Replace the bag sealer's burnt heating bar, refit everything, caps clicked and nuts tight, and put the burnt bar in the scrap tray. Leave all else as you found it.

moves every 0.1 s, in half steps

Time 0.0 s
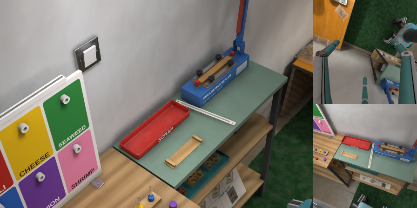C543 R680741650500600500426500432175t500404700i583548700m417548700e748660593

R500500497
R502502490t500506500i495497500m505497500
R506504479t500512500i490494500m510494500
R511508468t500511500i490494500m510494500
R513508462t500511500i491495500m509495500
R511510463t500511500i490495500m510495500
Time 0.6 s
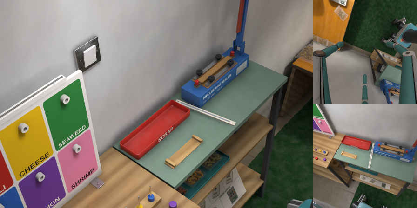C543 R681742647500600500426500432150t500419700i571541700m429541700e750658591

R509508467t500511500i491495500m509495500
R506506475t500511500i491495500m509494500
Rt500511500i491494500m509494500
R502502490t500511500i491494500m510495500
Rt500511500i490494500m510495500
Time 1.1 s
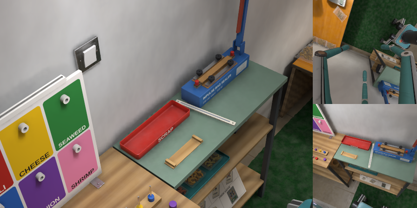C543 R683743642500600500426500432113t500438700i555531700m445531700e752656588

Rt500511500i490495500m510494500
Rt500511500i490495500m510494500
Rt500512500i490494500m510494500
Rt500512500i490494500m510494500
Rt500512500i490494500m510494500
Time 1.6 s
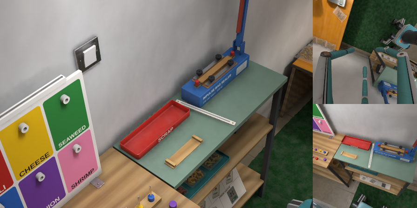C543 R683743642500600500426500432074t500458700i539522700m462522700e752656588

R499500496t500512500i489494500m511494500
Rt500513500i489494500m511494500
Rt500512500i489494500m511494500
R499500496t500506500i495497500m505497500
Rt500503500i495497500m505497500
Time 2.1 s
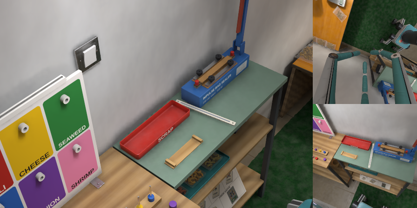C543 R683743642500600500426500432037t500477700i523513700m478513700e752656588

Rt500504499i495497499m505497499
Rt500509498i489494497m511494497
Rt500499500i499499500m500499500 B500501501
Rm497502501 B502510505
B505525511
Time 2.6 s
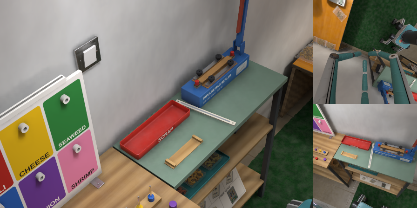C543 R682743642500600500427499432028t500479699i518510699m482510699e750656588

Ri502501500 B507540517
B508550521
B509552523
B509546521
B507534516
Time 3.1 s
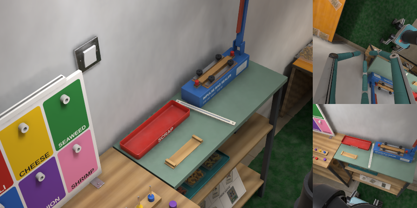C543 R647742629501600500432501426032t500478700i519511699m481511699e722656582

B503518509
hold
hold
hold
hold
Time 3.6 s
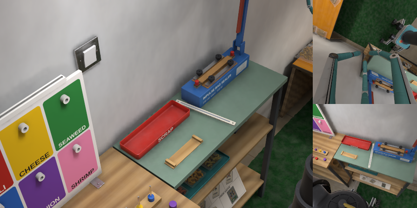C543 R644743629500600500433500426032t500478700i519511699m481511699e717655580

hold
hold
hold
hold
hold
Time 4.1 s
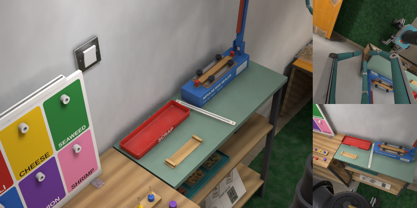C543 R642742627500600500433500426032t500478700i519511699m481511699e717656580

hold
hold
hold
hold
R489504486
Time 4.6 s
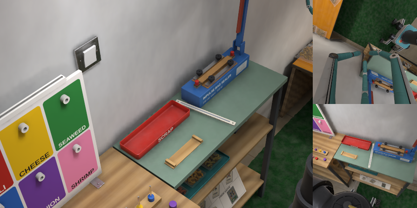C543 R642743627500600500433500426032t500478700i519511699m481511699e717656580

R475508472
R455512451
R440514435
R426516418
R415518407
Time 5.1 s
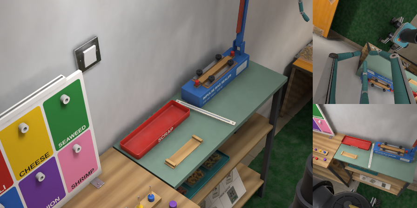C543 R633745618500600500433500426032t500478700i519511699m481511699e714658583

R407520398
R405522394
R405522394
R405522394
R405520394
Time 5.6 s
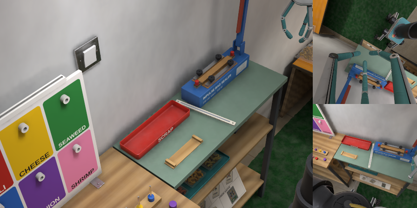C543 R614748597500600500433500426032t500478700i519511699m481511699e703667593

R406520396e394572563
R411520402
R417518410
R429516421
R439514431
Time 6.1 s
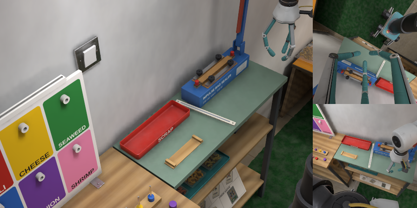C543 R596752578500600500433500426032t500478700i519511699m481511699e683681604

R452512446
R463510458
R479506474
hold
hold
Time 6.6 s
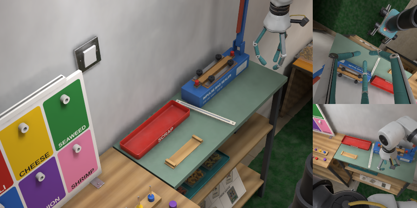C543 R589753570500600500433500426032t500478700i519511699m481511699e671687606

hold
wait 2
R504502502
R505504503
R507504505
hold
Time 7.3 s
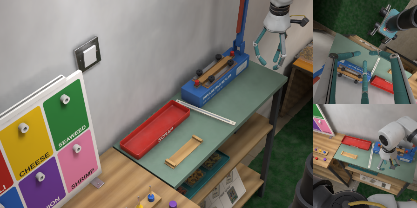C543 R589754570500600500433500426032t500478700i519511699m481511699e672687606

hold
R503502500
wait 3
R502502496498500501500
R500504487494498502500
R496506473487498503500e495500504
R495506458479498506500
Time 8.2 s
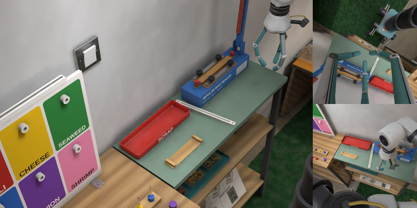C543 R589754568499600497434498425032t500478700i519511699m481511699e672687606

R490506444473498509500
R486502429466498512500e503504497
R481498415459500513500e502506499
R475492405451502516500e505506496
R467482398445506518500e506510495
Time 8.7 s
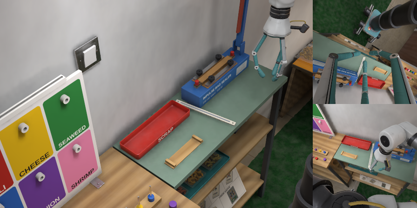C543 R585754553493596474435476428032t500478700i519511699m481511699e674687606

R460470396439510521500e511510494
R450458399436516523500e511508494
R437446409435524524500e511508494
R426436424432534524500e515510493
R413430447430544525500e517506492
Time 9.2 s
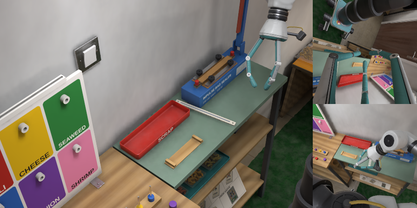C543 R573744531475575439434441453032t500478700i520511699m481511699e676688604

R402428477431554522500e518508491
R392434513434564520500e520510489
R386450550437574515500e520510489
R387474589442584508500e520510489
R396504623448592499500e520510489
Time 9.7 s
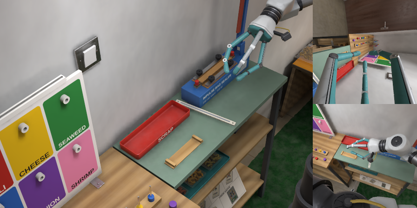C543 R549729532439541432435425513032t500478700i520511699m481511699e681689603

R409530642449598487500e514508492
R423544644447598476500e506512495
R437546623440594466500e492516499
R447538587430586461500e477522503
R458536544421578456500
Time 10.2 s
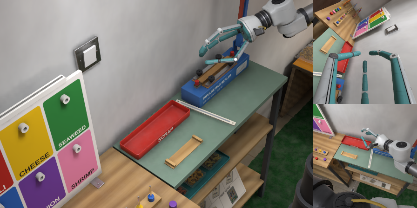C543 R530734559412533467454452575032t500478700i520511699m481511699e682691602

R475546507417568448500
R496562475418560443500e452524510
R516576456423554433500e451528509
R535586451432550429500
R551586459447546425500
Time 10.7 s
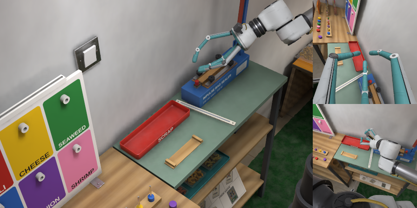C543 R528747558418554481486514598032t500478700i520511699m481511699e674696603

R562580481461544426500e445510511
R565564504475542428500e446506513
R568550520486538432500e449504513
R571534528494534435500e446500513
R574524528498530440500e450498512
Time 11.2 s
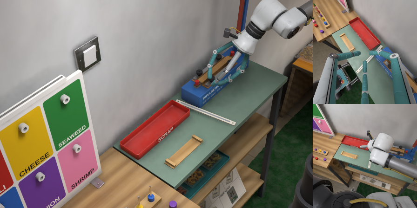C543 R542761558447584487525529592032t500478700i520511699m481511699e665697605

R576512524502526445500e452498510
R576504521503522449500e455498508
R575498517505518452500e456496510
R571492515506514457500e461496509
R566490511504510461500e461498506
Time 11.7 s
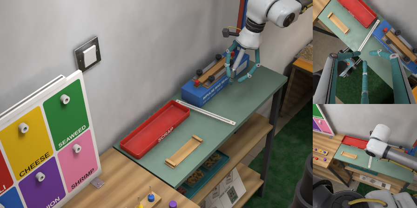C543 R558763563477597495546515587032t500478700i520511699m481511699e659695607

R559486509505508465500e464498506
R553486509505506471500e468498505
R545486508506506475500e474498506
R536490507505504481500e477500503
R527492504
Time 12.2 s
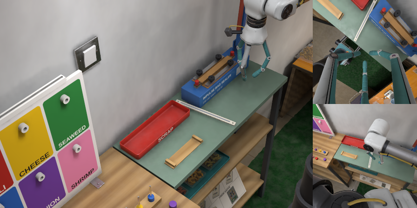C543 R569760565497600499552503585032t500478700i520511699m481511699e655694608

R515496503502502493500
hold
R506500501500500497500
hold
hold
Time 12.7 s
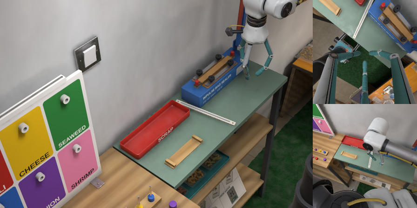C543 R571760565500600500553500585032t500478700i520511699m481511699e654694608

hold
R495498507
R486496514500502500500
R465508530501504502500
R450526546501506502500
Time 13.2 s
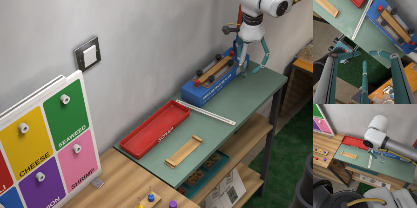C543 R568760568500600500554500584032t500478700i520511699m481511699e653694608

R431546558501508502500
R420558570501508502500
R413562573500508503500
R412562576503508503500
R418558571503508503500e434520492
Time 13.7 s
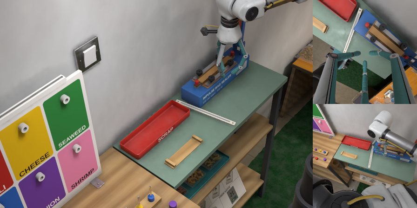C543 R551771581500600500558500581032t500478700i520511699m481511699e643699606

R429556562503508503500
R445554547
R464554532
R483548517501502502500
R493540508
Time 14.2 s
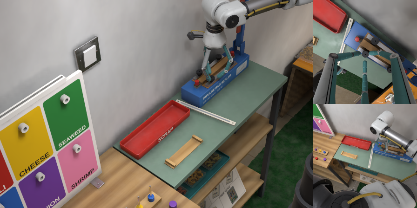C543 R542781589499600501561500579032t500478700i520511699m481511699e635703604

hold
R503514500
hold
hold
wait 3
R501502502500496500500t500505500i496498500m504497500
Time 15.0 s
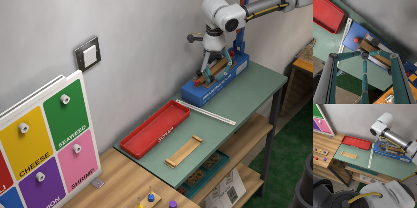C543 R541783589499600501561500579032t500478700i520511699m481511699e634704604

R501502502500488500500i492495500
R500502500500460500500t500505500i496498500m504497500
R500500500500430500500t500501500i500500501m504498500
R502502499502398499500t500503499i497497499m503499499e488476507
R503502500502378499500t500508497i490492496m509495496
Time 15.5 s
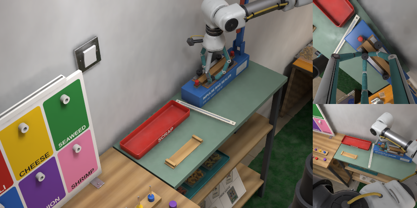C543 R541783589499600501534499594022t500483700i515510700m485508700e634703604

R501502502502364499500t500512496i485490494m515492494
R503500500502358499500t500510497i487490495m513493495
R503500500502356499500e488470510
R503500500502356499500i489490495
R503500500502356499500
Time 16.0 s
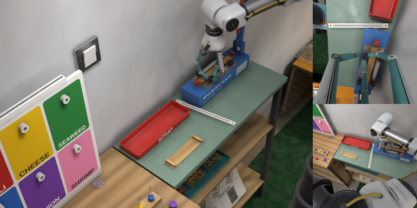C543 R541783589499600501443498582019t500484699i512510699m486507699e633697606

R503500500502356499500
R503500500502356499500e487474506
R503500500502354499500
R504500499502354499500
R504500499502354499500i489489495e484472505
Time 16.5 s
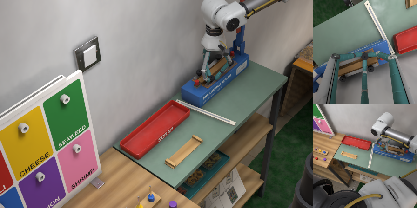C543 R541783589498600501400498498019t500484699i512510699m486507699e632692608

R504500499503356497500
R503500500503356497500
R504502499503356497500m513494495
R503500500502356499500t500510497i489488495m514494495e484476503
R503500500502354499500t500509497i490488495
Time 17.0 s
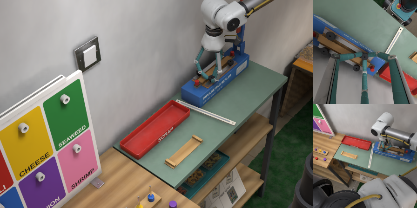C543 R541783589499600501446500416019t500484699i512510699m486507699e630687609

R503500500502354499500t500511497i488488495m515493495
R503500500502354499500t500509497i490489496m513494496
R503500500502356499500e484476503
R503502500503356500500
R504502502503356500500t500510497
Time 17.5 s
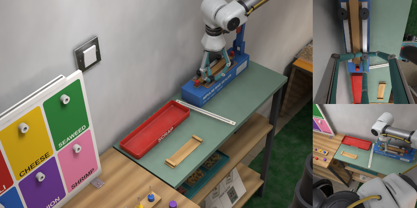C543 R541783589499600501540501408019t500484699i513509699m486507699e629683609

R504500502503356500500e483476501
R504502502503358497500
R503500500503370497500i488489495m513493495
R503502500502390499500t500512496i486488494m515492494
R503502500500424500500t500510497i488489495m513493495
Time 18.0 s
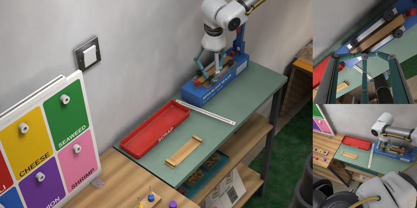C543 R541783589499600501597501476018t500484699i513509699m487507699e627679610

Ri489490495m512494496
hold
hold
hold
hold
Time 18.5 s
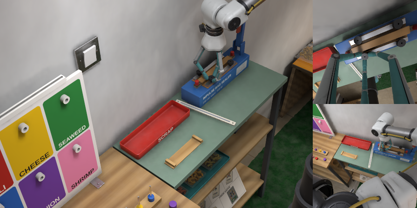C543 R541783589499600501600501494018t500484699i513509699m486507699e627678610

R503500500501504502500t500507498i492492497m509495497
R503500500501512502500t500502499i497497499m503498499
R503502500500540500500t500499500i501500500m499500500
R501502502498570501500t500499500i501501500m499501500e490506498
R501502502498602501500t500499500i501501500m499501500
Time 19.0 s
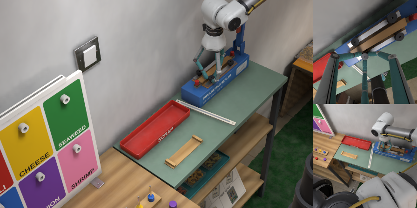C543 R541783589498600501596502471023t500482699i515510699m485509699e628679610

R503502500498624501500t500498500i502501500m498500500
R503500500498636501500t500497500i502501500m498501500
R503500500497642503500t500498500i502501500m498501500
R503502500497644503500i502501500m498502500e499520496
R503502500498644501500
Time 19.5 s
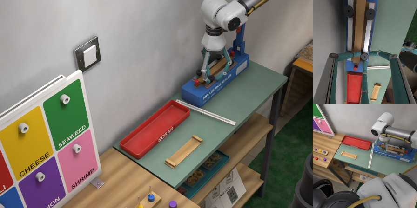C543 R541783589498600501534501406029t500479699i518511699m482510699e629683609

R503502500498644501500t500499500
R503502500498644501500
R504502499497644503500i501499500e499522496
R503500500497644503500
R503500500497644503500
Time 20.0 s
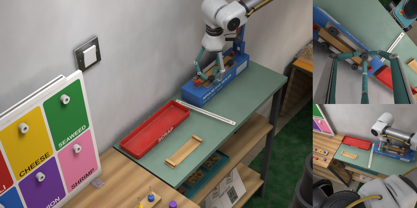C543 R541783589498600501441500419030t500478699i519511700m482511699e631687609

R503502500498646501500
R503502500498646501500e495522494
R503502500498646501500
R503500500497644503500
R503502500497644503500
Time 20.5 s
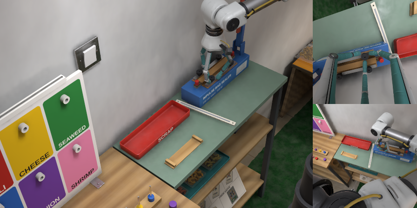C543 R541783589499600501400498505030t500478699i519511700m482511699e632692608

R503500500498644501500e497524493
R503502500498644501500
R502500499498644501500
R503502500497646503500e498526491
R503500500498646504500
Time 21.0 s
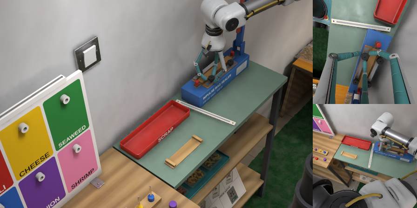C543 R541783589499600501449499586030t500478699i519511700m482511699e633697606

R504502502498646501500
R503502500498644501500
R502502499498642501500e496526488
R503502500498628501500
R503500500500610503500
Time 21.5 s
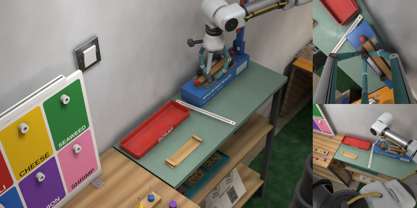C543 R541783589499600501539500592030t500478699i519510699m482511699e634702605

R503502500498574501500
R503502500498542501500
hold
hold
hold
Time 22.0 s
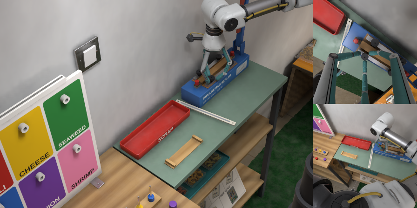C543 R541783589498600501561500579030t500478699i519510699m482511699e634704604

hold
R503502500500496500500t500502500i497499500m502499500
R503502500500486500500t500504500i496498500m504498500
R503502500502460499500i496498500m504498500
R503502500503430500500t500504500i496498500m504498500e487484506
R503502497503398500500t500500501i496498500m504498500
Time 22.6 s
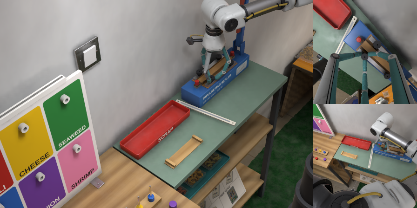C543 R541783589499600501541499591022t500482699i514509700m485508700e634703604

R504500499502376499500t500503499i496497498m505497498
R503502500502364499500t500509497i489492496m512494496
R502502499502358499500t500514495i482488492m518491492e485470510
R502500499502356499500i482487492m519492492
R503500500502356499500
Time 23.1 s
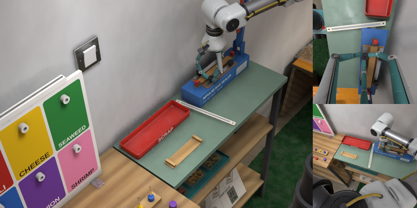C543 R541783589498600501452498588018t500485698i512510699m486505699e633698606

R503500500502356499500m520494493
R502500499502356499500e482470507
R502500499503354497500
R502500499503354497500
R502500499502354499500
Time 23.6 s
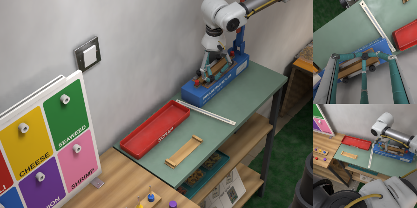C543 R541783589499600501400498508018t500485698i512510699m486505699e632692608

R503500500502356499500
R504500499502356499500i484486493m521495493e485476504
R504500499503356497500
R504500499503354497500
R504500499503354497500
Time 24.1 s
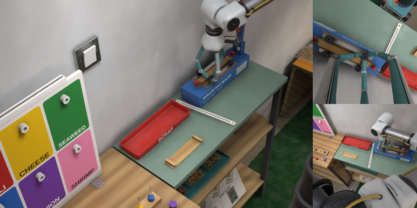C543 R541783589499600501438500422018t500485698i512510699m486506699e631688609

R504500499502356499500e484476503
R504500499502356499500
R504500499502356499500m521496492
R504500499502354499500
R504500499502354499500e484474503
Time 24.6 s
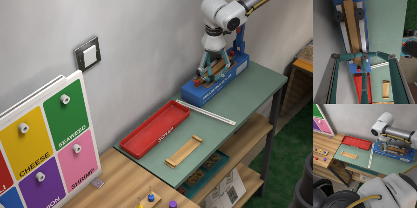C543 R541783589499600501531501405018t500484698i513509699m487506699e629684609

R506500501504356499500
R504500502504356499500
R504500502504358499500
R504500502502370499500
R504500502502390499500e484482500
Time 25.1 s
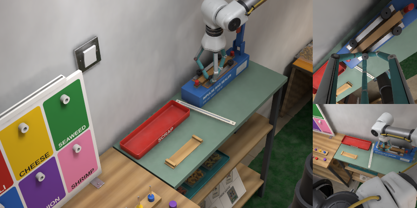C543 R541783589499600501595502469018t500484698i513509699m487506698e628680610

R504500502500426500500
R504500502500458500500
hold
Ri482488492m519495493
hold
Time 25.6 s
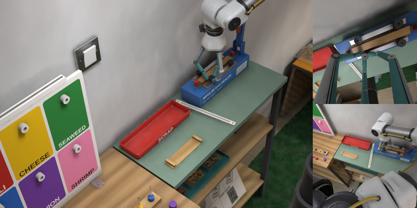C543 R541783589499600501600501494018t500484698i513509699m487506698e627678610

hold
R503500503500504500500t500509497i486491494m515497495
R503500503500514500500t500503499i495497498m505499498
R504500502500542500500t500499500i501500500m499500500
R503500500500572503500t500499500i501500500m499500500
R503502500500604503500t500498500i501501500m499501500
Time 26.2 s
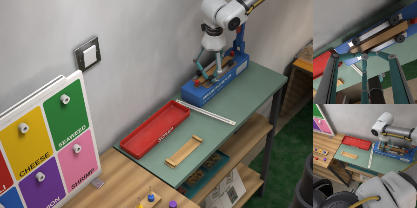C543 R541783589499600501597502477022t500482699i515509699m485507699e628679610

R503502500498624501500t500498500i502502500m499501500e497516497
R503502500498636501500t500498500m499501500
R503502500497642503500t500499500
R503502500497644503500t500501500
R503500500497644503500t500501500i501500500m499501500e496520495
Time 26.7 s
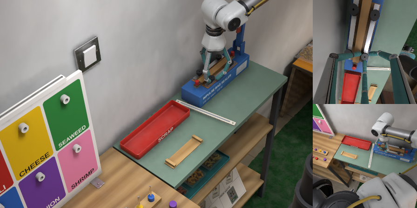C543 R541783589498600501543502410026t500480699i517511699m484509699e629683610

R503502500498644501500t500499500i502500500m498501500
R503500500498644501500m498502500
R503502500498644501500t500498500
R503502500497644503500e496522495
R503502500497644503500t500499500
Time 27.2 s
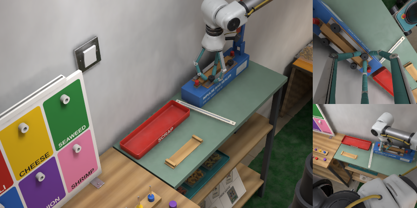C543 R541783589499600501449500414030t500479699i519511699m481511699e630687609

R503502500497646503500
R502500499498646501500t500500501
R503502500498646501500e497524493
R503500500498644501500
R503502500497644503500
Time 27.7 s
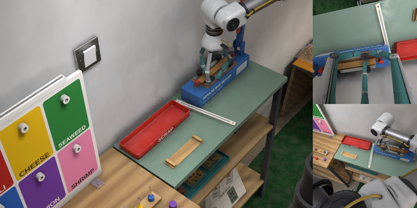C543 R541783589499600501400499495030t500478700i519511699m481511699e632692608

R503500500497644503500e499524493
R503502500497644503500
R503500500498644501500
R503502500498644501500e495526491
R503500500498646501500
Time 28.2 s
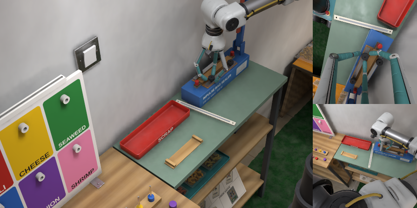C543 R541783589499600501440499580030t500478700i519511699m481511699e633697606

R503502500498646501500
R503502500500646503500e497526490
R503502500500642503500
R503502500500628503500
R503502500497610503500
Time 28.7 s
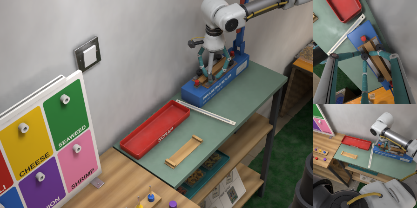C543 R541783589499600502532499595030t500478700i519511699m481511699e634702605

R503502500498574501500
R503502500498542501500
hold
hold
hold
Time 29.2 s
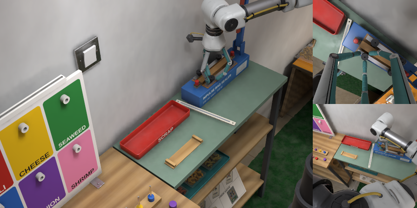C543 R541783589498600501561500579030t500478700i519511699m481511699e634704604

hold
R503500500500496500500t500503500i498499501m501499501
R504500499500486500500t500506500i496498501m503498501
R504502499502460499500i496497500m504498500
R503502500502428499500t500505500i494497500m505497500e487482506
R503502500502398499500t500502499i498499499m502499499
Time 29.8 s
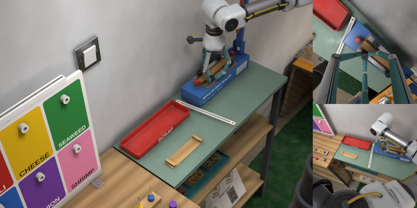C543 R541783589499600501547499588022t500483700i515510700m485508700e634703604

R503502500502376499500t500507497i492494497m508496497
R504502499502364499500t500513495i486489494m515492494e488472510
R503502500502358499500t500516494i482486492m519490492
R503500500502356499500t500513496i485488494m516491494
R504500502502356499500t500510497i488491495m513493495e485472507
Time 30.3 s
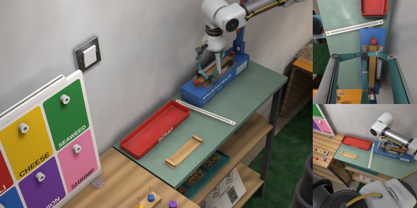C543 R541783589498600501460498592018t500485699i514508699m486508699e633698606

R504500502502356499500
R503500500502356499500
R503500500503356497500t500511497i486491495m514492495e482470507
R503500500503356497500t500510497i487492495m513492495
R503500500502356499500
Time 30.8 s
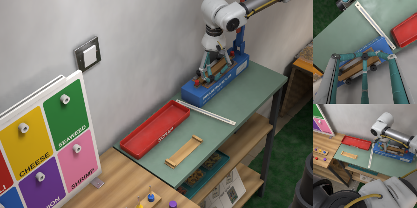C543 R541783589499600501402498518019t500485699i514508699m486508699e632692608

R503500500502354499500i488491495
R503500500502354499500
R503502500502354499500e483476504
R503502500502356499500
R503500500503356500500
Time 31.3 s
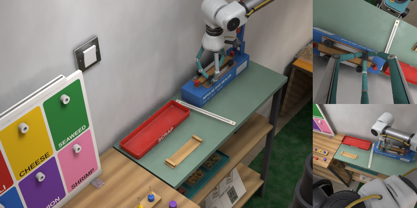C543 R541783589499600501431500428019t500485699i513508699m486508699e631688609

R503500500503356500500
R503500500503354500500e481474502
R502502499503354497500
R502502499503354497500
R502502499503356497500
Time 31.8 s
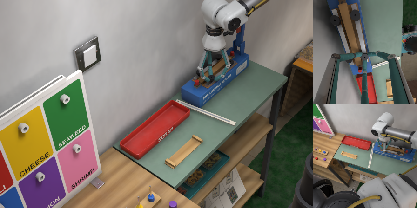C543 R541783589499600501522501402019t500484699i513508699m486507699e629683609

R503500500502356499500t500512496i487491495m514493495
R503502500502356499500t500511497i488492496e483476501
R502502499502358499500t500512496i486491494m515492494
R502500499502370499500t500511497i488492496m513493496
R502500499502390499500
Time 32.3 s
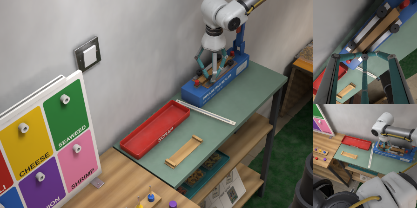C543 R541783589499600501592502462019t500484699i514508699m486508699e627679610

R503502500500424500500t500512496i486491494m515492494
R504502499t500511497i488491495m513493495
hold
hold
Ri488492495
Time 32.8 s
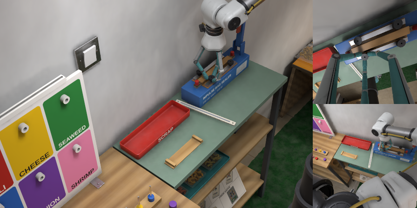C543 R541783589499600501600501494019t500484699i514507699m486508699e627678610

Rt500513496i486492495m514492495
Rt500510497i488493496m511493496
R502502499500504500500t500503499i496498499m504498499
R502502499500512500500t500499500i501500500m500501500
R502502499500540500500t500499500i501500500m499501500
R503502500500570503500t500498500i501500500m498501500
R503502500500602503500t500498500i502501500m497501500e495514497
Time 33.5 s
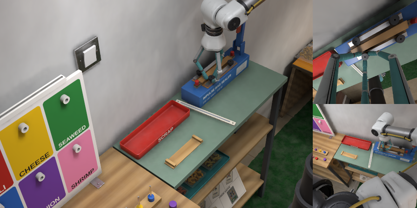C543 R541783589499600501597502477023t500482699i516509700m485509699e627679610

R503502500498624501500t500497500i502502500m497501500
R503500500498636501500t500497500
R503500500497642503500e497518497
R504502502498644501500m499501500
R504500502498644501500
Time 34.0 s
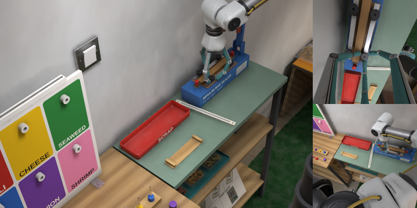C543 R541783589498600501543502410030t500478699i518510700m482510699e629682610

R503502500498644501500
R503500500497644503500e499522496
R503502500497644503500
R503502500497644503500
R503502500498646501500e498522494
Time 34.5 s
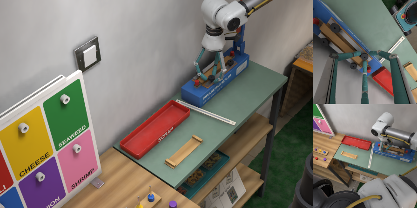C543 R541783589498600501449500414030t500478699i518511700m481511699e630687609

R503502500498646501500
R503500500498646501500
R503502500497644503500e498522494
R503500500497644503500
R503502500497644503500
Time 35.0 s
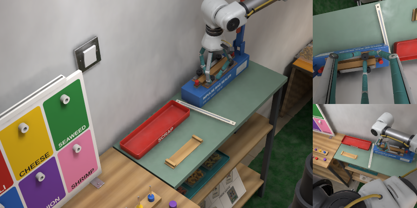C543 R541783589499600501400499495030t500478699i518511700m481511699e632691608

R503500500498644501500
R503502500498644501500e495526491
R503502500498644501500
R503502500498646501500
R503502500498646501500e498526491
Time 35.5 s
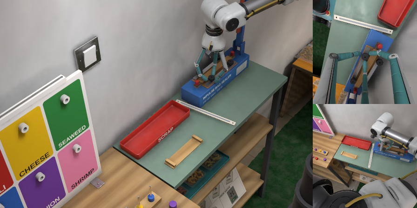C543 R541783589499600501440498580030t500478699i518510700m481511699e633696606

R503502500498646501500
R503502500500644503500i501501500
R503502500498642504500e497526490
R503502500500628503500
R503502500498610501500
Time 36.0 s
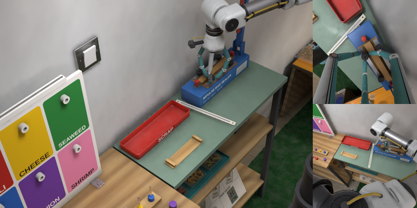C543 R541783589498600501532499595030t500478699i519511700m481511699e634702605

R503502500498574501500
R503502500498542501500
hold
hold
hold
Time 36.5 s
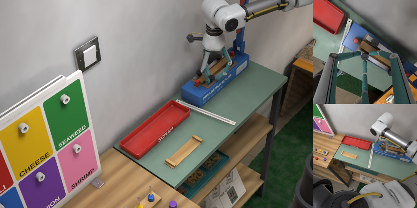C543 R541783589498600501561500579030t500478699i519511699m481511699e634704604

hold
R503500500500496500500t500502500i497499500m502499500
R503500500500488500500t500505500i496498500m504498500
R503502500502460499500i496498500
R503502500502428499500t500505500i496497500m504498500
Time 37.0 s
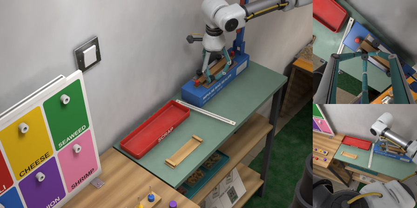C543 R541783589499600501552500586022t500482700i515509699m485509699e634703604

R503502500502398499500t500499500i496497500m504498500e488478507
R503502500502376499500t500502499i498498499m503499499
R503502500502364499500t500508497i491494496m510496496
R502502499502358499500t500514495i485489493m515491493e486472508
R502500499502356499500t500511497i488490495m512493496
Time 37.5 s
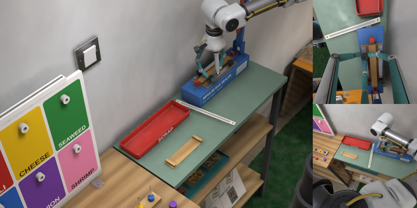C543 R541783589499600501470498595018t500484699i512510699m487508699e633699606

R504500499502356499500t500510497i489490495
R504500499502356499500i490490496e485472507
R504500499502356499500
R503500500502356499500
R503500500503354497500
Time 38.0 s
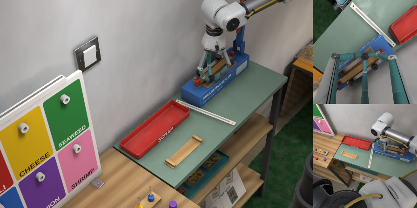C543 R541783589498600501404498528018t500484699i512510699m486508699e632693607

R503500500503354497500i490488495m512492495e484474505
R504500499503354497500
R504500499502356499500
R503500500502356499500i489488495m513492495e485474504
R503500500502356499500i490489495m512493495
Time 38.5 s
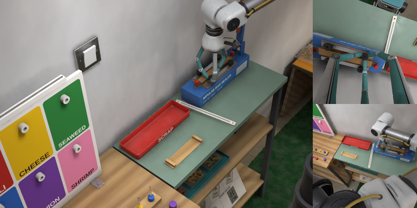C543 R541783589498600501424499435018t500484699i512510699m486508699e631689608

R503500500503354497500i489488495m513492495
R503500500503354497500i490489495m512493495
R504500502502356499500e484476503
R504500502502356499500i491489496
R504500502502356499500
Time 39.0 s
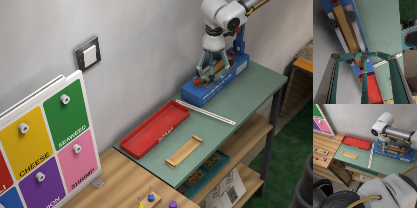C543 R541783589499600501512501401018t500484699i512509699m487508699e629684609

R503500500503354500500e483478501
R503500500503354500500
R503500500503356500500t500511497i489487495m513492495
R503498500503358497500i488489495m511492496
R503496500502370499500t500512496i486488494m512490495e483474501
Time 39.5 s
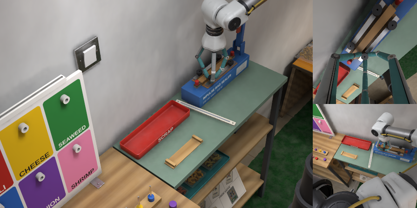C543 R541783589499600501589502454018t500484699i513508699m488508698e628680610

R503494500502390499500t500514495i484488493m514489494
R503496500502426499500t500515495i483487493m515489494
R503498500500458500500
Rt500510497i489490495m509492496
hold
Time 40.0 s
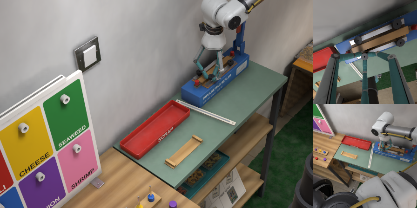C543 R541782589499600501600501494018t500483699i513508699m487507698e627677610

hold
Rt500511497
hold
hold
R503484497500504500500
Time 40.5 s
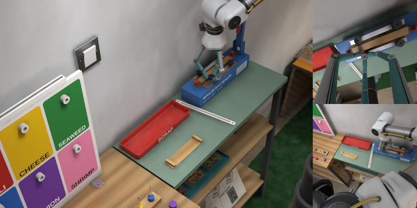C543 R541782589499600501600501494018t500483699i513508699m487507698e627677610

R504468489500512500500
R505466462500538500500
R509480431500570500500
R511504402500600500500m508492497
R511528383499620498500
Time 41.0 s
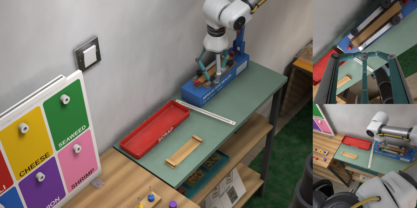C543 R542778578499600501590501457018t500483699i512508699m487507699e627677610

R510548376499628498500t500513496i488490495m511491496e452562479
R512560375500630500500t500515495i486489494m513491495e447572473
R512568378500628500500t500516494i485487493m515490494e449580469
R511568383500622500500
R510564394500612500500m515489494
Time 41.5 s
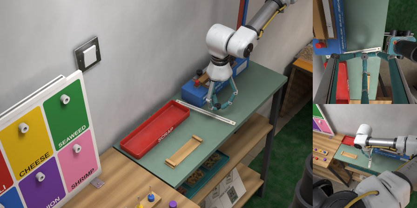C543 R544790555501600501527501404018t500484699i512508699m487507699e619691605

R510556407498598501500t500515495
R509552426498578501500
R507546445500558503500
R505542468500536500500t500513496i487489494m511490495
R503534485t500511497i490491496m508492497
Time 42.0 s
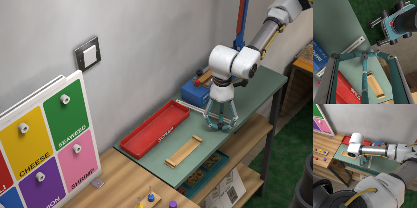C543 R545799542501600501482501402018t500483699i512508699m487507699e615704599

R503522495
hold
hold
R503502500501500502500
hold
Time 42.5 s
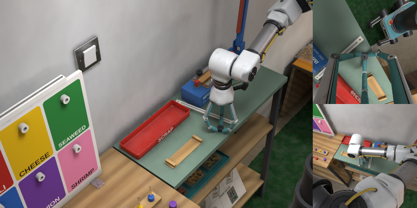C543 R545801542501600501480501402018t500483699i512508699m486507699e615706598

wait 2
Rt500509497i493493497m507495497
Rt500503499i498497499m502498499
Rt500499500i501500500m499500500
Rt500499500i501501500m499501500
Rt500498500i501501500m498501500
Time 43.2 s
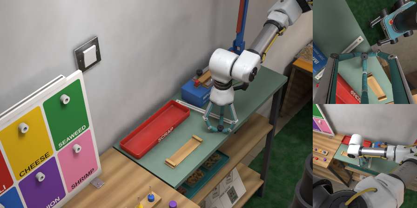C543 R545801542501600501480501402022t500481699i514509699m485508699e615706598

Rt500498500i502501500m498501500
R503502500t500497500i503501500m497501500
Rt500499500i504501500m497502500
R503500500500502500500t500499500
R504484505500506500500i502501500m499502500
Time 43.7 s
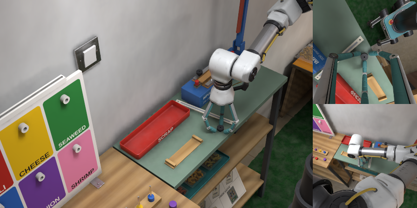C543 R545801542501600501480501402030t500478699i518511699m481510699e615706598

R506470513500518500500
R509462531501546502500
R516462551503576500500
R519462572504606502500e547494516
R523462586504628502500e555494517
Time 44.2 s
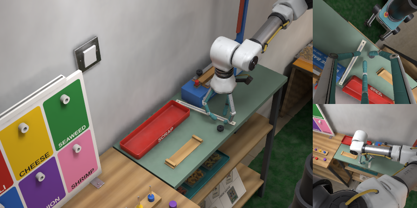C543 R547794550501600502440502420031t500478699i519511699m481511699e621705601

R525460595504640502500e559494516
R525460598505646503500e560496514
R526460600505648503500e557496510
R526460600507650505500e554494510
R528458601507650505500
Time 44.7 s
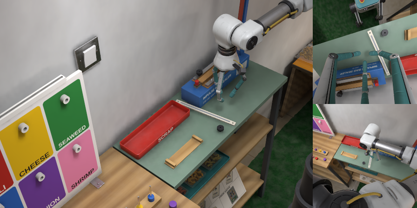C543 R552786570502600504400502507031t500478699i519511699m481511699e634703604

R526460600508650507500
R526460600506650508500
R526462600506650508500
R528470601506650508500e537492504
R526480600508648509500
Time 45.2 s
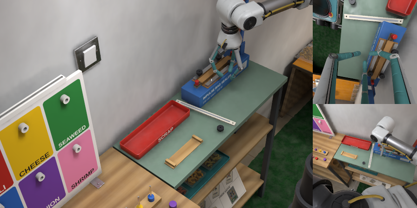C543 R556778590502600506454496589031t500478699i519511699m481511699e645702605

R528490598508646509500
R527496594508642509500
R525498588508632509500
R520504576506616508500
R516516561505590506500e505508496
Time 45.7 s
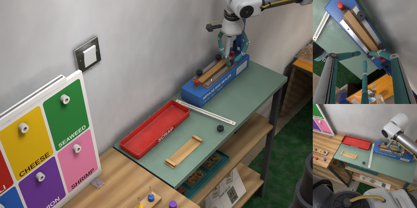C543 R560777607503600508541492591031t500478699i519511699m481511699e651703605

R512530544504566505500
R509534527504540505500
R507534512
R505524503
hold
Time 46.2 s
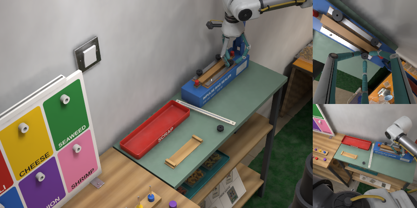C543 R561783612503600509561491579031t500478699i519511699m481511699e652705604

R503506500500500500500
hold
hold
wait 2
R500502500500496500500t500504500i496497500m503498500
R500502500500488500500t500509500i492495500
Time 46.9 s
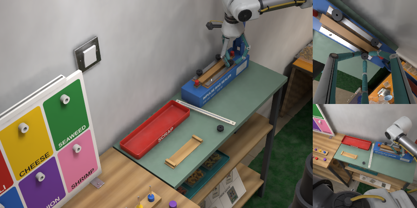C543 R561783612503600509560491579026t500481699i516510699m483510699e652705604

R500500500497460497500t500504500i497498500m503498500
R500500500498430494500t500499500i501500500m503498500
R503502500498398491500t500498500m503498500
R503502500497378490500t500502499i498498499m502499499e490476510
R503500500496364488500t500508498i490494497m508496497
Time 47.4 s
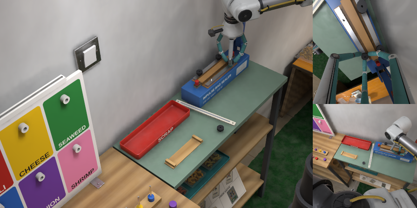C543 R561783612503600509508491599022t500483699i515509699m485508699e652703605

R503500500496360488500t500513496i483490494m515492494
R503502500494356487500t500515495i482489493m519491493
R503502500496356488500
R503500500496356488500e490474510
R503500500496356488500
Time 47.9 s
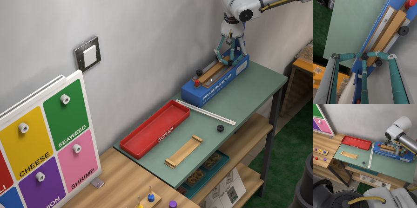C543 R561783611503600509422497562018t500485698i513508698m485507699e651698607

R503500500494356487500
R503500500494356487500
R504500502497356487500e486476508
R501500502497356487500
R501500502496356488500
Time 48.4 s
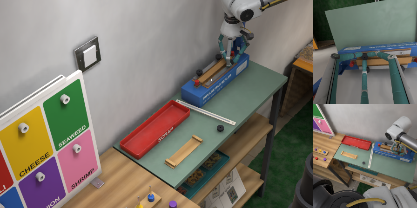C543 R561783611503600509405506470018t500484699i513507698m485507699e650693608

R501500502496356488500
R501500502496356488500i483492494
R501500502497356487500e485478507
R501500502497356487500
R500500500497356487500
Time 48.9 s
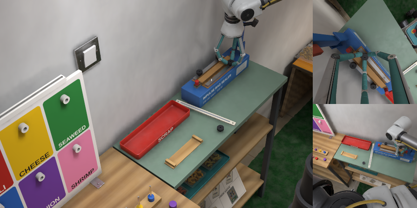C543 R561783612503600509473509404018t500484698i513508699m486507699e650689609

R502502499496354488500
R502502499496354488500
R502502499496356488500e484478505
R502502499497356487500
R502502499497356487500
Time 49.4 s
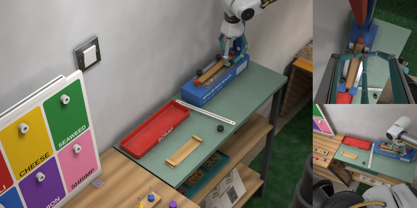C543 R561783612503600509565505424018t500484698i513508699m486507698e649685610

R502502499497358487500
R502502499496370488500
R502502499497390490500
R504502499498426494500
Ri481490493m517491494
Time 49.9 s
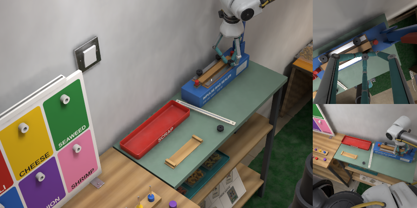C543 R561783612503600509599498489018t500485698i514508699m486507698e647683611

R504502499500482500500
hold
R504502499500498500500
hold
Ri480491492
R503502500500502500500t500510497i485494494m513493495
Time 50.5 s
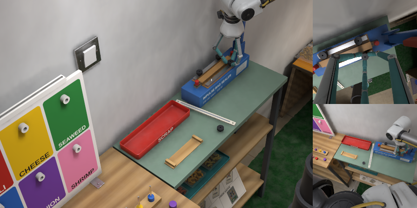C543 R561783612503600509600497495018t500485698i514508699m486507698e647683611

R503502500500506500500t500503499i495498498m504498499
R504502499501514502500t500499500i501500500m499500500
R504502499501540504500t500499500i501500500m499500500e494502499
R503502500502570506500t500498500i501501500m499501500
R503502500503602510500t500498500i501502500m498501500
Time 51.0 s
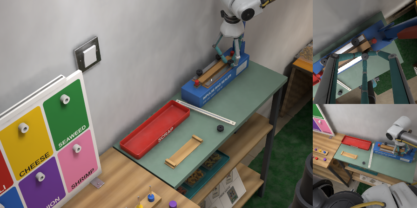C543 R561783612503600508596500471024t500482699i517509700m485509699e648683611

R503502500504624512500t500498500
R503502500504636512500t500499500e497516497
R503500500504640512500t500499500i502501500m499501500
R503500500504642512500t500499501m498501501
R503502500504644512500t500498501
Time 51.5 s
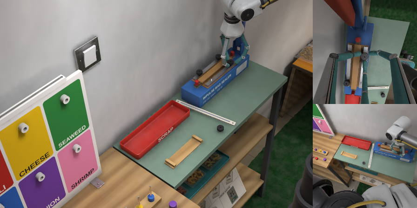C543 R561783612503600509535507406029t500480699i519511700m482510699e649686610

R503502500506644513500
R503502500504644512500m500501500e499518496
R503500500506644513500
R503500500503644513500
R503502500504644515500
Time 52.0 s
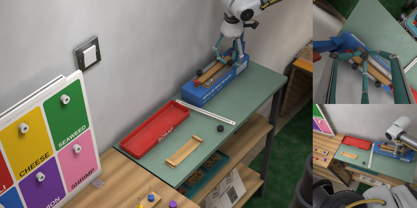C543 R561783611503600509441509420030t500479700i519511700m482511699e650690609

R503502500504644512500m499500500e496520495
R503502500504644512500
R501502502504644512500
R503502500506644513500
R503502500506644513500e498520494
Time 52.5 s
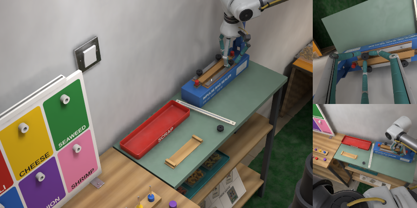C543 R561783612503600509400503505030t500479700i519511700m481511699e650694608

R503502500504644515500
R503502500504644515500
R503502500503644513500
R503502500504644512500e495524491
R502500499504644512500
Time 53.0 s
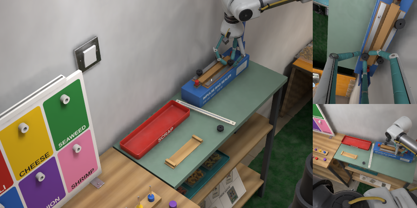C543 R561783612503600509448494585030t500479700i519509699m481511699e651699606

R503502500504644512500
R503502500506644513500
R503502500506642513500e495524491
R503502500504630512500
R503502500503610510500
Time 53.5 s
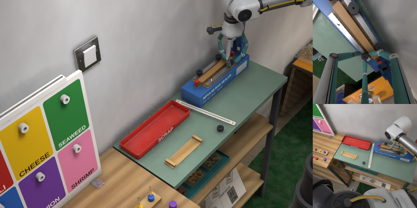C543 R561783612503600509539491591030t500479700i519510700m481511699e652703605

R503502500502574506500
R503502500501542504500
hold
hold
hold
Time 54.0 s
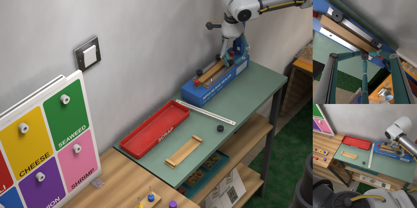C543 R561783612503600508561491579030t500479700i519510700m481511699e652705604

R503500500
R503500500500498500500t500503500i497499500m502499500
R503500500500496500500t500505500i495498500m504498500
R503500500500488500500t500505500m504498500
R503502500500460497500t500505500i496497500m504497500
R503502500498430494500t500500499i500499500m504497500
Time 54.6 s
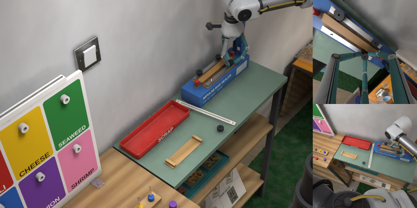C543 R561783612503600509556491583022t500483700i515509700m485509700e652705604

R503502500497398490500t500504499i496497499m503498499
R503502500496376488500t500509497i490493496m511496496e489474512
R503502500496364488500t500512497i485490494m515495495
R503502500496360488500t500510497i486490494
R503500500496358488500m515496495
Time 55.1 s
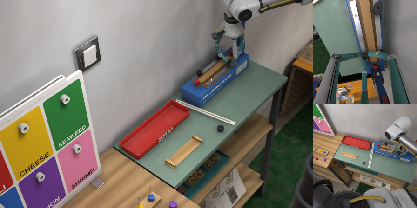C543 R561783612503600509479492597019t500485699i513509699m485507699e651701606

R501502502496356488500
R501502502496356488500t500510496i486490494m516496494e488474510
R501500502496356488500t500511496i486489494
R502500499494356487500t500512496i485489494m518496494
R502500499494356487500i484489494
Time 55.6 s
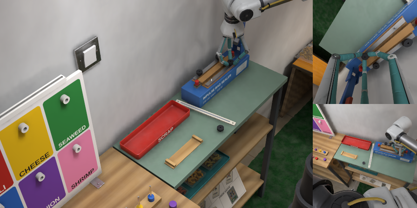C543 R561783612503600509407499537018t500485699i513508699m486507699e651696607

R502502499494356487500t500514496i482488493m520495493
R502500499496356488500t500514495i482488492m521495492e488478507
R502502499496356488500
R502500499496354488500
R503502497497354487500
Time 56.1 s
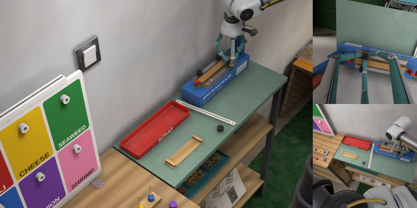C543 R561783612503600508418507444018t500485699i514508699m486507699e650692609

R503500497497356487500e485478507
R503500497497356487500
R504500499497356487500
R504502499494356487500t500515495i481489493m519496494
R504500499494356487500
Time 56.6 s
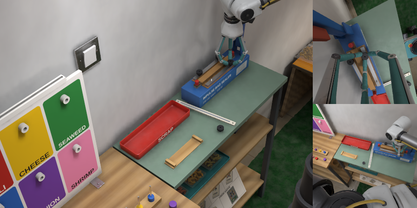C543 R561783612503600509502509400018t500485699i515507699m487507698e649688610

R504500499496356488500e487476506
R504502499497356487500
R506502501497356487500
R506502501497358487500t500514495i479489492m517494494
R506502501496370488500
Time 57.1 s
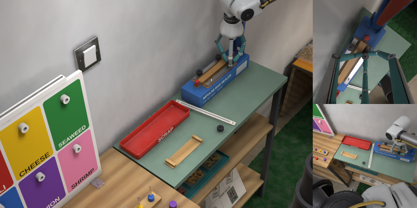C543 R561783611503600509584502446018t500485699i515508700m488509698e647684611

R506500501497390490500
R505502503498426494500
Ri478490491
hold
R505500503500494500500
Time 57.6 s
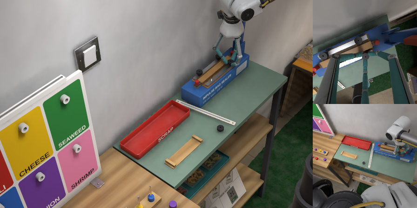C543 R561783611503600508600498493018t500486699i515509700m488509698e647682611

hold
hold
hold
R504502502501506502500t500510497i483492494m513495496
R504502502501514502500t500503499i494497498m505498499
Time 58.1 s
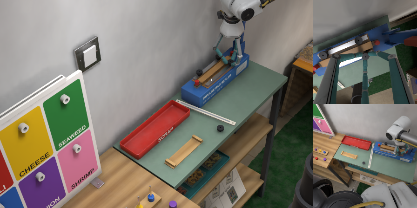C543 R561783611503600508600498493018t500486699i515509700m488509698e647682611

R504502502503540503500t500499500i501500500m499500500
R504502502502572506500t500499500i501501500m499501500e494504499
R504502502505602509500t500499500i501502500m498501500
R504502502504624512500t500499500i501502500m498501500
R504502502504636512500t500498500i502502500m498501500
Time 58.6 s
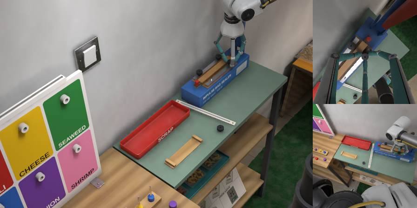C543 R561783612503600509580503440025t500482699i517510700m485510699e648684611

R503500500504642512500i502501500
R502500499504642512500t500498500e495518497
R502502499504644512500
R502502499506644513500t500499500m499500500
R503502500506644513500t500499500m498500500
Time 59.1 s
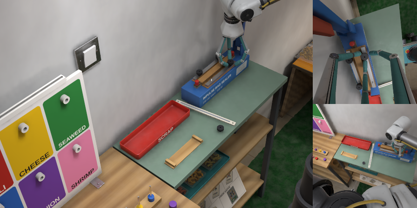C543 R561783612503600509496509401028t500480699i519511700m483511699e649688610

R503500500506644513500m498500501e499518496
R503502500503644513500t500499501
R503500500503644513500t500499500
R503502500503644513500m499500500
R503502500506644513500e498520494
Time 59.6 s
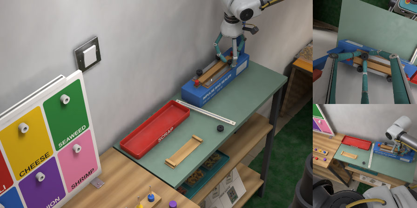C543 R561783612503600508414507449030t500478699i519511700m481511700e650692609

R503502500506644513500
R503502500506644513500
R503502500503644513500
R503502500503644513500e495520494
R503502500504644512500
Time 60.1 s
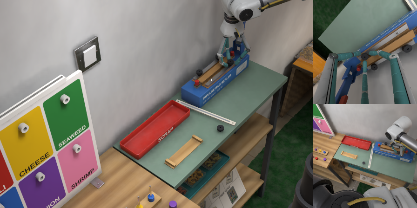C543 R561783612503600509410499543031t500478699i519511700m481511699e651696607

R503502500504644512500
R502502499506644513500
R503502500506644513500
R503502500506644513500i500502500e495524491
R501502502506644513500
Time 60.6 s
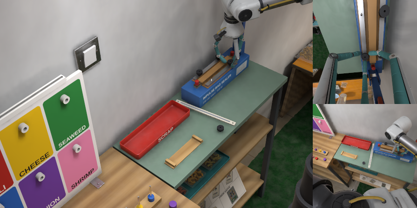C543 R561783612503600509485492599030t500478699i518510699m481511699e651701606

R503502500504642512500i501502500
R504502499504630512500
R503502500503610510500e497520493
R503502500503574507500
R503500500501540504500i500499500
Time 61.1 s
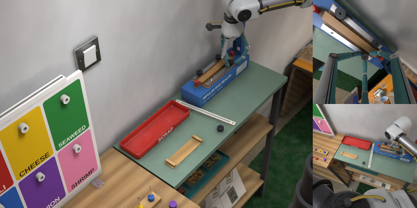C543 R561783612503600509558491581031t500478699i519512699m481511699e652705604

hold
hold
R503502500
hold
Rt500502500i498499500m502499500
R503502500500496500500t500504500i496498500m504497500
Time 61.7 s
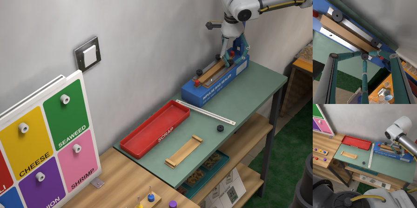C543 R561783612503600509561491579028t500480699i518510699m482510699e652705604

R503502500500488500500t500504500i496498500
R503502500500460497500t500504500i496498500m504498500
R503502500498430494500t500504500i496498500m505498500
R503502500497398490500t500501500i499499500m502499500
R503502500496378488500t500506498i492494497m509495497e490476510
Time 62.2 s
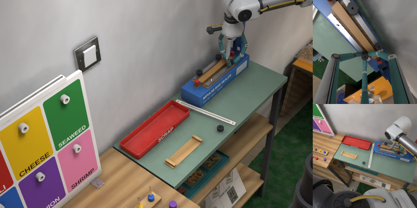C543 R561783612503600509525490596021t500483700i515509700m485508700e652704605

R503502500496366488500t500511495i485490493m516491493
R503502500496360488500t500514495i482488492m520490492
R503500500496356488500
R503500500496356488500m520491492
R503500500494356487500e490474510
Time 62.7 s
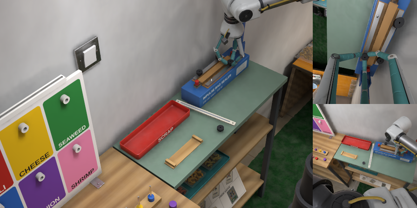C543 R561783612503600509435495576018t500485698i513508698m486507700e651699606

R503500500494356487500
R503500500494356487500
R503500500496356488500
R503500500496356488500e488476507
R503500500496356488500
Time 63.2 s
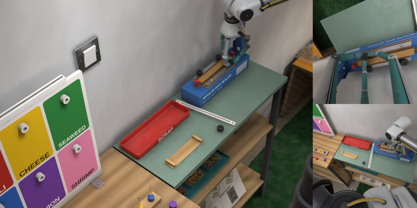C543 R561783611503600509401504489018t500484699i513507698m486507699e651694608

R503500500497356487500i484490494
R503500500497356487500
R503500500497356487500
R503500500494356487500e485478507
R503500500494356487500
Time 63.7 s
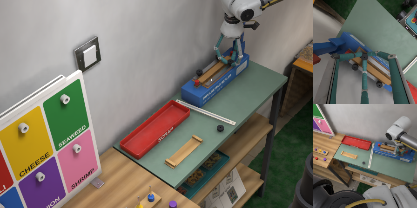C543 R561783612503600509454509411018t500484699i514507698m486507699e650690609

R501500502497356487500
R503500500497354487500
R503500500496354488500e487478506
R503500500496356488500
R503500500496356488500
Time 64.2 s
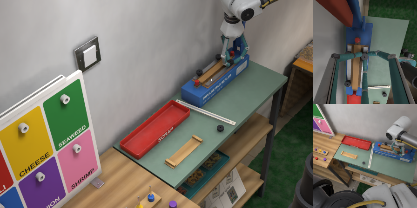C543 R561783612503600508549506413018t500484699i514507699m487507699e649686610

R503500500496356488500t500514495i482492493m518490492
R503500500497358487500
R503502500497370490500e485480504
R502500499498390491500
R502500499498426494500t500509497i489493496m512493496
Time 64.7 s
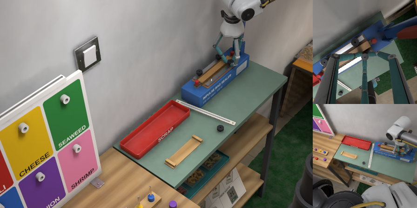C543 R561783612503600509598499482018t500484698i514509699m487507698e647682611

Ri489492496
hold
R503502500500494500500
hold
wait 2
R503500500500504500500t500507498i491495497m510495497
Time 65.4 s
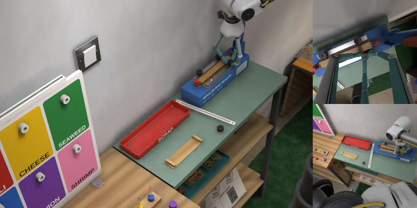C543 R561783612503600509600497494019t500484698i514508699m486507699e647682611

R503500500501512502500t500502499i497498499m503498499
R503500500501540504500t500499500i501500500m499500500
R503502500503570507500t500499500i501500500m499500500
R503502500503602510500t500498500i501501500m499500500
R503502500504622512500t500498500i502502500m498501500
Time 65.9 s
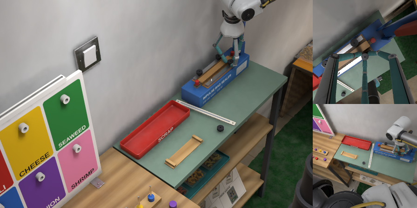C543 R561783612503600509593501463023t500482699i516509700m484509699e648683611

R503502500504634512500e497516497
R503502500504640512500m498501500
R503502500504644512500t500499500i501501500
R502502499504644512500t500498501
R503500500504644512500m499501501
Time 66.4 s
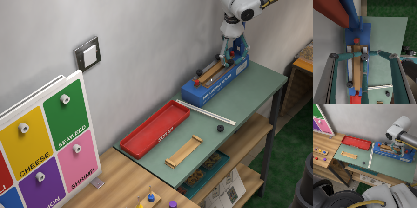C543 R561783612503600509525508403029t500480699i519511700m482510699e649687610

R503500500504644515500e497516497
R503500500504644515500m499501500
R503502500504644515500
R503502500504644512500
R503502500504644512500
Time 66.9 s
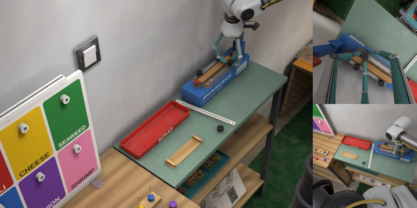C543 R561783612503600509433508426030t500479700i519511700m481511699e650691609

R503502500504644512500e495520494
R503502500506644513500
R503502500504644515500
R503502500503644513500
R503502500503644513500e495522494
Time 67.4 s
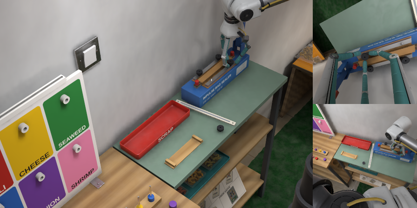C543 R561783612503600509401502515030t500479700i519511700m481511699e651695608

R503502500504644512500
R503502500504644512500
R502500499506644513500
R502500499506644513500e497522493
R503502500506644513500
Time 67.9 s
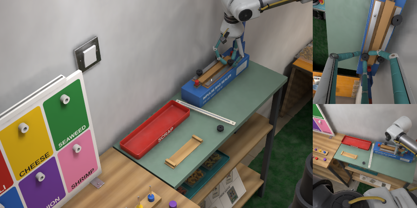C543 R561783612503600509457493590030t500479700i518510699m481511699e651700606

R503502500506644513500
R503502500504642512500
R503502500504630512500
R503502500503610510500e497518493
R503502500503574507500
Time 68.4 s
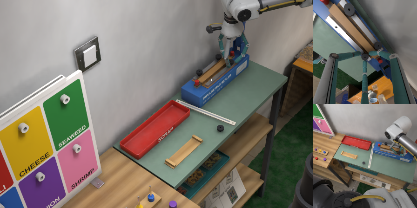C543 R561783612503600509546491588030t500479700i519511700m481511699e652704604

R503500500501540504500
hold
hold
R503502500500502500500
hold
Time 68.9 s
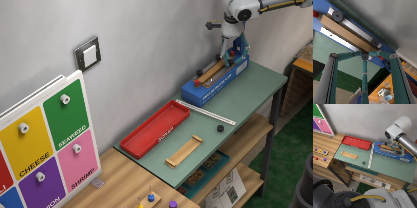C543 R561783612503600509561491579030t500479700i519511700m481511699e652705604

hold
R503502500500496500500t500503500i498499500m502499500
R503502500500488500500t500505500i496498500m504498500
R503502500499460498500t500505500i496498500m504498500
R503502500498430494500t500505500i496498500m504498500
R503502500498398491500t500500499i496497500m504498500
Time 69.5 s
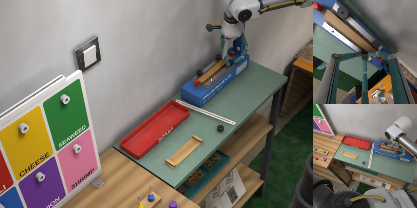C543 R561783611503600509547491588022t500483700i515509700m484509699e652704604

R503500500497378490500t500504498i496497498m504498498
R503502500496364488500t500510496i489492495m512495495e490474510
R503502500494360487500t500516495i483488492m519492492
R503500500496356488500i482487492m520492493
R501500502496356488500
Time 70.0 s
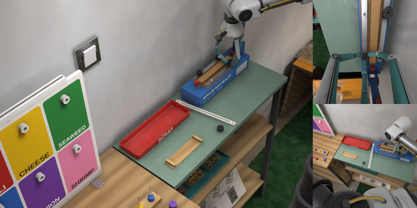C543 R561783612503600509461493592018t500485699i513509699m486507699e651699606

R501500502496356488500t500509497i488490495m514496496e488474510
R501500502496356488500m514497496
R500500500494356487500t500511497i486489495m516496495
R502500499494356487500i487491495m515496495
R502500499497356487500t500513496i486490494m517496494
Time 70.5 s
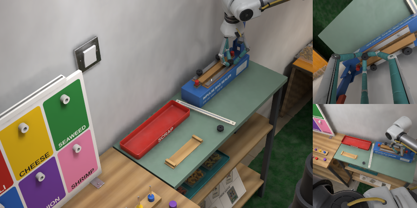C543 R561783612503600509402501518018t500485699i513508699m486507699e651695608

R502500499496356488500t500510497i489491496m514497496e488478507
R502502499496356488500t500512496i487490495m516496495
R503500500496356488500t500514496i485489494m518495494
R503502500497356487500t500516495i483488493m520495493
R504500499497356487500e485478507
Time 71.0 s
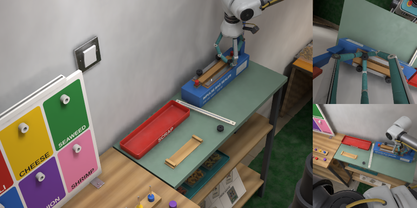C543 R561783612503600509430508429018t500485699i514508699m487507699e650691609

R503502497497356487500t500510497i488492496m513498496
R503500497496354485500
R504502499494354487500i487491495
R504502499494356487500t500512496i485490494m515496495
R504502499496356488500t500514495i483490493m516495494e487478506
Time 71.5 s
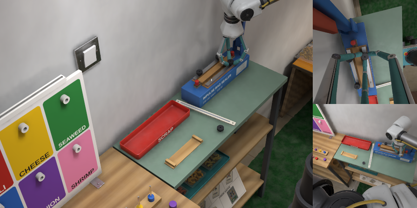C543 R561783612503600508522508403018t500484700i515507699m487507698e649687610

R504502499496356488500t500516494i481489492m518494494
R506500501496356488500t500515495i480489492
R506500501497358487500t500514495
R506496501497372490500
R504494502498390491500
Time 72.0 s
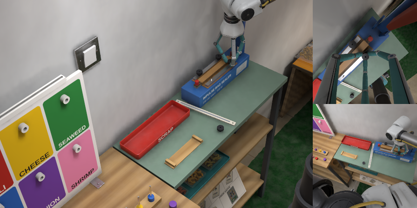C543 R561783611503600509593501462018t500486699i515508699m488509698e648683611

R504496502498426494500
hold
Rt500513496i480489492m517491494
hold
R504500502500498500500
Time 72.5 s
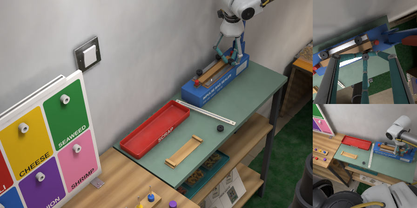C543 R561782611503600509600498494018t500486699i515508699m487508699e648682611

hold
Ri479488491m518492493
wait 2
R506484501500502500500
R510468497500510500500
R529468482498536501500e517482502
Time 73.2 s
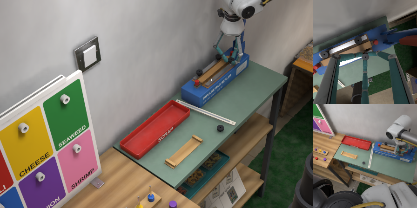C543 R561780612503600509600497493018t500486699i515508699m487509699e648681611

R548482461497566503500t500510497i482491493m515494495
R571510448497596503500t501508498i485493495m512495496
R587534445497616503500
R599554461497628503500i484491494
R609566482496632501500t501510497i482490493m514494495
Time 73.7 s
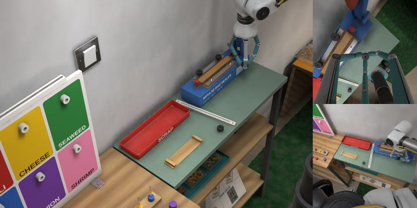C543 R574782603505600504577499437018t500486699i515509699m487509699e659682610

R611568503497630500500t501511496i480489492m516493494
R609566515497622497500t501513496i478489491m518492493e572508481
R600560519499610496500t501513496e560502482
R588554519499598496500t501510497i482491493m515493495
R569548516499578496500t501507498i485492494m511495496
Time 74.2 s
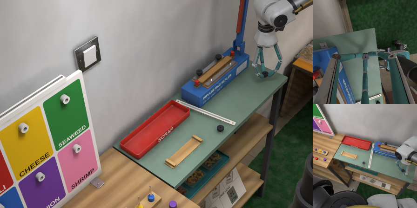C543 R595794605507600497508497400018t500486699i515509699m487509699e674684606

R554544513500560497500t501507498i484492494
R535538508500538497500t501507498i482491493
R521530504t501507498
R508520501
hold
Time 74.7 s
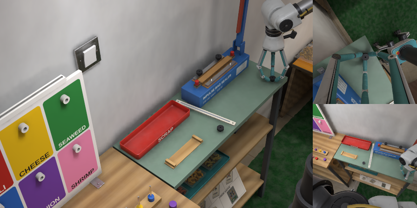C543 R601801606508600495480497402019t500486699i514509699m486508699e677686605

hold
hold
R503504500t501506498i486492495m510496497
Rt500502499i495497498m503499499
Rt500499500i501500500m499500500
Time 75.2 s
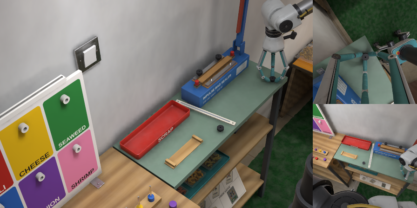C543 R601801606508600495480497402019t500485699i515509699m486509699e677686605

Rt500499500i501501500m499501500
Rt500498500i501501500m499501500
Rt500498500i501501500m498501500
Rt500496500i503502500m497502500
Rt500496500i502501500
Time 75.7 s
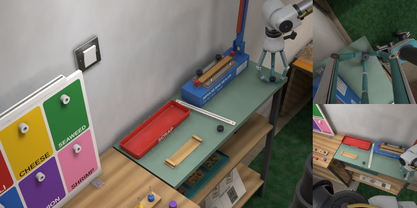C543 R602801606508600495480497402026t500481699i517511700m483510699e677686605

Rt500497500m498501500
Rt500498500i501500500
R500500500500502500500
R496488498503510500500
R486474496503524500500
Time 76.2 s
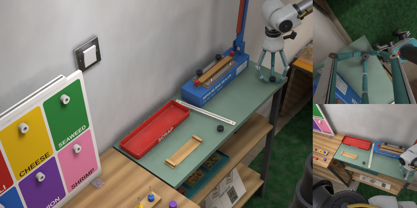C543 R601800606508600496477498403031t500478699i519512700m481511699e677686605

R468464492506552501500m499500501
R449458487508580501500
R429454482510608502500e463506512
R417448480511626504500e452508513
R408444479511638504500e444512514
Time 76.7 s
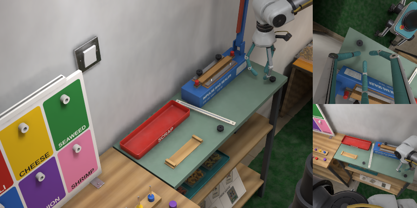C543 R589791603505600498425502434032t500478699i519512700m480511700e673686606

R406442478511644507500e439512513
R404442480508648507500e433514513
R404444483506648508500e432514511
R402448489505650509500e428518509
R401456492503650510500e423524506
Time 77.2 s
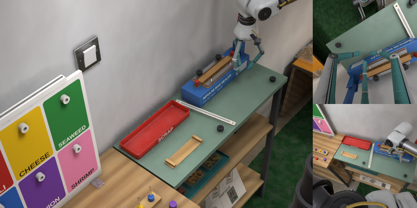C543 R569780600500600501404499528032t500478699i519512700m480511700e661689608

R398470495502648512500e416528504
R391484495502640512500
R384494496500610510500
R377498497501574507500
R382500497501540504500
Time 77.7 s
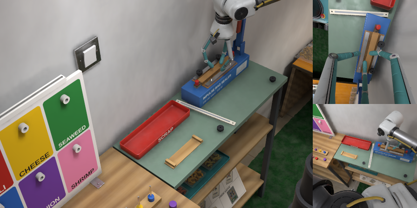C543 R546777599496600504451495587032t500478699i519512700m480511700e643695608

R392502497
R418516497
R442528498
R469536499
R487534500
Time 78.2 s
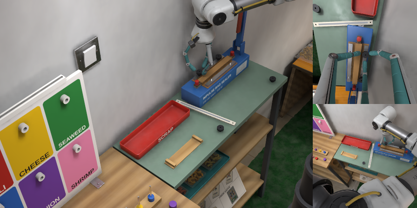C543 R531781598496600504455494589032t500478699i519512700m480511700e627698605

R497524500
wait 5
Rt500499501
hold
hold
hold
R503504500500498500500t500505500i496497500m505497500
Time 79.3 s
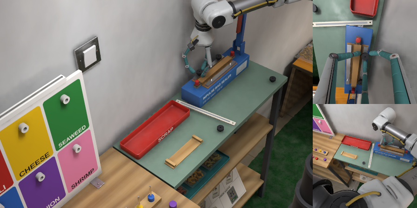C543 R531783598495600504455494589032t500478700i519512700m481511700e627700604

R503504500500490500500e490492500
R501504502503462500500t500505500i496497500m505497500
R501502502506432501500t500505500i495497500m501499499
R503502500510400500500t500501500i497498499m504498499
R504504499517380502500t500506498i491495497m512494496
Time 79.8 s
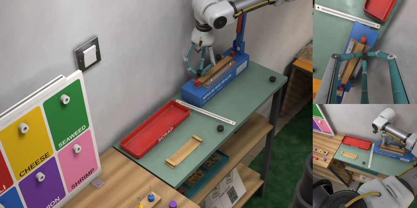C543 R531783598493600505426492566020t500484699i514508700m484508700e627698605

R507506499524368501500t500512495i486492493m520490492e508476509
R507506499527364501500t500514495i483491493m522490491
R506504501526362497500m522489491
R503504500525362493500
R501502502521362488500m521488491e488466507
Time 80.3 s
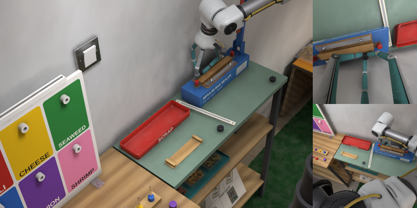C543 R531783598486598512403489479018t500485698i513507698m485508700e630693607

R500502503516360482500
R498500504511360478500
R497500505506360475500
R495500504502360478500i485493495
R495500504501362479500e455466498
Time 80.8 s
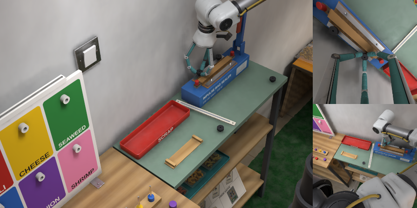C543 R531783599492599507460503408018t500485698i513507698m485507699e626686608

R497500503502374483500
R498500501502394490500
R500500500503428495500
R502500499502460499500
hold
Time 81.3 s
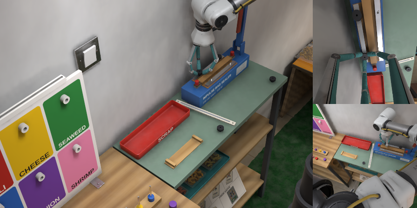C543 R531783599495600504516505401018t500485699i513507698m485507699e623682608

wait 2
Ri484494494m520490492
Rt500510496i488496496m515492494
R499500498500504500500t500504499i496498499m505497498
R500500497500512500500t500499500i501500500m499500500
R502498499500538503500t500499500i501501500m499501500
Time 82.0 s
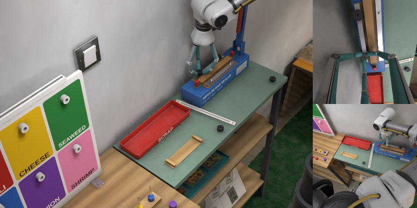C543 R531783599495600504516505401020t500483699i514507699m485507699e622682608

R502496499499568506500t500499500i501501500m498501500e499506498
R504498499499600511500t500498500i501502500m498501500
R504498499499620518500t500498500i501502500m498501500
R507502497499632524500
R507502497497636528500t500499500i501501500m499501500e529536497
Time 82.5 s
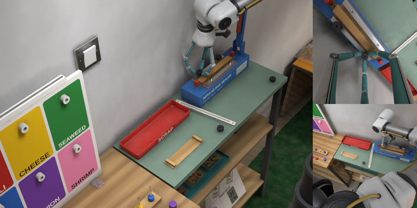C543 R531782599491599508454503411026t500480699i517509699m482509699e626685608

R507502497494638528500t500499500i501501500m499501500e527536496
R504502499490638526500t500499500i502501500m499501500e518536493
R502502499485638523500t500499500m500501500
R501502502479638515500m500501500
R500500503473638509500
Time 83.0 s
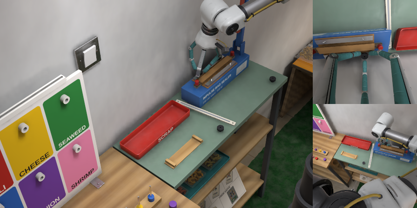C543 R531782598485598513402487485030t500479699i519510699m481510699e631692607

R500500503471638503500e470524488
R500502503473640499500
R500502503476638499500
R501504502482626499500
R501504502488606502500
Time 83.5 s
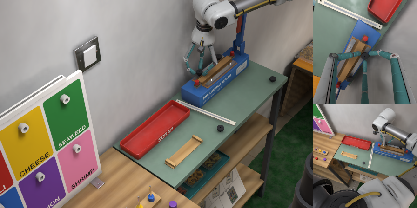C543 R530782599494600505430492571030t500479699i519510699m481511699e627698605

R503506500493572501500
hold
hold
Rt500499501i500501501
hold
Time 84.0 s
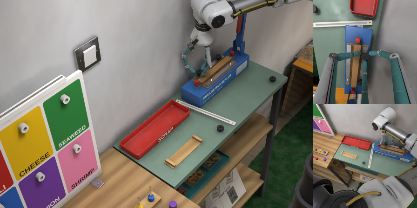C543 R531783599495600504456494590030t500479699i519511699m481511699e627700604

hold
R503502500501496502500t500502500i497498500m502499500
R503502500503488500500t500505500i495497500m504498500e490492500
R503502500504460499500i495497500m504498500
R503502500506430498500t500505500i495497500m504498500
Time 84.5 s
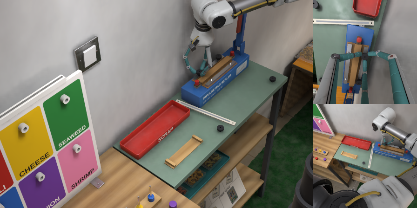C543 R531783598495600505446493584022t500483700i515509700m484509700e627699605

R504504499510400500500t500501499i498499499m502499499
R506504498516380500500t500506498i492494497m509496497e505478509
R507504499521370501500t500512496i486490494m517491494
R507504497526364500500t500515495i482487492m520489492
R506506498526362497500i483487492
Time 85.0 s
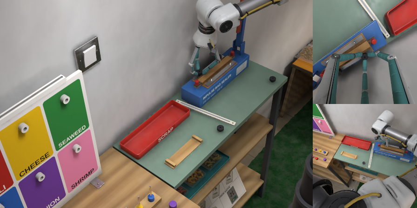C543 R531783598489599511402487517018t500485698i512509699m486508699e629695606

R504504499523362494500e502470509
R503502500520362489500i484487493
R501502502515362483500i485486493
R500502503511362478500
R498500504506360475500e457462501
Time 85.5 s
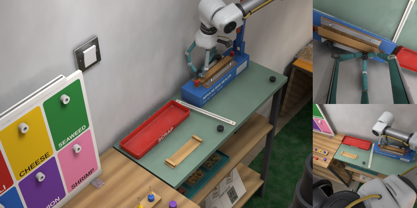C543 R531783598488599510429498430018t500484699i511508698m485508699e629689608

R498500504504360476500
R498500504501362479500
R500500503503374485500e462470497
R500500503502394490500i486486494m518490493
R501500502503428495500
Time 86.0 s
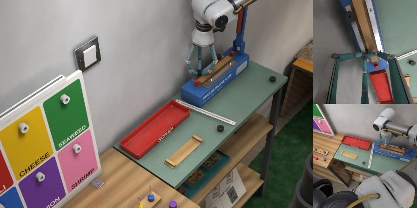C543 R531783598495600504506505400018t500484699i513507699m486508699e623682608

hold
R501502502502482499500
Rt500510497i491490496m511493496
Rt500511497i489490496m511492496
Rt500513496i487489495m513491495
Rt500510497i489491496m511492496
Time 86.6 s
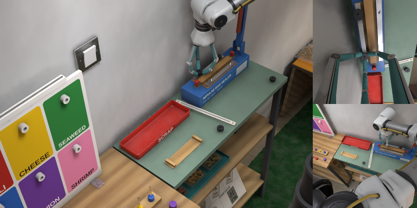C543 R531783598495600504518505402018t500484699i513507699m487508699e622681608

R503502500501504502500t500503499i496497499m504497499
R503500500501514502500t500499500i501500500m499500500
R503498500500540503500t500499500i501500500m499501500
R503498500497570505500t500498500i501501500m498501500
R504498499497600513500t500498500i502501500m498501500
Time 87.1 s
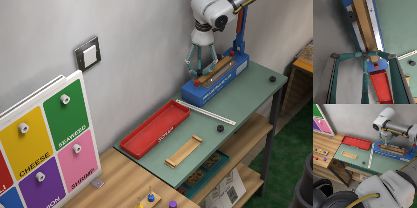C543 R531783599494600505495505400024t500481699i516509699m484510699e623682608

R506500498499620518500t500497500m498501500e518522501
R507502497499630524500t500499500m499500500
R506500495497636528500t500499500i502501500m499500500
R506502495494638528500m499500500
R506502498490638526500t500499500i502502500
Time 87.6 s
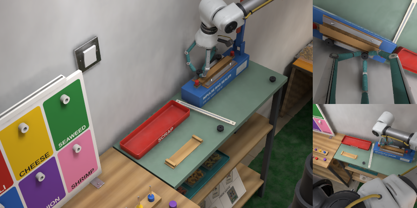C543 R531782598486598512419496441028t500479699i518510699m482511699e629688608

R502502499484638521500m499500500e505536491
R501502502479638515500
R500500503473638509500
R500500503473640501500
R498502504473640499500e466524486
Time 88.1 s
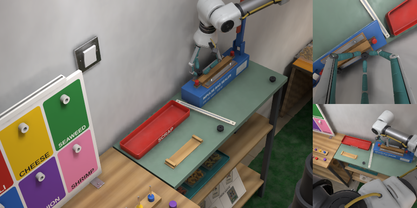C543 R531782598490599509406487532030t500479699i519511699m482511699e630695607

R498502501476636499500
R500504503482624499500
R503504500488606502500
R503506500493572501500
R503502500498540501500
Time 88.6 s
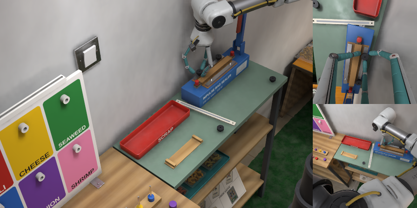C543 R531783598495600504452494588030t500479699i519511699m482511699e627699604

hold
R503502500
hold
hold
R503502500500496500500t500502500i498499500m502499500
R503502500500488500500t500504500i496498500m504498500
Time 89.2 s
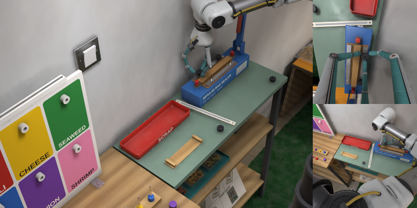C543 R531783598495600505455494589028t500480699i518510699m483510699e627700604

R503502500502462499500t500504500i496498500e491488502
R503502500504432499500t500504500i496498500m504498500
R504502499510400500500t500504500i496498500m499500500
R506504498517380502500t500501500i499499500m502500500e505476509
R507504499522368502500t500505498i493495497m511496496
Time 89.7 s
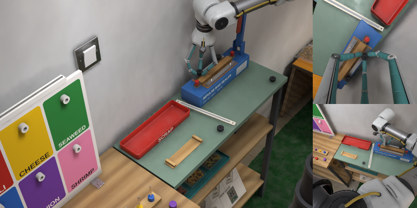C543 R531783598492599507415490552021t500484699i514508700m483508700e627697605

R507506499527364501500t500511496i487491494m519491493
R506506501526362497500t500514495i483490492m522489491
R504504499525362493500t500513496m521490492e499472508
R502502499520362486500i483490493
R500502500516362482500
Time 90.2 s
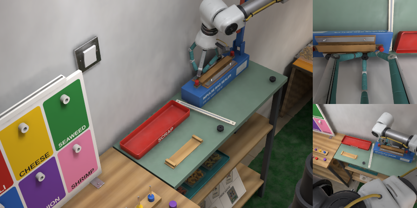C543 R531783598486598512408492461018t500485698i512508698m484507699e630692608

R500500503511360478500
R498500504504360476500e457462501
R497500503501360476500i485490495m522493492
R497500503501362479500
R498500501503374485500e462470497
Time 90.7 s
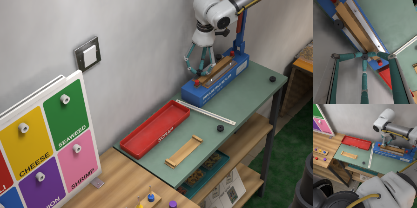C543 R531783599493600505478504403018t500484699i513507698m486507699e625685608

R500500500502394490500
R502500499503428495500
Ri482491493m519493493
R503502497502482499500
hold
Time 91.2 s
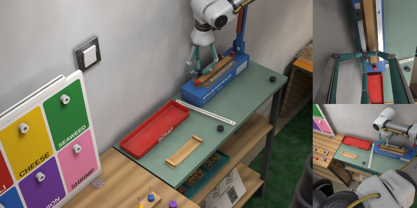C543 R531783599495600504518505402018t500484699i514507698m486507699e622681608

hold
hold
R503502500500504500500t500511496i487493495m514495495
R503500500498514501500t500504499i495498499m505498499
R502498499498540504500t500499500i501500500m499500500
R504498499498570507500t500499500i501501500m499501500
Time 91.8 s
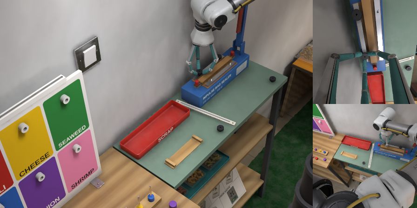C543 R531783599495600504511505401021t500483699i515507699m486508699e622682608

R504498499499598511500t500499500i501501500m498501500
R506498498501620517500t500499500i501502500m498501500e518520501
R507500497500632523500t500498500m498501500
R506500495499636527500t500499500
R507502497494638528500t500499500i501501500m499501500
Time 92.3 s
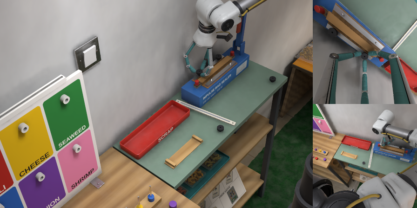C543 R531782598489599510438501421026t500480699i517509699m483509699e627686608

R504502499490638529500t500499500m499501500
R503502500485638523500i501501500m499501500e508538491
R501502502479638515500t500499500i501501500
R500500503473638509500
R500502503471640503500e472526487
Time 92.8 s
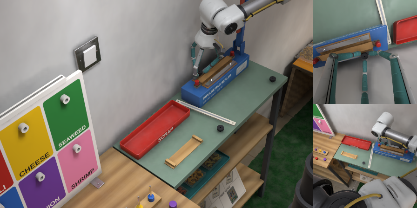C543 R531782598487598512401486504029t500479699i518510699m482510699e630694607

R500502503473640499500
R500502503476636499500
R500504503482624499500m499501500
R501504502488606502500e482516491
R503506500493572501500
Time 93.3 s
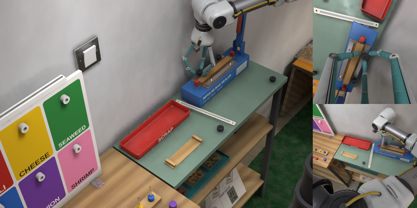C543 R531783598495600505441493580030t500479699i519511699m481511699e627699605

hold
R503502500498516501500
Rt500499501
hold
hold
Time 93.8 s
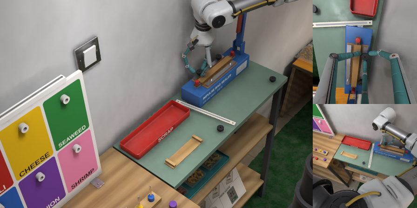C543 R531783598495600504456494590030t500479700i519510699m481511699e627699605

R503502500500496500500t500502500i498499500m501499500
R503502500502488499500t500505500i497498500m506496500
R503502500504462499500t500505500i497498501m508496501
R503502500507432499500t500505500i497498500m504498500
R504502499511402501500t500501500i496498500m499501500
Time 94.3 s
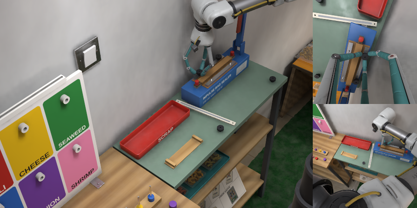C543 R531783598495600505437493577021t500484700i515509700m484508700e627698605

R504504499516380500500t500503499i496498499m506498498
R507504499521368501500t500508497i490494496m515493495e510478510
R507506499526364500500t500514495i484491493m521489492
R507506499526362497500t500515495i482490493m522488491
R504504499525362493500i483491493m522487491e502470509
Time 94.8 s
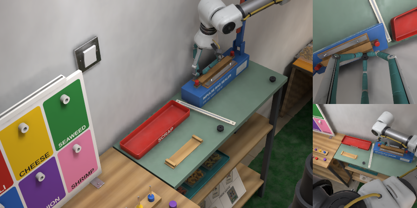C543 R531783598487599512401488498018t500486698i513507698m485509700e630694607

R501502502521362488500i483492493
R500502503516362482500m521487492
R498500504511362478500
R497500505506360475500e454460501
R495500504501360476500
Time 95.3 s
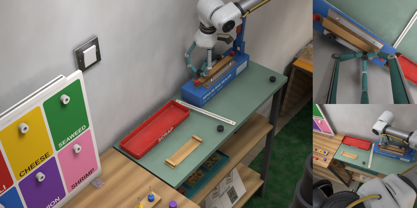C543 R531783598490599509444502417018t500485699i512507698m485508700e628687608

R495500504501362479500i484493495m522488491
R497500503502376483500
R498500501502394490500e470476498
R500500500502428493500
hold
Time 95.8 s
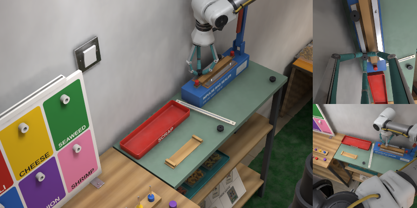C543 R531783599495600504513505401018t500485699i513507698m486508700e623682608

R500500497502482499500
Rt500512496i486495496m518489493
Rt500514496i484494495m520488492
Rt500515495i482493494m521488491
Rt500511496i487495496m516491494
R502502499498504501500t500504499i496498499m505497499
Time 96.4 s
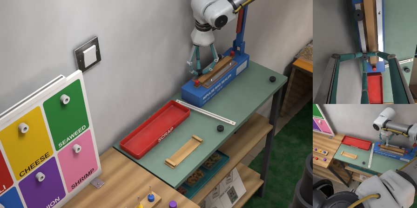C543 R531783599495600505518505402018t500484699i513507699m486508699e622681608

R502502499498514501500t500499500i501500500m499500500
R502500499498540504500t500499500i501501500m499501500
R502498499498570507500t500499500i501502500m498501500
R503498497499600511500t500498500i501502500m498501500
R506498498499620518500t500497500i502502500m497502500
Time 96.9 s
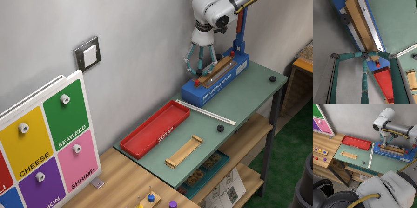C543 R530782598493600506479504402025t500481700i516509699m483509700e624683608

R507500497499630524500m498501500e524532498
R507502497499636527500i501501500m498501500e529534497
R506502498494638528500t500499500i501501500e525536496
R504502499490638526500
R503502500484638521500
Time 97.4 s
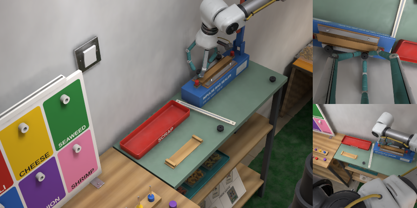C543 R531782598485598513410492458030t500479700i518510699m481511700e630689608

R503502500479638515500
R500500503473638509500e480530488
R500500503473640504500
R498502504474640500500t500499500
R498504501476638499500e469522487
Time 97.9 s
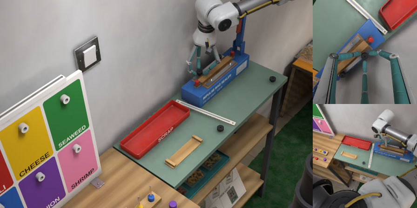C543 R531782599491599508414489550030t500478699i519510699m481511700e629696606

R500504503482624499500
R501504502487606500500
R503504500493572501500
Ri500501500
hold
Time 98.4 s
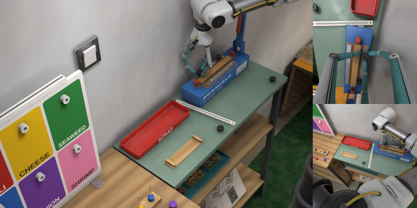C543 R531783599495600504455494589030t500478699i519511699m481511700e627699604

hold
hold
hold
R503502500500496500500t500502500i499499500m503499499
R504502499500488500500t500504500i497498500m505497499
R504502499503462500500t500504500m505498500
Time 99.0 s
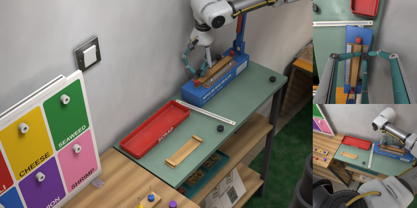C543 R531783598495600504453494588025t500481699i517510699m484509699e626699604

R504502499507432499500t500504500i497498500m504498500
R504502499513400500500t500504500i497498500m499501500e498480507
R504502499516380500500t500504500i501500500
R506504498521370501500t500504499i494496498m509495497
R507506499524364501500t500509496i487493495m516491494
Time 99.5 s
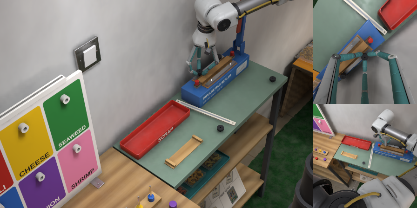C543 R531783598490599509407488535019t500485699i513507698m484509699e628696606

R506506501526362497500t500514494i483490493m521488492e508474509
R504504502525362493500
R503502503521362488500t500513496i485492495
R500502503516362482500t500512496i486493495
R498500504511360478500e465458505
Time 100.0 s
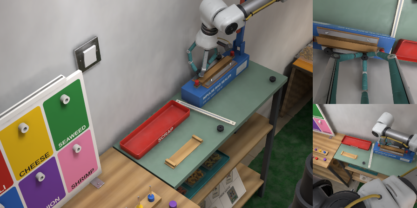C543 R531783598487598511417496444018t500485698i512506697m485508699e630690608

R497500505506360475500
R497500505502360478500
R495500504501364479500
R497500503502376483500
R498500501504394489500e469478497
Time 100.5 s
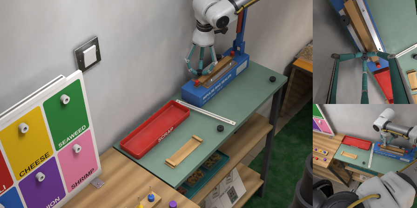C543 R531783599494600505493505400018t500485698i513505698m485508699e624684608

R499500498503428495500
R499500498502460499500t500514495i485495495m518488493
hold
R499500498500494500500
hold
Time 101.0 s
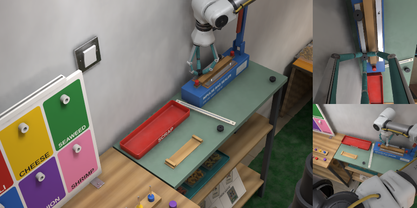C543 R531783599495600504518505402018t500485698i513506698m485507699e623681608

hold
R503500500
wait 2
R502502499
Rt500512496i488495496m516490494
R500502497500504500500t500505499i495498499m507496498
R499500498500508500500t500499500i500501500m499500500
R499500498500532503500i501501500m499501500
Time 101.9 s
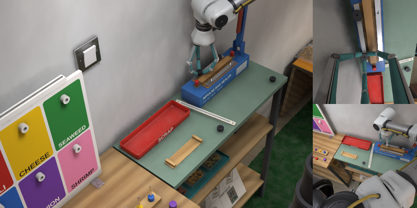C543 R531783599495600504515505401021t500483699i514506698m484508699e623682608

R499498498498562504500t500499499i501501500m498501500
R503498497499594511500t500498500i501501500m498501500
R505498496498616517500
R507500497499630524500i499501499e526528500
R507502497499636527500e527530499
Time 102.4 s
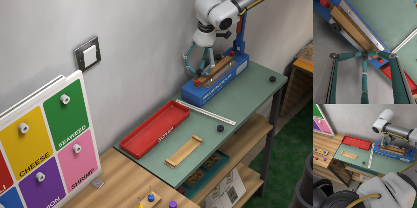C543 R531782598490599509449502414025t500481699i516507698m482509699e626685608

R507502497495638529500
R506502498491638528500
R504502499485638523500
R501502502480638516500t500499500i502502501m500501500
R500500503475638510500m499501500e483530488
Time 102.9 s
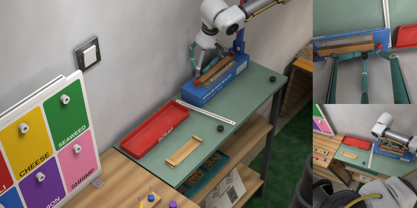C543 R531782598486598513401487490027t500480699i517509698m482510699e631693607

R498500504471638503500t500498500i502502501
R498500504472640500500i501502501
R500502503475638497500t500499501i501501501e466524486
R501504502482628499500
R501506502487612500500
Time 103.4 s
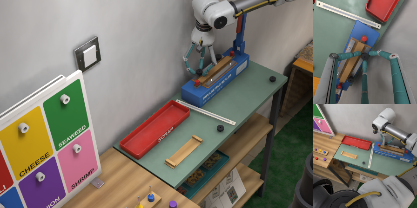C543 R531783598494600505433492574030t500478700i519511699m481510699e627698605

R503506500493578501500m500501501
R503504500497546503500
Rt500499500
hold
hold
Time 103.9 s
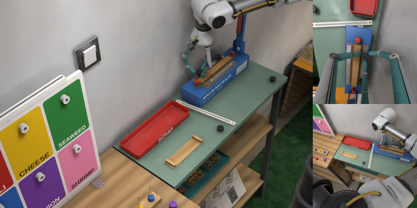C543 R531783598495600505456494590030t500479699i519511699m481511700e627700604

hold
R503502500500496500500t500501500i499499500m502498499
R503502500500486500500t500504500i496498500m505497499
R503502500502460499500t500504500i496498500m505497500
R503502500506432498500t500504500i496498500m504498500e491480505
R504502499512402498500t500504500i496498500m499501500
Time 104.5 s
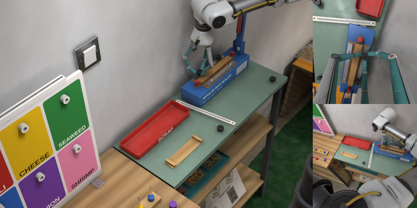C543 R531783598495600505442493581022t500483699i515509700m484508700e627699605

R503502497517380502500t500502499i496497498m505498498
R506504498521368501500t500507497i490493495m514494495
R507504499524364501500t500512496i485489494m519489493e513476510
R507504499526362497500t500511497i487491495m517491494
R504504499525362493500t500511496i486490494m518489493
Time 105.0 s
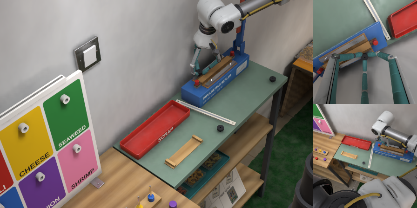C543 R531783598488599511401487507019t500485698i513509699m485508699e630694607

R503502500521362488500t500510497i488491495m515491494
R501502502516362482500t500512496i486490494m517489493e477462506
R500500503510362477500t500509497i491492497m513492495
R498500504506362475500i492492497
R498498504502360478500t500511497i490491496m515491494
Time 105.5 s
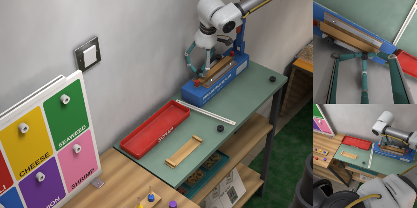C543 R531783598489599510436500423019t500484698i512508698m485507699e627687608

R498498504501362479500t500513496i488490495m517490493
R500500503502374483500t500515495i486489494m518489493e462472497
R500500503504394489500t500513496i489491496m515491495
R501500502503428495500t500511497i490492497m512492496
R501500502502460499500t500513496i488491496m513490495
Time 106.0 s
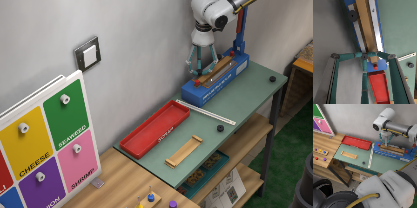C543 R531783598495600505510505401019t500484699i513508699m486507699e623682608

Rt500514495i485489494m515489493
Rt500515495m516488493
hold
hold
R500500500500504500500t500511496i488491495m512491495
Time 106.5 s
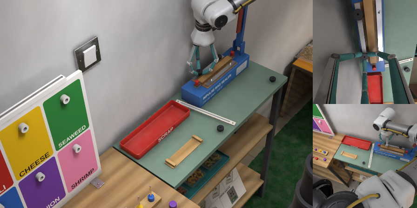C543 R531783598495600504518505402018t500484699i513508699m486507699e623682608

R500500500500512500500t500504499i496497499m504497499
R500498500500540503500t500499500i501500500m499500500
R502498499499570506500t500499500i501501500m499500500
R504498499499600511500t500498500i501501500m498500500e510514500
R506500498499620518500t500498500i501501500m498501500
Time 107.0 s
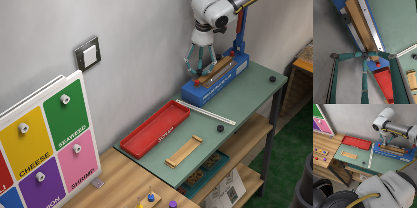C543 R530782598494600506479504402024t500481699i516509699m485508699e623683608

R507502497499632524500t500498500m498501500
R508502494498636530500
R507502497495638529500i501501500m499501500e527538496
R506502498490638526500m499501500
R503500500484638521500i502502500m499501500
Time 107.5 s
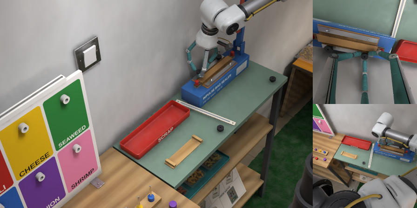C543 R531782598485598514410492458028t500480699i517510699m482510699e630690608

R501500502479638515500t500499500m499501500
R500500503473638509500e483530488
R500502503471638503500
R498502504473640499500
R498502501476638499500e467524485
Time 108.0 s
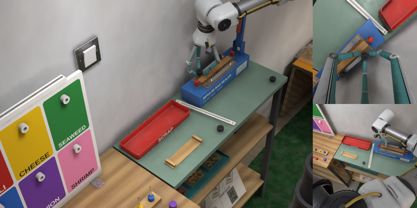C543 R530782598492599508414489550030t500479699i519511699m482511699e629696606

R500502503482624499500
R503504500488606502500
R503506500494572502500
R503504500
hold
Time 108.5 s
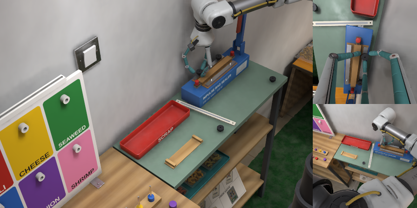C543 R530783598495600505455494589030t500479699i519511699m482511699e627700604

Rt500499501
R503502500500502500500
hold
hold
R503502500500496500500t500502500i499499500m501499500
R503502500500488500500t500505500i497498500m503498500
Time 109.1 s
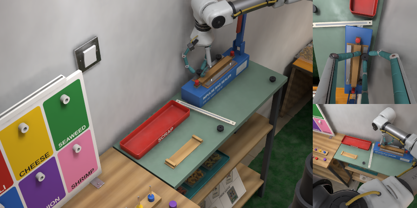C543 R531783598495600504455494589028t500480700i518511699m482510699e627700604

R503502500503460500500t500505500
R503502500506432498500t500505500i497498500m503498500e491484505
R504502499512400498500t500500499i497498500m500501500
R504504499516380500500t500499500i497498500m500501500
R506504498521368501500t500501500i501500500m501501500e513478510
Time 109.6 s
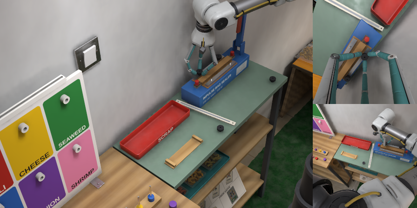C543 R530783598492599507415490552022t500483699i514509699m483510699e627697605

R509504498524364501500t500507499i495496498m508496498
R509506498527362499500t500511496i488493495m514492495
R504506502526362494500t500515495i482490493m520488492e502472509
R501504502521362488500
R500502503516362482500i484492494
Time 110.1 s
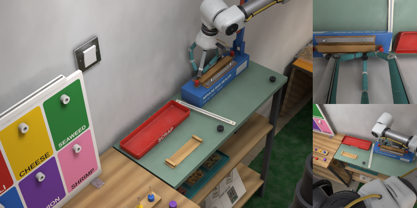C543 R531783598486598512408492460017t500486698i512506698m484509699e630692607

R497500505510362477500
R497500505506362475500i485493495e456456502
R495498507502360478500
R495500504501362479500
R497500503502374483500
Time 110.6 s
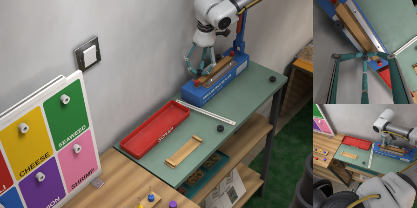C543 R531783599493600506478504403017t500485699i512506698m485509699e625684608

R497500500502394490500
R497500500503428495500
R499500498502460499500
Ri484494495m517489494
R499500498500494500500
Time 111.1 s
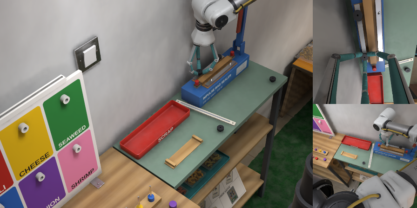C543 R531783599495600504518505402018t500485699i512506698m485509698e623682608

hold
hold
R497502497500504500500t500511496i487496495m513491495
R497502497498512501500t500504499i496498499m504497499
R497500497498540504500t500499500i501500500m499500500e490502498
R500498497498570507500t500499500i501501500m499501500
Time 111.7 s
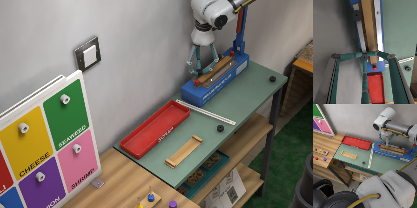C543 R531783599495600504512505401020t500484699i514506698m485509699e623682608

R502498496500600513500t500499500i500502500m498501500
R505498496499620518500t500498500i500502500m498501500
R506500495499632524500t500497500i500502500m498501500
R506500495497636528500t500498499m499500500e529534497
R506502498494638528500m500499500e525536496
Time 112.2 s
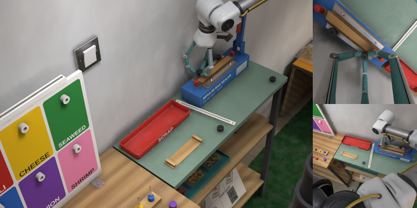C543 R531782598488599510439501421026t500480699i516508699m482511699e628687608

R504502499490640526500t500499500i501501500m500499500
R503502500484640521500i502502501m500500501
R501500502479638515500t500499501m499501501
R500500503473638509500i501502500e483528488
R500500503473638504500i501501500
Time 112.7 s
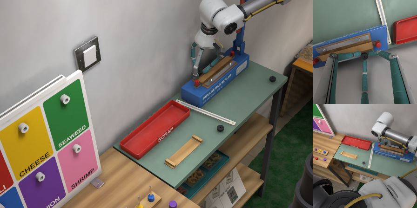C543 R531782598487598512401486504029t500479699i518510700m482510700e631694607

R500502503474640500500
R500502503476638499500
R500504503482624499500e474522487
R501506502487606500500
R503504500493572501500
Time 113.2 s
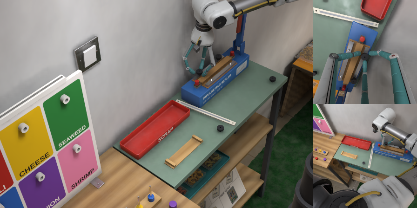C543 R530783599494600505441493580030t500479700i519511700m482511700e627699605

hold
Rt500499500
hold
hold
Rt500498500
Rt500502500i497499500m503499500
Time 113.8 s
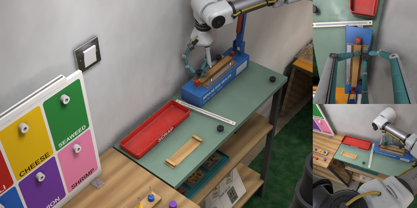C543 R531783598495600504456494590030t500479699i519511700m482511700e627700604

R503502500501496502500t500504500i496498500m505498500
R503500500501488502500i496498500m505497500
R503500500503462500500t500504500i496497500m500499500
R503500500506432498500t500504501i496498500
R503502500512400498500t500500501i500500499e495480507
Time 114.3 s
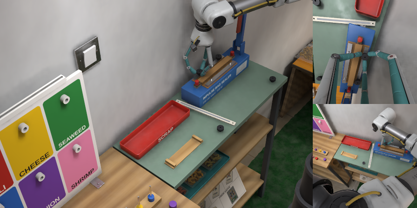C543 R531783598494600505442493581022t500484700i514509700m483509700e627699604

R504502499516380500500t500504498i494495497m511495497
R507504499521370501500t500510496i487490495m519491494
R507504499526364500500t500515494i481488492m522489491e513476510
R506504498526362497500i481490493
R504504499525362493500i482491493
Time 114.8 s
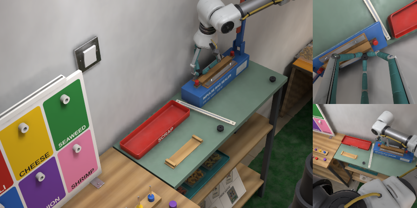C543 R531783598488599511401487507018t500485698i513507699m485508700e630694607

R503502500521362488500e489466509
R500502503516362482500t500513496
R498500504511362478500
R497500505506360475500
R497498505501360476500e453460499
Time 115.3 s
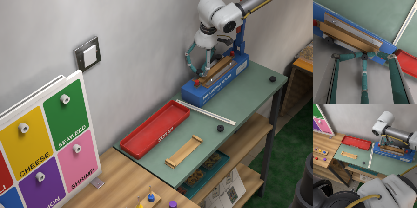C543 R531783598489599510436500423018t500485698i512507698m485508700e628688608

R497498505501362479500
R498496504502376483500
R498496501502394490500
R500496500503428495500
R500496500
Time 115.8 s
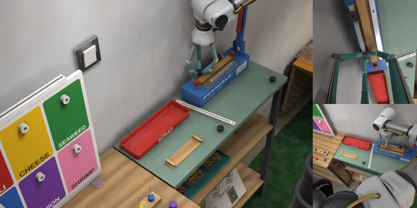C543 R531782599495600504511505401018t500485698i513507699m486508699e623682608

Ri481493494m520488492
R500498500500494500500
hold
hold
hold
hold
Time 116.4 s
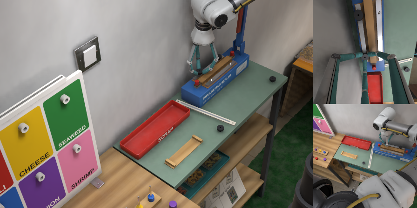C543 R531782599495600504518505402018t500486698i513508699m485508700e623682608

R500484497
R501470492
R502466468
R507476438498500501500e487484500
R511490409497500500500e482496497
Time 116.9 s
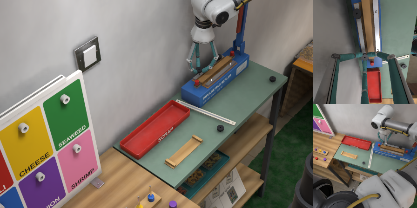C543 R530778594495600504518505402018t500486698i512508699m485508700e623680609

R512496388e474504493
R512500375494500499500e468512489
R511506370e460518486
R512528378494500499500e458530483
R511554389e454544478
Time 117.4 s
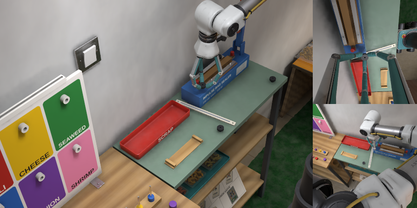C543 R532778571495600502518503402018t500486698i512508699m485508700e618682607

R508574401496500501500e456554474
R508582411496500501500
R507578423
R507572435
R507564451498500501500
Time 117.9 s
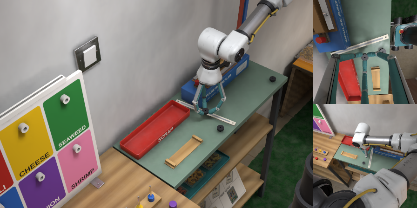C543 R534793554495600500518501402018t500486698i512508699m485508700e612692602

R505556465
R505544481
R504534489
R502520496
hold
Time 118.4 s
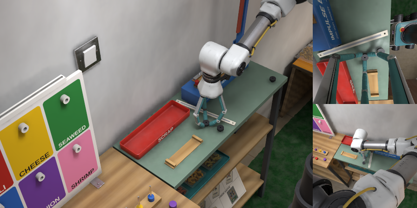C543 R534801549495600500518501402018t500485698i512508699m485508700e610698600

hold
hold
R503502500
hold
hold
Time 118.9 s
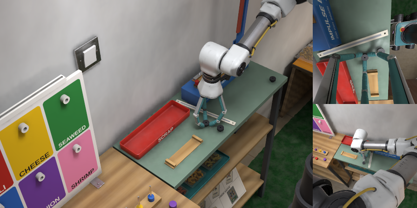C543 R534801549495600500518501402018t500485698i512508699m485508700e610698600

Rt499512496m522489491
R503502500t500507498i489495496m513493495
Rt500501500i498499500m502499500
Rt500499500i501500500m499500500
Rt500499500i501501500m499501500
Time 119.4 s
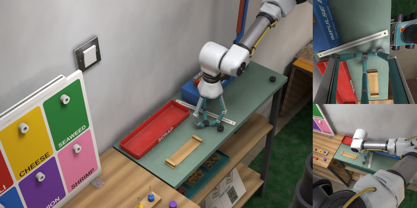C543 R534801549495600500518500402021t500484699i513508699m483509700e610698600

Rt500498500i501501500m499501500
Rt500498500i502502500m498501500
Rt500497500i503502500m497502500
Ri504502500
Rt500498500m499501499
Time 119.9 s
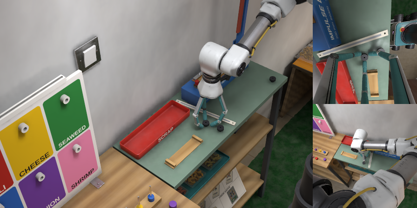C543 R534801549495600499518500402029t500480699i517511699m480511700e610698600

Rt500498500i502501500
R501494502500502500500m501500500
R504480505500508500500t500499501i501500500
R506462513500522500500
R512446531497552500500
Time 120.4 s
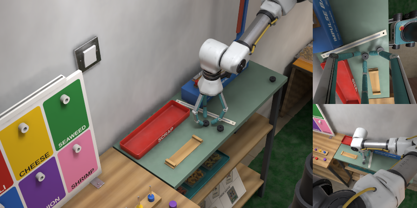C543 R534797550495600500511500401032t500478700i519511699m481511700e611697600

R516432551496586501500
R521420571496616501500
R522416582496634501500e553476524
R525422588494644499500e553478521
R524434591494648502500e552484517
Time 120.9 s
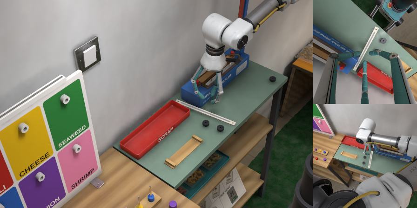C543 R537782564494600501435497424031t500478700i519511699m481511700e622693605

R526454590494650502500e548494512
R526474590494652502500e545504508
R524488591494652502500e541510503
R524496591494652502500e540514501
R524500591495652504500e536514500
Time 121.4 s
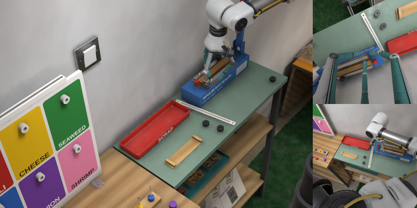C543 R541777582495600502402494516031t500478700i519511699m481511700e633693608

R526502592495650504500e536514500
R528500598497650505500e536510500
R529500605497634505500
R532502616498600504500
R533502620498562504500
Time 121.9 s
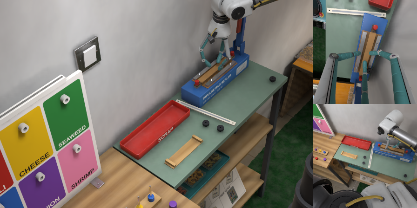C543 R546777603495600504451494587031t500478700i519511699m481511700e642695608

R532502616
R528506601
R522520578
R516530551
R510536528
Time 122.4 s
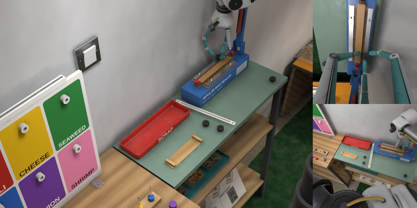C543 R550780620495600504459494591031t500478700i519511699m481511700e646694608

R506530513
R503522503
R503512500
hold
Rt500499500
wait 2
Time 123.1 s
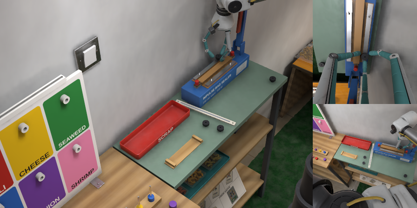C543 R551783621495600504458494591031t500478699i519511699m481511700e646696608

hold
R503506500502498499500t500504500i496498500m505498500
R503506500502490499500m505497500
R503506500503462497500t500504500i496497500m505497500e490490503
R504506502506432498500t500504500i496497500m501499499
R506506501510400500500t500504500i496497500m501500499
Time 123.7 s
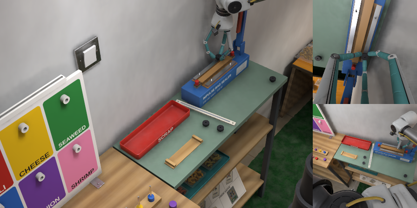C543 R550783621495600505440493579021t500484699i514508700m484509700e645694608

R506506501516380500500t500499500i499499499m503499499
R507508499521368501500t500504499i493496497m511494497
R508508501526364500500t500510497i487493495m519490494e522480505
R508508501526362497500t500514495i483491493m522489491
R507508502526360494500t500513496
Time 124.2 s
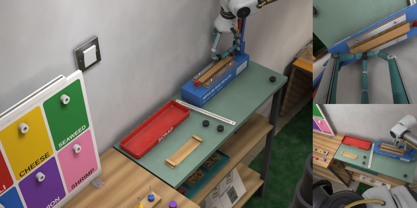C543 R551783621488599511401487502018t500485698i513506698m486508700e650691609

R504506502521360488500m520488491
R503504503518360481500i483493494m520487492
R498504504513360474500m519487492
R495502504509362470500e449472507
R495502504506376472500
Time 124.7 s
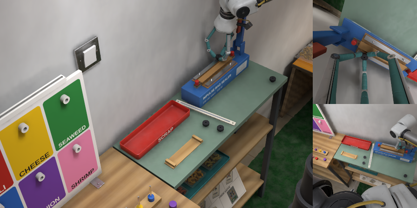C543 R551783621491599510439503421018t500484698i512507698m485507700e648687610

R495502504504394476500i484493495m521489492
R498502504502428483500
R500502503501458492500
hold
hold
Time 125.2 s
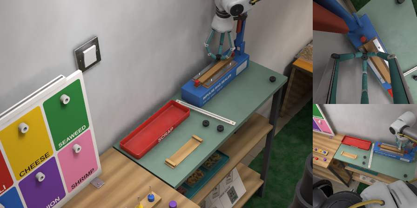C543 R551783621496600509475508403018t500484698i512507698m485508699e643684610

hold
Rm519488492
R503502500500500500500
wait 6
Rt500514495i484494495m519487492
Ri485495495m518488492
R501502502500502500500t500506498i493497498m509494497
R498502501501506502500t500499500i500499500m501500500
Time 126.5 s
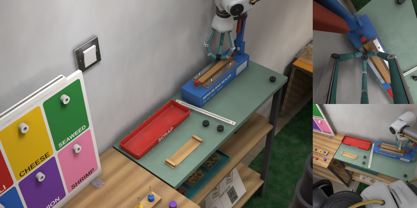C543 R551783621497600508476507403018t500484698i512507698m485507699e643684610

R500502500502526506500t500499500i501500500m499500500
R503502500503556513500t500499500i501501500m499501500
R504502499500588523500t500498500i500501500m498501500
R506502498497612531500t500497500i501502500m498501500
R506502498494626533500t500499500i500504500e541522493
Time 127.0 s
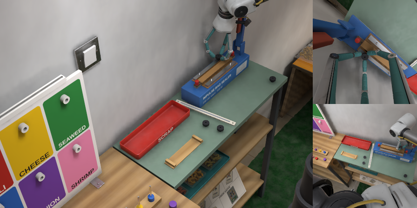C543 R551783621491599512439504421025t500480699i516505698m483509699e647687610

R506502498489632532500
R503500500484636525500i499505501
R501500502479636519500i501501500m499501500
R501500502476638512500t500499500
R500502503473638504500i502500500e465518498
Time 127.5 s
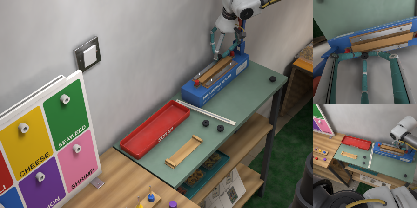C543 R551783621486598513401486500027t500480699i516510698m481510700e651692609

R498500504472638500500t500498501i502501501
R500502503475638497500
R500504503482630499500t500498501
R503506500487616500500
R503506500491586502500e486512496
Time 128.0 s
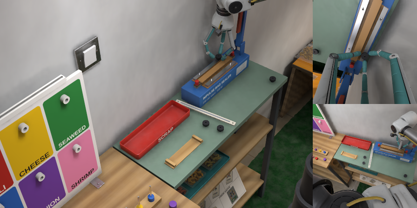C543 R551783621495600505440493579029t500479699i518511699m481510700e646695608

R502506499497552503500
Rt500498500
hold
hold
Rt500498501
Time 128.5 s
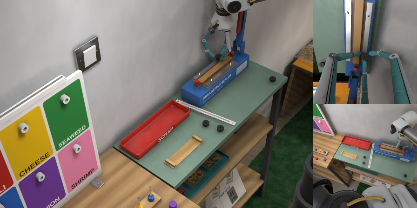C543 R550783621495600505460494591030t500479699i518511699m481510700e645696608

Rt500497501m501500500
R503504500500496500500t500503501i496498500m505498500
R503504500500492500500
R503504500502472499500t500504500i496498500m505498500
R504506502504442499500t500505500i496497500m501500500
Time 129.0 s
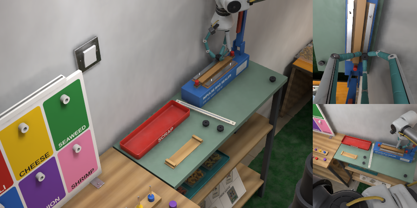C543 R550783621495600504453494588022t500482699i515509700m485508700e645695608

R504506502509410498500t500505500
R506506501513386500500t500503499i496498498m507497497e509484505
R506508501518370501500t500507497i490494495m516492494
R507508499524364501500t500513495i483490492m522489491
R507506499526360500500i482491493m522489492
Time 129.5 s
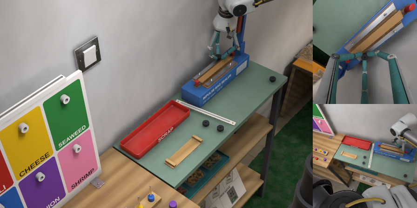C543 R551783621490599509405488529018t500485698i513507698m485508699e648693608

R507506499526360497500e519480505
R504506502524358491500
R503504503520360484500i483492494
R500504503515358477500
R495502504510360471500
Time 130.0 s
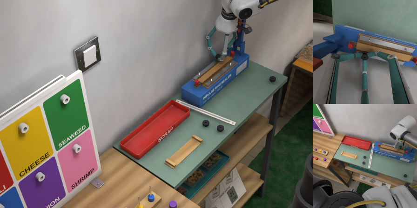C543 R551783621488599512421498439018t500485698i512507698m485508700e650689609

R495502504507368471500e447474507
R495502504504382473500
R497502503502412480500
R498502501501446489500i483494494
hold
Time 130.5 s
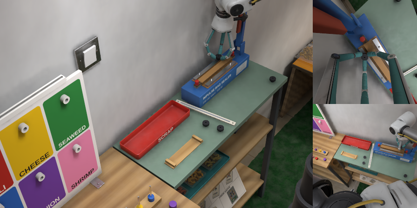C543 R551783621497600509472508404018t500484699i513507698m486507699e643685610

hold
hold
hold
Ri483494495m520490493
R500502500500502500500t500506498i492497498m510495497
R500502500501510502500t500499500i500500501m500500501
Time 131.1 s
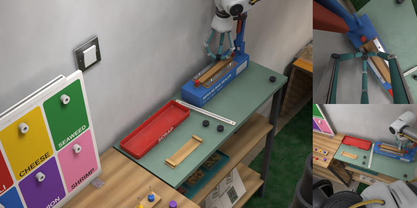C543 R551783621497600509474508404019t500483699i513507699m485507699e642685610

R500502500502536509500i501500500m499501500
R503502500501566517500t500499500i501501500m498501500
R507502499499596527500t500499499i501502499
R509502498496616534500t500498500i500503500m498501500e545520495
R507502499494628533500i500505500m498501500e541522493
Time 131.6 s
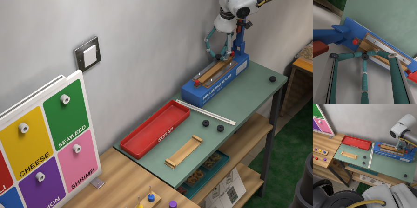C543 R551783621489599512428500431024t500481699i516505698m483509700e648687610

R503500497488634530500i500506501
R502500499483636524500i500506501
R501500502477638516500i501502501m499501500
R500500503473638509500t500499501i502500501e475518497
R498500504471640503500
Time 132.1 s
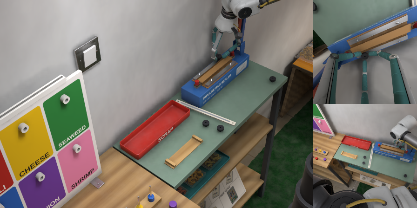C543 R550783621488599511402486517028t500481699i517511699m481510700e651692609

R497502503473640499500t500498500
R500502503478636498500t500497500i501500500
R502504499483624501500t500497501
R503506500488606502500t500498501e483514495
R503506500494572502500
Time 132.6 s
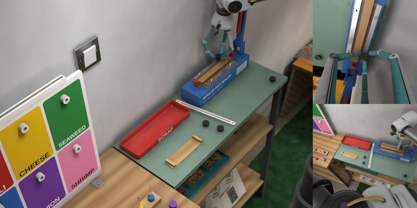C543 R550783621495600505449493586030t500479699i518511699m481510700e646695608

Rt500498500
hold
hold
hold
hold
R503504500500496500500t500500501i498499500m503499500
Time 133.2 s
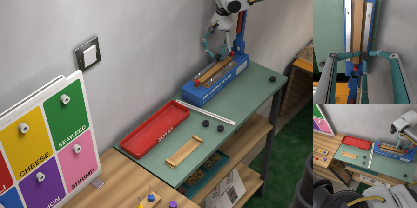C543 R550783621495600504459494591030t500479699i518511699m481510700e645696608

R504504499500488500500t500507501i496498500m505498500
R503504500503460500500t500504500i496498500m505497499
R503506500506430498500t500505500i496498500m505497500
R506506501512400498500t500501500i496498500m501500500
R506506501516380500500t500506499i494496498m509497497e511484504
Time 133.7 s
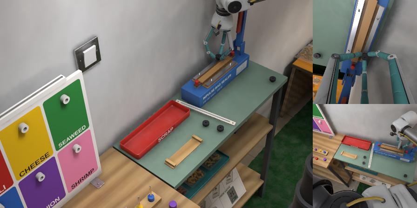C543 R550783621495600505434493575021t500484699i514509700m483508701e646695608

R507508499521366501500t500511496i488492494m517493493
R507508499524360501500t500515495i483488492m522490491
R507506499527360499500t500514495
R504506499526360494500e515478506
R503504500523360487500
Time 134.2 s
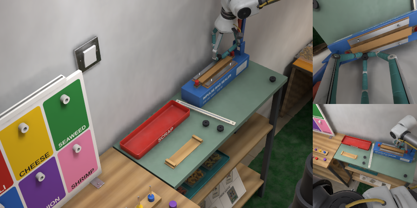C543 R551783621487598512401488493018t500485698i512509698m486509699e651691609

R501504502518358481500
R500504503513358474500
R497502503509360470500
R497502503506374472500i486488494
R497502503503392475500e453476505
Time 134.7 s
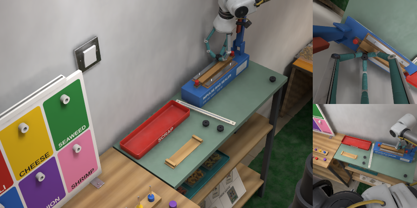C543 R551783621493599510445505416018t500484699i512508698m486508699e646687610

R500502503500426484500
hold
R501502502
R501502502502492499500m518490493
hold
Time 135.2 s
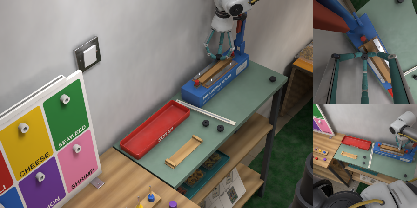C543 R551783621497600508475507404018t500484699i513508698m486508699e642685610

hold
R501502502501502502500t500511496i489491496m514492495
R501502502500512503500t500504499i496497499m505497499
R503502500500538510500t500499500i500501500m499500500
R504502499501568517500t500499500i501501500m499501500
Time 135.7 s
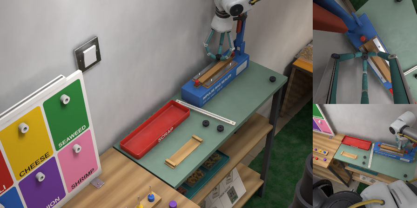C543 R550783621496600509469507405021t500483699i514508698m485508699e643685610

R507502499500598526500t500498500m498501500
R509502498497618531500t500498500i501501500m498501500
R507500499492628532500t500498500i501503500m498501500e538524493
R506500498488634530500
R503500500483636524500i500503500
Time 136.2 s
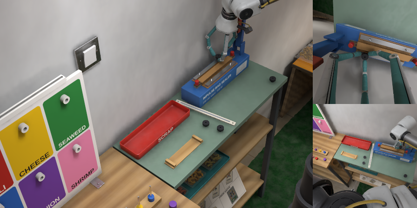C543 R551783621486598514412494453026t500480699i516510698m483510699e651689609

R500500500478638518500e491520495
R500500503473638509500t500499500i502500501m499501500
R498500504471638503500i502500501
R498502501473638499500
R501504502476638499500t500497500e462516497
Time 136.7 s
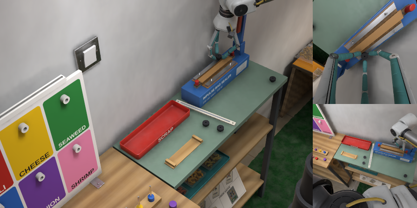C543 R550783621491599508411488544029t500480699i518510699m482511699e648693608

R500504500483624501500t500498501
R501506502488606502500t500498501
R503506500494572502500
hold
hold
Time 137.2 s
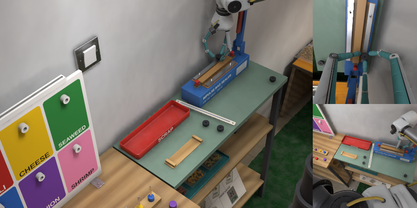C543 R550783621495600504457494590029t500479699i518510699m482511699e646695608

Rt500498501
hold
hold
R502506499500496500500t500501500i499499500m502499500
R502506499502488499500t500505500i497498500m504498500
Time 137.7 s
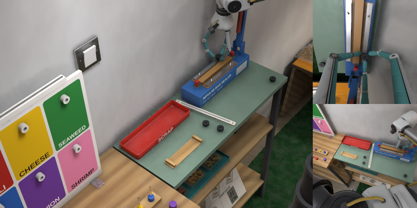C543 R550783621495600504459494591028t500480699i518510699m483510699e646695608

R503506500503460497500
R503506500506430498500t500504500i497498500m499500500
R504506502510400500500t500500501i497498500
R506506501516378500500t500499500i497498500e514484504
R508506501521366501500t500501499m503498499
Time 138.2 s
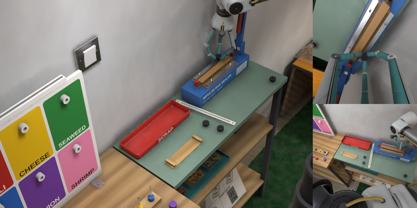C543 R550783620493600507418490556021t500484699i513507699m482510699e646694608

R510506500527362501500t500507498i492496497m510494497
R510508502527360499500t500513496i486492494m517491494
R507506502526360494500t500514496i483491493m518489493e514482504
R504506505523358487500
R499504506518358481500i484492494
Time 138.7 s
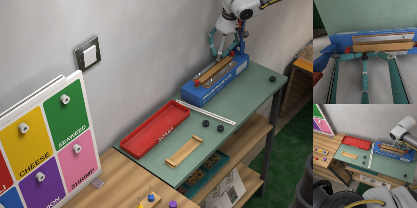C543 R551783620487598513407492465018t500485698i511506698m485509699e651691609

R498502507513360474500
R495502507509362470500e448472509
R495502507506374472500e447472507
R494502505504392476500
R495502504500426484500
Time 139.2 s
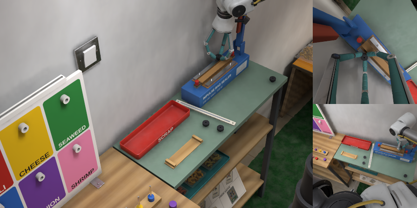C543 R551783621495599509463507407017t500485699i512505698m485509698e644686610

R497502503501456492500t500515495i484493494m515489494
R497502503
hold
hold
hold
R503502500500500500500m514488494
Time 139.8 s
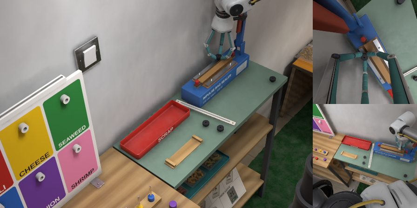C543 R551783621497600509475508403017t500485699i512505698m486509698e642685610

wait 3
R503502500500500500500
hold
hold
Ri485494495m515487494
hold
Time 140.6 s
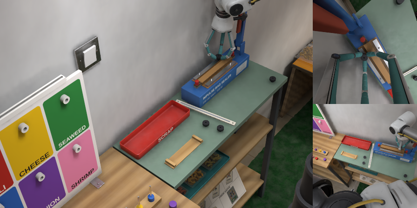C543 R551783621497600508474507404017t500485699i511505698m485509698e642685610

hold
hold
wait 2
R498502501501502502500t500509497i492497497m508493497
R497502503503510503500t500501500i499500500m501499500
R498502501503536510500t500499500i501500500m499500500
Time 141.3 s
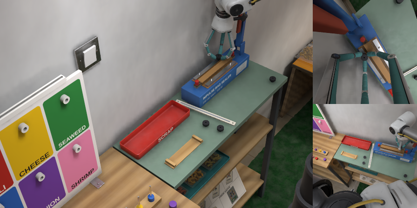C543 R551783621497600509472508404020t500484699i513506698m484509699e643685610

R500500500502566519500t500498500i501500500m498500500
R503502500499598527500t500498500i500501500m498501500
R506502498495618532500t500498500i499502500m498501500
R506502498491630533500i498504500m499500500e538524493
R503500497488634530500i498505500m501499500
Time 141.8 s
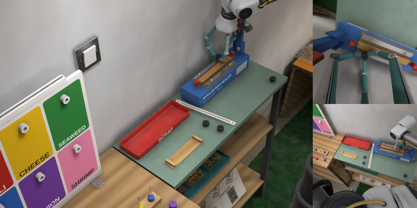C543 R551783621487598513417496445025t500481699i515507698m482510699e650689609

R503500500483636524500i498503500
R501500502479638515500m501500500
R501500504475638507500i499500500e473520496
R498500504473638501500t500499500i502500500
R498502504474638500500i501500500
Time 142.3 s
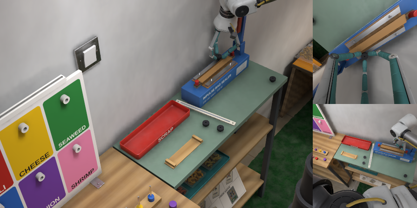C543 R550783621490599510407488536025t500481699i516509699m483509699e649693608

R500502503476638499500e463516496
R501504502483626501500t500499500i500499500
R501506502488606502500
R502506499494572502500t500499500i501501500m499501500
Ri501501500
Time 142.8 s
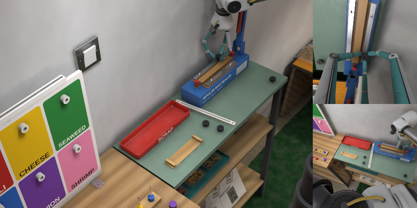C543 R550783621495600505455494589026t500481698i517509699m483510699e645696607

hold
Rt500498501
Rt500497501
hold
Rt500499501i499500501m501500501
R503504500500496500500t500502501i497499501m503499501
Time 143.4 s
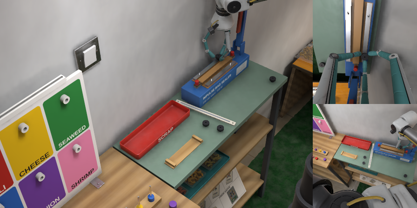C543 R550783621495600504459494591026t500481699i517509699m482510699e645696607

R503504500500486500500m503498501
R501504502503460500500t500503501i496498500m504497500
R503504503507430499500t500504500i500499500m501499500
R504506502512400498500t500505500i501500500e504486505
R506506501516380500500t500504498i493496497m510496497
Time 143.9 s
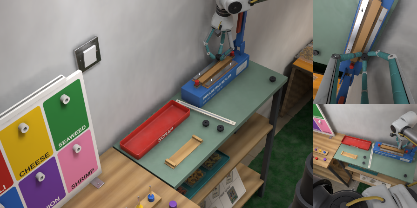C543 R550783621494600506429492569021t500484700i515508700m483508700e646695608

R507506499521368501500t500509496i485492494m517492493
R507506499526362500500t500514495i481489493m522489491
R507506499527360499500e522478505
R506506501526358494500i482491494
R503504503521358488500i482492494m520488492
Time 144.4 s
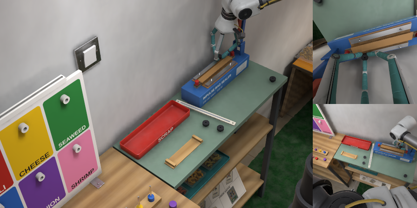C543 R551783621487598512402489484018t500485698i512506698m485508699e651691609

R501504504518358481500
R498502504513360474500
R495502504509362470500
R494502505506374472500e447474507
R495502504504392476500
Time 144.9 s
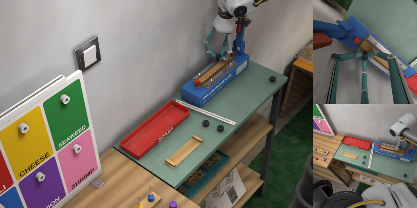C543 R551783621494599510452505413018t500484699i512506698m485507699e646687610

R495502504502426483500
R497502503501458492500
hold
hold
hold
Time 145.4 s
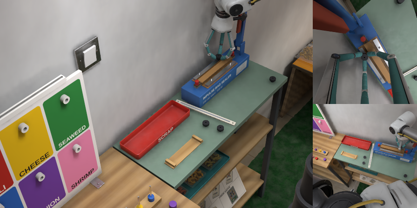C543 R551783621497600509475508404018t500484699i513506699m486507699e642685610

hold
R503502500500500500500
hold
Ri482493493m519488492
hold
R503502500500500500500
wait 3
Ri483494494m518489492
R501502502501502502500t500507498i492497498m509494497
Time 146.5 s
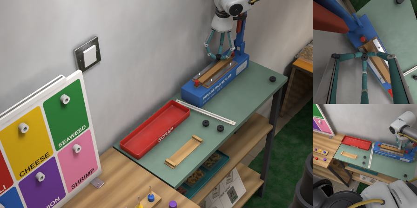C543 R551783621497600508474507404018t500484699i512506698m485507699e642685610

R498502501503510503500t500499500i500499500m500500501
R498502501503536510500i501500500m499500500
R501502502502566519500t500498500i501501500m499500500
R504502499499596527500t500498500i500501500m498501500
R506502498495616532500t500497500i500503500m497502500
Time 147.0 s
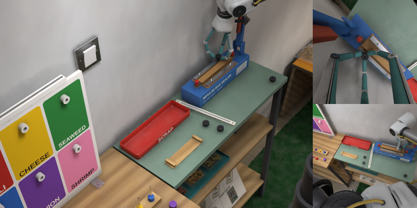C543 R550783621492599511448505415023t500481699i517504698m483508700e646687610

R506502498491630533500e538524493
R503502497488636530500i499506501
R502502499483638524500i499507501
R501502502479638515500i499502500
R500500503475638507500i502500500e476518496
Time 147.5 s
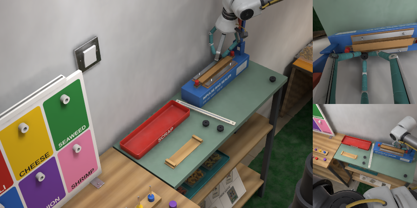C543 R550783621486598513401487489028t500479699i516510699m481510700e652692609

R498500504471638503500t500499500m500501500
R498502501474638500500
R501502502476636499500
R502504499483624501500t500498501
R501506502488606502500e481514495
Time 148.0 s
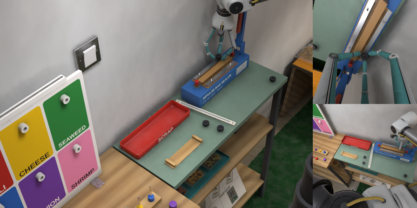C543 R550783621494600506433492573029t500479699i518510699m481511700e646695608

R503506500494572502500
R503506500
hold
R501506502500506500500
hold
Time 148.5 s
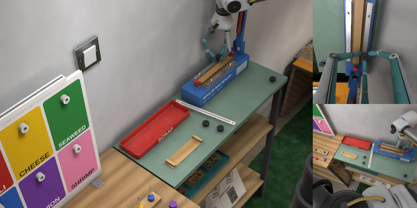C543 R550783621495600504459494591029t500479699i518510699m481511700e645696607

hold
R503504500501496502500t500501501i499500501m503499500
R503504500501486502500t500504501i497499501m505498500
R503504500503460500500t500504500i496498500m505497500
R503506500506430498500t500505500i495497500m505497500
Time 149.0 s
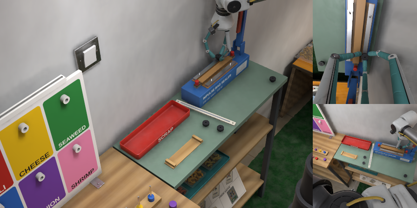C543 R550783621495600504454494588023t500482700i515509700m484509700e645696607

R504506502512400498500t500503499i496498498m504498498
R506506501516378500500t500508497i490494496m513495495e512484506
R507508499521366501500t500513495i484490493m521492492
R506506498524362501500t500514495i482489493m521491492
R504506499527360499500t500513496m521492492
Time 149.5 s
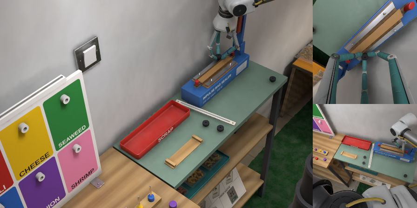C543 R551783621490599509406488531018t500485698i513508699m485507699e649693608

R504506499526360494500e514480504
R503504500521358488500
R500504503518360481500
R497502503513360474500
R494502502509362470500i483488493m522493492e448474509
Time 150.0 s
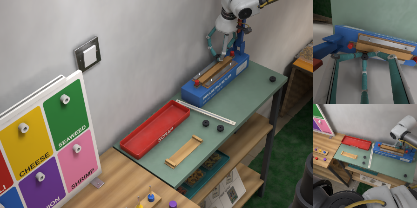C543 R551783621488599512419498441018t500485698i513508698m485507699e649689609

R495502504506374472500
R497502503503392475500
R498502501502426483500m520494493
R500502500501456492500
Ri481491493m519493493
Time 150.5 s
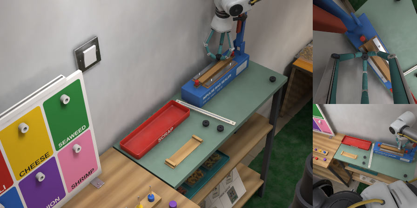C543 R550783621497600509472508404018t500484699i514506698m487508699e642686610

hold
hold
hold
R503502500500504500500t500510497i486493495m514494495
R503502500501512502500t500504499i495498499m505498499
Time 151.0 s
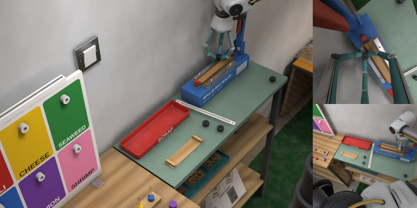C543 R550783621497600509475508404019t500484699i514507699m487508699e642685610

R503502500502538509500t500499500i501500500m499500500
R504502499501568517500t500499500i501501500m499501500
R507502499499598527500t500499500i501501500m498501500e536514497
R507502497496618534500t500498500i501503500m498501500
R506502498494630533500m498501500
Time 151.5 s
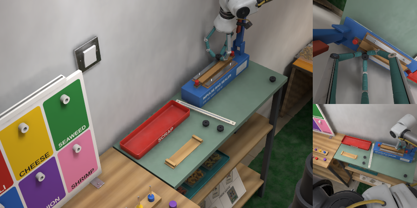C543 R551783621489599512428500431024t500481699i517504698m484510699e648687610

R503500497488634530500i501506501
R503500500483636524500i501506502
R501500502477638516500m499501500e491520495
R500500503473638509500i501500500
R498500504471638503500t500499500m498501500
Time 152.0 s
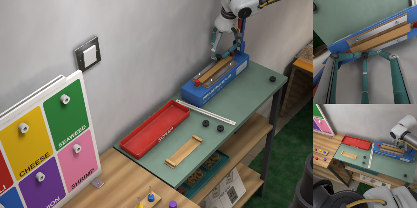C543 R550783621488599511402486517027t500481699i518510699m483511699e651692609

R498502504473638499500
R500504503476638499500t500498500m499500500e461518496
R500504500483626501500
R503506500488606502500
R502506499494572502500t500499501
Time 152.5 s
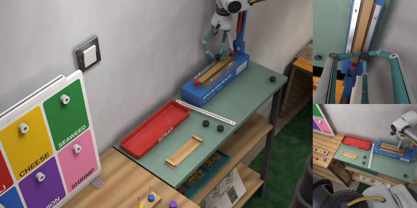C543 R550783621495600505449493586029t500479699i518510699m481511699e646695608

hold
Rt500498501
Rt500497501
hold
Rt500497501
Rt500500501i498500500m502499500
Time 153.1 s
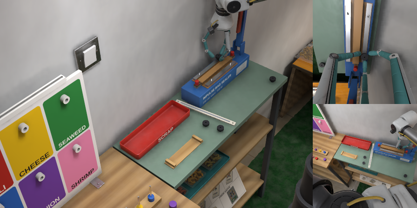C543 R550783621495600504460494591029t500480699i518510699m481511699e645696607

R504504502501496502500t500503501i496499501m503498501
R506504501503486500500t500504500m503498500
R504504502504460499500t500505500i496498500m504497500
R504506502506430498500t500501500i499499500m502499500
R504506502512400498500t500505498i492495497m509495497e504484505
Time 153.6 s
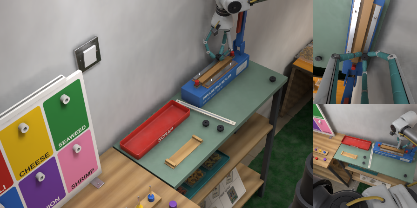C543 R550783621495600505440493580022t500483699i514509700m483509700e646696607

R506506501516378500500t500511496i486491494m517492493
R507506499521366501500t500514495i482489492m521490492
R509504498526362500500m519491493
R507504499526360497500i484489493m519490493
R506504501526360494500i484488493e512478506
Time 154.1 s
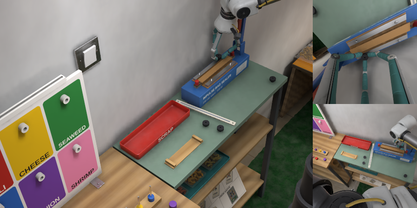C543 R551783621488599512401487502018t500485698i512508698m486509699e650693608

R504504502521360488500
R503504503518362481500
R498502504513362474500
R497502505509364470500
R497502505505376471500
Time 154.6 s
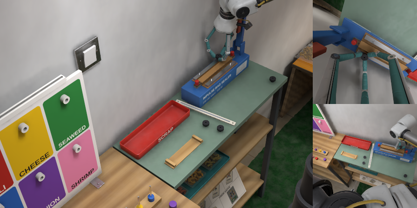C543 R551783621491599511439503421018t500484698i512508698m486508699e648688610

R497500505503394475500e448476506
R498500504502428483500
Ri485488494
hold
hold
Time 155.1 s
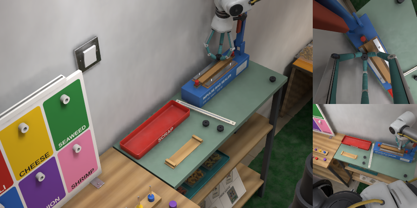C543 R551783621497600509475508404018t500484698i512508698m486509699e642685610

hold
Rm517489493
Rt500510497i488491496m513491495
R501502502501502502500t500504499i496497499m504497499
R501502502501512504500t500499500i500501500m500501500
R503502500500538510500t500499500i501501500m499501500
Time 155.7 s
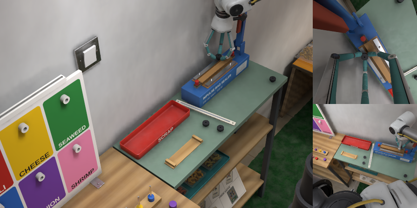C543 R551783621496600509472508404021t500483699i514509699m486510699e643685610

R506502501501568517500t500498500i501501500m498501500
R507502499500598526500t500498500i501501500
R506502498495618532500i501502500m498500500
R506502498491630533500
R503500497487634531500e528522493
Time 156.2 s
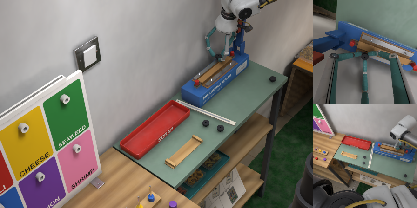C543 R551783621487598513416496445026t500480699i516509698m483510699e650689609

R503500500483636524500i500503501
R501500502479638515500i501501500m499501500
R500500503475638507500t500499500i502500500
R498500504473638501500t500498500i502500500
R498502501474638500500m499500500e459516497
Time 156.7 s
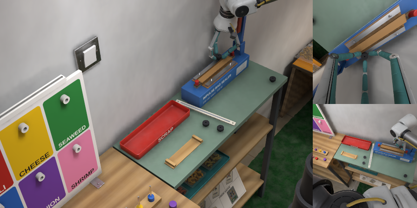C543 R550783621490599510407487536028t500481698i518510699m482511699e650693608

R501502502476636499500
R501504502483624501500t500498501
R501506502488606502500t500498501
R501506502494572502500t500499501
hold
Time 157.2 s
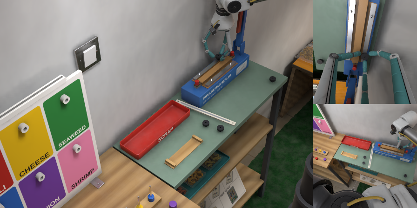C543 R551783621495600505455494589029t500480699i518511699m481511699e646696607

R503506500
hold
hold
Rt500498501
Rt500501501i499499501m502499500
R502506499500496500500t500504501i497498501m504497500
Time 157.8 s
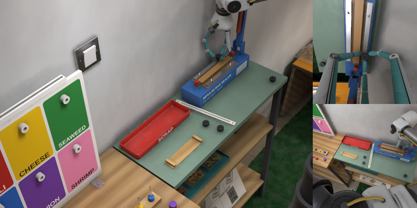C543 R551783621495600504459494591027t500481700i518510699m482510699e645697607

R502504499501488502500t500504500
R501506502503462500500t500505500i496497500m504498500
R503506503507430499500t500502499i498499499m502499499
R504506502512400498500t500506498i492495497m510495497e504484505
R506506501516378500500t500511496i486491494m517491494
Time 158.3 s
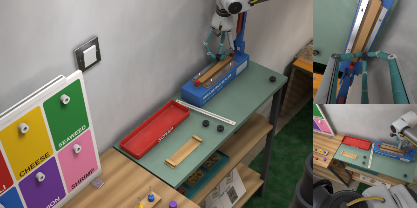C543 R550783621494600506429492570020t500484699i513508699m485508699e646696608

R507504499521366501500t500515495i483489493m521490492
R507504499526362500500m519490492
R507504499527360499500e519480505
R506506501526360494500i484488493m518488492
R503504503521360488500
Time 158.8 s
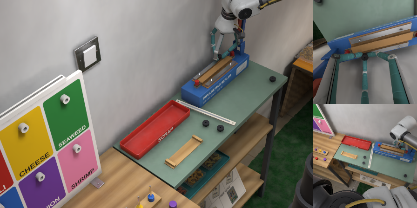C543 R551783621487598512402489484018t500485698i512508698m485509699e651692609

R500502503518360481500
R498502504513360474500
R495502504509362470500i486488494e448472509
R495500504506374472500
R495500504504392476500
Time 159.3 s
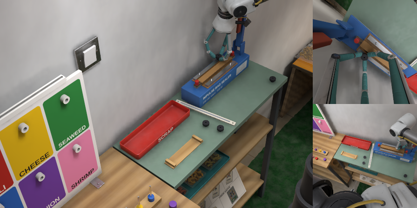C543 R551783621494599510451505413018t500484699i512507698m486508699e646687610

R498500504502426483500
R500502503501456492500
hold
Rm516489494
hold
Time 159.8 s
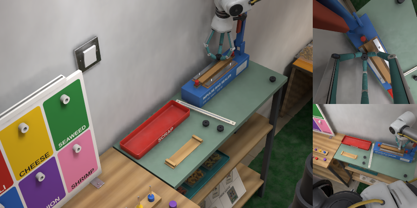C543 R551783621497600509475508403018t500484699i513507698m486508699e642686610

hold
R501502502501504502500t500511496i489492496m512491495
R501502502503512503500t500504499i496497499m504497499
R501502502502538509500t500499500i501500500m499500500
R503500500501566517500t500499500i501501500m499501500
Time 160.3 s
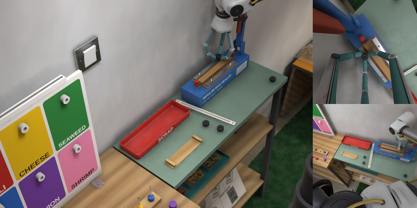C543 R550783621496599510464508407021t500482699i515507698m485509699e643686610

R506502501499596527500t500499500i501501500m498500500e533514496
R507502499496616534500t500498500i501502500m498500500
R509502498494630533500t500498500i501503500m498501500
R505500496488634530500
R503500500482636522500i500503501
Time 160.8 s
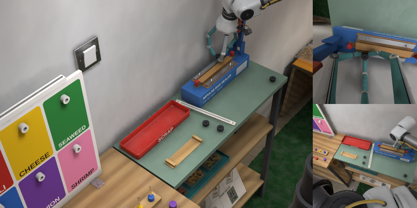C543 R551783621486598514408492461026t500480699i517510698m483510699e651690609

R501500502477638516500t500499500e491520495
R500500503473638509500i501501501m499501500
R498500504473638504500t500499500
R498502501473638499500i501500500
R501504502476636499500t500497500e461520496
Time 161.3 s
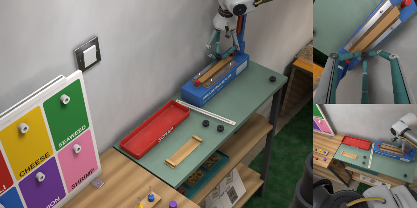C543 R550783621492599508416489553028t500480699i518511699m482511699e648694608

R500504500482624499500t500497501
R501506502488606502500t500498501
R502506499494572502500
R503506500498540501500
hold
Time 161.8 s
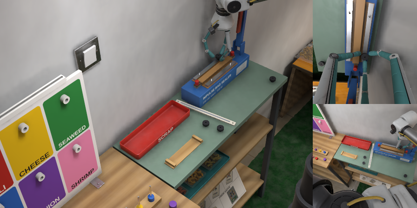C543 R550783621495600504458494591029t500479699i518511699m482511699e645697607

Rt500497501
hold
hold
R503506500501496502500t500501501i499499501m501499501
R503504500501488502500t500504500i497498500m503498500
R503506500503460500500t500505500i496498500m504498500
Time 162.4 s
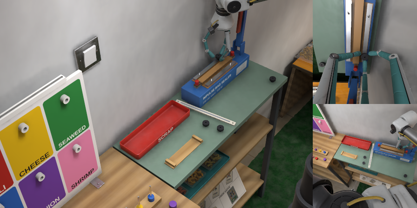C543 R550783621495600505458494591026t500480700i517510700m483510700e645697607

R504506502506430498500t500505500i496497500m505497500e498488504
R506506501512400498500t500504500i496498500m501500500
R506506501517378499500t500502499i496498499m505497498
R508506501521366501500t500508497i490494496m513494495
R508506501526362500500t500513495i484490493m520490492e525478506
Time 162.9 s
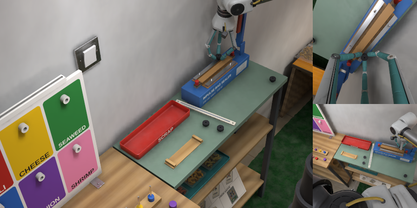C543 R550783620492599508413489548019t500485699i513508699m484509700e648694608

R508506501526360497500t500513496i484490493m520490492
R505506503526360494500i483490493m520489492
R503504503521360488500i483491493
R501502504519360482500
R497502505513358474500
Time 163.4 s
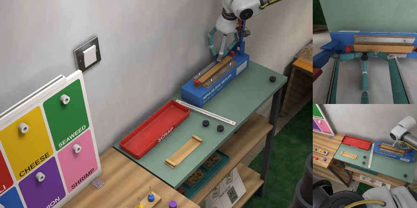C543 R551783620487598512410493457018t500485698i512507698m485509699e651690609

R495500507511360468500i484492494m520488492e448472509
R494496505507374471500e447474507
R495494504504392476500e451474506
R498494504500426484500
hold
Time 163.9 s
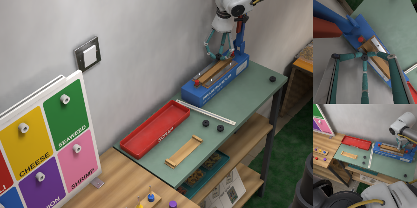C543 R551783621496599509467507406018t500485698i513506698m485509699e643685610

hold
Ri483494494m518488492
hold
hold
hold
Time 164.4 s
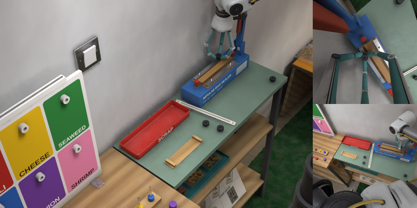C543 R551783621497600509474508404018t500485698i512507698m485509699e643685610

R500482500
R505468496
R526466484t500510497i486495496m516489493
R552476466498498501500t500511496i486494495m517489492
R578488447497498503500m519489492
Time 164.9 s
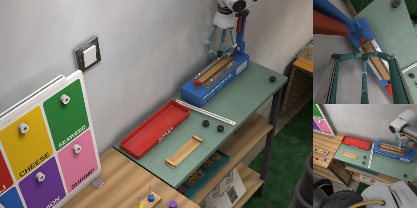C543 R553778619497600509475508403018t500485698i511508698m484508699e646683611

R595498436495498504500m520489492
R603512430
R607526432495500504500i486492495
R607546455495500504500
R606560484494500502500
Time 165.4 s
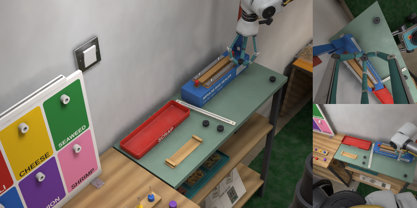C543 R573781607494600507476505403018t500486698i511508699m484509699e666683609

R599566518494500502500m520489492e572494481
R590566538494500502500
R576562547
R562560542497500503500
R542558530
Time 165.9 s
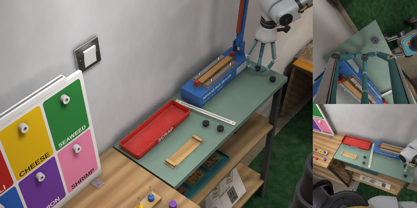C543 R589793612493600503475501403018t500486698i512507699m484509699e678682605

R525556518
R513548507
R505536503
hold
R503512500
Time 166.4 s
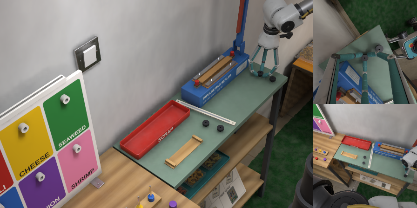C543 R592801614492600503475501403018t500486698i512507699m484509699e678685605

Rt499511497i484493494m521488492
hold
hold
R503502500
hold
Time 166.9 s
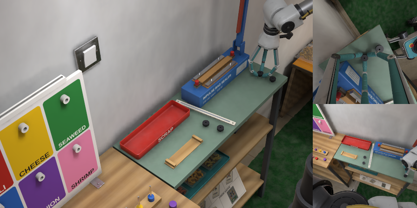C543 R592801614492600503475501403018t500485698i511507698m484509699e678685605

hold
hold
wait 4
Rt499508498i490495497m515492495
Rt500502499i497499499m504498499
Rt500499500i501500500m499500500
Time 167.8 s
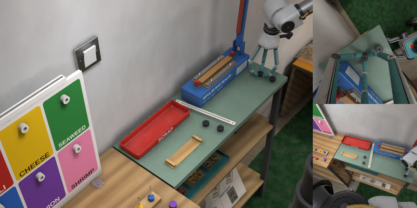C543 R592801614492600503475501403019t500485699i512508699m484509699e678685605

Rt500499500i501501500m499501500
Rt500498500i501501500m499501500
Rt500498500i502501500m499501500
Rt500497500i503502500m498501500
Rt500497500i504502500
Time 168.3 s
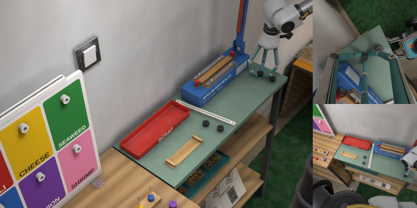C543 R592802614492600503475501403026t500481699i515509699m481511699e678685605

Rt500497501i504502501
Rt500498501
R503496500t500498500i502501500
R503482500t500499500
R499464498500504500500i501500500
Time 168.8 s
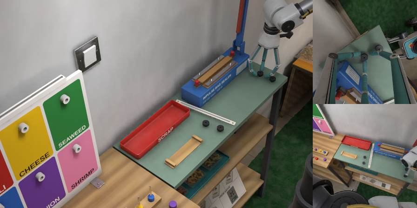C543 R592800614492600503475501403032t500477699i519512699m480511700e679684604

R488446492498522501500
R475438482496548501500
R455442467492586499500
R439448456490616498500
R429456450490636498500e435516519
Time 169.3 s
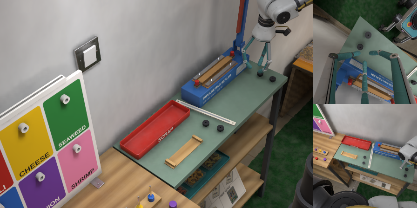C543 R585789609494600502434498425033t500477699i520511699m480511699e677683605

R424458443490646498500e425518519
R422460445493650498500
R425462445493648498500
R430464448493638498500
R437468453493626498500
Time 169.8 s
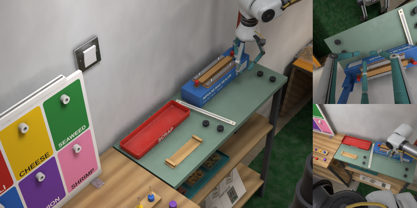C543 R570781598498600501401498513033t500477699i520511699m480511699e663688608

R445472460496610498500e434514507
R455476467497592497500
R464482475499572498500
R475486482499554498500
R487494487500534500500
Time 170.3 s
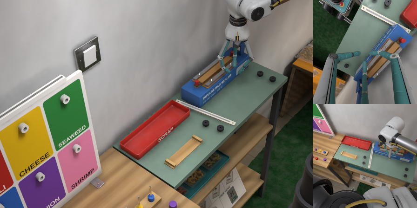C543 R561776592500600500422500563033t500477699i520511699m480511700e653690609

R495498494
hold
hold
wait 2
Rt500493501i506504501m494504501
Rt500466503i530517503m471517503
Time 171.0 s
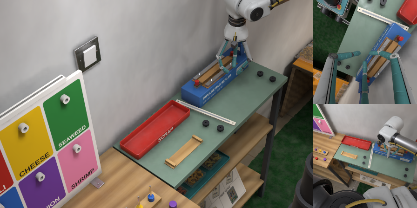C543 R561776592500600501426499567036t500475700i521512700m479512700e652690609

Rt500431497i560535496m440535496
Rt500424487i572541484m428542484
Rt500440481i554531480m446532480
Rt500470486
Rm491505494
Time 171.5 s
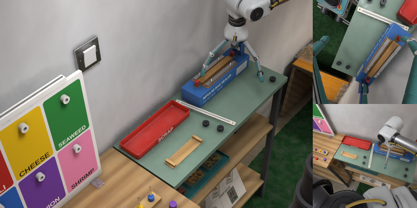C543 R561776592500600501426499567175t500378684i605561684m395561684e652690609

hold
Rt500501500m500500499
Rt500506502i495497502m505497502
hold
R503502500t500503501i496498502m504497502
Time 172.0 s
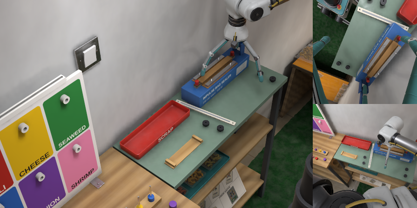C543 R561776592500600501426499567175t500383686i603559684m397560684e652690609

R504504499t500504502i497498502m504497503
Rt500500501i499499501m501499501
R504504499498500501500t500499499
R504510499t500498499
R504520499
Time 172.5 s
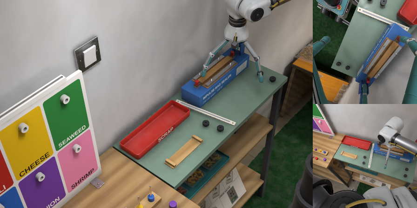C543 R561777591500600500426500567175t500383686i601558686m399558686e652691609

R504534502
R503546500
R503552500
R503550500500500500500
R503542500
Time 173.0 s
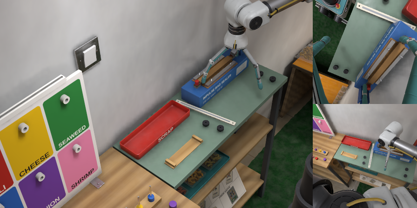C543 R561786591500600500426500567175t500383686i601558686m399558686e651694608

R503534500
R503522500
R503512500
hold
hold
hold
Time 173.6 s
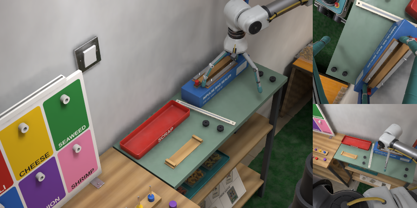C543 R561789591500600500426500567175t500383686i601558686m399558686e651696607

Rt500504503i497499503m503499503
Rt500506504i495498504m504498504
Rt500506504i495497504m505497504
R503502500t500505504i495497504m505497504
Rt500504503i496498503m505497503
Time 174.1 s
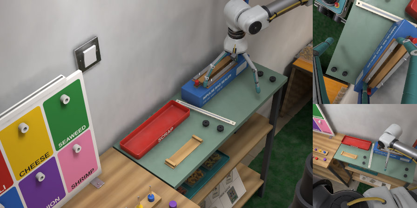C543 R561789591500600500426500567175t500391692i596555691m404555691e651696607

Rt500501500i498499501m503499501
Rt500504501i492496503m508496503
Rt500509502i486492505m514493505
Rt500510503i484491506m516491506
hold
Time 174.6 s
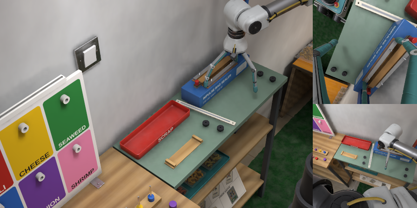C543 R561789592500600500426499567175t500402695i594552691m406552691e651696607

Rm515493506
Rt500493500i495501505m504500505
Rt500490498i497502503m503502503
Ri496502503
Ri495500502m505500502
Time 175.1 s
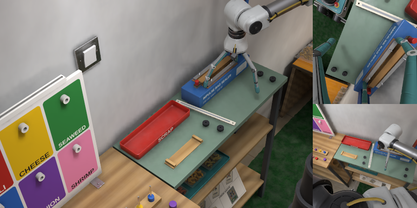C543 R561789591499600500426499567175t500393693i595555693m405554693e651696607

hold
Ri494499502m506499502
hold
Ri493499502m507499503
Rm507499503
Ri492498503m508499503
R503502500
R503496500i492498503m509498503
R503490500i491498503
R503480500m509498503
R503472500
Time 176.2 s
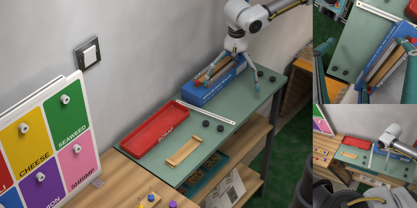C543 R561787591500600500426500567175t500393693i595554692m405554692e651696607

R503472500i490498504m510498504
R503478500
R503486500
Ri489497504m511497504
hold
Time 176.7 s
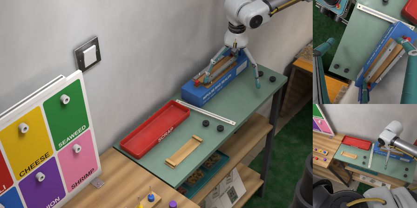C543 R561783591500600500426500567175t500393693i595554692m406554692e652694608

hold
Ri488498505m512498505
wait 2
Ri487498505
Rm513498504
hold
Ri486498504m514498504
Ri486498505
R503498500m514498505
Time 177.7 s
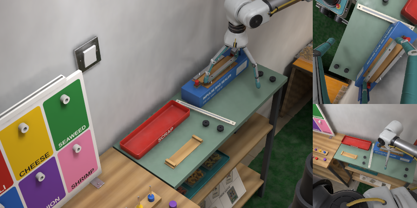C543 R561783591500600500426500567175t500393693i594553693m406554692e652694608

R504482499i485498505
R511468494
R528464477m515498505e514480504
R547474460499500498500i485498505
R564498443m516498506
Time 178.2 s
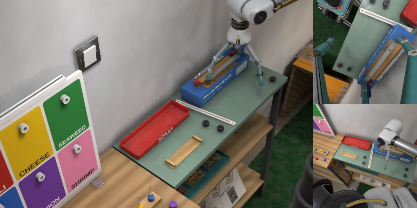C543 R564778589500600500426500567175t500393693i594554693m406554692e654691608

R569526439i484498505
R555564453499500498500
R533590474m517497506
R514600489
R506598498m518497506e481538489
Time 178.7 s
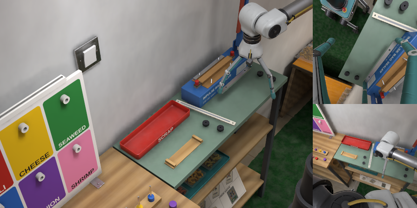C543 R573789581501600499426501567175t500393693i594554693m405554692e660696606

R503584497i484498505
R503570500i483498506
R503552500m519497507
R503538500
Ri482497506
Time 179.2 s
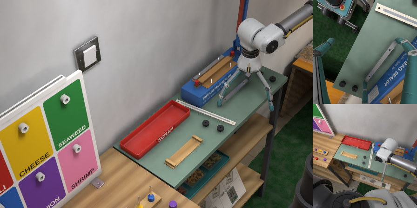C543 R573803581501600499426501567175t500393693i594554692m406554693e658701605

hold
Ri481497506m519497506
hold
hold
Rt500497498i483498505m516499504
Rt500491493i489501500m510502499
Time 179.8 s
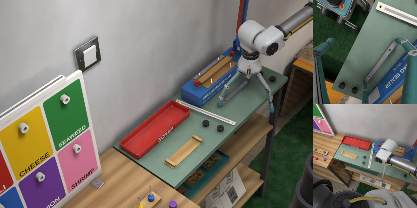C543 R573804580501600499426501567175t500391692i594554692m406554692e658702604

Rt500490492i493503497m507504496
Rt500493495i495504497m506503497
Ri496502499m504502499
Ri497501500m503501500
Ri499500500m501500500
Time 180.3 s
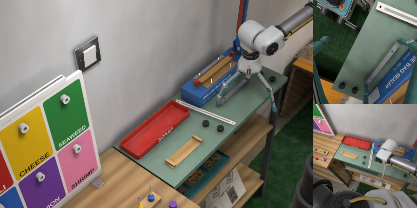C543 R573804580501600499426501567175t500382685i595559686m405559686e658702604

Ri500500501m500500501
Ri501500500m498500500
Ri502500500m498499500
Ri504500499m496499499
Ri505500499m495500499
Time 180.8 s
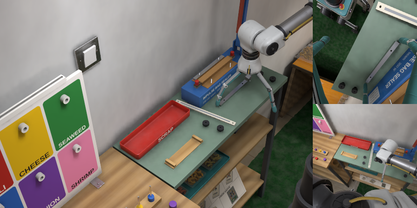C543 R573804581501600499426501567175t500382685i599559685m401559685e658702604

Rm496500499
R503498500t500501501i500498501m500499501
R503484500i500499501m500500501
R501462502
R501438502
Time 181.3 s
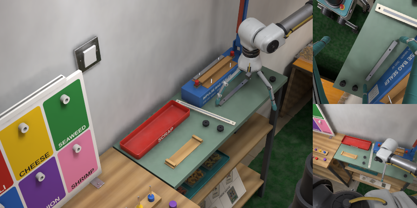C543 R573800581501600500426501567175t500383686i601559686m399559686e658701605

R502418499
R502398499
R497388505e498450517
R476402524
R452426546
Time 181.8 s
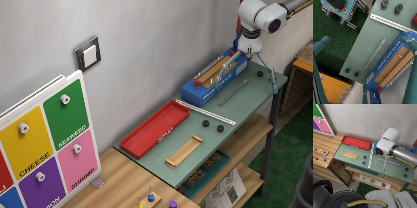C543 R571781582501600500426501567175t500383686i601559686m399559686e660693607

R432458565
R419480575
R421494574
R427500566501500502500
R440504556
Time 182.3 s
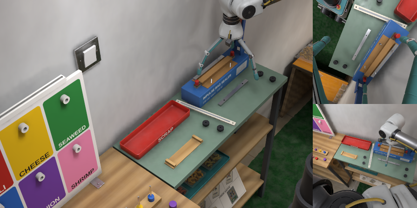C543 R556777596501600499426501567175t500383686i601559686m399559686e648691609

R454508545
R471516531
R485520517
R496518508
R501512502501498502500e490498500
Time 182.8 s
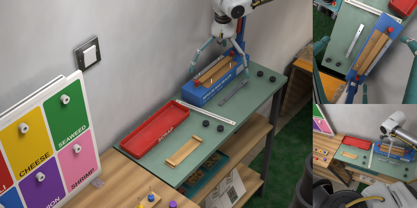C543 R551780601501600500426501567175t500383686i601559686m399559686e642693608

hold
R503502500
hold
hold
hold
R503514500
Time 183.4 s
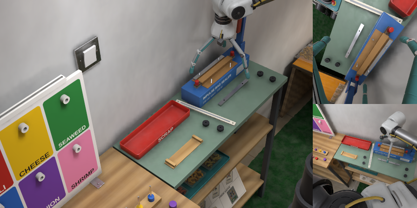C543 R551780601500600500425500566175t500383686i601559686m399559686e642692609

R503526500498502501500
R504540499
R503544500
R504542499
R502532499
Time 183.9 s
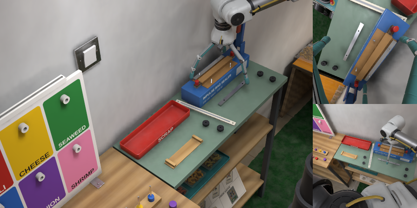C543 R551787601500600499426501567175t500383686i601559686m399559686e642695608

R503522500
hold
hold
hold
hold
Rt500507505i495497505m505497505
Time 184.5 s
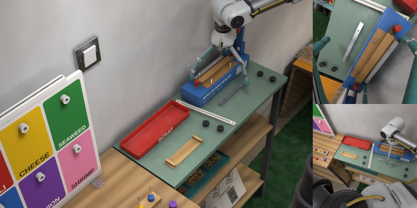C543 R551789601500600499426500567175t500383686i601558686m399559686e642696607

hold
Rt500507505i494496505m506496505
Rt500503501i495497502m505497502
Rt500508503i490494505m510494505
Rt500511504i484491507m516491507
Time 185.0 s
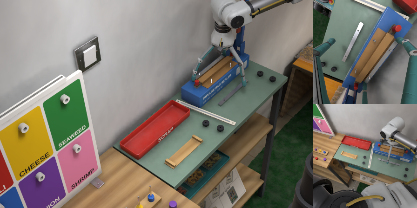C543 R551789601500600500426500567175t500396694i595554692m405554691e642696607

Rt500512505i482490508m519490508
Ri482491507m518491507
Rt500496501i493499505m507498506
Rt500488496i497502502m503501502
Rm504501502
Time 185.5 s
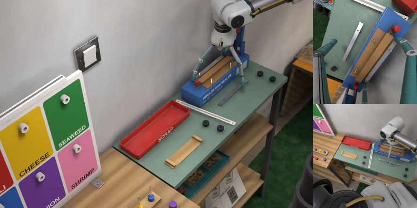C543 R551789601500600500426500567175t500395695i595554693m404554693e642696607

Ri496501501m505500501
Rm506499502
Ri495499501
Rm507498503
Ri494499502
Ri494498503m508498503
Ri493498503m508497503
Rm509497503
Ri492498503
Rm509497504
R503500500i491497504
R503494500m510497504
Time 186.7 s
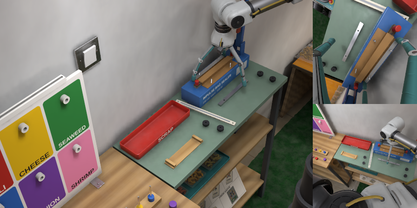C543 R551789601500600500426500567175t500393693i595554692m405555692e642696607

R503484500i490497504
R503476500m511496505
R503470500
R503474500i489497504m511496505
R502480499
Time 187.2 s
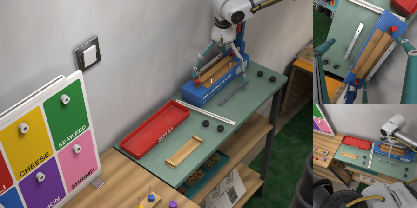C543 R551784601500600499426500567175t500393693i595554692m406554693e642694608

Rm512496505
Ri489498505
R503498500i488498505
Rm512498504
Ri487498505m512498504
Rm513499504
Ri486498505
hold
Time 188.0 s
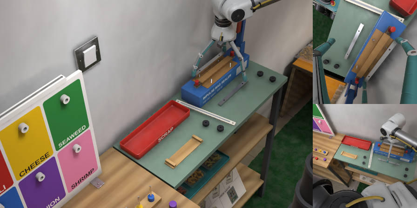C543 R551783601500600499426500567175t500393693i595554693m406553693e642694608

Ri485498505
hold
Ri485497505m514499505
Ri485498505
R503492500i484498505m515499505
R504478499
R514466489m516498505
R533466474
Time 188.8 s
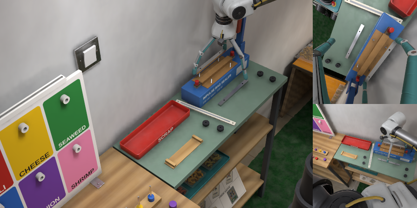C543 R551780600500600499426500567175t500393693i594553693m406554692e643693608

R555476453499500498500i484498505
R575486437m517498506e550490501
R580506430497498497500i483498505e550496498
R575532434e545506495
R559560449m518497506
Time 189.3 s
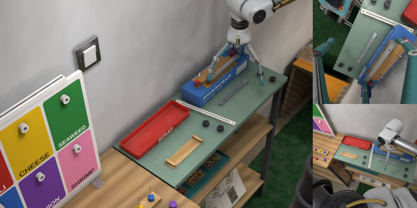C543 R565780588501600499425502566175t500393693i594554692m405555692e653691609

R537584470
R517596486499500498500
R506596495i482498506m519496507
R503584497
R504570499m520496507
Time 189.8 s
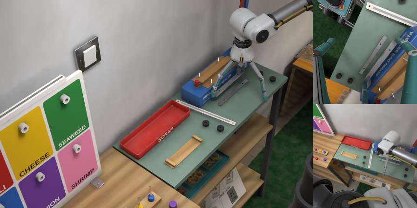C543 R568797586503600498425503566175t500393693i594554692m406554693e654698606

R503556500
R503542500
R501528502i481497507
R503516500m520496507
Ri480497507m520496507
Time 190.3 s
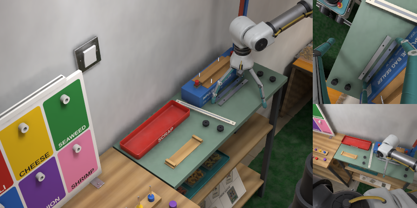C543 R568804586502600498425503566175t500393693i594554692m406554693e653702605

Rm521496507
hold
Ri479497507
Ri479496507
Rt500495496i484499503m516499503
Rt500489492i490503498m509502498
Ri492504497m508503497
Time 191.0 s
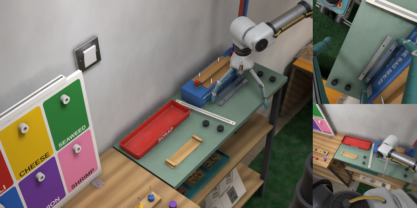C543 R568804586502600498425503566175t500385687i594557689m406556689e653702605

Ri493503498m506503497
Ri495501500m505501499
Ri496500501m503500501
Ri497499502m501501501
Ri499499502m500501501
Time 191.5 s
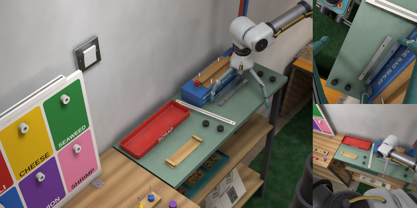C543 R568804586502600498425503566175t500382685i595559686m404559686e653702605

Ri500499501m500500501
Ri502499500m499500500
Ri503499500m498500500
Ri505500499m495500499
Ri504501499m495500499
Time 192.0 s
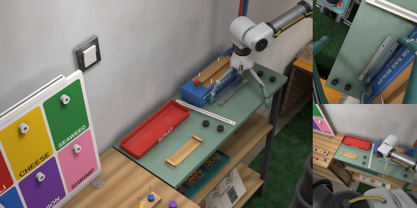C543 R568804586502600498425503566175t500382685i600558686m400559686e653702605

R503494500t500501501i502500500m498499500
R503480500e495486507
R503468500t500501500i500499500
R503464500
R503470500
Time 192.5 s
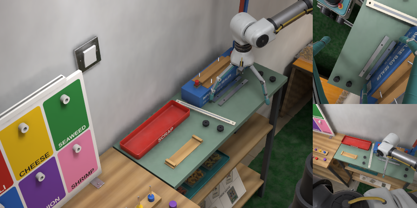C543 R568799586502600498425503566175t500383686i601558686m399559686e654700606

R503482500
hold
hold
hold
hold
R503482500t500505504i495497505m505497505
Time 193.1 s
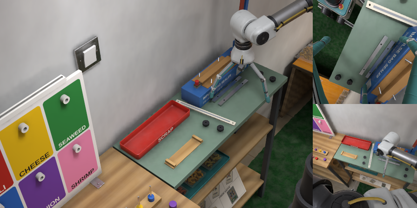C543 R568797586502600498425503566175t500384686i601558686m399558686e654699606

R503462500t500510508i490495509m510494509
R503434500t500511509i489494509m511493509
R500416503t500512508i488493508m512493508
R485408517t500514506i488493506m511494506
R468412534t500514503i490494503m510494503
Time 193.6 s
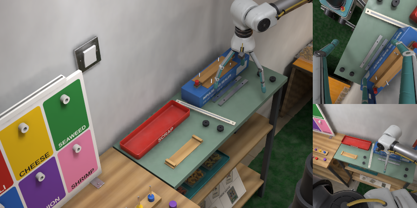C543 R567783587502600498425502566175t500405699i582548699m417548699e655694607

R441438555501500502500t500511501i492495501m508495501e450474512
R423466570t500510500i491495500m509495500e432484508
R418486577503500503500t500512500i489494500m511494500e424492505
R420494572t500512500i490494500m511494500
R431498564t500512500i490494500m511494500
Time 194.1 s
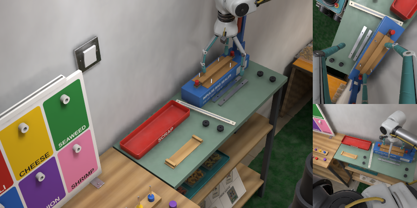C543 R552777600501600499425501566139t500425699i566538699m434538699e645691609

R445500552503500503500t500512500i489494500m511494500
R462508539t500512500i489494500m511494500
R478514523t500512500i489494500m511493500
Rt500512500i489494500m511493500
Rt500512500i489494500m511494500
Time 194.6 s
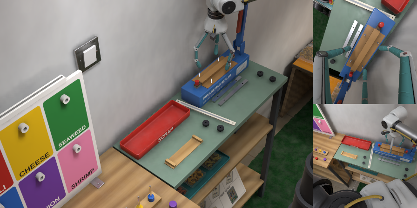C543 R545778606500600500425500566096t500446699i548528699m453527699e637692608

R503504503t500512500i490494500m511494500
Rt500512500i490494500m511494500
Rt500512500i490494500m510494500
Rt500512500i490494500m510494500
Rt500511500i490494500m510494500
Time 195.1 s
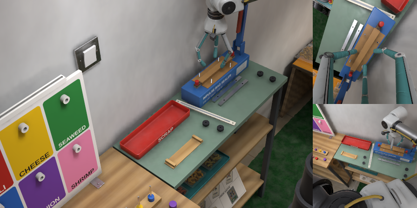C543 R545778606500600500425500566057t500466700i531518699m470518699e637692608

Rt500505500i496497500m504497500
Rt500503500i496497500m504498500
Rt500504499i496498499m504498499
Rt500512497i485492496m515492496
Rt500501500i498499500m501499500
Rt500496502m496502502
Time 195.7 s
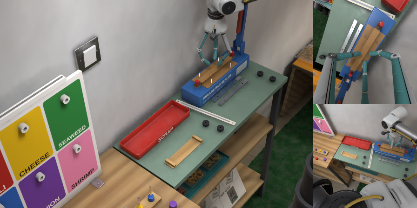C543 R545778606500600500425500566030t500478698i518511697m482511697e637692608

R503504500t500494502
R503506500
R503516500
R503524497500502500500
R503532497
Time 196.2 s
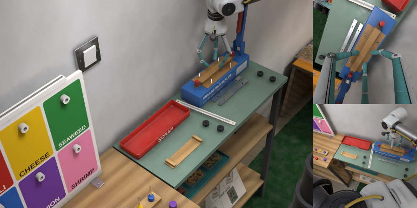C543 R545780606500600500425500567043t500472700i524514699m476514700e637693608

R502534499
R503530500
R503526500
hold
hold
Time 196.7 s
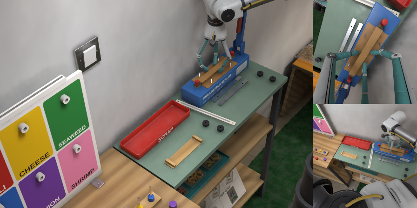C543 R545786606500600500426500567043t500472700i524514699m476514700e637695607

hold
hold
Rt500504500i498499501m503498500
Rt500506500i496498501m505497500
Rt500506500i496497500
Rt500506500i495497500m505497500
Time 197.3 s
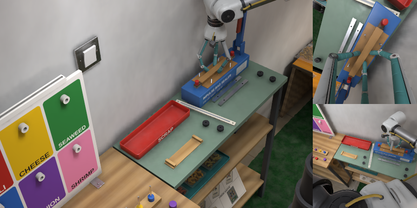C543 R545786606500600500426500567034t500477700i521512700m480512700e637695607

Rt500503499i497498499m503498499
Rt500506497i492495497m508495497
Rt500509497i490493496m510493496
Ri492494497m507494497
Rt500510497i495494498m504494498
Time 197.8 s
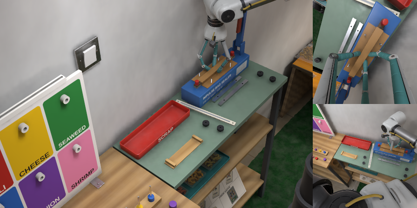C543 R545786606500600500426500567025t500479699i514511698m486511698e637695607

R503496500t500509498i497494499
R503490500i497493499m503493499
R503480500
R503476500
R503476500i498493498m502493498
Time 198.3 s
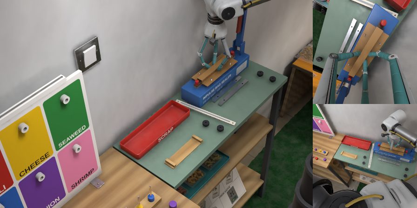C543 R545783606500600500426500567025t500478699i514510699m485510699e637694608

R503478500
hold
hold
Ri499493499m501493499
hold
Ri494495498m506495498
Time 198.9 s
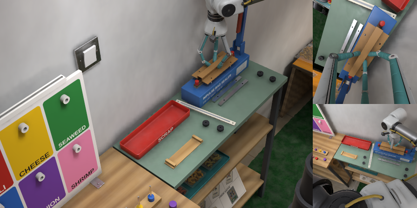C543 R545780606500600500426500567025t500478699i514510698m486510698e637693608

hold
hold
R509488495
R518476491
R538476477499500498500e523482507
R560484462
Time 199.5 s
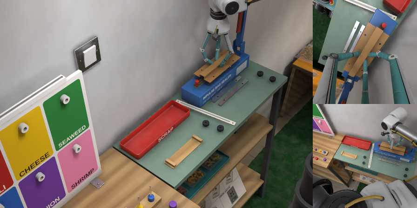C543 R548777604500600500426500567024t500479699i513510698m486510698e639692608

R581494448496498498500
R595502439496498498500
R596524438495500497500
R590546440
R578570447497500497500
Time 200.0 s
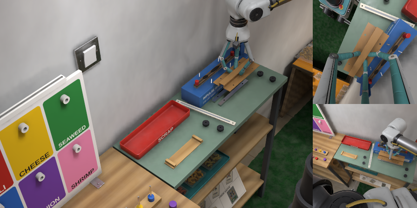C543 R565781593502600498426503567024t500479699i513510698m486510698e653691609

R566582454497500497500
R555582463e522524490
R546576471
R532568479
R520560486
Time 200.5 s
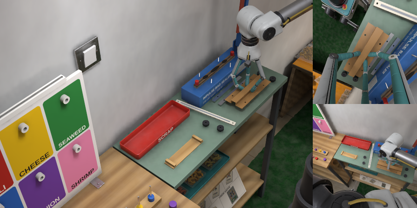C543 R575796586503600497426504567024t500479699i513510698m486510698e660696606

R511548494
R506536498
R504522499
hold
hold
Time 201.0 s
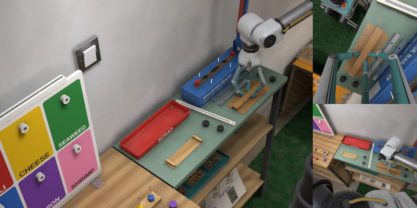C543 R575801586503600497426504567024t500479699i513510698m486510698e659699605

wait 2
Rt500504499i497497499m503497499
Rt500499500i500500501m500500501
Ri501500500m499500500
Rt500499500i502501500m498501500
Rt500498500i503501500m497501500
Rt500498500i503501500m497501500
Rt500494500i508503500m492503500
Ri508503501m492503501
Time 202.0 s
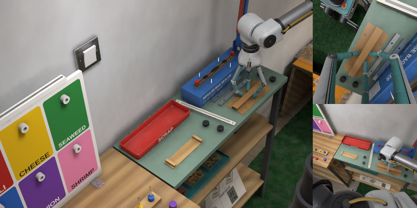C543 R575801586503600497426504567035t500473700i518513699m481513698e659699605

Rt500497500i506502501m494502501
Ri503501501
R503492500500498500500i502500500m498500500
R501476502m499500500
R500456510500494500500
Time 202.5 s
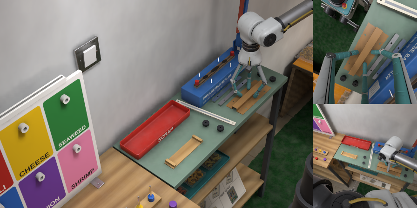C543 R575799586503600497425504566046t500470700i525515700m475515699e660698605

R496440524502490499500
R491426540503480500500
R485416558504472499500
R481414575506464498500
R478418590507458497500e473452517
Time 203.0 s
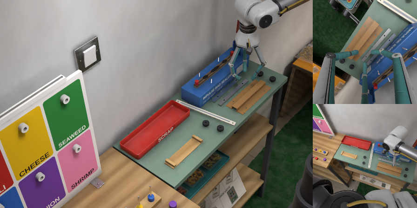C543 R572784596504600500415503553046t500470700i525515700m475515699e660692608

R474436601506454495500
R471458608508452494500
R472480605506456495500
R474492598505466496500
R478498587504478499500
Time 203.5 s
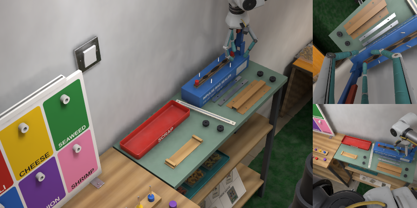C543 R566777616506600505404505527046t500470700i525515700m475515699e654686610

R482500573
R488506556503494500500
R493512536
R498514522
hold
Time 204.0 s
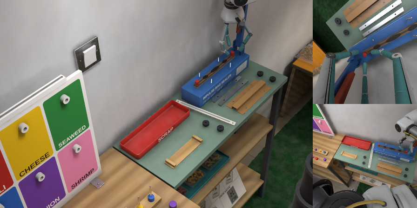C543 R564778626506600507403505524046t500470700i525515700m475515699e650686610

hold
hold
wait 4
Rt500505500i496498500m504498500
hold
Rt500505500i496498500m504498500
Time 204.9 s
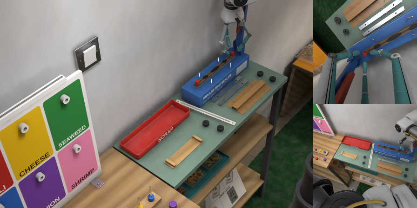C543 R564779626506600507403504524037t500475700i522513699m478513699e650687610

Rt500505500i496498500m504498500
Rt500505500i496498500m504498500
Rt500510497i488493496m512493496
Rt500501500i499499500m501499500
Ri502501501m498501501
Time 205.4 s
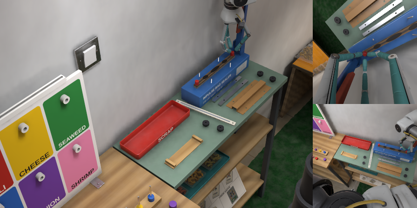C543 R564779626506600507403504524021t500482699i515509698m486508698e650687610

hold
hold
R502504499
hold
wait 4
R504508499
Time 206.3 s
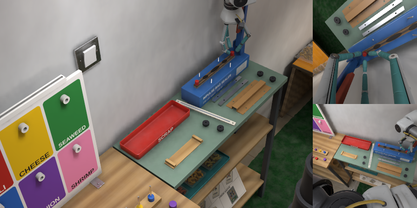C543 R564779626506600507403504524026t500480700i517510699m483510699e650687610

R504520499
R504528499
R503528500
R501522502
hold
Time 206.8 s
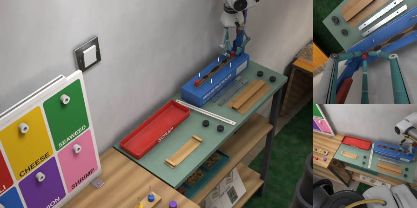C543 R564783626506600507403504524026t500480700i517510699m483510699e649689609

hold
hold
Rt500503500i498499500m502499500
Rt500505500i497498500m504498500
Rt500505500
Rt500505500i497498501m504498500
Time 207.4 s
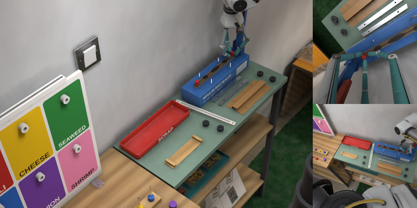C543 R564784626506600507403504524019t500485700i514508699m486508699e649689609

Rt500501500i497499501m504498501
Ri497498501m503498501
Ri496498500m504497500
Ri496498500m506496499
Ri496498500m501499499
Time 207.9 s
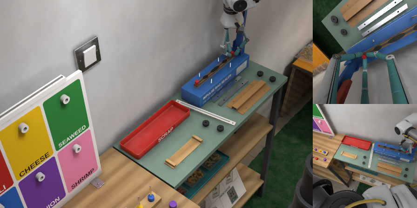C543 R564783626506600507403504524012t500485700i509505700m490506700e649689609

Rt500507498i494497498m508495497
Rt500518493i481489491m522487489
Rt500528488i469482483m535480481
Ri470481483
Rt500520492i477485488m526483486
Ri478484488
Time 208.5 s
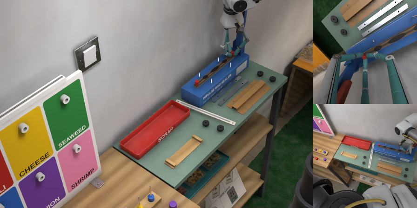C543 R564784626506600507403504524007t500488699i507505698m492506699e649689609

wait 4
R504498499
hold
hold
hold
Rt500523491i475481486m529480484
Rt500527488i470478482m534477480
Rt500530486i466476479m538475476
R503496500t500533484i463474476m541473473
R503494500
hold
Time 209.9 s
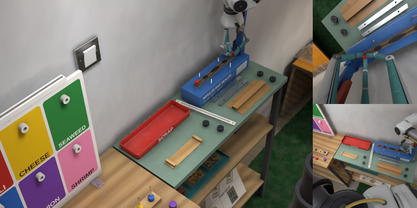C543 R564784626506600507403504524007t500488698i507505698m493506699e649689609

R503492500t500533485
hold
R503490500
hold
R503494497
R503502497499500498500t500526489i470479482m530475481
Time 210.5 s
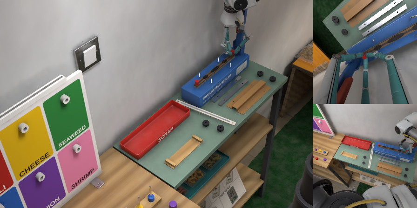C543 R564782626506600507403504524007t500488698i508504698m495507699e649688610

Rt500523491i473481485m525477484
Ri472482485
Rm526477484
Rt500526490i470481484m528476483
Rt500528488i468480481m531475480
Rt500526490i471481484m528476483
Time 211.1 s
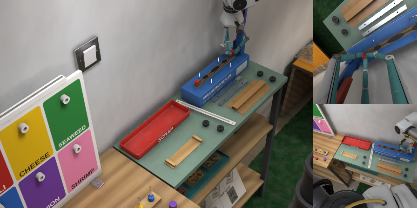C543 R564782626507600507403505524007t500488699i508504698m494506699e649688610

Rt500522492i475483487m523478486
R504498499t500519493i479485489m520480488
R504492499t500517494i481487491m517481490
R504488499t500516495i483488492m516483491
R504486499t500515495i484489493m515484492
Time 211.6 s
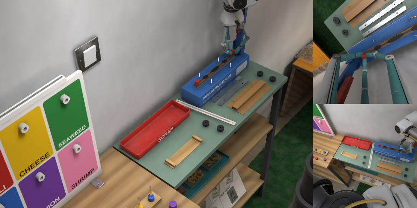C543 R564781626507600507403505524008t500486699i508503698m492504699e649688610

R501488502t500510497i491494496m509489495
R501494502i492494497
Rm509490496
Ri493494497
Rm509491496
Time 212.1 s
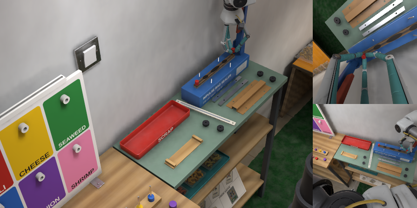C543 R564780626507600507403505524009t500486699i508504699m491504700e649687610

hold
hold
R498490491
R492482478
R481480454e481492502
R472488430e470500501
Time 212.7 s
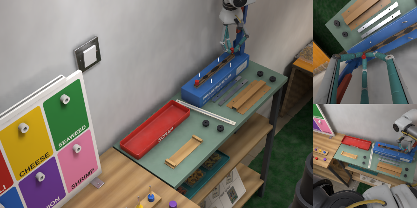C543 R562777622507600507403505524009t500486699i508504699m491504700e649687610

R460496406e456506500
R452500390e443514497
R447500381497500500500e434518494
R446500376e428522491
R445502375e420524487
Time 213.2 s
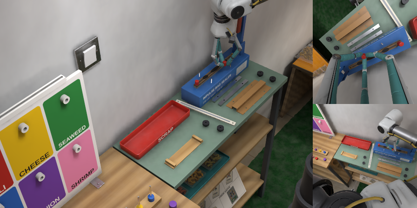C543 R552777600507600506403505524009t500486699i508504699m491504700e639689609

R447502373e415522484
R447508373
R447514373
R448528378
R447540381497500500500
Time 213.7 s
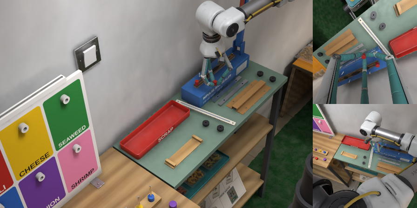C543 R541779575507600506403506524009t500486699i508504699m491504700e624695605

R450552384
R451560385e409546450
R453562391
R457562396
R460556406i494494497
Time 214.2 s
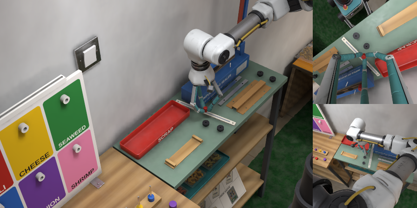C543 R531791553508600505403507524009t500486699i508504699m491504700e607704596

R465552418
R474550439
R485550459
R495544478
R500534490
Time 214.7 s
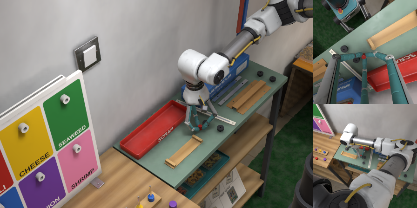C543 R527800542508600505403506524009t500486699i508504699m491504700e600711588

R500522497
R502512499
hold
hold
Rt500508498i495495498m507494497
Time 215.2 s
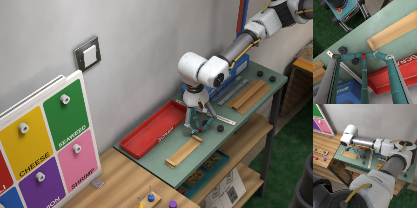C543 R527802542507600505403506524009t500486699i508504699m491504700e600712587

Rt500503499i498498499m502498499
Rt500499500i501500500m499500500
Rt500499500i501501500m499501500
Rt500499500i502501500m498501500
Rt500498500i502501500m497501500
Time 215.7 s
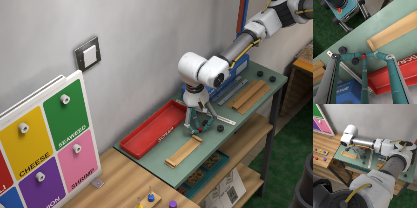C543 R527802542507600505403506524013t500483700i510504699m490505700e600712587

Rt500495499i507504500m493504500
Ri509506501m491506500
Rt500499500i509506501m494504500
Ri507506502m499501500
R503500500m501500500
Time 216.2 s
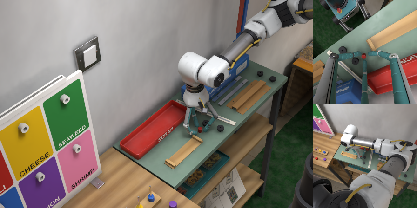C543 R527802542507600505403506524027t500480699i517509699m482510700e600712587

R503486500i505504502
R503468503
R502452519498500501500i502501501e497470515
R503440539i497498499
R504436566498500504500
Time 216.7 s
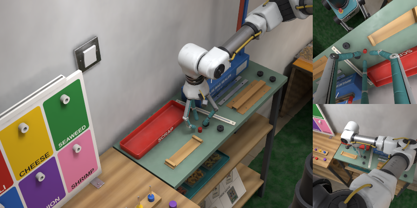C543 R526794546507600504403505524029t500480700i519512700m482510700e601708590

R506434587497500505500i497498499
R506434603495500507500
R507432610493500508500i499499500
R507434610493500508500
R506440606495500507500
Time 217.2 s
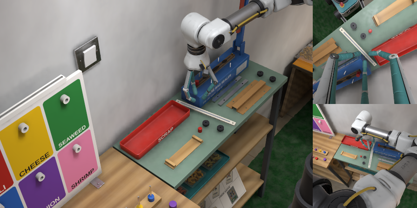C543 R527781565502600501403502523027t500480700i517510699m482510700e611700599

R505458599497500505500
R504476592
R506492580e514482512
R504498566e506484508
R505504547
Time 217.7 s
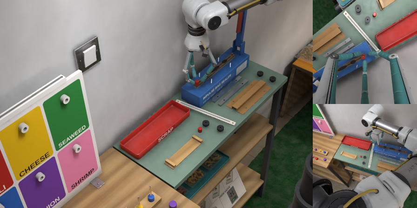C543 R527777582500600499403501523027t500480700i517510699m482510700e617695603

R503512529
hold
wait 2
R504502502
hold
hold
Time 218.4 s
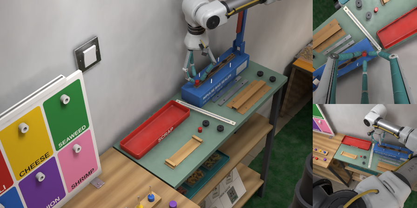C543 R527778584500600500403501523027t500480700i517510699m482510700e618694604

hold
hold
R503514500
R504526502501500502500
R506532501
R503530500
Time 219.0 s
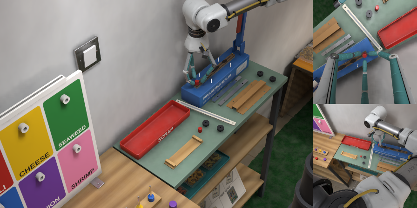C543 R527782585500600500403500524027t500480700i517510699m482510700e618696603

hold
hold
hold
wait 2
Rt500505500i496498500m504498500
hold
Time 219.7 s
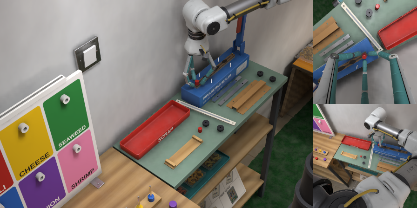C543 R527783585500600500403500523025t500481700i516509699m483510700e618697603

Rt500505500i496498500m504498500
Rt500505500i496498500m504497500
Rt500505500i496498500m504497500
R503502500t500500499i496498500m504497500
Rt500499499i496497500m505498500
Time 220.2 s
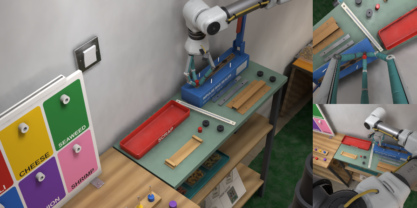C543 R527783585500600500403500524012t500485699i510506700m490505700e618697603

Rt500508497i494496497m507496497
Rt500520494i481489491m520489491
Rt500530488i469482482m532482482
Rt500531486i466479480m535479479
Rt500530487i467478480
Ri468477481
Rt500529488m533478480
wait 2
Rt500534484i463474476m539475475
Rt500535484i462473475m540474474
R503498500t500535483
R503496500i462472474m540473473
R503494500
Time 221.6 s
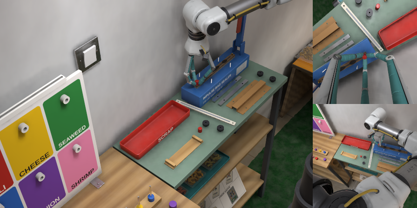C543 R527784585500600500403500524007t500489698i507506698m492505699e618697603

hold
R503492500
hold
R503490500
hold
hold
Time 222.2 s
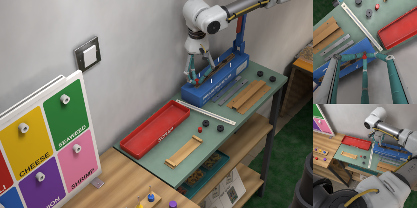C543 R527782585500600500403500523007t500489698i507506698m493505698e618696603

hold
R503504500t500535484i463471475m539472474
hold
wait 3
R504502499
hold
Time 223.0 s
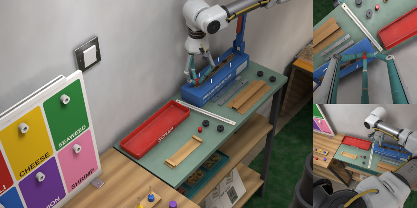C543 R527782585500600500403500523007t500489698i507505698m493505699e618696603

hold
R503502500
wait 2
Rt500529488i471475481m531475480
Rt500524491i476478486m525478485
R503496500t500521492i480480488m521481487
R503492500t500519493i483482490m518483489
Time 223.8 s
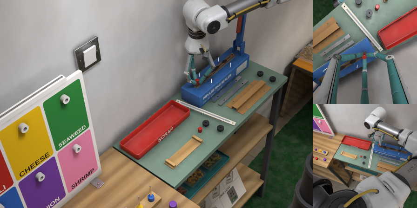C543 R527783585500600500403500523007t500488699i508505698m492504699e618697603

R503486500t500518494i485484492m516485491
R504486499t500517495i486486493m514486493
Rt500516495i487488494m512487494
R503494500i488489494m511488494
Ri489489494
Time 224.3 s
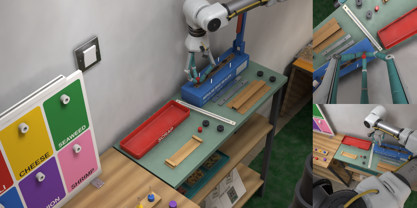C543 R527780585500600500403500523009t500486700i509503698m492503698e618696603

Rt500516495m510489495
Ri490490495
Rt500515495
hold
Rm509489495
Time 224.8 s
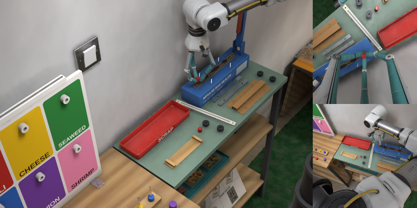C543 R527780585500600500403500523009t500486700i509503699m491503699e618696603

hold
hold
R506490488
R507482474
R514484447
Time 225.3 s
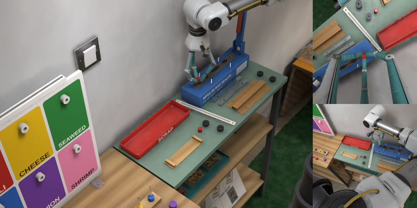C543 R528778582500600500403500524009t500486700i509503698m491503699e618695604

R520496422
R524518399e482520487
R527536383e475530482
R529552377499500498500
R530562375
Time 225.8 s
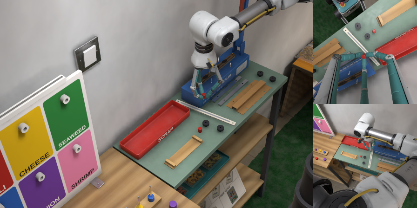C543 R532783562500600500403500523009t500486700i509503698m491503699e617699602

R529564377
R527564383
R524560393
R523554407
R518552427i491490496m508490496
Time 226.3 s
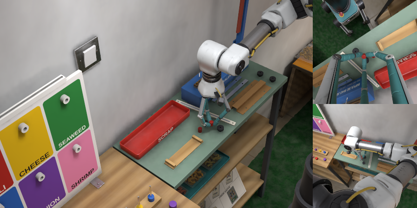C543 R537795540501600500403501524009t500486700i509503699m491503699e612710595

R514548447
R509544470
R506534485
R503522495
hold
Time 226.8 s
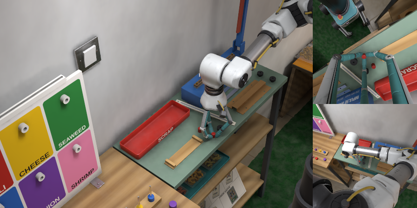C543 R538802535501600500403501524009t500486700i509503699m491503699e611715591

hold
hold
R503504500t500508498i495495498m504495498
Rt500499500i500500501m501500500
Ri501500500m499500500
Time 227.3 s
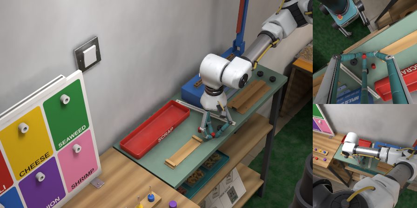C543 R538802535500600500403501524011t500485700i510504700m491504699e611716591

Rt500498500i501500500m498500500
Rt500498500i502501500
Rt500497500i503501500m498501500
Rt500491500i510506500m491506500
Rt500489500i512508500m488508500
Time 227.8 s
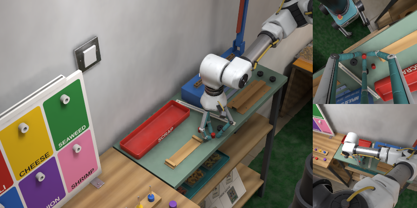C543 R538802535500600500403501524025t500479699i516508699m484507699e611716591

Rt500490500i511508500m489508500
Rt500494500i508505500m493506500
R504494502t500499500i502502500m498503500e486490498
R504476502t500508498i490494498m510495498
R504458515500504500500t500525492i469482489m531482489
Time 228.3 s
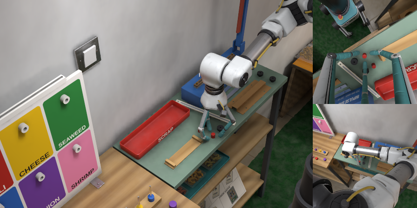C543 R538800535501600500403501524027t500478698i517510697m484510697e611715591

R506444536500508500500t500539484i453473475m547472475
R510440566500514500500t500492503i511506504m489506504
R513440595500518500500t500484507
R515440611500522500500
R515440621501524502500
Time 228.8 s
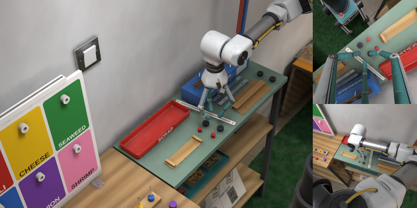C543 R539789550501600500406501534032t500477700i520511699m481511699e618707598

R518442624500526500500i501501501
R518442627500526500500e548448534
R516448631500526500500e545450530
R515460634500526500500e543456525
R517474635500526500500e541466519
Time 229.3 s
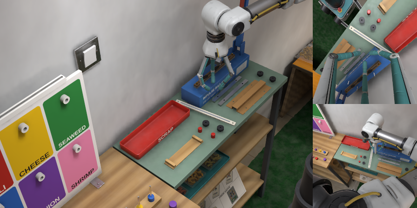C543 R542778576500600499413501550033t500477700i520511700m480512699e629698605

R518486634501526502500e534474514
R518496627501524502500
R517500617501524502500
R513502600500520500500
R512506582500516500500
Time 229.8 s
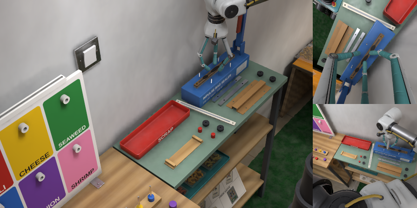C543 R544777599500600499423500563033t500477700i520511700m480512699e637694608

R511510561500512500500
R507518538
R505520519
R503516507
hold
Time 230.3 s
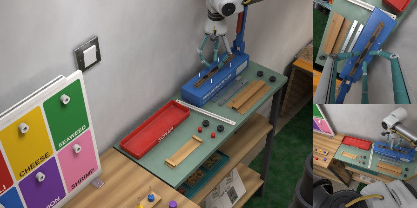C543 R545780606500600499425501566033t500477700i520511700m480512699e638694608

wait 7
R501500502
hold
hold
hold
R503510500
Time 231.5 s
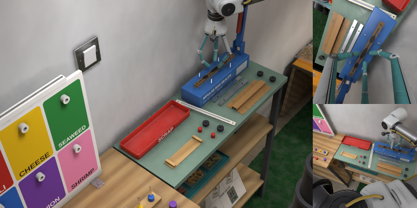C543 R545780606500600499425500566033t500477700i520511700m480512699e637694608

R503518500
R503528500
R501530502503500500500
R503528500
R502522499
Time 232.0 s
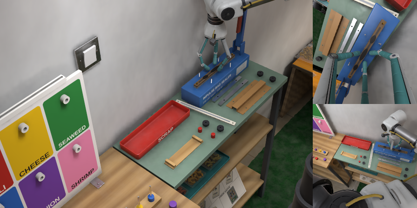C543 R545784606500600500425500566033t500477700i520511700m480512699e637696607

hold
R503508500
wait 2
R503502500
hold
Rt500503500i497499500m501499501
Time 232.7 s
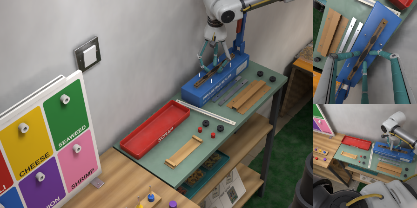C543 R545786606500600501425500566033t500477700i520511700m480512699e637697607

Rt500509500i492496500m506496501
Rt500502500i498499500m501499500
Rt500505498i493496497m507496497
Rt500509497i489493496m511494496
Rt500509497i489493496m511494496
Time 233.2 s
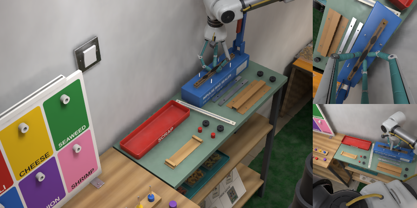C543 R545786606500600501425500566018t500483699i511508698m488508698e637697607

Rt500510497i492494497m508494497
Rm505495498
R503500500
R503496500
R503488500
R503480500
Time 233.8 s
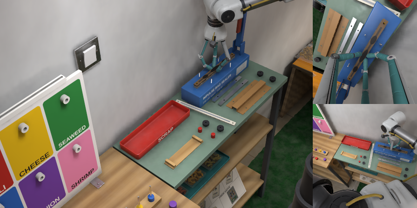C543 R545786606500600501425500566013t500483699i508508697m492508697e637697607

R503476500
R503476500
R503478500
hold
hold
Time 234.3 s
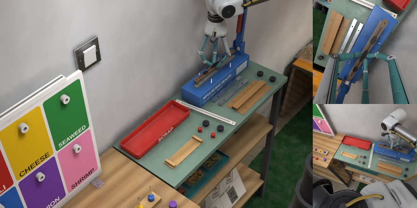C543 R545781606500600501425499566013t500483699i508508697m492508697e637695607

hold
hold
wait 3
R496486495e487490503
R489476486e478488502
R471474467e460492499
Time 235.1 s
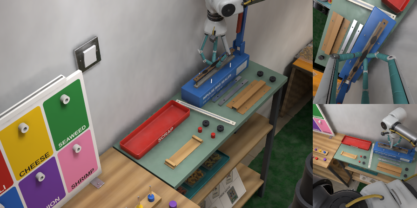C543 R544779606500600501425500566013t500483699i508508697m492508697e637694608

R453484448e442502492
R435492429e423510485
R423498418e408514479
R416500408e401516472
R412500404498500501500e396518466
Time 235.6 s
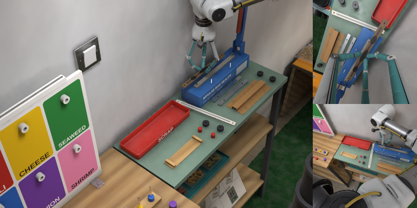C543 R532777592500600501425500566013t500483699i508508697m492508697e624695605

R410500401e391516460
R410500401e391514454
R410500401e389512448
R411502399e390510443
R412508401
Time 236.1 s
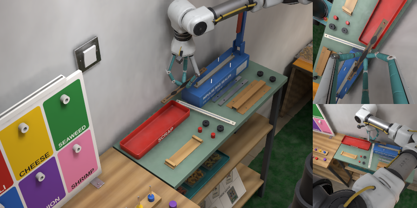C543 R513777573500600500425500566013t500483699i508508697m492508697e604698597

R414516403
R417530410
R424544415
R433550426
R442548434
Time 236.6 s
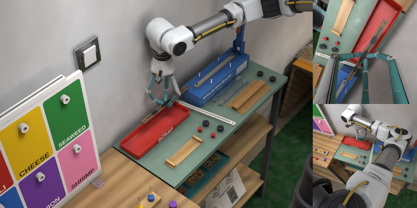C543 R497783555500600500425500567013t500483699i508508697m492508697e586702583

R450540445e436512431
R461534455e448508439
R474530467e460506450
R485526479
R495518491
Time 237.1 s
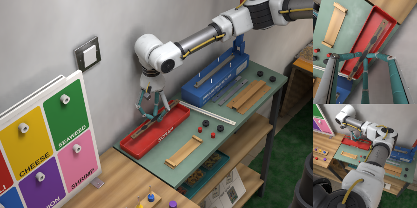C543 R489790546500600500425500566013t500483699i508508697m492508697e578704573

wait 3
R503500500
hold
hold
R499514498
R497528497
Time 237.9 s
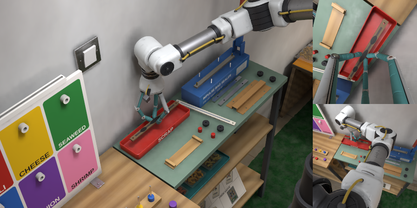C543 R488791545500600500425500566013t500483699i508508697m492508697e578705572

R497544497
R500548497
R502546499
R503536500
R503522500
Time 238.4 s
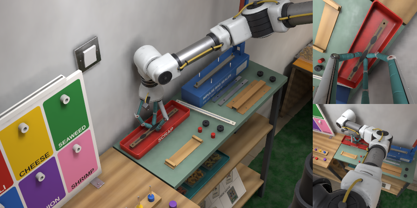C543 R487800545500600500425500566013t500483699i508508697m492508697e577708568

hold
hold
hold
hold
Rt500505499i498497499m502497499
Rt500499500i500500501m500500501
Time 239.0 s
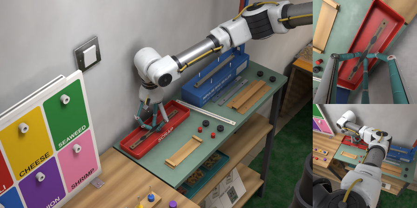C543 R487801545500600500425500566014t500483699i508508697m492508697e577709568

Ri501500500m499500500
Rt500498500i501500500m499501500
Ri502501499m498501499
Rt500498500i503501500m497501500
Rt500496500i504502500m496502500
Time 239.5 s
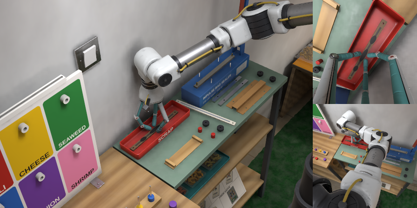C543 R487801545500600500425500566020t500480699i511509697m488510697e577709568

Rt500497500
hold
hold
R504490502
R504474502
R514456504500490500500i503501501m498500501
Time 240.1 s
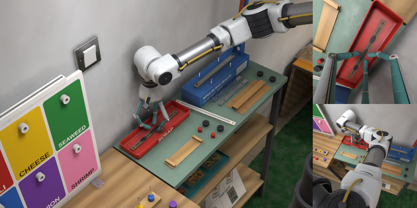C543 R487799545500600500425500566025t500477699i513511698m486511697e577709568

R532444511500470500500i505501501m496501501e509470537
R558448520500436500500i505501501m495501501e531466560
R588462532500400500500i504500501m496501501e553466578
R612478540500374500500e573468587
R626486545499358498500e584464589
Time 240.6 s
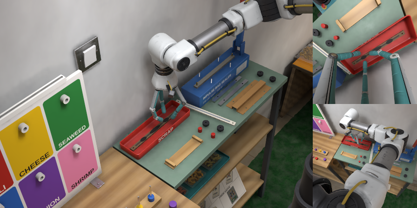C543 R501791550499600500401499517032t500477699i519511699m481512699e586703582

R629488545499352498500e584462582
R629490545500352497500e586458575
R622494540500362497500e581460563
R613500538502376499500e575464552
R596510530499400498500
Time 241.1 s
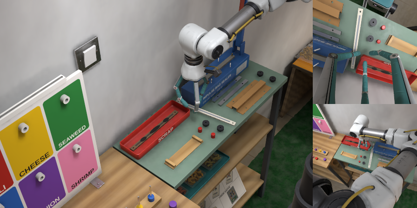C543 R524789559499600500428500431032t500477699i520511699m481512699e605695598

R577524525499430498500
R556534519499458498500
R537534511500478500500
R523528507
hold
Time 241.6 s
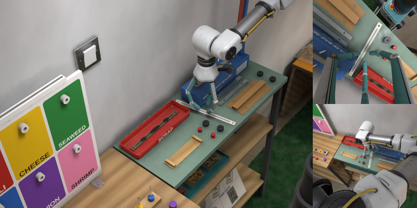C543 R533795562500600500448500415032t500477699i520511699m481512699e614695602

R507508502
hold
hold
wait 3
R501512502
R501522502
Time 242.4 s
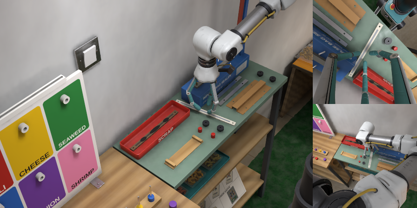C543 R534795562500600500448500415032t500477699i520511699m481512699e614695602

R501532502
R501534502
R503530500
R502524499
R502516499500500500500
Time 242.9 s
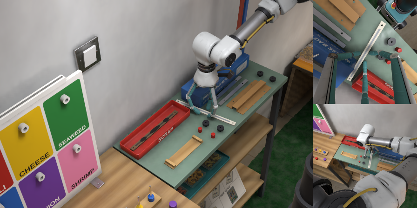C543 R534801563500600500448500415032t500477699i520511699m481512699e614698601

hold
R503504500
Rm499500501
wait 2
Rt500504500i496498500m504497500
Rt500510500i491495500m509495500
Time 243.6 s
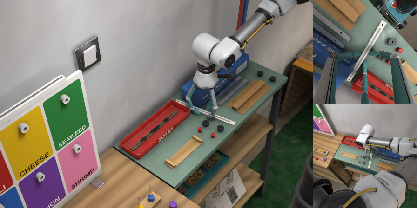C543 R533802563500600500448500415027t500480699i517510699m482510700e613699600

Rt500502500i496498499m505497499
Rt500505498i492495497m509495497
Rt500508497i491494496m510493496
hold
Rt500510498i494494498
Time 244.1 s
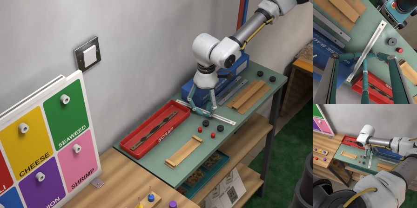C543 R534802563500600500448500415014t500483699i509507697m491507698e613699600

Ri496494499m505494498
R503498500t500509497i494494498m507494497
R503494500
R502486499
R500480497
R499476498m504494498
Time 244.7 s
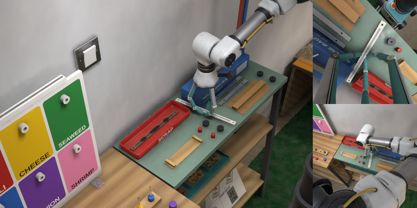C543 R534800562500600500448500415013t500483699i508507698m493508697e614698601

R499478498
R499484498
R502490499
hold
Rt500509498i496493497m503493498
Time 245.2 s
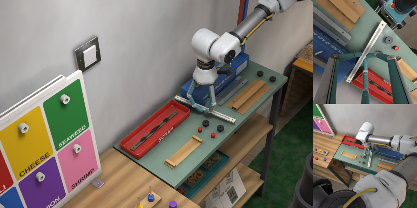C543 R533797562500600500448500415013t500483699i508508698m493508697e613697601

hold
hold
Ri496495498m506495498
hold
hold
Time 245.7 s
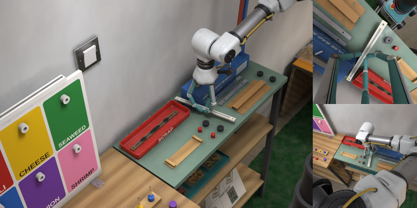C543 R533797562500600500448500415012t500483699i507507697m493507697e613697601

R502486499
R502466499
R502440499e492466509
R504422505500506500500e494456512
R511418520500528500500e508456517
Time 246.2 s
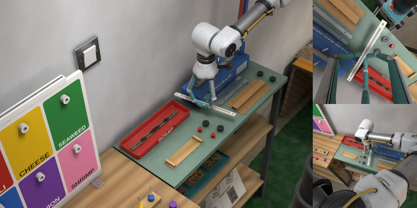C543 R533789562500600500447500415012t500483699i507507697m494507697e614693603

R517426540499554498500m503494498
R521448555499574498500
R523468566499584498500
R522486569499590498500
R521496571499592498500
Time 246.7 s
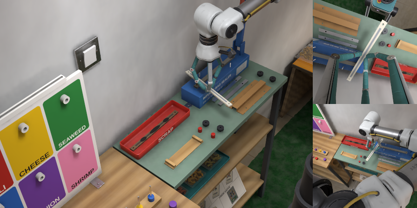C543 R536779572500600499415500447012t500483699i507507697m494507697e621688606

R521500571499592498500e528502506
R519502572499592498500e525500506
R519502572499592498500
R519502572500592497500
R520502569500590497500
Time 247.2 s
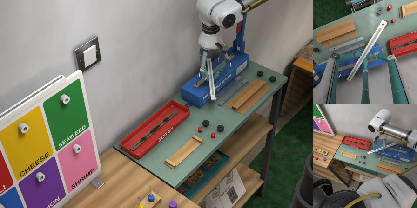C543 R539779586501600498400501508012t500483699i507507697m494507697e628689608

R520502569500588497500
R520502566502580499500
R521502568502570499500
R521502565500554500500e515496503
R521504561500538500500e510494502
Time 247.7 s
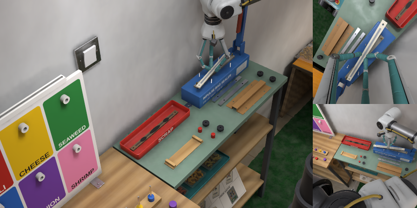C543 R543779599501600497418502557012t500483699i507507697m494507697e633690608

R516510546500522500500
R511516530
R506514513
hold
R503504500
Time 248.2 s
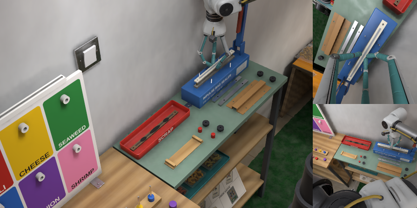C543 R544781605501600497424503565012t500483699i507507697m494507697e635690609

hold
hold
R503502500
R503502500500502500500
hold
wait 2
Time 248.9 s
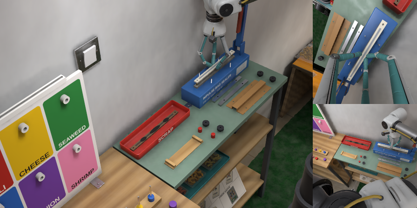C543 R544782605501600497424503565012t500483699i507507697m494507697e635690609

R503504500502502499500
R503506500503504497500
R502508499
R502510499
R503510500
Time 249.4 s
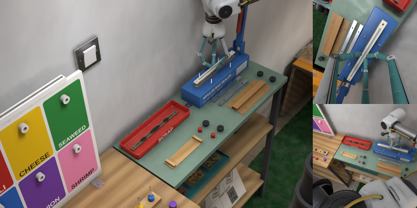C543 R544783605502600499426503567012t500483699i507507697m494507697e634690608

R503512500
hold
R503506500
hold
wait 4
R503506500
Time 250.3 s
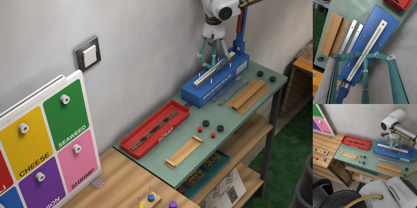C543 R544784605502600499426503567012t500483699i507507697m494507697e634691608

R503512500
R503516500
R503514500
R503510500
hold
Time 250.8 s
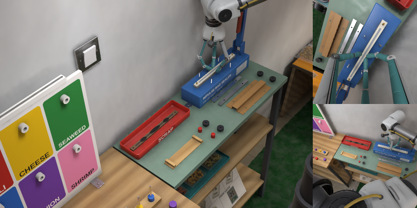C543 R544786606502600499426503567012t500483699i507507697m494507697e633692608

hold
hold
hold
Rt500504499i498497499m502497499
Rt500499500i500500501m500500501
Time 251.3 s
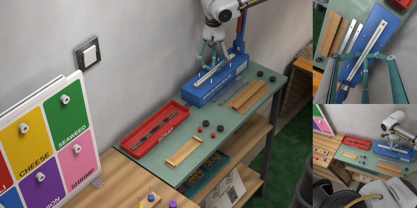C543 R544786606502600499426503567012t500482699i507508697m493508698e633692608

Ri501500500m499500500
Rt500499500i502501500m499501500
Rt500498500m498501500
Rt500498500i503501500m497501500
Rt500497500i503501500m497501500
Rt500499500i506502501m493502501
Ri506502502m493502501
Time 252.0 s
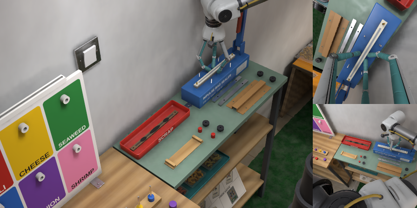C543 R544786605502600499426503567023t500478699i512510698m488510698e633692608

Ri506501502m494501501
R503492500
R503474500m498500500
R500458490i501500500m499500500
R496446475500496500500
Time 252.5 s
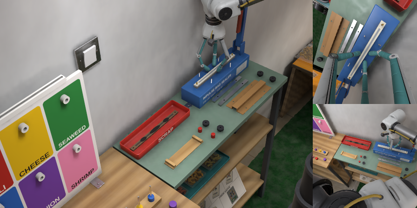C543 R544783605502600499426503567030t500478699i518511699m482511699e634691608

R489454448502488499500
R481470415503480497500e459490497
R472486389503476497500e441500491
R468496374503472497500e429508485
R466498368503472497500e422512480
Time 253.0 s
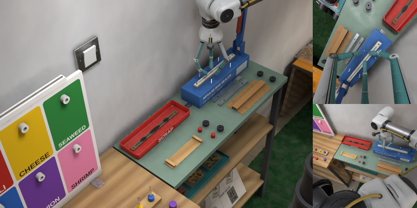C543 R540777589504600501418502557030t500478699i519511699m482511699e628689608

R466500366503470497500e416514475
R467508367503470497500e411520469
R467520370503470497500e409524463
R469536376503472497500e409532458
R471550385503474497500e411538451
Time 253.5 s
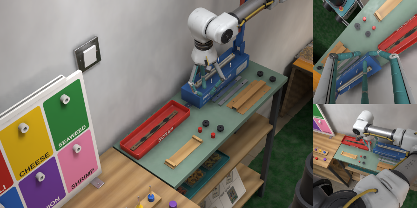C543 R533779564505600504408503540030t500478699i519511699m482511699e612693602

R474558395503476497500e417540448
R477558405502480499500
R482554420502482499500
R486548434502486499500
R491542453500490500500
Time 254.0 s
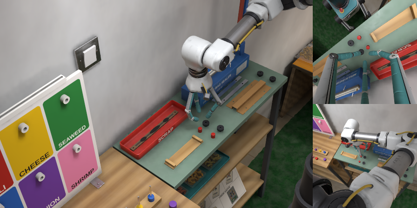C543 R528790546506600507404504527030t500478699i519511699m482511699e600700593

R496536473500494500500
R500528487
hold
hold
hold
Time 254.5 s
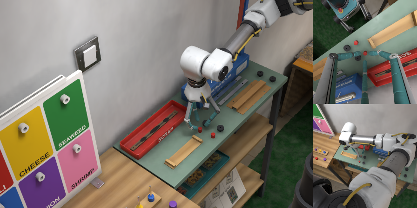C543 R527795542506600507403504524030t500478699i519511699m482511699e597703590

hold
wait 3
R503510500
R504520499
R504528499
R504530499
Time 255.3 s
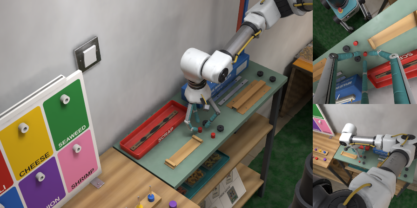C543 R528797542506600507403505524030t500478699i519511699m482511699e598705590

R503528500
R503522500
hold
R503508500
hold
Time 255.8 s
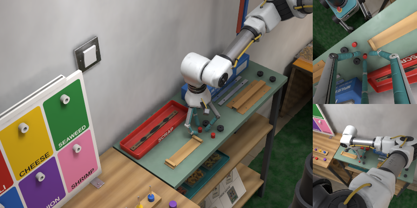C543 R528801542506600507403504524030t500478699i519511699m482511699e598707589

hold
hold
Rt500502500i498499500m501499500
Rt500504500i496498500m503498500
Rt500504500i496498500
Rt500504500i496498500m503498500
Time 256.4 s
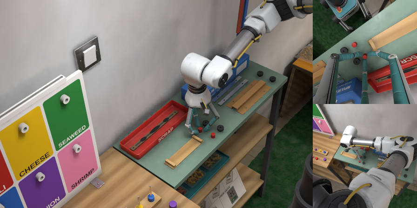C543 R528801542506600507403504524022t500482699i515509699m485509699e598707589

Rt500504500i496497500m503498500
Rt500504500i496497500m503498500
Rt500504500i496498500m503498500
Rt500504500i496498500m503498500
Rt500501500i496498500m503498500
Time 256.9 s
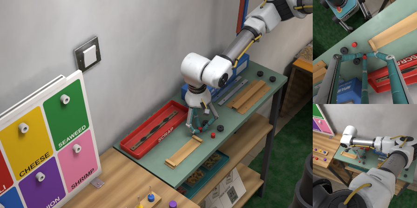C543 R528801542506600507403504524012t500488700i510506700m488507699e598707589

Rt500503499i495497498m505497499
Rt500508497i490494495m510494496
Rt500513495i485491493m515492493
hold
Rt500511496
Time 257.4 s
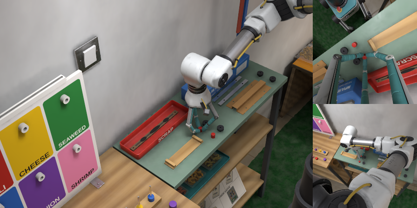C543 R528801542506600507403504524009t500489699i508505699m489507699e598707589

R503500500m514491494
R503496500
R503490500t500507498i491495496m509493496
R503484500
R503480500
R503480500m510494496
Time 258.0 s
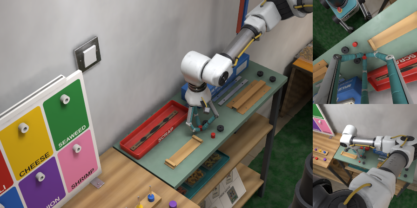C543 R528799542506600507403504524010t500489699i508505699m488506699e598706589

R501482502
hold
hold
R503498500
Re486494496
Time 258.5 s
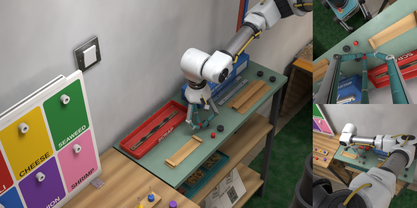C543 R528797542506600507403504524010t500489699i508505699m489506699e598705590

hold
hold
hold
hold
R510494515
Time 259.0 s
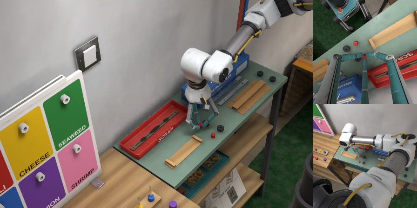C543 R528796542506600507403504524010t500489699i508505699m489506699e597704590

R518484532
R528472557
R536462574
R544452593
R550444606e566450550
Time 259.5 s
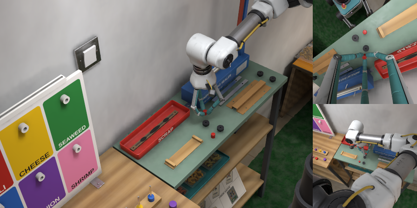C543 R533790555506600507403504524010t500489699i508505699m489506699e606700597

R553442614e573446549
R556440617e575444545
R558444620
R558450623
R558464626
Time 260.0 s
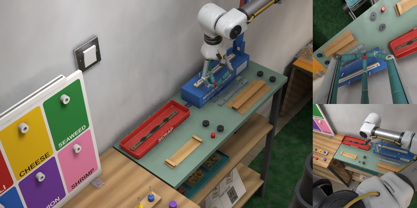C543 R544779578506600507403504524010t500489699i508505699m489506699e623689607

R560480629
R561492630e572472516
R563498632
R561500630
R559502624
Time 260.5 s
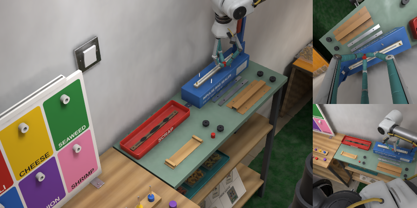C543 R555777604506600507403504524010t500489699i508505699m489506699e639684610

R554502615i491496497m510493496
R549502602
R541506585
R535510569
R526514548e506498501
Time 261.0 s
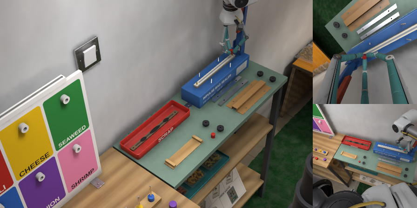C543 R563778623506600507403504524010t500489699i508506699m489506699e648683611

R517516530e496498501
R510514515i491494496m511492495
hold
Rt499508497i490494496m512492495
hold
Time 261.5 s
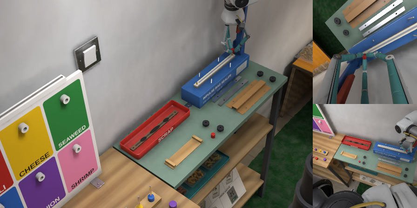C543 R564780625506600507403504524010t500488699i508505699m489506699e649682611

Rt499509497
Ri489494496
Rm513492495
Rt499510497
Ri488493495m513491494
hold
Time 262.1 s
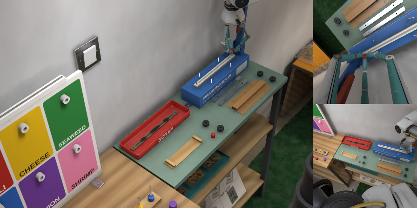C543 R564780625506600507403504524010t500489699i508505699m489506699e649682611

Rm514490494
hold
Rt499511496i487492495
R502504499t499511496
R502506499
R500508500
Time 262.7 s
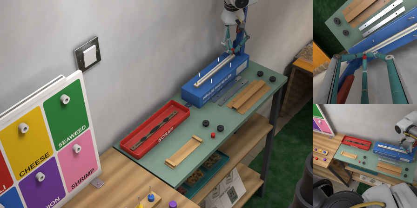C543 R564780625506600507403504524009t500489699i508505699m489506699e649682611

R501508502
R500506500
R500506497
R505504496
R507504497
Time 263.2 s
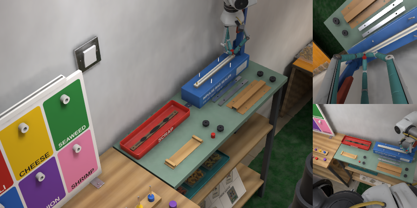C543 R564781625506600507403504524009t500489699i508504699m489506699e648683611

R508504501
R508504504
R504504505
R501504504
R498506501
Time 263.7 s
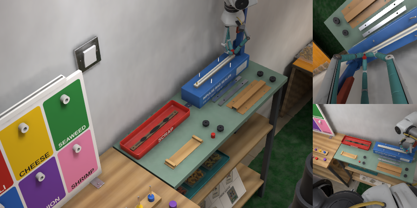C543 R564781625506600507403504524009t500489699i509504699m489506699e649683611

R502508499t499510497i487494495m515491494
R502508499
R504508499
R503508500t499510496m515490493
R503506500
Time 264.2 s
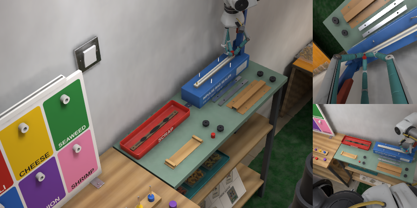C543 R564783625506600507403504524009t500489699i508504699m489506698e648684611

hold
hold
Rt499508498i490496497m511493496
Rt500503499i497499499m504498499
Rt500499500i501500500m499500500
Rt500499500i501500500m499500500
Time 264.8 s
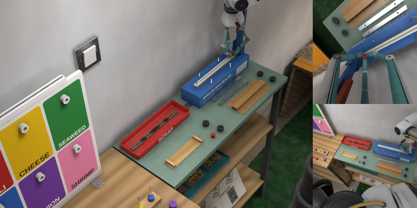C543 R564783625506600507403504524012t500487699i510505699m487507699e648684611

Rt500498500i501501500m499501500
Rt500498500i502501500m498501500
Rt500497500i503502500m497502500
Rt500498500i504502500m498501500
Rt500498500i504503500
hold
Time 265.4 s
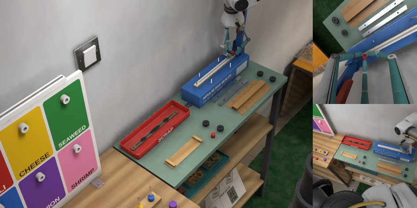C543 R564783625506600507403504524022t500483699i515508699m484509699e648684611

Rt500498501
R503500500
Rm500501500
R503494500
R503488500
R504480502
R503476503
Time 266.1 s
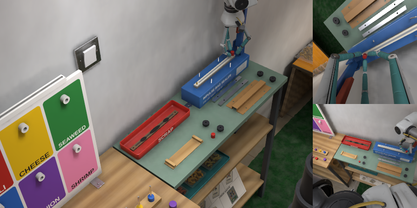C543 R564781625506600507403504524024t500481700i516509700m484509699e649683611

R503480503
hold
hold
hold
hold
Rt500506500i496498500m503498501
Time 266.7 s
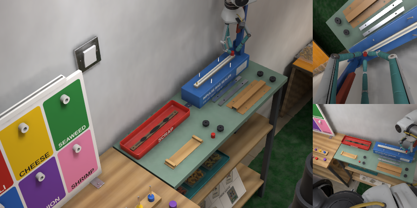C543 R564778626506600507403504524023t500482700i516509700m485509699e649682611

hold
Rt500506500i496497500m504497500
Rt500506500i496497500m505497500
Rt500506500i496498500m505497500
Rt500506500i495498500m505497500
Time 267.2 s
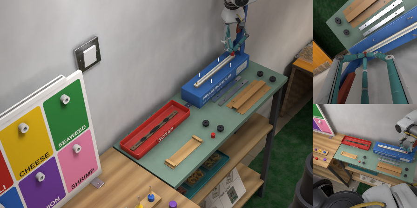C543 R564778626506600507403504524005t500493700i509505700m492505700e649682611

Rt500505500i495498500m505497500
Ri496497500m505497500
Rt500502499i499499499m502499499
Rt500507497i493496497m507496496
R503504500
R503506500t500506498m507495498
R503510500
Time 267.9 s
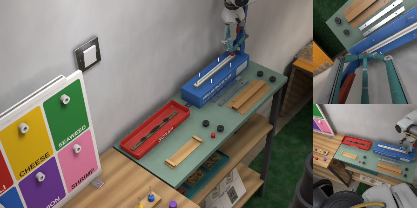C543 R564779626506600507403504524000t500496700i505504699m495504700e649682611

R503512500
R503516500
R503522500
R504528499t500511496i488492495m513492494
R504534499t500523490i473484486m528484485
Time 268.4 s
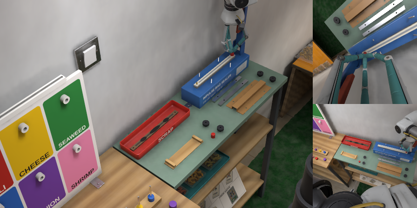C543 R564780626506600508403504524000t500496699i505503699m495503700e649683611

R504540499t500534482i460476475m541476473
R504548499t500535482i460476474m541476473
R504552499
Ri462477475
R506542498
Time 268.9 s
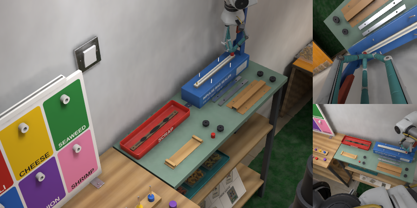C543 R564780626506599509403503524000t500497698i502503698m495502698e648684611

R506526498i462477476
R506510498
R506496498e497488503
R506490498
Rt500533484
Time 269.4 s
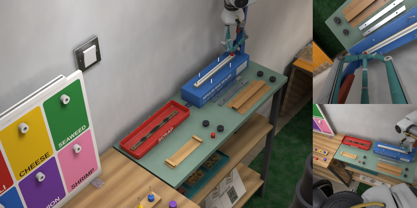C543 R564780626506600507403505524000t500498698i502504698m496503699e649683611

R503490497
R503494497
hold
hold
hold
R500492490t500528486i467478479m536479478
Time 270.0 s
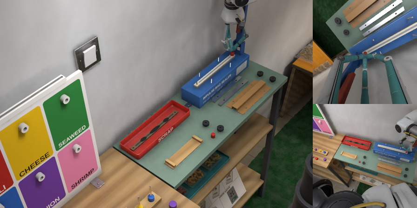C543 R564778626506600507403504524000t500498698i502504698m496503699e649682611

R496484475t500510494i485489491m517490490
R489484448498500501500t500489500i507503500m495504499
R480492421t500481502i515508502m486509501
R471500395497500503500t500484502i514509502
R466504375i509505501
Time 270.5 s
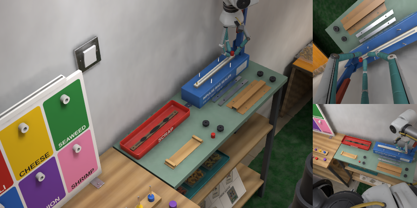C543 R561776615506600507403504524026t500480699i516510700m484510699e648682611

R466506366497500503500t500499500m498501500e452514498
R464508360495500504500
R464514360t500501500i500499500
R462520361495500504500
R464530362i499499500m500499500
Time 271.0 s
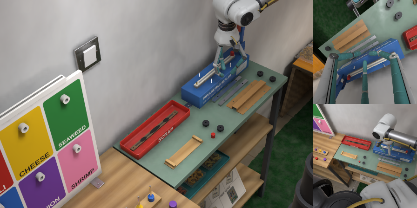C543 R553778588504600505403503524029t500479699i518511699m482511699e638686610

R466536363495500504500t500501500m501499500
R466540363e419544476
R465542364495500504500e414546469
R466542366e413548465
R466542368495500504500e413552459
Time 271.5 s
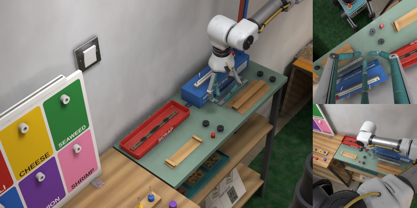C543 R546785560502600502403502524027t500480699i517510699m483510699e623695605

R469540379e419550457
R472534392e424544456
R477528408497500503500
R481524423
R489524445
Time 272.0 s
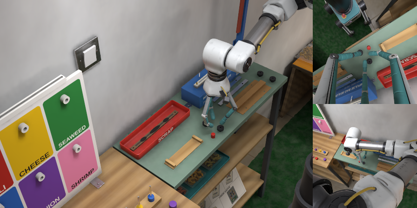C543 R540792539501600501403501524027t500480699i517510699m483510699e611704597

R494524467
hold
R501512494
hold
hold
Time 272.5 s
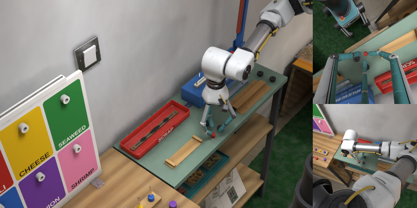C543 R539795535501600500403501524027t500480699i517510699m483510699e608706595

R503502500
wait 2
R500510500500500503500
R500518500
R500528500
R500530500
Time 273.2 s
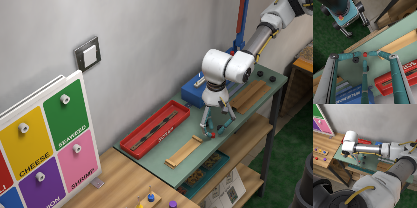C543 R539798535500600500403500524027t500480699i517510699m483510699e609707595

R502528499
R503522500
R503514500
hold
R503504500
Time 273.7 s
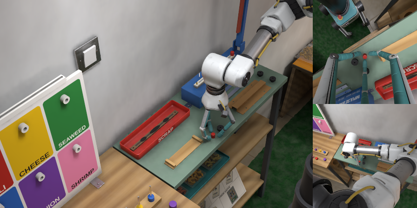C543 R538801535500600500403500524027t500480699i517510699m483510699e609709594

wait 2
Rt500504500i496497500m504497500
hold
Rt500504500i496498500m504498500
Rt500504500i496498500m504498500
Rt500504500i496498500m504498500
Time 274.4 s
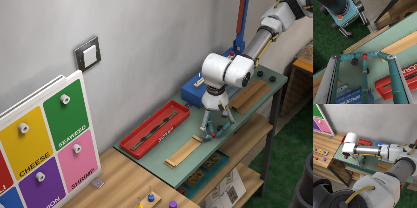C543 R539801535500600500403500524015t500486699i512507699m488507699e609710594

Rt500504500i496498500m504498500
Rt500499500i499500500m501500500
Rt500504498i494496497m507496497
Rt500509497i488493495m512493495
Rt500512496i484491493m516491493
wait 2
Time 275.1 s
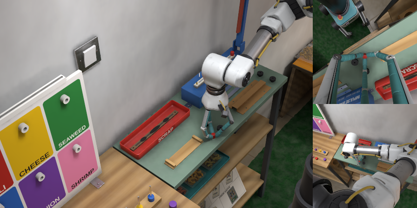C543 R539801535500600500403500524009t500489698i510506699m491505699e609710594

R503498500
R503494500
R503488500
R503482500
R503480500
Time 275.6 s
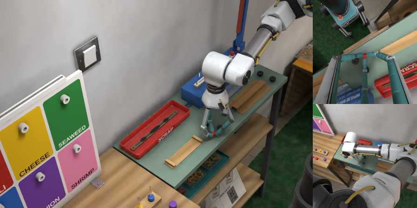C543 R539799535500600500403500524009t500489698i510506699m491505699e609709594

R503480500
R502486499
hold
hold
R503500500
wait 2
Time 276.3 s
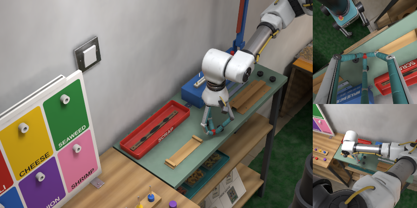C543 R539797535500600500403500524009t500489698i510506699m491505699e609708595

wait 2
R500492516
R495484532
R491472556e502466519
R487464573
R483452591
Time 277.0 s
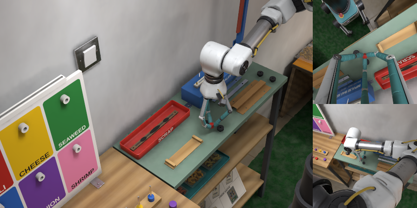C543 R537793542500600500403500524009t500489698i510506699m491505699e611704597

R480444603
R479440612
R478438616i485492494m515493494
R478442616
R479448612
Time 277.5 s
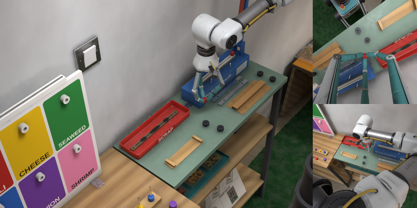C543 R532781563500600500403500524009t500489698i510506699m491506699e616694603

R480464603e502462512
R484480595
R486494581
R489506566
R494514546
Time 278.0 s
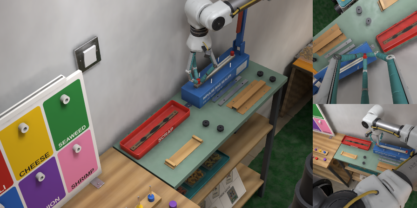C543 R528777581500600500403500524009t500489698i510506699m491506699e618689605

R497518528
hold
R502508506
hold
hold
R503502500
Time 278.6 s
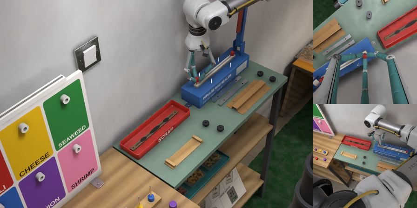C543 R527779585500600500403500524009t500489698i510506699m491506699e617689605

Rm514491494
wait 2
R503504500
R503506500
R501508502
R500508503
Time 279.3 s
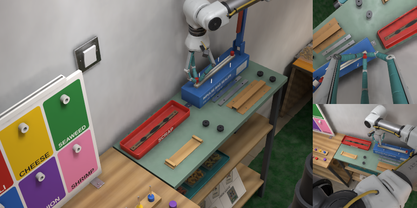C543 R527780585500600500403500524009t500489698i510506699m491505699e617690605

R500506500
R500504497
R503504495
R507502497
R508502501
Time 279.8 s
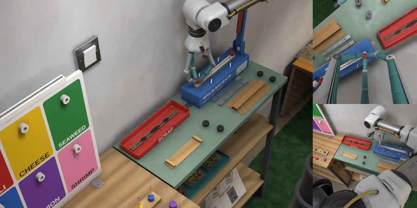C543 R527781584500600500403500524009t500489698i510506699m491505699e617690605

R507502505
R502504506
hold
R500506500
R502508499
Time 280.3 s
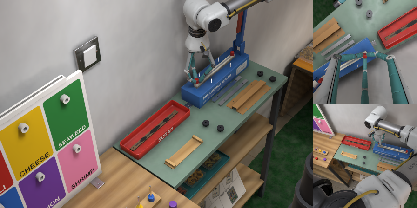C543 R527781585500600500403500524009t500489698i510506699m491505699e617690605

R502510499
hold
R502506499m515493494
hold
hold
R503502500
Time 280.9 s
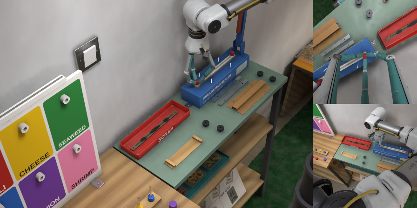C543 R527782585500600500403500524009t500489698i510506699m491506699e617691604

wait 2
Rt500505498i492496497m507496497
Rt500499500i499500500m500500501
Ri501500500m499500500
Rt500499500i501501500m499501500
Rt500498500i502501500m499501499
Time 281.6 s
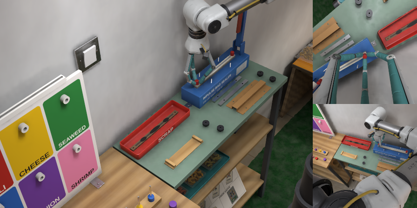C543 R527782585500600500403500524013t500487699i511507699m489507700e617691605

Rt500497500i502501500m498502500
Rt500497500i503502500m497502500
Ri503502500m496502500
Rt500498501
hold
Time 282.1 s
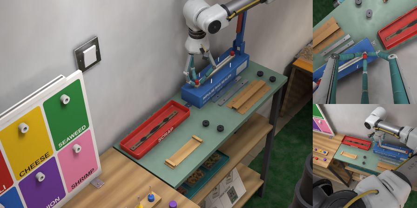C543 R527783585500600500403500524023t500482699i515509699m485510699e617691604

R503500500
hold
R503496500
R503492500
R503484500
R504478499
R504478499
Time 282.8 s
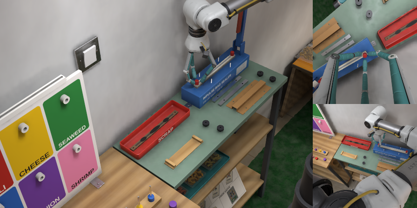C543 R527780585500600500403500524023t500482700i515509699m485510699e617690605

hold
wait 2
R503500500
hold
hold
Rt500505500i496497500m503497500
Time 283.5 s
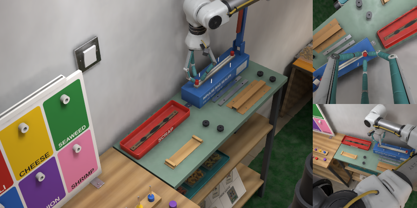C543 R527778585500600500403500524023t500482700i515509699m485509699e618689605

hold
Rt500505500i496497500m504498500
Rt500505500i496498500m504498500
Rt500505500i496498500m504498500
Rt500505500i496498500m504498500
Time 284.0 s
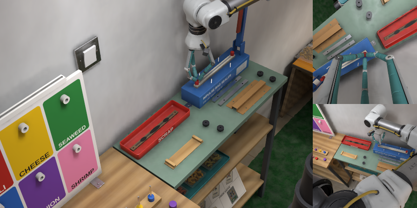C543 R527778585500600500403500524006t500492700i508505699m491505699e618689605

Rt500505500i496498500m504498500
Rt500505500i496498500m504498500
Ri496497500m504498500
Ri496497500m504497500
Rt500505498i495497498m504497498
R503502500t500507497i493496496m506496497
R503504500
R503506500i493495497
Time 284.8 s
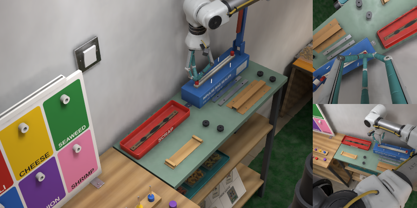C543 R527778585500600500403500524000t500496700i505504700m495504700e618689605

R503508500t500506498
R503512500
R503516500
R502520499
R503526500t500517493i479487490m520488490
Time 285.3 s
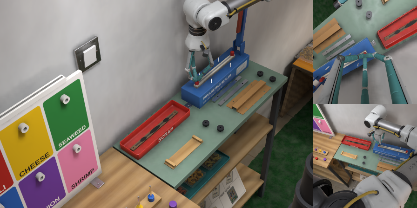C543 R527779585500600500403500524000t500496700i505504700m495504700e617690605

R503532500t500529486i465479480m534480480
R503540500t500535482i459475473m541476474
R503546500
R504550502499500498500m539477475e485514491
hold
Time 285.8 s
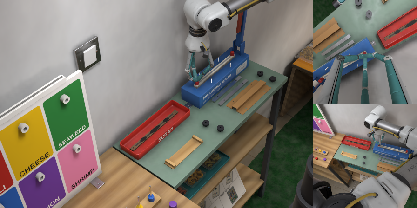C543 R527780584499600500403499524000t500497698i504503698m496503698e617691604

R504540502i460476475
R504524502
R506510501
R506494501
R506488501
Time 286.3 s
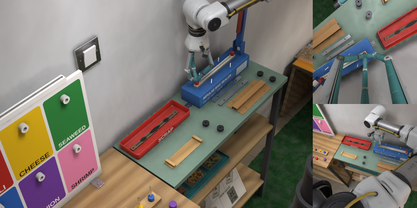C543 R527780584500600500403500524000t500497698i503503698m496503698e617690605

hold
hold
R504494499t500533484m539476475
hold
hold
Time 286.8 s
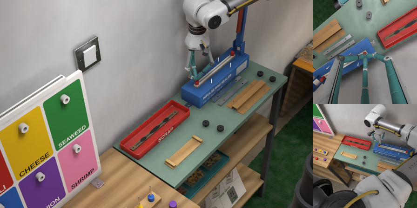C543 R527778585500600500403500524000t500498698i503503699m496503698e617689605

hold
R513492500500502500500t500527486i465479478m534479479
R523484500500506500500t500506495i487491491m513492492
R548484500500514500500t500482500i512507499m488507500
R574492502500520500500t500473502i522513502m478513502
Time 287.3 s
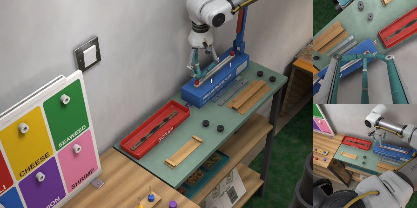C543 R531776585500600500404500528010t500486697i509506697m491506697e620688606

R599502502500528500500t500477503i520513503
R618508503500534500500t500490501
R628518502500536500500t500499500i503501500m498501500e605500513
R628530502500538500500
R621548500500534500500
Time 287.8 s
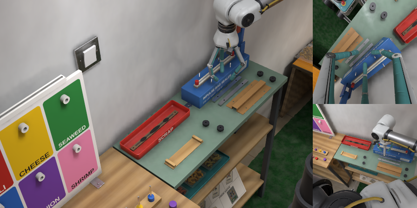C543 R554779585500600500413500549046t500470699i525515700m475515700e640688610

R611560501499532498500
R595562500500528500500t500501500i499499500m501499500
R584560502500524500500
R571554499500520500500
R560546501500516500500
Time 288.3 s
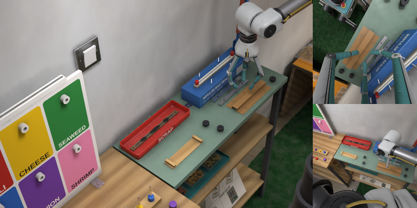C543 R571790586500600500423500564044t500471699i525514700m476515700e657692608

R541536500500512500500
R526530500
R513522500
hold
hold
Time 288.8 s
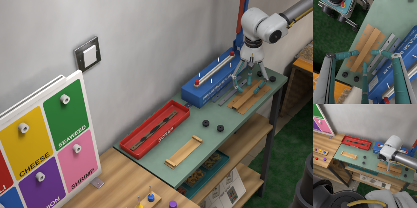C543 R575795586500600500425500567044t500471699i525514700m476514700e661693607

hold
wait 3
R503510500
R503520500
R503528500
R503532500
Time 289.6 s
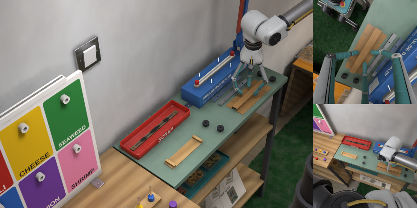C543 R575798586500600500425500567044t500471699i525514700m476514700e660694607

R503528500
R503522500
R500514500
hold
hold
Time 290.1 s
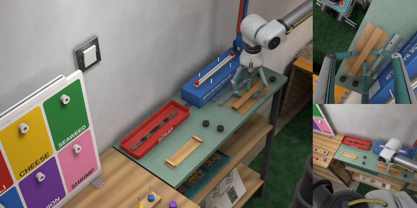C543 R575801586500600500425500567044t500471699i525514700m476514700e660696606

R503502500
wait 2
Rt500505500i495497500m505497500
Rt500510500
Rt500505500i495497500m505497500
Rt500505500i495497500m504497500
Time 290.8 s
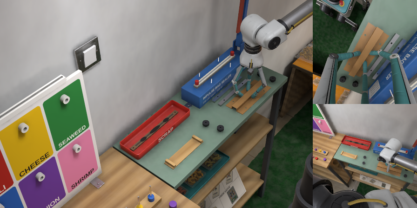C543 R575801586500600500425500567032t500478700i520512700m481512700e660696606

Rt500503499i495497498m505496498
Rt500508497i491494496m509494496
Rt500509497m509493496
Rt500510497i494494498
R503498500t500509498i496493499m504493499
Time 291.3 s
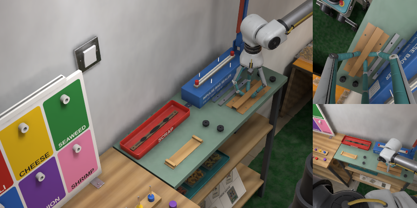C543 R575801586500600500425500567025t500479699i514511698m486510698e660696606

R503490500i497493499e495490504
R503482500i497492499
R503478500i493494498m507494498
R503480500
hold
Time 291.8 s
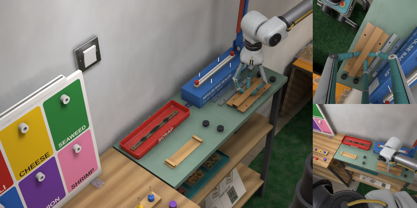C543 R575797586500600500425500567023t500479699i513510699m488510699e660694607

hold
Ri496494498m504494498
hold
hold
Ri496493498m503493498
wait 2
R494486505
R486468511
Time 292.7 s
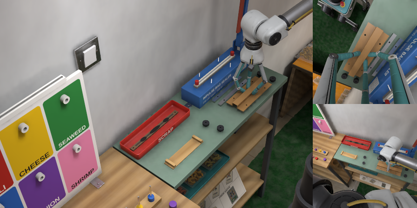C543 R575797586500600500425500567023t500478699i513510699m487510699e660694607

R472446520498500501500
R461428529i497493498m503493498
R450414537
R438406545499500498500
R423428554e427470515
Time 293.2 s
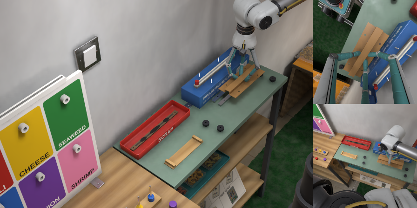C543 R567783592500600500426500567023t500478699i513510698m487510698e656689609

R411456562
R408480564499500498500
R412492560i498493498m502493498
R428502551
R445508540500500500500
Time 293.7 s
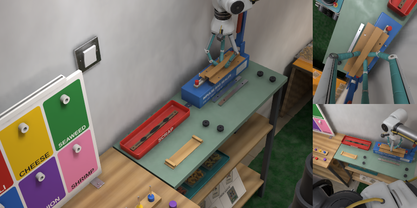C543 R549777603501600498426502567023t500478699i513509698m487509698e640687610

R464516526i495495498m505495498
R481520515
R495518507
hold
hold
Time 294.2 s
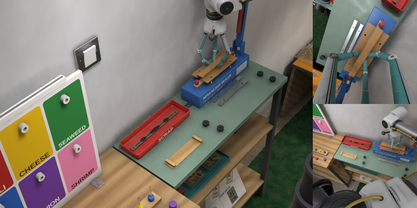C543 R545780606502600498426502567023t500479699i513510698m488510698e635688609

hold
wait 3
R503504500
R503506500
R503508500
R502510499
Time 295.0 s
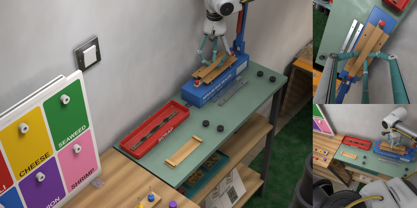C543 R545781606501600499426502567023t500479699i513510698m488510698e635689609

R502512499
R503512500
hold
Ri496493498m504493498
hold
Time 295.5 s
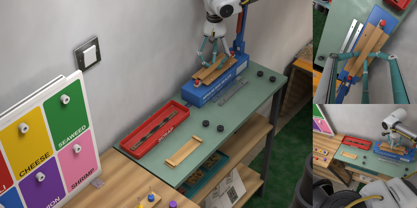C543 R545782606501600499426502567023t500478699i513510698m488510698e635690609

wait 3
R502502499499500498500
hold
hold
R503500500
hold
hold
R503510500
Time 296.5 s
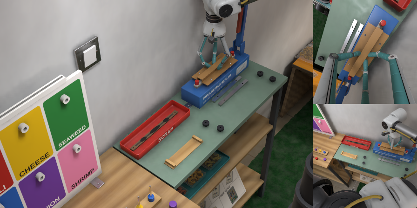C543 R545782606502600498426503567023t500478699i513510698m488510698e634690609

R503520500
R504524499e487504497
R503522500
R503514500
hold
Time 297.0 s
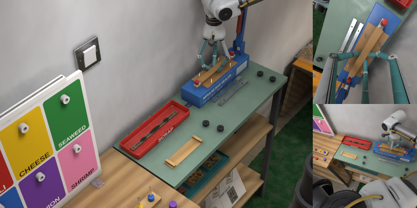C543 R545786606502600498426503567023t500478699i513510698m488510698e634690608

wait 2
Rt500507498i497495498m503495498
Rt500502499i499498499m501498499
Rt500499500i501500500m499500500
Rt500499500i501501500m499501500
Rt500499500i502501500m498501500
Rt500498500i503501500m497501500
Rt500495500i507503501m493503501
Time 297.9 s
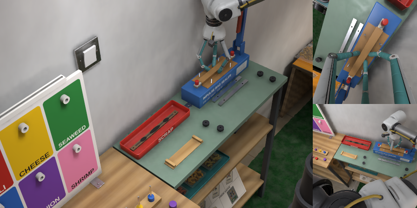C543 R545786606502600498426503567030t500475699i516512698m484512698e634690608

Rt500490500i512505501m488505501
Rt500486500i516507501m484507501
Rt500484500i517508501m483508501
Rt500484500i516509500m484509500
Rt500484500i515509500m484509500
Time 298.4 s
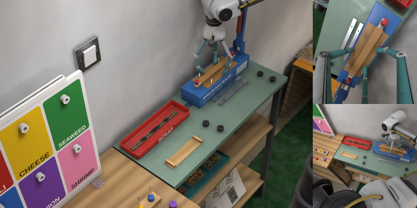C543 R545786606502600498426503567082t500451700i540524700m460524700e634690608

Rt500484500i515509500m485508500
Rt500484500i515508500m485508500
Rt500484500i515508500m485508500
Rt500484500i515508500m485509500
Rt500484500i515508500m485509500
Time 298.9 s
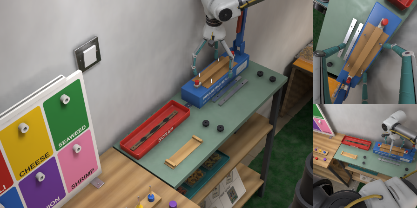C543 R545786606502600498426503567139t500423700i566538700m434538700e634690608

Rt500484500i514508500m486508500
Rt500484500i514508500m486508500
Rt500484496i514508497m486508497
Rt500484493i513508494m486508494
Rt500484490i514508491m486508491
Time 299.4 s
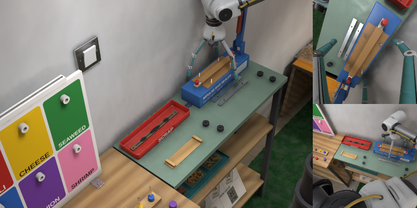C543 R545786606502600498426503567175t500394694i589551696m410552695e634690608

Rt500484490i514509489m486508489
Rt500491494
Ri505503495m495503495
hold
R503498500
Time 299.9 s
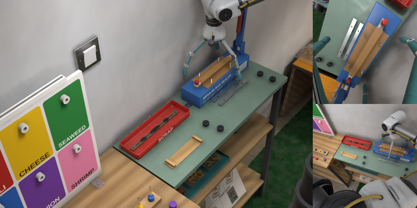C543 R545786606502600498426503567175t500383686i601558686m399558686e634690608

R503484500
R504466499
R515452490501500502500
R531448475
R558462451
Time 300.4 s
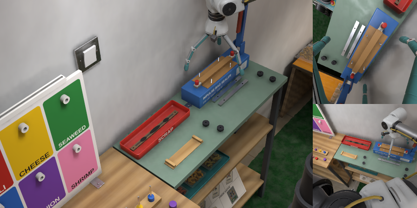C543 R547779604502600499426502567175t500383686i601558685m399559685e637688609

R578478432501500502500
R594492416e577494503
R597504414503500503500e576498498
R583530425
R563558444
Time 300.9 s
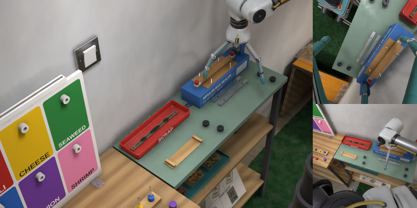C543 R564779589500600501425499567175t500383686i601558685m399559685e652687610

R538582467
R519590485
R508584494
R503574497
R504558499
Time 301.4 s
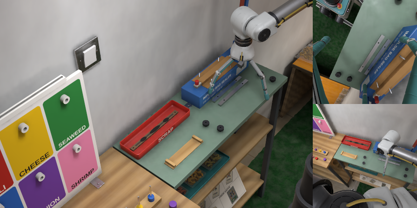C543 R567795586500600500426500567175t500383686i601558685m399559685e653694608

R503542500
R503526500
hold
hold
hold
hold
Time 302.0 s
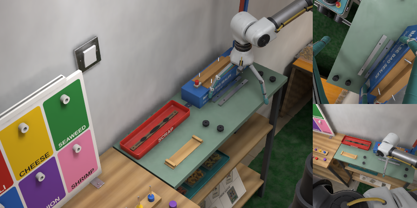C543 R567799586500600500426500567175t500383686i601558685m399559685e653697607

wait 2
R503516500498498501500
R506528501e489506499
R506536501
R504532502
R503522500
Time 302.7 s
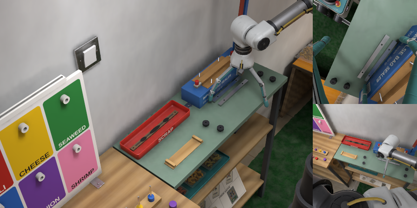C543 R567803587500600499425500566175t500383686i601558685m399559685e652698607

hold
hold
hold
hold
Rt500504502i496497504m504497504
Rt500509506i492495508
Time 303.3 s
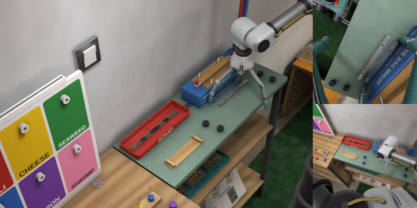C543 R567804587500600499425500566175t500384687i600558686m400558686e652698606

Rt500506504i496498504m504498504
Rt500505504i495498504m504498504
Rm505498504
Rt500504501i493496503m506497502
Rt500501500i498499501m504498502
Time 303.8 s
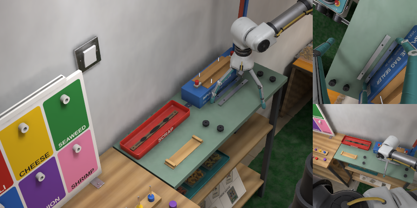C543 R567804587500600500425500566175t500393693i595554692m404555691e652698606

Ri498499501m504498502
Ri497500501m505498503
hold
Ri496499502m506498503
Ri495499502
Rm507498504
R503500500i494499503
R503494500m508498504
R503488500i494499503
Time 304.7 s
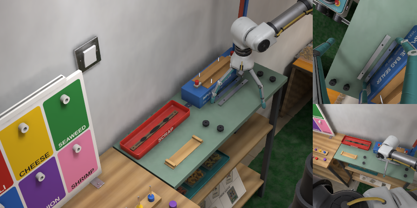C543 R567804587500600500425500566175t500393693i595554692m405554693e652698606

R503480500m509498503
R503478500i492498503
R502478499
R502484499i491498503
Ri491498503m509499503
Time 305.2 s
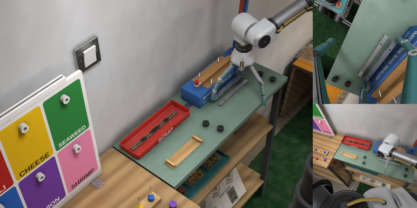C543 R567800586500600499425500566175t500393693i595554692m406553693e653696607

R501496502i490498503
hold
Ri490499504
Ri490499504m510498503
Rm511498504
Ri489498504
Ri488498504
Ri488498505
Ri488498505m512498504
Ri487498505
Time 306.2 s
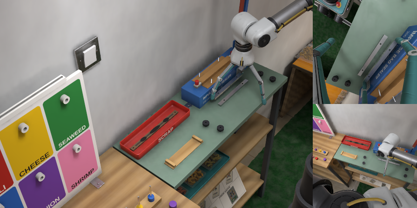C543 R567799587500600499425500566175t500393693i595554693m406553692e653696607

Rm512498505
R503492500m512499505
R503474500i486498505m513498505
R503450500
R503428500
R500410503i486498505m514498505
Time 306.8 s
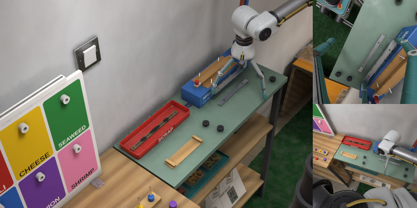C543 R567791587500600499425500566175t500393693i594554693m406554693e654694608

R492394509i485498505e496452514
R474406526m515498505
R449436549499500498500
R432470562497500497500
R426490567i484497505m516498505
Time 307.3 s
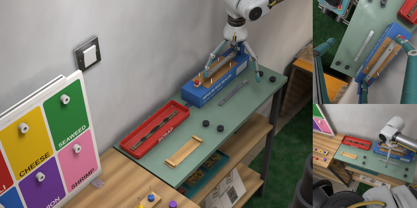C543 R559777594501600499425501566175t500393693i594554693m406554693e650687610

R435504560
R451518545499500498500
R471530528i484497506
R486532514m517497506
R496526508i483497506
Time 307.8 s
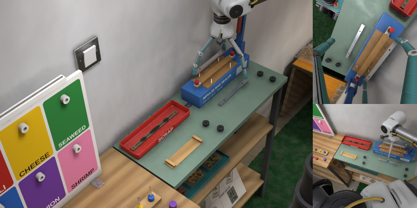C543 R551781601502600498425503566175t500393693i594554693m406554692e641689609

R501516502
Rm518497506
hold
Ri482497506
Rm519497506
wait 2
R503504500i481497506
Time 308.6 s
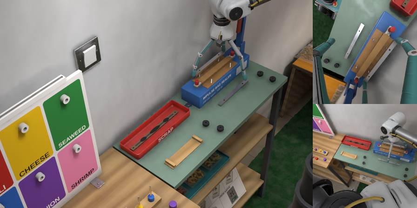C543 R550783601502600498425503566175t500393693i594554692m406554692e640690609

R503506500m519497506e490496500
R503508500i481497507
R503508500m520497507
R502510499i480496507
R500510500
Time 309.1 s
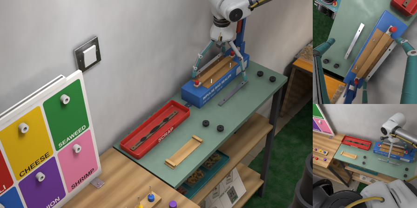C543 R551784601502600498425503566175t500393693i594554693m406554693e640689609

hold
R503506500m521497506
Ri479496506
Ri478496507
Rm521497507
hold
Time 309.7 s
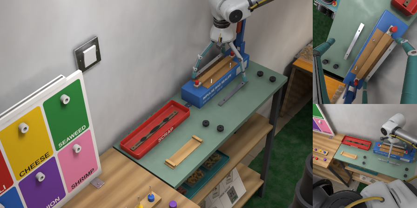C543 R550785601502600498425503566175t500393693i594554693m406554692e640690609

Ri478496507
Rm522496507
hold
Ri477496507m523496507
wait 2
R503508500
R503516500
R503520500m524496507
R503520500i476495507m524496507
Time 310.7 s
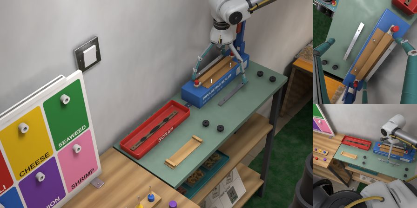C543 R551787601502600498425503566175t500393693i594554693m406554693e639691609

Rm524496508
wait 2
Rm525496508
Ri476496507
Ri475496508m526496508
Rt500496498i479498506m522498506
Rt500490493i486501500m516501501
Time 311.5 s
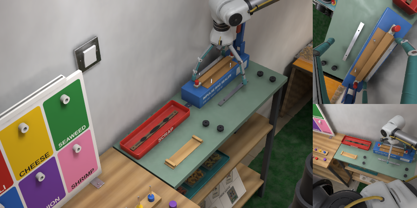C543 R551788601502600498425503566175t500390691i594554692m406555692e639691609

Rt500490493i489503499m513503499
Ri490503499m511502499
Ri491502500m509502500
Ri492502501m507502501
Ri494502501m505502501
Ri495502502m504503501
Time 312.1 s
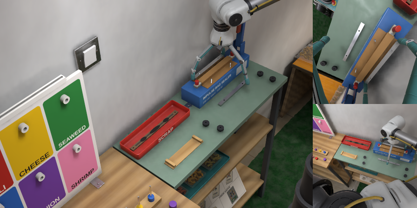C543 R551788601502600498425503566175t500382685i595558686m406557687e639691609

Ri497502502m502503501
Ri498502501m501503500
Ri499501501m500502500
Ri500501500m499501500
Ri501501500m497500500
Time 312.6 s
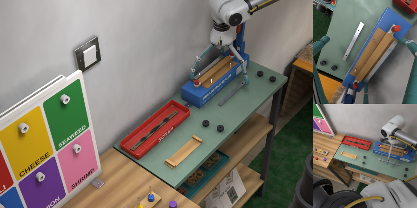C543 R550788601502600498425503566175t500382685i595560687m404561687e639691609

R502498499t500501501i503499500m497498500
R502484499i505499499m496498499
R503466497i504499499m497499499
R512446493
R525436483
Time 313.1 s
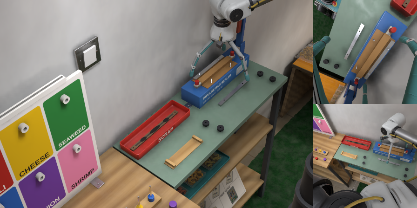C543 R551782601501600498425502566175t500383686i601559686m399559686e640690609

R550448460501502502500
R575470434e559482504
R594488416503500503500
R601502411
R587528423501500502500
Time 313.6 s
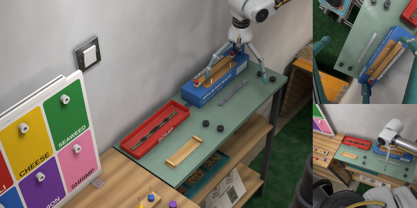C543 R566777588500600500425500566175t500383686i601559686m399559686e653686610

R566556442
R541580465500500500500
R522590482
R511586494
R506574498e482528494
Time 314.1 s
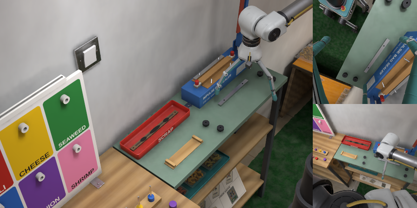C543 R572792582500600500425500566175t500383686i601559686m399559686e658693608

R502558499
R503544500
R503528500
hold
hold
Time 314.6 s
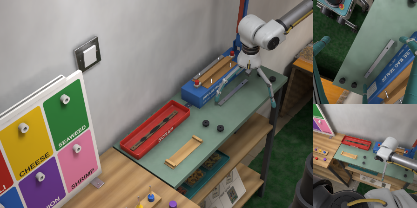C543 R572799582500600500425500566175t500383686i601559686m399559686e657696607

hold
hold
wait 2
R503514500
R502526499
R502534499
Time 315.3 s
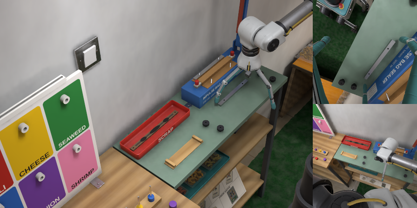C543 R572801582500600500425500566175t500383686i601559686m399559686e656696607

R502532499
hold
R503512500
hold
hold
R503502500
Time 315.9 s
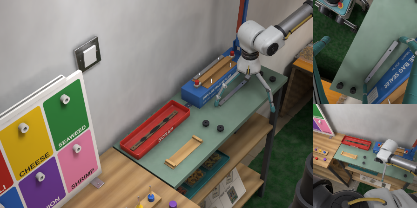C543 R572804581500600500425500566175t500383686i601559686m399559686e656698606

hold
Rt500504503i497498503m502499502
Rt500507505i495497505m504497504
Rt500507505i495497504
Rt500506504i495496505m504497504
Rm504498504
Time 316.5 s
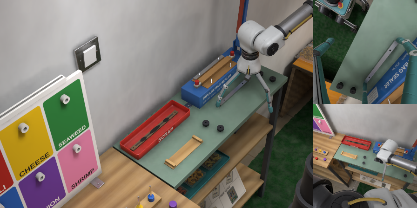C543 R572804581500600500425500566175t500392693i596555692m404555690e656698606

Ri498499501m501500501
Ri497499501m504498502
Rm504498503
Ri496499502m505498503
Ri496498502m505498503
Ri495498502m506498503
Rm506497503
Ri494498503m507497503
hold
R503498500m508498503
R503492500i493498503
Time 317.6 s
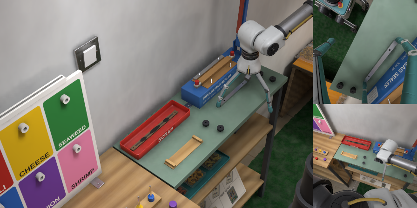C543 R572804581500600500425500566175t500393693i595554692m405553693e656698606

R503484500m508498503
R501478502i492499503
R503476500i491499503m508499503
R503480500
Rm509499503
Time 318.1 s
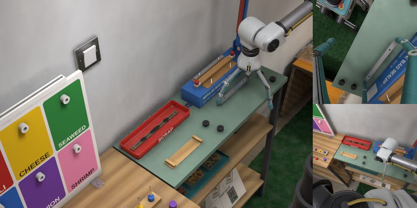C543 R573800581500600500425500566175t500393693i595553692m406553693e657697606

Ri490499504
hold
Ri489499504
Rm510499503
Ri489498504
Rm511499504
Ri488498504
hold
Ri488498504m512498504
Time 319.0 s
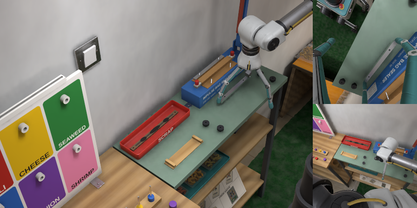C543 R572800581500600500425500566175t500393693i594554692m405554692e657696607

Rm513498505
Ri488498504
R503498500m513498505
R503484500m514498505
R503468500i487498505
R503446500m515498505
R503428500
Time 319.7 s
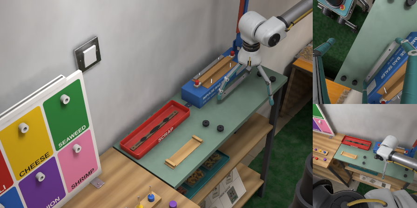C543 R572794581500600500425500566175t500393693i594554692m406554692e658695607

R501408502i486498505m515497506e502458512
R497400505e497454513
R478416523499500498500m515497506e480460514
R459444541i485497506e460474511
R446472551497500497500m516497506e444486510
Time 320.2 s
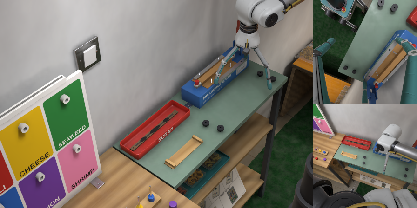C543 R568778585500600500425500566175t500393693i595554693m406554693e657687609

R443492554i484497506
R456512541m516497505
R473528527i483497506
R486532514
R495528507i482497506m516497505
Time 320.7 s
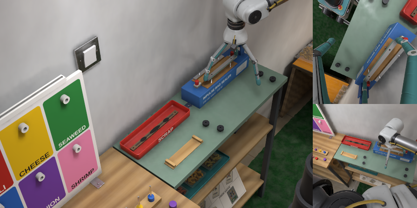C543 R561781592501600499425502566175t500393693i595554693m406554693e650688610

R500520503i482496506
hold
Ri482496506m517497506
Rm518497506
Ri482497505
Ri481497505
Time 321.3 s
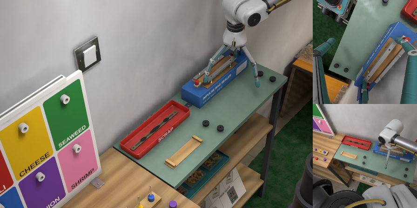C543 R561783592501600499425502566175t500393693i594554692m406554692e649689609

hold
Ri481497506m519496506
hold
Ri481497507m520496507
Ri480497507
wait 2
R503502500
R504506499i479497507m521496507
R504508499
R504510499
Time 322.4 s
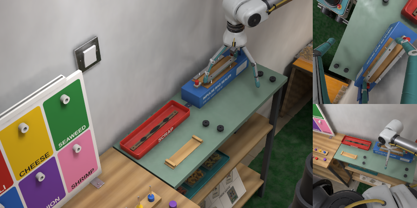C543 R561783592501600499425502566175t500393693i594554692m406554693e649689609

R503510500i478496508
R503512500
hold
Rm522496508
Ri478496507
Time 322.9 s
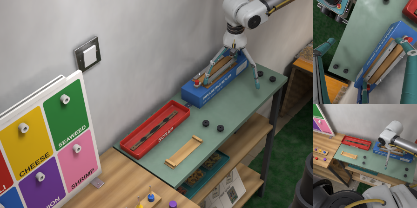C543 R561785592501600499425501566175t500393693i594554693m406554693e649690609

R503502500i477496507
Rm523496507
hold
Ri477497507
hold
Rm524496507
hold
Ri476497507
hold
R503502500m525496507
R503510500
R503518500i475496507
R503520500
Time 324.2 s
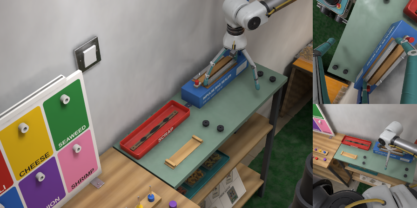C543 R561786592501600499425502566175t500393693i594554693m406554693e649690609

R503518500
R502512499
Rm526496508
Ri474496508
hold
R503502500
hold
Rt500497498i476498506m524497506
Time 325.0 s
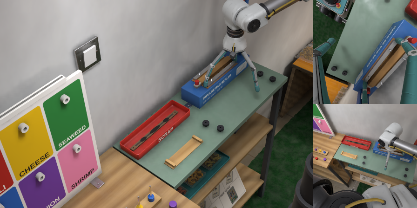C543 R561788592501600499425501566175t500393693i594554693m406554693e649691609

Rt500491494i482501502m518500502
Rt500490493i486503499m514502499
Rt500493495i488503499m512503499
Ri490503499m510502500
Ri491502500m509502501
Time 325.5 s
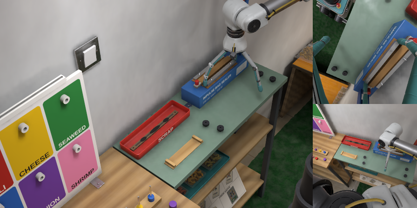C543 R561788592501600499425502566175t500382686i594557687m406557687e649692609

Ri493502502m507502502
Ri495502502m506502502
Ri496503502m505502502
Ri497502502m503502502
Ri499502501m502502501
Ri500501501m500501501
Ri501501500m499501500
Ri502500500m498500500
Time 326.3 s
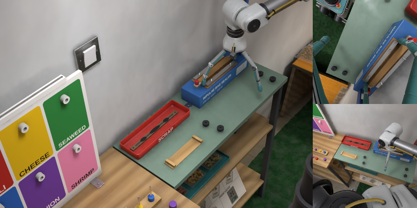C543 R561788592501600499425501566175t500382685i596560687m404560687e649691609

Ri505499498m495500498
Ri505499498m495499498
Ri504499498m496499498
hold
R503500500t500501500i500499500m500500501
R503488500t500503501i495497503m505497503
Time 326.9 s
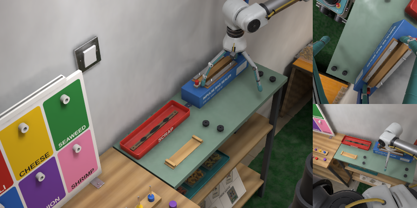C543 R561788592501600499425501566175t500382686i602559685m398559685e649691609

R503474500t500501501i499500501m501500501
R503466500
R503466500t500499500i502501499
R503476500
hold
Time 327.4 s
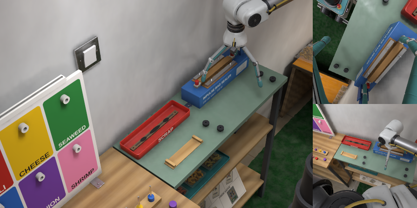C543 R561783592501600499425501566175t500383686i601558686m399559686e649689609

hold
R503498500
hold
hold
R507484502500494500500t500504503i498499502m502498502
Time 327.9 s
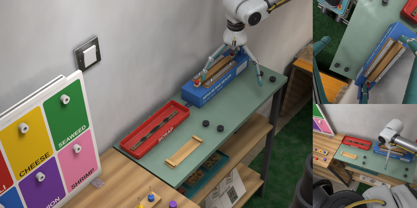C543 R561782592501600499425501566175t500383686i601558686m399559686e650689609

R512470506500484500500t500510507i494496506m507496506
R528468519501456502500t500514510i490494509m511494509e522470505
R545478530504424502500t500514508i489494508m510494508e539466504
R564490541504394502500t500514506i489494508m510494508
R576498549507372502500t500513503i490494505m510494505
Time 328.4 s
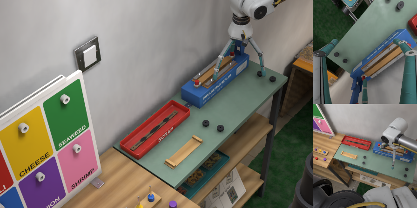C543 R566777596500600501407500537175t500403698i588551696m412551697e656684610

R582500554507360499500t500510501i490494503m511493503
R585502555509352498500t500511500i491495501m510494501
R585500557510350497500t500511500i490494500m510494500e576470485
R585504555512350496500t500511500i490494500m509495500e576468483
R582510554512356493500t500511500i490494500m509495500
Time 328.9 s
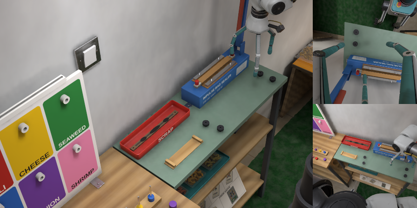C543 R582777607498600506417501444146t500423700i570540700m430540700e673678608

R577524548512368493500t500511500i490494500m509495500
R556550534508404494500t500511500i490494500m509495500
R533574519t500511500i490494500m509495500
R515582509502476499500t500511500i489494500m509495500
R505578503t500511500i489494500m509495500
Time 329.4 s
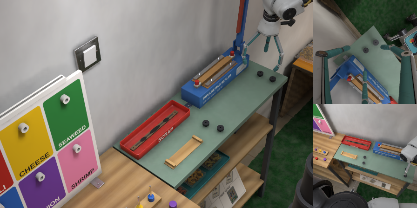C543 R592786614496600509465507407109t500442700i554531699m445532700e680678605

R503562500t500511500i489494500m509495500
R503546497t500512500i489494500m510494500
R503528500t500512500i490494500m510494500
R503516500t500512500i490494500m510494500
Rt500512500i490494500m510494500
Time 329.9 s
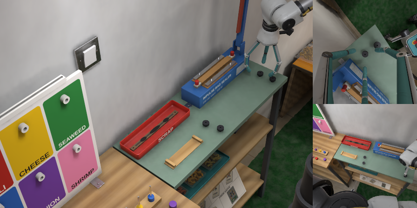C543 R592795614496600509466507406071t500462700i536521700m461523700e678682605

Rt500512500i490494500m511494500
Rt500506500i489494500m511494500
Rt500506500i491495500m511494500
Ri495498500m505497500
Rt500501500i499500500
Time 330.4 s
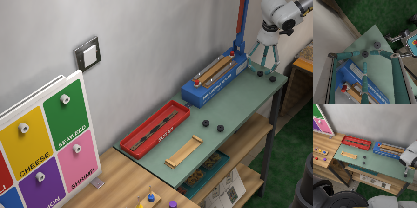C543 R592795614496600509466507406038t500475700i522513700m477514700e678682605

Rt500501500i499499500m503498500
hold
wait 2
R503504500
R500508500
R500518500
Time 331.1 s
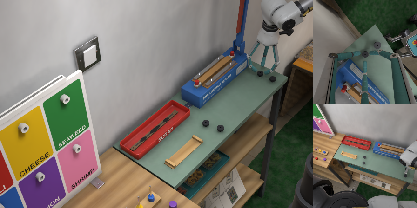C543 R592795614496599509466507406034t500476700i521512699m480512700e677682605

R500528500
R500532500
R502530499
R503520500
hold
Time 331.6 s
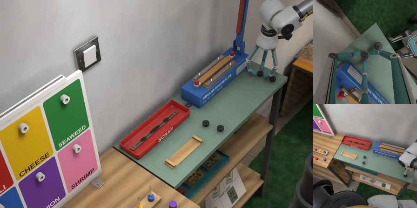C543 R591800614496600509466507406034t500476700i521512699m480512700e676684606

hold
hold
hold
Rt500506500i495497500m505497500
Ri491495500
Rt500506500i496498500m505497500
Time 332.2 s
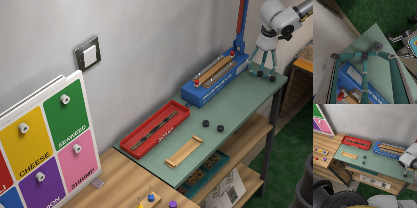C543 R591801614496600509466507406023t500482700i515508700m484509700e676684606

Rt500506500i496498500m505497500
Rt500504498i496497498m505497498
Rt500507497i489494496m510494496
Rt500510496i485491494m515491494
Ri486492495
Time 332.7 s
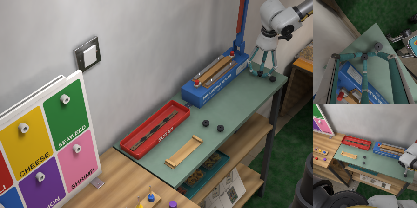C543 R591801614496600509466507406019t500484699i513508699m486509700e676684606

Rt500508497i489494496m511493495
Rt500506498i492495497m509494496
R503500500
R503496500
R503488500i491495497
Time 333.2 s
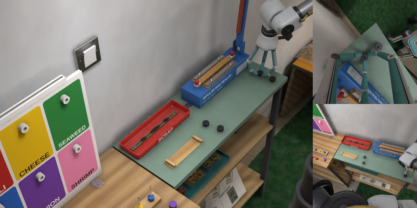C543 R591800614496600509466507406019t500484699i513508699m486508699e676684606

R503482500
R503480500
R503482500
R501486502
hold
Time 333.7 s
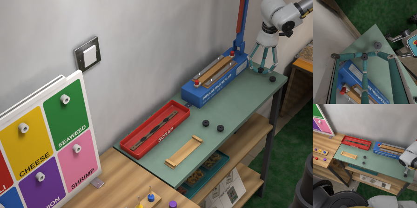C543 R591797614496599509466507406019t500484699i513508699m486508699e677683605

hold
hold
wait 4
R498484494
R490468488
R471454474e482484509
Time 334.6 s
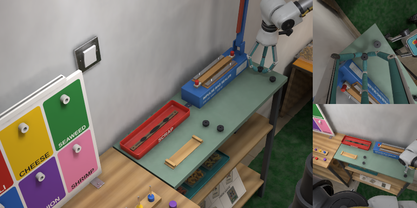C543 R591794614496599509466507406019t500484699i513508699m486508699e677682605

R452450459
R431446443
R414442438
R403440460
R394440493500498500500
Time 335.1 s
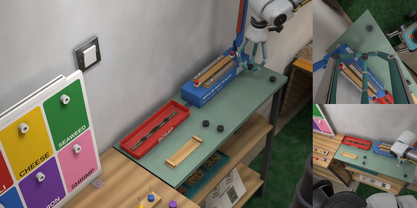C543 R577783604496599509466507406019t500484699i513508699m486508699e667681609

R392454528
R393468553
R407484567e408494510
R423492570501500502500
R442502565
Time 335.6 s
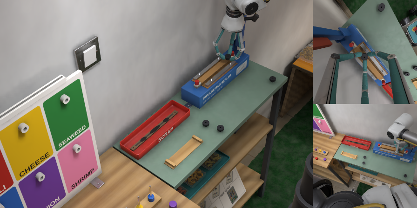C543 R557777613496600509466507406019t500484699i513508699m486508699e650680611

R460508555
R475516539
R488520523
hold
hold
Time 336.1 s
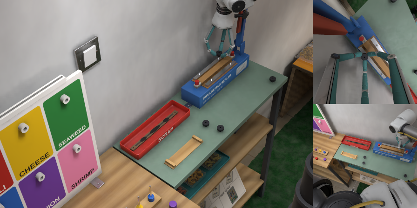C543 R551779620496599509466508406019t500484699i513508699m486508699e644681611

hold
hold
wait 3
R503506500
R503508500
R501510502
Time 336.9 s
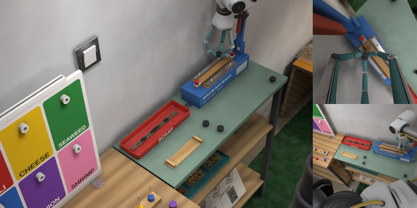C543 R551780621496599510466508406019t500484699i513508699m486508699e644682611

R501510502
hold
R500506497
R505504496
R507502497
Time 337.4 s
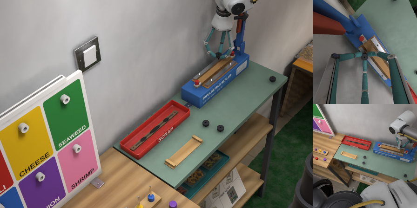C543 R551781620496599510466508406019t500484699i513508699m486508699e643682611

R508502501
hold
R504504505
R501504504
R500506503
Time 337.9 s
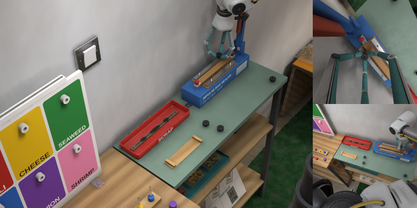C543 R551781621496599510466508406019t500484699i513508699m485508699e644682611

R502508499
R502510499
R503510497
hold
hold
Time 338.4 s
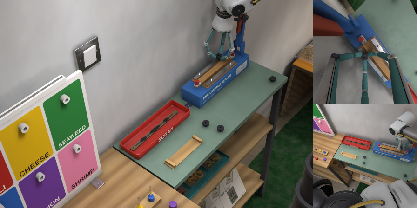C543 R551783621496599510466508406019t500483699i513507699m485508699e643683611

Ri491494496m511495496
hold
R503502500
Ri492495497m510495497
Rt500508498i490494496m512494496
R501502502500504500500t500509498i489493496m513493496
R501502502500512503500
R503502503500538510500m513493495
R504502502499566518500i488492495e517508499
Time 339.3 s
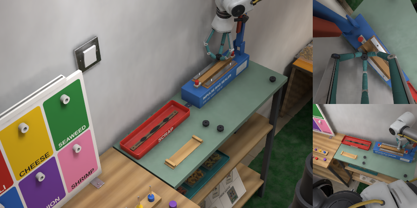C543 R551783621495599510460507409019t500483699i513507699m486509699e643683611

R506504501497594525500
R508504501493612529500t500509497i486493495m510491496
R507504499490624529500t500510497i485493495m511490496
R506504501486628524500t500512496i483492494m513488494
R504504502483632517500t500512496i482490493m516486493e499518496
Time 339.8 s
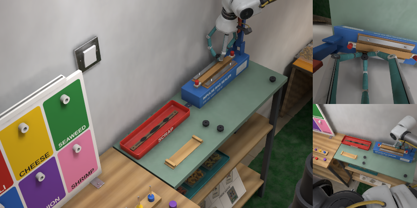C543 R551783621486598513409493459018t500485699i513507699m487510700e650687610

R503502503479632512500t500513496i481489492m517486492
R500502503477632506500
R500500503476632502500m517485492
R501500504477634500500
R501500504482632499500e469516497
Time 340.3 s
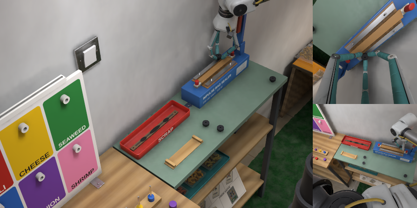C543 R551783621492599508412490547018t500485698i513508699m487509699e647691609

R503500503486620501500
R503500500491602502500
R503500500494568502500t501512496i479489491m515485492
R504500499497538503500
hold
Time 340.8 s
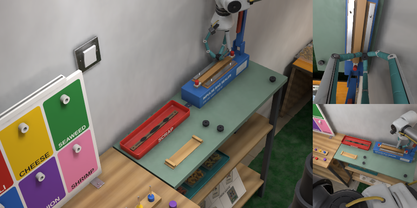C543 R550783621496600504457494590018t500485698i514507699m488509699e645693608

hold
hold
hold
R504502499501494502500t501509497i484492494m511488495
R504502499503486500500t500503499i495497498m504496498
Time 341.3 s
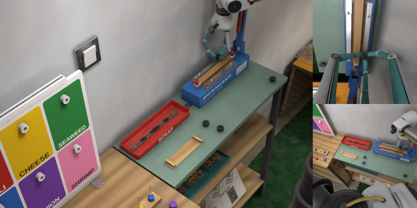C543 R551783621495600504459494591018t500484698i514508699m488509699e645693608

R504500499504460499500t500499500i501500500m499500500
R504498499506430498500t500499500i501501500m499501500
R504498499510400500500t500498500i501500500m499501500e501482504
R503498497516380500500t500498500i501500499m498501500
R505500496522368502500t500498500m498501500
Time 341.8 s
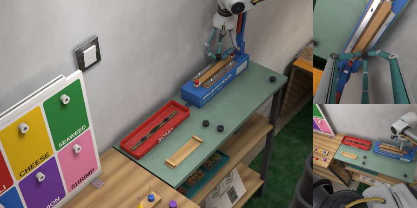C543 R551783621493599508417490555025t500481699i517509699m485511699e647691609

R507502497527364501500i501501500
R507502497527362499500i502501500m498501500e524482504
R506502498526362494500t500499500m498500500e514480504
R503502497523362487500i501501500
R500504500518362478500
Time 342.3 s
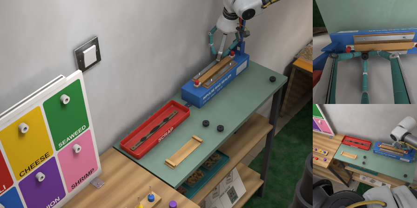C543 R551783621485598514407491463029t500480699i518510699m482511699e652687610

R498502501513364472500t500499501
R497502503508366465500m499500501e439472508
R497504503503378469500i502500501m499500500
R498504501501394473500
R502504499499428483500
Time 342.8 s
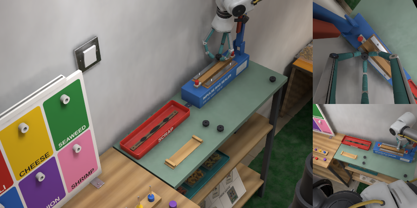C543 R550783621495599510465507407028t500479700i516510698m481511699e644683611

R503504500500460490500i505500502
hold
R504504502i505501502
Ri506501502
Ri506502502
Rt500503500i501499501m502499500
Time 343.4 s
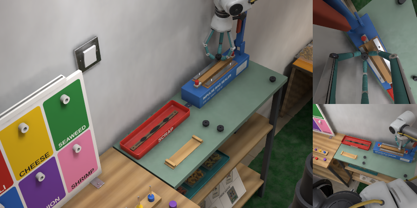C543 R550783621497600509477508403029t500479700i517510699m481511699e641682611

R506504501501504502500t500505500i497498501m504498501
R506504501500514503500t500505500i496498500m503498500
R506504501500540510500t500505500i496498500m504497500
R506504501501570517500t500503499i497498499m503498499
R507506499497598525500t500508497i490495497m510493496e532514498
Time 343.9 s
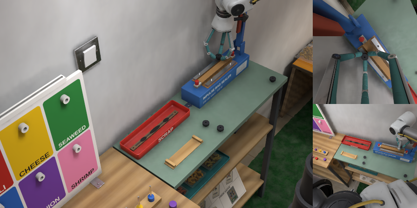C543 R551783621495599510461507408021t500484700i515508699m485510700e643683611

R507506499495620532500t500513495i483492494m517488493
R506506501492632532500t500515494i481492493m519486492
R504506499489638527500t500514495
R503502500484640521500
R500502503479640515500t500513496m518485492e493522495
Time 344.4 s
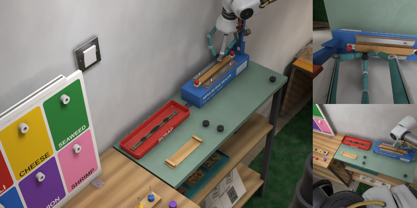C543 R551783621487598513405491469018t500486698i513508698m486510700e650687610

R499502506476640509500
R499500506475640504500
R499500506477640500500
R499500506480638501500t500512496i481491493m516484492e469514497
R501500504486624501500
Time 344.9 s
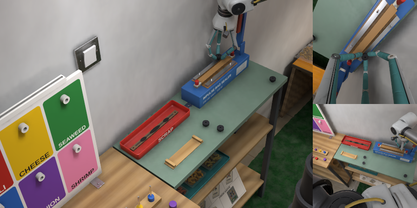C543 R551783621494600506421491561018t500486698i514508699m487510699e646691609

R503500503490606503500
R504500502494572502500
hold
Ri480492492m515484492
hold
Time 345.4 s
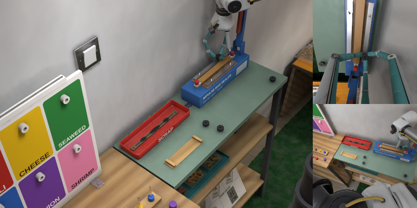C543 R551783621495600504458494591018t500485698i514508699m487509699e645692608

hold
hold
R504502502501496502500t500510497i485494494m511488494
R504502502503488500500t500503499i495498498m504496498
R506500501504460499500t500499500i501500500m500501500
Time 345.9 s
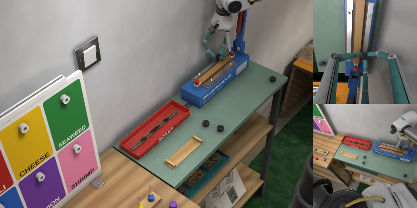C543 R551783621495600505456494590020t500484698i515508699m487510699e645693608

R506498501506430498500t500499500i501501500m499501500
R504498499510400500500t500498500i501501500m498501500e504484505
R504498499516380500500t500498500i501500500m498501500
R506500498522368502500m498501500
R507500497527364501500t500499500i502501500m498501500
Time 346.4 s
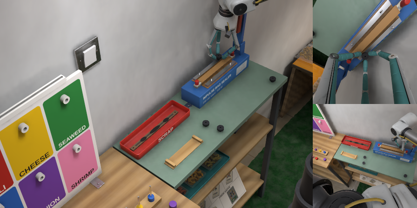C543 R551783621490599509408488538026t500481699i517510700m484511699e648690609

R506502495527362499500t500499500m498500500e521482504
R506502495526362494500e511482504
R503504497523362487500t500499501m499500501e492476506
R500504500518362478500t500498501m499500501
R498504501513362472500m499500500
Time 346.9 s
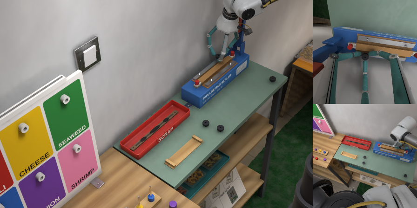C543 R551783621486598513416495447029t500479699i518511699m482511700e651686610

R497502503508366468500i501500500
R498502501503378469500
R501504502501396473500i504500501
R500504500501428482500i505500501
R503504500500460490500i506500501
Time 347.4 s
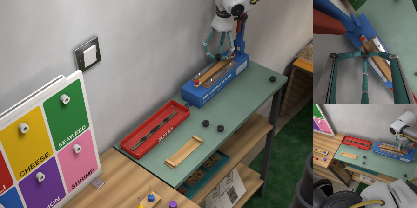C543 R551783621496599509472508404029t500479700i516510698m482511699e643683611

hold
Ri506501502
hold
hold
R504504502500504500500t500503500i501500501m502498500
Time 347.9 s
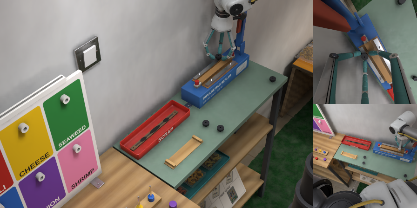C543 R551783621497600509477508403030t500479700i518510699m482511699e642682611

R504504502500512503500t500505500i497499501m503497500
R504504502500540510500t500505500m503498500e507504499
R506504501501570517500t500505500i496499500m504498500
R506506501500600526500t500501500i495498500m500500501
R506506498497620531500t500501500i499501500m500499500
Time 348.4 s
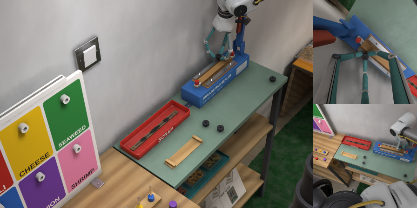C543 R551783621492599511442504419022t500484700i516506699m484510700e645683611

R507506499492632532500t500507498i493499498m508494497e536524494
R504506499487636528500t500513495i486497496m516490493
R501504502482640522500t500516494i482496495m520486491
R498504501480640516500t500513495i481497495m519484491
R495500504476640509500e475518497
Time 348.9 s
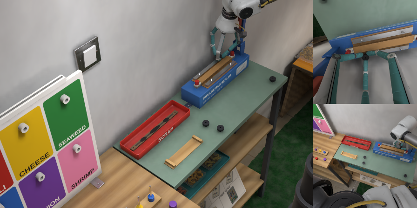C543 R551783621488599511401488497017t500487698i515504698m486511699e650688610

R495500504475640504500i480498494
R495500507477642500500m518483492
R497500505480640501500i479499494m517484492
R498500507486628501500e476514496
R499500506490608503500
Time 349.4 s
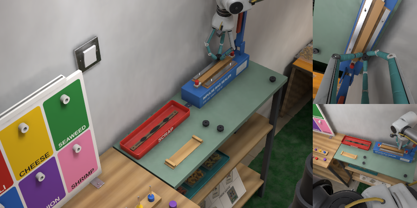C543 R551783621495600505437493578017t500487698i514504699m486510699e646691609

R502500506494574502500i479500493m516485493
hold
hold
R504500505501510502500
hold
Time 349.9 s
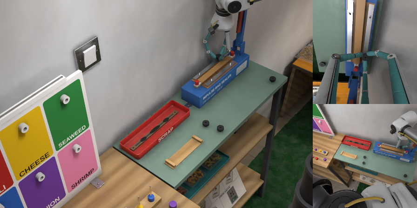C543 R550783620496600504458494591017t500487698i514506699m485509699e645692609

hold
hold
R503502500500500500500i479500493
hold
hold
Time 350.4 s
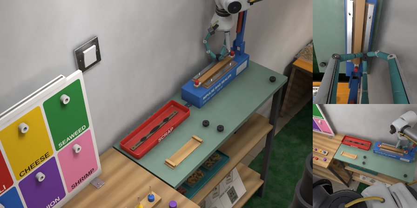C543 R550783620496600504458494591018t500487698i513507699m484509699e645692609

hold
R503502500
Rt500511497i480497493m519487492
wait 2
Rt500510497i482495493m519488493
R504502505500496500500t500505498i491498497m509494497
R506500508501488502500t500500499i500501500m500500501
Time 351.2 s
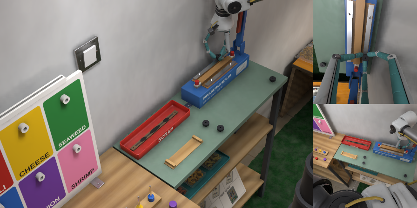C543 R550783620496600505458494591018t500487698i513507699m483509699e645692609

R506498508503462500500t500499500i501501500m499500500
R506498508504432499500t500499500m499501500
R507498505510402500500t500499500i501501500m498501500
R506498501517380502500t500498500i501502500m497502500e514484504
R506500498522370502500m498501500
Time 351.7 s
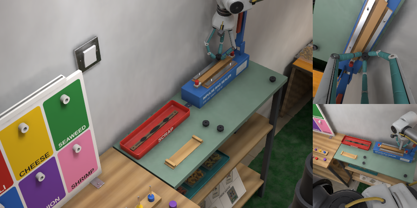C543 R551783621493600507422491562026t500483699i516510699m481510699e647691609

R507500497527364501500t500499499i501501499m501500499
R506502495527362499500m502499500
R505502496526362494500e514480504
R503502497523362487500t500498501i501500500
R500504500518362478500t500497501i501500501m499501500
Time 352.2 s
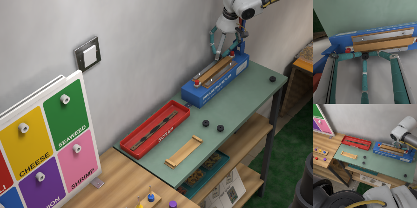C543 R551783621485598514404489472027t500481698i517511699m482510699e652687610

R498504501512364470500i502500501m499501500
R496502501506366467500e441474506
R498504501503378469500
R501504502501394473500
R501504502499428483500i504499501
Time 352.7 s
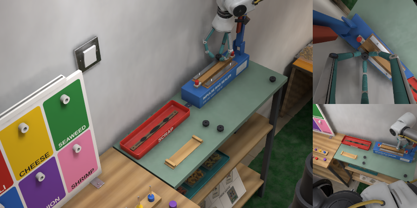C543 R550783621494599510459507409028t500479699i516511699m481511699e644683611

R503504500500460490500
Ri505500501
Ri506501501
Ri506502502
hold
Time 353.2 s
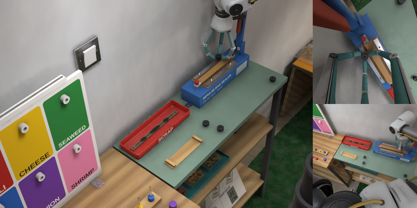C543 R551783621497600509476508403029t500479699i518509699m481511699e641682611

Rt500501500i501501501m502499500
R504504502501504502500t500503501i497499501m504498500
R504504502500512503500t500503501
R504504502500540510500t500504500i496499500m504498500
R506504501501570517500t500506500i496498500m500500501e517510499
R507506499499600527500m499500500
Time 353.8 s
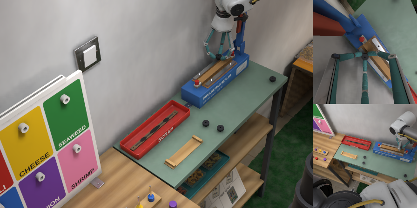C543 R551783621495599510461507408021t500484700i515507699m484510700e643683611

R506506498495620532500t500503499i495499499m506496498
R504506499492632532500t500507496i488497496m515491494
R502506499487636528500t500512495i481496494m522486491e523524494
R501504502484638521500t500513495i481498495m521486491
R500502503480640516500t500512496i480498494
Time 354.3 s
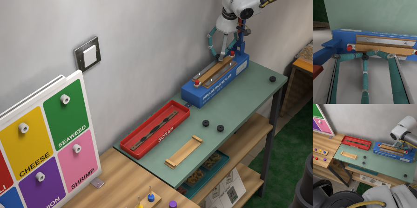C543 R551783621487598512405491469017t500486698i514504698m486510699e650687610

R498500504476642509500m519486491
R497500505475642504500t500511497i479498494m518486492e469518497
R495498507477642500500m518485492
R498498507480640501500i478499493m519485492
R499500506486628501500
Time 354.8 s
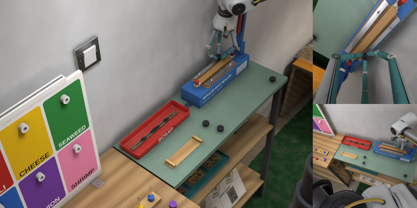C543 R551783621494600506420491559017t500486698i514506699m485509699e646691609

R502500506490610503500e485512497
R502500506494576502500m519488492
hold
hold
hold
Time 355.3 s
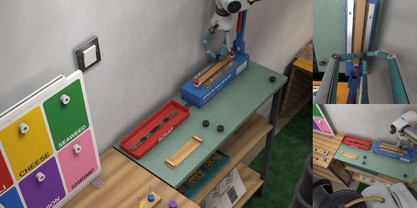C543 R550783621496600504457494590017t500486698i513506699m485509699e645692609

Rt500511496i478499492
hold
R503502500500500500500
hold
hold
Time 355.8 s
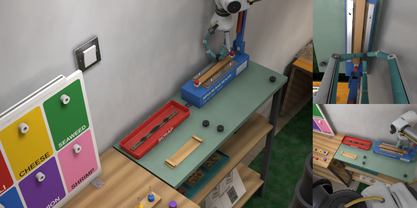C543 R550783620496600504458495590017t500487698i512508699m484509699e644692609

Rt500509498m521489492
R503502500500500500500
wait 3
Rt500508497i481495493m521490492
R505500503501498502500t500504499i490499497m510495497
R506500508501492502500t500499500i500501500m500500501
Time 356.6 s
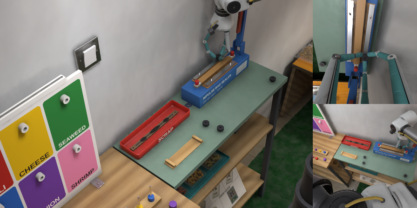C543 R550783620496600504457495590018t500487699i513508699m484509699e644692609

R506498508503464500500i501501500m499500500
R506498508506434501500t500499500i501501500m499501500
R505498503511402501500t500499500i501501500m498502500
R507498502517380502500t500498500i502502500m497502500e514484504
R506500498522368502500t500499499i502502499m498501500
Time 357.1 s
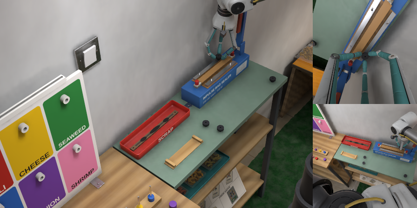C543 R551783621493599508417490555027t500482699i516510699m481511700e647691609

R506500498527364501500t500499499i501501499m500500499
R506502495527362499500m501499500
R506502495526362494500e514480504
R503502497521362485500t500498500e497478505
R500504500516362479500t500498501i501500501
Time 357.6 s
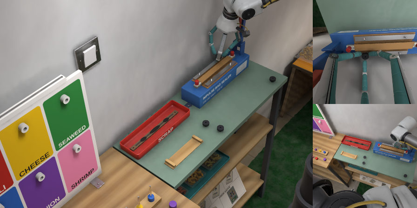C543 R551782621485598514407491464028t500480698i517511698m481510700e652687610

R498504501512362470500t500498501m500501500
R497502503508366468500i501500501e439472508
R497502500503376469500t500499500
R500504503501396473500i503499501
R500504500499428483500i504499501
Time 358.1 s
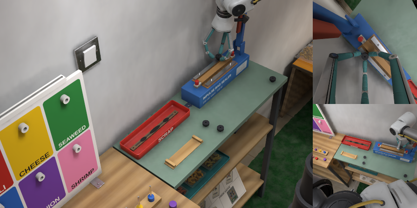C543 R550783621495599509465507407028t500478699i515511699m481511700e643682611

Ri505500501
Ri506500501
Ri506500501
Ri507500501
hold
Rt500502501i502500502m503498500
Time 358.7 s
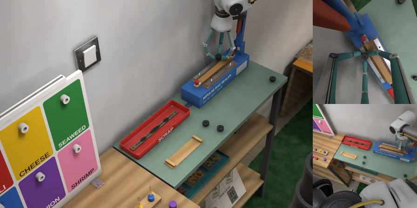C543 R550783621497600508476508403030t500478699i518509699m481511700e641682611

R506502501501504502500t500504500i498499501m504497500
R504502499501512502500t500505500i497499501m504497500
R504504499502538509500t500506500i496498500m505497500
R504504499501568517500t500505500i496498500m501500500
R506506501497598525500t500501499i499500500m502498499
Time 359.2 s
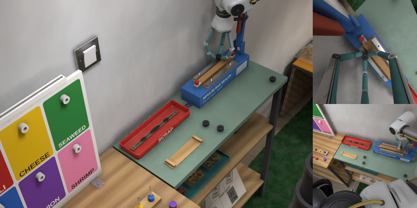C543 R551783621495599510461507408021t500484700i515507699m485510700e643683611

R507506499495618532500t500506497i491498497m509492496e540520496
R506506501492632532500t500512495i485496495m517487493
R504504499489636527500t500515495i481494494m521484491
R501502502484640521500
R500502503479640515500t500513496
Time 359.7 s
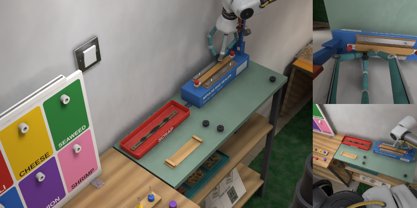C543 R551783621487598512405491469018t500486698i514506698m486510700e650687610

R498500504476640509500m519485491e479518496
R497500505477640503500t500512496i480494493m519484491
R498500507477640500500
R498500507480638501500e469514497
R499500506486626501500
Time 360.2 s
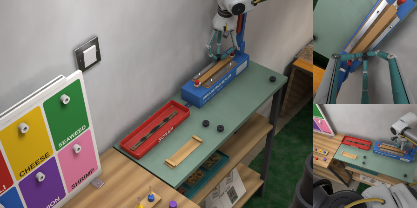C543 R551783621494600506421491560018t500486698i514506699m486509700e646691609

R502500506490606503500i479495493
R504500505494572502500
hold
R505500503500518500500
Ri478496492m518484491
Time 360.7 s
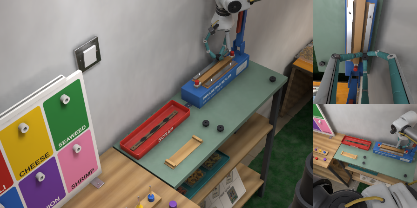C543 R551783621496600504458494590018t500486698i514506699m486509699e645692609

hold
hold
R503502500
hold
hold
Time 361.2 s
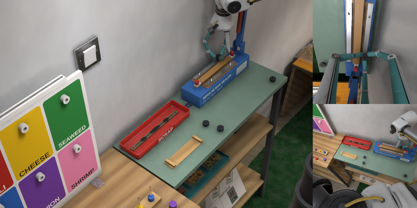C543 R550783621496600505459494591018t500486698i513508699m485508699e645692608

hold
R503502500t500512497m520486492
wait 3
Rt500511497i482493493m520487492
R505500503500496500500t500505499i491497497m510494497
R507500505500488500500t500500499i500501500m500500501
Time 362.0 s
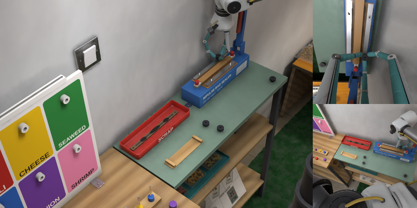C543 R550783621496600505459494591018t500486699i513508699m484508700e644692608

R507498505503462500500t500499500i501501500m499500500
R507498505504432499500t500499500i501501500m499501500
R505498503510400500500t500499500i501501500m498501500
R506498501517380502500t500498500i501501500m497502500e514484504
R505500496522368502500t500498499i502501499
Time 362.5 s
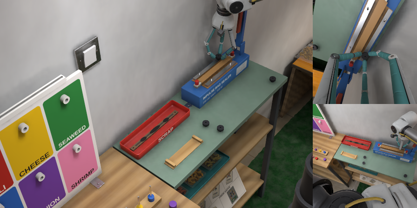C543 R551783621494600507422491562025t500482699i516510700m482510700e646691609

R506500495525364503500
R506502495527362499500t500499500i501500500
R505502496526362494500e514480504
R503504497523362487500t500499501
R502504499516362479500t500498501i501500500
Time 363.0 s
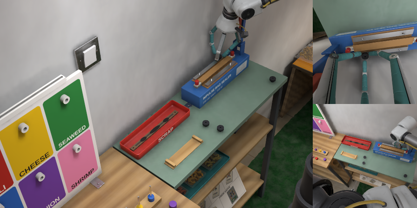C543 R551783621485598514404489472029t500480699i518511699m481510700e651687610

R498504501512362470500
R497502503506366467500
R498502501503378469500e438474506
R501504502501396473500i503499501
R501504502499428483500i504500501
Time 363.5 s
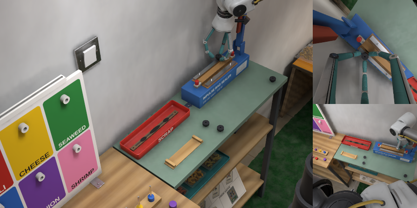C543 R550783621495599510459507409029t500479700i516511699m481510700e643682611

R504504502500460490500i505500502
hold
Ri505501502
R503504500i506501502
R503504500
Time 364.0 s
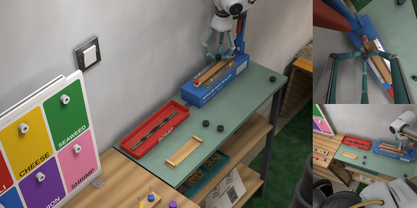C543 R551783621497600509477508403029t500479700i517510699m481510700e641681611

Rt500503500i501498501m504499500
R503504500501504502500t500505500i497497501m506498500
R503504500501512504500t500505500i496497500m505497500
R503504500500540510500t500505500i496497500m505497500
R504504499501570517500t500504499i496499499m506496498
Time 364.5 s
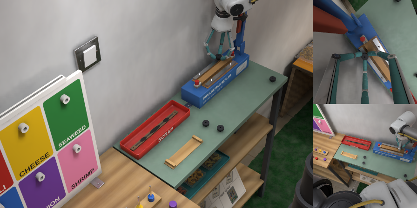C543 R551783621496599509466507406020t500484700i515507700m486509700e642682611

R507504499497600525500t500509497i488495496m512492495
R509506498497620531500t500514494i481492492m518487491
R507504499492632532500t500514494i480493492m519487491e536524494
R504504499489636527500t500513495i481493493m519486491
R501502502484638521500i481494494
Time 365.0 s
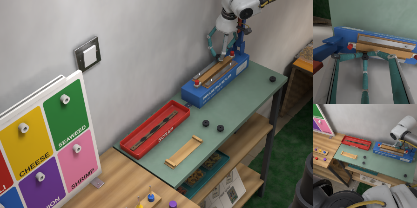C543 R551783621487598513408493461018t500486698i514506698m486509700e650686610

R500502503479638515500t500507498i486497496m513489494
R498500504476638509500t500509498i484496495m515488493e479518496
R498500504477640503500t500510497i481495494m517486492
R498500504477640500500t500512496i480494493m519485491
R499500506480638501500e468514498
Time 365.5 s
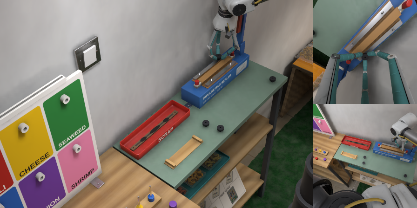C543 R551783621493600507416490553018t500486698i514507699m487509700e647690609

R501500504486624501500i479494492
R501500504490606503500t500510498i482496494m516487493
R503500503494572502500t500511497i480495493m517486492
Rt500512496i479495492m519486491
hold
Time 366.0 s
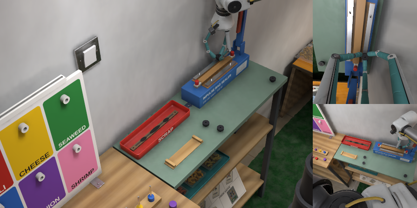C543 R551783621495600504457494590018t500485698i514507699m487508699e645692609

Rt500513496m518487492
hold
hold
R504500502501496502500t500509497i484496495m514490494
R504500502503488500500t500503499i495499498m505496498
R504498502504462499500t500499500i501500500m499500500
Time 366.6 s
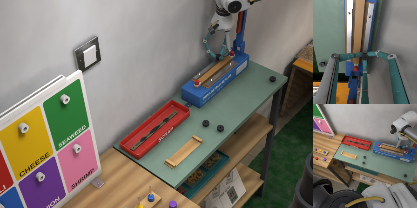C543 R551783621495600504457494590019t500485698i514507699m486509700e645692609

R504496502506430498500t500499500i501501500m499501500
R504496502510400500500t500499500i501501500m499501500e501484504
R504498499516380500500t500499500i501501500m498501500
R506500498522368502500t500498500i502501500m497501500
R507502497527364501500m498501500
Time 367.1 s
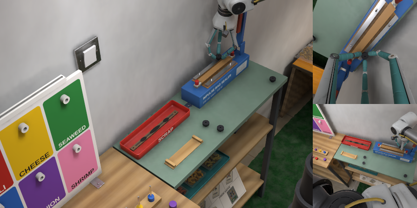C543 R551782621492599509412489547025t500481699i517509700m483510700e648690609

R506502495527362499500e521480504
R506504495526362494500m499501500
R503502497521362485500t500499500i501501500
R500504500516364479500
R498504501512364470500t500498501
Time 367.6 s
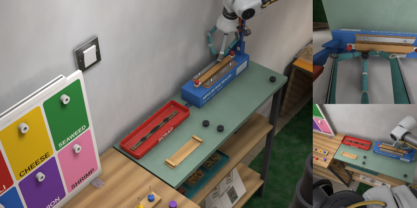C543 R551783621486598513411493455029t500480699i519510700m481511700e651686610

R497502503508366468500
R498504501503376469500e438474506
R500504503501394473500
R501504502499428483500i504500501
R503504500500460490500i505500501
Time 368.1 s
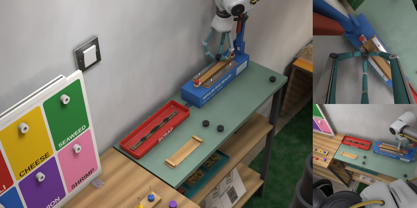C543 R550783621496599509469507405029t500478700i516511699m481511700e642682611

hold
Ri506500502
Ri507501502
hold
Rt500503500i502499502m503498500
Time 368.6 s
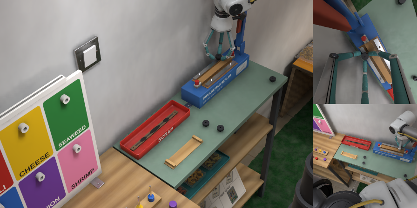C543 R550783621497600509476508403028t500478700i516510699m482511700e641681611

R506502501500504500500t500506500i498498501m505497500
R506502501500512503500t500506500i497498501m505497500
R506502501500538510500t500506500i501500500m505497500
R504504499501568517500t500505498i494496498m507495497
R507504499499598524500t500510496i486493495m514491494
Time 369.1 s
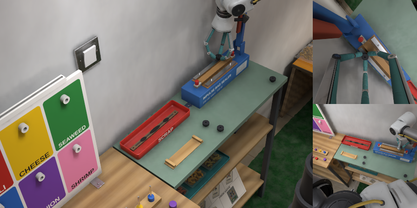C543 R551783621494599510455506411019t500484700i514507699m486510700e643682611

R507504499495618529500t500514494i479490492m519486491
R507504499491630530500i480492493e536524494
R504504499489636527500t500511496i483494494m517487492
R503502500484638521500t500509497i484495495m515489493
R500502503481638515500t500507498i485496495m512489494e492520496
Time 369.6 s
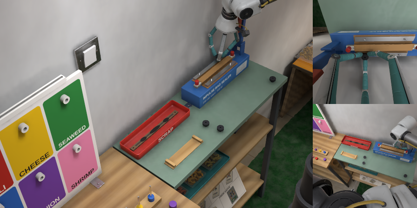C543 R551783621487598512403490479018t500486698i514507699m486510700e650687610

R498500504478638508500t500509498i483495495m515488493
R499500506477640503500t500510497i481494493m517487492
R498500507477640500500t500512496i479493492m519486491
R499500506480638501500e466514496
R501500504486626501500
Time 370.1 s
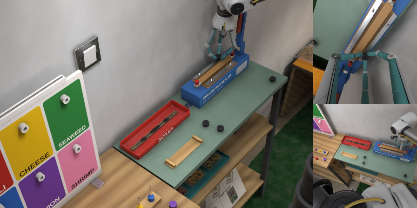C543 R551783621494600506426492567018t500485698i514507699m487509699e646691609

R501500504490606503500
R503500503494572502500
hold
Ri478494492m518487492
R504500502500506500500
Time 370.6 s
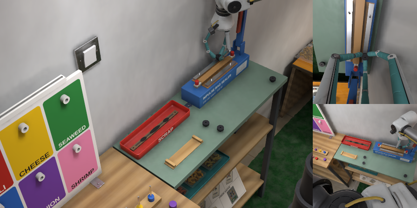C543 R551783621496600504458494591018t500485698i514507699m487509699e645692608

hold
hold
R505500503501496502500t500509497i483496494m513490494
R505498503501488502500t500503499i494498498m505496498
R505498503503460500500t500499500i501500500m499500500
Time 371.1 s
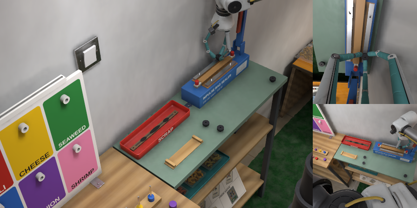C543 R551783621495600504456494590020t500485698i515508699m486509699e645692608

R504496502506430498500t500499500i501501500m499501500
R504496502512400498500t500499500i501501500m499501500e499482506
R504498499516380500500t500499500i501501500m498501500
R506500498521368501500t500498500i502501500m498501500
R507502497527364501500m498501500
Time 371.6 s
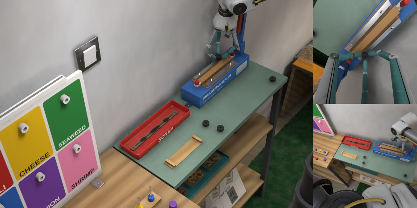C543 R551782621491599509408488538026t500481699i518510700m484511699e648689609

R506502495527362499500t500500499e522484502
R506502495526362494500t500501500m499501500e514480504
R503502497521362488500t500499501m499500500e497476505
R500504500516362479500t500497501i501501500m499500500
R498504501512362470500
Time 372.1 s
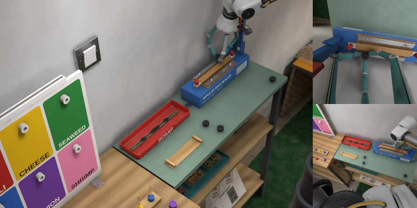C543 R551783621486598513415495447029t500479699i518511700m482511699e651686610

R497502503508364468500m499500500
R497502503503376469500
R500504503501396473500
R501504502499428483500i504500501e463488502
hold
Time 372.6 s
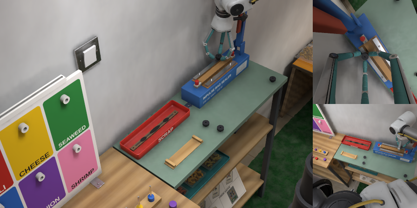C543 R550783621496600509472507404029t500479699i516511699m481511699e642682611

Ri505500501
Ri505500501
hold
Ri505500501
Rt500502500i501499501m502498500
R503504500501504502500t500504500i497499501m504497500
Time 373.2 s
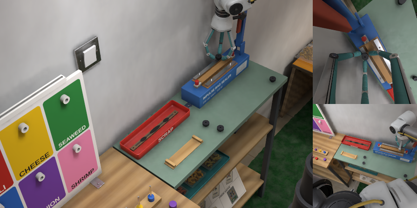C543 R551783621497600508477507403028t500480699i518510699m482510699e641682611

R504504499501512502500m504497500
R504504499502540509500t500504500i496498500m504498500
R504506499501570517500t500504500i496498500m501500500
R506506498499600524500t500499500i496498500e532514498
R507504497497618531500t500504498i494498498m507494497
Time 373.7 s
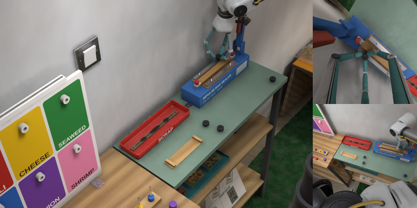C543 R551783621492599511442504419021t500483699i514505699m485511700e645683611

R504504499492630532500t500510497i487496496m514490495
R503504500487636528500t500514495i482493493m521486491
R503502503484640521500
R500502503479640515500t500512496i481493493e489520496
R498500504478640508500
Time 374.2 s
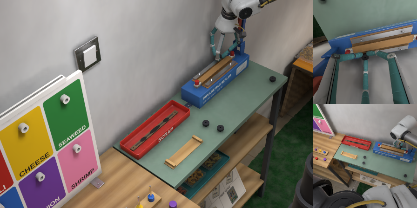C543 R551783621488599511401488498018t500486698i514504698m487511700e650688610

R497500505477640503500
R498500507477640500500
R498498507480638501500e469514497
R499500506486626501500i479495492m517485492
R501500504491606502500
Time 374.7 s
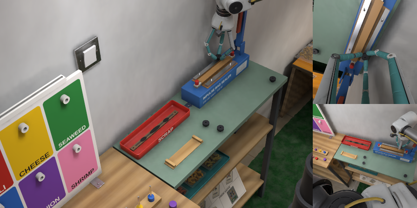C543 R551783621495600505438493578018t500486698i515503698m488511699e645691609

R503500503494572502500
R505500503497540503500
R505500503
hold
Ri478496492m516485493
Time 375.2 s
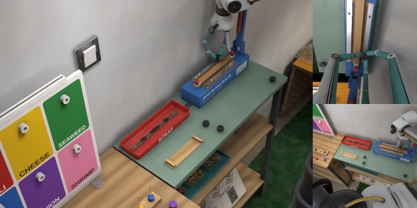C543 R550783621495600504459495591018t500486698i515504698m488511699e645692609

hold
Rt500509497i483496494m512488495
R504500502500496500500t500503499i494499498m504496498
R504498502502488499500t500499500i501500500m500501500
R504498502504462499500t500499500i501500500m499501500
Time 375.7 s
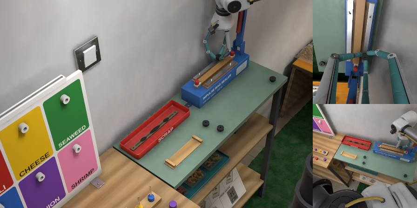C543 R551783621496600504456494590021t500484698i517504699m486511699e645692609

R504496502506432498500t500498500i501501500m499501500
R506496501510400500500t500498500i501501500m498501500e504484505
R504498499516380500500m498501500
R506500498522368502500t500499500i501500499
R507502497525364503500
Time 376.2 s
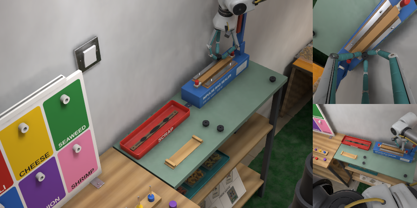C543 R551782621491599509408488538026t500481698i519506699m484513699e647689609

R506502495527362499500t500501500e525482503
R506502495526362494500i499500500e514478504
R503502497523362487500t500499500i500502501m498500500e492474506
R500504500516362479500t500497501i500504501m498499500
R498504501510362471500m498499500
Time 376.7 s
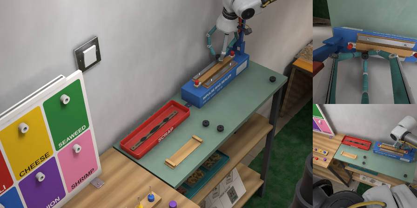C543 R551783621486598513415495447028t500480699i518509699m482512699e650685610

R497502503506366467500i500503500m499499500
R497502503503378469500t500499500
R500504503501394473500i503501501
R501504502499428483500
R503504500i504500501
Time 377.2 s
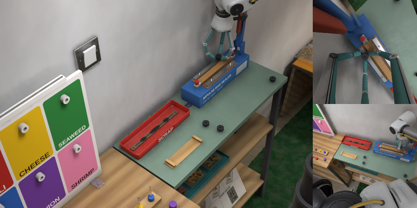C543 R551783621497600509472507404029t500479699i517511699m482511699e642682611

R503504500500484497500i504500501
hold
hold
Ri504500501
Rt500502500i500499501m501498500
R504504499500504500500t500504500i497498501m503497500
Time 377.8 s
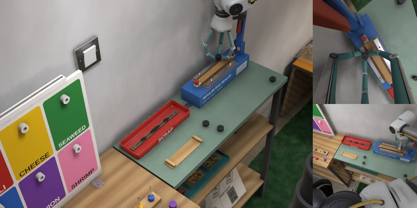C543 R551783621497600509476508403028t500480699i517510699m482510699e641682611

R506504501500512503500
R504504502502538509500t500504500i496498500m504498500e507504499
R506506501501568517500t500504500i496498500m504498500
R507506499499598524500t500500501i500501500m499500500
R507506499495620529500t500504499i492497498m506494498e540520496
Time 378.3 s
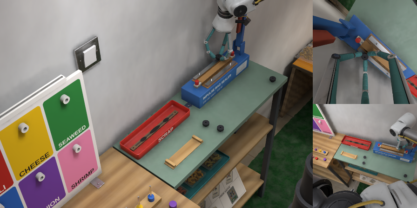C543 R551783621492599511442504419022t500483700i514507699m484511700e645683611

R507506499491632530500t500510496i486495495m513489494
R503504500489636527500t500515494i482493493m520485491
R503502503484638521500i481492494
R500500503481640515500t500513496e493520495
R499500506478640508500t500512496m518485492
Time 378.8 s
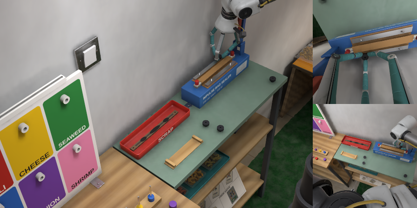C543 R551783621488599511401488498019t500485698i513507699m486510699e650688610

R499500506477640503500i481491493m518484492
R499500506477640500500e465514498
R499500506480638501500
R501500504486626501500i479493492m516484492
R503500503490608503500
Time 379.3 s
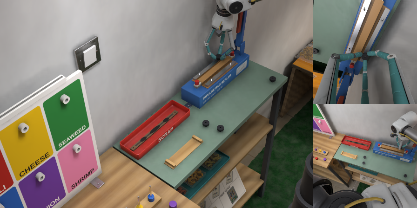C543 R551783621495600505438493578018t500485698i515506699m486508699e645691609

R501500502494572502500
Ri478494492m516488493
hold
R504500502500506500500
hold
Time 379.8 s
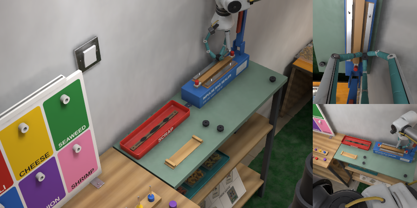C543 R551783621496600504458494591018t500485698i514506699m486508699e645692609

hold
R504500502500496500500t500510497i483496494m513491495
R504498502501488502500t500503499i494499498m504497498
R504498502503464500500t500499500i501500500m499500500
R503496500504434499500t500499500i501501500m499500500e495486504
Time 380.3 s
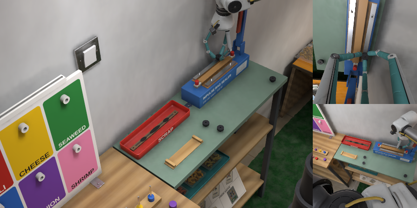C543 R551783621495600505449494586022t500483699i517507700m485508699e645692609

R504496499510406500500t500499500i501501500m499501500
R503498497516386500500t500498500i501501500m498502500
R505500496520376502500t500498500
R507502497524372501500t500498500e525484503
R507502497526370500500t500499500i502501500m499500500e521482504
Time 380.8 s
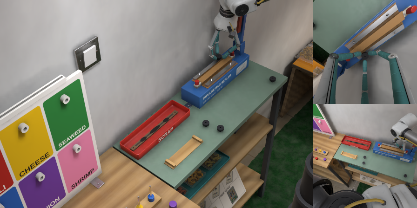C543 R551782621489599511404487524027t500480699i518509700m483510699e649689609

R506502495526368497500m499501500e518482503
R504502499522368490500t500499500i501502499m499501500e504478505
R502504499517368483500t500499501i500501500
R500504503514370476500t500499501i500501500
R498504501510372471500m499500500
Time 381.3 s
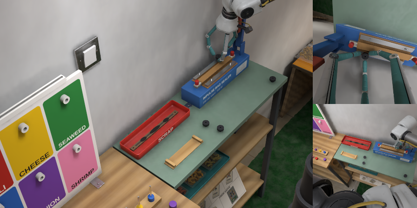C543 R551783621487598512421497439029t500479700i518511699m482511699e650685610

R498504501506384469500
R500504500503400472500
R501504502501432482500
R503504500500462490500i504500501
Ri505500501
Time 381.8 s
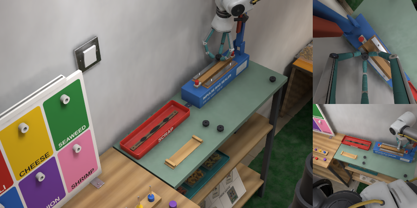C543 R551783621496599510463507407028t500479700i516510699m481511699e643682611

Ri506500502
Ri506501502
Ri506501502
Rt500503500i501499501m502499500
R502504499500504500500t500505500i497498501m504498501e487498500
R502504499500512503500t500505500e490498500
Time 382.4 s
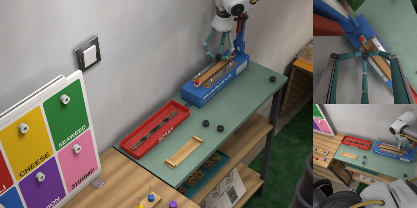C543 R551783621496599509465507407025t500482700i517509699m483510699e642682611

R502506499500538510500t500505500i496498500m504498500
R504506499499566518500t500502500i499500500
R506504498497594525500t500507497i492496497m509495496
R506506498494614531500t500513495i485494495m515490494
R504504499490624529500t500515494i481494493m519486491e529522495
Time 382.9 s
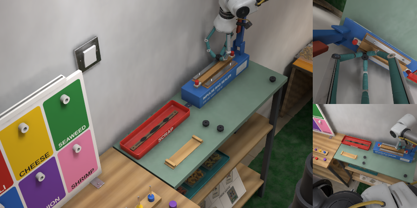C543 R551783621490599512428501431018t500485699i514503698m487511699e647684610

R503504500486630524500i480497494m517484492
R500502500483632517500i480501495m515481492
R498500501480628511500i478501494m514480492
R497500503482606507500i478501494m513480492
R498500504487580503500e479508499
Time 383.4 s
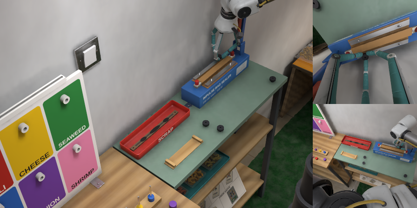C543 R551783621489599510401488509017t500486698i514503698m488511699e649688609

R500500503490560500500i477502494m513479492
R500500503491550502500
R500500503493546501500i477503493m513478492
R501500504493546501500
R501500504493546501500i476504493m513478491
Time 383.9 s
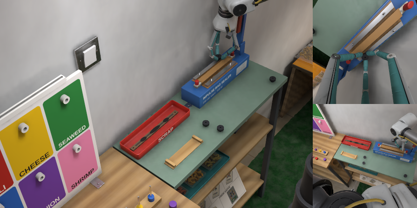C543 R551783621492599508411490545017t500486698i514504699m487511699e647689609

R501500504493546501500
R501500504494544499500i477504493m512477491
R501500504494544499500
R501500504494544499500
R503502500500498500500
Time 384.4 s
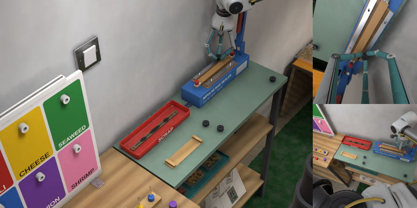C543 R551783621495600505428493569017t500486698i514504699m487510699e645691609

hold
hold
hold
Rt501512497i477502493m514478492
Rt501511497i482496494m516485493
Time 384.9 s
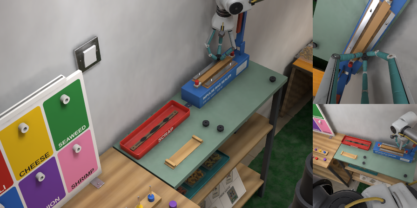C543 R551783621495600506423492564018t500486698i514504699m486509699e645691609

Rt500505499i491501498m506491498
Rt500500499i500501500m499500500
Rt500499500i500501500m499500500
Rt500498500i501502500m498500500
Rt500498500i501502500m498501500
R503502500t500496500i502503500m497502500
Rt500492501i505505500m497502500
Rt500491502i504505500m497501500
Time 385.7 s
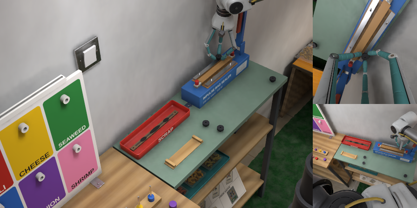C543 R551783621495600506424492564028t500481698i518508699m481512699e645691609

Rt500491502
Rt500492502
R503492497
R503474497500498500500t500494501
R497464477502478499500
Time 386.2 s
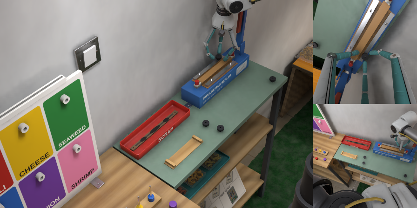C543 R551782621495600505424493564038t500472700i521512699m479512700e646690609

R490462449503452497500t500503500
R481474413505418496500t500505499e474488503
R474486388506394495500e463490502
R470496370505378493500e452492500
R469500363507370492500t500501500e439496498
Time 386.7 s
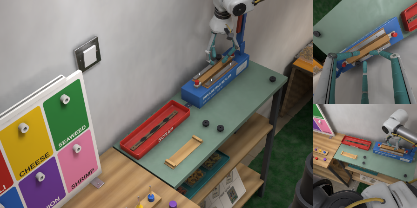C543 R547777605494600506402493516035t500476699i521512699m479512700e642688610

R469502360507366492500e432498496
R468502359507364492500e423498493
R468506359505366493500
R468510361505368493500
R471528369505374493500
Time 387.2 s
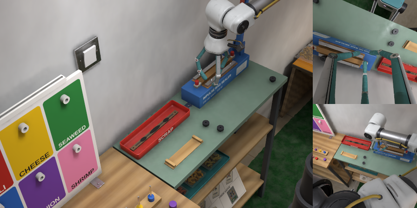C543 R540777577494600505427499432035t500476699i521512699m479512700e629688608

R473550378505382493500
R477564392505396493500e411524469
R480570405503408495500e417524467
R484564420503424497500
R489556435502438499500
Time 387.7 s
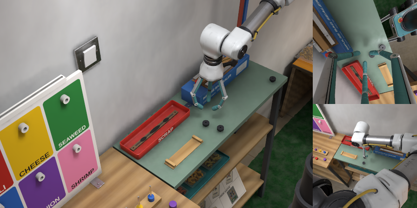C543 R535788555495600505489504401035t500476699i521512699m479512700e613692603

R492546452502454499500
R495538471500470500500
R499526486
R501516494500494500500
hold
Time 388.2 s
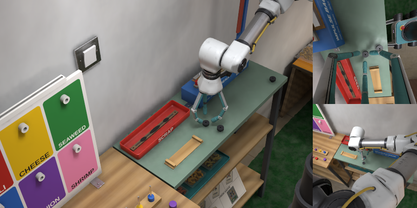C543 R534795549495600504510505401035t500476699i521512699m479512700e608695600

hold
hold
hold
hold
R503514500
R502526499
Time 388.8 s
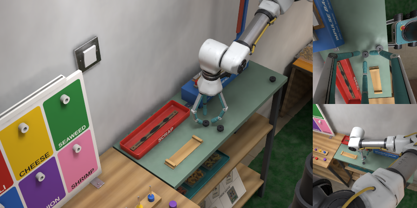C543 R533796549495600505510505401035t500476699i521512699m479512700e608695600

R502534499
R502530499
R501522502
R503512500
hold
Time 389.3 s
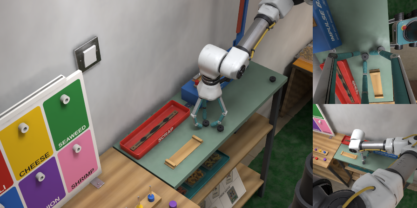C543 R533801549495600505510505401035t500476699i521512699m479512700e608698598

hold
hold
Rt500505500i495498500m505497500
Rt500511500i490495500m509494500
Rt500503499i496498499m504497499
Rt500507498i490494497m510494497
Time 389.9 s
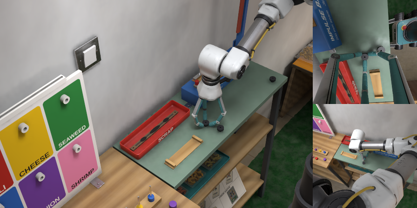C543 R533801549495600505510505401022t500482699i515509699m485508699e608698598

Rt500510496i486492494m514492494
Ri487493495m513493495
Ri488493496
Rt500509498
R503498500
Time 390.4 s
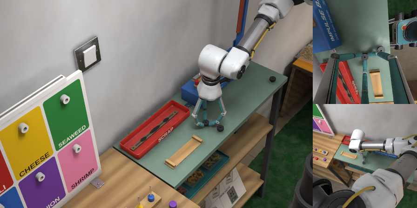C543 R533801549495600505510505401019t500484698i514508699m486508699e608698598

R503494500
R503488500
R502482499
R502480499
R503480500
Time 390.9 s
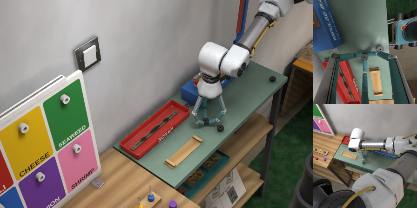C543 R533798549495600505511505401019t500484699i514508699m486508699e608697599

R503486500
hold
hold
hold
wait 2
Ri487494495m512492495
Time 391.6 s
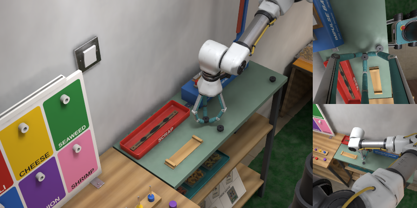C543 R533796549495600505510505401019t500484699i514508699m486508699e608696599

hold
hold
R503488513
R501472527
R501452546
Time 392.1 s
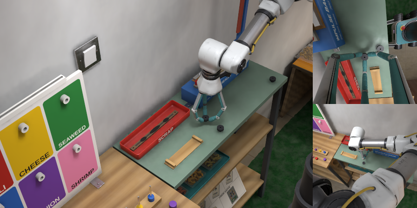C543 R533795550495600505510505401019t500484699i513508698m485508699e609695600

R501438561i489493496m514493495
R502424576
R499416588e527434527
R499426604
R498444615
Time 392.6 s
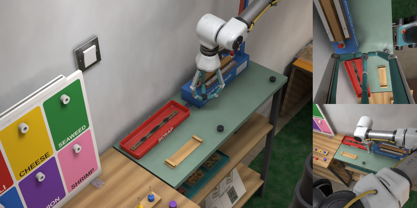C543 R532781565495600505511505401019t500484699i514508699m486508699e616684606

R500468624
R498486625
R499496619
R500500608
R500506590
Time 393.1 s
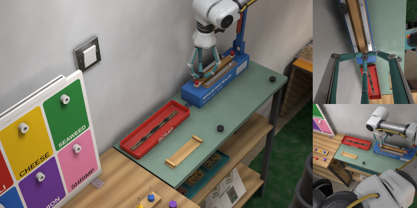C543 R531777589495600504510505401019t500484699i514508699m486508699e622680608

R501510571
R502516550
R501520530i488494496m513491495
hold
R504510505
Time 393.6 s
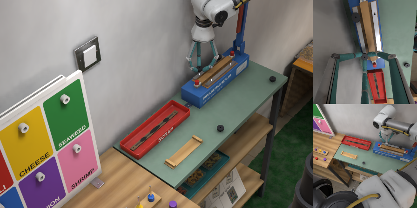C543 R531779599495600504510505401019t500484699i513508699m485508699e623681609

hold
hold
R503502500
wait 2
R503504500
R503508500
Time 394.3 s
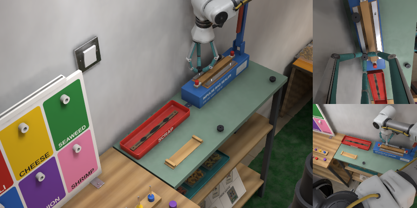C543 R531780599495600505510505401019t500484699i513508699m485508699e623681609

R501508502m514493495
R501508502
R500506500
R502504496e487496497
R503504495
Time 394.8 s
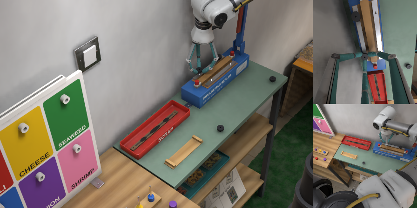C543 R531781599495600505510505401019t500484699i513508699m486508699e623681608

R507502497
R508502501
R507502505
R504504505
R499504506
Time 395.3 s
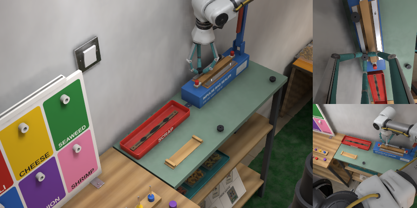C543 R531781599495600505511505401019t500485699i513508699m486508699e623681608

R501506502
R502508499
R503510497
R503510497
hold
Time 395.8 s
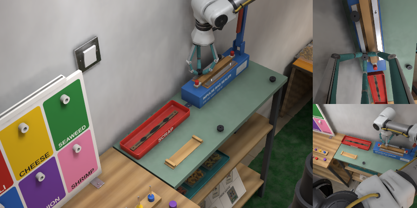C543 R531783599495600505510505401019t500485699i514508699m486508699e623682608

R503506500
hold
hold
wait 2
R503502500498502501500t499512496i485492494m518490493
R500500500498512501500i484491494m519489493
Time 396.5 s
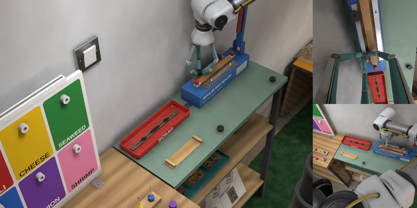C543 R531783599495600504510505401018t500485698i513507698m486508699e623682608

R500500500498538504500t499513496
R502500499498568507500i483492494
R503502497499598511500
R506502498499618518500i481494494m517488493e514524499
R506504498500628523500
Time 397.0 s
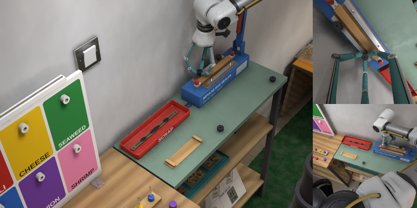C543 R531783599492599507456503410018t500485698i514507699m486509699e625685608

R505504496497634525500
R503504497493636526500
R503504500488638523500m518487492e512538493
R501502502484638518500
R500502503479638512500
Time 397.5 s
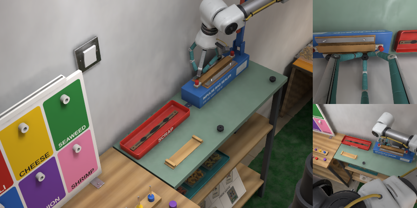C543 R531783598486598512403489481018t500485698i513508699m485508700e630691608

R498500504477638506500e480528488
R497500505476638502500
R498500507477638500500
R499500506480636501500e474522487
R501500504486624501500
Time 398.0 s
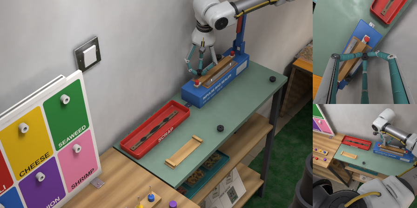C543 R531783598494600506427492568018t500485698i513508699m486508699e627697605

R501500504488604502500
R503500503494572502500t499512496i482494493m519488491
hold
hold
hold
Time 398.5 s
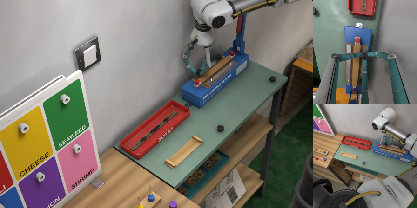C543 R531783598495600504459494591018t500485698i513508699m486508699e627699604

hold
hold
R504502502500496500500t500509497i486495495m514491495
R504502502500486500500t500503499i495498498m505497498
R504500502502460499500t500499500i501500500m499500500
R504498502506430498500t500499500i501501500m499501500
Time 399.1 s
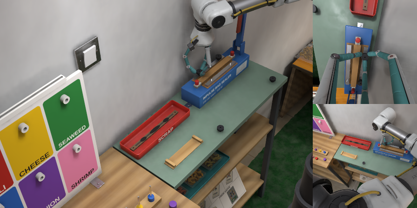C543 R531783599495600504453494588021t500484698i515508699m485508699e627699604

R506498501513398500500t500499500i501501500m499501500e496476508
R506498498517378502500t500499500i502501500m498502500
R507500497522366502500t500499500
R506502495527360501500
R506502495530358499500i502501500e510474510
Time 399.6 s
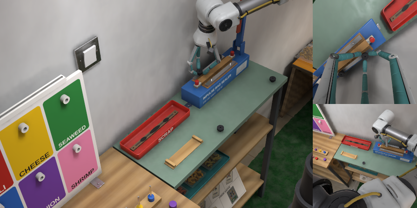C543 R531783599489599510405487527026t500481699i517510700m483510699e630695606

R505502496528358493500t500499500m499500500e503468510
R503502497523360487500t500498500
R501502502516360479500t500498501m499501500
R500500503510358474500
R500500503506358472500e453456502
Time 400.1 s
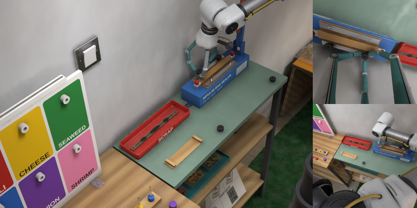C543 R531783599487598512423497436030t500479700i518511699m481511699e629688608

R500500503501358473500
R500502503500360477500
R500502503501372482500i502500501
R501504502501390489500
R503504500503426495500
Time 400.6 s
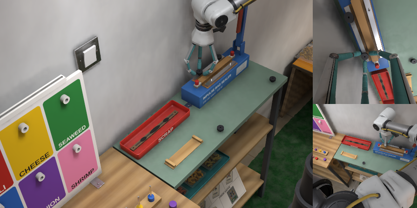C543 R531783599495600504503504400030t500479700i518511700m481511699e623682608

R504504502502458499500i501500500
hold
R503504500500494500500
hold
Ri503500501
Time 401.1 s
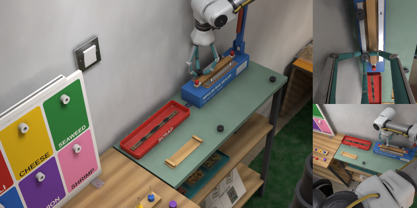C543 R531783599495600504521505402030t500479700i518511699m481511699e623682608

Rt500503500i499499501m502499501
R503502500500504500500t500505500i497498501m504498501
R503502500500512500500t500506500i496498500m504497500e487496497
R501502502500540503500t500505500i496497500m505496500
R503502500498570507500t500502499i499499499m503498499
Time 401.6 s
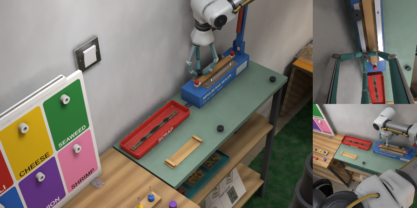C543 R531783599495600504510505401021t500484700i515508700m485509700e622681608

R504502499499602511500t500507497i492495497m510494496
R506504498498622517500t500512495i483492494m516490493e514524499
R507504497498634522500t500516495i480491493m519489492
R507502497497640525500t500515495
R506504495493642526500t500514495
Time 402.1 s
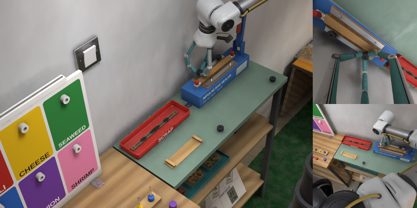C543 R531783599489599510432500426018t500486699i514508699m486508699e627686608

R505504496489642524500e518540493
R503502497485642520500
R500500500480642514500
R498500501476642509500e480530488
R497500503474642503500t500512496i481489492m520489491
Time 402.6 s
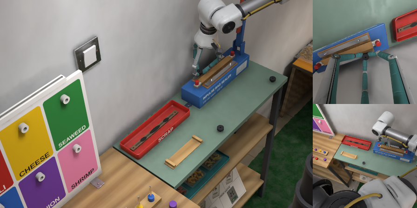C543 R531783599489599510402488514018t500486698i514509699m486508700e630693607

R495498504476644502500
R495498504479642499500e473524486
R497498503483628501500i479490492m519490492
R498498501490608503500
R500500500495574504500
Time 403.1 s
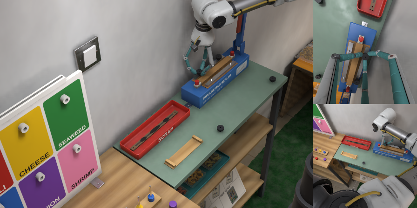C543 R531783599495600504448494585018t500486698i515508699m487508699e627698605

hold
R501500502498518501500
Ri478491492m518490493
hold
hold
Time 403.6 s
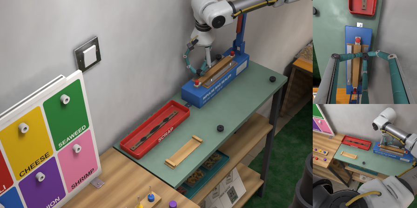C543 R531783598495600504459495591018t500486698i515508699m487508699e627699604

R500500503501496502500t500509498i483493494m514493495
R501500502501488502500t500503499i494498498m505498498
R501498502503460500500t500499500i501500500m500501500e490486503
R501496502507430499500i501501500m499501500
R503496500513398500500t500499500i502501500
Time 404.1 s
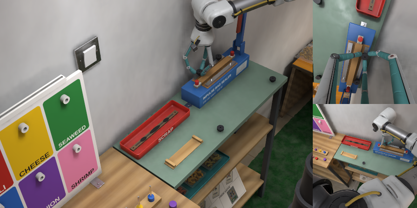C543 R531783599494600505439493579022t500483699i516509700m484509699e627698605

R506498498518378501500t500499500i502501500m499501500
R507500497524366501500t500498500i503501500m498501500e512474511
R507502497527362501500t500499499i502501500
R506502498527360499500
R506504498528358493500t500499500m499501500
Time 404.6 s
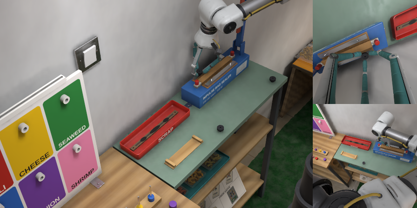C543 R531782599486598513401486498027t500481698i519510700m483510699e630693607

R503502497523358487500t500498501m499501500e491468508
R503502500516358479500m499501500
R500500503510358474500m499500500
R500500503505358471500t500499501m499500500e452456500
R500502503501358473500i501500500
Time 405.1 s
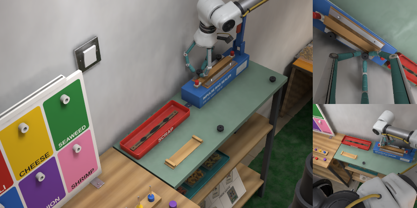C543 R531782599490599509445502416029t500478700i517511699m481511699e628686608

R500502503500360477500
R500504503502372483500
R501504502501390489500e469480497
R503504500502426493500
hold
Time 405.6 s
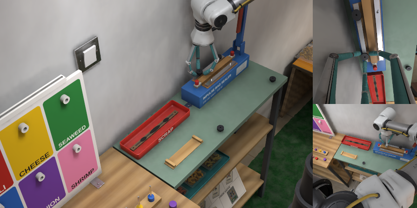C543 R531783599495600504517505402030t500478700i518511699m481511700e622681608

Ri502500501
R503502500501494502500
Ri503500501
hold
Rt500504500i499499501m502499500
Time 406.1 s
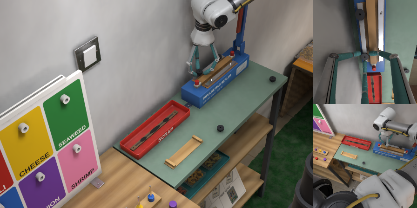C543 R531783599495600504521505402030t500478700i518511699m481511700e622680608

R503502500500504500500t500506500i496497500m504498500
R503502500498512501500t500506500m504498500
R501502502497540503500t500505500i496497500m504497500
R503502500497570505500t500500499i499500500m504497500
R504502499498602510500t500506498i493497498m506496498
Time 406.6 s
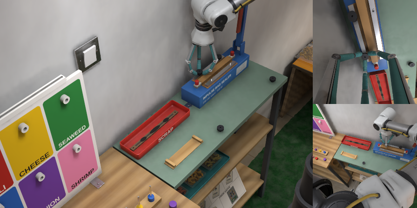C543 R531783599494600504497504400021t500483700i516507700m486509700e623681608

R506504498500622516500t500512496i485494495m513492495e514522499
R506504498499634521500
R506504498497640525500i485495495m512491495
R505504496496642527500t500512496i483495494m514489493
R503504497490642526500t500513495i482495494m516488492e518540493
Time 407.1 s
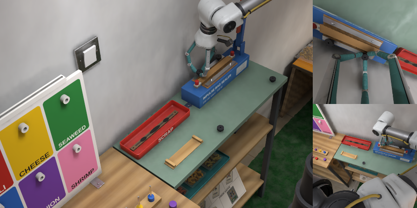C543 R531783599487599511419496441018t500486699i514507699m486509700e628687608

R502502499485642520500t500514495i480493493m519487491
R498500501480642516500
R498500504476642509500e481530489
R497498505474642503500
R497498505474644500500
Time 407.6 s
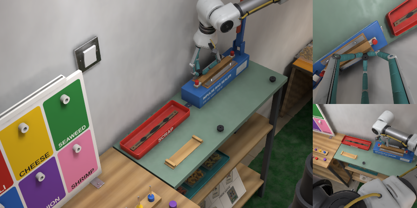C543 R531783598491599508406488533018t500486698i514507699m486509699e629694607

R497498505479642499500
R499500506484628500500i479493492e480520488
R501500504490610503500
R501500504494574502500
R503500503497542503500i478494492m517487492
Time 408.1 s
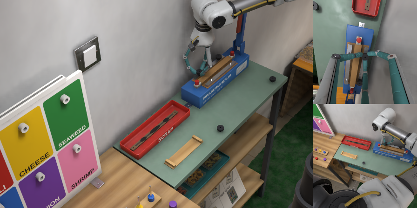C543 R531783598495600504455494589018t500486699i514507699m487509699e627698605

hold
hold
hold
hold
R504500505501496502500t500510497i484495494m514490494
R504500505503486500500t500503499i495498498m505497498
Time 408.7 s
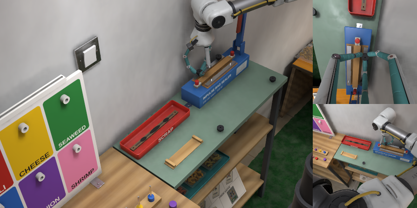C543 R531783598495600504459495591018t500486699i513508699m486508699e627698605

R504498505504460499500t500499500i501500500m500501500
R505496503506428498500t500499500i501501500m499501500
R504496502512398498500t500499500i501501500m499501500e496476508
R506498501517376502500t500499500i502501500m498501500
R506500498524364501500t500499499i502501500m498502500
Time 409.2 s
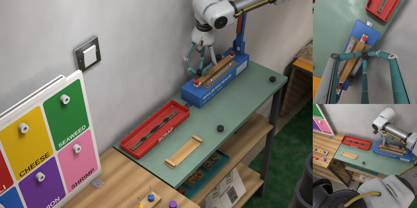C543 R531783599493600506422490561024t500482699i516509699m483510699e628695606

R507502497527360501500t500498499i502501500m499501500e516476510
R506502495529360497500t500499500e510472510
R506502498526360494500t500499500i501501500m499500500e505470509
R503502497523358487500t500499501
R503502500518358481500t500498501
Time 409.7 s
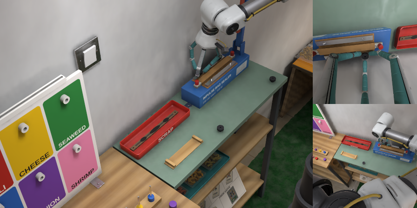C543 R531782599485598513405489470028t500480699i518510699m482511699e631690608

R501500502510358474500i501500500
R498500504504358473500e452458500
R498500504501358473500
R500502503501360476500
R501504502502372483500
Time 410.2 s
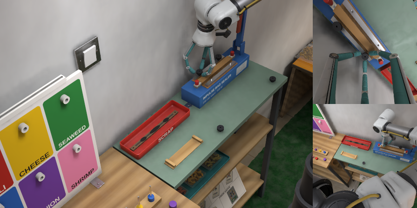C543 R531783599492600506471504404030t500479699i518510699m482511699e625683608

R501504502503390487500e469478497
R503504500502426493500
hold
R503504500500482500500
Ri502501501
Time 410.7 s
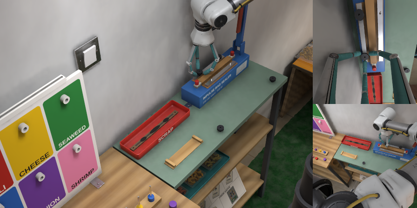C543 R531783599495600504520505402029t500479699i518511699m482511699e622680608

R503502500
hold
R503502500500502500500t500503500i499499501m502499500
R503502500500504500500t500505500i497498500m504498500
R503502500500512500500t500505500i496497500
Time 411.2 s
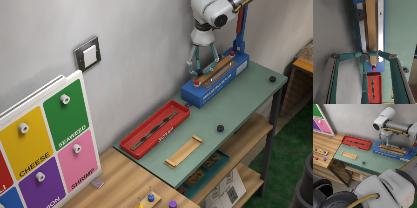C543 R531783599495600504520505402024t500483700i516510699m484510699e622680608

R503502500500540503500t500505500i496497500m504498500
R503502500497570505500t500501500i496498500m499500500
R504502499499602511500t500504499i496498499m504497499
R506504498498622517500t500509497i489495496m511492496e514524499
R505504496499634521500t500514495i482492493m517490494
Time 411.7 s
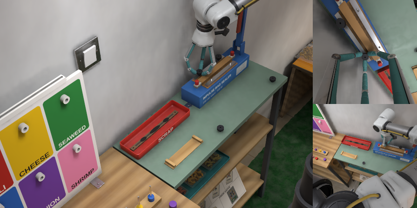C543 R531783599492599507465504407019t500485699i514507699m486509699e624683608

R506504495497640525500t500512496i484493494m514492495
R505504496493642526500t500513495i483493493m516491493
R505504496490642526500t500515495i481492493m517490493e518542493
R502502499485642520500t500514495
R500502500481642515500m518490493
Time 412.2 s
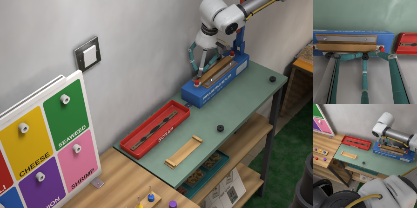C543 R531783599487598512404490475018t500486698i514508699m486508699e630690608

R497500503476642509500i481490493e481528489
R495500504474644503500
R495500504474644500500
R497498505477642500500
R498500504483628501500i479491492m517491493e481518489
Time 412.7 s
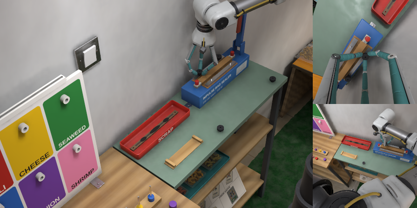C543 R531783598494600505426492567018t500486698i515507699m487508699e627695606

R500500503490610503500
R500500503494574502500
hold
hold
hold
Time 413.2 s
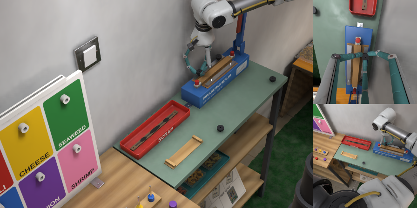C543 R531783598495600504458495591018t500486698i515507699m487508699e626697605

R500500503501502502500
hold
hold
Rt500513496i478492491m517492493
R503502500500500500500
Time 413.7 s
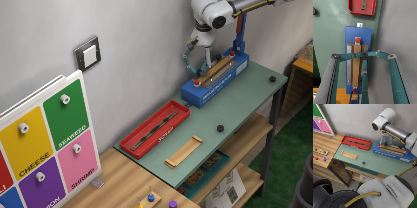C543 R531783598495600504459494591018t500486698i514508699m486508699e626697605

hold
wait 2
R503500503500496500500t500510497i482492493m515493495
R501500504501488502500t500504499i492497498m506497498
R501498504503460500500t500499500i500501500m499500500
R503496503506430501500t500499500i501501500m499501500
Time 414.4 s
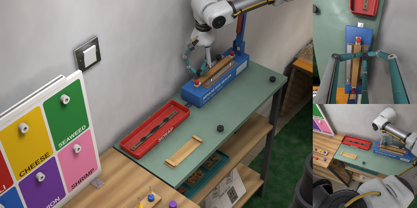C543 R531783598495600504453494588020t500485699i515509700m485508699e626697605

R504496502510398500500t500499500i502501500m499502500
R504498499517376502500t500499500i502501500m499502500e505476509
R506500498524366501500t500498500i503501500
R507502497530360502500
R507502497529360497500t500500499
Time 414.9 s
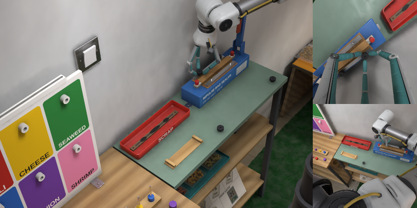C543 R531782599489599510405487527027t500481699i518511700m483510699e629693607

R506502498528358493500t500499500m499501500e502470509
R503502497521358485500t500498500
R503502500516358479500t500498501m499500500
R501500502508358475500t500498501
R498500504504358473500e454456501
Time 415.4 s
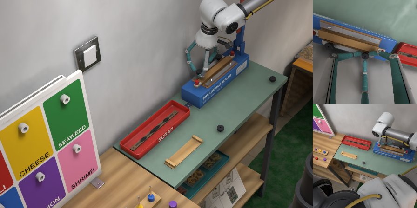C543 R531782599487598512424497436029t500479699i518511699m482511699e629687609

R498500504501358473500m499500500
R500502503501360476500i502500500
R500504503502372483500
R501504502501392489500i501500500
R503504500502426493500
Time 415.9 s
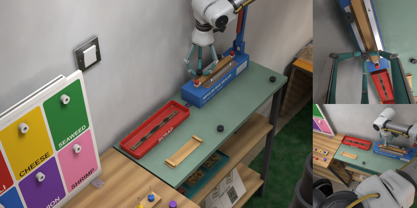C543 R531783599495600505503505400030t500478700i518511699m481511699e622681608

hold
Ri501500501
hold
hold
Ri502500501
Rt500503500i499499501m502499501
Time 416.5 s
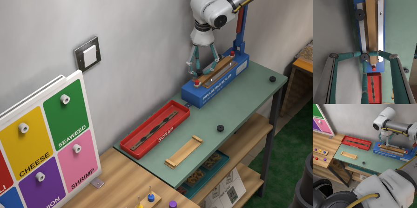C543 R531783599496600504521505402030t500478700i518511699m481511699e622680608

R503502500500504503500t500505500i497497500m504498500
R503502500500512503500t500505500i496497500m504498500
R501502502498540504500t500505500i496497500m505497500e493502498
R503502500497570505500t500501500i496498500
R504502499498600510500t500506498i493497498m507496498
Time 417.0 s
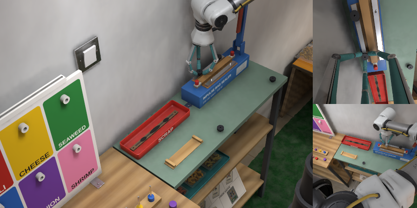C543 R531783599495600504504505400021t500484700i515507700m486509700e622680608

R506504498498622517500t500511496i485494494m513491494
R506504498499634521500t500516494i480492492m518487491e523528500
R506504498497640525500t500514495i480492492
R503504497494642525500i481493493
R503504497492642525500
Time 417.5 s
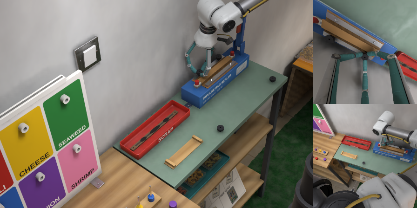C543 R531783598488599510426498433018t500486699i513506698m486509700e628686608

R501502502485642520500i481494493e507536492
R500500503481642515500
R498500504476644509500
R497500505474644503500m518486491e476526489
R498500507476644502500
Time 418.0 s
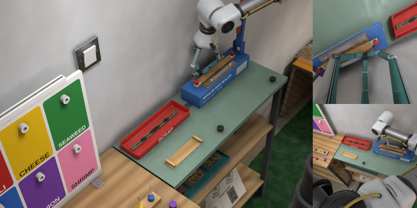C543 R531783598490599509404488524018t500486698i514507699m486509699e628693607

R499500506479640499500
R499500506484628500500i479494493
R501500504488610502500e485516491
R503500503494576502500
hold
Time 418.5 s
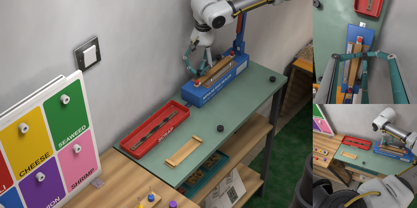C543 R531783598495600504452494588018t500486698i514507699m486509699e626697605

hold
hold
hold
hold
R505500503500496500500t500509497i484496494m514490494
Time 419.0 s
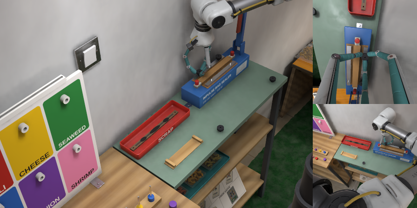C543 R530783598495600504459494591018t500486698i513507699m486508699e626697605

R505500503500488500500t500503499i495499498m505497498
R505498503503460500500t500499500i501500500m499500500
R505496503507428499500t500499500i501500500m499501500
R506496501513398500500t500499500i501501500m499501500
R506498501518376501500t500499500i501501500m498502500e503476507
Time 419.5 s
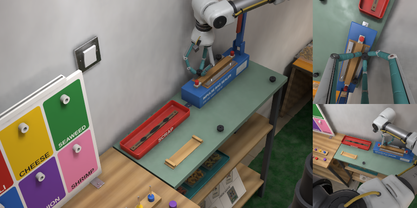C543 R531783599494600505433492574023t500482699i516509700m484509699e627695606

R506500498524366501500t500498500i502501500
R506502495527360501500
R506502495529360497500e510474510
R506502498528358493500e503466510
R503502497521358485500i501501500
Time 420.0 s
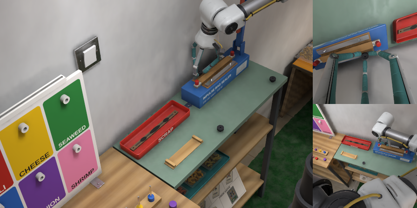C543 R531783599485598513402487488027t500480699i517510700m482511699e630690608

R501500502516358479500t500499500m499500500
R500500503510358474500t500498500i501501500
R498500504504358473500
R498500504501358473500
R500502503500360477500i502500500e453464496
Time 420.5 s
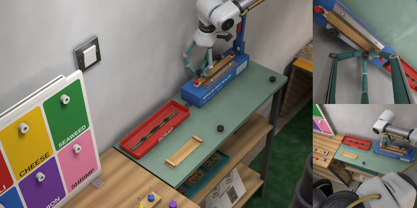C543 R531783599490599508453503412029t500479699i517511699m482511699e626683609

R501502502502372483500i502500500
R501504502503390487500
R503504500502426493500
hold
Rt500500501
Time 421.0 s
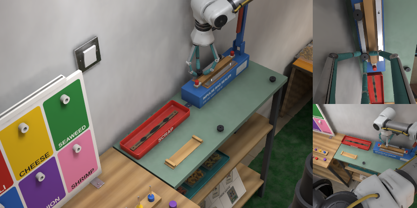C543 R531783599495600504519505402030t500479699i518511699m482511699e621679608

Ri501500501
hold
hold
R503502500501504502500t500504500i499499501m502499500
R503502500500512503500t500506499i497497500m504498500
R503502500500538503500t500506499i496497500m504498500
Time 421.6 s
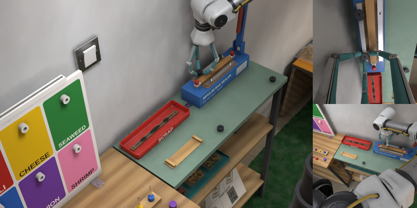C543 R531783599495600504519505402025t500482700i517510699m483510699e622679608

R501504502497570505500t500505500i496497500m504498500
R503504500498602510500t500499500i496498500m499500500
R506504498498622517500t500503499i495498498m504496498e516520500
R507504497499634521500t500509496i487495495m511493495
R505504496499640527500t500515494i481495493m518489492
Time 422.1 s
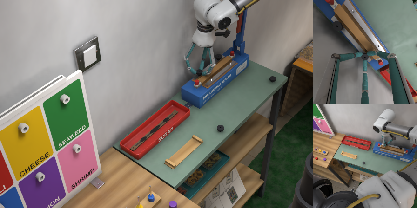C543 R531783599492599507456503410019t500485699i515505699m485509699e625682609

R505504496496642527500t500512496i483497495m516489494
R503502497490642526500t500509498i486500497m513489495
R500502500485642520500t500510497i484499496m515488494e507536492
R500502503479642515500t500512496i482497494m518486492
R497500505476642509500i480496494
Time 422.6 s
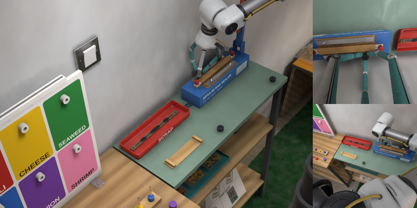C543 R531783598487598512402489485018t500486698i514505698m486509699e629690608

R497500505474644503500e476522489
R495498507477644500500i480497493
R498498507479642499500
R499500506484628500500
R501500504490610503500i479498493
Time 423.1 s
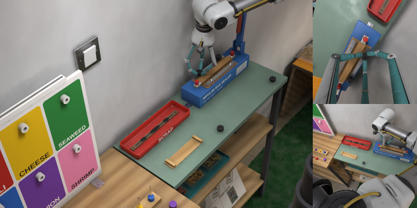C543 R531783598495600505432493573018t500486698i514506699m486509699e626695606

R502500506494574502500
R504500505497542503500
hold
hold
hold
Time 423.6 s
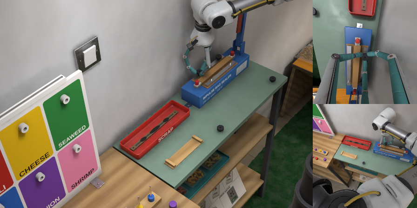C543 R530783598495600504459494591018t500486698i513506699m485508699e626697605

hold
R504500505500496500500t500509497i485497495m514490495
R504500505502488499500t500503499i495499498m505497498
R504498505504460499500t500499500i500501500m499500500e490486503
R505496503506428498500t500499500i501501500m499501500
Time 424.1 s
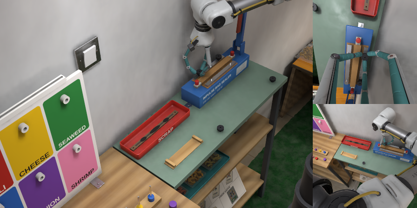C543 R530783598495600504450494586021t500484698i515507699m484508699e626697605

R507496502512398498500t500499500i501501500m499501500
R507498502517376502500t500499500i502501500m498502500
R507500499522364502500t500499500i502501500e513476510
R507502497527360501500t500499499m499501500
R506500495529358497500
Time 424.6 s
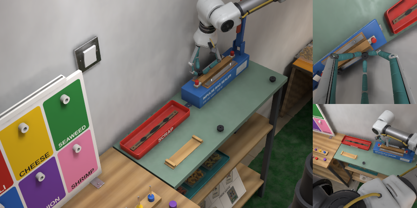C543 R531783599488599511403486518027t500481698i517509699m482510699e629692607

R506502495528358493500e499466508
R503500497523358487500
R501500502515360480500t500499501i501501500
R500500503508360475500t500498501i501502500
R498500504504358473500t500498501m499500500
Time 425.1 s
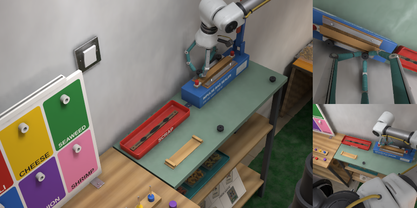C543 R531782599487599511430499429028t500480699i518510699m482510699e628685609

R498502504501358473500
R500502503501360476500e449468495
R500502503502372483500i501500500
R501504502501390489500
R503504500502426493500
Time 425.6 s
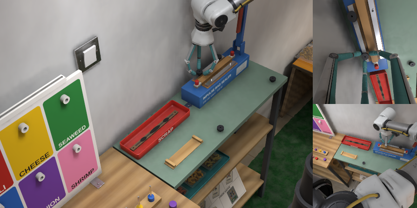C543 R531783599495600504509504401029t500479699i518511699m481511699e622679608

R503504500503458497500
Rt500499501i501500501
R503502500
Ri502500501
hold
Rt500504500i499498501m502499501
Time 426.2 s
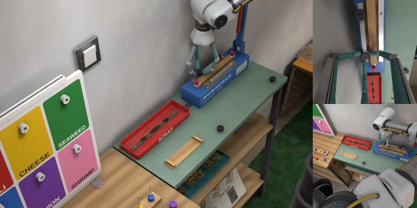C543 R531783599495600505521506402030t500478700i518511699m481510699e621679608

R503502500498504501500t500506499i497497500m504498500
R503502500498514501500t500506500i496497500m505498500
R503504500497540503500t500505500i496497500m505497500
R503502500497570505500t500501500i499500500m501499500e496508498
R504504499498602510500t500506498i493497498m507495497
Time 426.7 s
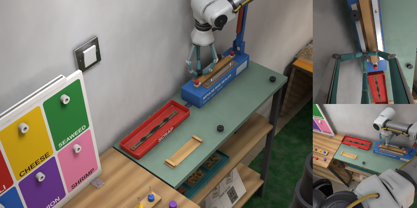C543 R531783599495600504504504400021t500484700i516508700m485510700e622680608

R506504498500622516500t500511495i485493494m514490493
R507504497499634521500t500515494i480490492m519488492
R507504497497640525500e527534499
R507504497494642528500i481491493e524532498
R506504498490642526500e519538495
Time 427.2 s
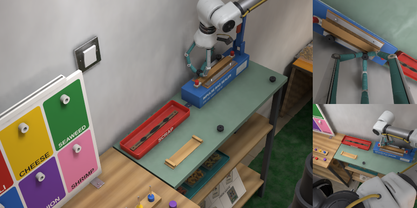C543 R531783599488599511425498433018t500486698i514508699m486508699e627685609

R503502497485642520500
R500502500480642514500
R498500501475642507500e480532488
R497500503474644503500
R498500504476644502500e470522488
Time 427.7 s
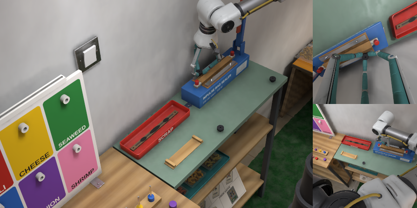C543 R531783599490599509404488524018t500486698i515508699m486508699e628692607

R498500504480640501500
R498500504486628501500
R500500503488608502500t500512497i479491492
R500500503494574502500
R501500502497542503500
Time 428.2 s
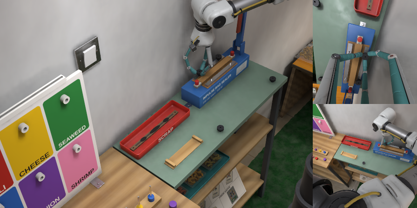C543 R531783599495600504452494588018t500486699i515508699m487508699e626696605

R501500502
hold
hold
hold
R501500502500496500500t500510497i484494494m513493495
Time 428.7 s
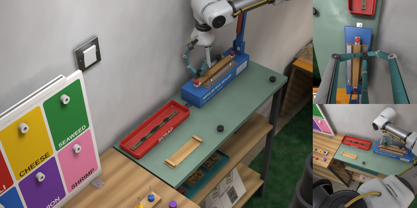C543 R531783599495600504459494591018t500485699i515507699m486508699e626696605

R501500502501486502500t500503499i495498498m505498498
R501498502503460500500t500499500i501500500m499500500e490486503
R503496500507428499500t500499500i501501500m499500500
R504498499513398500500t500499500i502501500m499501500
R506500498518378501500t500499500i502501500m499502500
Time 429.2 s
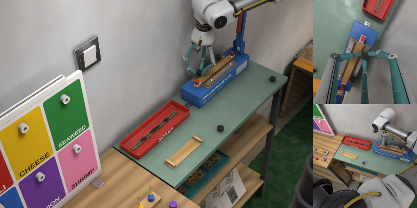C543 R531783599494600506427491568024t500482699i517509699m484509699e626694606

R509500498522366502500t500498500i503501500m498502500e513474510
R507500497527362501500t500498500i502501500
R507502497529360497500
R505502496528358493500t500499500m499501500
R503502497521358485500t500499500e487466506
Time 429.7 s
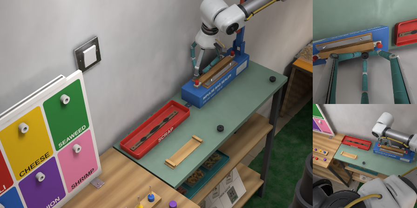C543 R531782599485598514403488479029t500480699i519510699m482511699e630689608

R501502502516358479500t500499500i500501500
R500500503510358474500t500499500
R498500504504358473500
R500500503501358473500e449460497
R500502503500360477500
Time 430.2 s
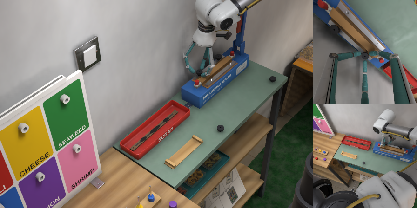C543 R531783599491599507462503408030t500479699i518511699m481511699e625682609

R501504502501372482500
R501504502503390487500
R504504502502426493500
hold
hold
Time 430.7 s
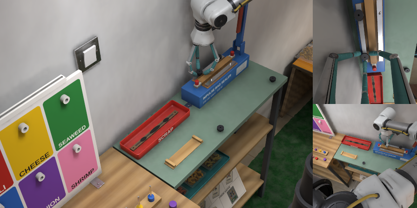C543 R531783599495600504519505402030t500479699i518511699m481511699e621679608

hold
Ri502500501
hold
Rt500502500i499499500m502499500
R502504499500502500500t500504500i496497500m504497500
R502504499500512503500t500504500
R502502499498538504500t500504500i496498500m504498500e490502498
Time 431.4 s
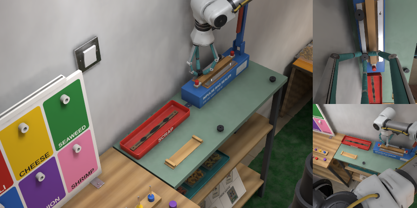C543 R531783599495600504519505402023t500482699i515508699m484509700e621679608

R503502500498570507500t500500501i496498500m501500500
R504502499498602510500t500504499i494498499m506496498
R503504497500622516500t500510496i487494495m513492495
R504504499499634521500t500514495i482492493m518488493
R506504498497640525500t500508497i487495495m512491495e526532500
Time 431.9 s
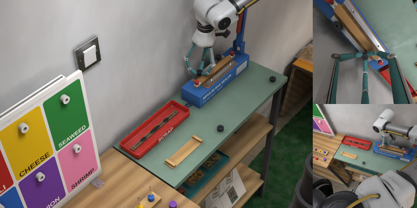C543 R531783599492599507456503410018t500485699i514504698m487510699e624682609

R506504498496642527500t500509497i485497495m514489494
R504504499492642525500t500511496i483497495m515487493
R503502500485642520500t500512496i481496494m517486492
R501502502480642516500i481496494e498534491
R498500504476644509500
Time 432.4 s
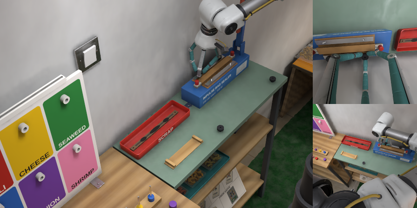C543 R531783598487598512402489485018t500485698i514505698m487510699e629689608

R498500504474644503500i480495494
R498500504476644502500e472524487
R498500504479640499500i479496493m516485492
R500500503484628500500i477500493m513483493
R501500502488610502500i476502493m511481493
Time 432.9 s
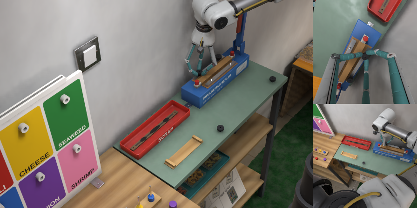C543 R531783599495600505432493573018t500485698i516502699m490512699e626694606

R501500502494576502500
Ri475503493m511479493
R503500500502478499500
Ri474505492m510477492
hold
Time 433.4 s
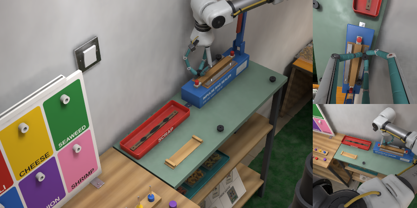C543 R531783598496600504447494585018t500485698i515503699m489512699e626695605

hold
hold
R507500502501498502500t500505499i489499497m508490497
R508498504503490503500t500499500i501499500m501501500
R508498504504462502500i501500500m500501500
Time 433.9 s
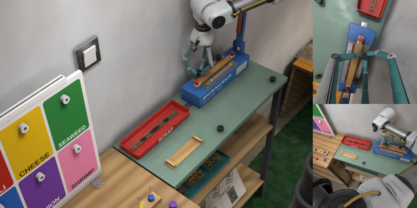C543 R530783598495600504442493581019t500484698i515505699m486510699e626695605

R507496502508432501500t500499500i501501500m499501500e499482506
R507498499517400502500t500499500i501501500m498501500
R506498498522378502500t500498500m498502500
R507500497527366501500t500499499i501501499m498501500
R507502497529362497500e512476508
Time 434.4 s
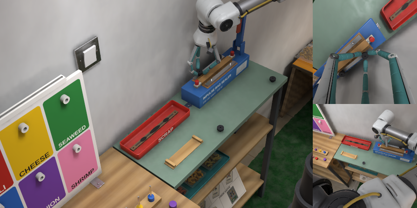C543 R531782599489599511405486529026t500481698i518507699m484512699e629692607

R507504497528360493500e502468509
R503502497524362488500t500501500
R503506500516374482500t500499501i501501500m499500500
R501506502509394480500t500498501i501502501m498499500
R501506502503428485500t500498501i500503501
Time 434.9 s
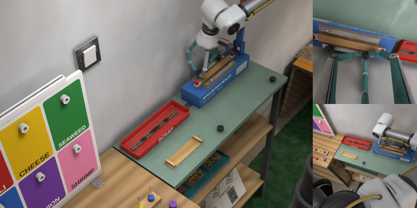C543 R531783599486598513418495443028t500480699i518509699m482512699e629686609

R503506500501460492500
Ri503500501
hold
Ri505499501
hold
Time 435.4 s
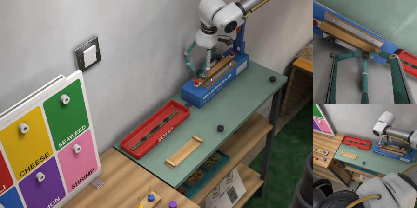C543 R531783599487599511429498430028t500479699i516511698m482511699e628684609

Rt500502500i504499501m502498500
R504504499500504500500t500504500i503499501m504497500
R504504499498512501500t500504500
R503506497498536507500t500504500m504498500
R504506499496564511500t500504500i503500501m504498500e502518496
R506506498491592515500t500503499i497498499m505497498
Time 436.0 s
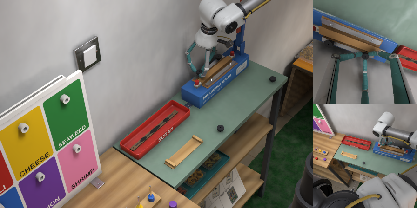C543 R531783599486598512419496441022t500484699i517509699m486509700e629686609

R504504499487610516500t500507497i489494497m511492495
R503504497482620512500t500513495i482490494m517486492e494528492
R503502500478624508500m516484492
R500500500475628504500i482494494
R499500498476624502500i479497494m512484494
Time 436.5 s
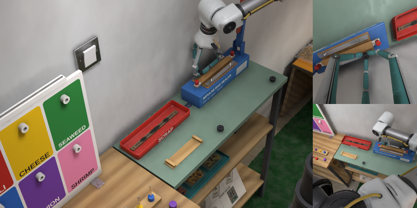C543 R531783599489599510402487516018t500486698i517503698m490512699e629691607

R498500501482604499500i480501494m511481493
R501500502487578500500i480505495m509478493e479510494
R500500500492558499500i479508495m507475493
R503500500503482500500i478510495m506474493
hold
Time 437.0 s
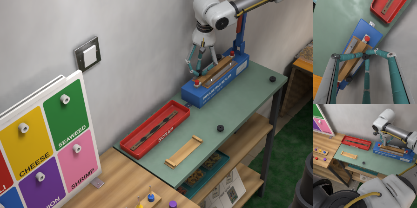C543 R531783599494600506421491560018t500486698i517500698m493514698e627693606

hold
hold
hold
Rt500506498i490501497m507489496
Rt500501500i499500500m501499500
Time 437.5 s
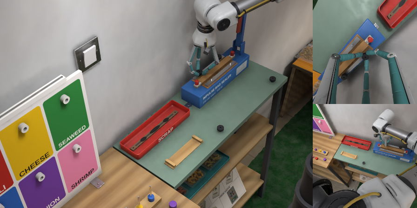C543 R531783599492599507412490547018t500486698i516501698m490513699e627693607

Rt500499500i501501500m499500500
R503502500t500498500m498500500
Rt500497500i500503500m497500500
Rt500497500i501503500m497501500
Rt500492501i503507500m493501500
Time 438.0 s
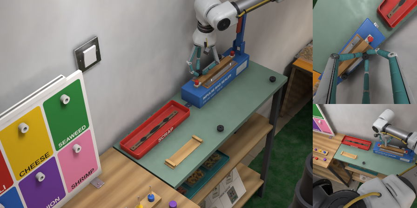C543 R531783599492599507413490548023t500485697i520502698m488515699e628693607

Rt500490502i502509501m493499501
Rt500488503i501507501m494498501
Rt500490503i500503501
R504498499t500491502m498499500
R504482499m499499500
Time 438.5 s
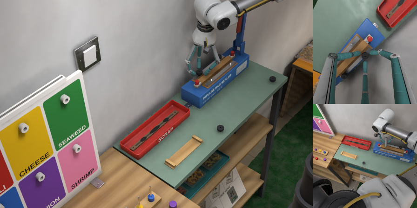C543 R531783599492599507413490548035t500476699i521511699m480513700e627692607

R518470501500490500500
R542464502500470497500t500501500
R575470504501446492500t500505499
R603482504501424489500t500505499
R623492506500408487500
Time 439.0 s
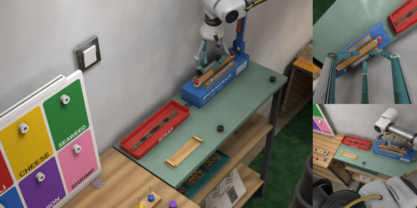C543 R540777599494600506404492526036t500475699i521511700m479512700e636688609

R633498506497400487500
R637506505496398485500t500501500
R636516503494396487500e592472500
R634530507493398488500e589476495
R631542513494400489500e585484491
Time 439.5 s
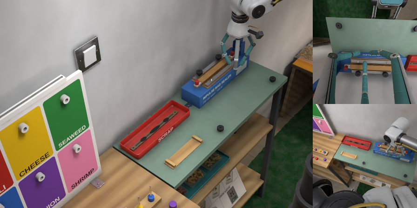C543 R566779600500600502409501459035t500476699i521511700m479512700e656683610

R626552516492402491500e578488488
R622556520491404492500
R616554522491410492500
R606548523492418493500
R592542521492430496500
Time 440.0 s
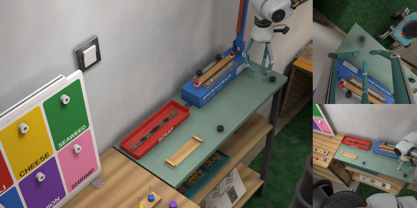C543 R590788604505600498451501413035t500476699i521511700m479512700e672681607

R578536517492440496500
R560532514493454498500
R540530509496470498500
R522524505499482498500
R511516501
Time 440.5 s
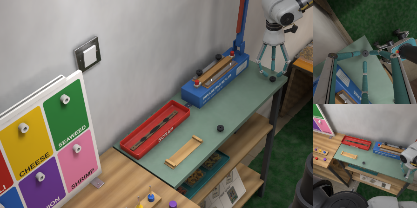C543 R601795607508600496479498402035t500476699i521511700m479512700e678680605

hold
hold
hold
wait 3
R503516497
R502528496498502501500
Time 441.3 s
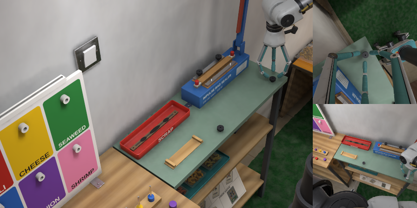C543 R602796607509600496481498402035t500476699i521511700m479512700e678681605

R503534495
R502530496
R500522497
hold
hold
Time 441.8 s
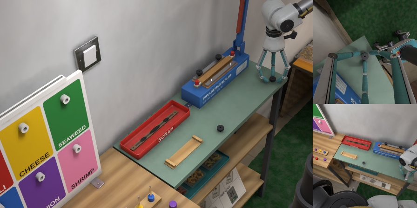C543 R602801606508600496480497402035t500476699i521511700m479512700e676683606

hold
hold
Rt500502500i497499500m502498500
Rt500508500i492496500m507495500
Rt500501500i498499500m502499500
Rt500506499i492496498m508496498
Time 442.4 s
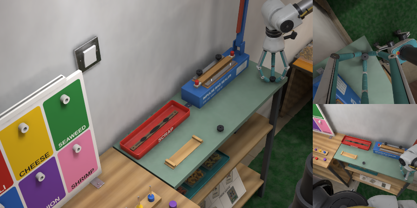C543 R602801606508600496480497402024t500481699i516509700m484509700e676683606

Rt500504500i496498500m504498500
hold
Rt500501500i497498499m503498499
Rt500505498i491495496m509495496
Rt500510496i486492494m514492494
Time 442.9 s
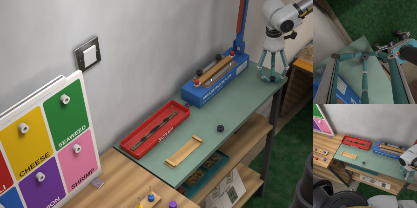C543 R602801606508600496480497402020t500483700i514508699m486508699e676683606

Rm513493495
Rt500509497
hold
hold
R503498500
R503492500
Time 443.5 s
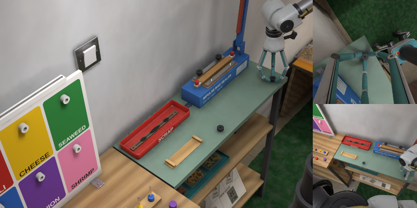C543 R602801606508600496480497402019t500484699i514508699m487507699e676683606

R503484500
R503480500
R503480500
R503484500
R503490500m513495495
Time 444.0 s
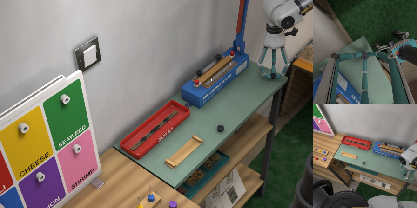C543 R602797606508600496480497402019t500484699i514508699m487507699e678681605

hold
hold
hold
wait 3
R485492497501482502500e482496507
R465482492501462502500e470496511
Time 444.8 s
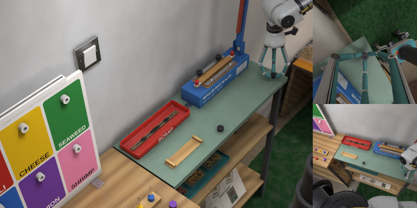C543 R601796606508600496482497402019t500484699i514508699m487508699e678681605

R440468486501436504500e454494516
R424458482501414504500e441494519
R406446478501392504500e428490522
R392438477503378503500e409484524
R388434488501370502500e405482523
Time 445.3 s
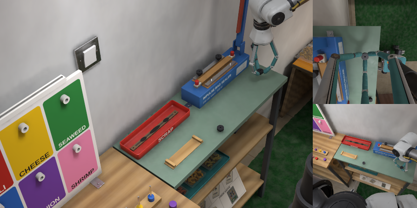C543 R586787603506600501539498408019t500484699i514508699m487508699e667679609

R391436505503370500500e405474520
R403446527502378499500e414476515
R416460542503388497500
R432480547503404497500
R447496543503420497500
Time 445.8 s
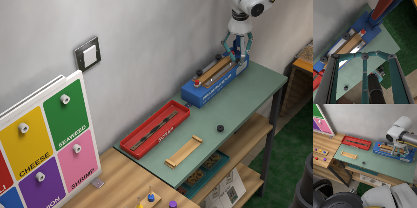C543 R566777607504600507594498465019t500484699i514508699m487508699e651675612

R465512530502444499500
R479518519503466500500
R492516509
hold
hold
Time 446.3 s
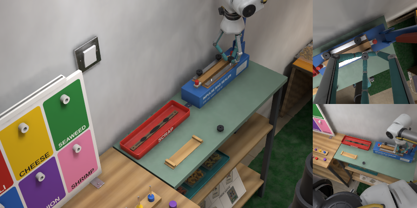C543 R561779611503600509599498490019t500484699i514508699m487508699e647676612

R503504500500498500500
hold
hold
hold
R503504500
R503508500t500507498i485492494m512494496
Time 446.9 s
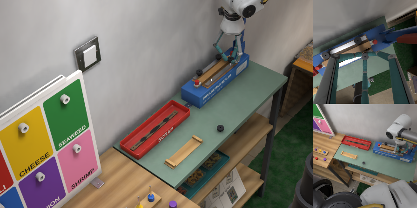C543 R561780612503600509600498490019t500484699i514508699m487508699e646676612

R501510502
R498508501
R499506498
hold
R505504496
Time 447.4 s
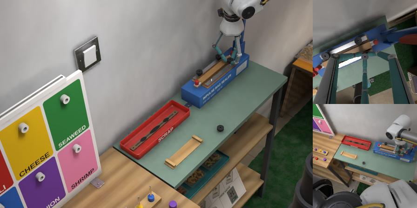C543 R560781611503600509600498490019t500484699i514508699m487508699e646677612

R507504497
R508504501
R507504505
R502504506
R498504504
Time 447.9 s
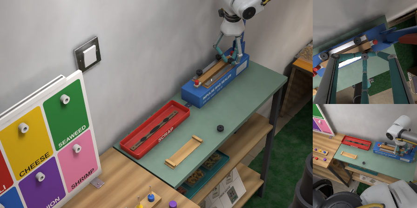C543 R561782612503600509600498490019t500483699i514508699m487508699e646677612

R498504501
R502506499
R502508499
R502510499i487492495m513495496
hold
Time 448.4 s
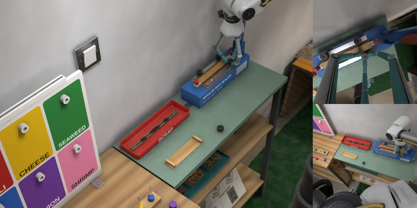C543 R561783612503600509600498490019t500484699i514508699m487508699e646677612

R503506500
hold
hold
R503502500500504500500t500510496i482489492m517492493
R501500502500514500500t500511496i481489492m518492493
R501500502501540504500i480489492
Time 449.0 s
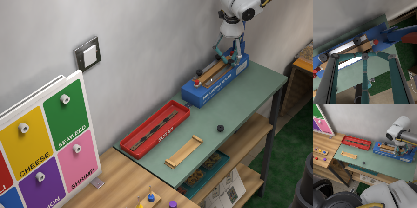C543 R561783611503600509599498486018t500484698i514508699m487508699e645678612

R501500502502572506500e494504499
R503500500503602510500
R503500500504624512500
R503500500504636512500
R503500500506642513500e497516497
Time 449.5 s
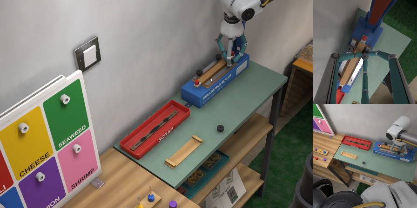C543 R561783612503600509564505424018t500484698i514507699m488509699e646680611

R503500500506644513500
R503500500506644513500
R503500500506644513500
R504500502504646515500i479491492m516491494e497518497
R503500500504646515500
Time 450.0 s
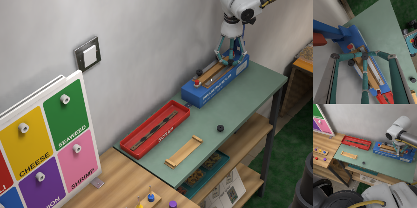C543 R561783612503600509472509405018t500484698i514508699m488508699e648684610

R504500499504646515500
R504500499504644512500
R503500500504644512500e495518497
R503500500504644512500i481490492m518491492
R503500500506646513500
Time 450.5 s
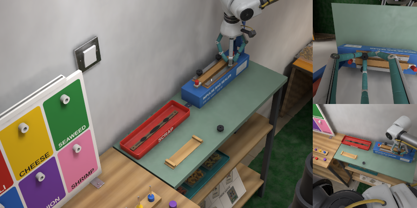C543 R561783612503600509404506471018t500484698i513508698m486507699e649687610

R503500500506646513500
R503500500506646513500e496518495
R502500499506644513500
R502500499506644513500t501511497m519492493
R502500499506644513500
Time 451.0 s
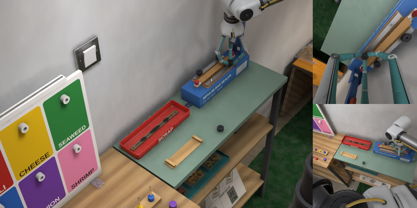C543 R561783612503600509423497564018t500484698i513508698m486507699e650691609

R502500499506646513500e498520494
R502500499506646513500
R502500499506646513500
R502500499504644515500i482489493m520492492
R503500500504642515500e497522493
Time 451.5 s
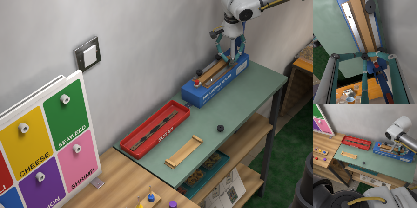C543 R561783612503600509512491599018t500484698i513508698m487508699e651696607

R502500499504630512500
R500500500505610509500
R500500500503574507500
hold
R501500502501518502500
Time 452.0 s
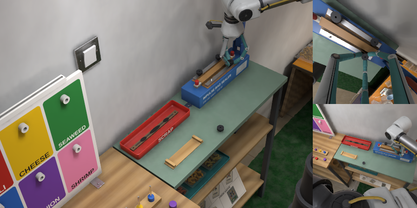C543 R561783612503600509565491575018t500485698i514508699m487509699e651699606

hold
Ri480489491
hold
Rt500507498i485492494m515493494
R501500502500494500500t500502499i495497498m505497498
R501502502500486500500t500499500i501500500m499500500
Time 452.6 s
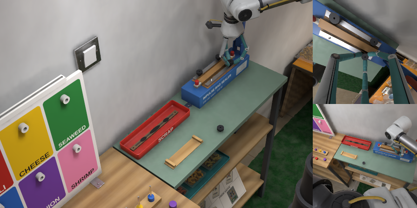C543 R561783612504600509566491574019t500484698i514508699m486509699e651699606

R503502500500458497500t500499500i501500500m499501500
R503502500498426494500t500498500i502501500m499501500
R503502500497394490500t500498500i502501500m499501500e491480508
R503502500496374488500t500498500i502501500
R503502500496362488500m499501500
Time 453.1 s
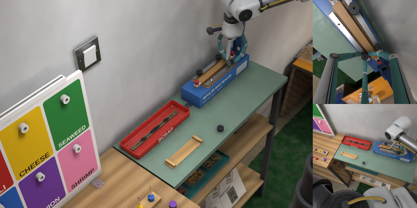C543 R561783612503600509522490597026t500481698i517510699m484510700e650697607

R504502499494356487500t500499501i501501500m498501500
R503500500494354487500t500498501i501500500e489474509
R503502500494352487500
R503502500494352487500i502500500
R503502500494352487500
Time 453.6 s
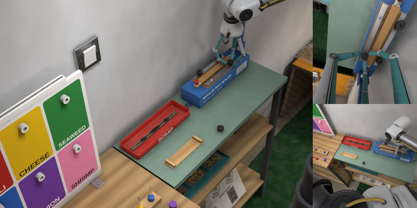C543 R561783612503600509430496572029t500479699i518510699m482511700e650692608

R504502499494352487500i501501501e488478507
R503500500496352488500
R503500500496352488500t500499500
R503500500496354488500
R503502500494354487500e487478506
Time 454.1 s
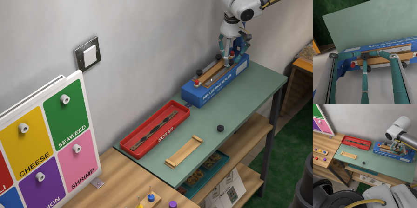C543 R561783611503600509402505480031t500478699i519511700m482511700e649688609

R501502502494352487500
R503502500494352487500
R503502500496352488500
R504502499496352488500m499501500e484476505
R504502499497352487500
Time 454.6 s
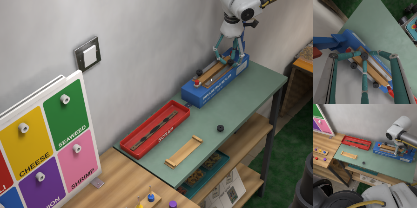C543 R561783612503600509465509407030t500478699i519511700m482510699e648684610

R503502500496352485500
R501502502496352485500
R503502500494352487500
R503502500496352488500
R503500500496352488500e487482503
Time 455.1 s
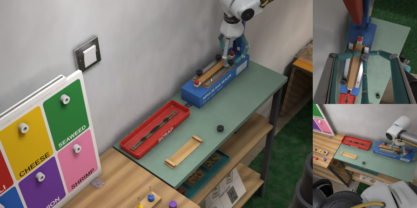C543 R561783612503600509561505421031t500478699i519511700m481511699e646680611

R503500500496356488500
R503500500496368488500
R503502500497388490500
R503502500498424494500
R503502500497458497500
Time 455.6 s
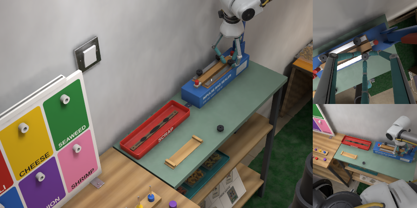C543 R561783612503600509600498493031t500478699i519511700m481511699e645677612

hold
hold
hold
hold
R503502500500504500500t500502501i497498500m502499500
R503502500501512502500t500504500i495497500m504497500
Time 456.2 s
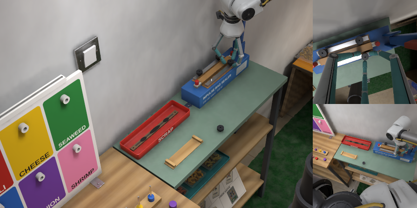C543 R561783612503600509600497500030t500479700i518511700m481511699e645677612

R503502500503542503500t500505500i495497500e490500500
R503502500502576506500t500506500i495497500m504498500
R503502500503610510500t500505500i499499499m504498500
R503502500504632512500t500504498i492496497m507496498
R504502499506646513500t500509496i483493493m513491494e500518497
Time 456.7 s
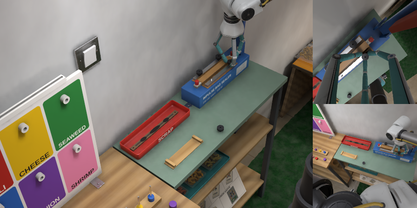C543 R561783612503600509587502451020t500484700i516507700m486509700e646679611

R503502500506652513500t500514494i477491491m518488491
R502502499504654515500i478492492m517488492
R502500499504654515500
R502500499504654515500i479493493e497518497
R502500499506656513500
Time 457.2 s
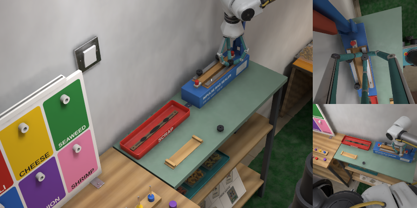C543 R561783612503600509501509400018t500485699i514506699m486508699e648683611

R502500499506656513500
R500500500506656513500i479494493
R500500500507656515500e499518496
R500500500507656515500
R500500500507654515500
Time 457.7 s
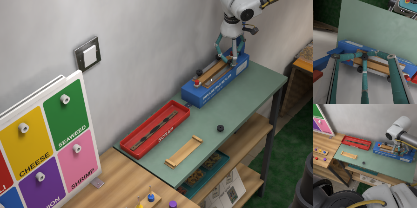C543 R561783612504600509413507451018t500485699i513506699m486508699e648687610

R501500502504654515500i479495493m518488493
R501500502504654515500e499520496
R501500502506656513500
R503500503506656513500i481494494m521489491
R503500503506656513500
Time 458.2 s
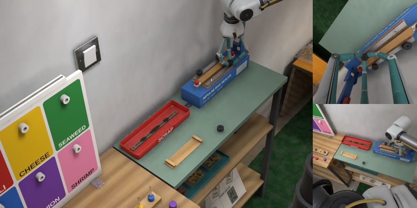C543 R561783611503600508414499551018t500485698i511508699m484507700e649691609

R503500503507656515500e499522493
R503500503507656515500
R504500502506656513500t500512496i482492493
R504500502506656513500e497524493
R504500502506656513500m522489490
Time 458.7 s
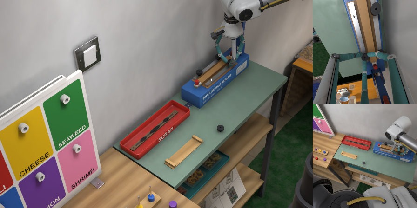C543 R561783611503600508502491600018t500486698i512508699m485508700e651696607

R506500501506652513500
R506500501504638512500e497522493
R504500499503618510500
R504500499502580506500i479494493
R504500499503544503500
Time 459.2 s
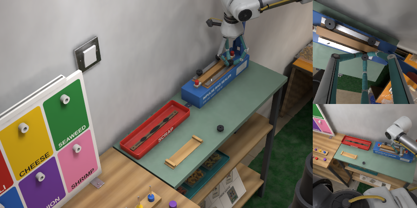C543 R561783612503600509579492561018t500485698i513507699m486508699e651700606

hold
Rm520489491
R504500499500502500500
hold
hold
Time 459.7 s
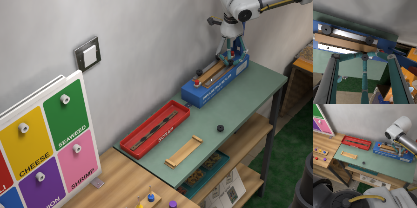C543 R561783612503600509584493554018t500485698i513508699m486508699e651700606

R504500499500496500500t500508498i484495495m515491494
R504500499499486498500t500503499i494498498m505497498
R504500499499458496500t500499500i501500500m499500500
R504500499498428494500t500499500i501501500m499501500
R504500499495396491500t500499500i501501500m499502500e491480508
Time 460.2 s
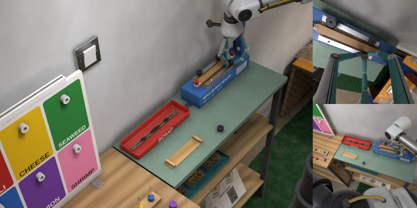C543 R561783612503600509569491572022t500483699i515509700m484509699e651700606

R504502499496374488500t500499500i502501500m499502500
R503502500496362488500t500498500i502501500m498501500
R502502499496356488500e488476510
R502502499496354488500i502501500
R503502500494354487500i503501500
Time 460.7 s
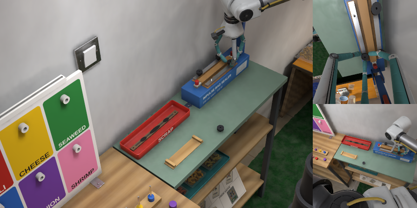C543 R561783612503600509481491598027t500481699i517511700m482510699e651695608

R503502500494354487500m500501500
R503502500494354487500e488476507
R503502500494354487500i502500500
R503502500494354487500i503500500
R503502500496354488500t500499500i501500500m499500500
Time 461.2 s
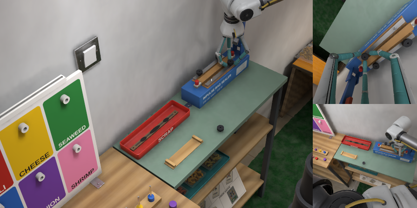C543 R561783612503600509407500538029t500480699i520511699m482511699e650691609

R503502500496354488500e487480506
R503500500496354488500t500498501i499500500
R501500502496354488500
R503500500494354487500
R503502500496354485500e484478505
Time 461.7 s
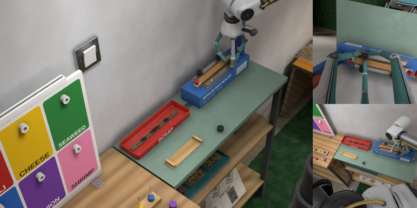C543 R561783612503600509418507443031t500478700i519511699m481511699e649687610

R503502500497354487500
R503502500496354488500
R503502500494354487500
R503502500494354487500e485480504
R503502500494354487500
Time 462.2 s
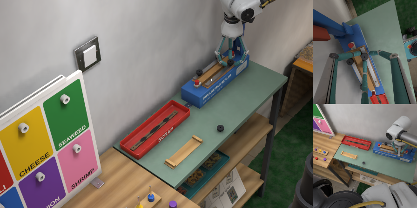C543 R561783612503600509504509400031t500478700i519511699m481511699e647683611

R502500499496352488500
R503502500496352488500
R503502500496352488500e485478504
R503502500496354488500
R503500500496356488500
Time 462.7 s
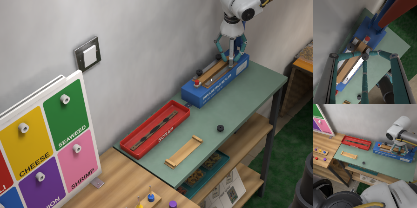C543 R561783612503600509586502450031t500478700i519511699m481511699e646679611

R503500500496370488500
R503502500497390490500
R503502500498424494500
hold
hold
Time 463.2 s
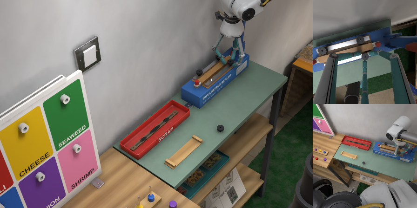C543 R561783612503600509600497507030t500479699i519511699m481511699e645677612

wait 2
Rt500499500
Rt500502500i498499500m502499500
R503502500500504500500t500505500i496498500m504498500
R503502500500512500500i496498500m504498500
R503502500503540503500t500505500i496498500m504498500e487500500
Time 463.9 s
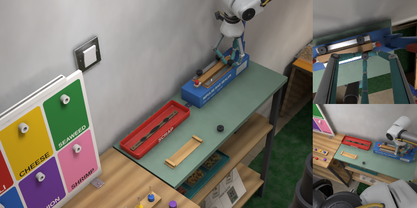C543 R561783612503600509600496506023t500482699i516509699m484509699e645677612

R503502500502572506500t500501500i496498500m504497500
R503502500503604510500t500502499i497498499m503498499
R503502500504626512500t500508497i489495496m509494496
R503502500504638512500t500514495i482492493m515490493
R503502500504642512500t500515495i480491492m518488492e497518497
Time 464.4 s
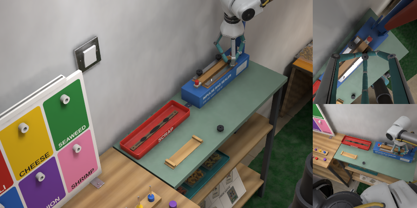C543 R561783612503600509583503444019t500484699i515507699m487509699e646679611

R503502500504646512500t500512496i483494494m514489494
R502500499506646513500t500509497i486497495m511491495
R502500499506646513500e500516497
R502500499506646513500m511490495
R502500499504646515500t500511497i484496495m513489495
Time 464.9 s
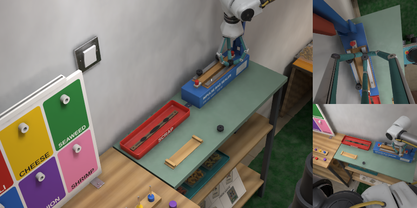C543 R561783612504600509498509400019t500484699i514506698m487508699e647683611

R502500499504646515500i485497496m512490495
R502500499506646513500t500512496i483496495m514489494e497516497
R502500499506648513500t500514495i482495494m516488493
R500500500506648513500t500515495i482495494m518488493
R501500502506648513500
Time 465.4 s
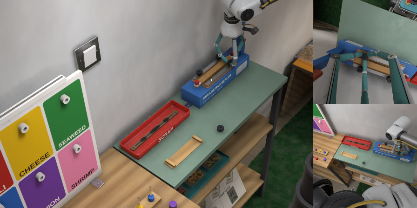C543 R561783611504600509415508448018t500484699i513507698m486508699e648686610

R501500502506646513500m518488492e499520496
R501500502506646513500
R501500502506646513500
R501500502506646513500e501520494
R501500502506646513500
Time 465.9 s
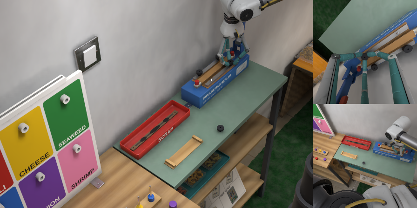C543 R561783611504600509410499544018t500485699i513507698m485508699e649691609

R501500502506648513500
R501500502506648513500e498520494
R504500502506648513500m520488491
R504500502506646513500
R504500502506646513500
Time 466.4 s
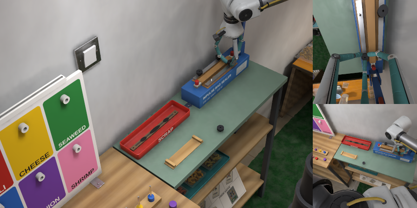C543 R561783611503600508488492599018t500485698i513508698m486508699e650695608

R504500502506646513500e497522493
R503500500506644513500
R503500500504632512500
R504500499505612509500
R504500499502576506500
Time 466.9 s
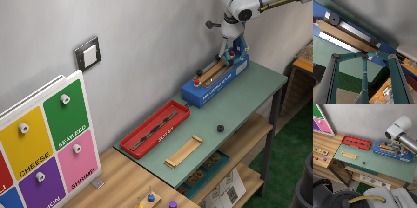C543 R561783612503600508573492568018t500485698i513508699m486508699e651699606

R504500499503542503500
hold
hold
hold
hold
R504500499500496500500t500509497i485496495m514489493
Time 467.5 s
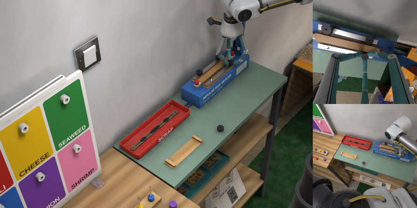C543 R561783612503600509584493554018t500485698i514508699m486509699e651701605

R504500499500488500500t500503499i495498499m505496498
R504500499499460496500t500499500i501500500m499500500e491488505
R503500500498428494500t500499500i501501500m499501500
R503500500497396490500t500499500i501501500m499501500
R503502500496374488500t500499500i501501500m498502500
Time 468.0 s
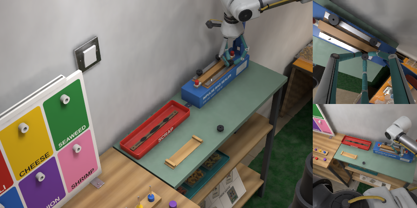C543 R561783612503600509563491577023t500483699i515509699m484509700e651698606

R503502500496362488500t500498500i502501500m498502500e490474510
R503502500496356488500
R503500500496356488500
R503500500494354487500t500498500i501500500m499500500
R503502500494354487500
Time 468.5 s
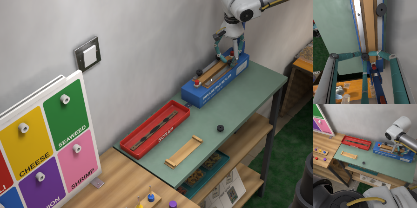C543 R561783612503600509472492596028t500480699i517510699m482511700e650694608

R501502502494354487500i501501500e488478507
R503502500494354487500t500499501
R503502500494354487500i502501501
R503502500494354487500i501500500
R503500500496354488500e485476507
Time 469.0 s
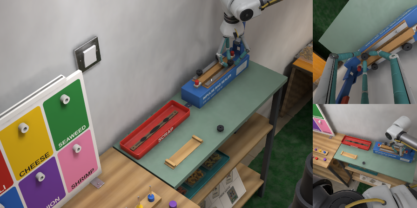C543 R561783612503600509404501529030t500478700i519511700m481511700e649690609

R503500500496354488500
R503500500496352488500
R503502500494352487500
R503502500494354487500
R501502502496354488500e484478505
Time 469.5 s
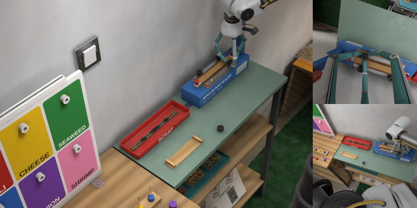C543 R561783612503600509425508435030t500478700i519511699m481510700e648686610

R503502500496354488500
R504502499496354488500
R504502499497354487500
R503502500497354487500m499502500
R503502500496352485500m500501500e483480504
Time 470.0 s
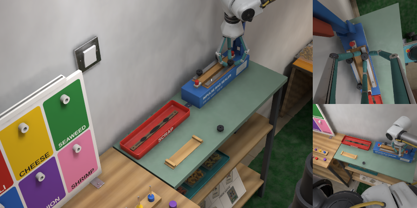C543 R561783612503600509514509401030t500478700i519511699m481511699e647682611

R501500502494352487500
R501500502494354487500
R503502500496354488500
R502502499496356488500e484480503
R503502497496368488500
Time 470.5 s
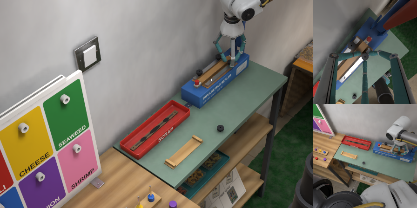C543 R561783612503600509591501458030t500478700i519511699m481511699e646679611

R502502499497388490500
R503502500498424494500
hold
Rt500499500
hold
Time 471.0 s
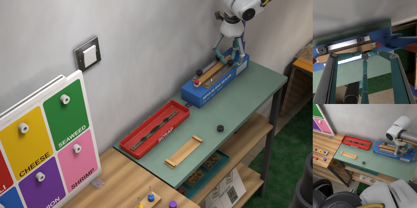C543 R561783612503600509600496508030t500479700i519511699m481511699e645676612

hold
hold
R503502500500504500500t500502500i498499500m502498500
R503502500500512500500t500505500i496498500m504497500
R503502500500540503500i496498500m504497500
R503502500502572506500t500505500i496498500m504498500
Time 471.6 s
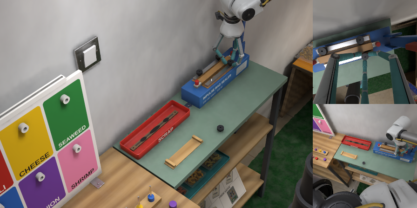C543 R561783612503600509600497502023t500483699i515509699m485509699e645677612

R503502500503604510500t500504500i500499500m504497500e494508499
R503502500504626512500t500505498i493496497m506496497
R503502500504638512500t500510496i485492494m513492494
R504502502504644512500t500515494i479490492m518489492
R503500500506646513500i480491493m517490494
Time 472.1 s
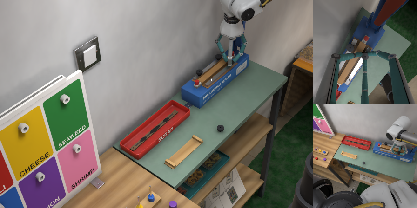C543 R561783612503600509570504429018t500485699i515508699m487507699e646679611

R504500499506646513500
R504500499506646513500e500516497
R504500499504646515500m517492493
R504500499504646515500
R503500497506646513500
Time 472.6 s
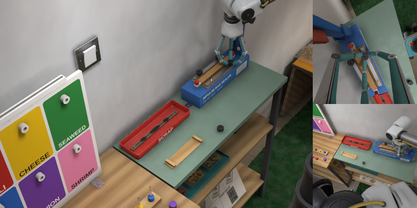C543 R561783612503600509478509403018t500485699i514508699m486507699e648683611

R502500499504648512500e495518497
R502500499504648512500
R502500499506648513500i483490493m519493493
R502500499506646513500
R502500499506646513500e499518496
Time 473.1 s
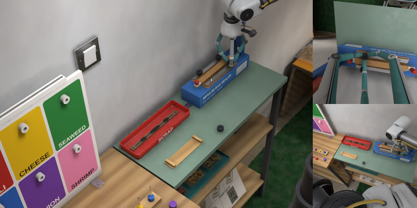C543 R561783612504600509406506467018t500485699i514508698m486507699e649687610

R502500499506646513500
R502500499506646513500
R502500499506648513500
R500500500506648513500e498520494
R500500500506648513500
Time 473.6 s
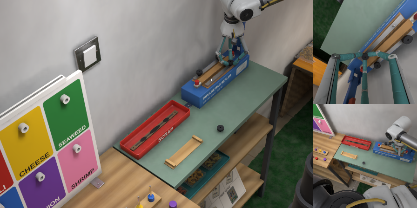C543 R561783612504600509421498561018t500485698i514508698m486508699e650691609

R500500500506646513500
R500500500506646513500
R501500502506646513500t500513496i482492494m519489492e498522494
R501500502506648513500i481496494m517486491
R501500502506648513500t500510497i483499496m513486493
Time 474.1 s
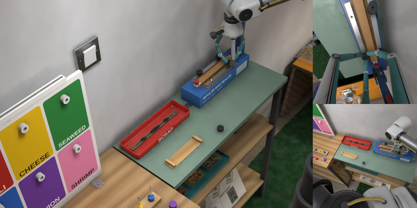C543 R561783611503600508509491599018t500486698i515504698m489512699e650696607

R501500502506644513500t500511497i480499495m515484492e497522493
R503500500504632512500t500507498i484503497m509486495
R503500500505612509500t500509497i482503495m511484493
R503500500503576507500t500511496i480502494m513482492
R503500500503542503500t500512496i477502493m514480491
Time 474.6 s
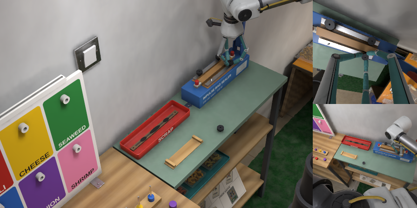C543 R561783612503600509580492560018t500486698i515504699m488512699e651700606

Ri477503493m514479491
Ri476504493m513478492
R503502500500498500500m512478492
hold
Rm512477491
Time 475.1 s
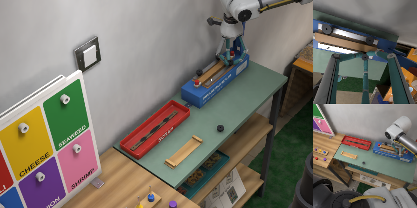C543 R561783612503600509583492555018t500486698i514505699m488511699e651700606

hold
hold
R504500499t500507498i488499496m510489495
Rt500501500i498500500m502498500
Rt500499500i501501500m499500500
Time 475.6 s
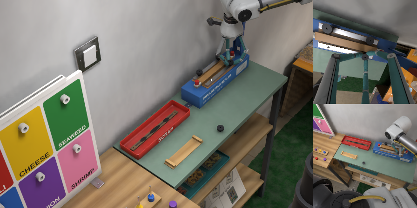C543 R561783612503600509583492556019t500485698i515504699m488512699e651700606

Rt500499500m498500500
Rt500498500i501502500m498500500
Rt500498500i501502500m497501500
Rt500494500i504505500m495501500
Ri504506500m495500500
Rt500496501i502504500
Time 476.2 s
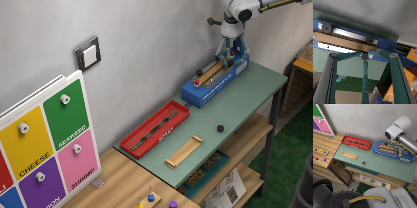C543 R561783612503600509583492555032t500478699i520510699m481513699e651700606

hold
R502496499i500501500
R502478499t500499500m499499500
R499464493500488500500
R497462477497460497500
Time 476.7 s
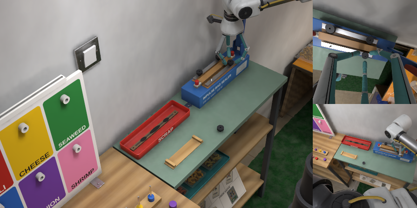C543 R560780611503600509581492558035t500476699i521512699m479512700e651699606

R493470457496428495500
R490484436494396492500e477486506
R487492423494376489500e469486507
R483498416494364489500
R482502411492358491500
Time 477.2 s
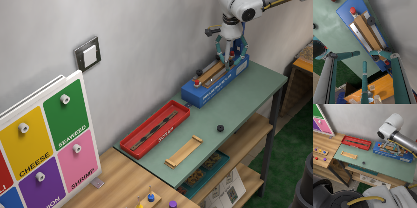C543 R558776598503600508520492598035t500476699i521512699m479512700e648696607

R482508411492356491500
R482516411492354491500e454498501
R482524411494354492500e450500499
R482528411494354492500e446502497
R482532411492354493500e445504496
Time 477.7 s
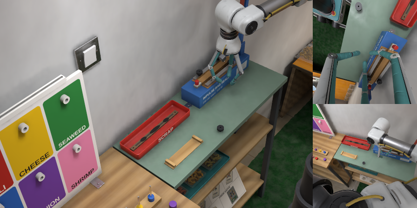C543 R554780580502600506429497570035t500476699i521512699m479512700e640696607

R482532411492354493500e441504494
R482534411493354495500e437504492
R482532411493354495500e433502490
R482532411495354497500e430502487
R484532413495354497500e426500485
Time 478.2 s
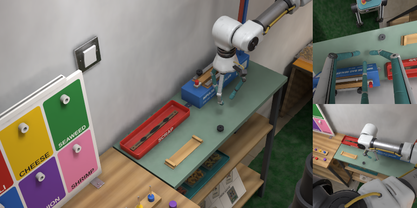C543 R550786562502600503402502478035t500476699i521512699m479512700e629697606

R484532413495358497500
R485530417496364498500
R487528426496376498500
R489524435496392498500
R490520446497410500500
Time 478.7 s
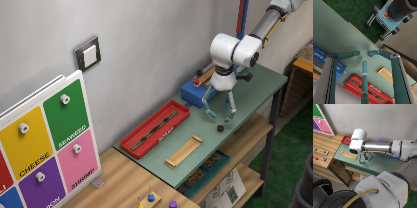C543 R547792547501600502453502412035t500476699i521512699m479512700e617697603

R493518457497428500500
R497520471497452500500
R500520484498472501500
R501516492500486500500
R503510497500494500500e485500494
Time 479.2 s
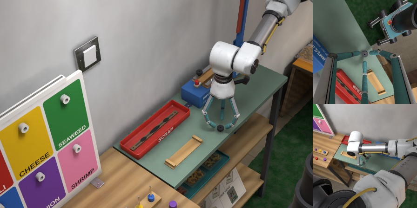C543 R545795542501600501479502402035t500476699i521512699m479512700e612697601

Re486496496
hold
hold
hold
hold
R501514502
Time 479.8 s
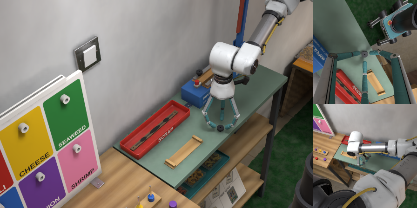C543 R545795542501600501480502402035t500476699i521512699m479512700e612697601

R501526502
R501534502
R503532500
R503522500
hold
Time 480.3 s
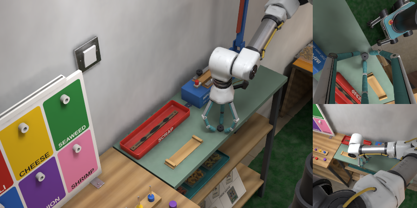C543 R545800542501600501479502402035t500476699i521512699m479512700e612699600

hold
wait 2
Rt500505500i496498500m505497500
Rt500511500i491495500m510495500
Rt500503499i496498499m504498499
Rt500507498i490494497m510495497
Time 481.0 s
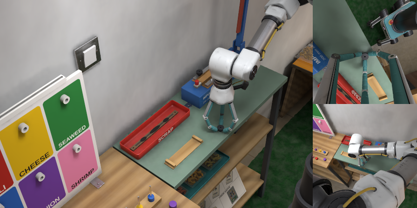C543 R545801542501600501479502402022t500483699i516509699m485509700e612700599

Rt500511496i486492495m514492494
hold
Rt500509497
Rm512492496
R503498500
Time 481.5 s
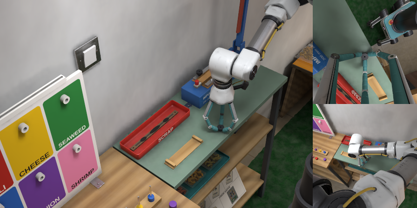C543 R545801542501600501479502402019t500484698i514508699m487508699e612700599

R503494500
R503488500
R503482500
R503480500
R501482502
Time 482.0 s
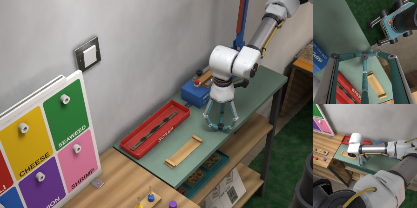C543 R545798542501600501479502402019t500484698i514508699m487508699e612699600

R501486502
hold
hold
hold
hold
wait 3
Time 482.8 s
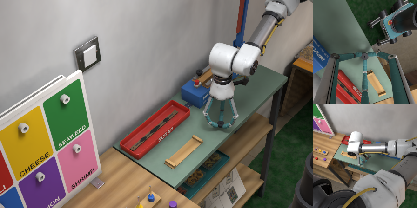C543 R545796542501600501479502402019t500484698i514508699m487508699e612697600

R501492514500486500500
R501484530498470501500
R500472551498448501500
R498462568498432501500
R497452585500414500500
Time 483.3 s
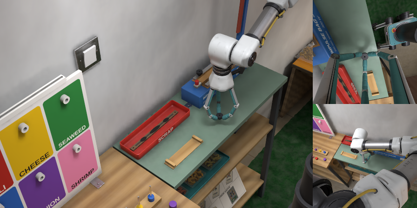C543 R545792550500600501508501400019t500484698i514508699m487508699e615692603

R495444599500400500500i489492495e523416528
R494438607500390500500e523412525
R494436610500386500500e525418521
R495442609500388500500e527426517
R496450606501390502500e526440513
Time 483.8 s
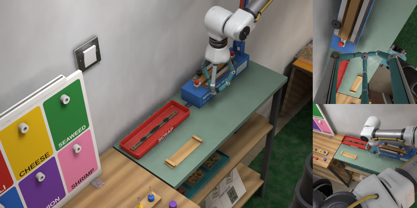C543 R543780571500600501572501431019t500484698i514508698m487508699e621676609

R495466599501398502500e516454507
R496482591501406502500
R496498575501420502500
R499510562503436500500
R501516543503456500500
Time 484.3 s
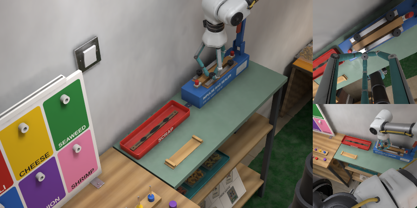C543 R541777587499600501598501481019t500484698i514508698m487508699e626670610

R502518524501472502500
R502516512
R504510505500494500500i488493496m511491495
hold
R503502500
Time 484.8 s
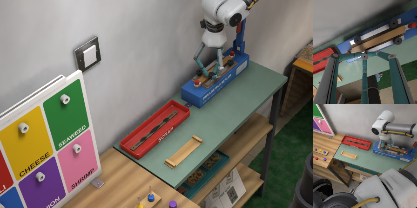C543 R541780589498600501599502490019t500483698i514508698m487507699e626671610

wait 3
R503504500
R503508500i490492496m512493495
R501508502
R500508503
R500506500
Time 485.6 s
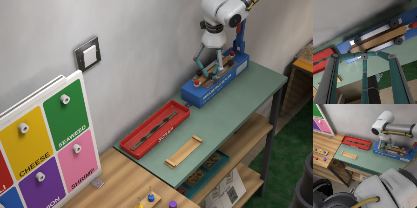C543 R541780590499600501599501490019t500483698i514507698m487507699e626671610

R500504497
R503504495
R507502497
R508502501
R507502505
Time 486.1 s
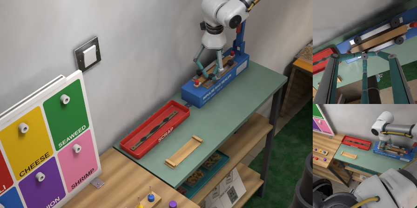C543 R541781589499600501599501490019t500483698i514507698m487507699e626672610

R502502506t500510497i488493496m510492496
R499504506
R498506501
R502508499
R503510497
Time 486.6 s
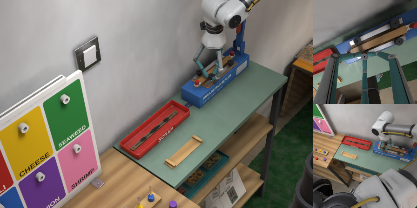C543 R541781590499600501599501490019t500483698i513508698m487507699e625672610

R503512497
hold
R503506500
hold
R503502500
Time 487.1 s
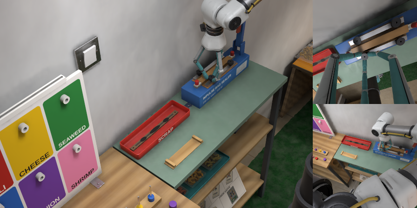C543 R541783589499600501599501490019t500483698i513508698m486507699e625673610

hold
Ri490492496m512492495
Rt500512496i488490495m514491494
R501500502500504500500t500513496i485489494m516490493
R500500500500512500500t500514496m517489493
R500500500498540501500
R500500500498570501500e490506498
R501500502498602501500
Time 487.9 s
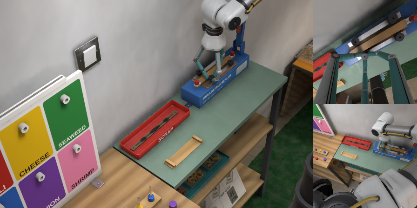C543 R541783589499600501596501473018t500484698i514508699m488508699e625673610

R503500500498624501500i483489493m516487493
R503500500498636501500e499516498
R503500500498642501500
R503500500498644501500
R503500500498646501500e497520497
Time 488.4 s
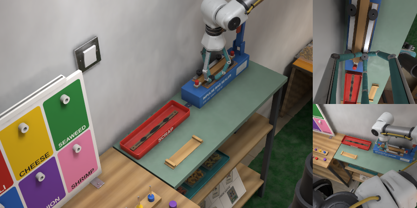C543 R541783589499600501539501408018t500484699i514508699m487508699e627677610

R503500500498646501500
R503500500498646501500
R504500502498646501500e500518497
R504500502498646501500
R503500500500646503500
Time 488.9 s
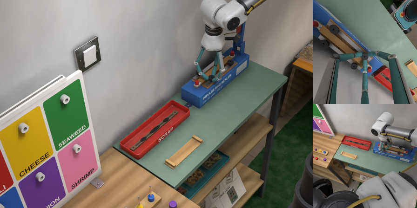C543 R541783589499600501445500417018t500484699i514508699m487508699e628681609

R504500499500646503500e500518497
R504500499497646503500
R504500499497646503500
R504500499497646503500
R504500499498646501500e498524494
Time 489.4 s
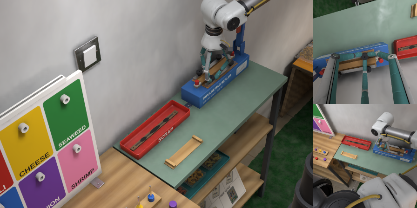C543 R541783589499600501400499501018t500484699i513508699m487508699e630685609

R504500499498646501500
R504500499498646501500e496518495
R504500499497646503500
R503500497497646503500
R503500497497646503500m515486493
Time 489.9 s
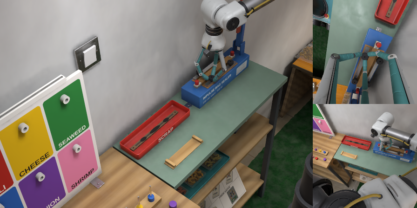C543 R541783590499600501446499584018t500484698i514508699m487508699e631689608

R503500497498644501500e497524493
R502500499498644501500
R502500499498642501500
R502500499498630501500e494522492
R502500499500612503500
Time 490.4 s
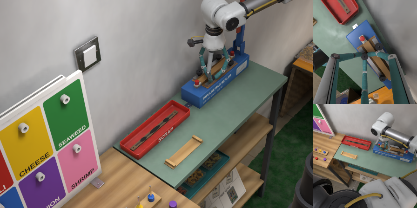C543 R541783589499600501538500592018t500484699i513508699m487507699e632694607

R502500499500576503500
hold
hold
R502500499500506500500
Rm516488493
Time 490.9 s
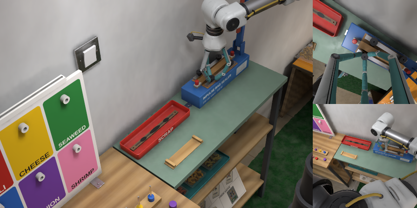C543 R541783589498600501566500575018t500484699i513508699m487507699e633696606

hold
Rt500510497i488491495m512491495
R502500499500496500500t500503499i496497499m504497499
R502502499500486500500t500499500i501500500m499500500
R502502499500458500500t500499500i501500500m499500500
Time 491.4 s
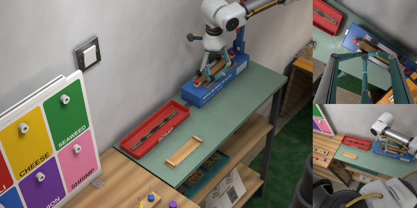C543 R541783589499600501564500577022t500483699i515509699m485509699e633696606

R503502500500428500500t500498500i501500500m499500500e487484503
R503502500502396499500t500497500i502500500m498500500
R503502500502374499500t500498500
R503502500502360499500m499501499e487476506
R503502500502356499500i501501500m498502500
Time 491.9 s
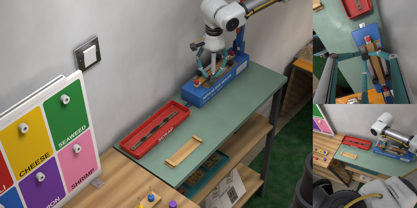C543 R541783589499600501494499600026t500480699i517510699m483509699e632693607

R504500502502354499500t500499500
R504500502502352499500e485476504
R503500500502352499500t500499501i501500500
R503502500502352499500t500499501e483472504
R503502500502352499500i501500500
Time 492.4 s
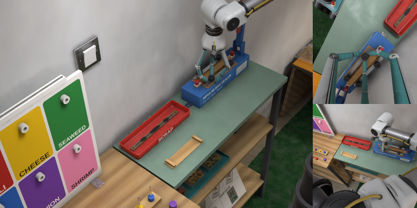C543 R541783589499600501413499548029t500479700i518510699m482510699e630688608

R503502500502352499500
R503500500502350499500e484476503
R503500500502350499500
R503500500503352500500
R503500500503352500500e483478501
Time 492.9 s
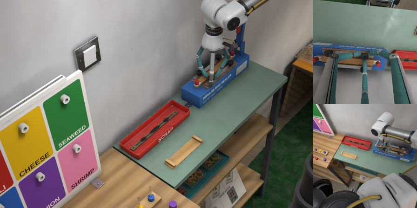C543 R541783589499600501413499452030t500479700i519511699m482510699e629683609

R503502500502352499500
R503500500502352499500
R503502500503352497500e480476501
R503502500502352499500
R503502500502352499500
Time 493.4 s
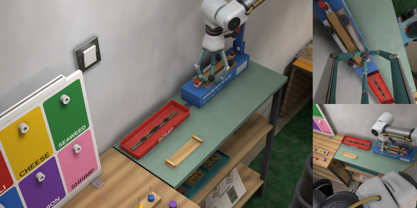C543 R541783589499600501494501400030t500479700i519511699m482510699e627679610

R503500500502352499500e482476499
R502500499503350500500
R503500500503350500500
R503502500503352500500
R504502499502354499500e480480498
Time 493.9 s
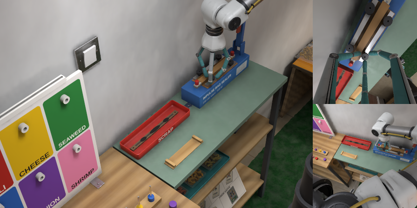C543 R541783589498600501581502442030t500479700i519511699m482510699e626675610

R503502500502368499500
R503500500502388499500
R503502500502424499500
R503500500
R503500500500482500500
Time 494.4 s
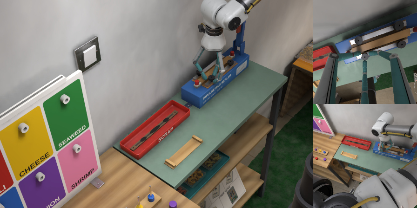C543 R541783589499600501600501498030t500479700i519511699m482510699e624672610

hold
hold
R503502500
Rt500503500i498499500m502499500
R503502500500504500500t500505500i496498500m504498500
R503502500501512502500t500505500i496498500m504498500
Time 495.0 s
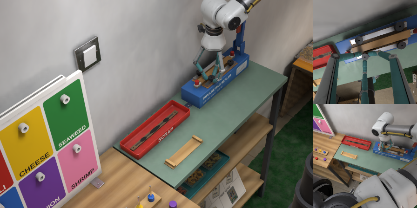C543 R541783589499600501600501499023t500483700i516509699m484509699e625672610

R503502500501540502500t500505500i496498500m504498500
R503502500498574501500t500501500i496498500m499500500e493506498
R503502500498606501500t500505498i493496498m506496498
R503502500498628501500t500511496i486493495m513491495
R503502500498642501500m514492495
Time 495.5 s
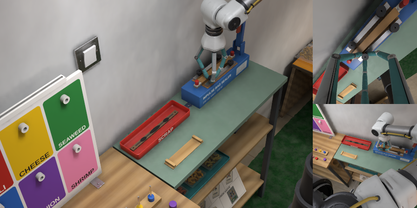C543 R541783589499600501583502444019t500485699i515508700m486508699e625674610

R504500499497648503500m512493495e502518499
R504500499497650503500i486494495
R504500499497650503500
R504500499498650501500
R504500499498650501500t500512496i484493494m514492495e497520497
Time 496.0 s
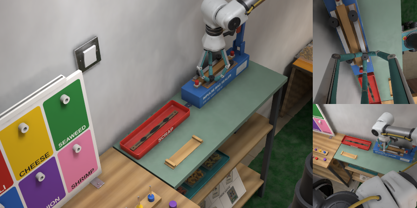C543 R541783589499600501496501400019t500485699i514508699m486508699e627678610

R503500497498652501500t500514495i483492493m516491494
R502500499497652503500t500515495i481491492m518490493
R502500499497652503500e496522495
R502500499497650503500m518491493
R502500499497650503500
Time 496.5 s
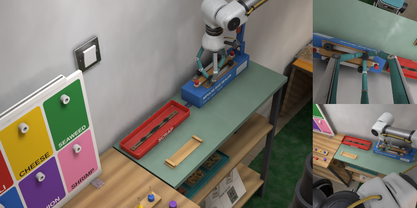C543 R541783589499600501412499452018t500485699i514508699m486507699e629682609

R502500499498650501500e499522496
R502500499498652501500
R502500499498652501500
R500500500497652503500e499520496
R500500500498650504500
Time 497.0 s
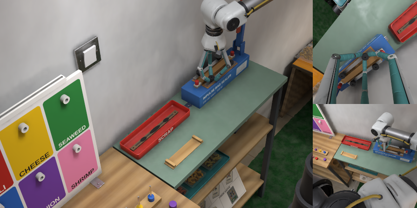C543 R541783589499600501413499550018t500485699i514508699m486507699e630687609

R500500500500650503500
R500500500500650503500
R501500502498652501500e499524493
R501500502497652503500t500514495i482489492m519492493
R501498502497652503500
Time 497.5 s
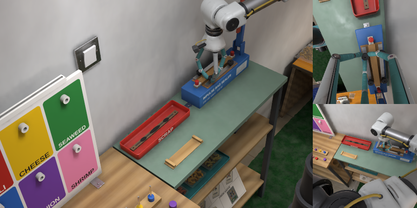C543 R541783589499600501498499600018t500486699i514508699m486508699e631692608

R501500502500648503500e499524493
R501500502500634503500
R501500502498614501500
R503500503498578501500
Ri480491492m518490493
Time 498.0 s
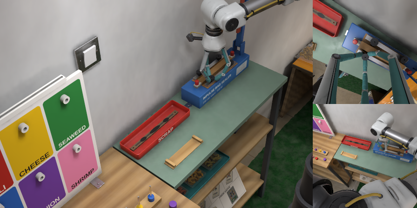C543 R541783589499600501569501572018t500486699i514507699m487509699e633696606

hold
hold
hold
hold
R504498502500496500500t500510497i485492494m514493495
R504498502500488500500t500503499i495497498m505498498
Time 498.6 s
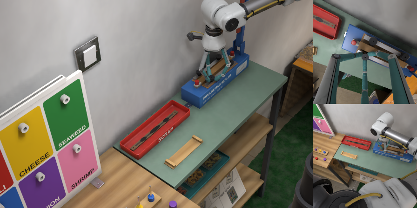C543 R541783589499600501572501569018t500485699i514508699m486508699e633697606

R504500502503460500500t500499500i501500500m499500500
R503500500503428500500t500499500i501501500m499501500e485480504
R503500500502396499500t500499500i502501500m499502500
R503500500502374499500t500499500i502501500m499502500
R504502499502362499500t500497500i503501500m498502500
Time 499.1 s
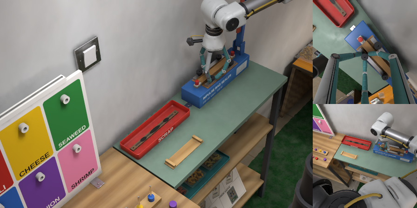C543 R541783589499600501531499595024t500482699i516509699m484510699e632693607

R504502499502358499500i502501500m499501500e484474505
R504502499502356499500
R503500500502354499500t500499500m499500500
R502502499502352499500t500499500
R503502500502352499500t500499500e483474504
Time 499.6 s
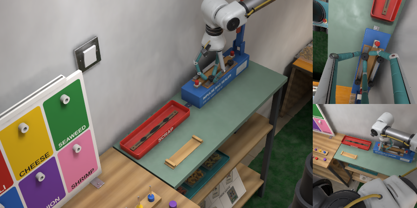C543 R541783589498600501438498579029t500479699i518510699m482511699e631689608

R503502500502354499500t500499500
R503500500502354499500
R503500500503354497500
R503500500502354499500e480480501
R502502499502352499500
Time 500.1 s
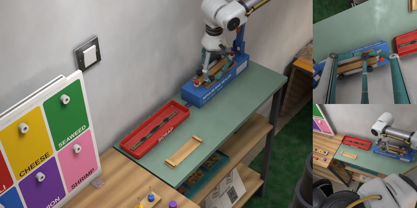C543 R541783589499600501400499491030t500478699i518510699m481511699e630684609

R503502500502352499500e480476501
R503502500503354500500
R503500500503354500500
R503502500502354499500e483476501
R503500500503352497500
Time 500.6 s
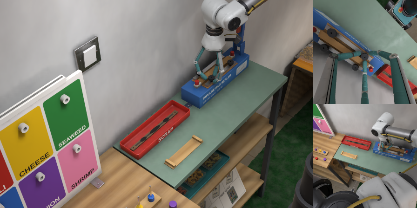C543 R541783589498600501454500411030t500478699i518510699m481510699e628680610

R503500500503352497500
R503500500502354499500
R503500500502354499500e482476499
R503502500502354499500
R503502500503354500500
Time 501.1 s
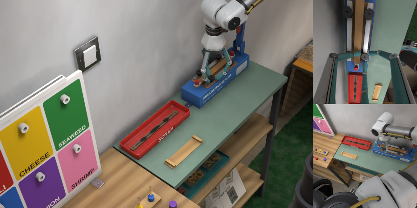C543 R541783589499600501549501413030t500478699i518510699m481510699e626676610

R503502500503354500500
R503500500502352499500e483480498
R503500500502356499500
R503502500502368499500
R502502499502388499500e482486497
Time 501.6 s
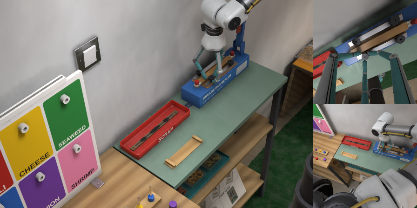C543 R541783589499600501600501492030t500478699i518510699m481510699e625672610

R503502500502424499500
hold
hold
hold
hold
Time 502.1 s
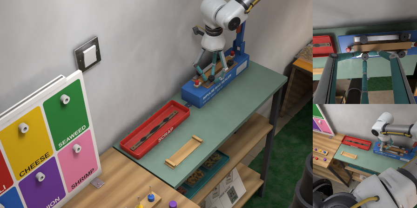C543 R541783589499600501597501525030t500478699i518510699m481510699e624671610

hold
R503500500498504501500t500502500i498499500m502499500
R503500500498512501500t500504500i496498500m504498500
R504500499498540501500t500504500i496498500m504498500
R504502499500572503500t500504500i496498500m504498500
R503502500498604501500t500504500i496498500m500500501e493510498
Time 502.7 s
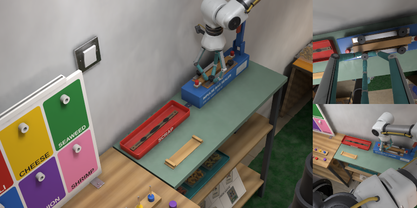C543 R541783589499600501600501508022t500483699i515508700m485509700e625672610

R503502500498624501500t500502500i497498499m503498499
R503502500498638501500t500507497i489495496m510494496
R503502500498644501500t500510496i485493494m514492494
R503500500498646501500e499518498
R503500500498646501500i485493494m512493496
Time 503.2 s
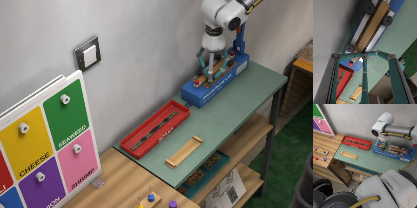C543 R541783589499600501568502427019t500484699i514507699m487508699e626675610

R503500500498646501500t500510497
R504500499497648503500
R504500499497648503500i484492494m513493495e500518497
R504500499497648503500
R503500500498646501500t500511496m515493494
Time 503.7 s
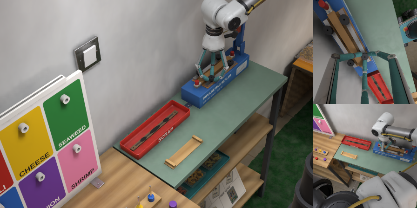C543 R541783589498600501475500403019t500484699i514507699m486508699e628679610

R503500500498646501500t500513496i482490493m517492494
R502500499498646501500t500513495i481490492m518491493e497518497
R502500499497648503500
R503500497497648503500
R502500499497648503500t500513496
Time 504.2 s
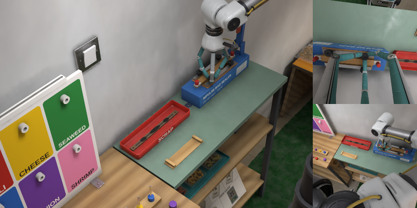C543 R541783589499600501405499468018t500485698i514507699m487508699e629683609

R502500499498646501500e496520495
R502500499498646501500
R502500499498646501500
R502498499497648503500e498522494
R502498499497648503500
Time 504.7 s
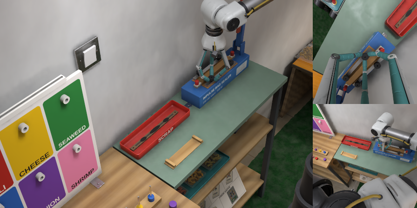C543 R541783589499600501422499562018t500485698i514508699m486508699e630688609

R502500499498648504500
R502500499498648501500e499526493
R503500500498646501500
R501498502498646501500e497522493
R501498502498644501500i480488492m518492493
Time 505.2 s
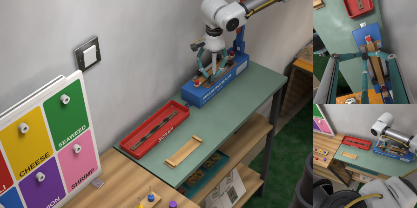C543 R541783589499600501510499599018t500485698i514508699m487508699e632693607

R501498502500632503500
R501500502500612503500e498518494
R501500502500576503500
hold
R503498500500518500500
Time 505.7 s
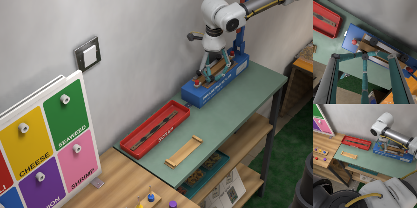C543 R541783589498600501571500570018t500485698i514507699m487508699e633696606

hold
hold
Ri479490491
Rt500509497i484492494m513493495
R501500502500496500500t500503499i495497498m504498498
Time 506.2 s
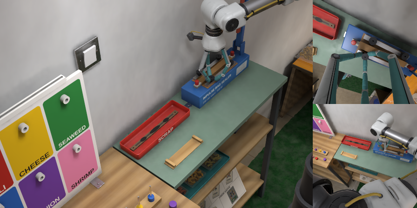C543 R541783589499600501573500568018t500485698i515508699m487508699e633696606

R503500503500488500500t500499500i501500500m499500500
R503500500500460500500t500499500m499501500
R503500500500428500500t500499500i502501500m499501500
R503500500502396499500t500498500i502501500m499501500e488480504
R503502500502374499500t500498500i502501500m499501500
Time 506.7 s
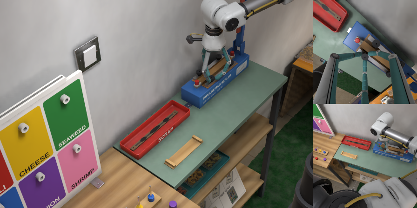C543 R541783589499600501548500588024t500482698i517509699m484510699e632695607

R503502500502362499500i502501500m499501500
R504502499502356499500t500499500i502501500m498501500e487474506
R504502499502354499500t500498501i501501500
R503500500502354499500
R503502500502354499500e485476504
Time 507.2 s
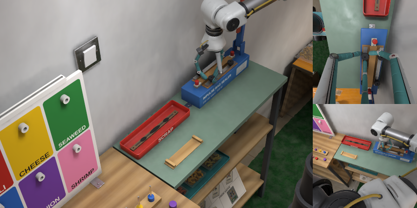C543 R541783589499600501455498590030t500479699i519510700m482511700e631690608

R503502500502354499500t500499500
R503500500502354499500
R503500500502352499500e484476503
R503500500502352499500
R503502500502352499500
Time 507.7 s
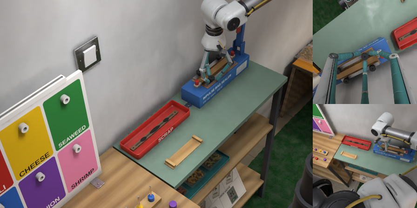C543 R541783589498600501401498511030t500478699i519510700m482511699e630685609

R503502500502354499500e481474502
R503500500502354499500
R503500500502354499500
R503500500503352500500
R504502499504352499500e482480499
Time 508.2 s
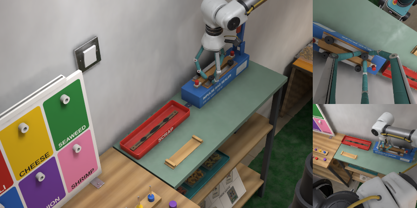C543 R541783589499600501437500422030t500478699i519510700m482511699e628681610

R503502500503352500500
R502502499503352497500
R503502500503354497500e479478499
R503500500502354499500
R503500500502354499500
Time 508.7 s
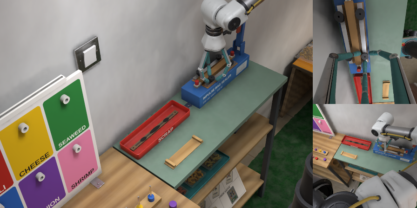C543 R541783589499600501531501405030t500478699i519510700m482511699e626676610

R503500500502352499500e480480498
R503502500502352499500
R503502500502352499500
R503500500503356500500e483480498
R503500500503368500500
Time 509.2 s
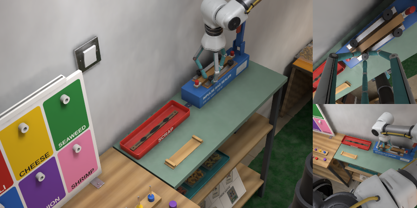C543 R541783589499600501597501475030t500478699i519510700m482511699e625673610

R503500500503388500500
R503500500502424499500
hold
hold
hold
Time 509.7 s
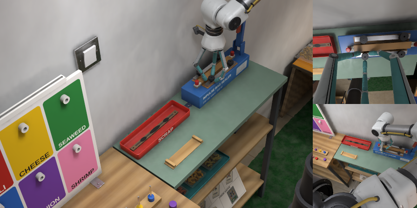C543 R541783589499600501597501525030t500478699i519510700m482511699e624671610

hold
R503502500
Rt500503500i497499500m502498500
R503502500500504500500t500505500i495498500m504497500
R503502500500512500500t500505500m504497500
R503502500498540501500t500505500i496497500m504498500
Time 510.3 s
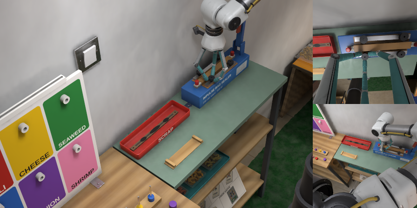C543 R541783589499600501597501524022t500483699i515509700m484509700e624671610

R503502500498572501500t500502499i497498499m503498499
R503502500498604501500t500507497i489494496m510493496e493510498
R503502500498626501500t500512495i482491493m517489493
R503500500498638501500t500514495i480491492m518488492
R503500500498644501500
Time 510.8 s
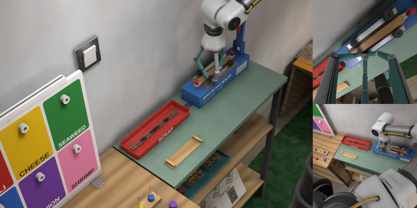C543 R541783589499600501591501459018t500485698i514508699m487509699e625673610

R503500500500646503500m517487493e502516499
R503500500500646503500t500509498i487493496m510491496
R503500500497646503500
R503500500497646503500i488493495m511490495
R503500500497646503500e497520497
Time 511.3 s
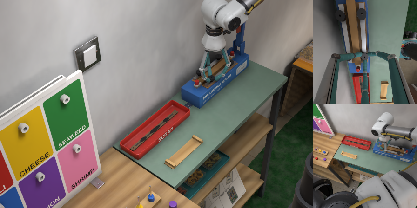C543 R541783589499600501516501401019t500484699i514508699m486508699e627677610

R503500500498646501500
R503500500498648501500
R503500500498648501500e497518497
R503500500497648503500
R503500500497646503500
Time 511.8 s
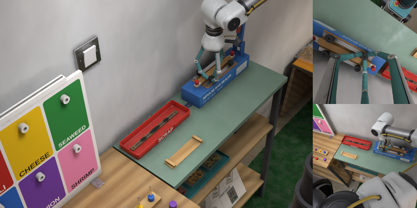C543 R541783589499600501425500433019t500484699i513508699m486508699e628681609

R503500500497646503500
R503500500498646501500e496520495
R503500500498648501500
R503500500498648501500
R503500500497648503500e498524494
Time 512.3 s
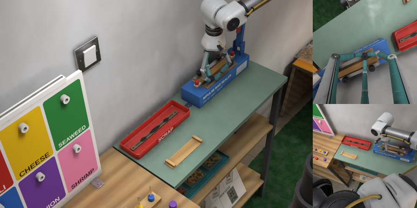C543 R541783589499600501404499527019t500484699i513508699m486508699e630686609

R503500500497648503500
R503500500498646501500
R504500499498646501500e498522494
R504500499498646501500
R504500499500648503500
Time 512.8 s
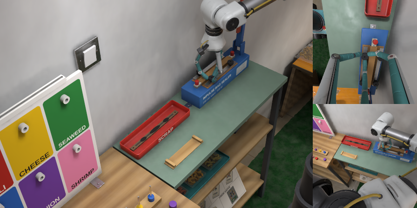C543 R541783589499600501470499595019t500484699i514507699m486508699e631690608

R502500499500648503500e497524493
R502500499498644501500t500510496i486494495m511489495
R500500500497632503500
R501500502498612501500i483495495m511489495
R501500502500576503500t500511496i481495493m513489494
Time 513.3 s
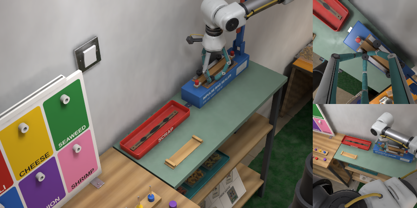C543 R541783589499600501558500581019t500485698i515505699m487508699e632695607

R504500502501542502500t500513496i478496493m515487493
Rm516485493
Ri478499493m515483492
hold
hold
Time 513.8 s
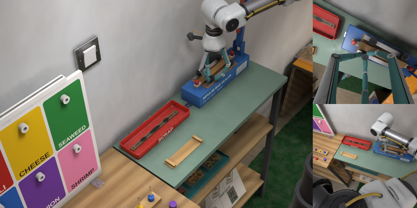C543 R541783589498600501572500569018t500485698i515504699m487509699e633697606

R503500500500498500500t500510497i485497495m511488495
R503500500500490500500t500503499i494500499m504496499e488492502
R503500500500464500500t500499500i500501500m499500500e487486503
R503500500500438500500t500499500i501501500m499500500
R503500500502410499500t500499500i501501500m499501500
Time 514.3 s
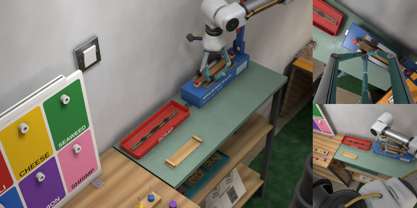C543 R541783589498600501561500579022t500483698i516505699m485510699e633695607

R503500500502390499500t500498500i502501500m499501500
R503502500502380499500m499502500e485478504
R503502500502376499500m499501499
R503502500502374499500t500499500i501502500m498500500
R503500500502372499500t500498501i501504500
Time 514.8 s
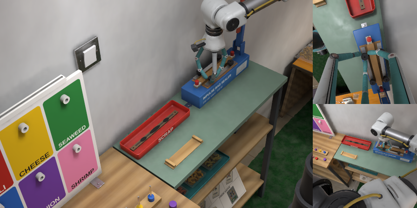C543 R541783589498600501487499599026t500481698i518506699m483511699e632691608

R504502499502372499500t500498501e485478504
R503500500502374499500i500503500m499500500
R503500500502386499500t500499500
R503500500502402499500
R503502500500434500500
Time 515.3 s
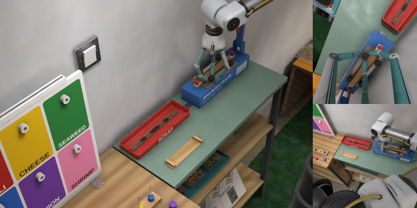C543 R541783589499600501419498559030t500478699i519511699m482511699e631687609

R503502500500464500500
hold
hold
hold
hold
R503500500500504500500t500502500i498499500m502499500
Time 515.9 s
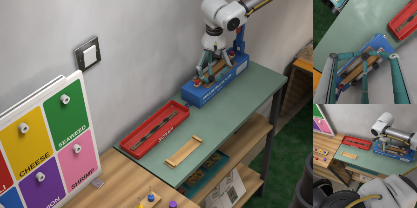C543 R541783589499600501411498545030t500478699i519511699m482511699e630687609

R503500500500512500500t500505500i496498500m504497500
R502500499500536500500i496498500e490502498
R502502499498562501500t500505500i496498500m504498500
R502502499498590501500t500499500i496498500m504498500
R503502500498610501500t500505498i494497498m506496498e496516495
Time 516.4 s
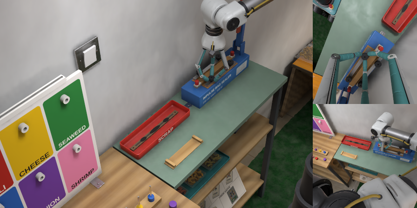C543 R541783589499600501427498568021t500483700i515508700m485509700e631688608

R503502500498620501500t500511496i487494495m513491494
R504502502498626501500t500515495i480491492m518487492
R504502499498628501500i480493492m516485492e498520494
R503500500498628501500i479495492m512483493
R502500499498628501500i477497492m509482494
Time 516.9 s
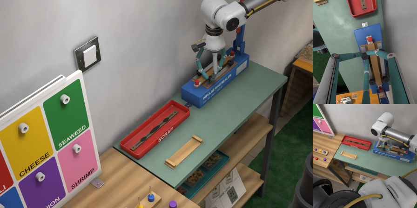C543 R541783589499600501501499600019t500484699i516503699m492513698e632692608

R502500499500624503500m508481494
R504500499498600501500i479500494m508478494
R507500499498570501500i481503494m506475493e495510497
R507500499500546500500i481506495m505472494
R506500498500534500500t501514495i481507495
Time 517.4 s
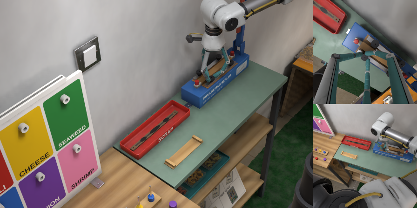C543 R540783590498600501560500580016t500485698i513499698m494515698e632695607

R503500500500498500500t501513495i481508495
Rt501513496i480509495m504473493
hold
Rt501514496
hold
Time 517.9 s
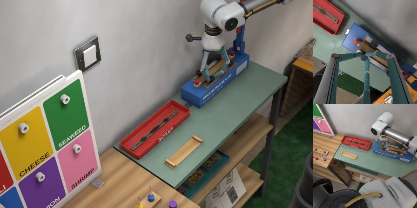C543 R540783590498600501560500580016t500485698i511502698m492515698e632695607

Rt501513496i486500496m510480494
Rt500506498i493502498m504492498
Rt500499500i500501500m499500500
Ri500501500
Rt500498500i500501500m497500500
Rt500498500i501502500
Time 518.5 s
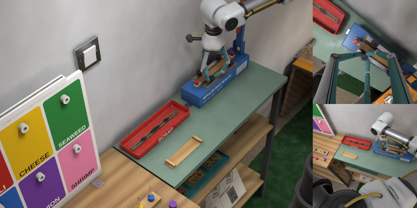C543 R540783590499600501559500581021t500482699i514502698m491517698e632695607

Rt500496500i502503500m495500500
Rt500490500i510510500m487501500
Rt500485501i515513501m483502501
Rt500483501i516512501m482504501
Rt500483501i515510501m484505501
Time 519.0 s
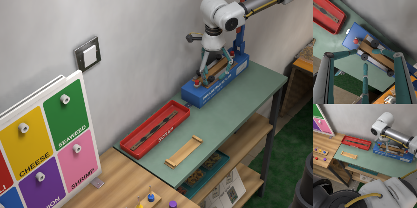C543 R541783590499600501559500581060t500462700i532517699m470520699e632695607

Rt500488500i511507500m487505500
hold
Rm497501500
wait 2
R503500500
R504490499
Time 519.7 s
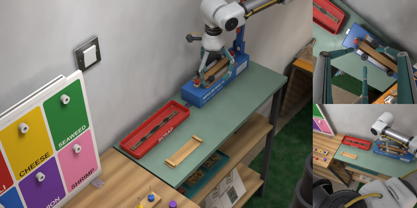C543 R541783590499600501559500581080t500453700i540523699m460523700e632695607

R504476499
R509458495500494500500
R518442491500482500500
R538432477500456500500
R561428461500428500500
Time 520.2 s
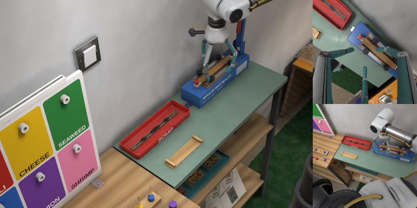C543 R544773588498600501548500588080t500453700i540523699m460523700e635691608

R579426452500408497500e548452515
R588428444500398497500e553450514
R585432447500400497500e547452511
R581440450499406496500
R569446458497418497500
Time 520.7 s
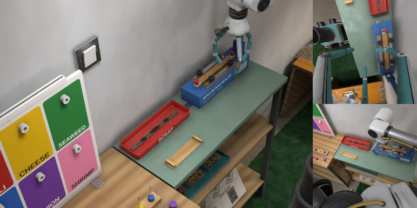C543 R560759578499600501484499599080t500453700i540523699m460523700e646682611

R558456464499432498500
R546466471499446498500
R536476478499460498500
R523484487499474498500
hold
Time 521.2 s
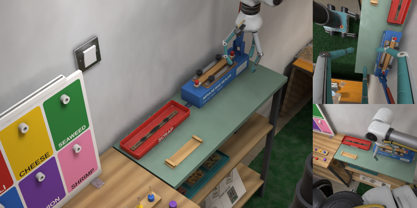C543 R567753573500600500454500589080t500453700i540523699m460523700e652678611

hold
R504500499
hold
hold
hold
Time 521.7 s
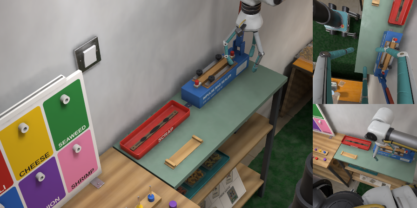C543 R567753572500600500453500588080t500453700i540523699m460523700e653678611

hold
hold
hold
hold
hold
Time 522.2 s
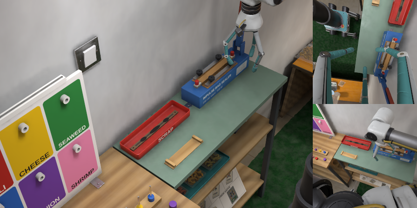C543 R567753572500600500453500588080t500453700i540523699m460523700e653678611

done
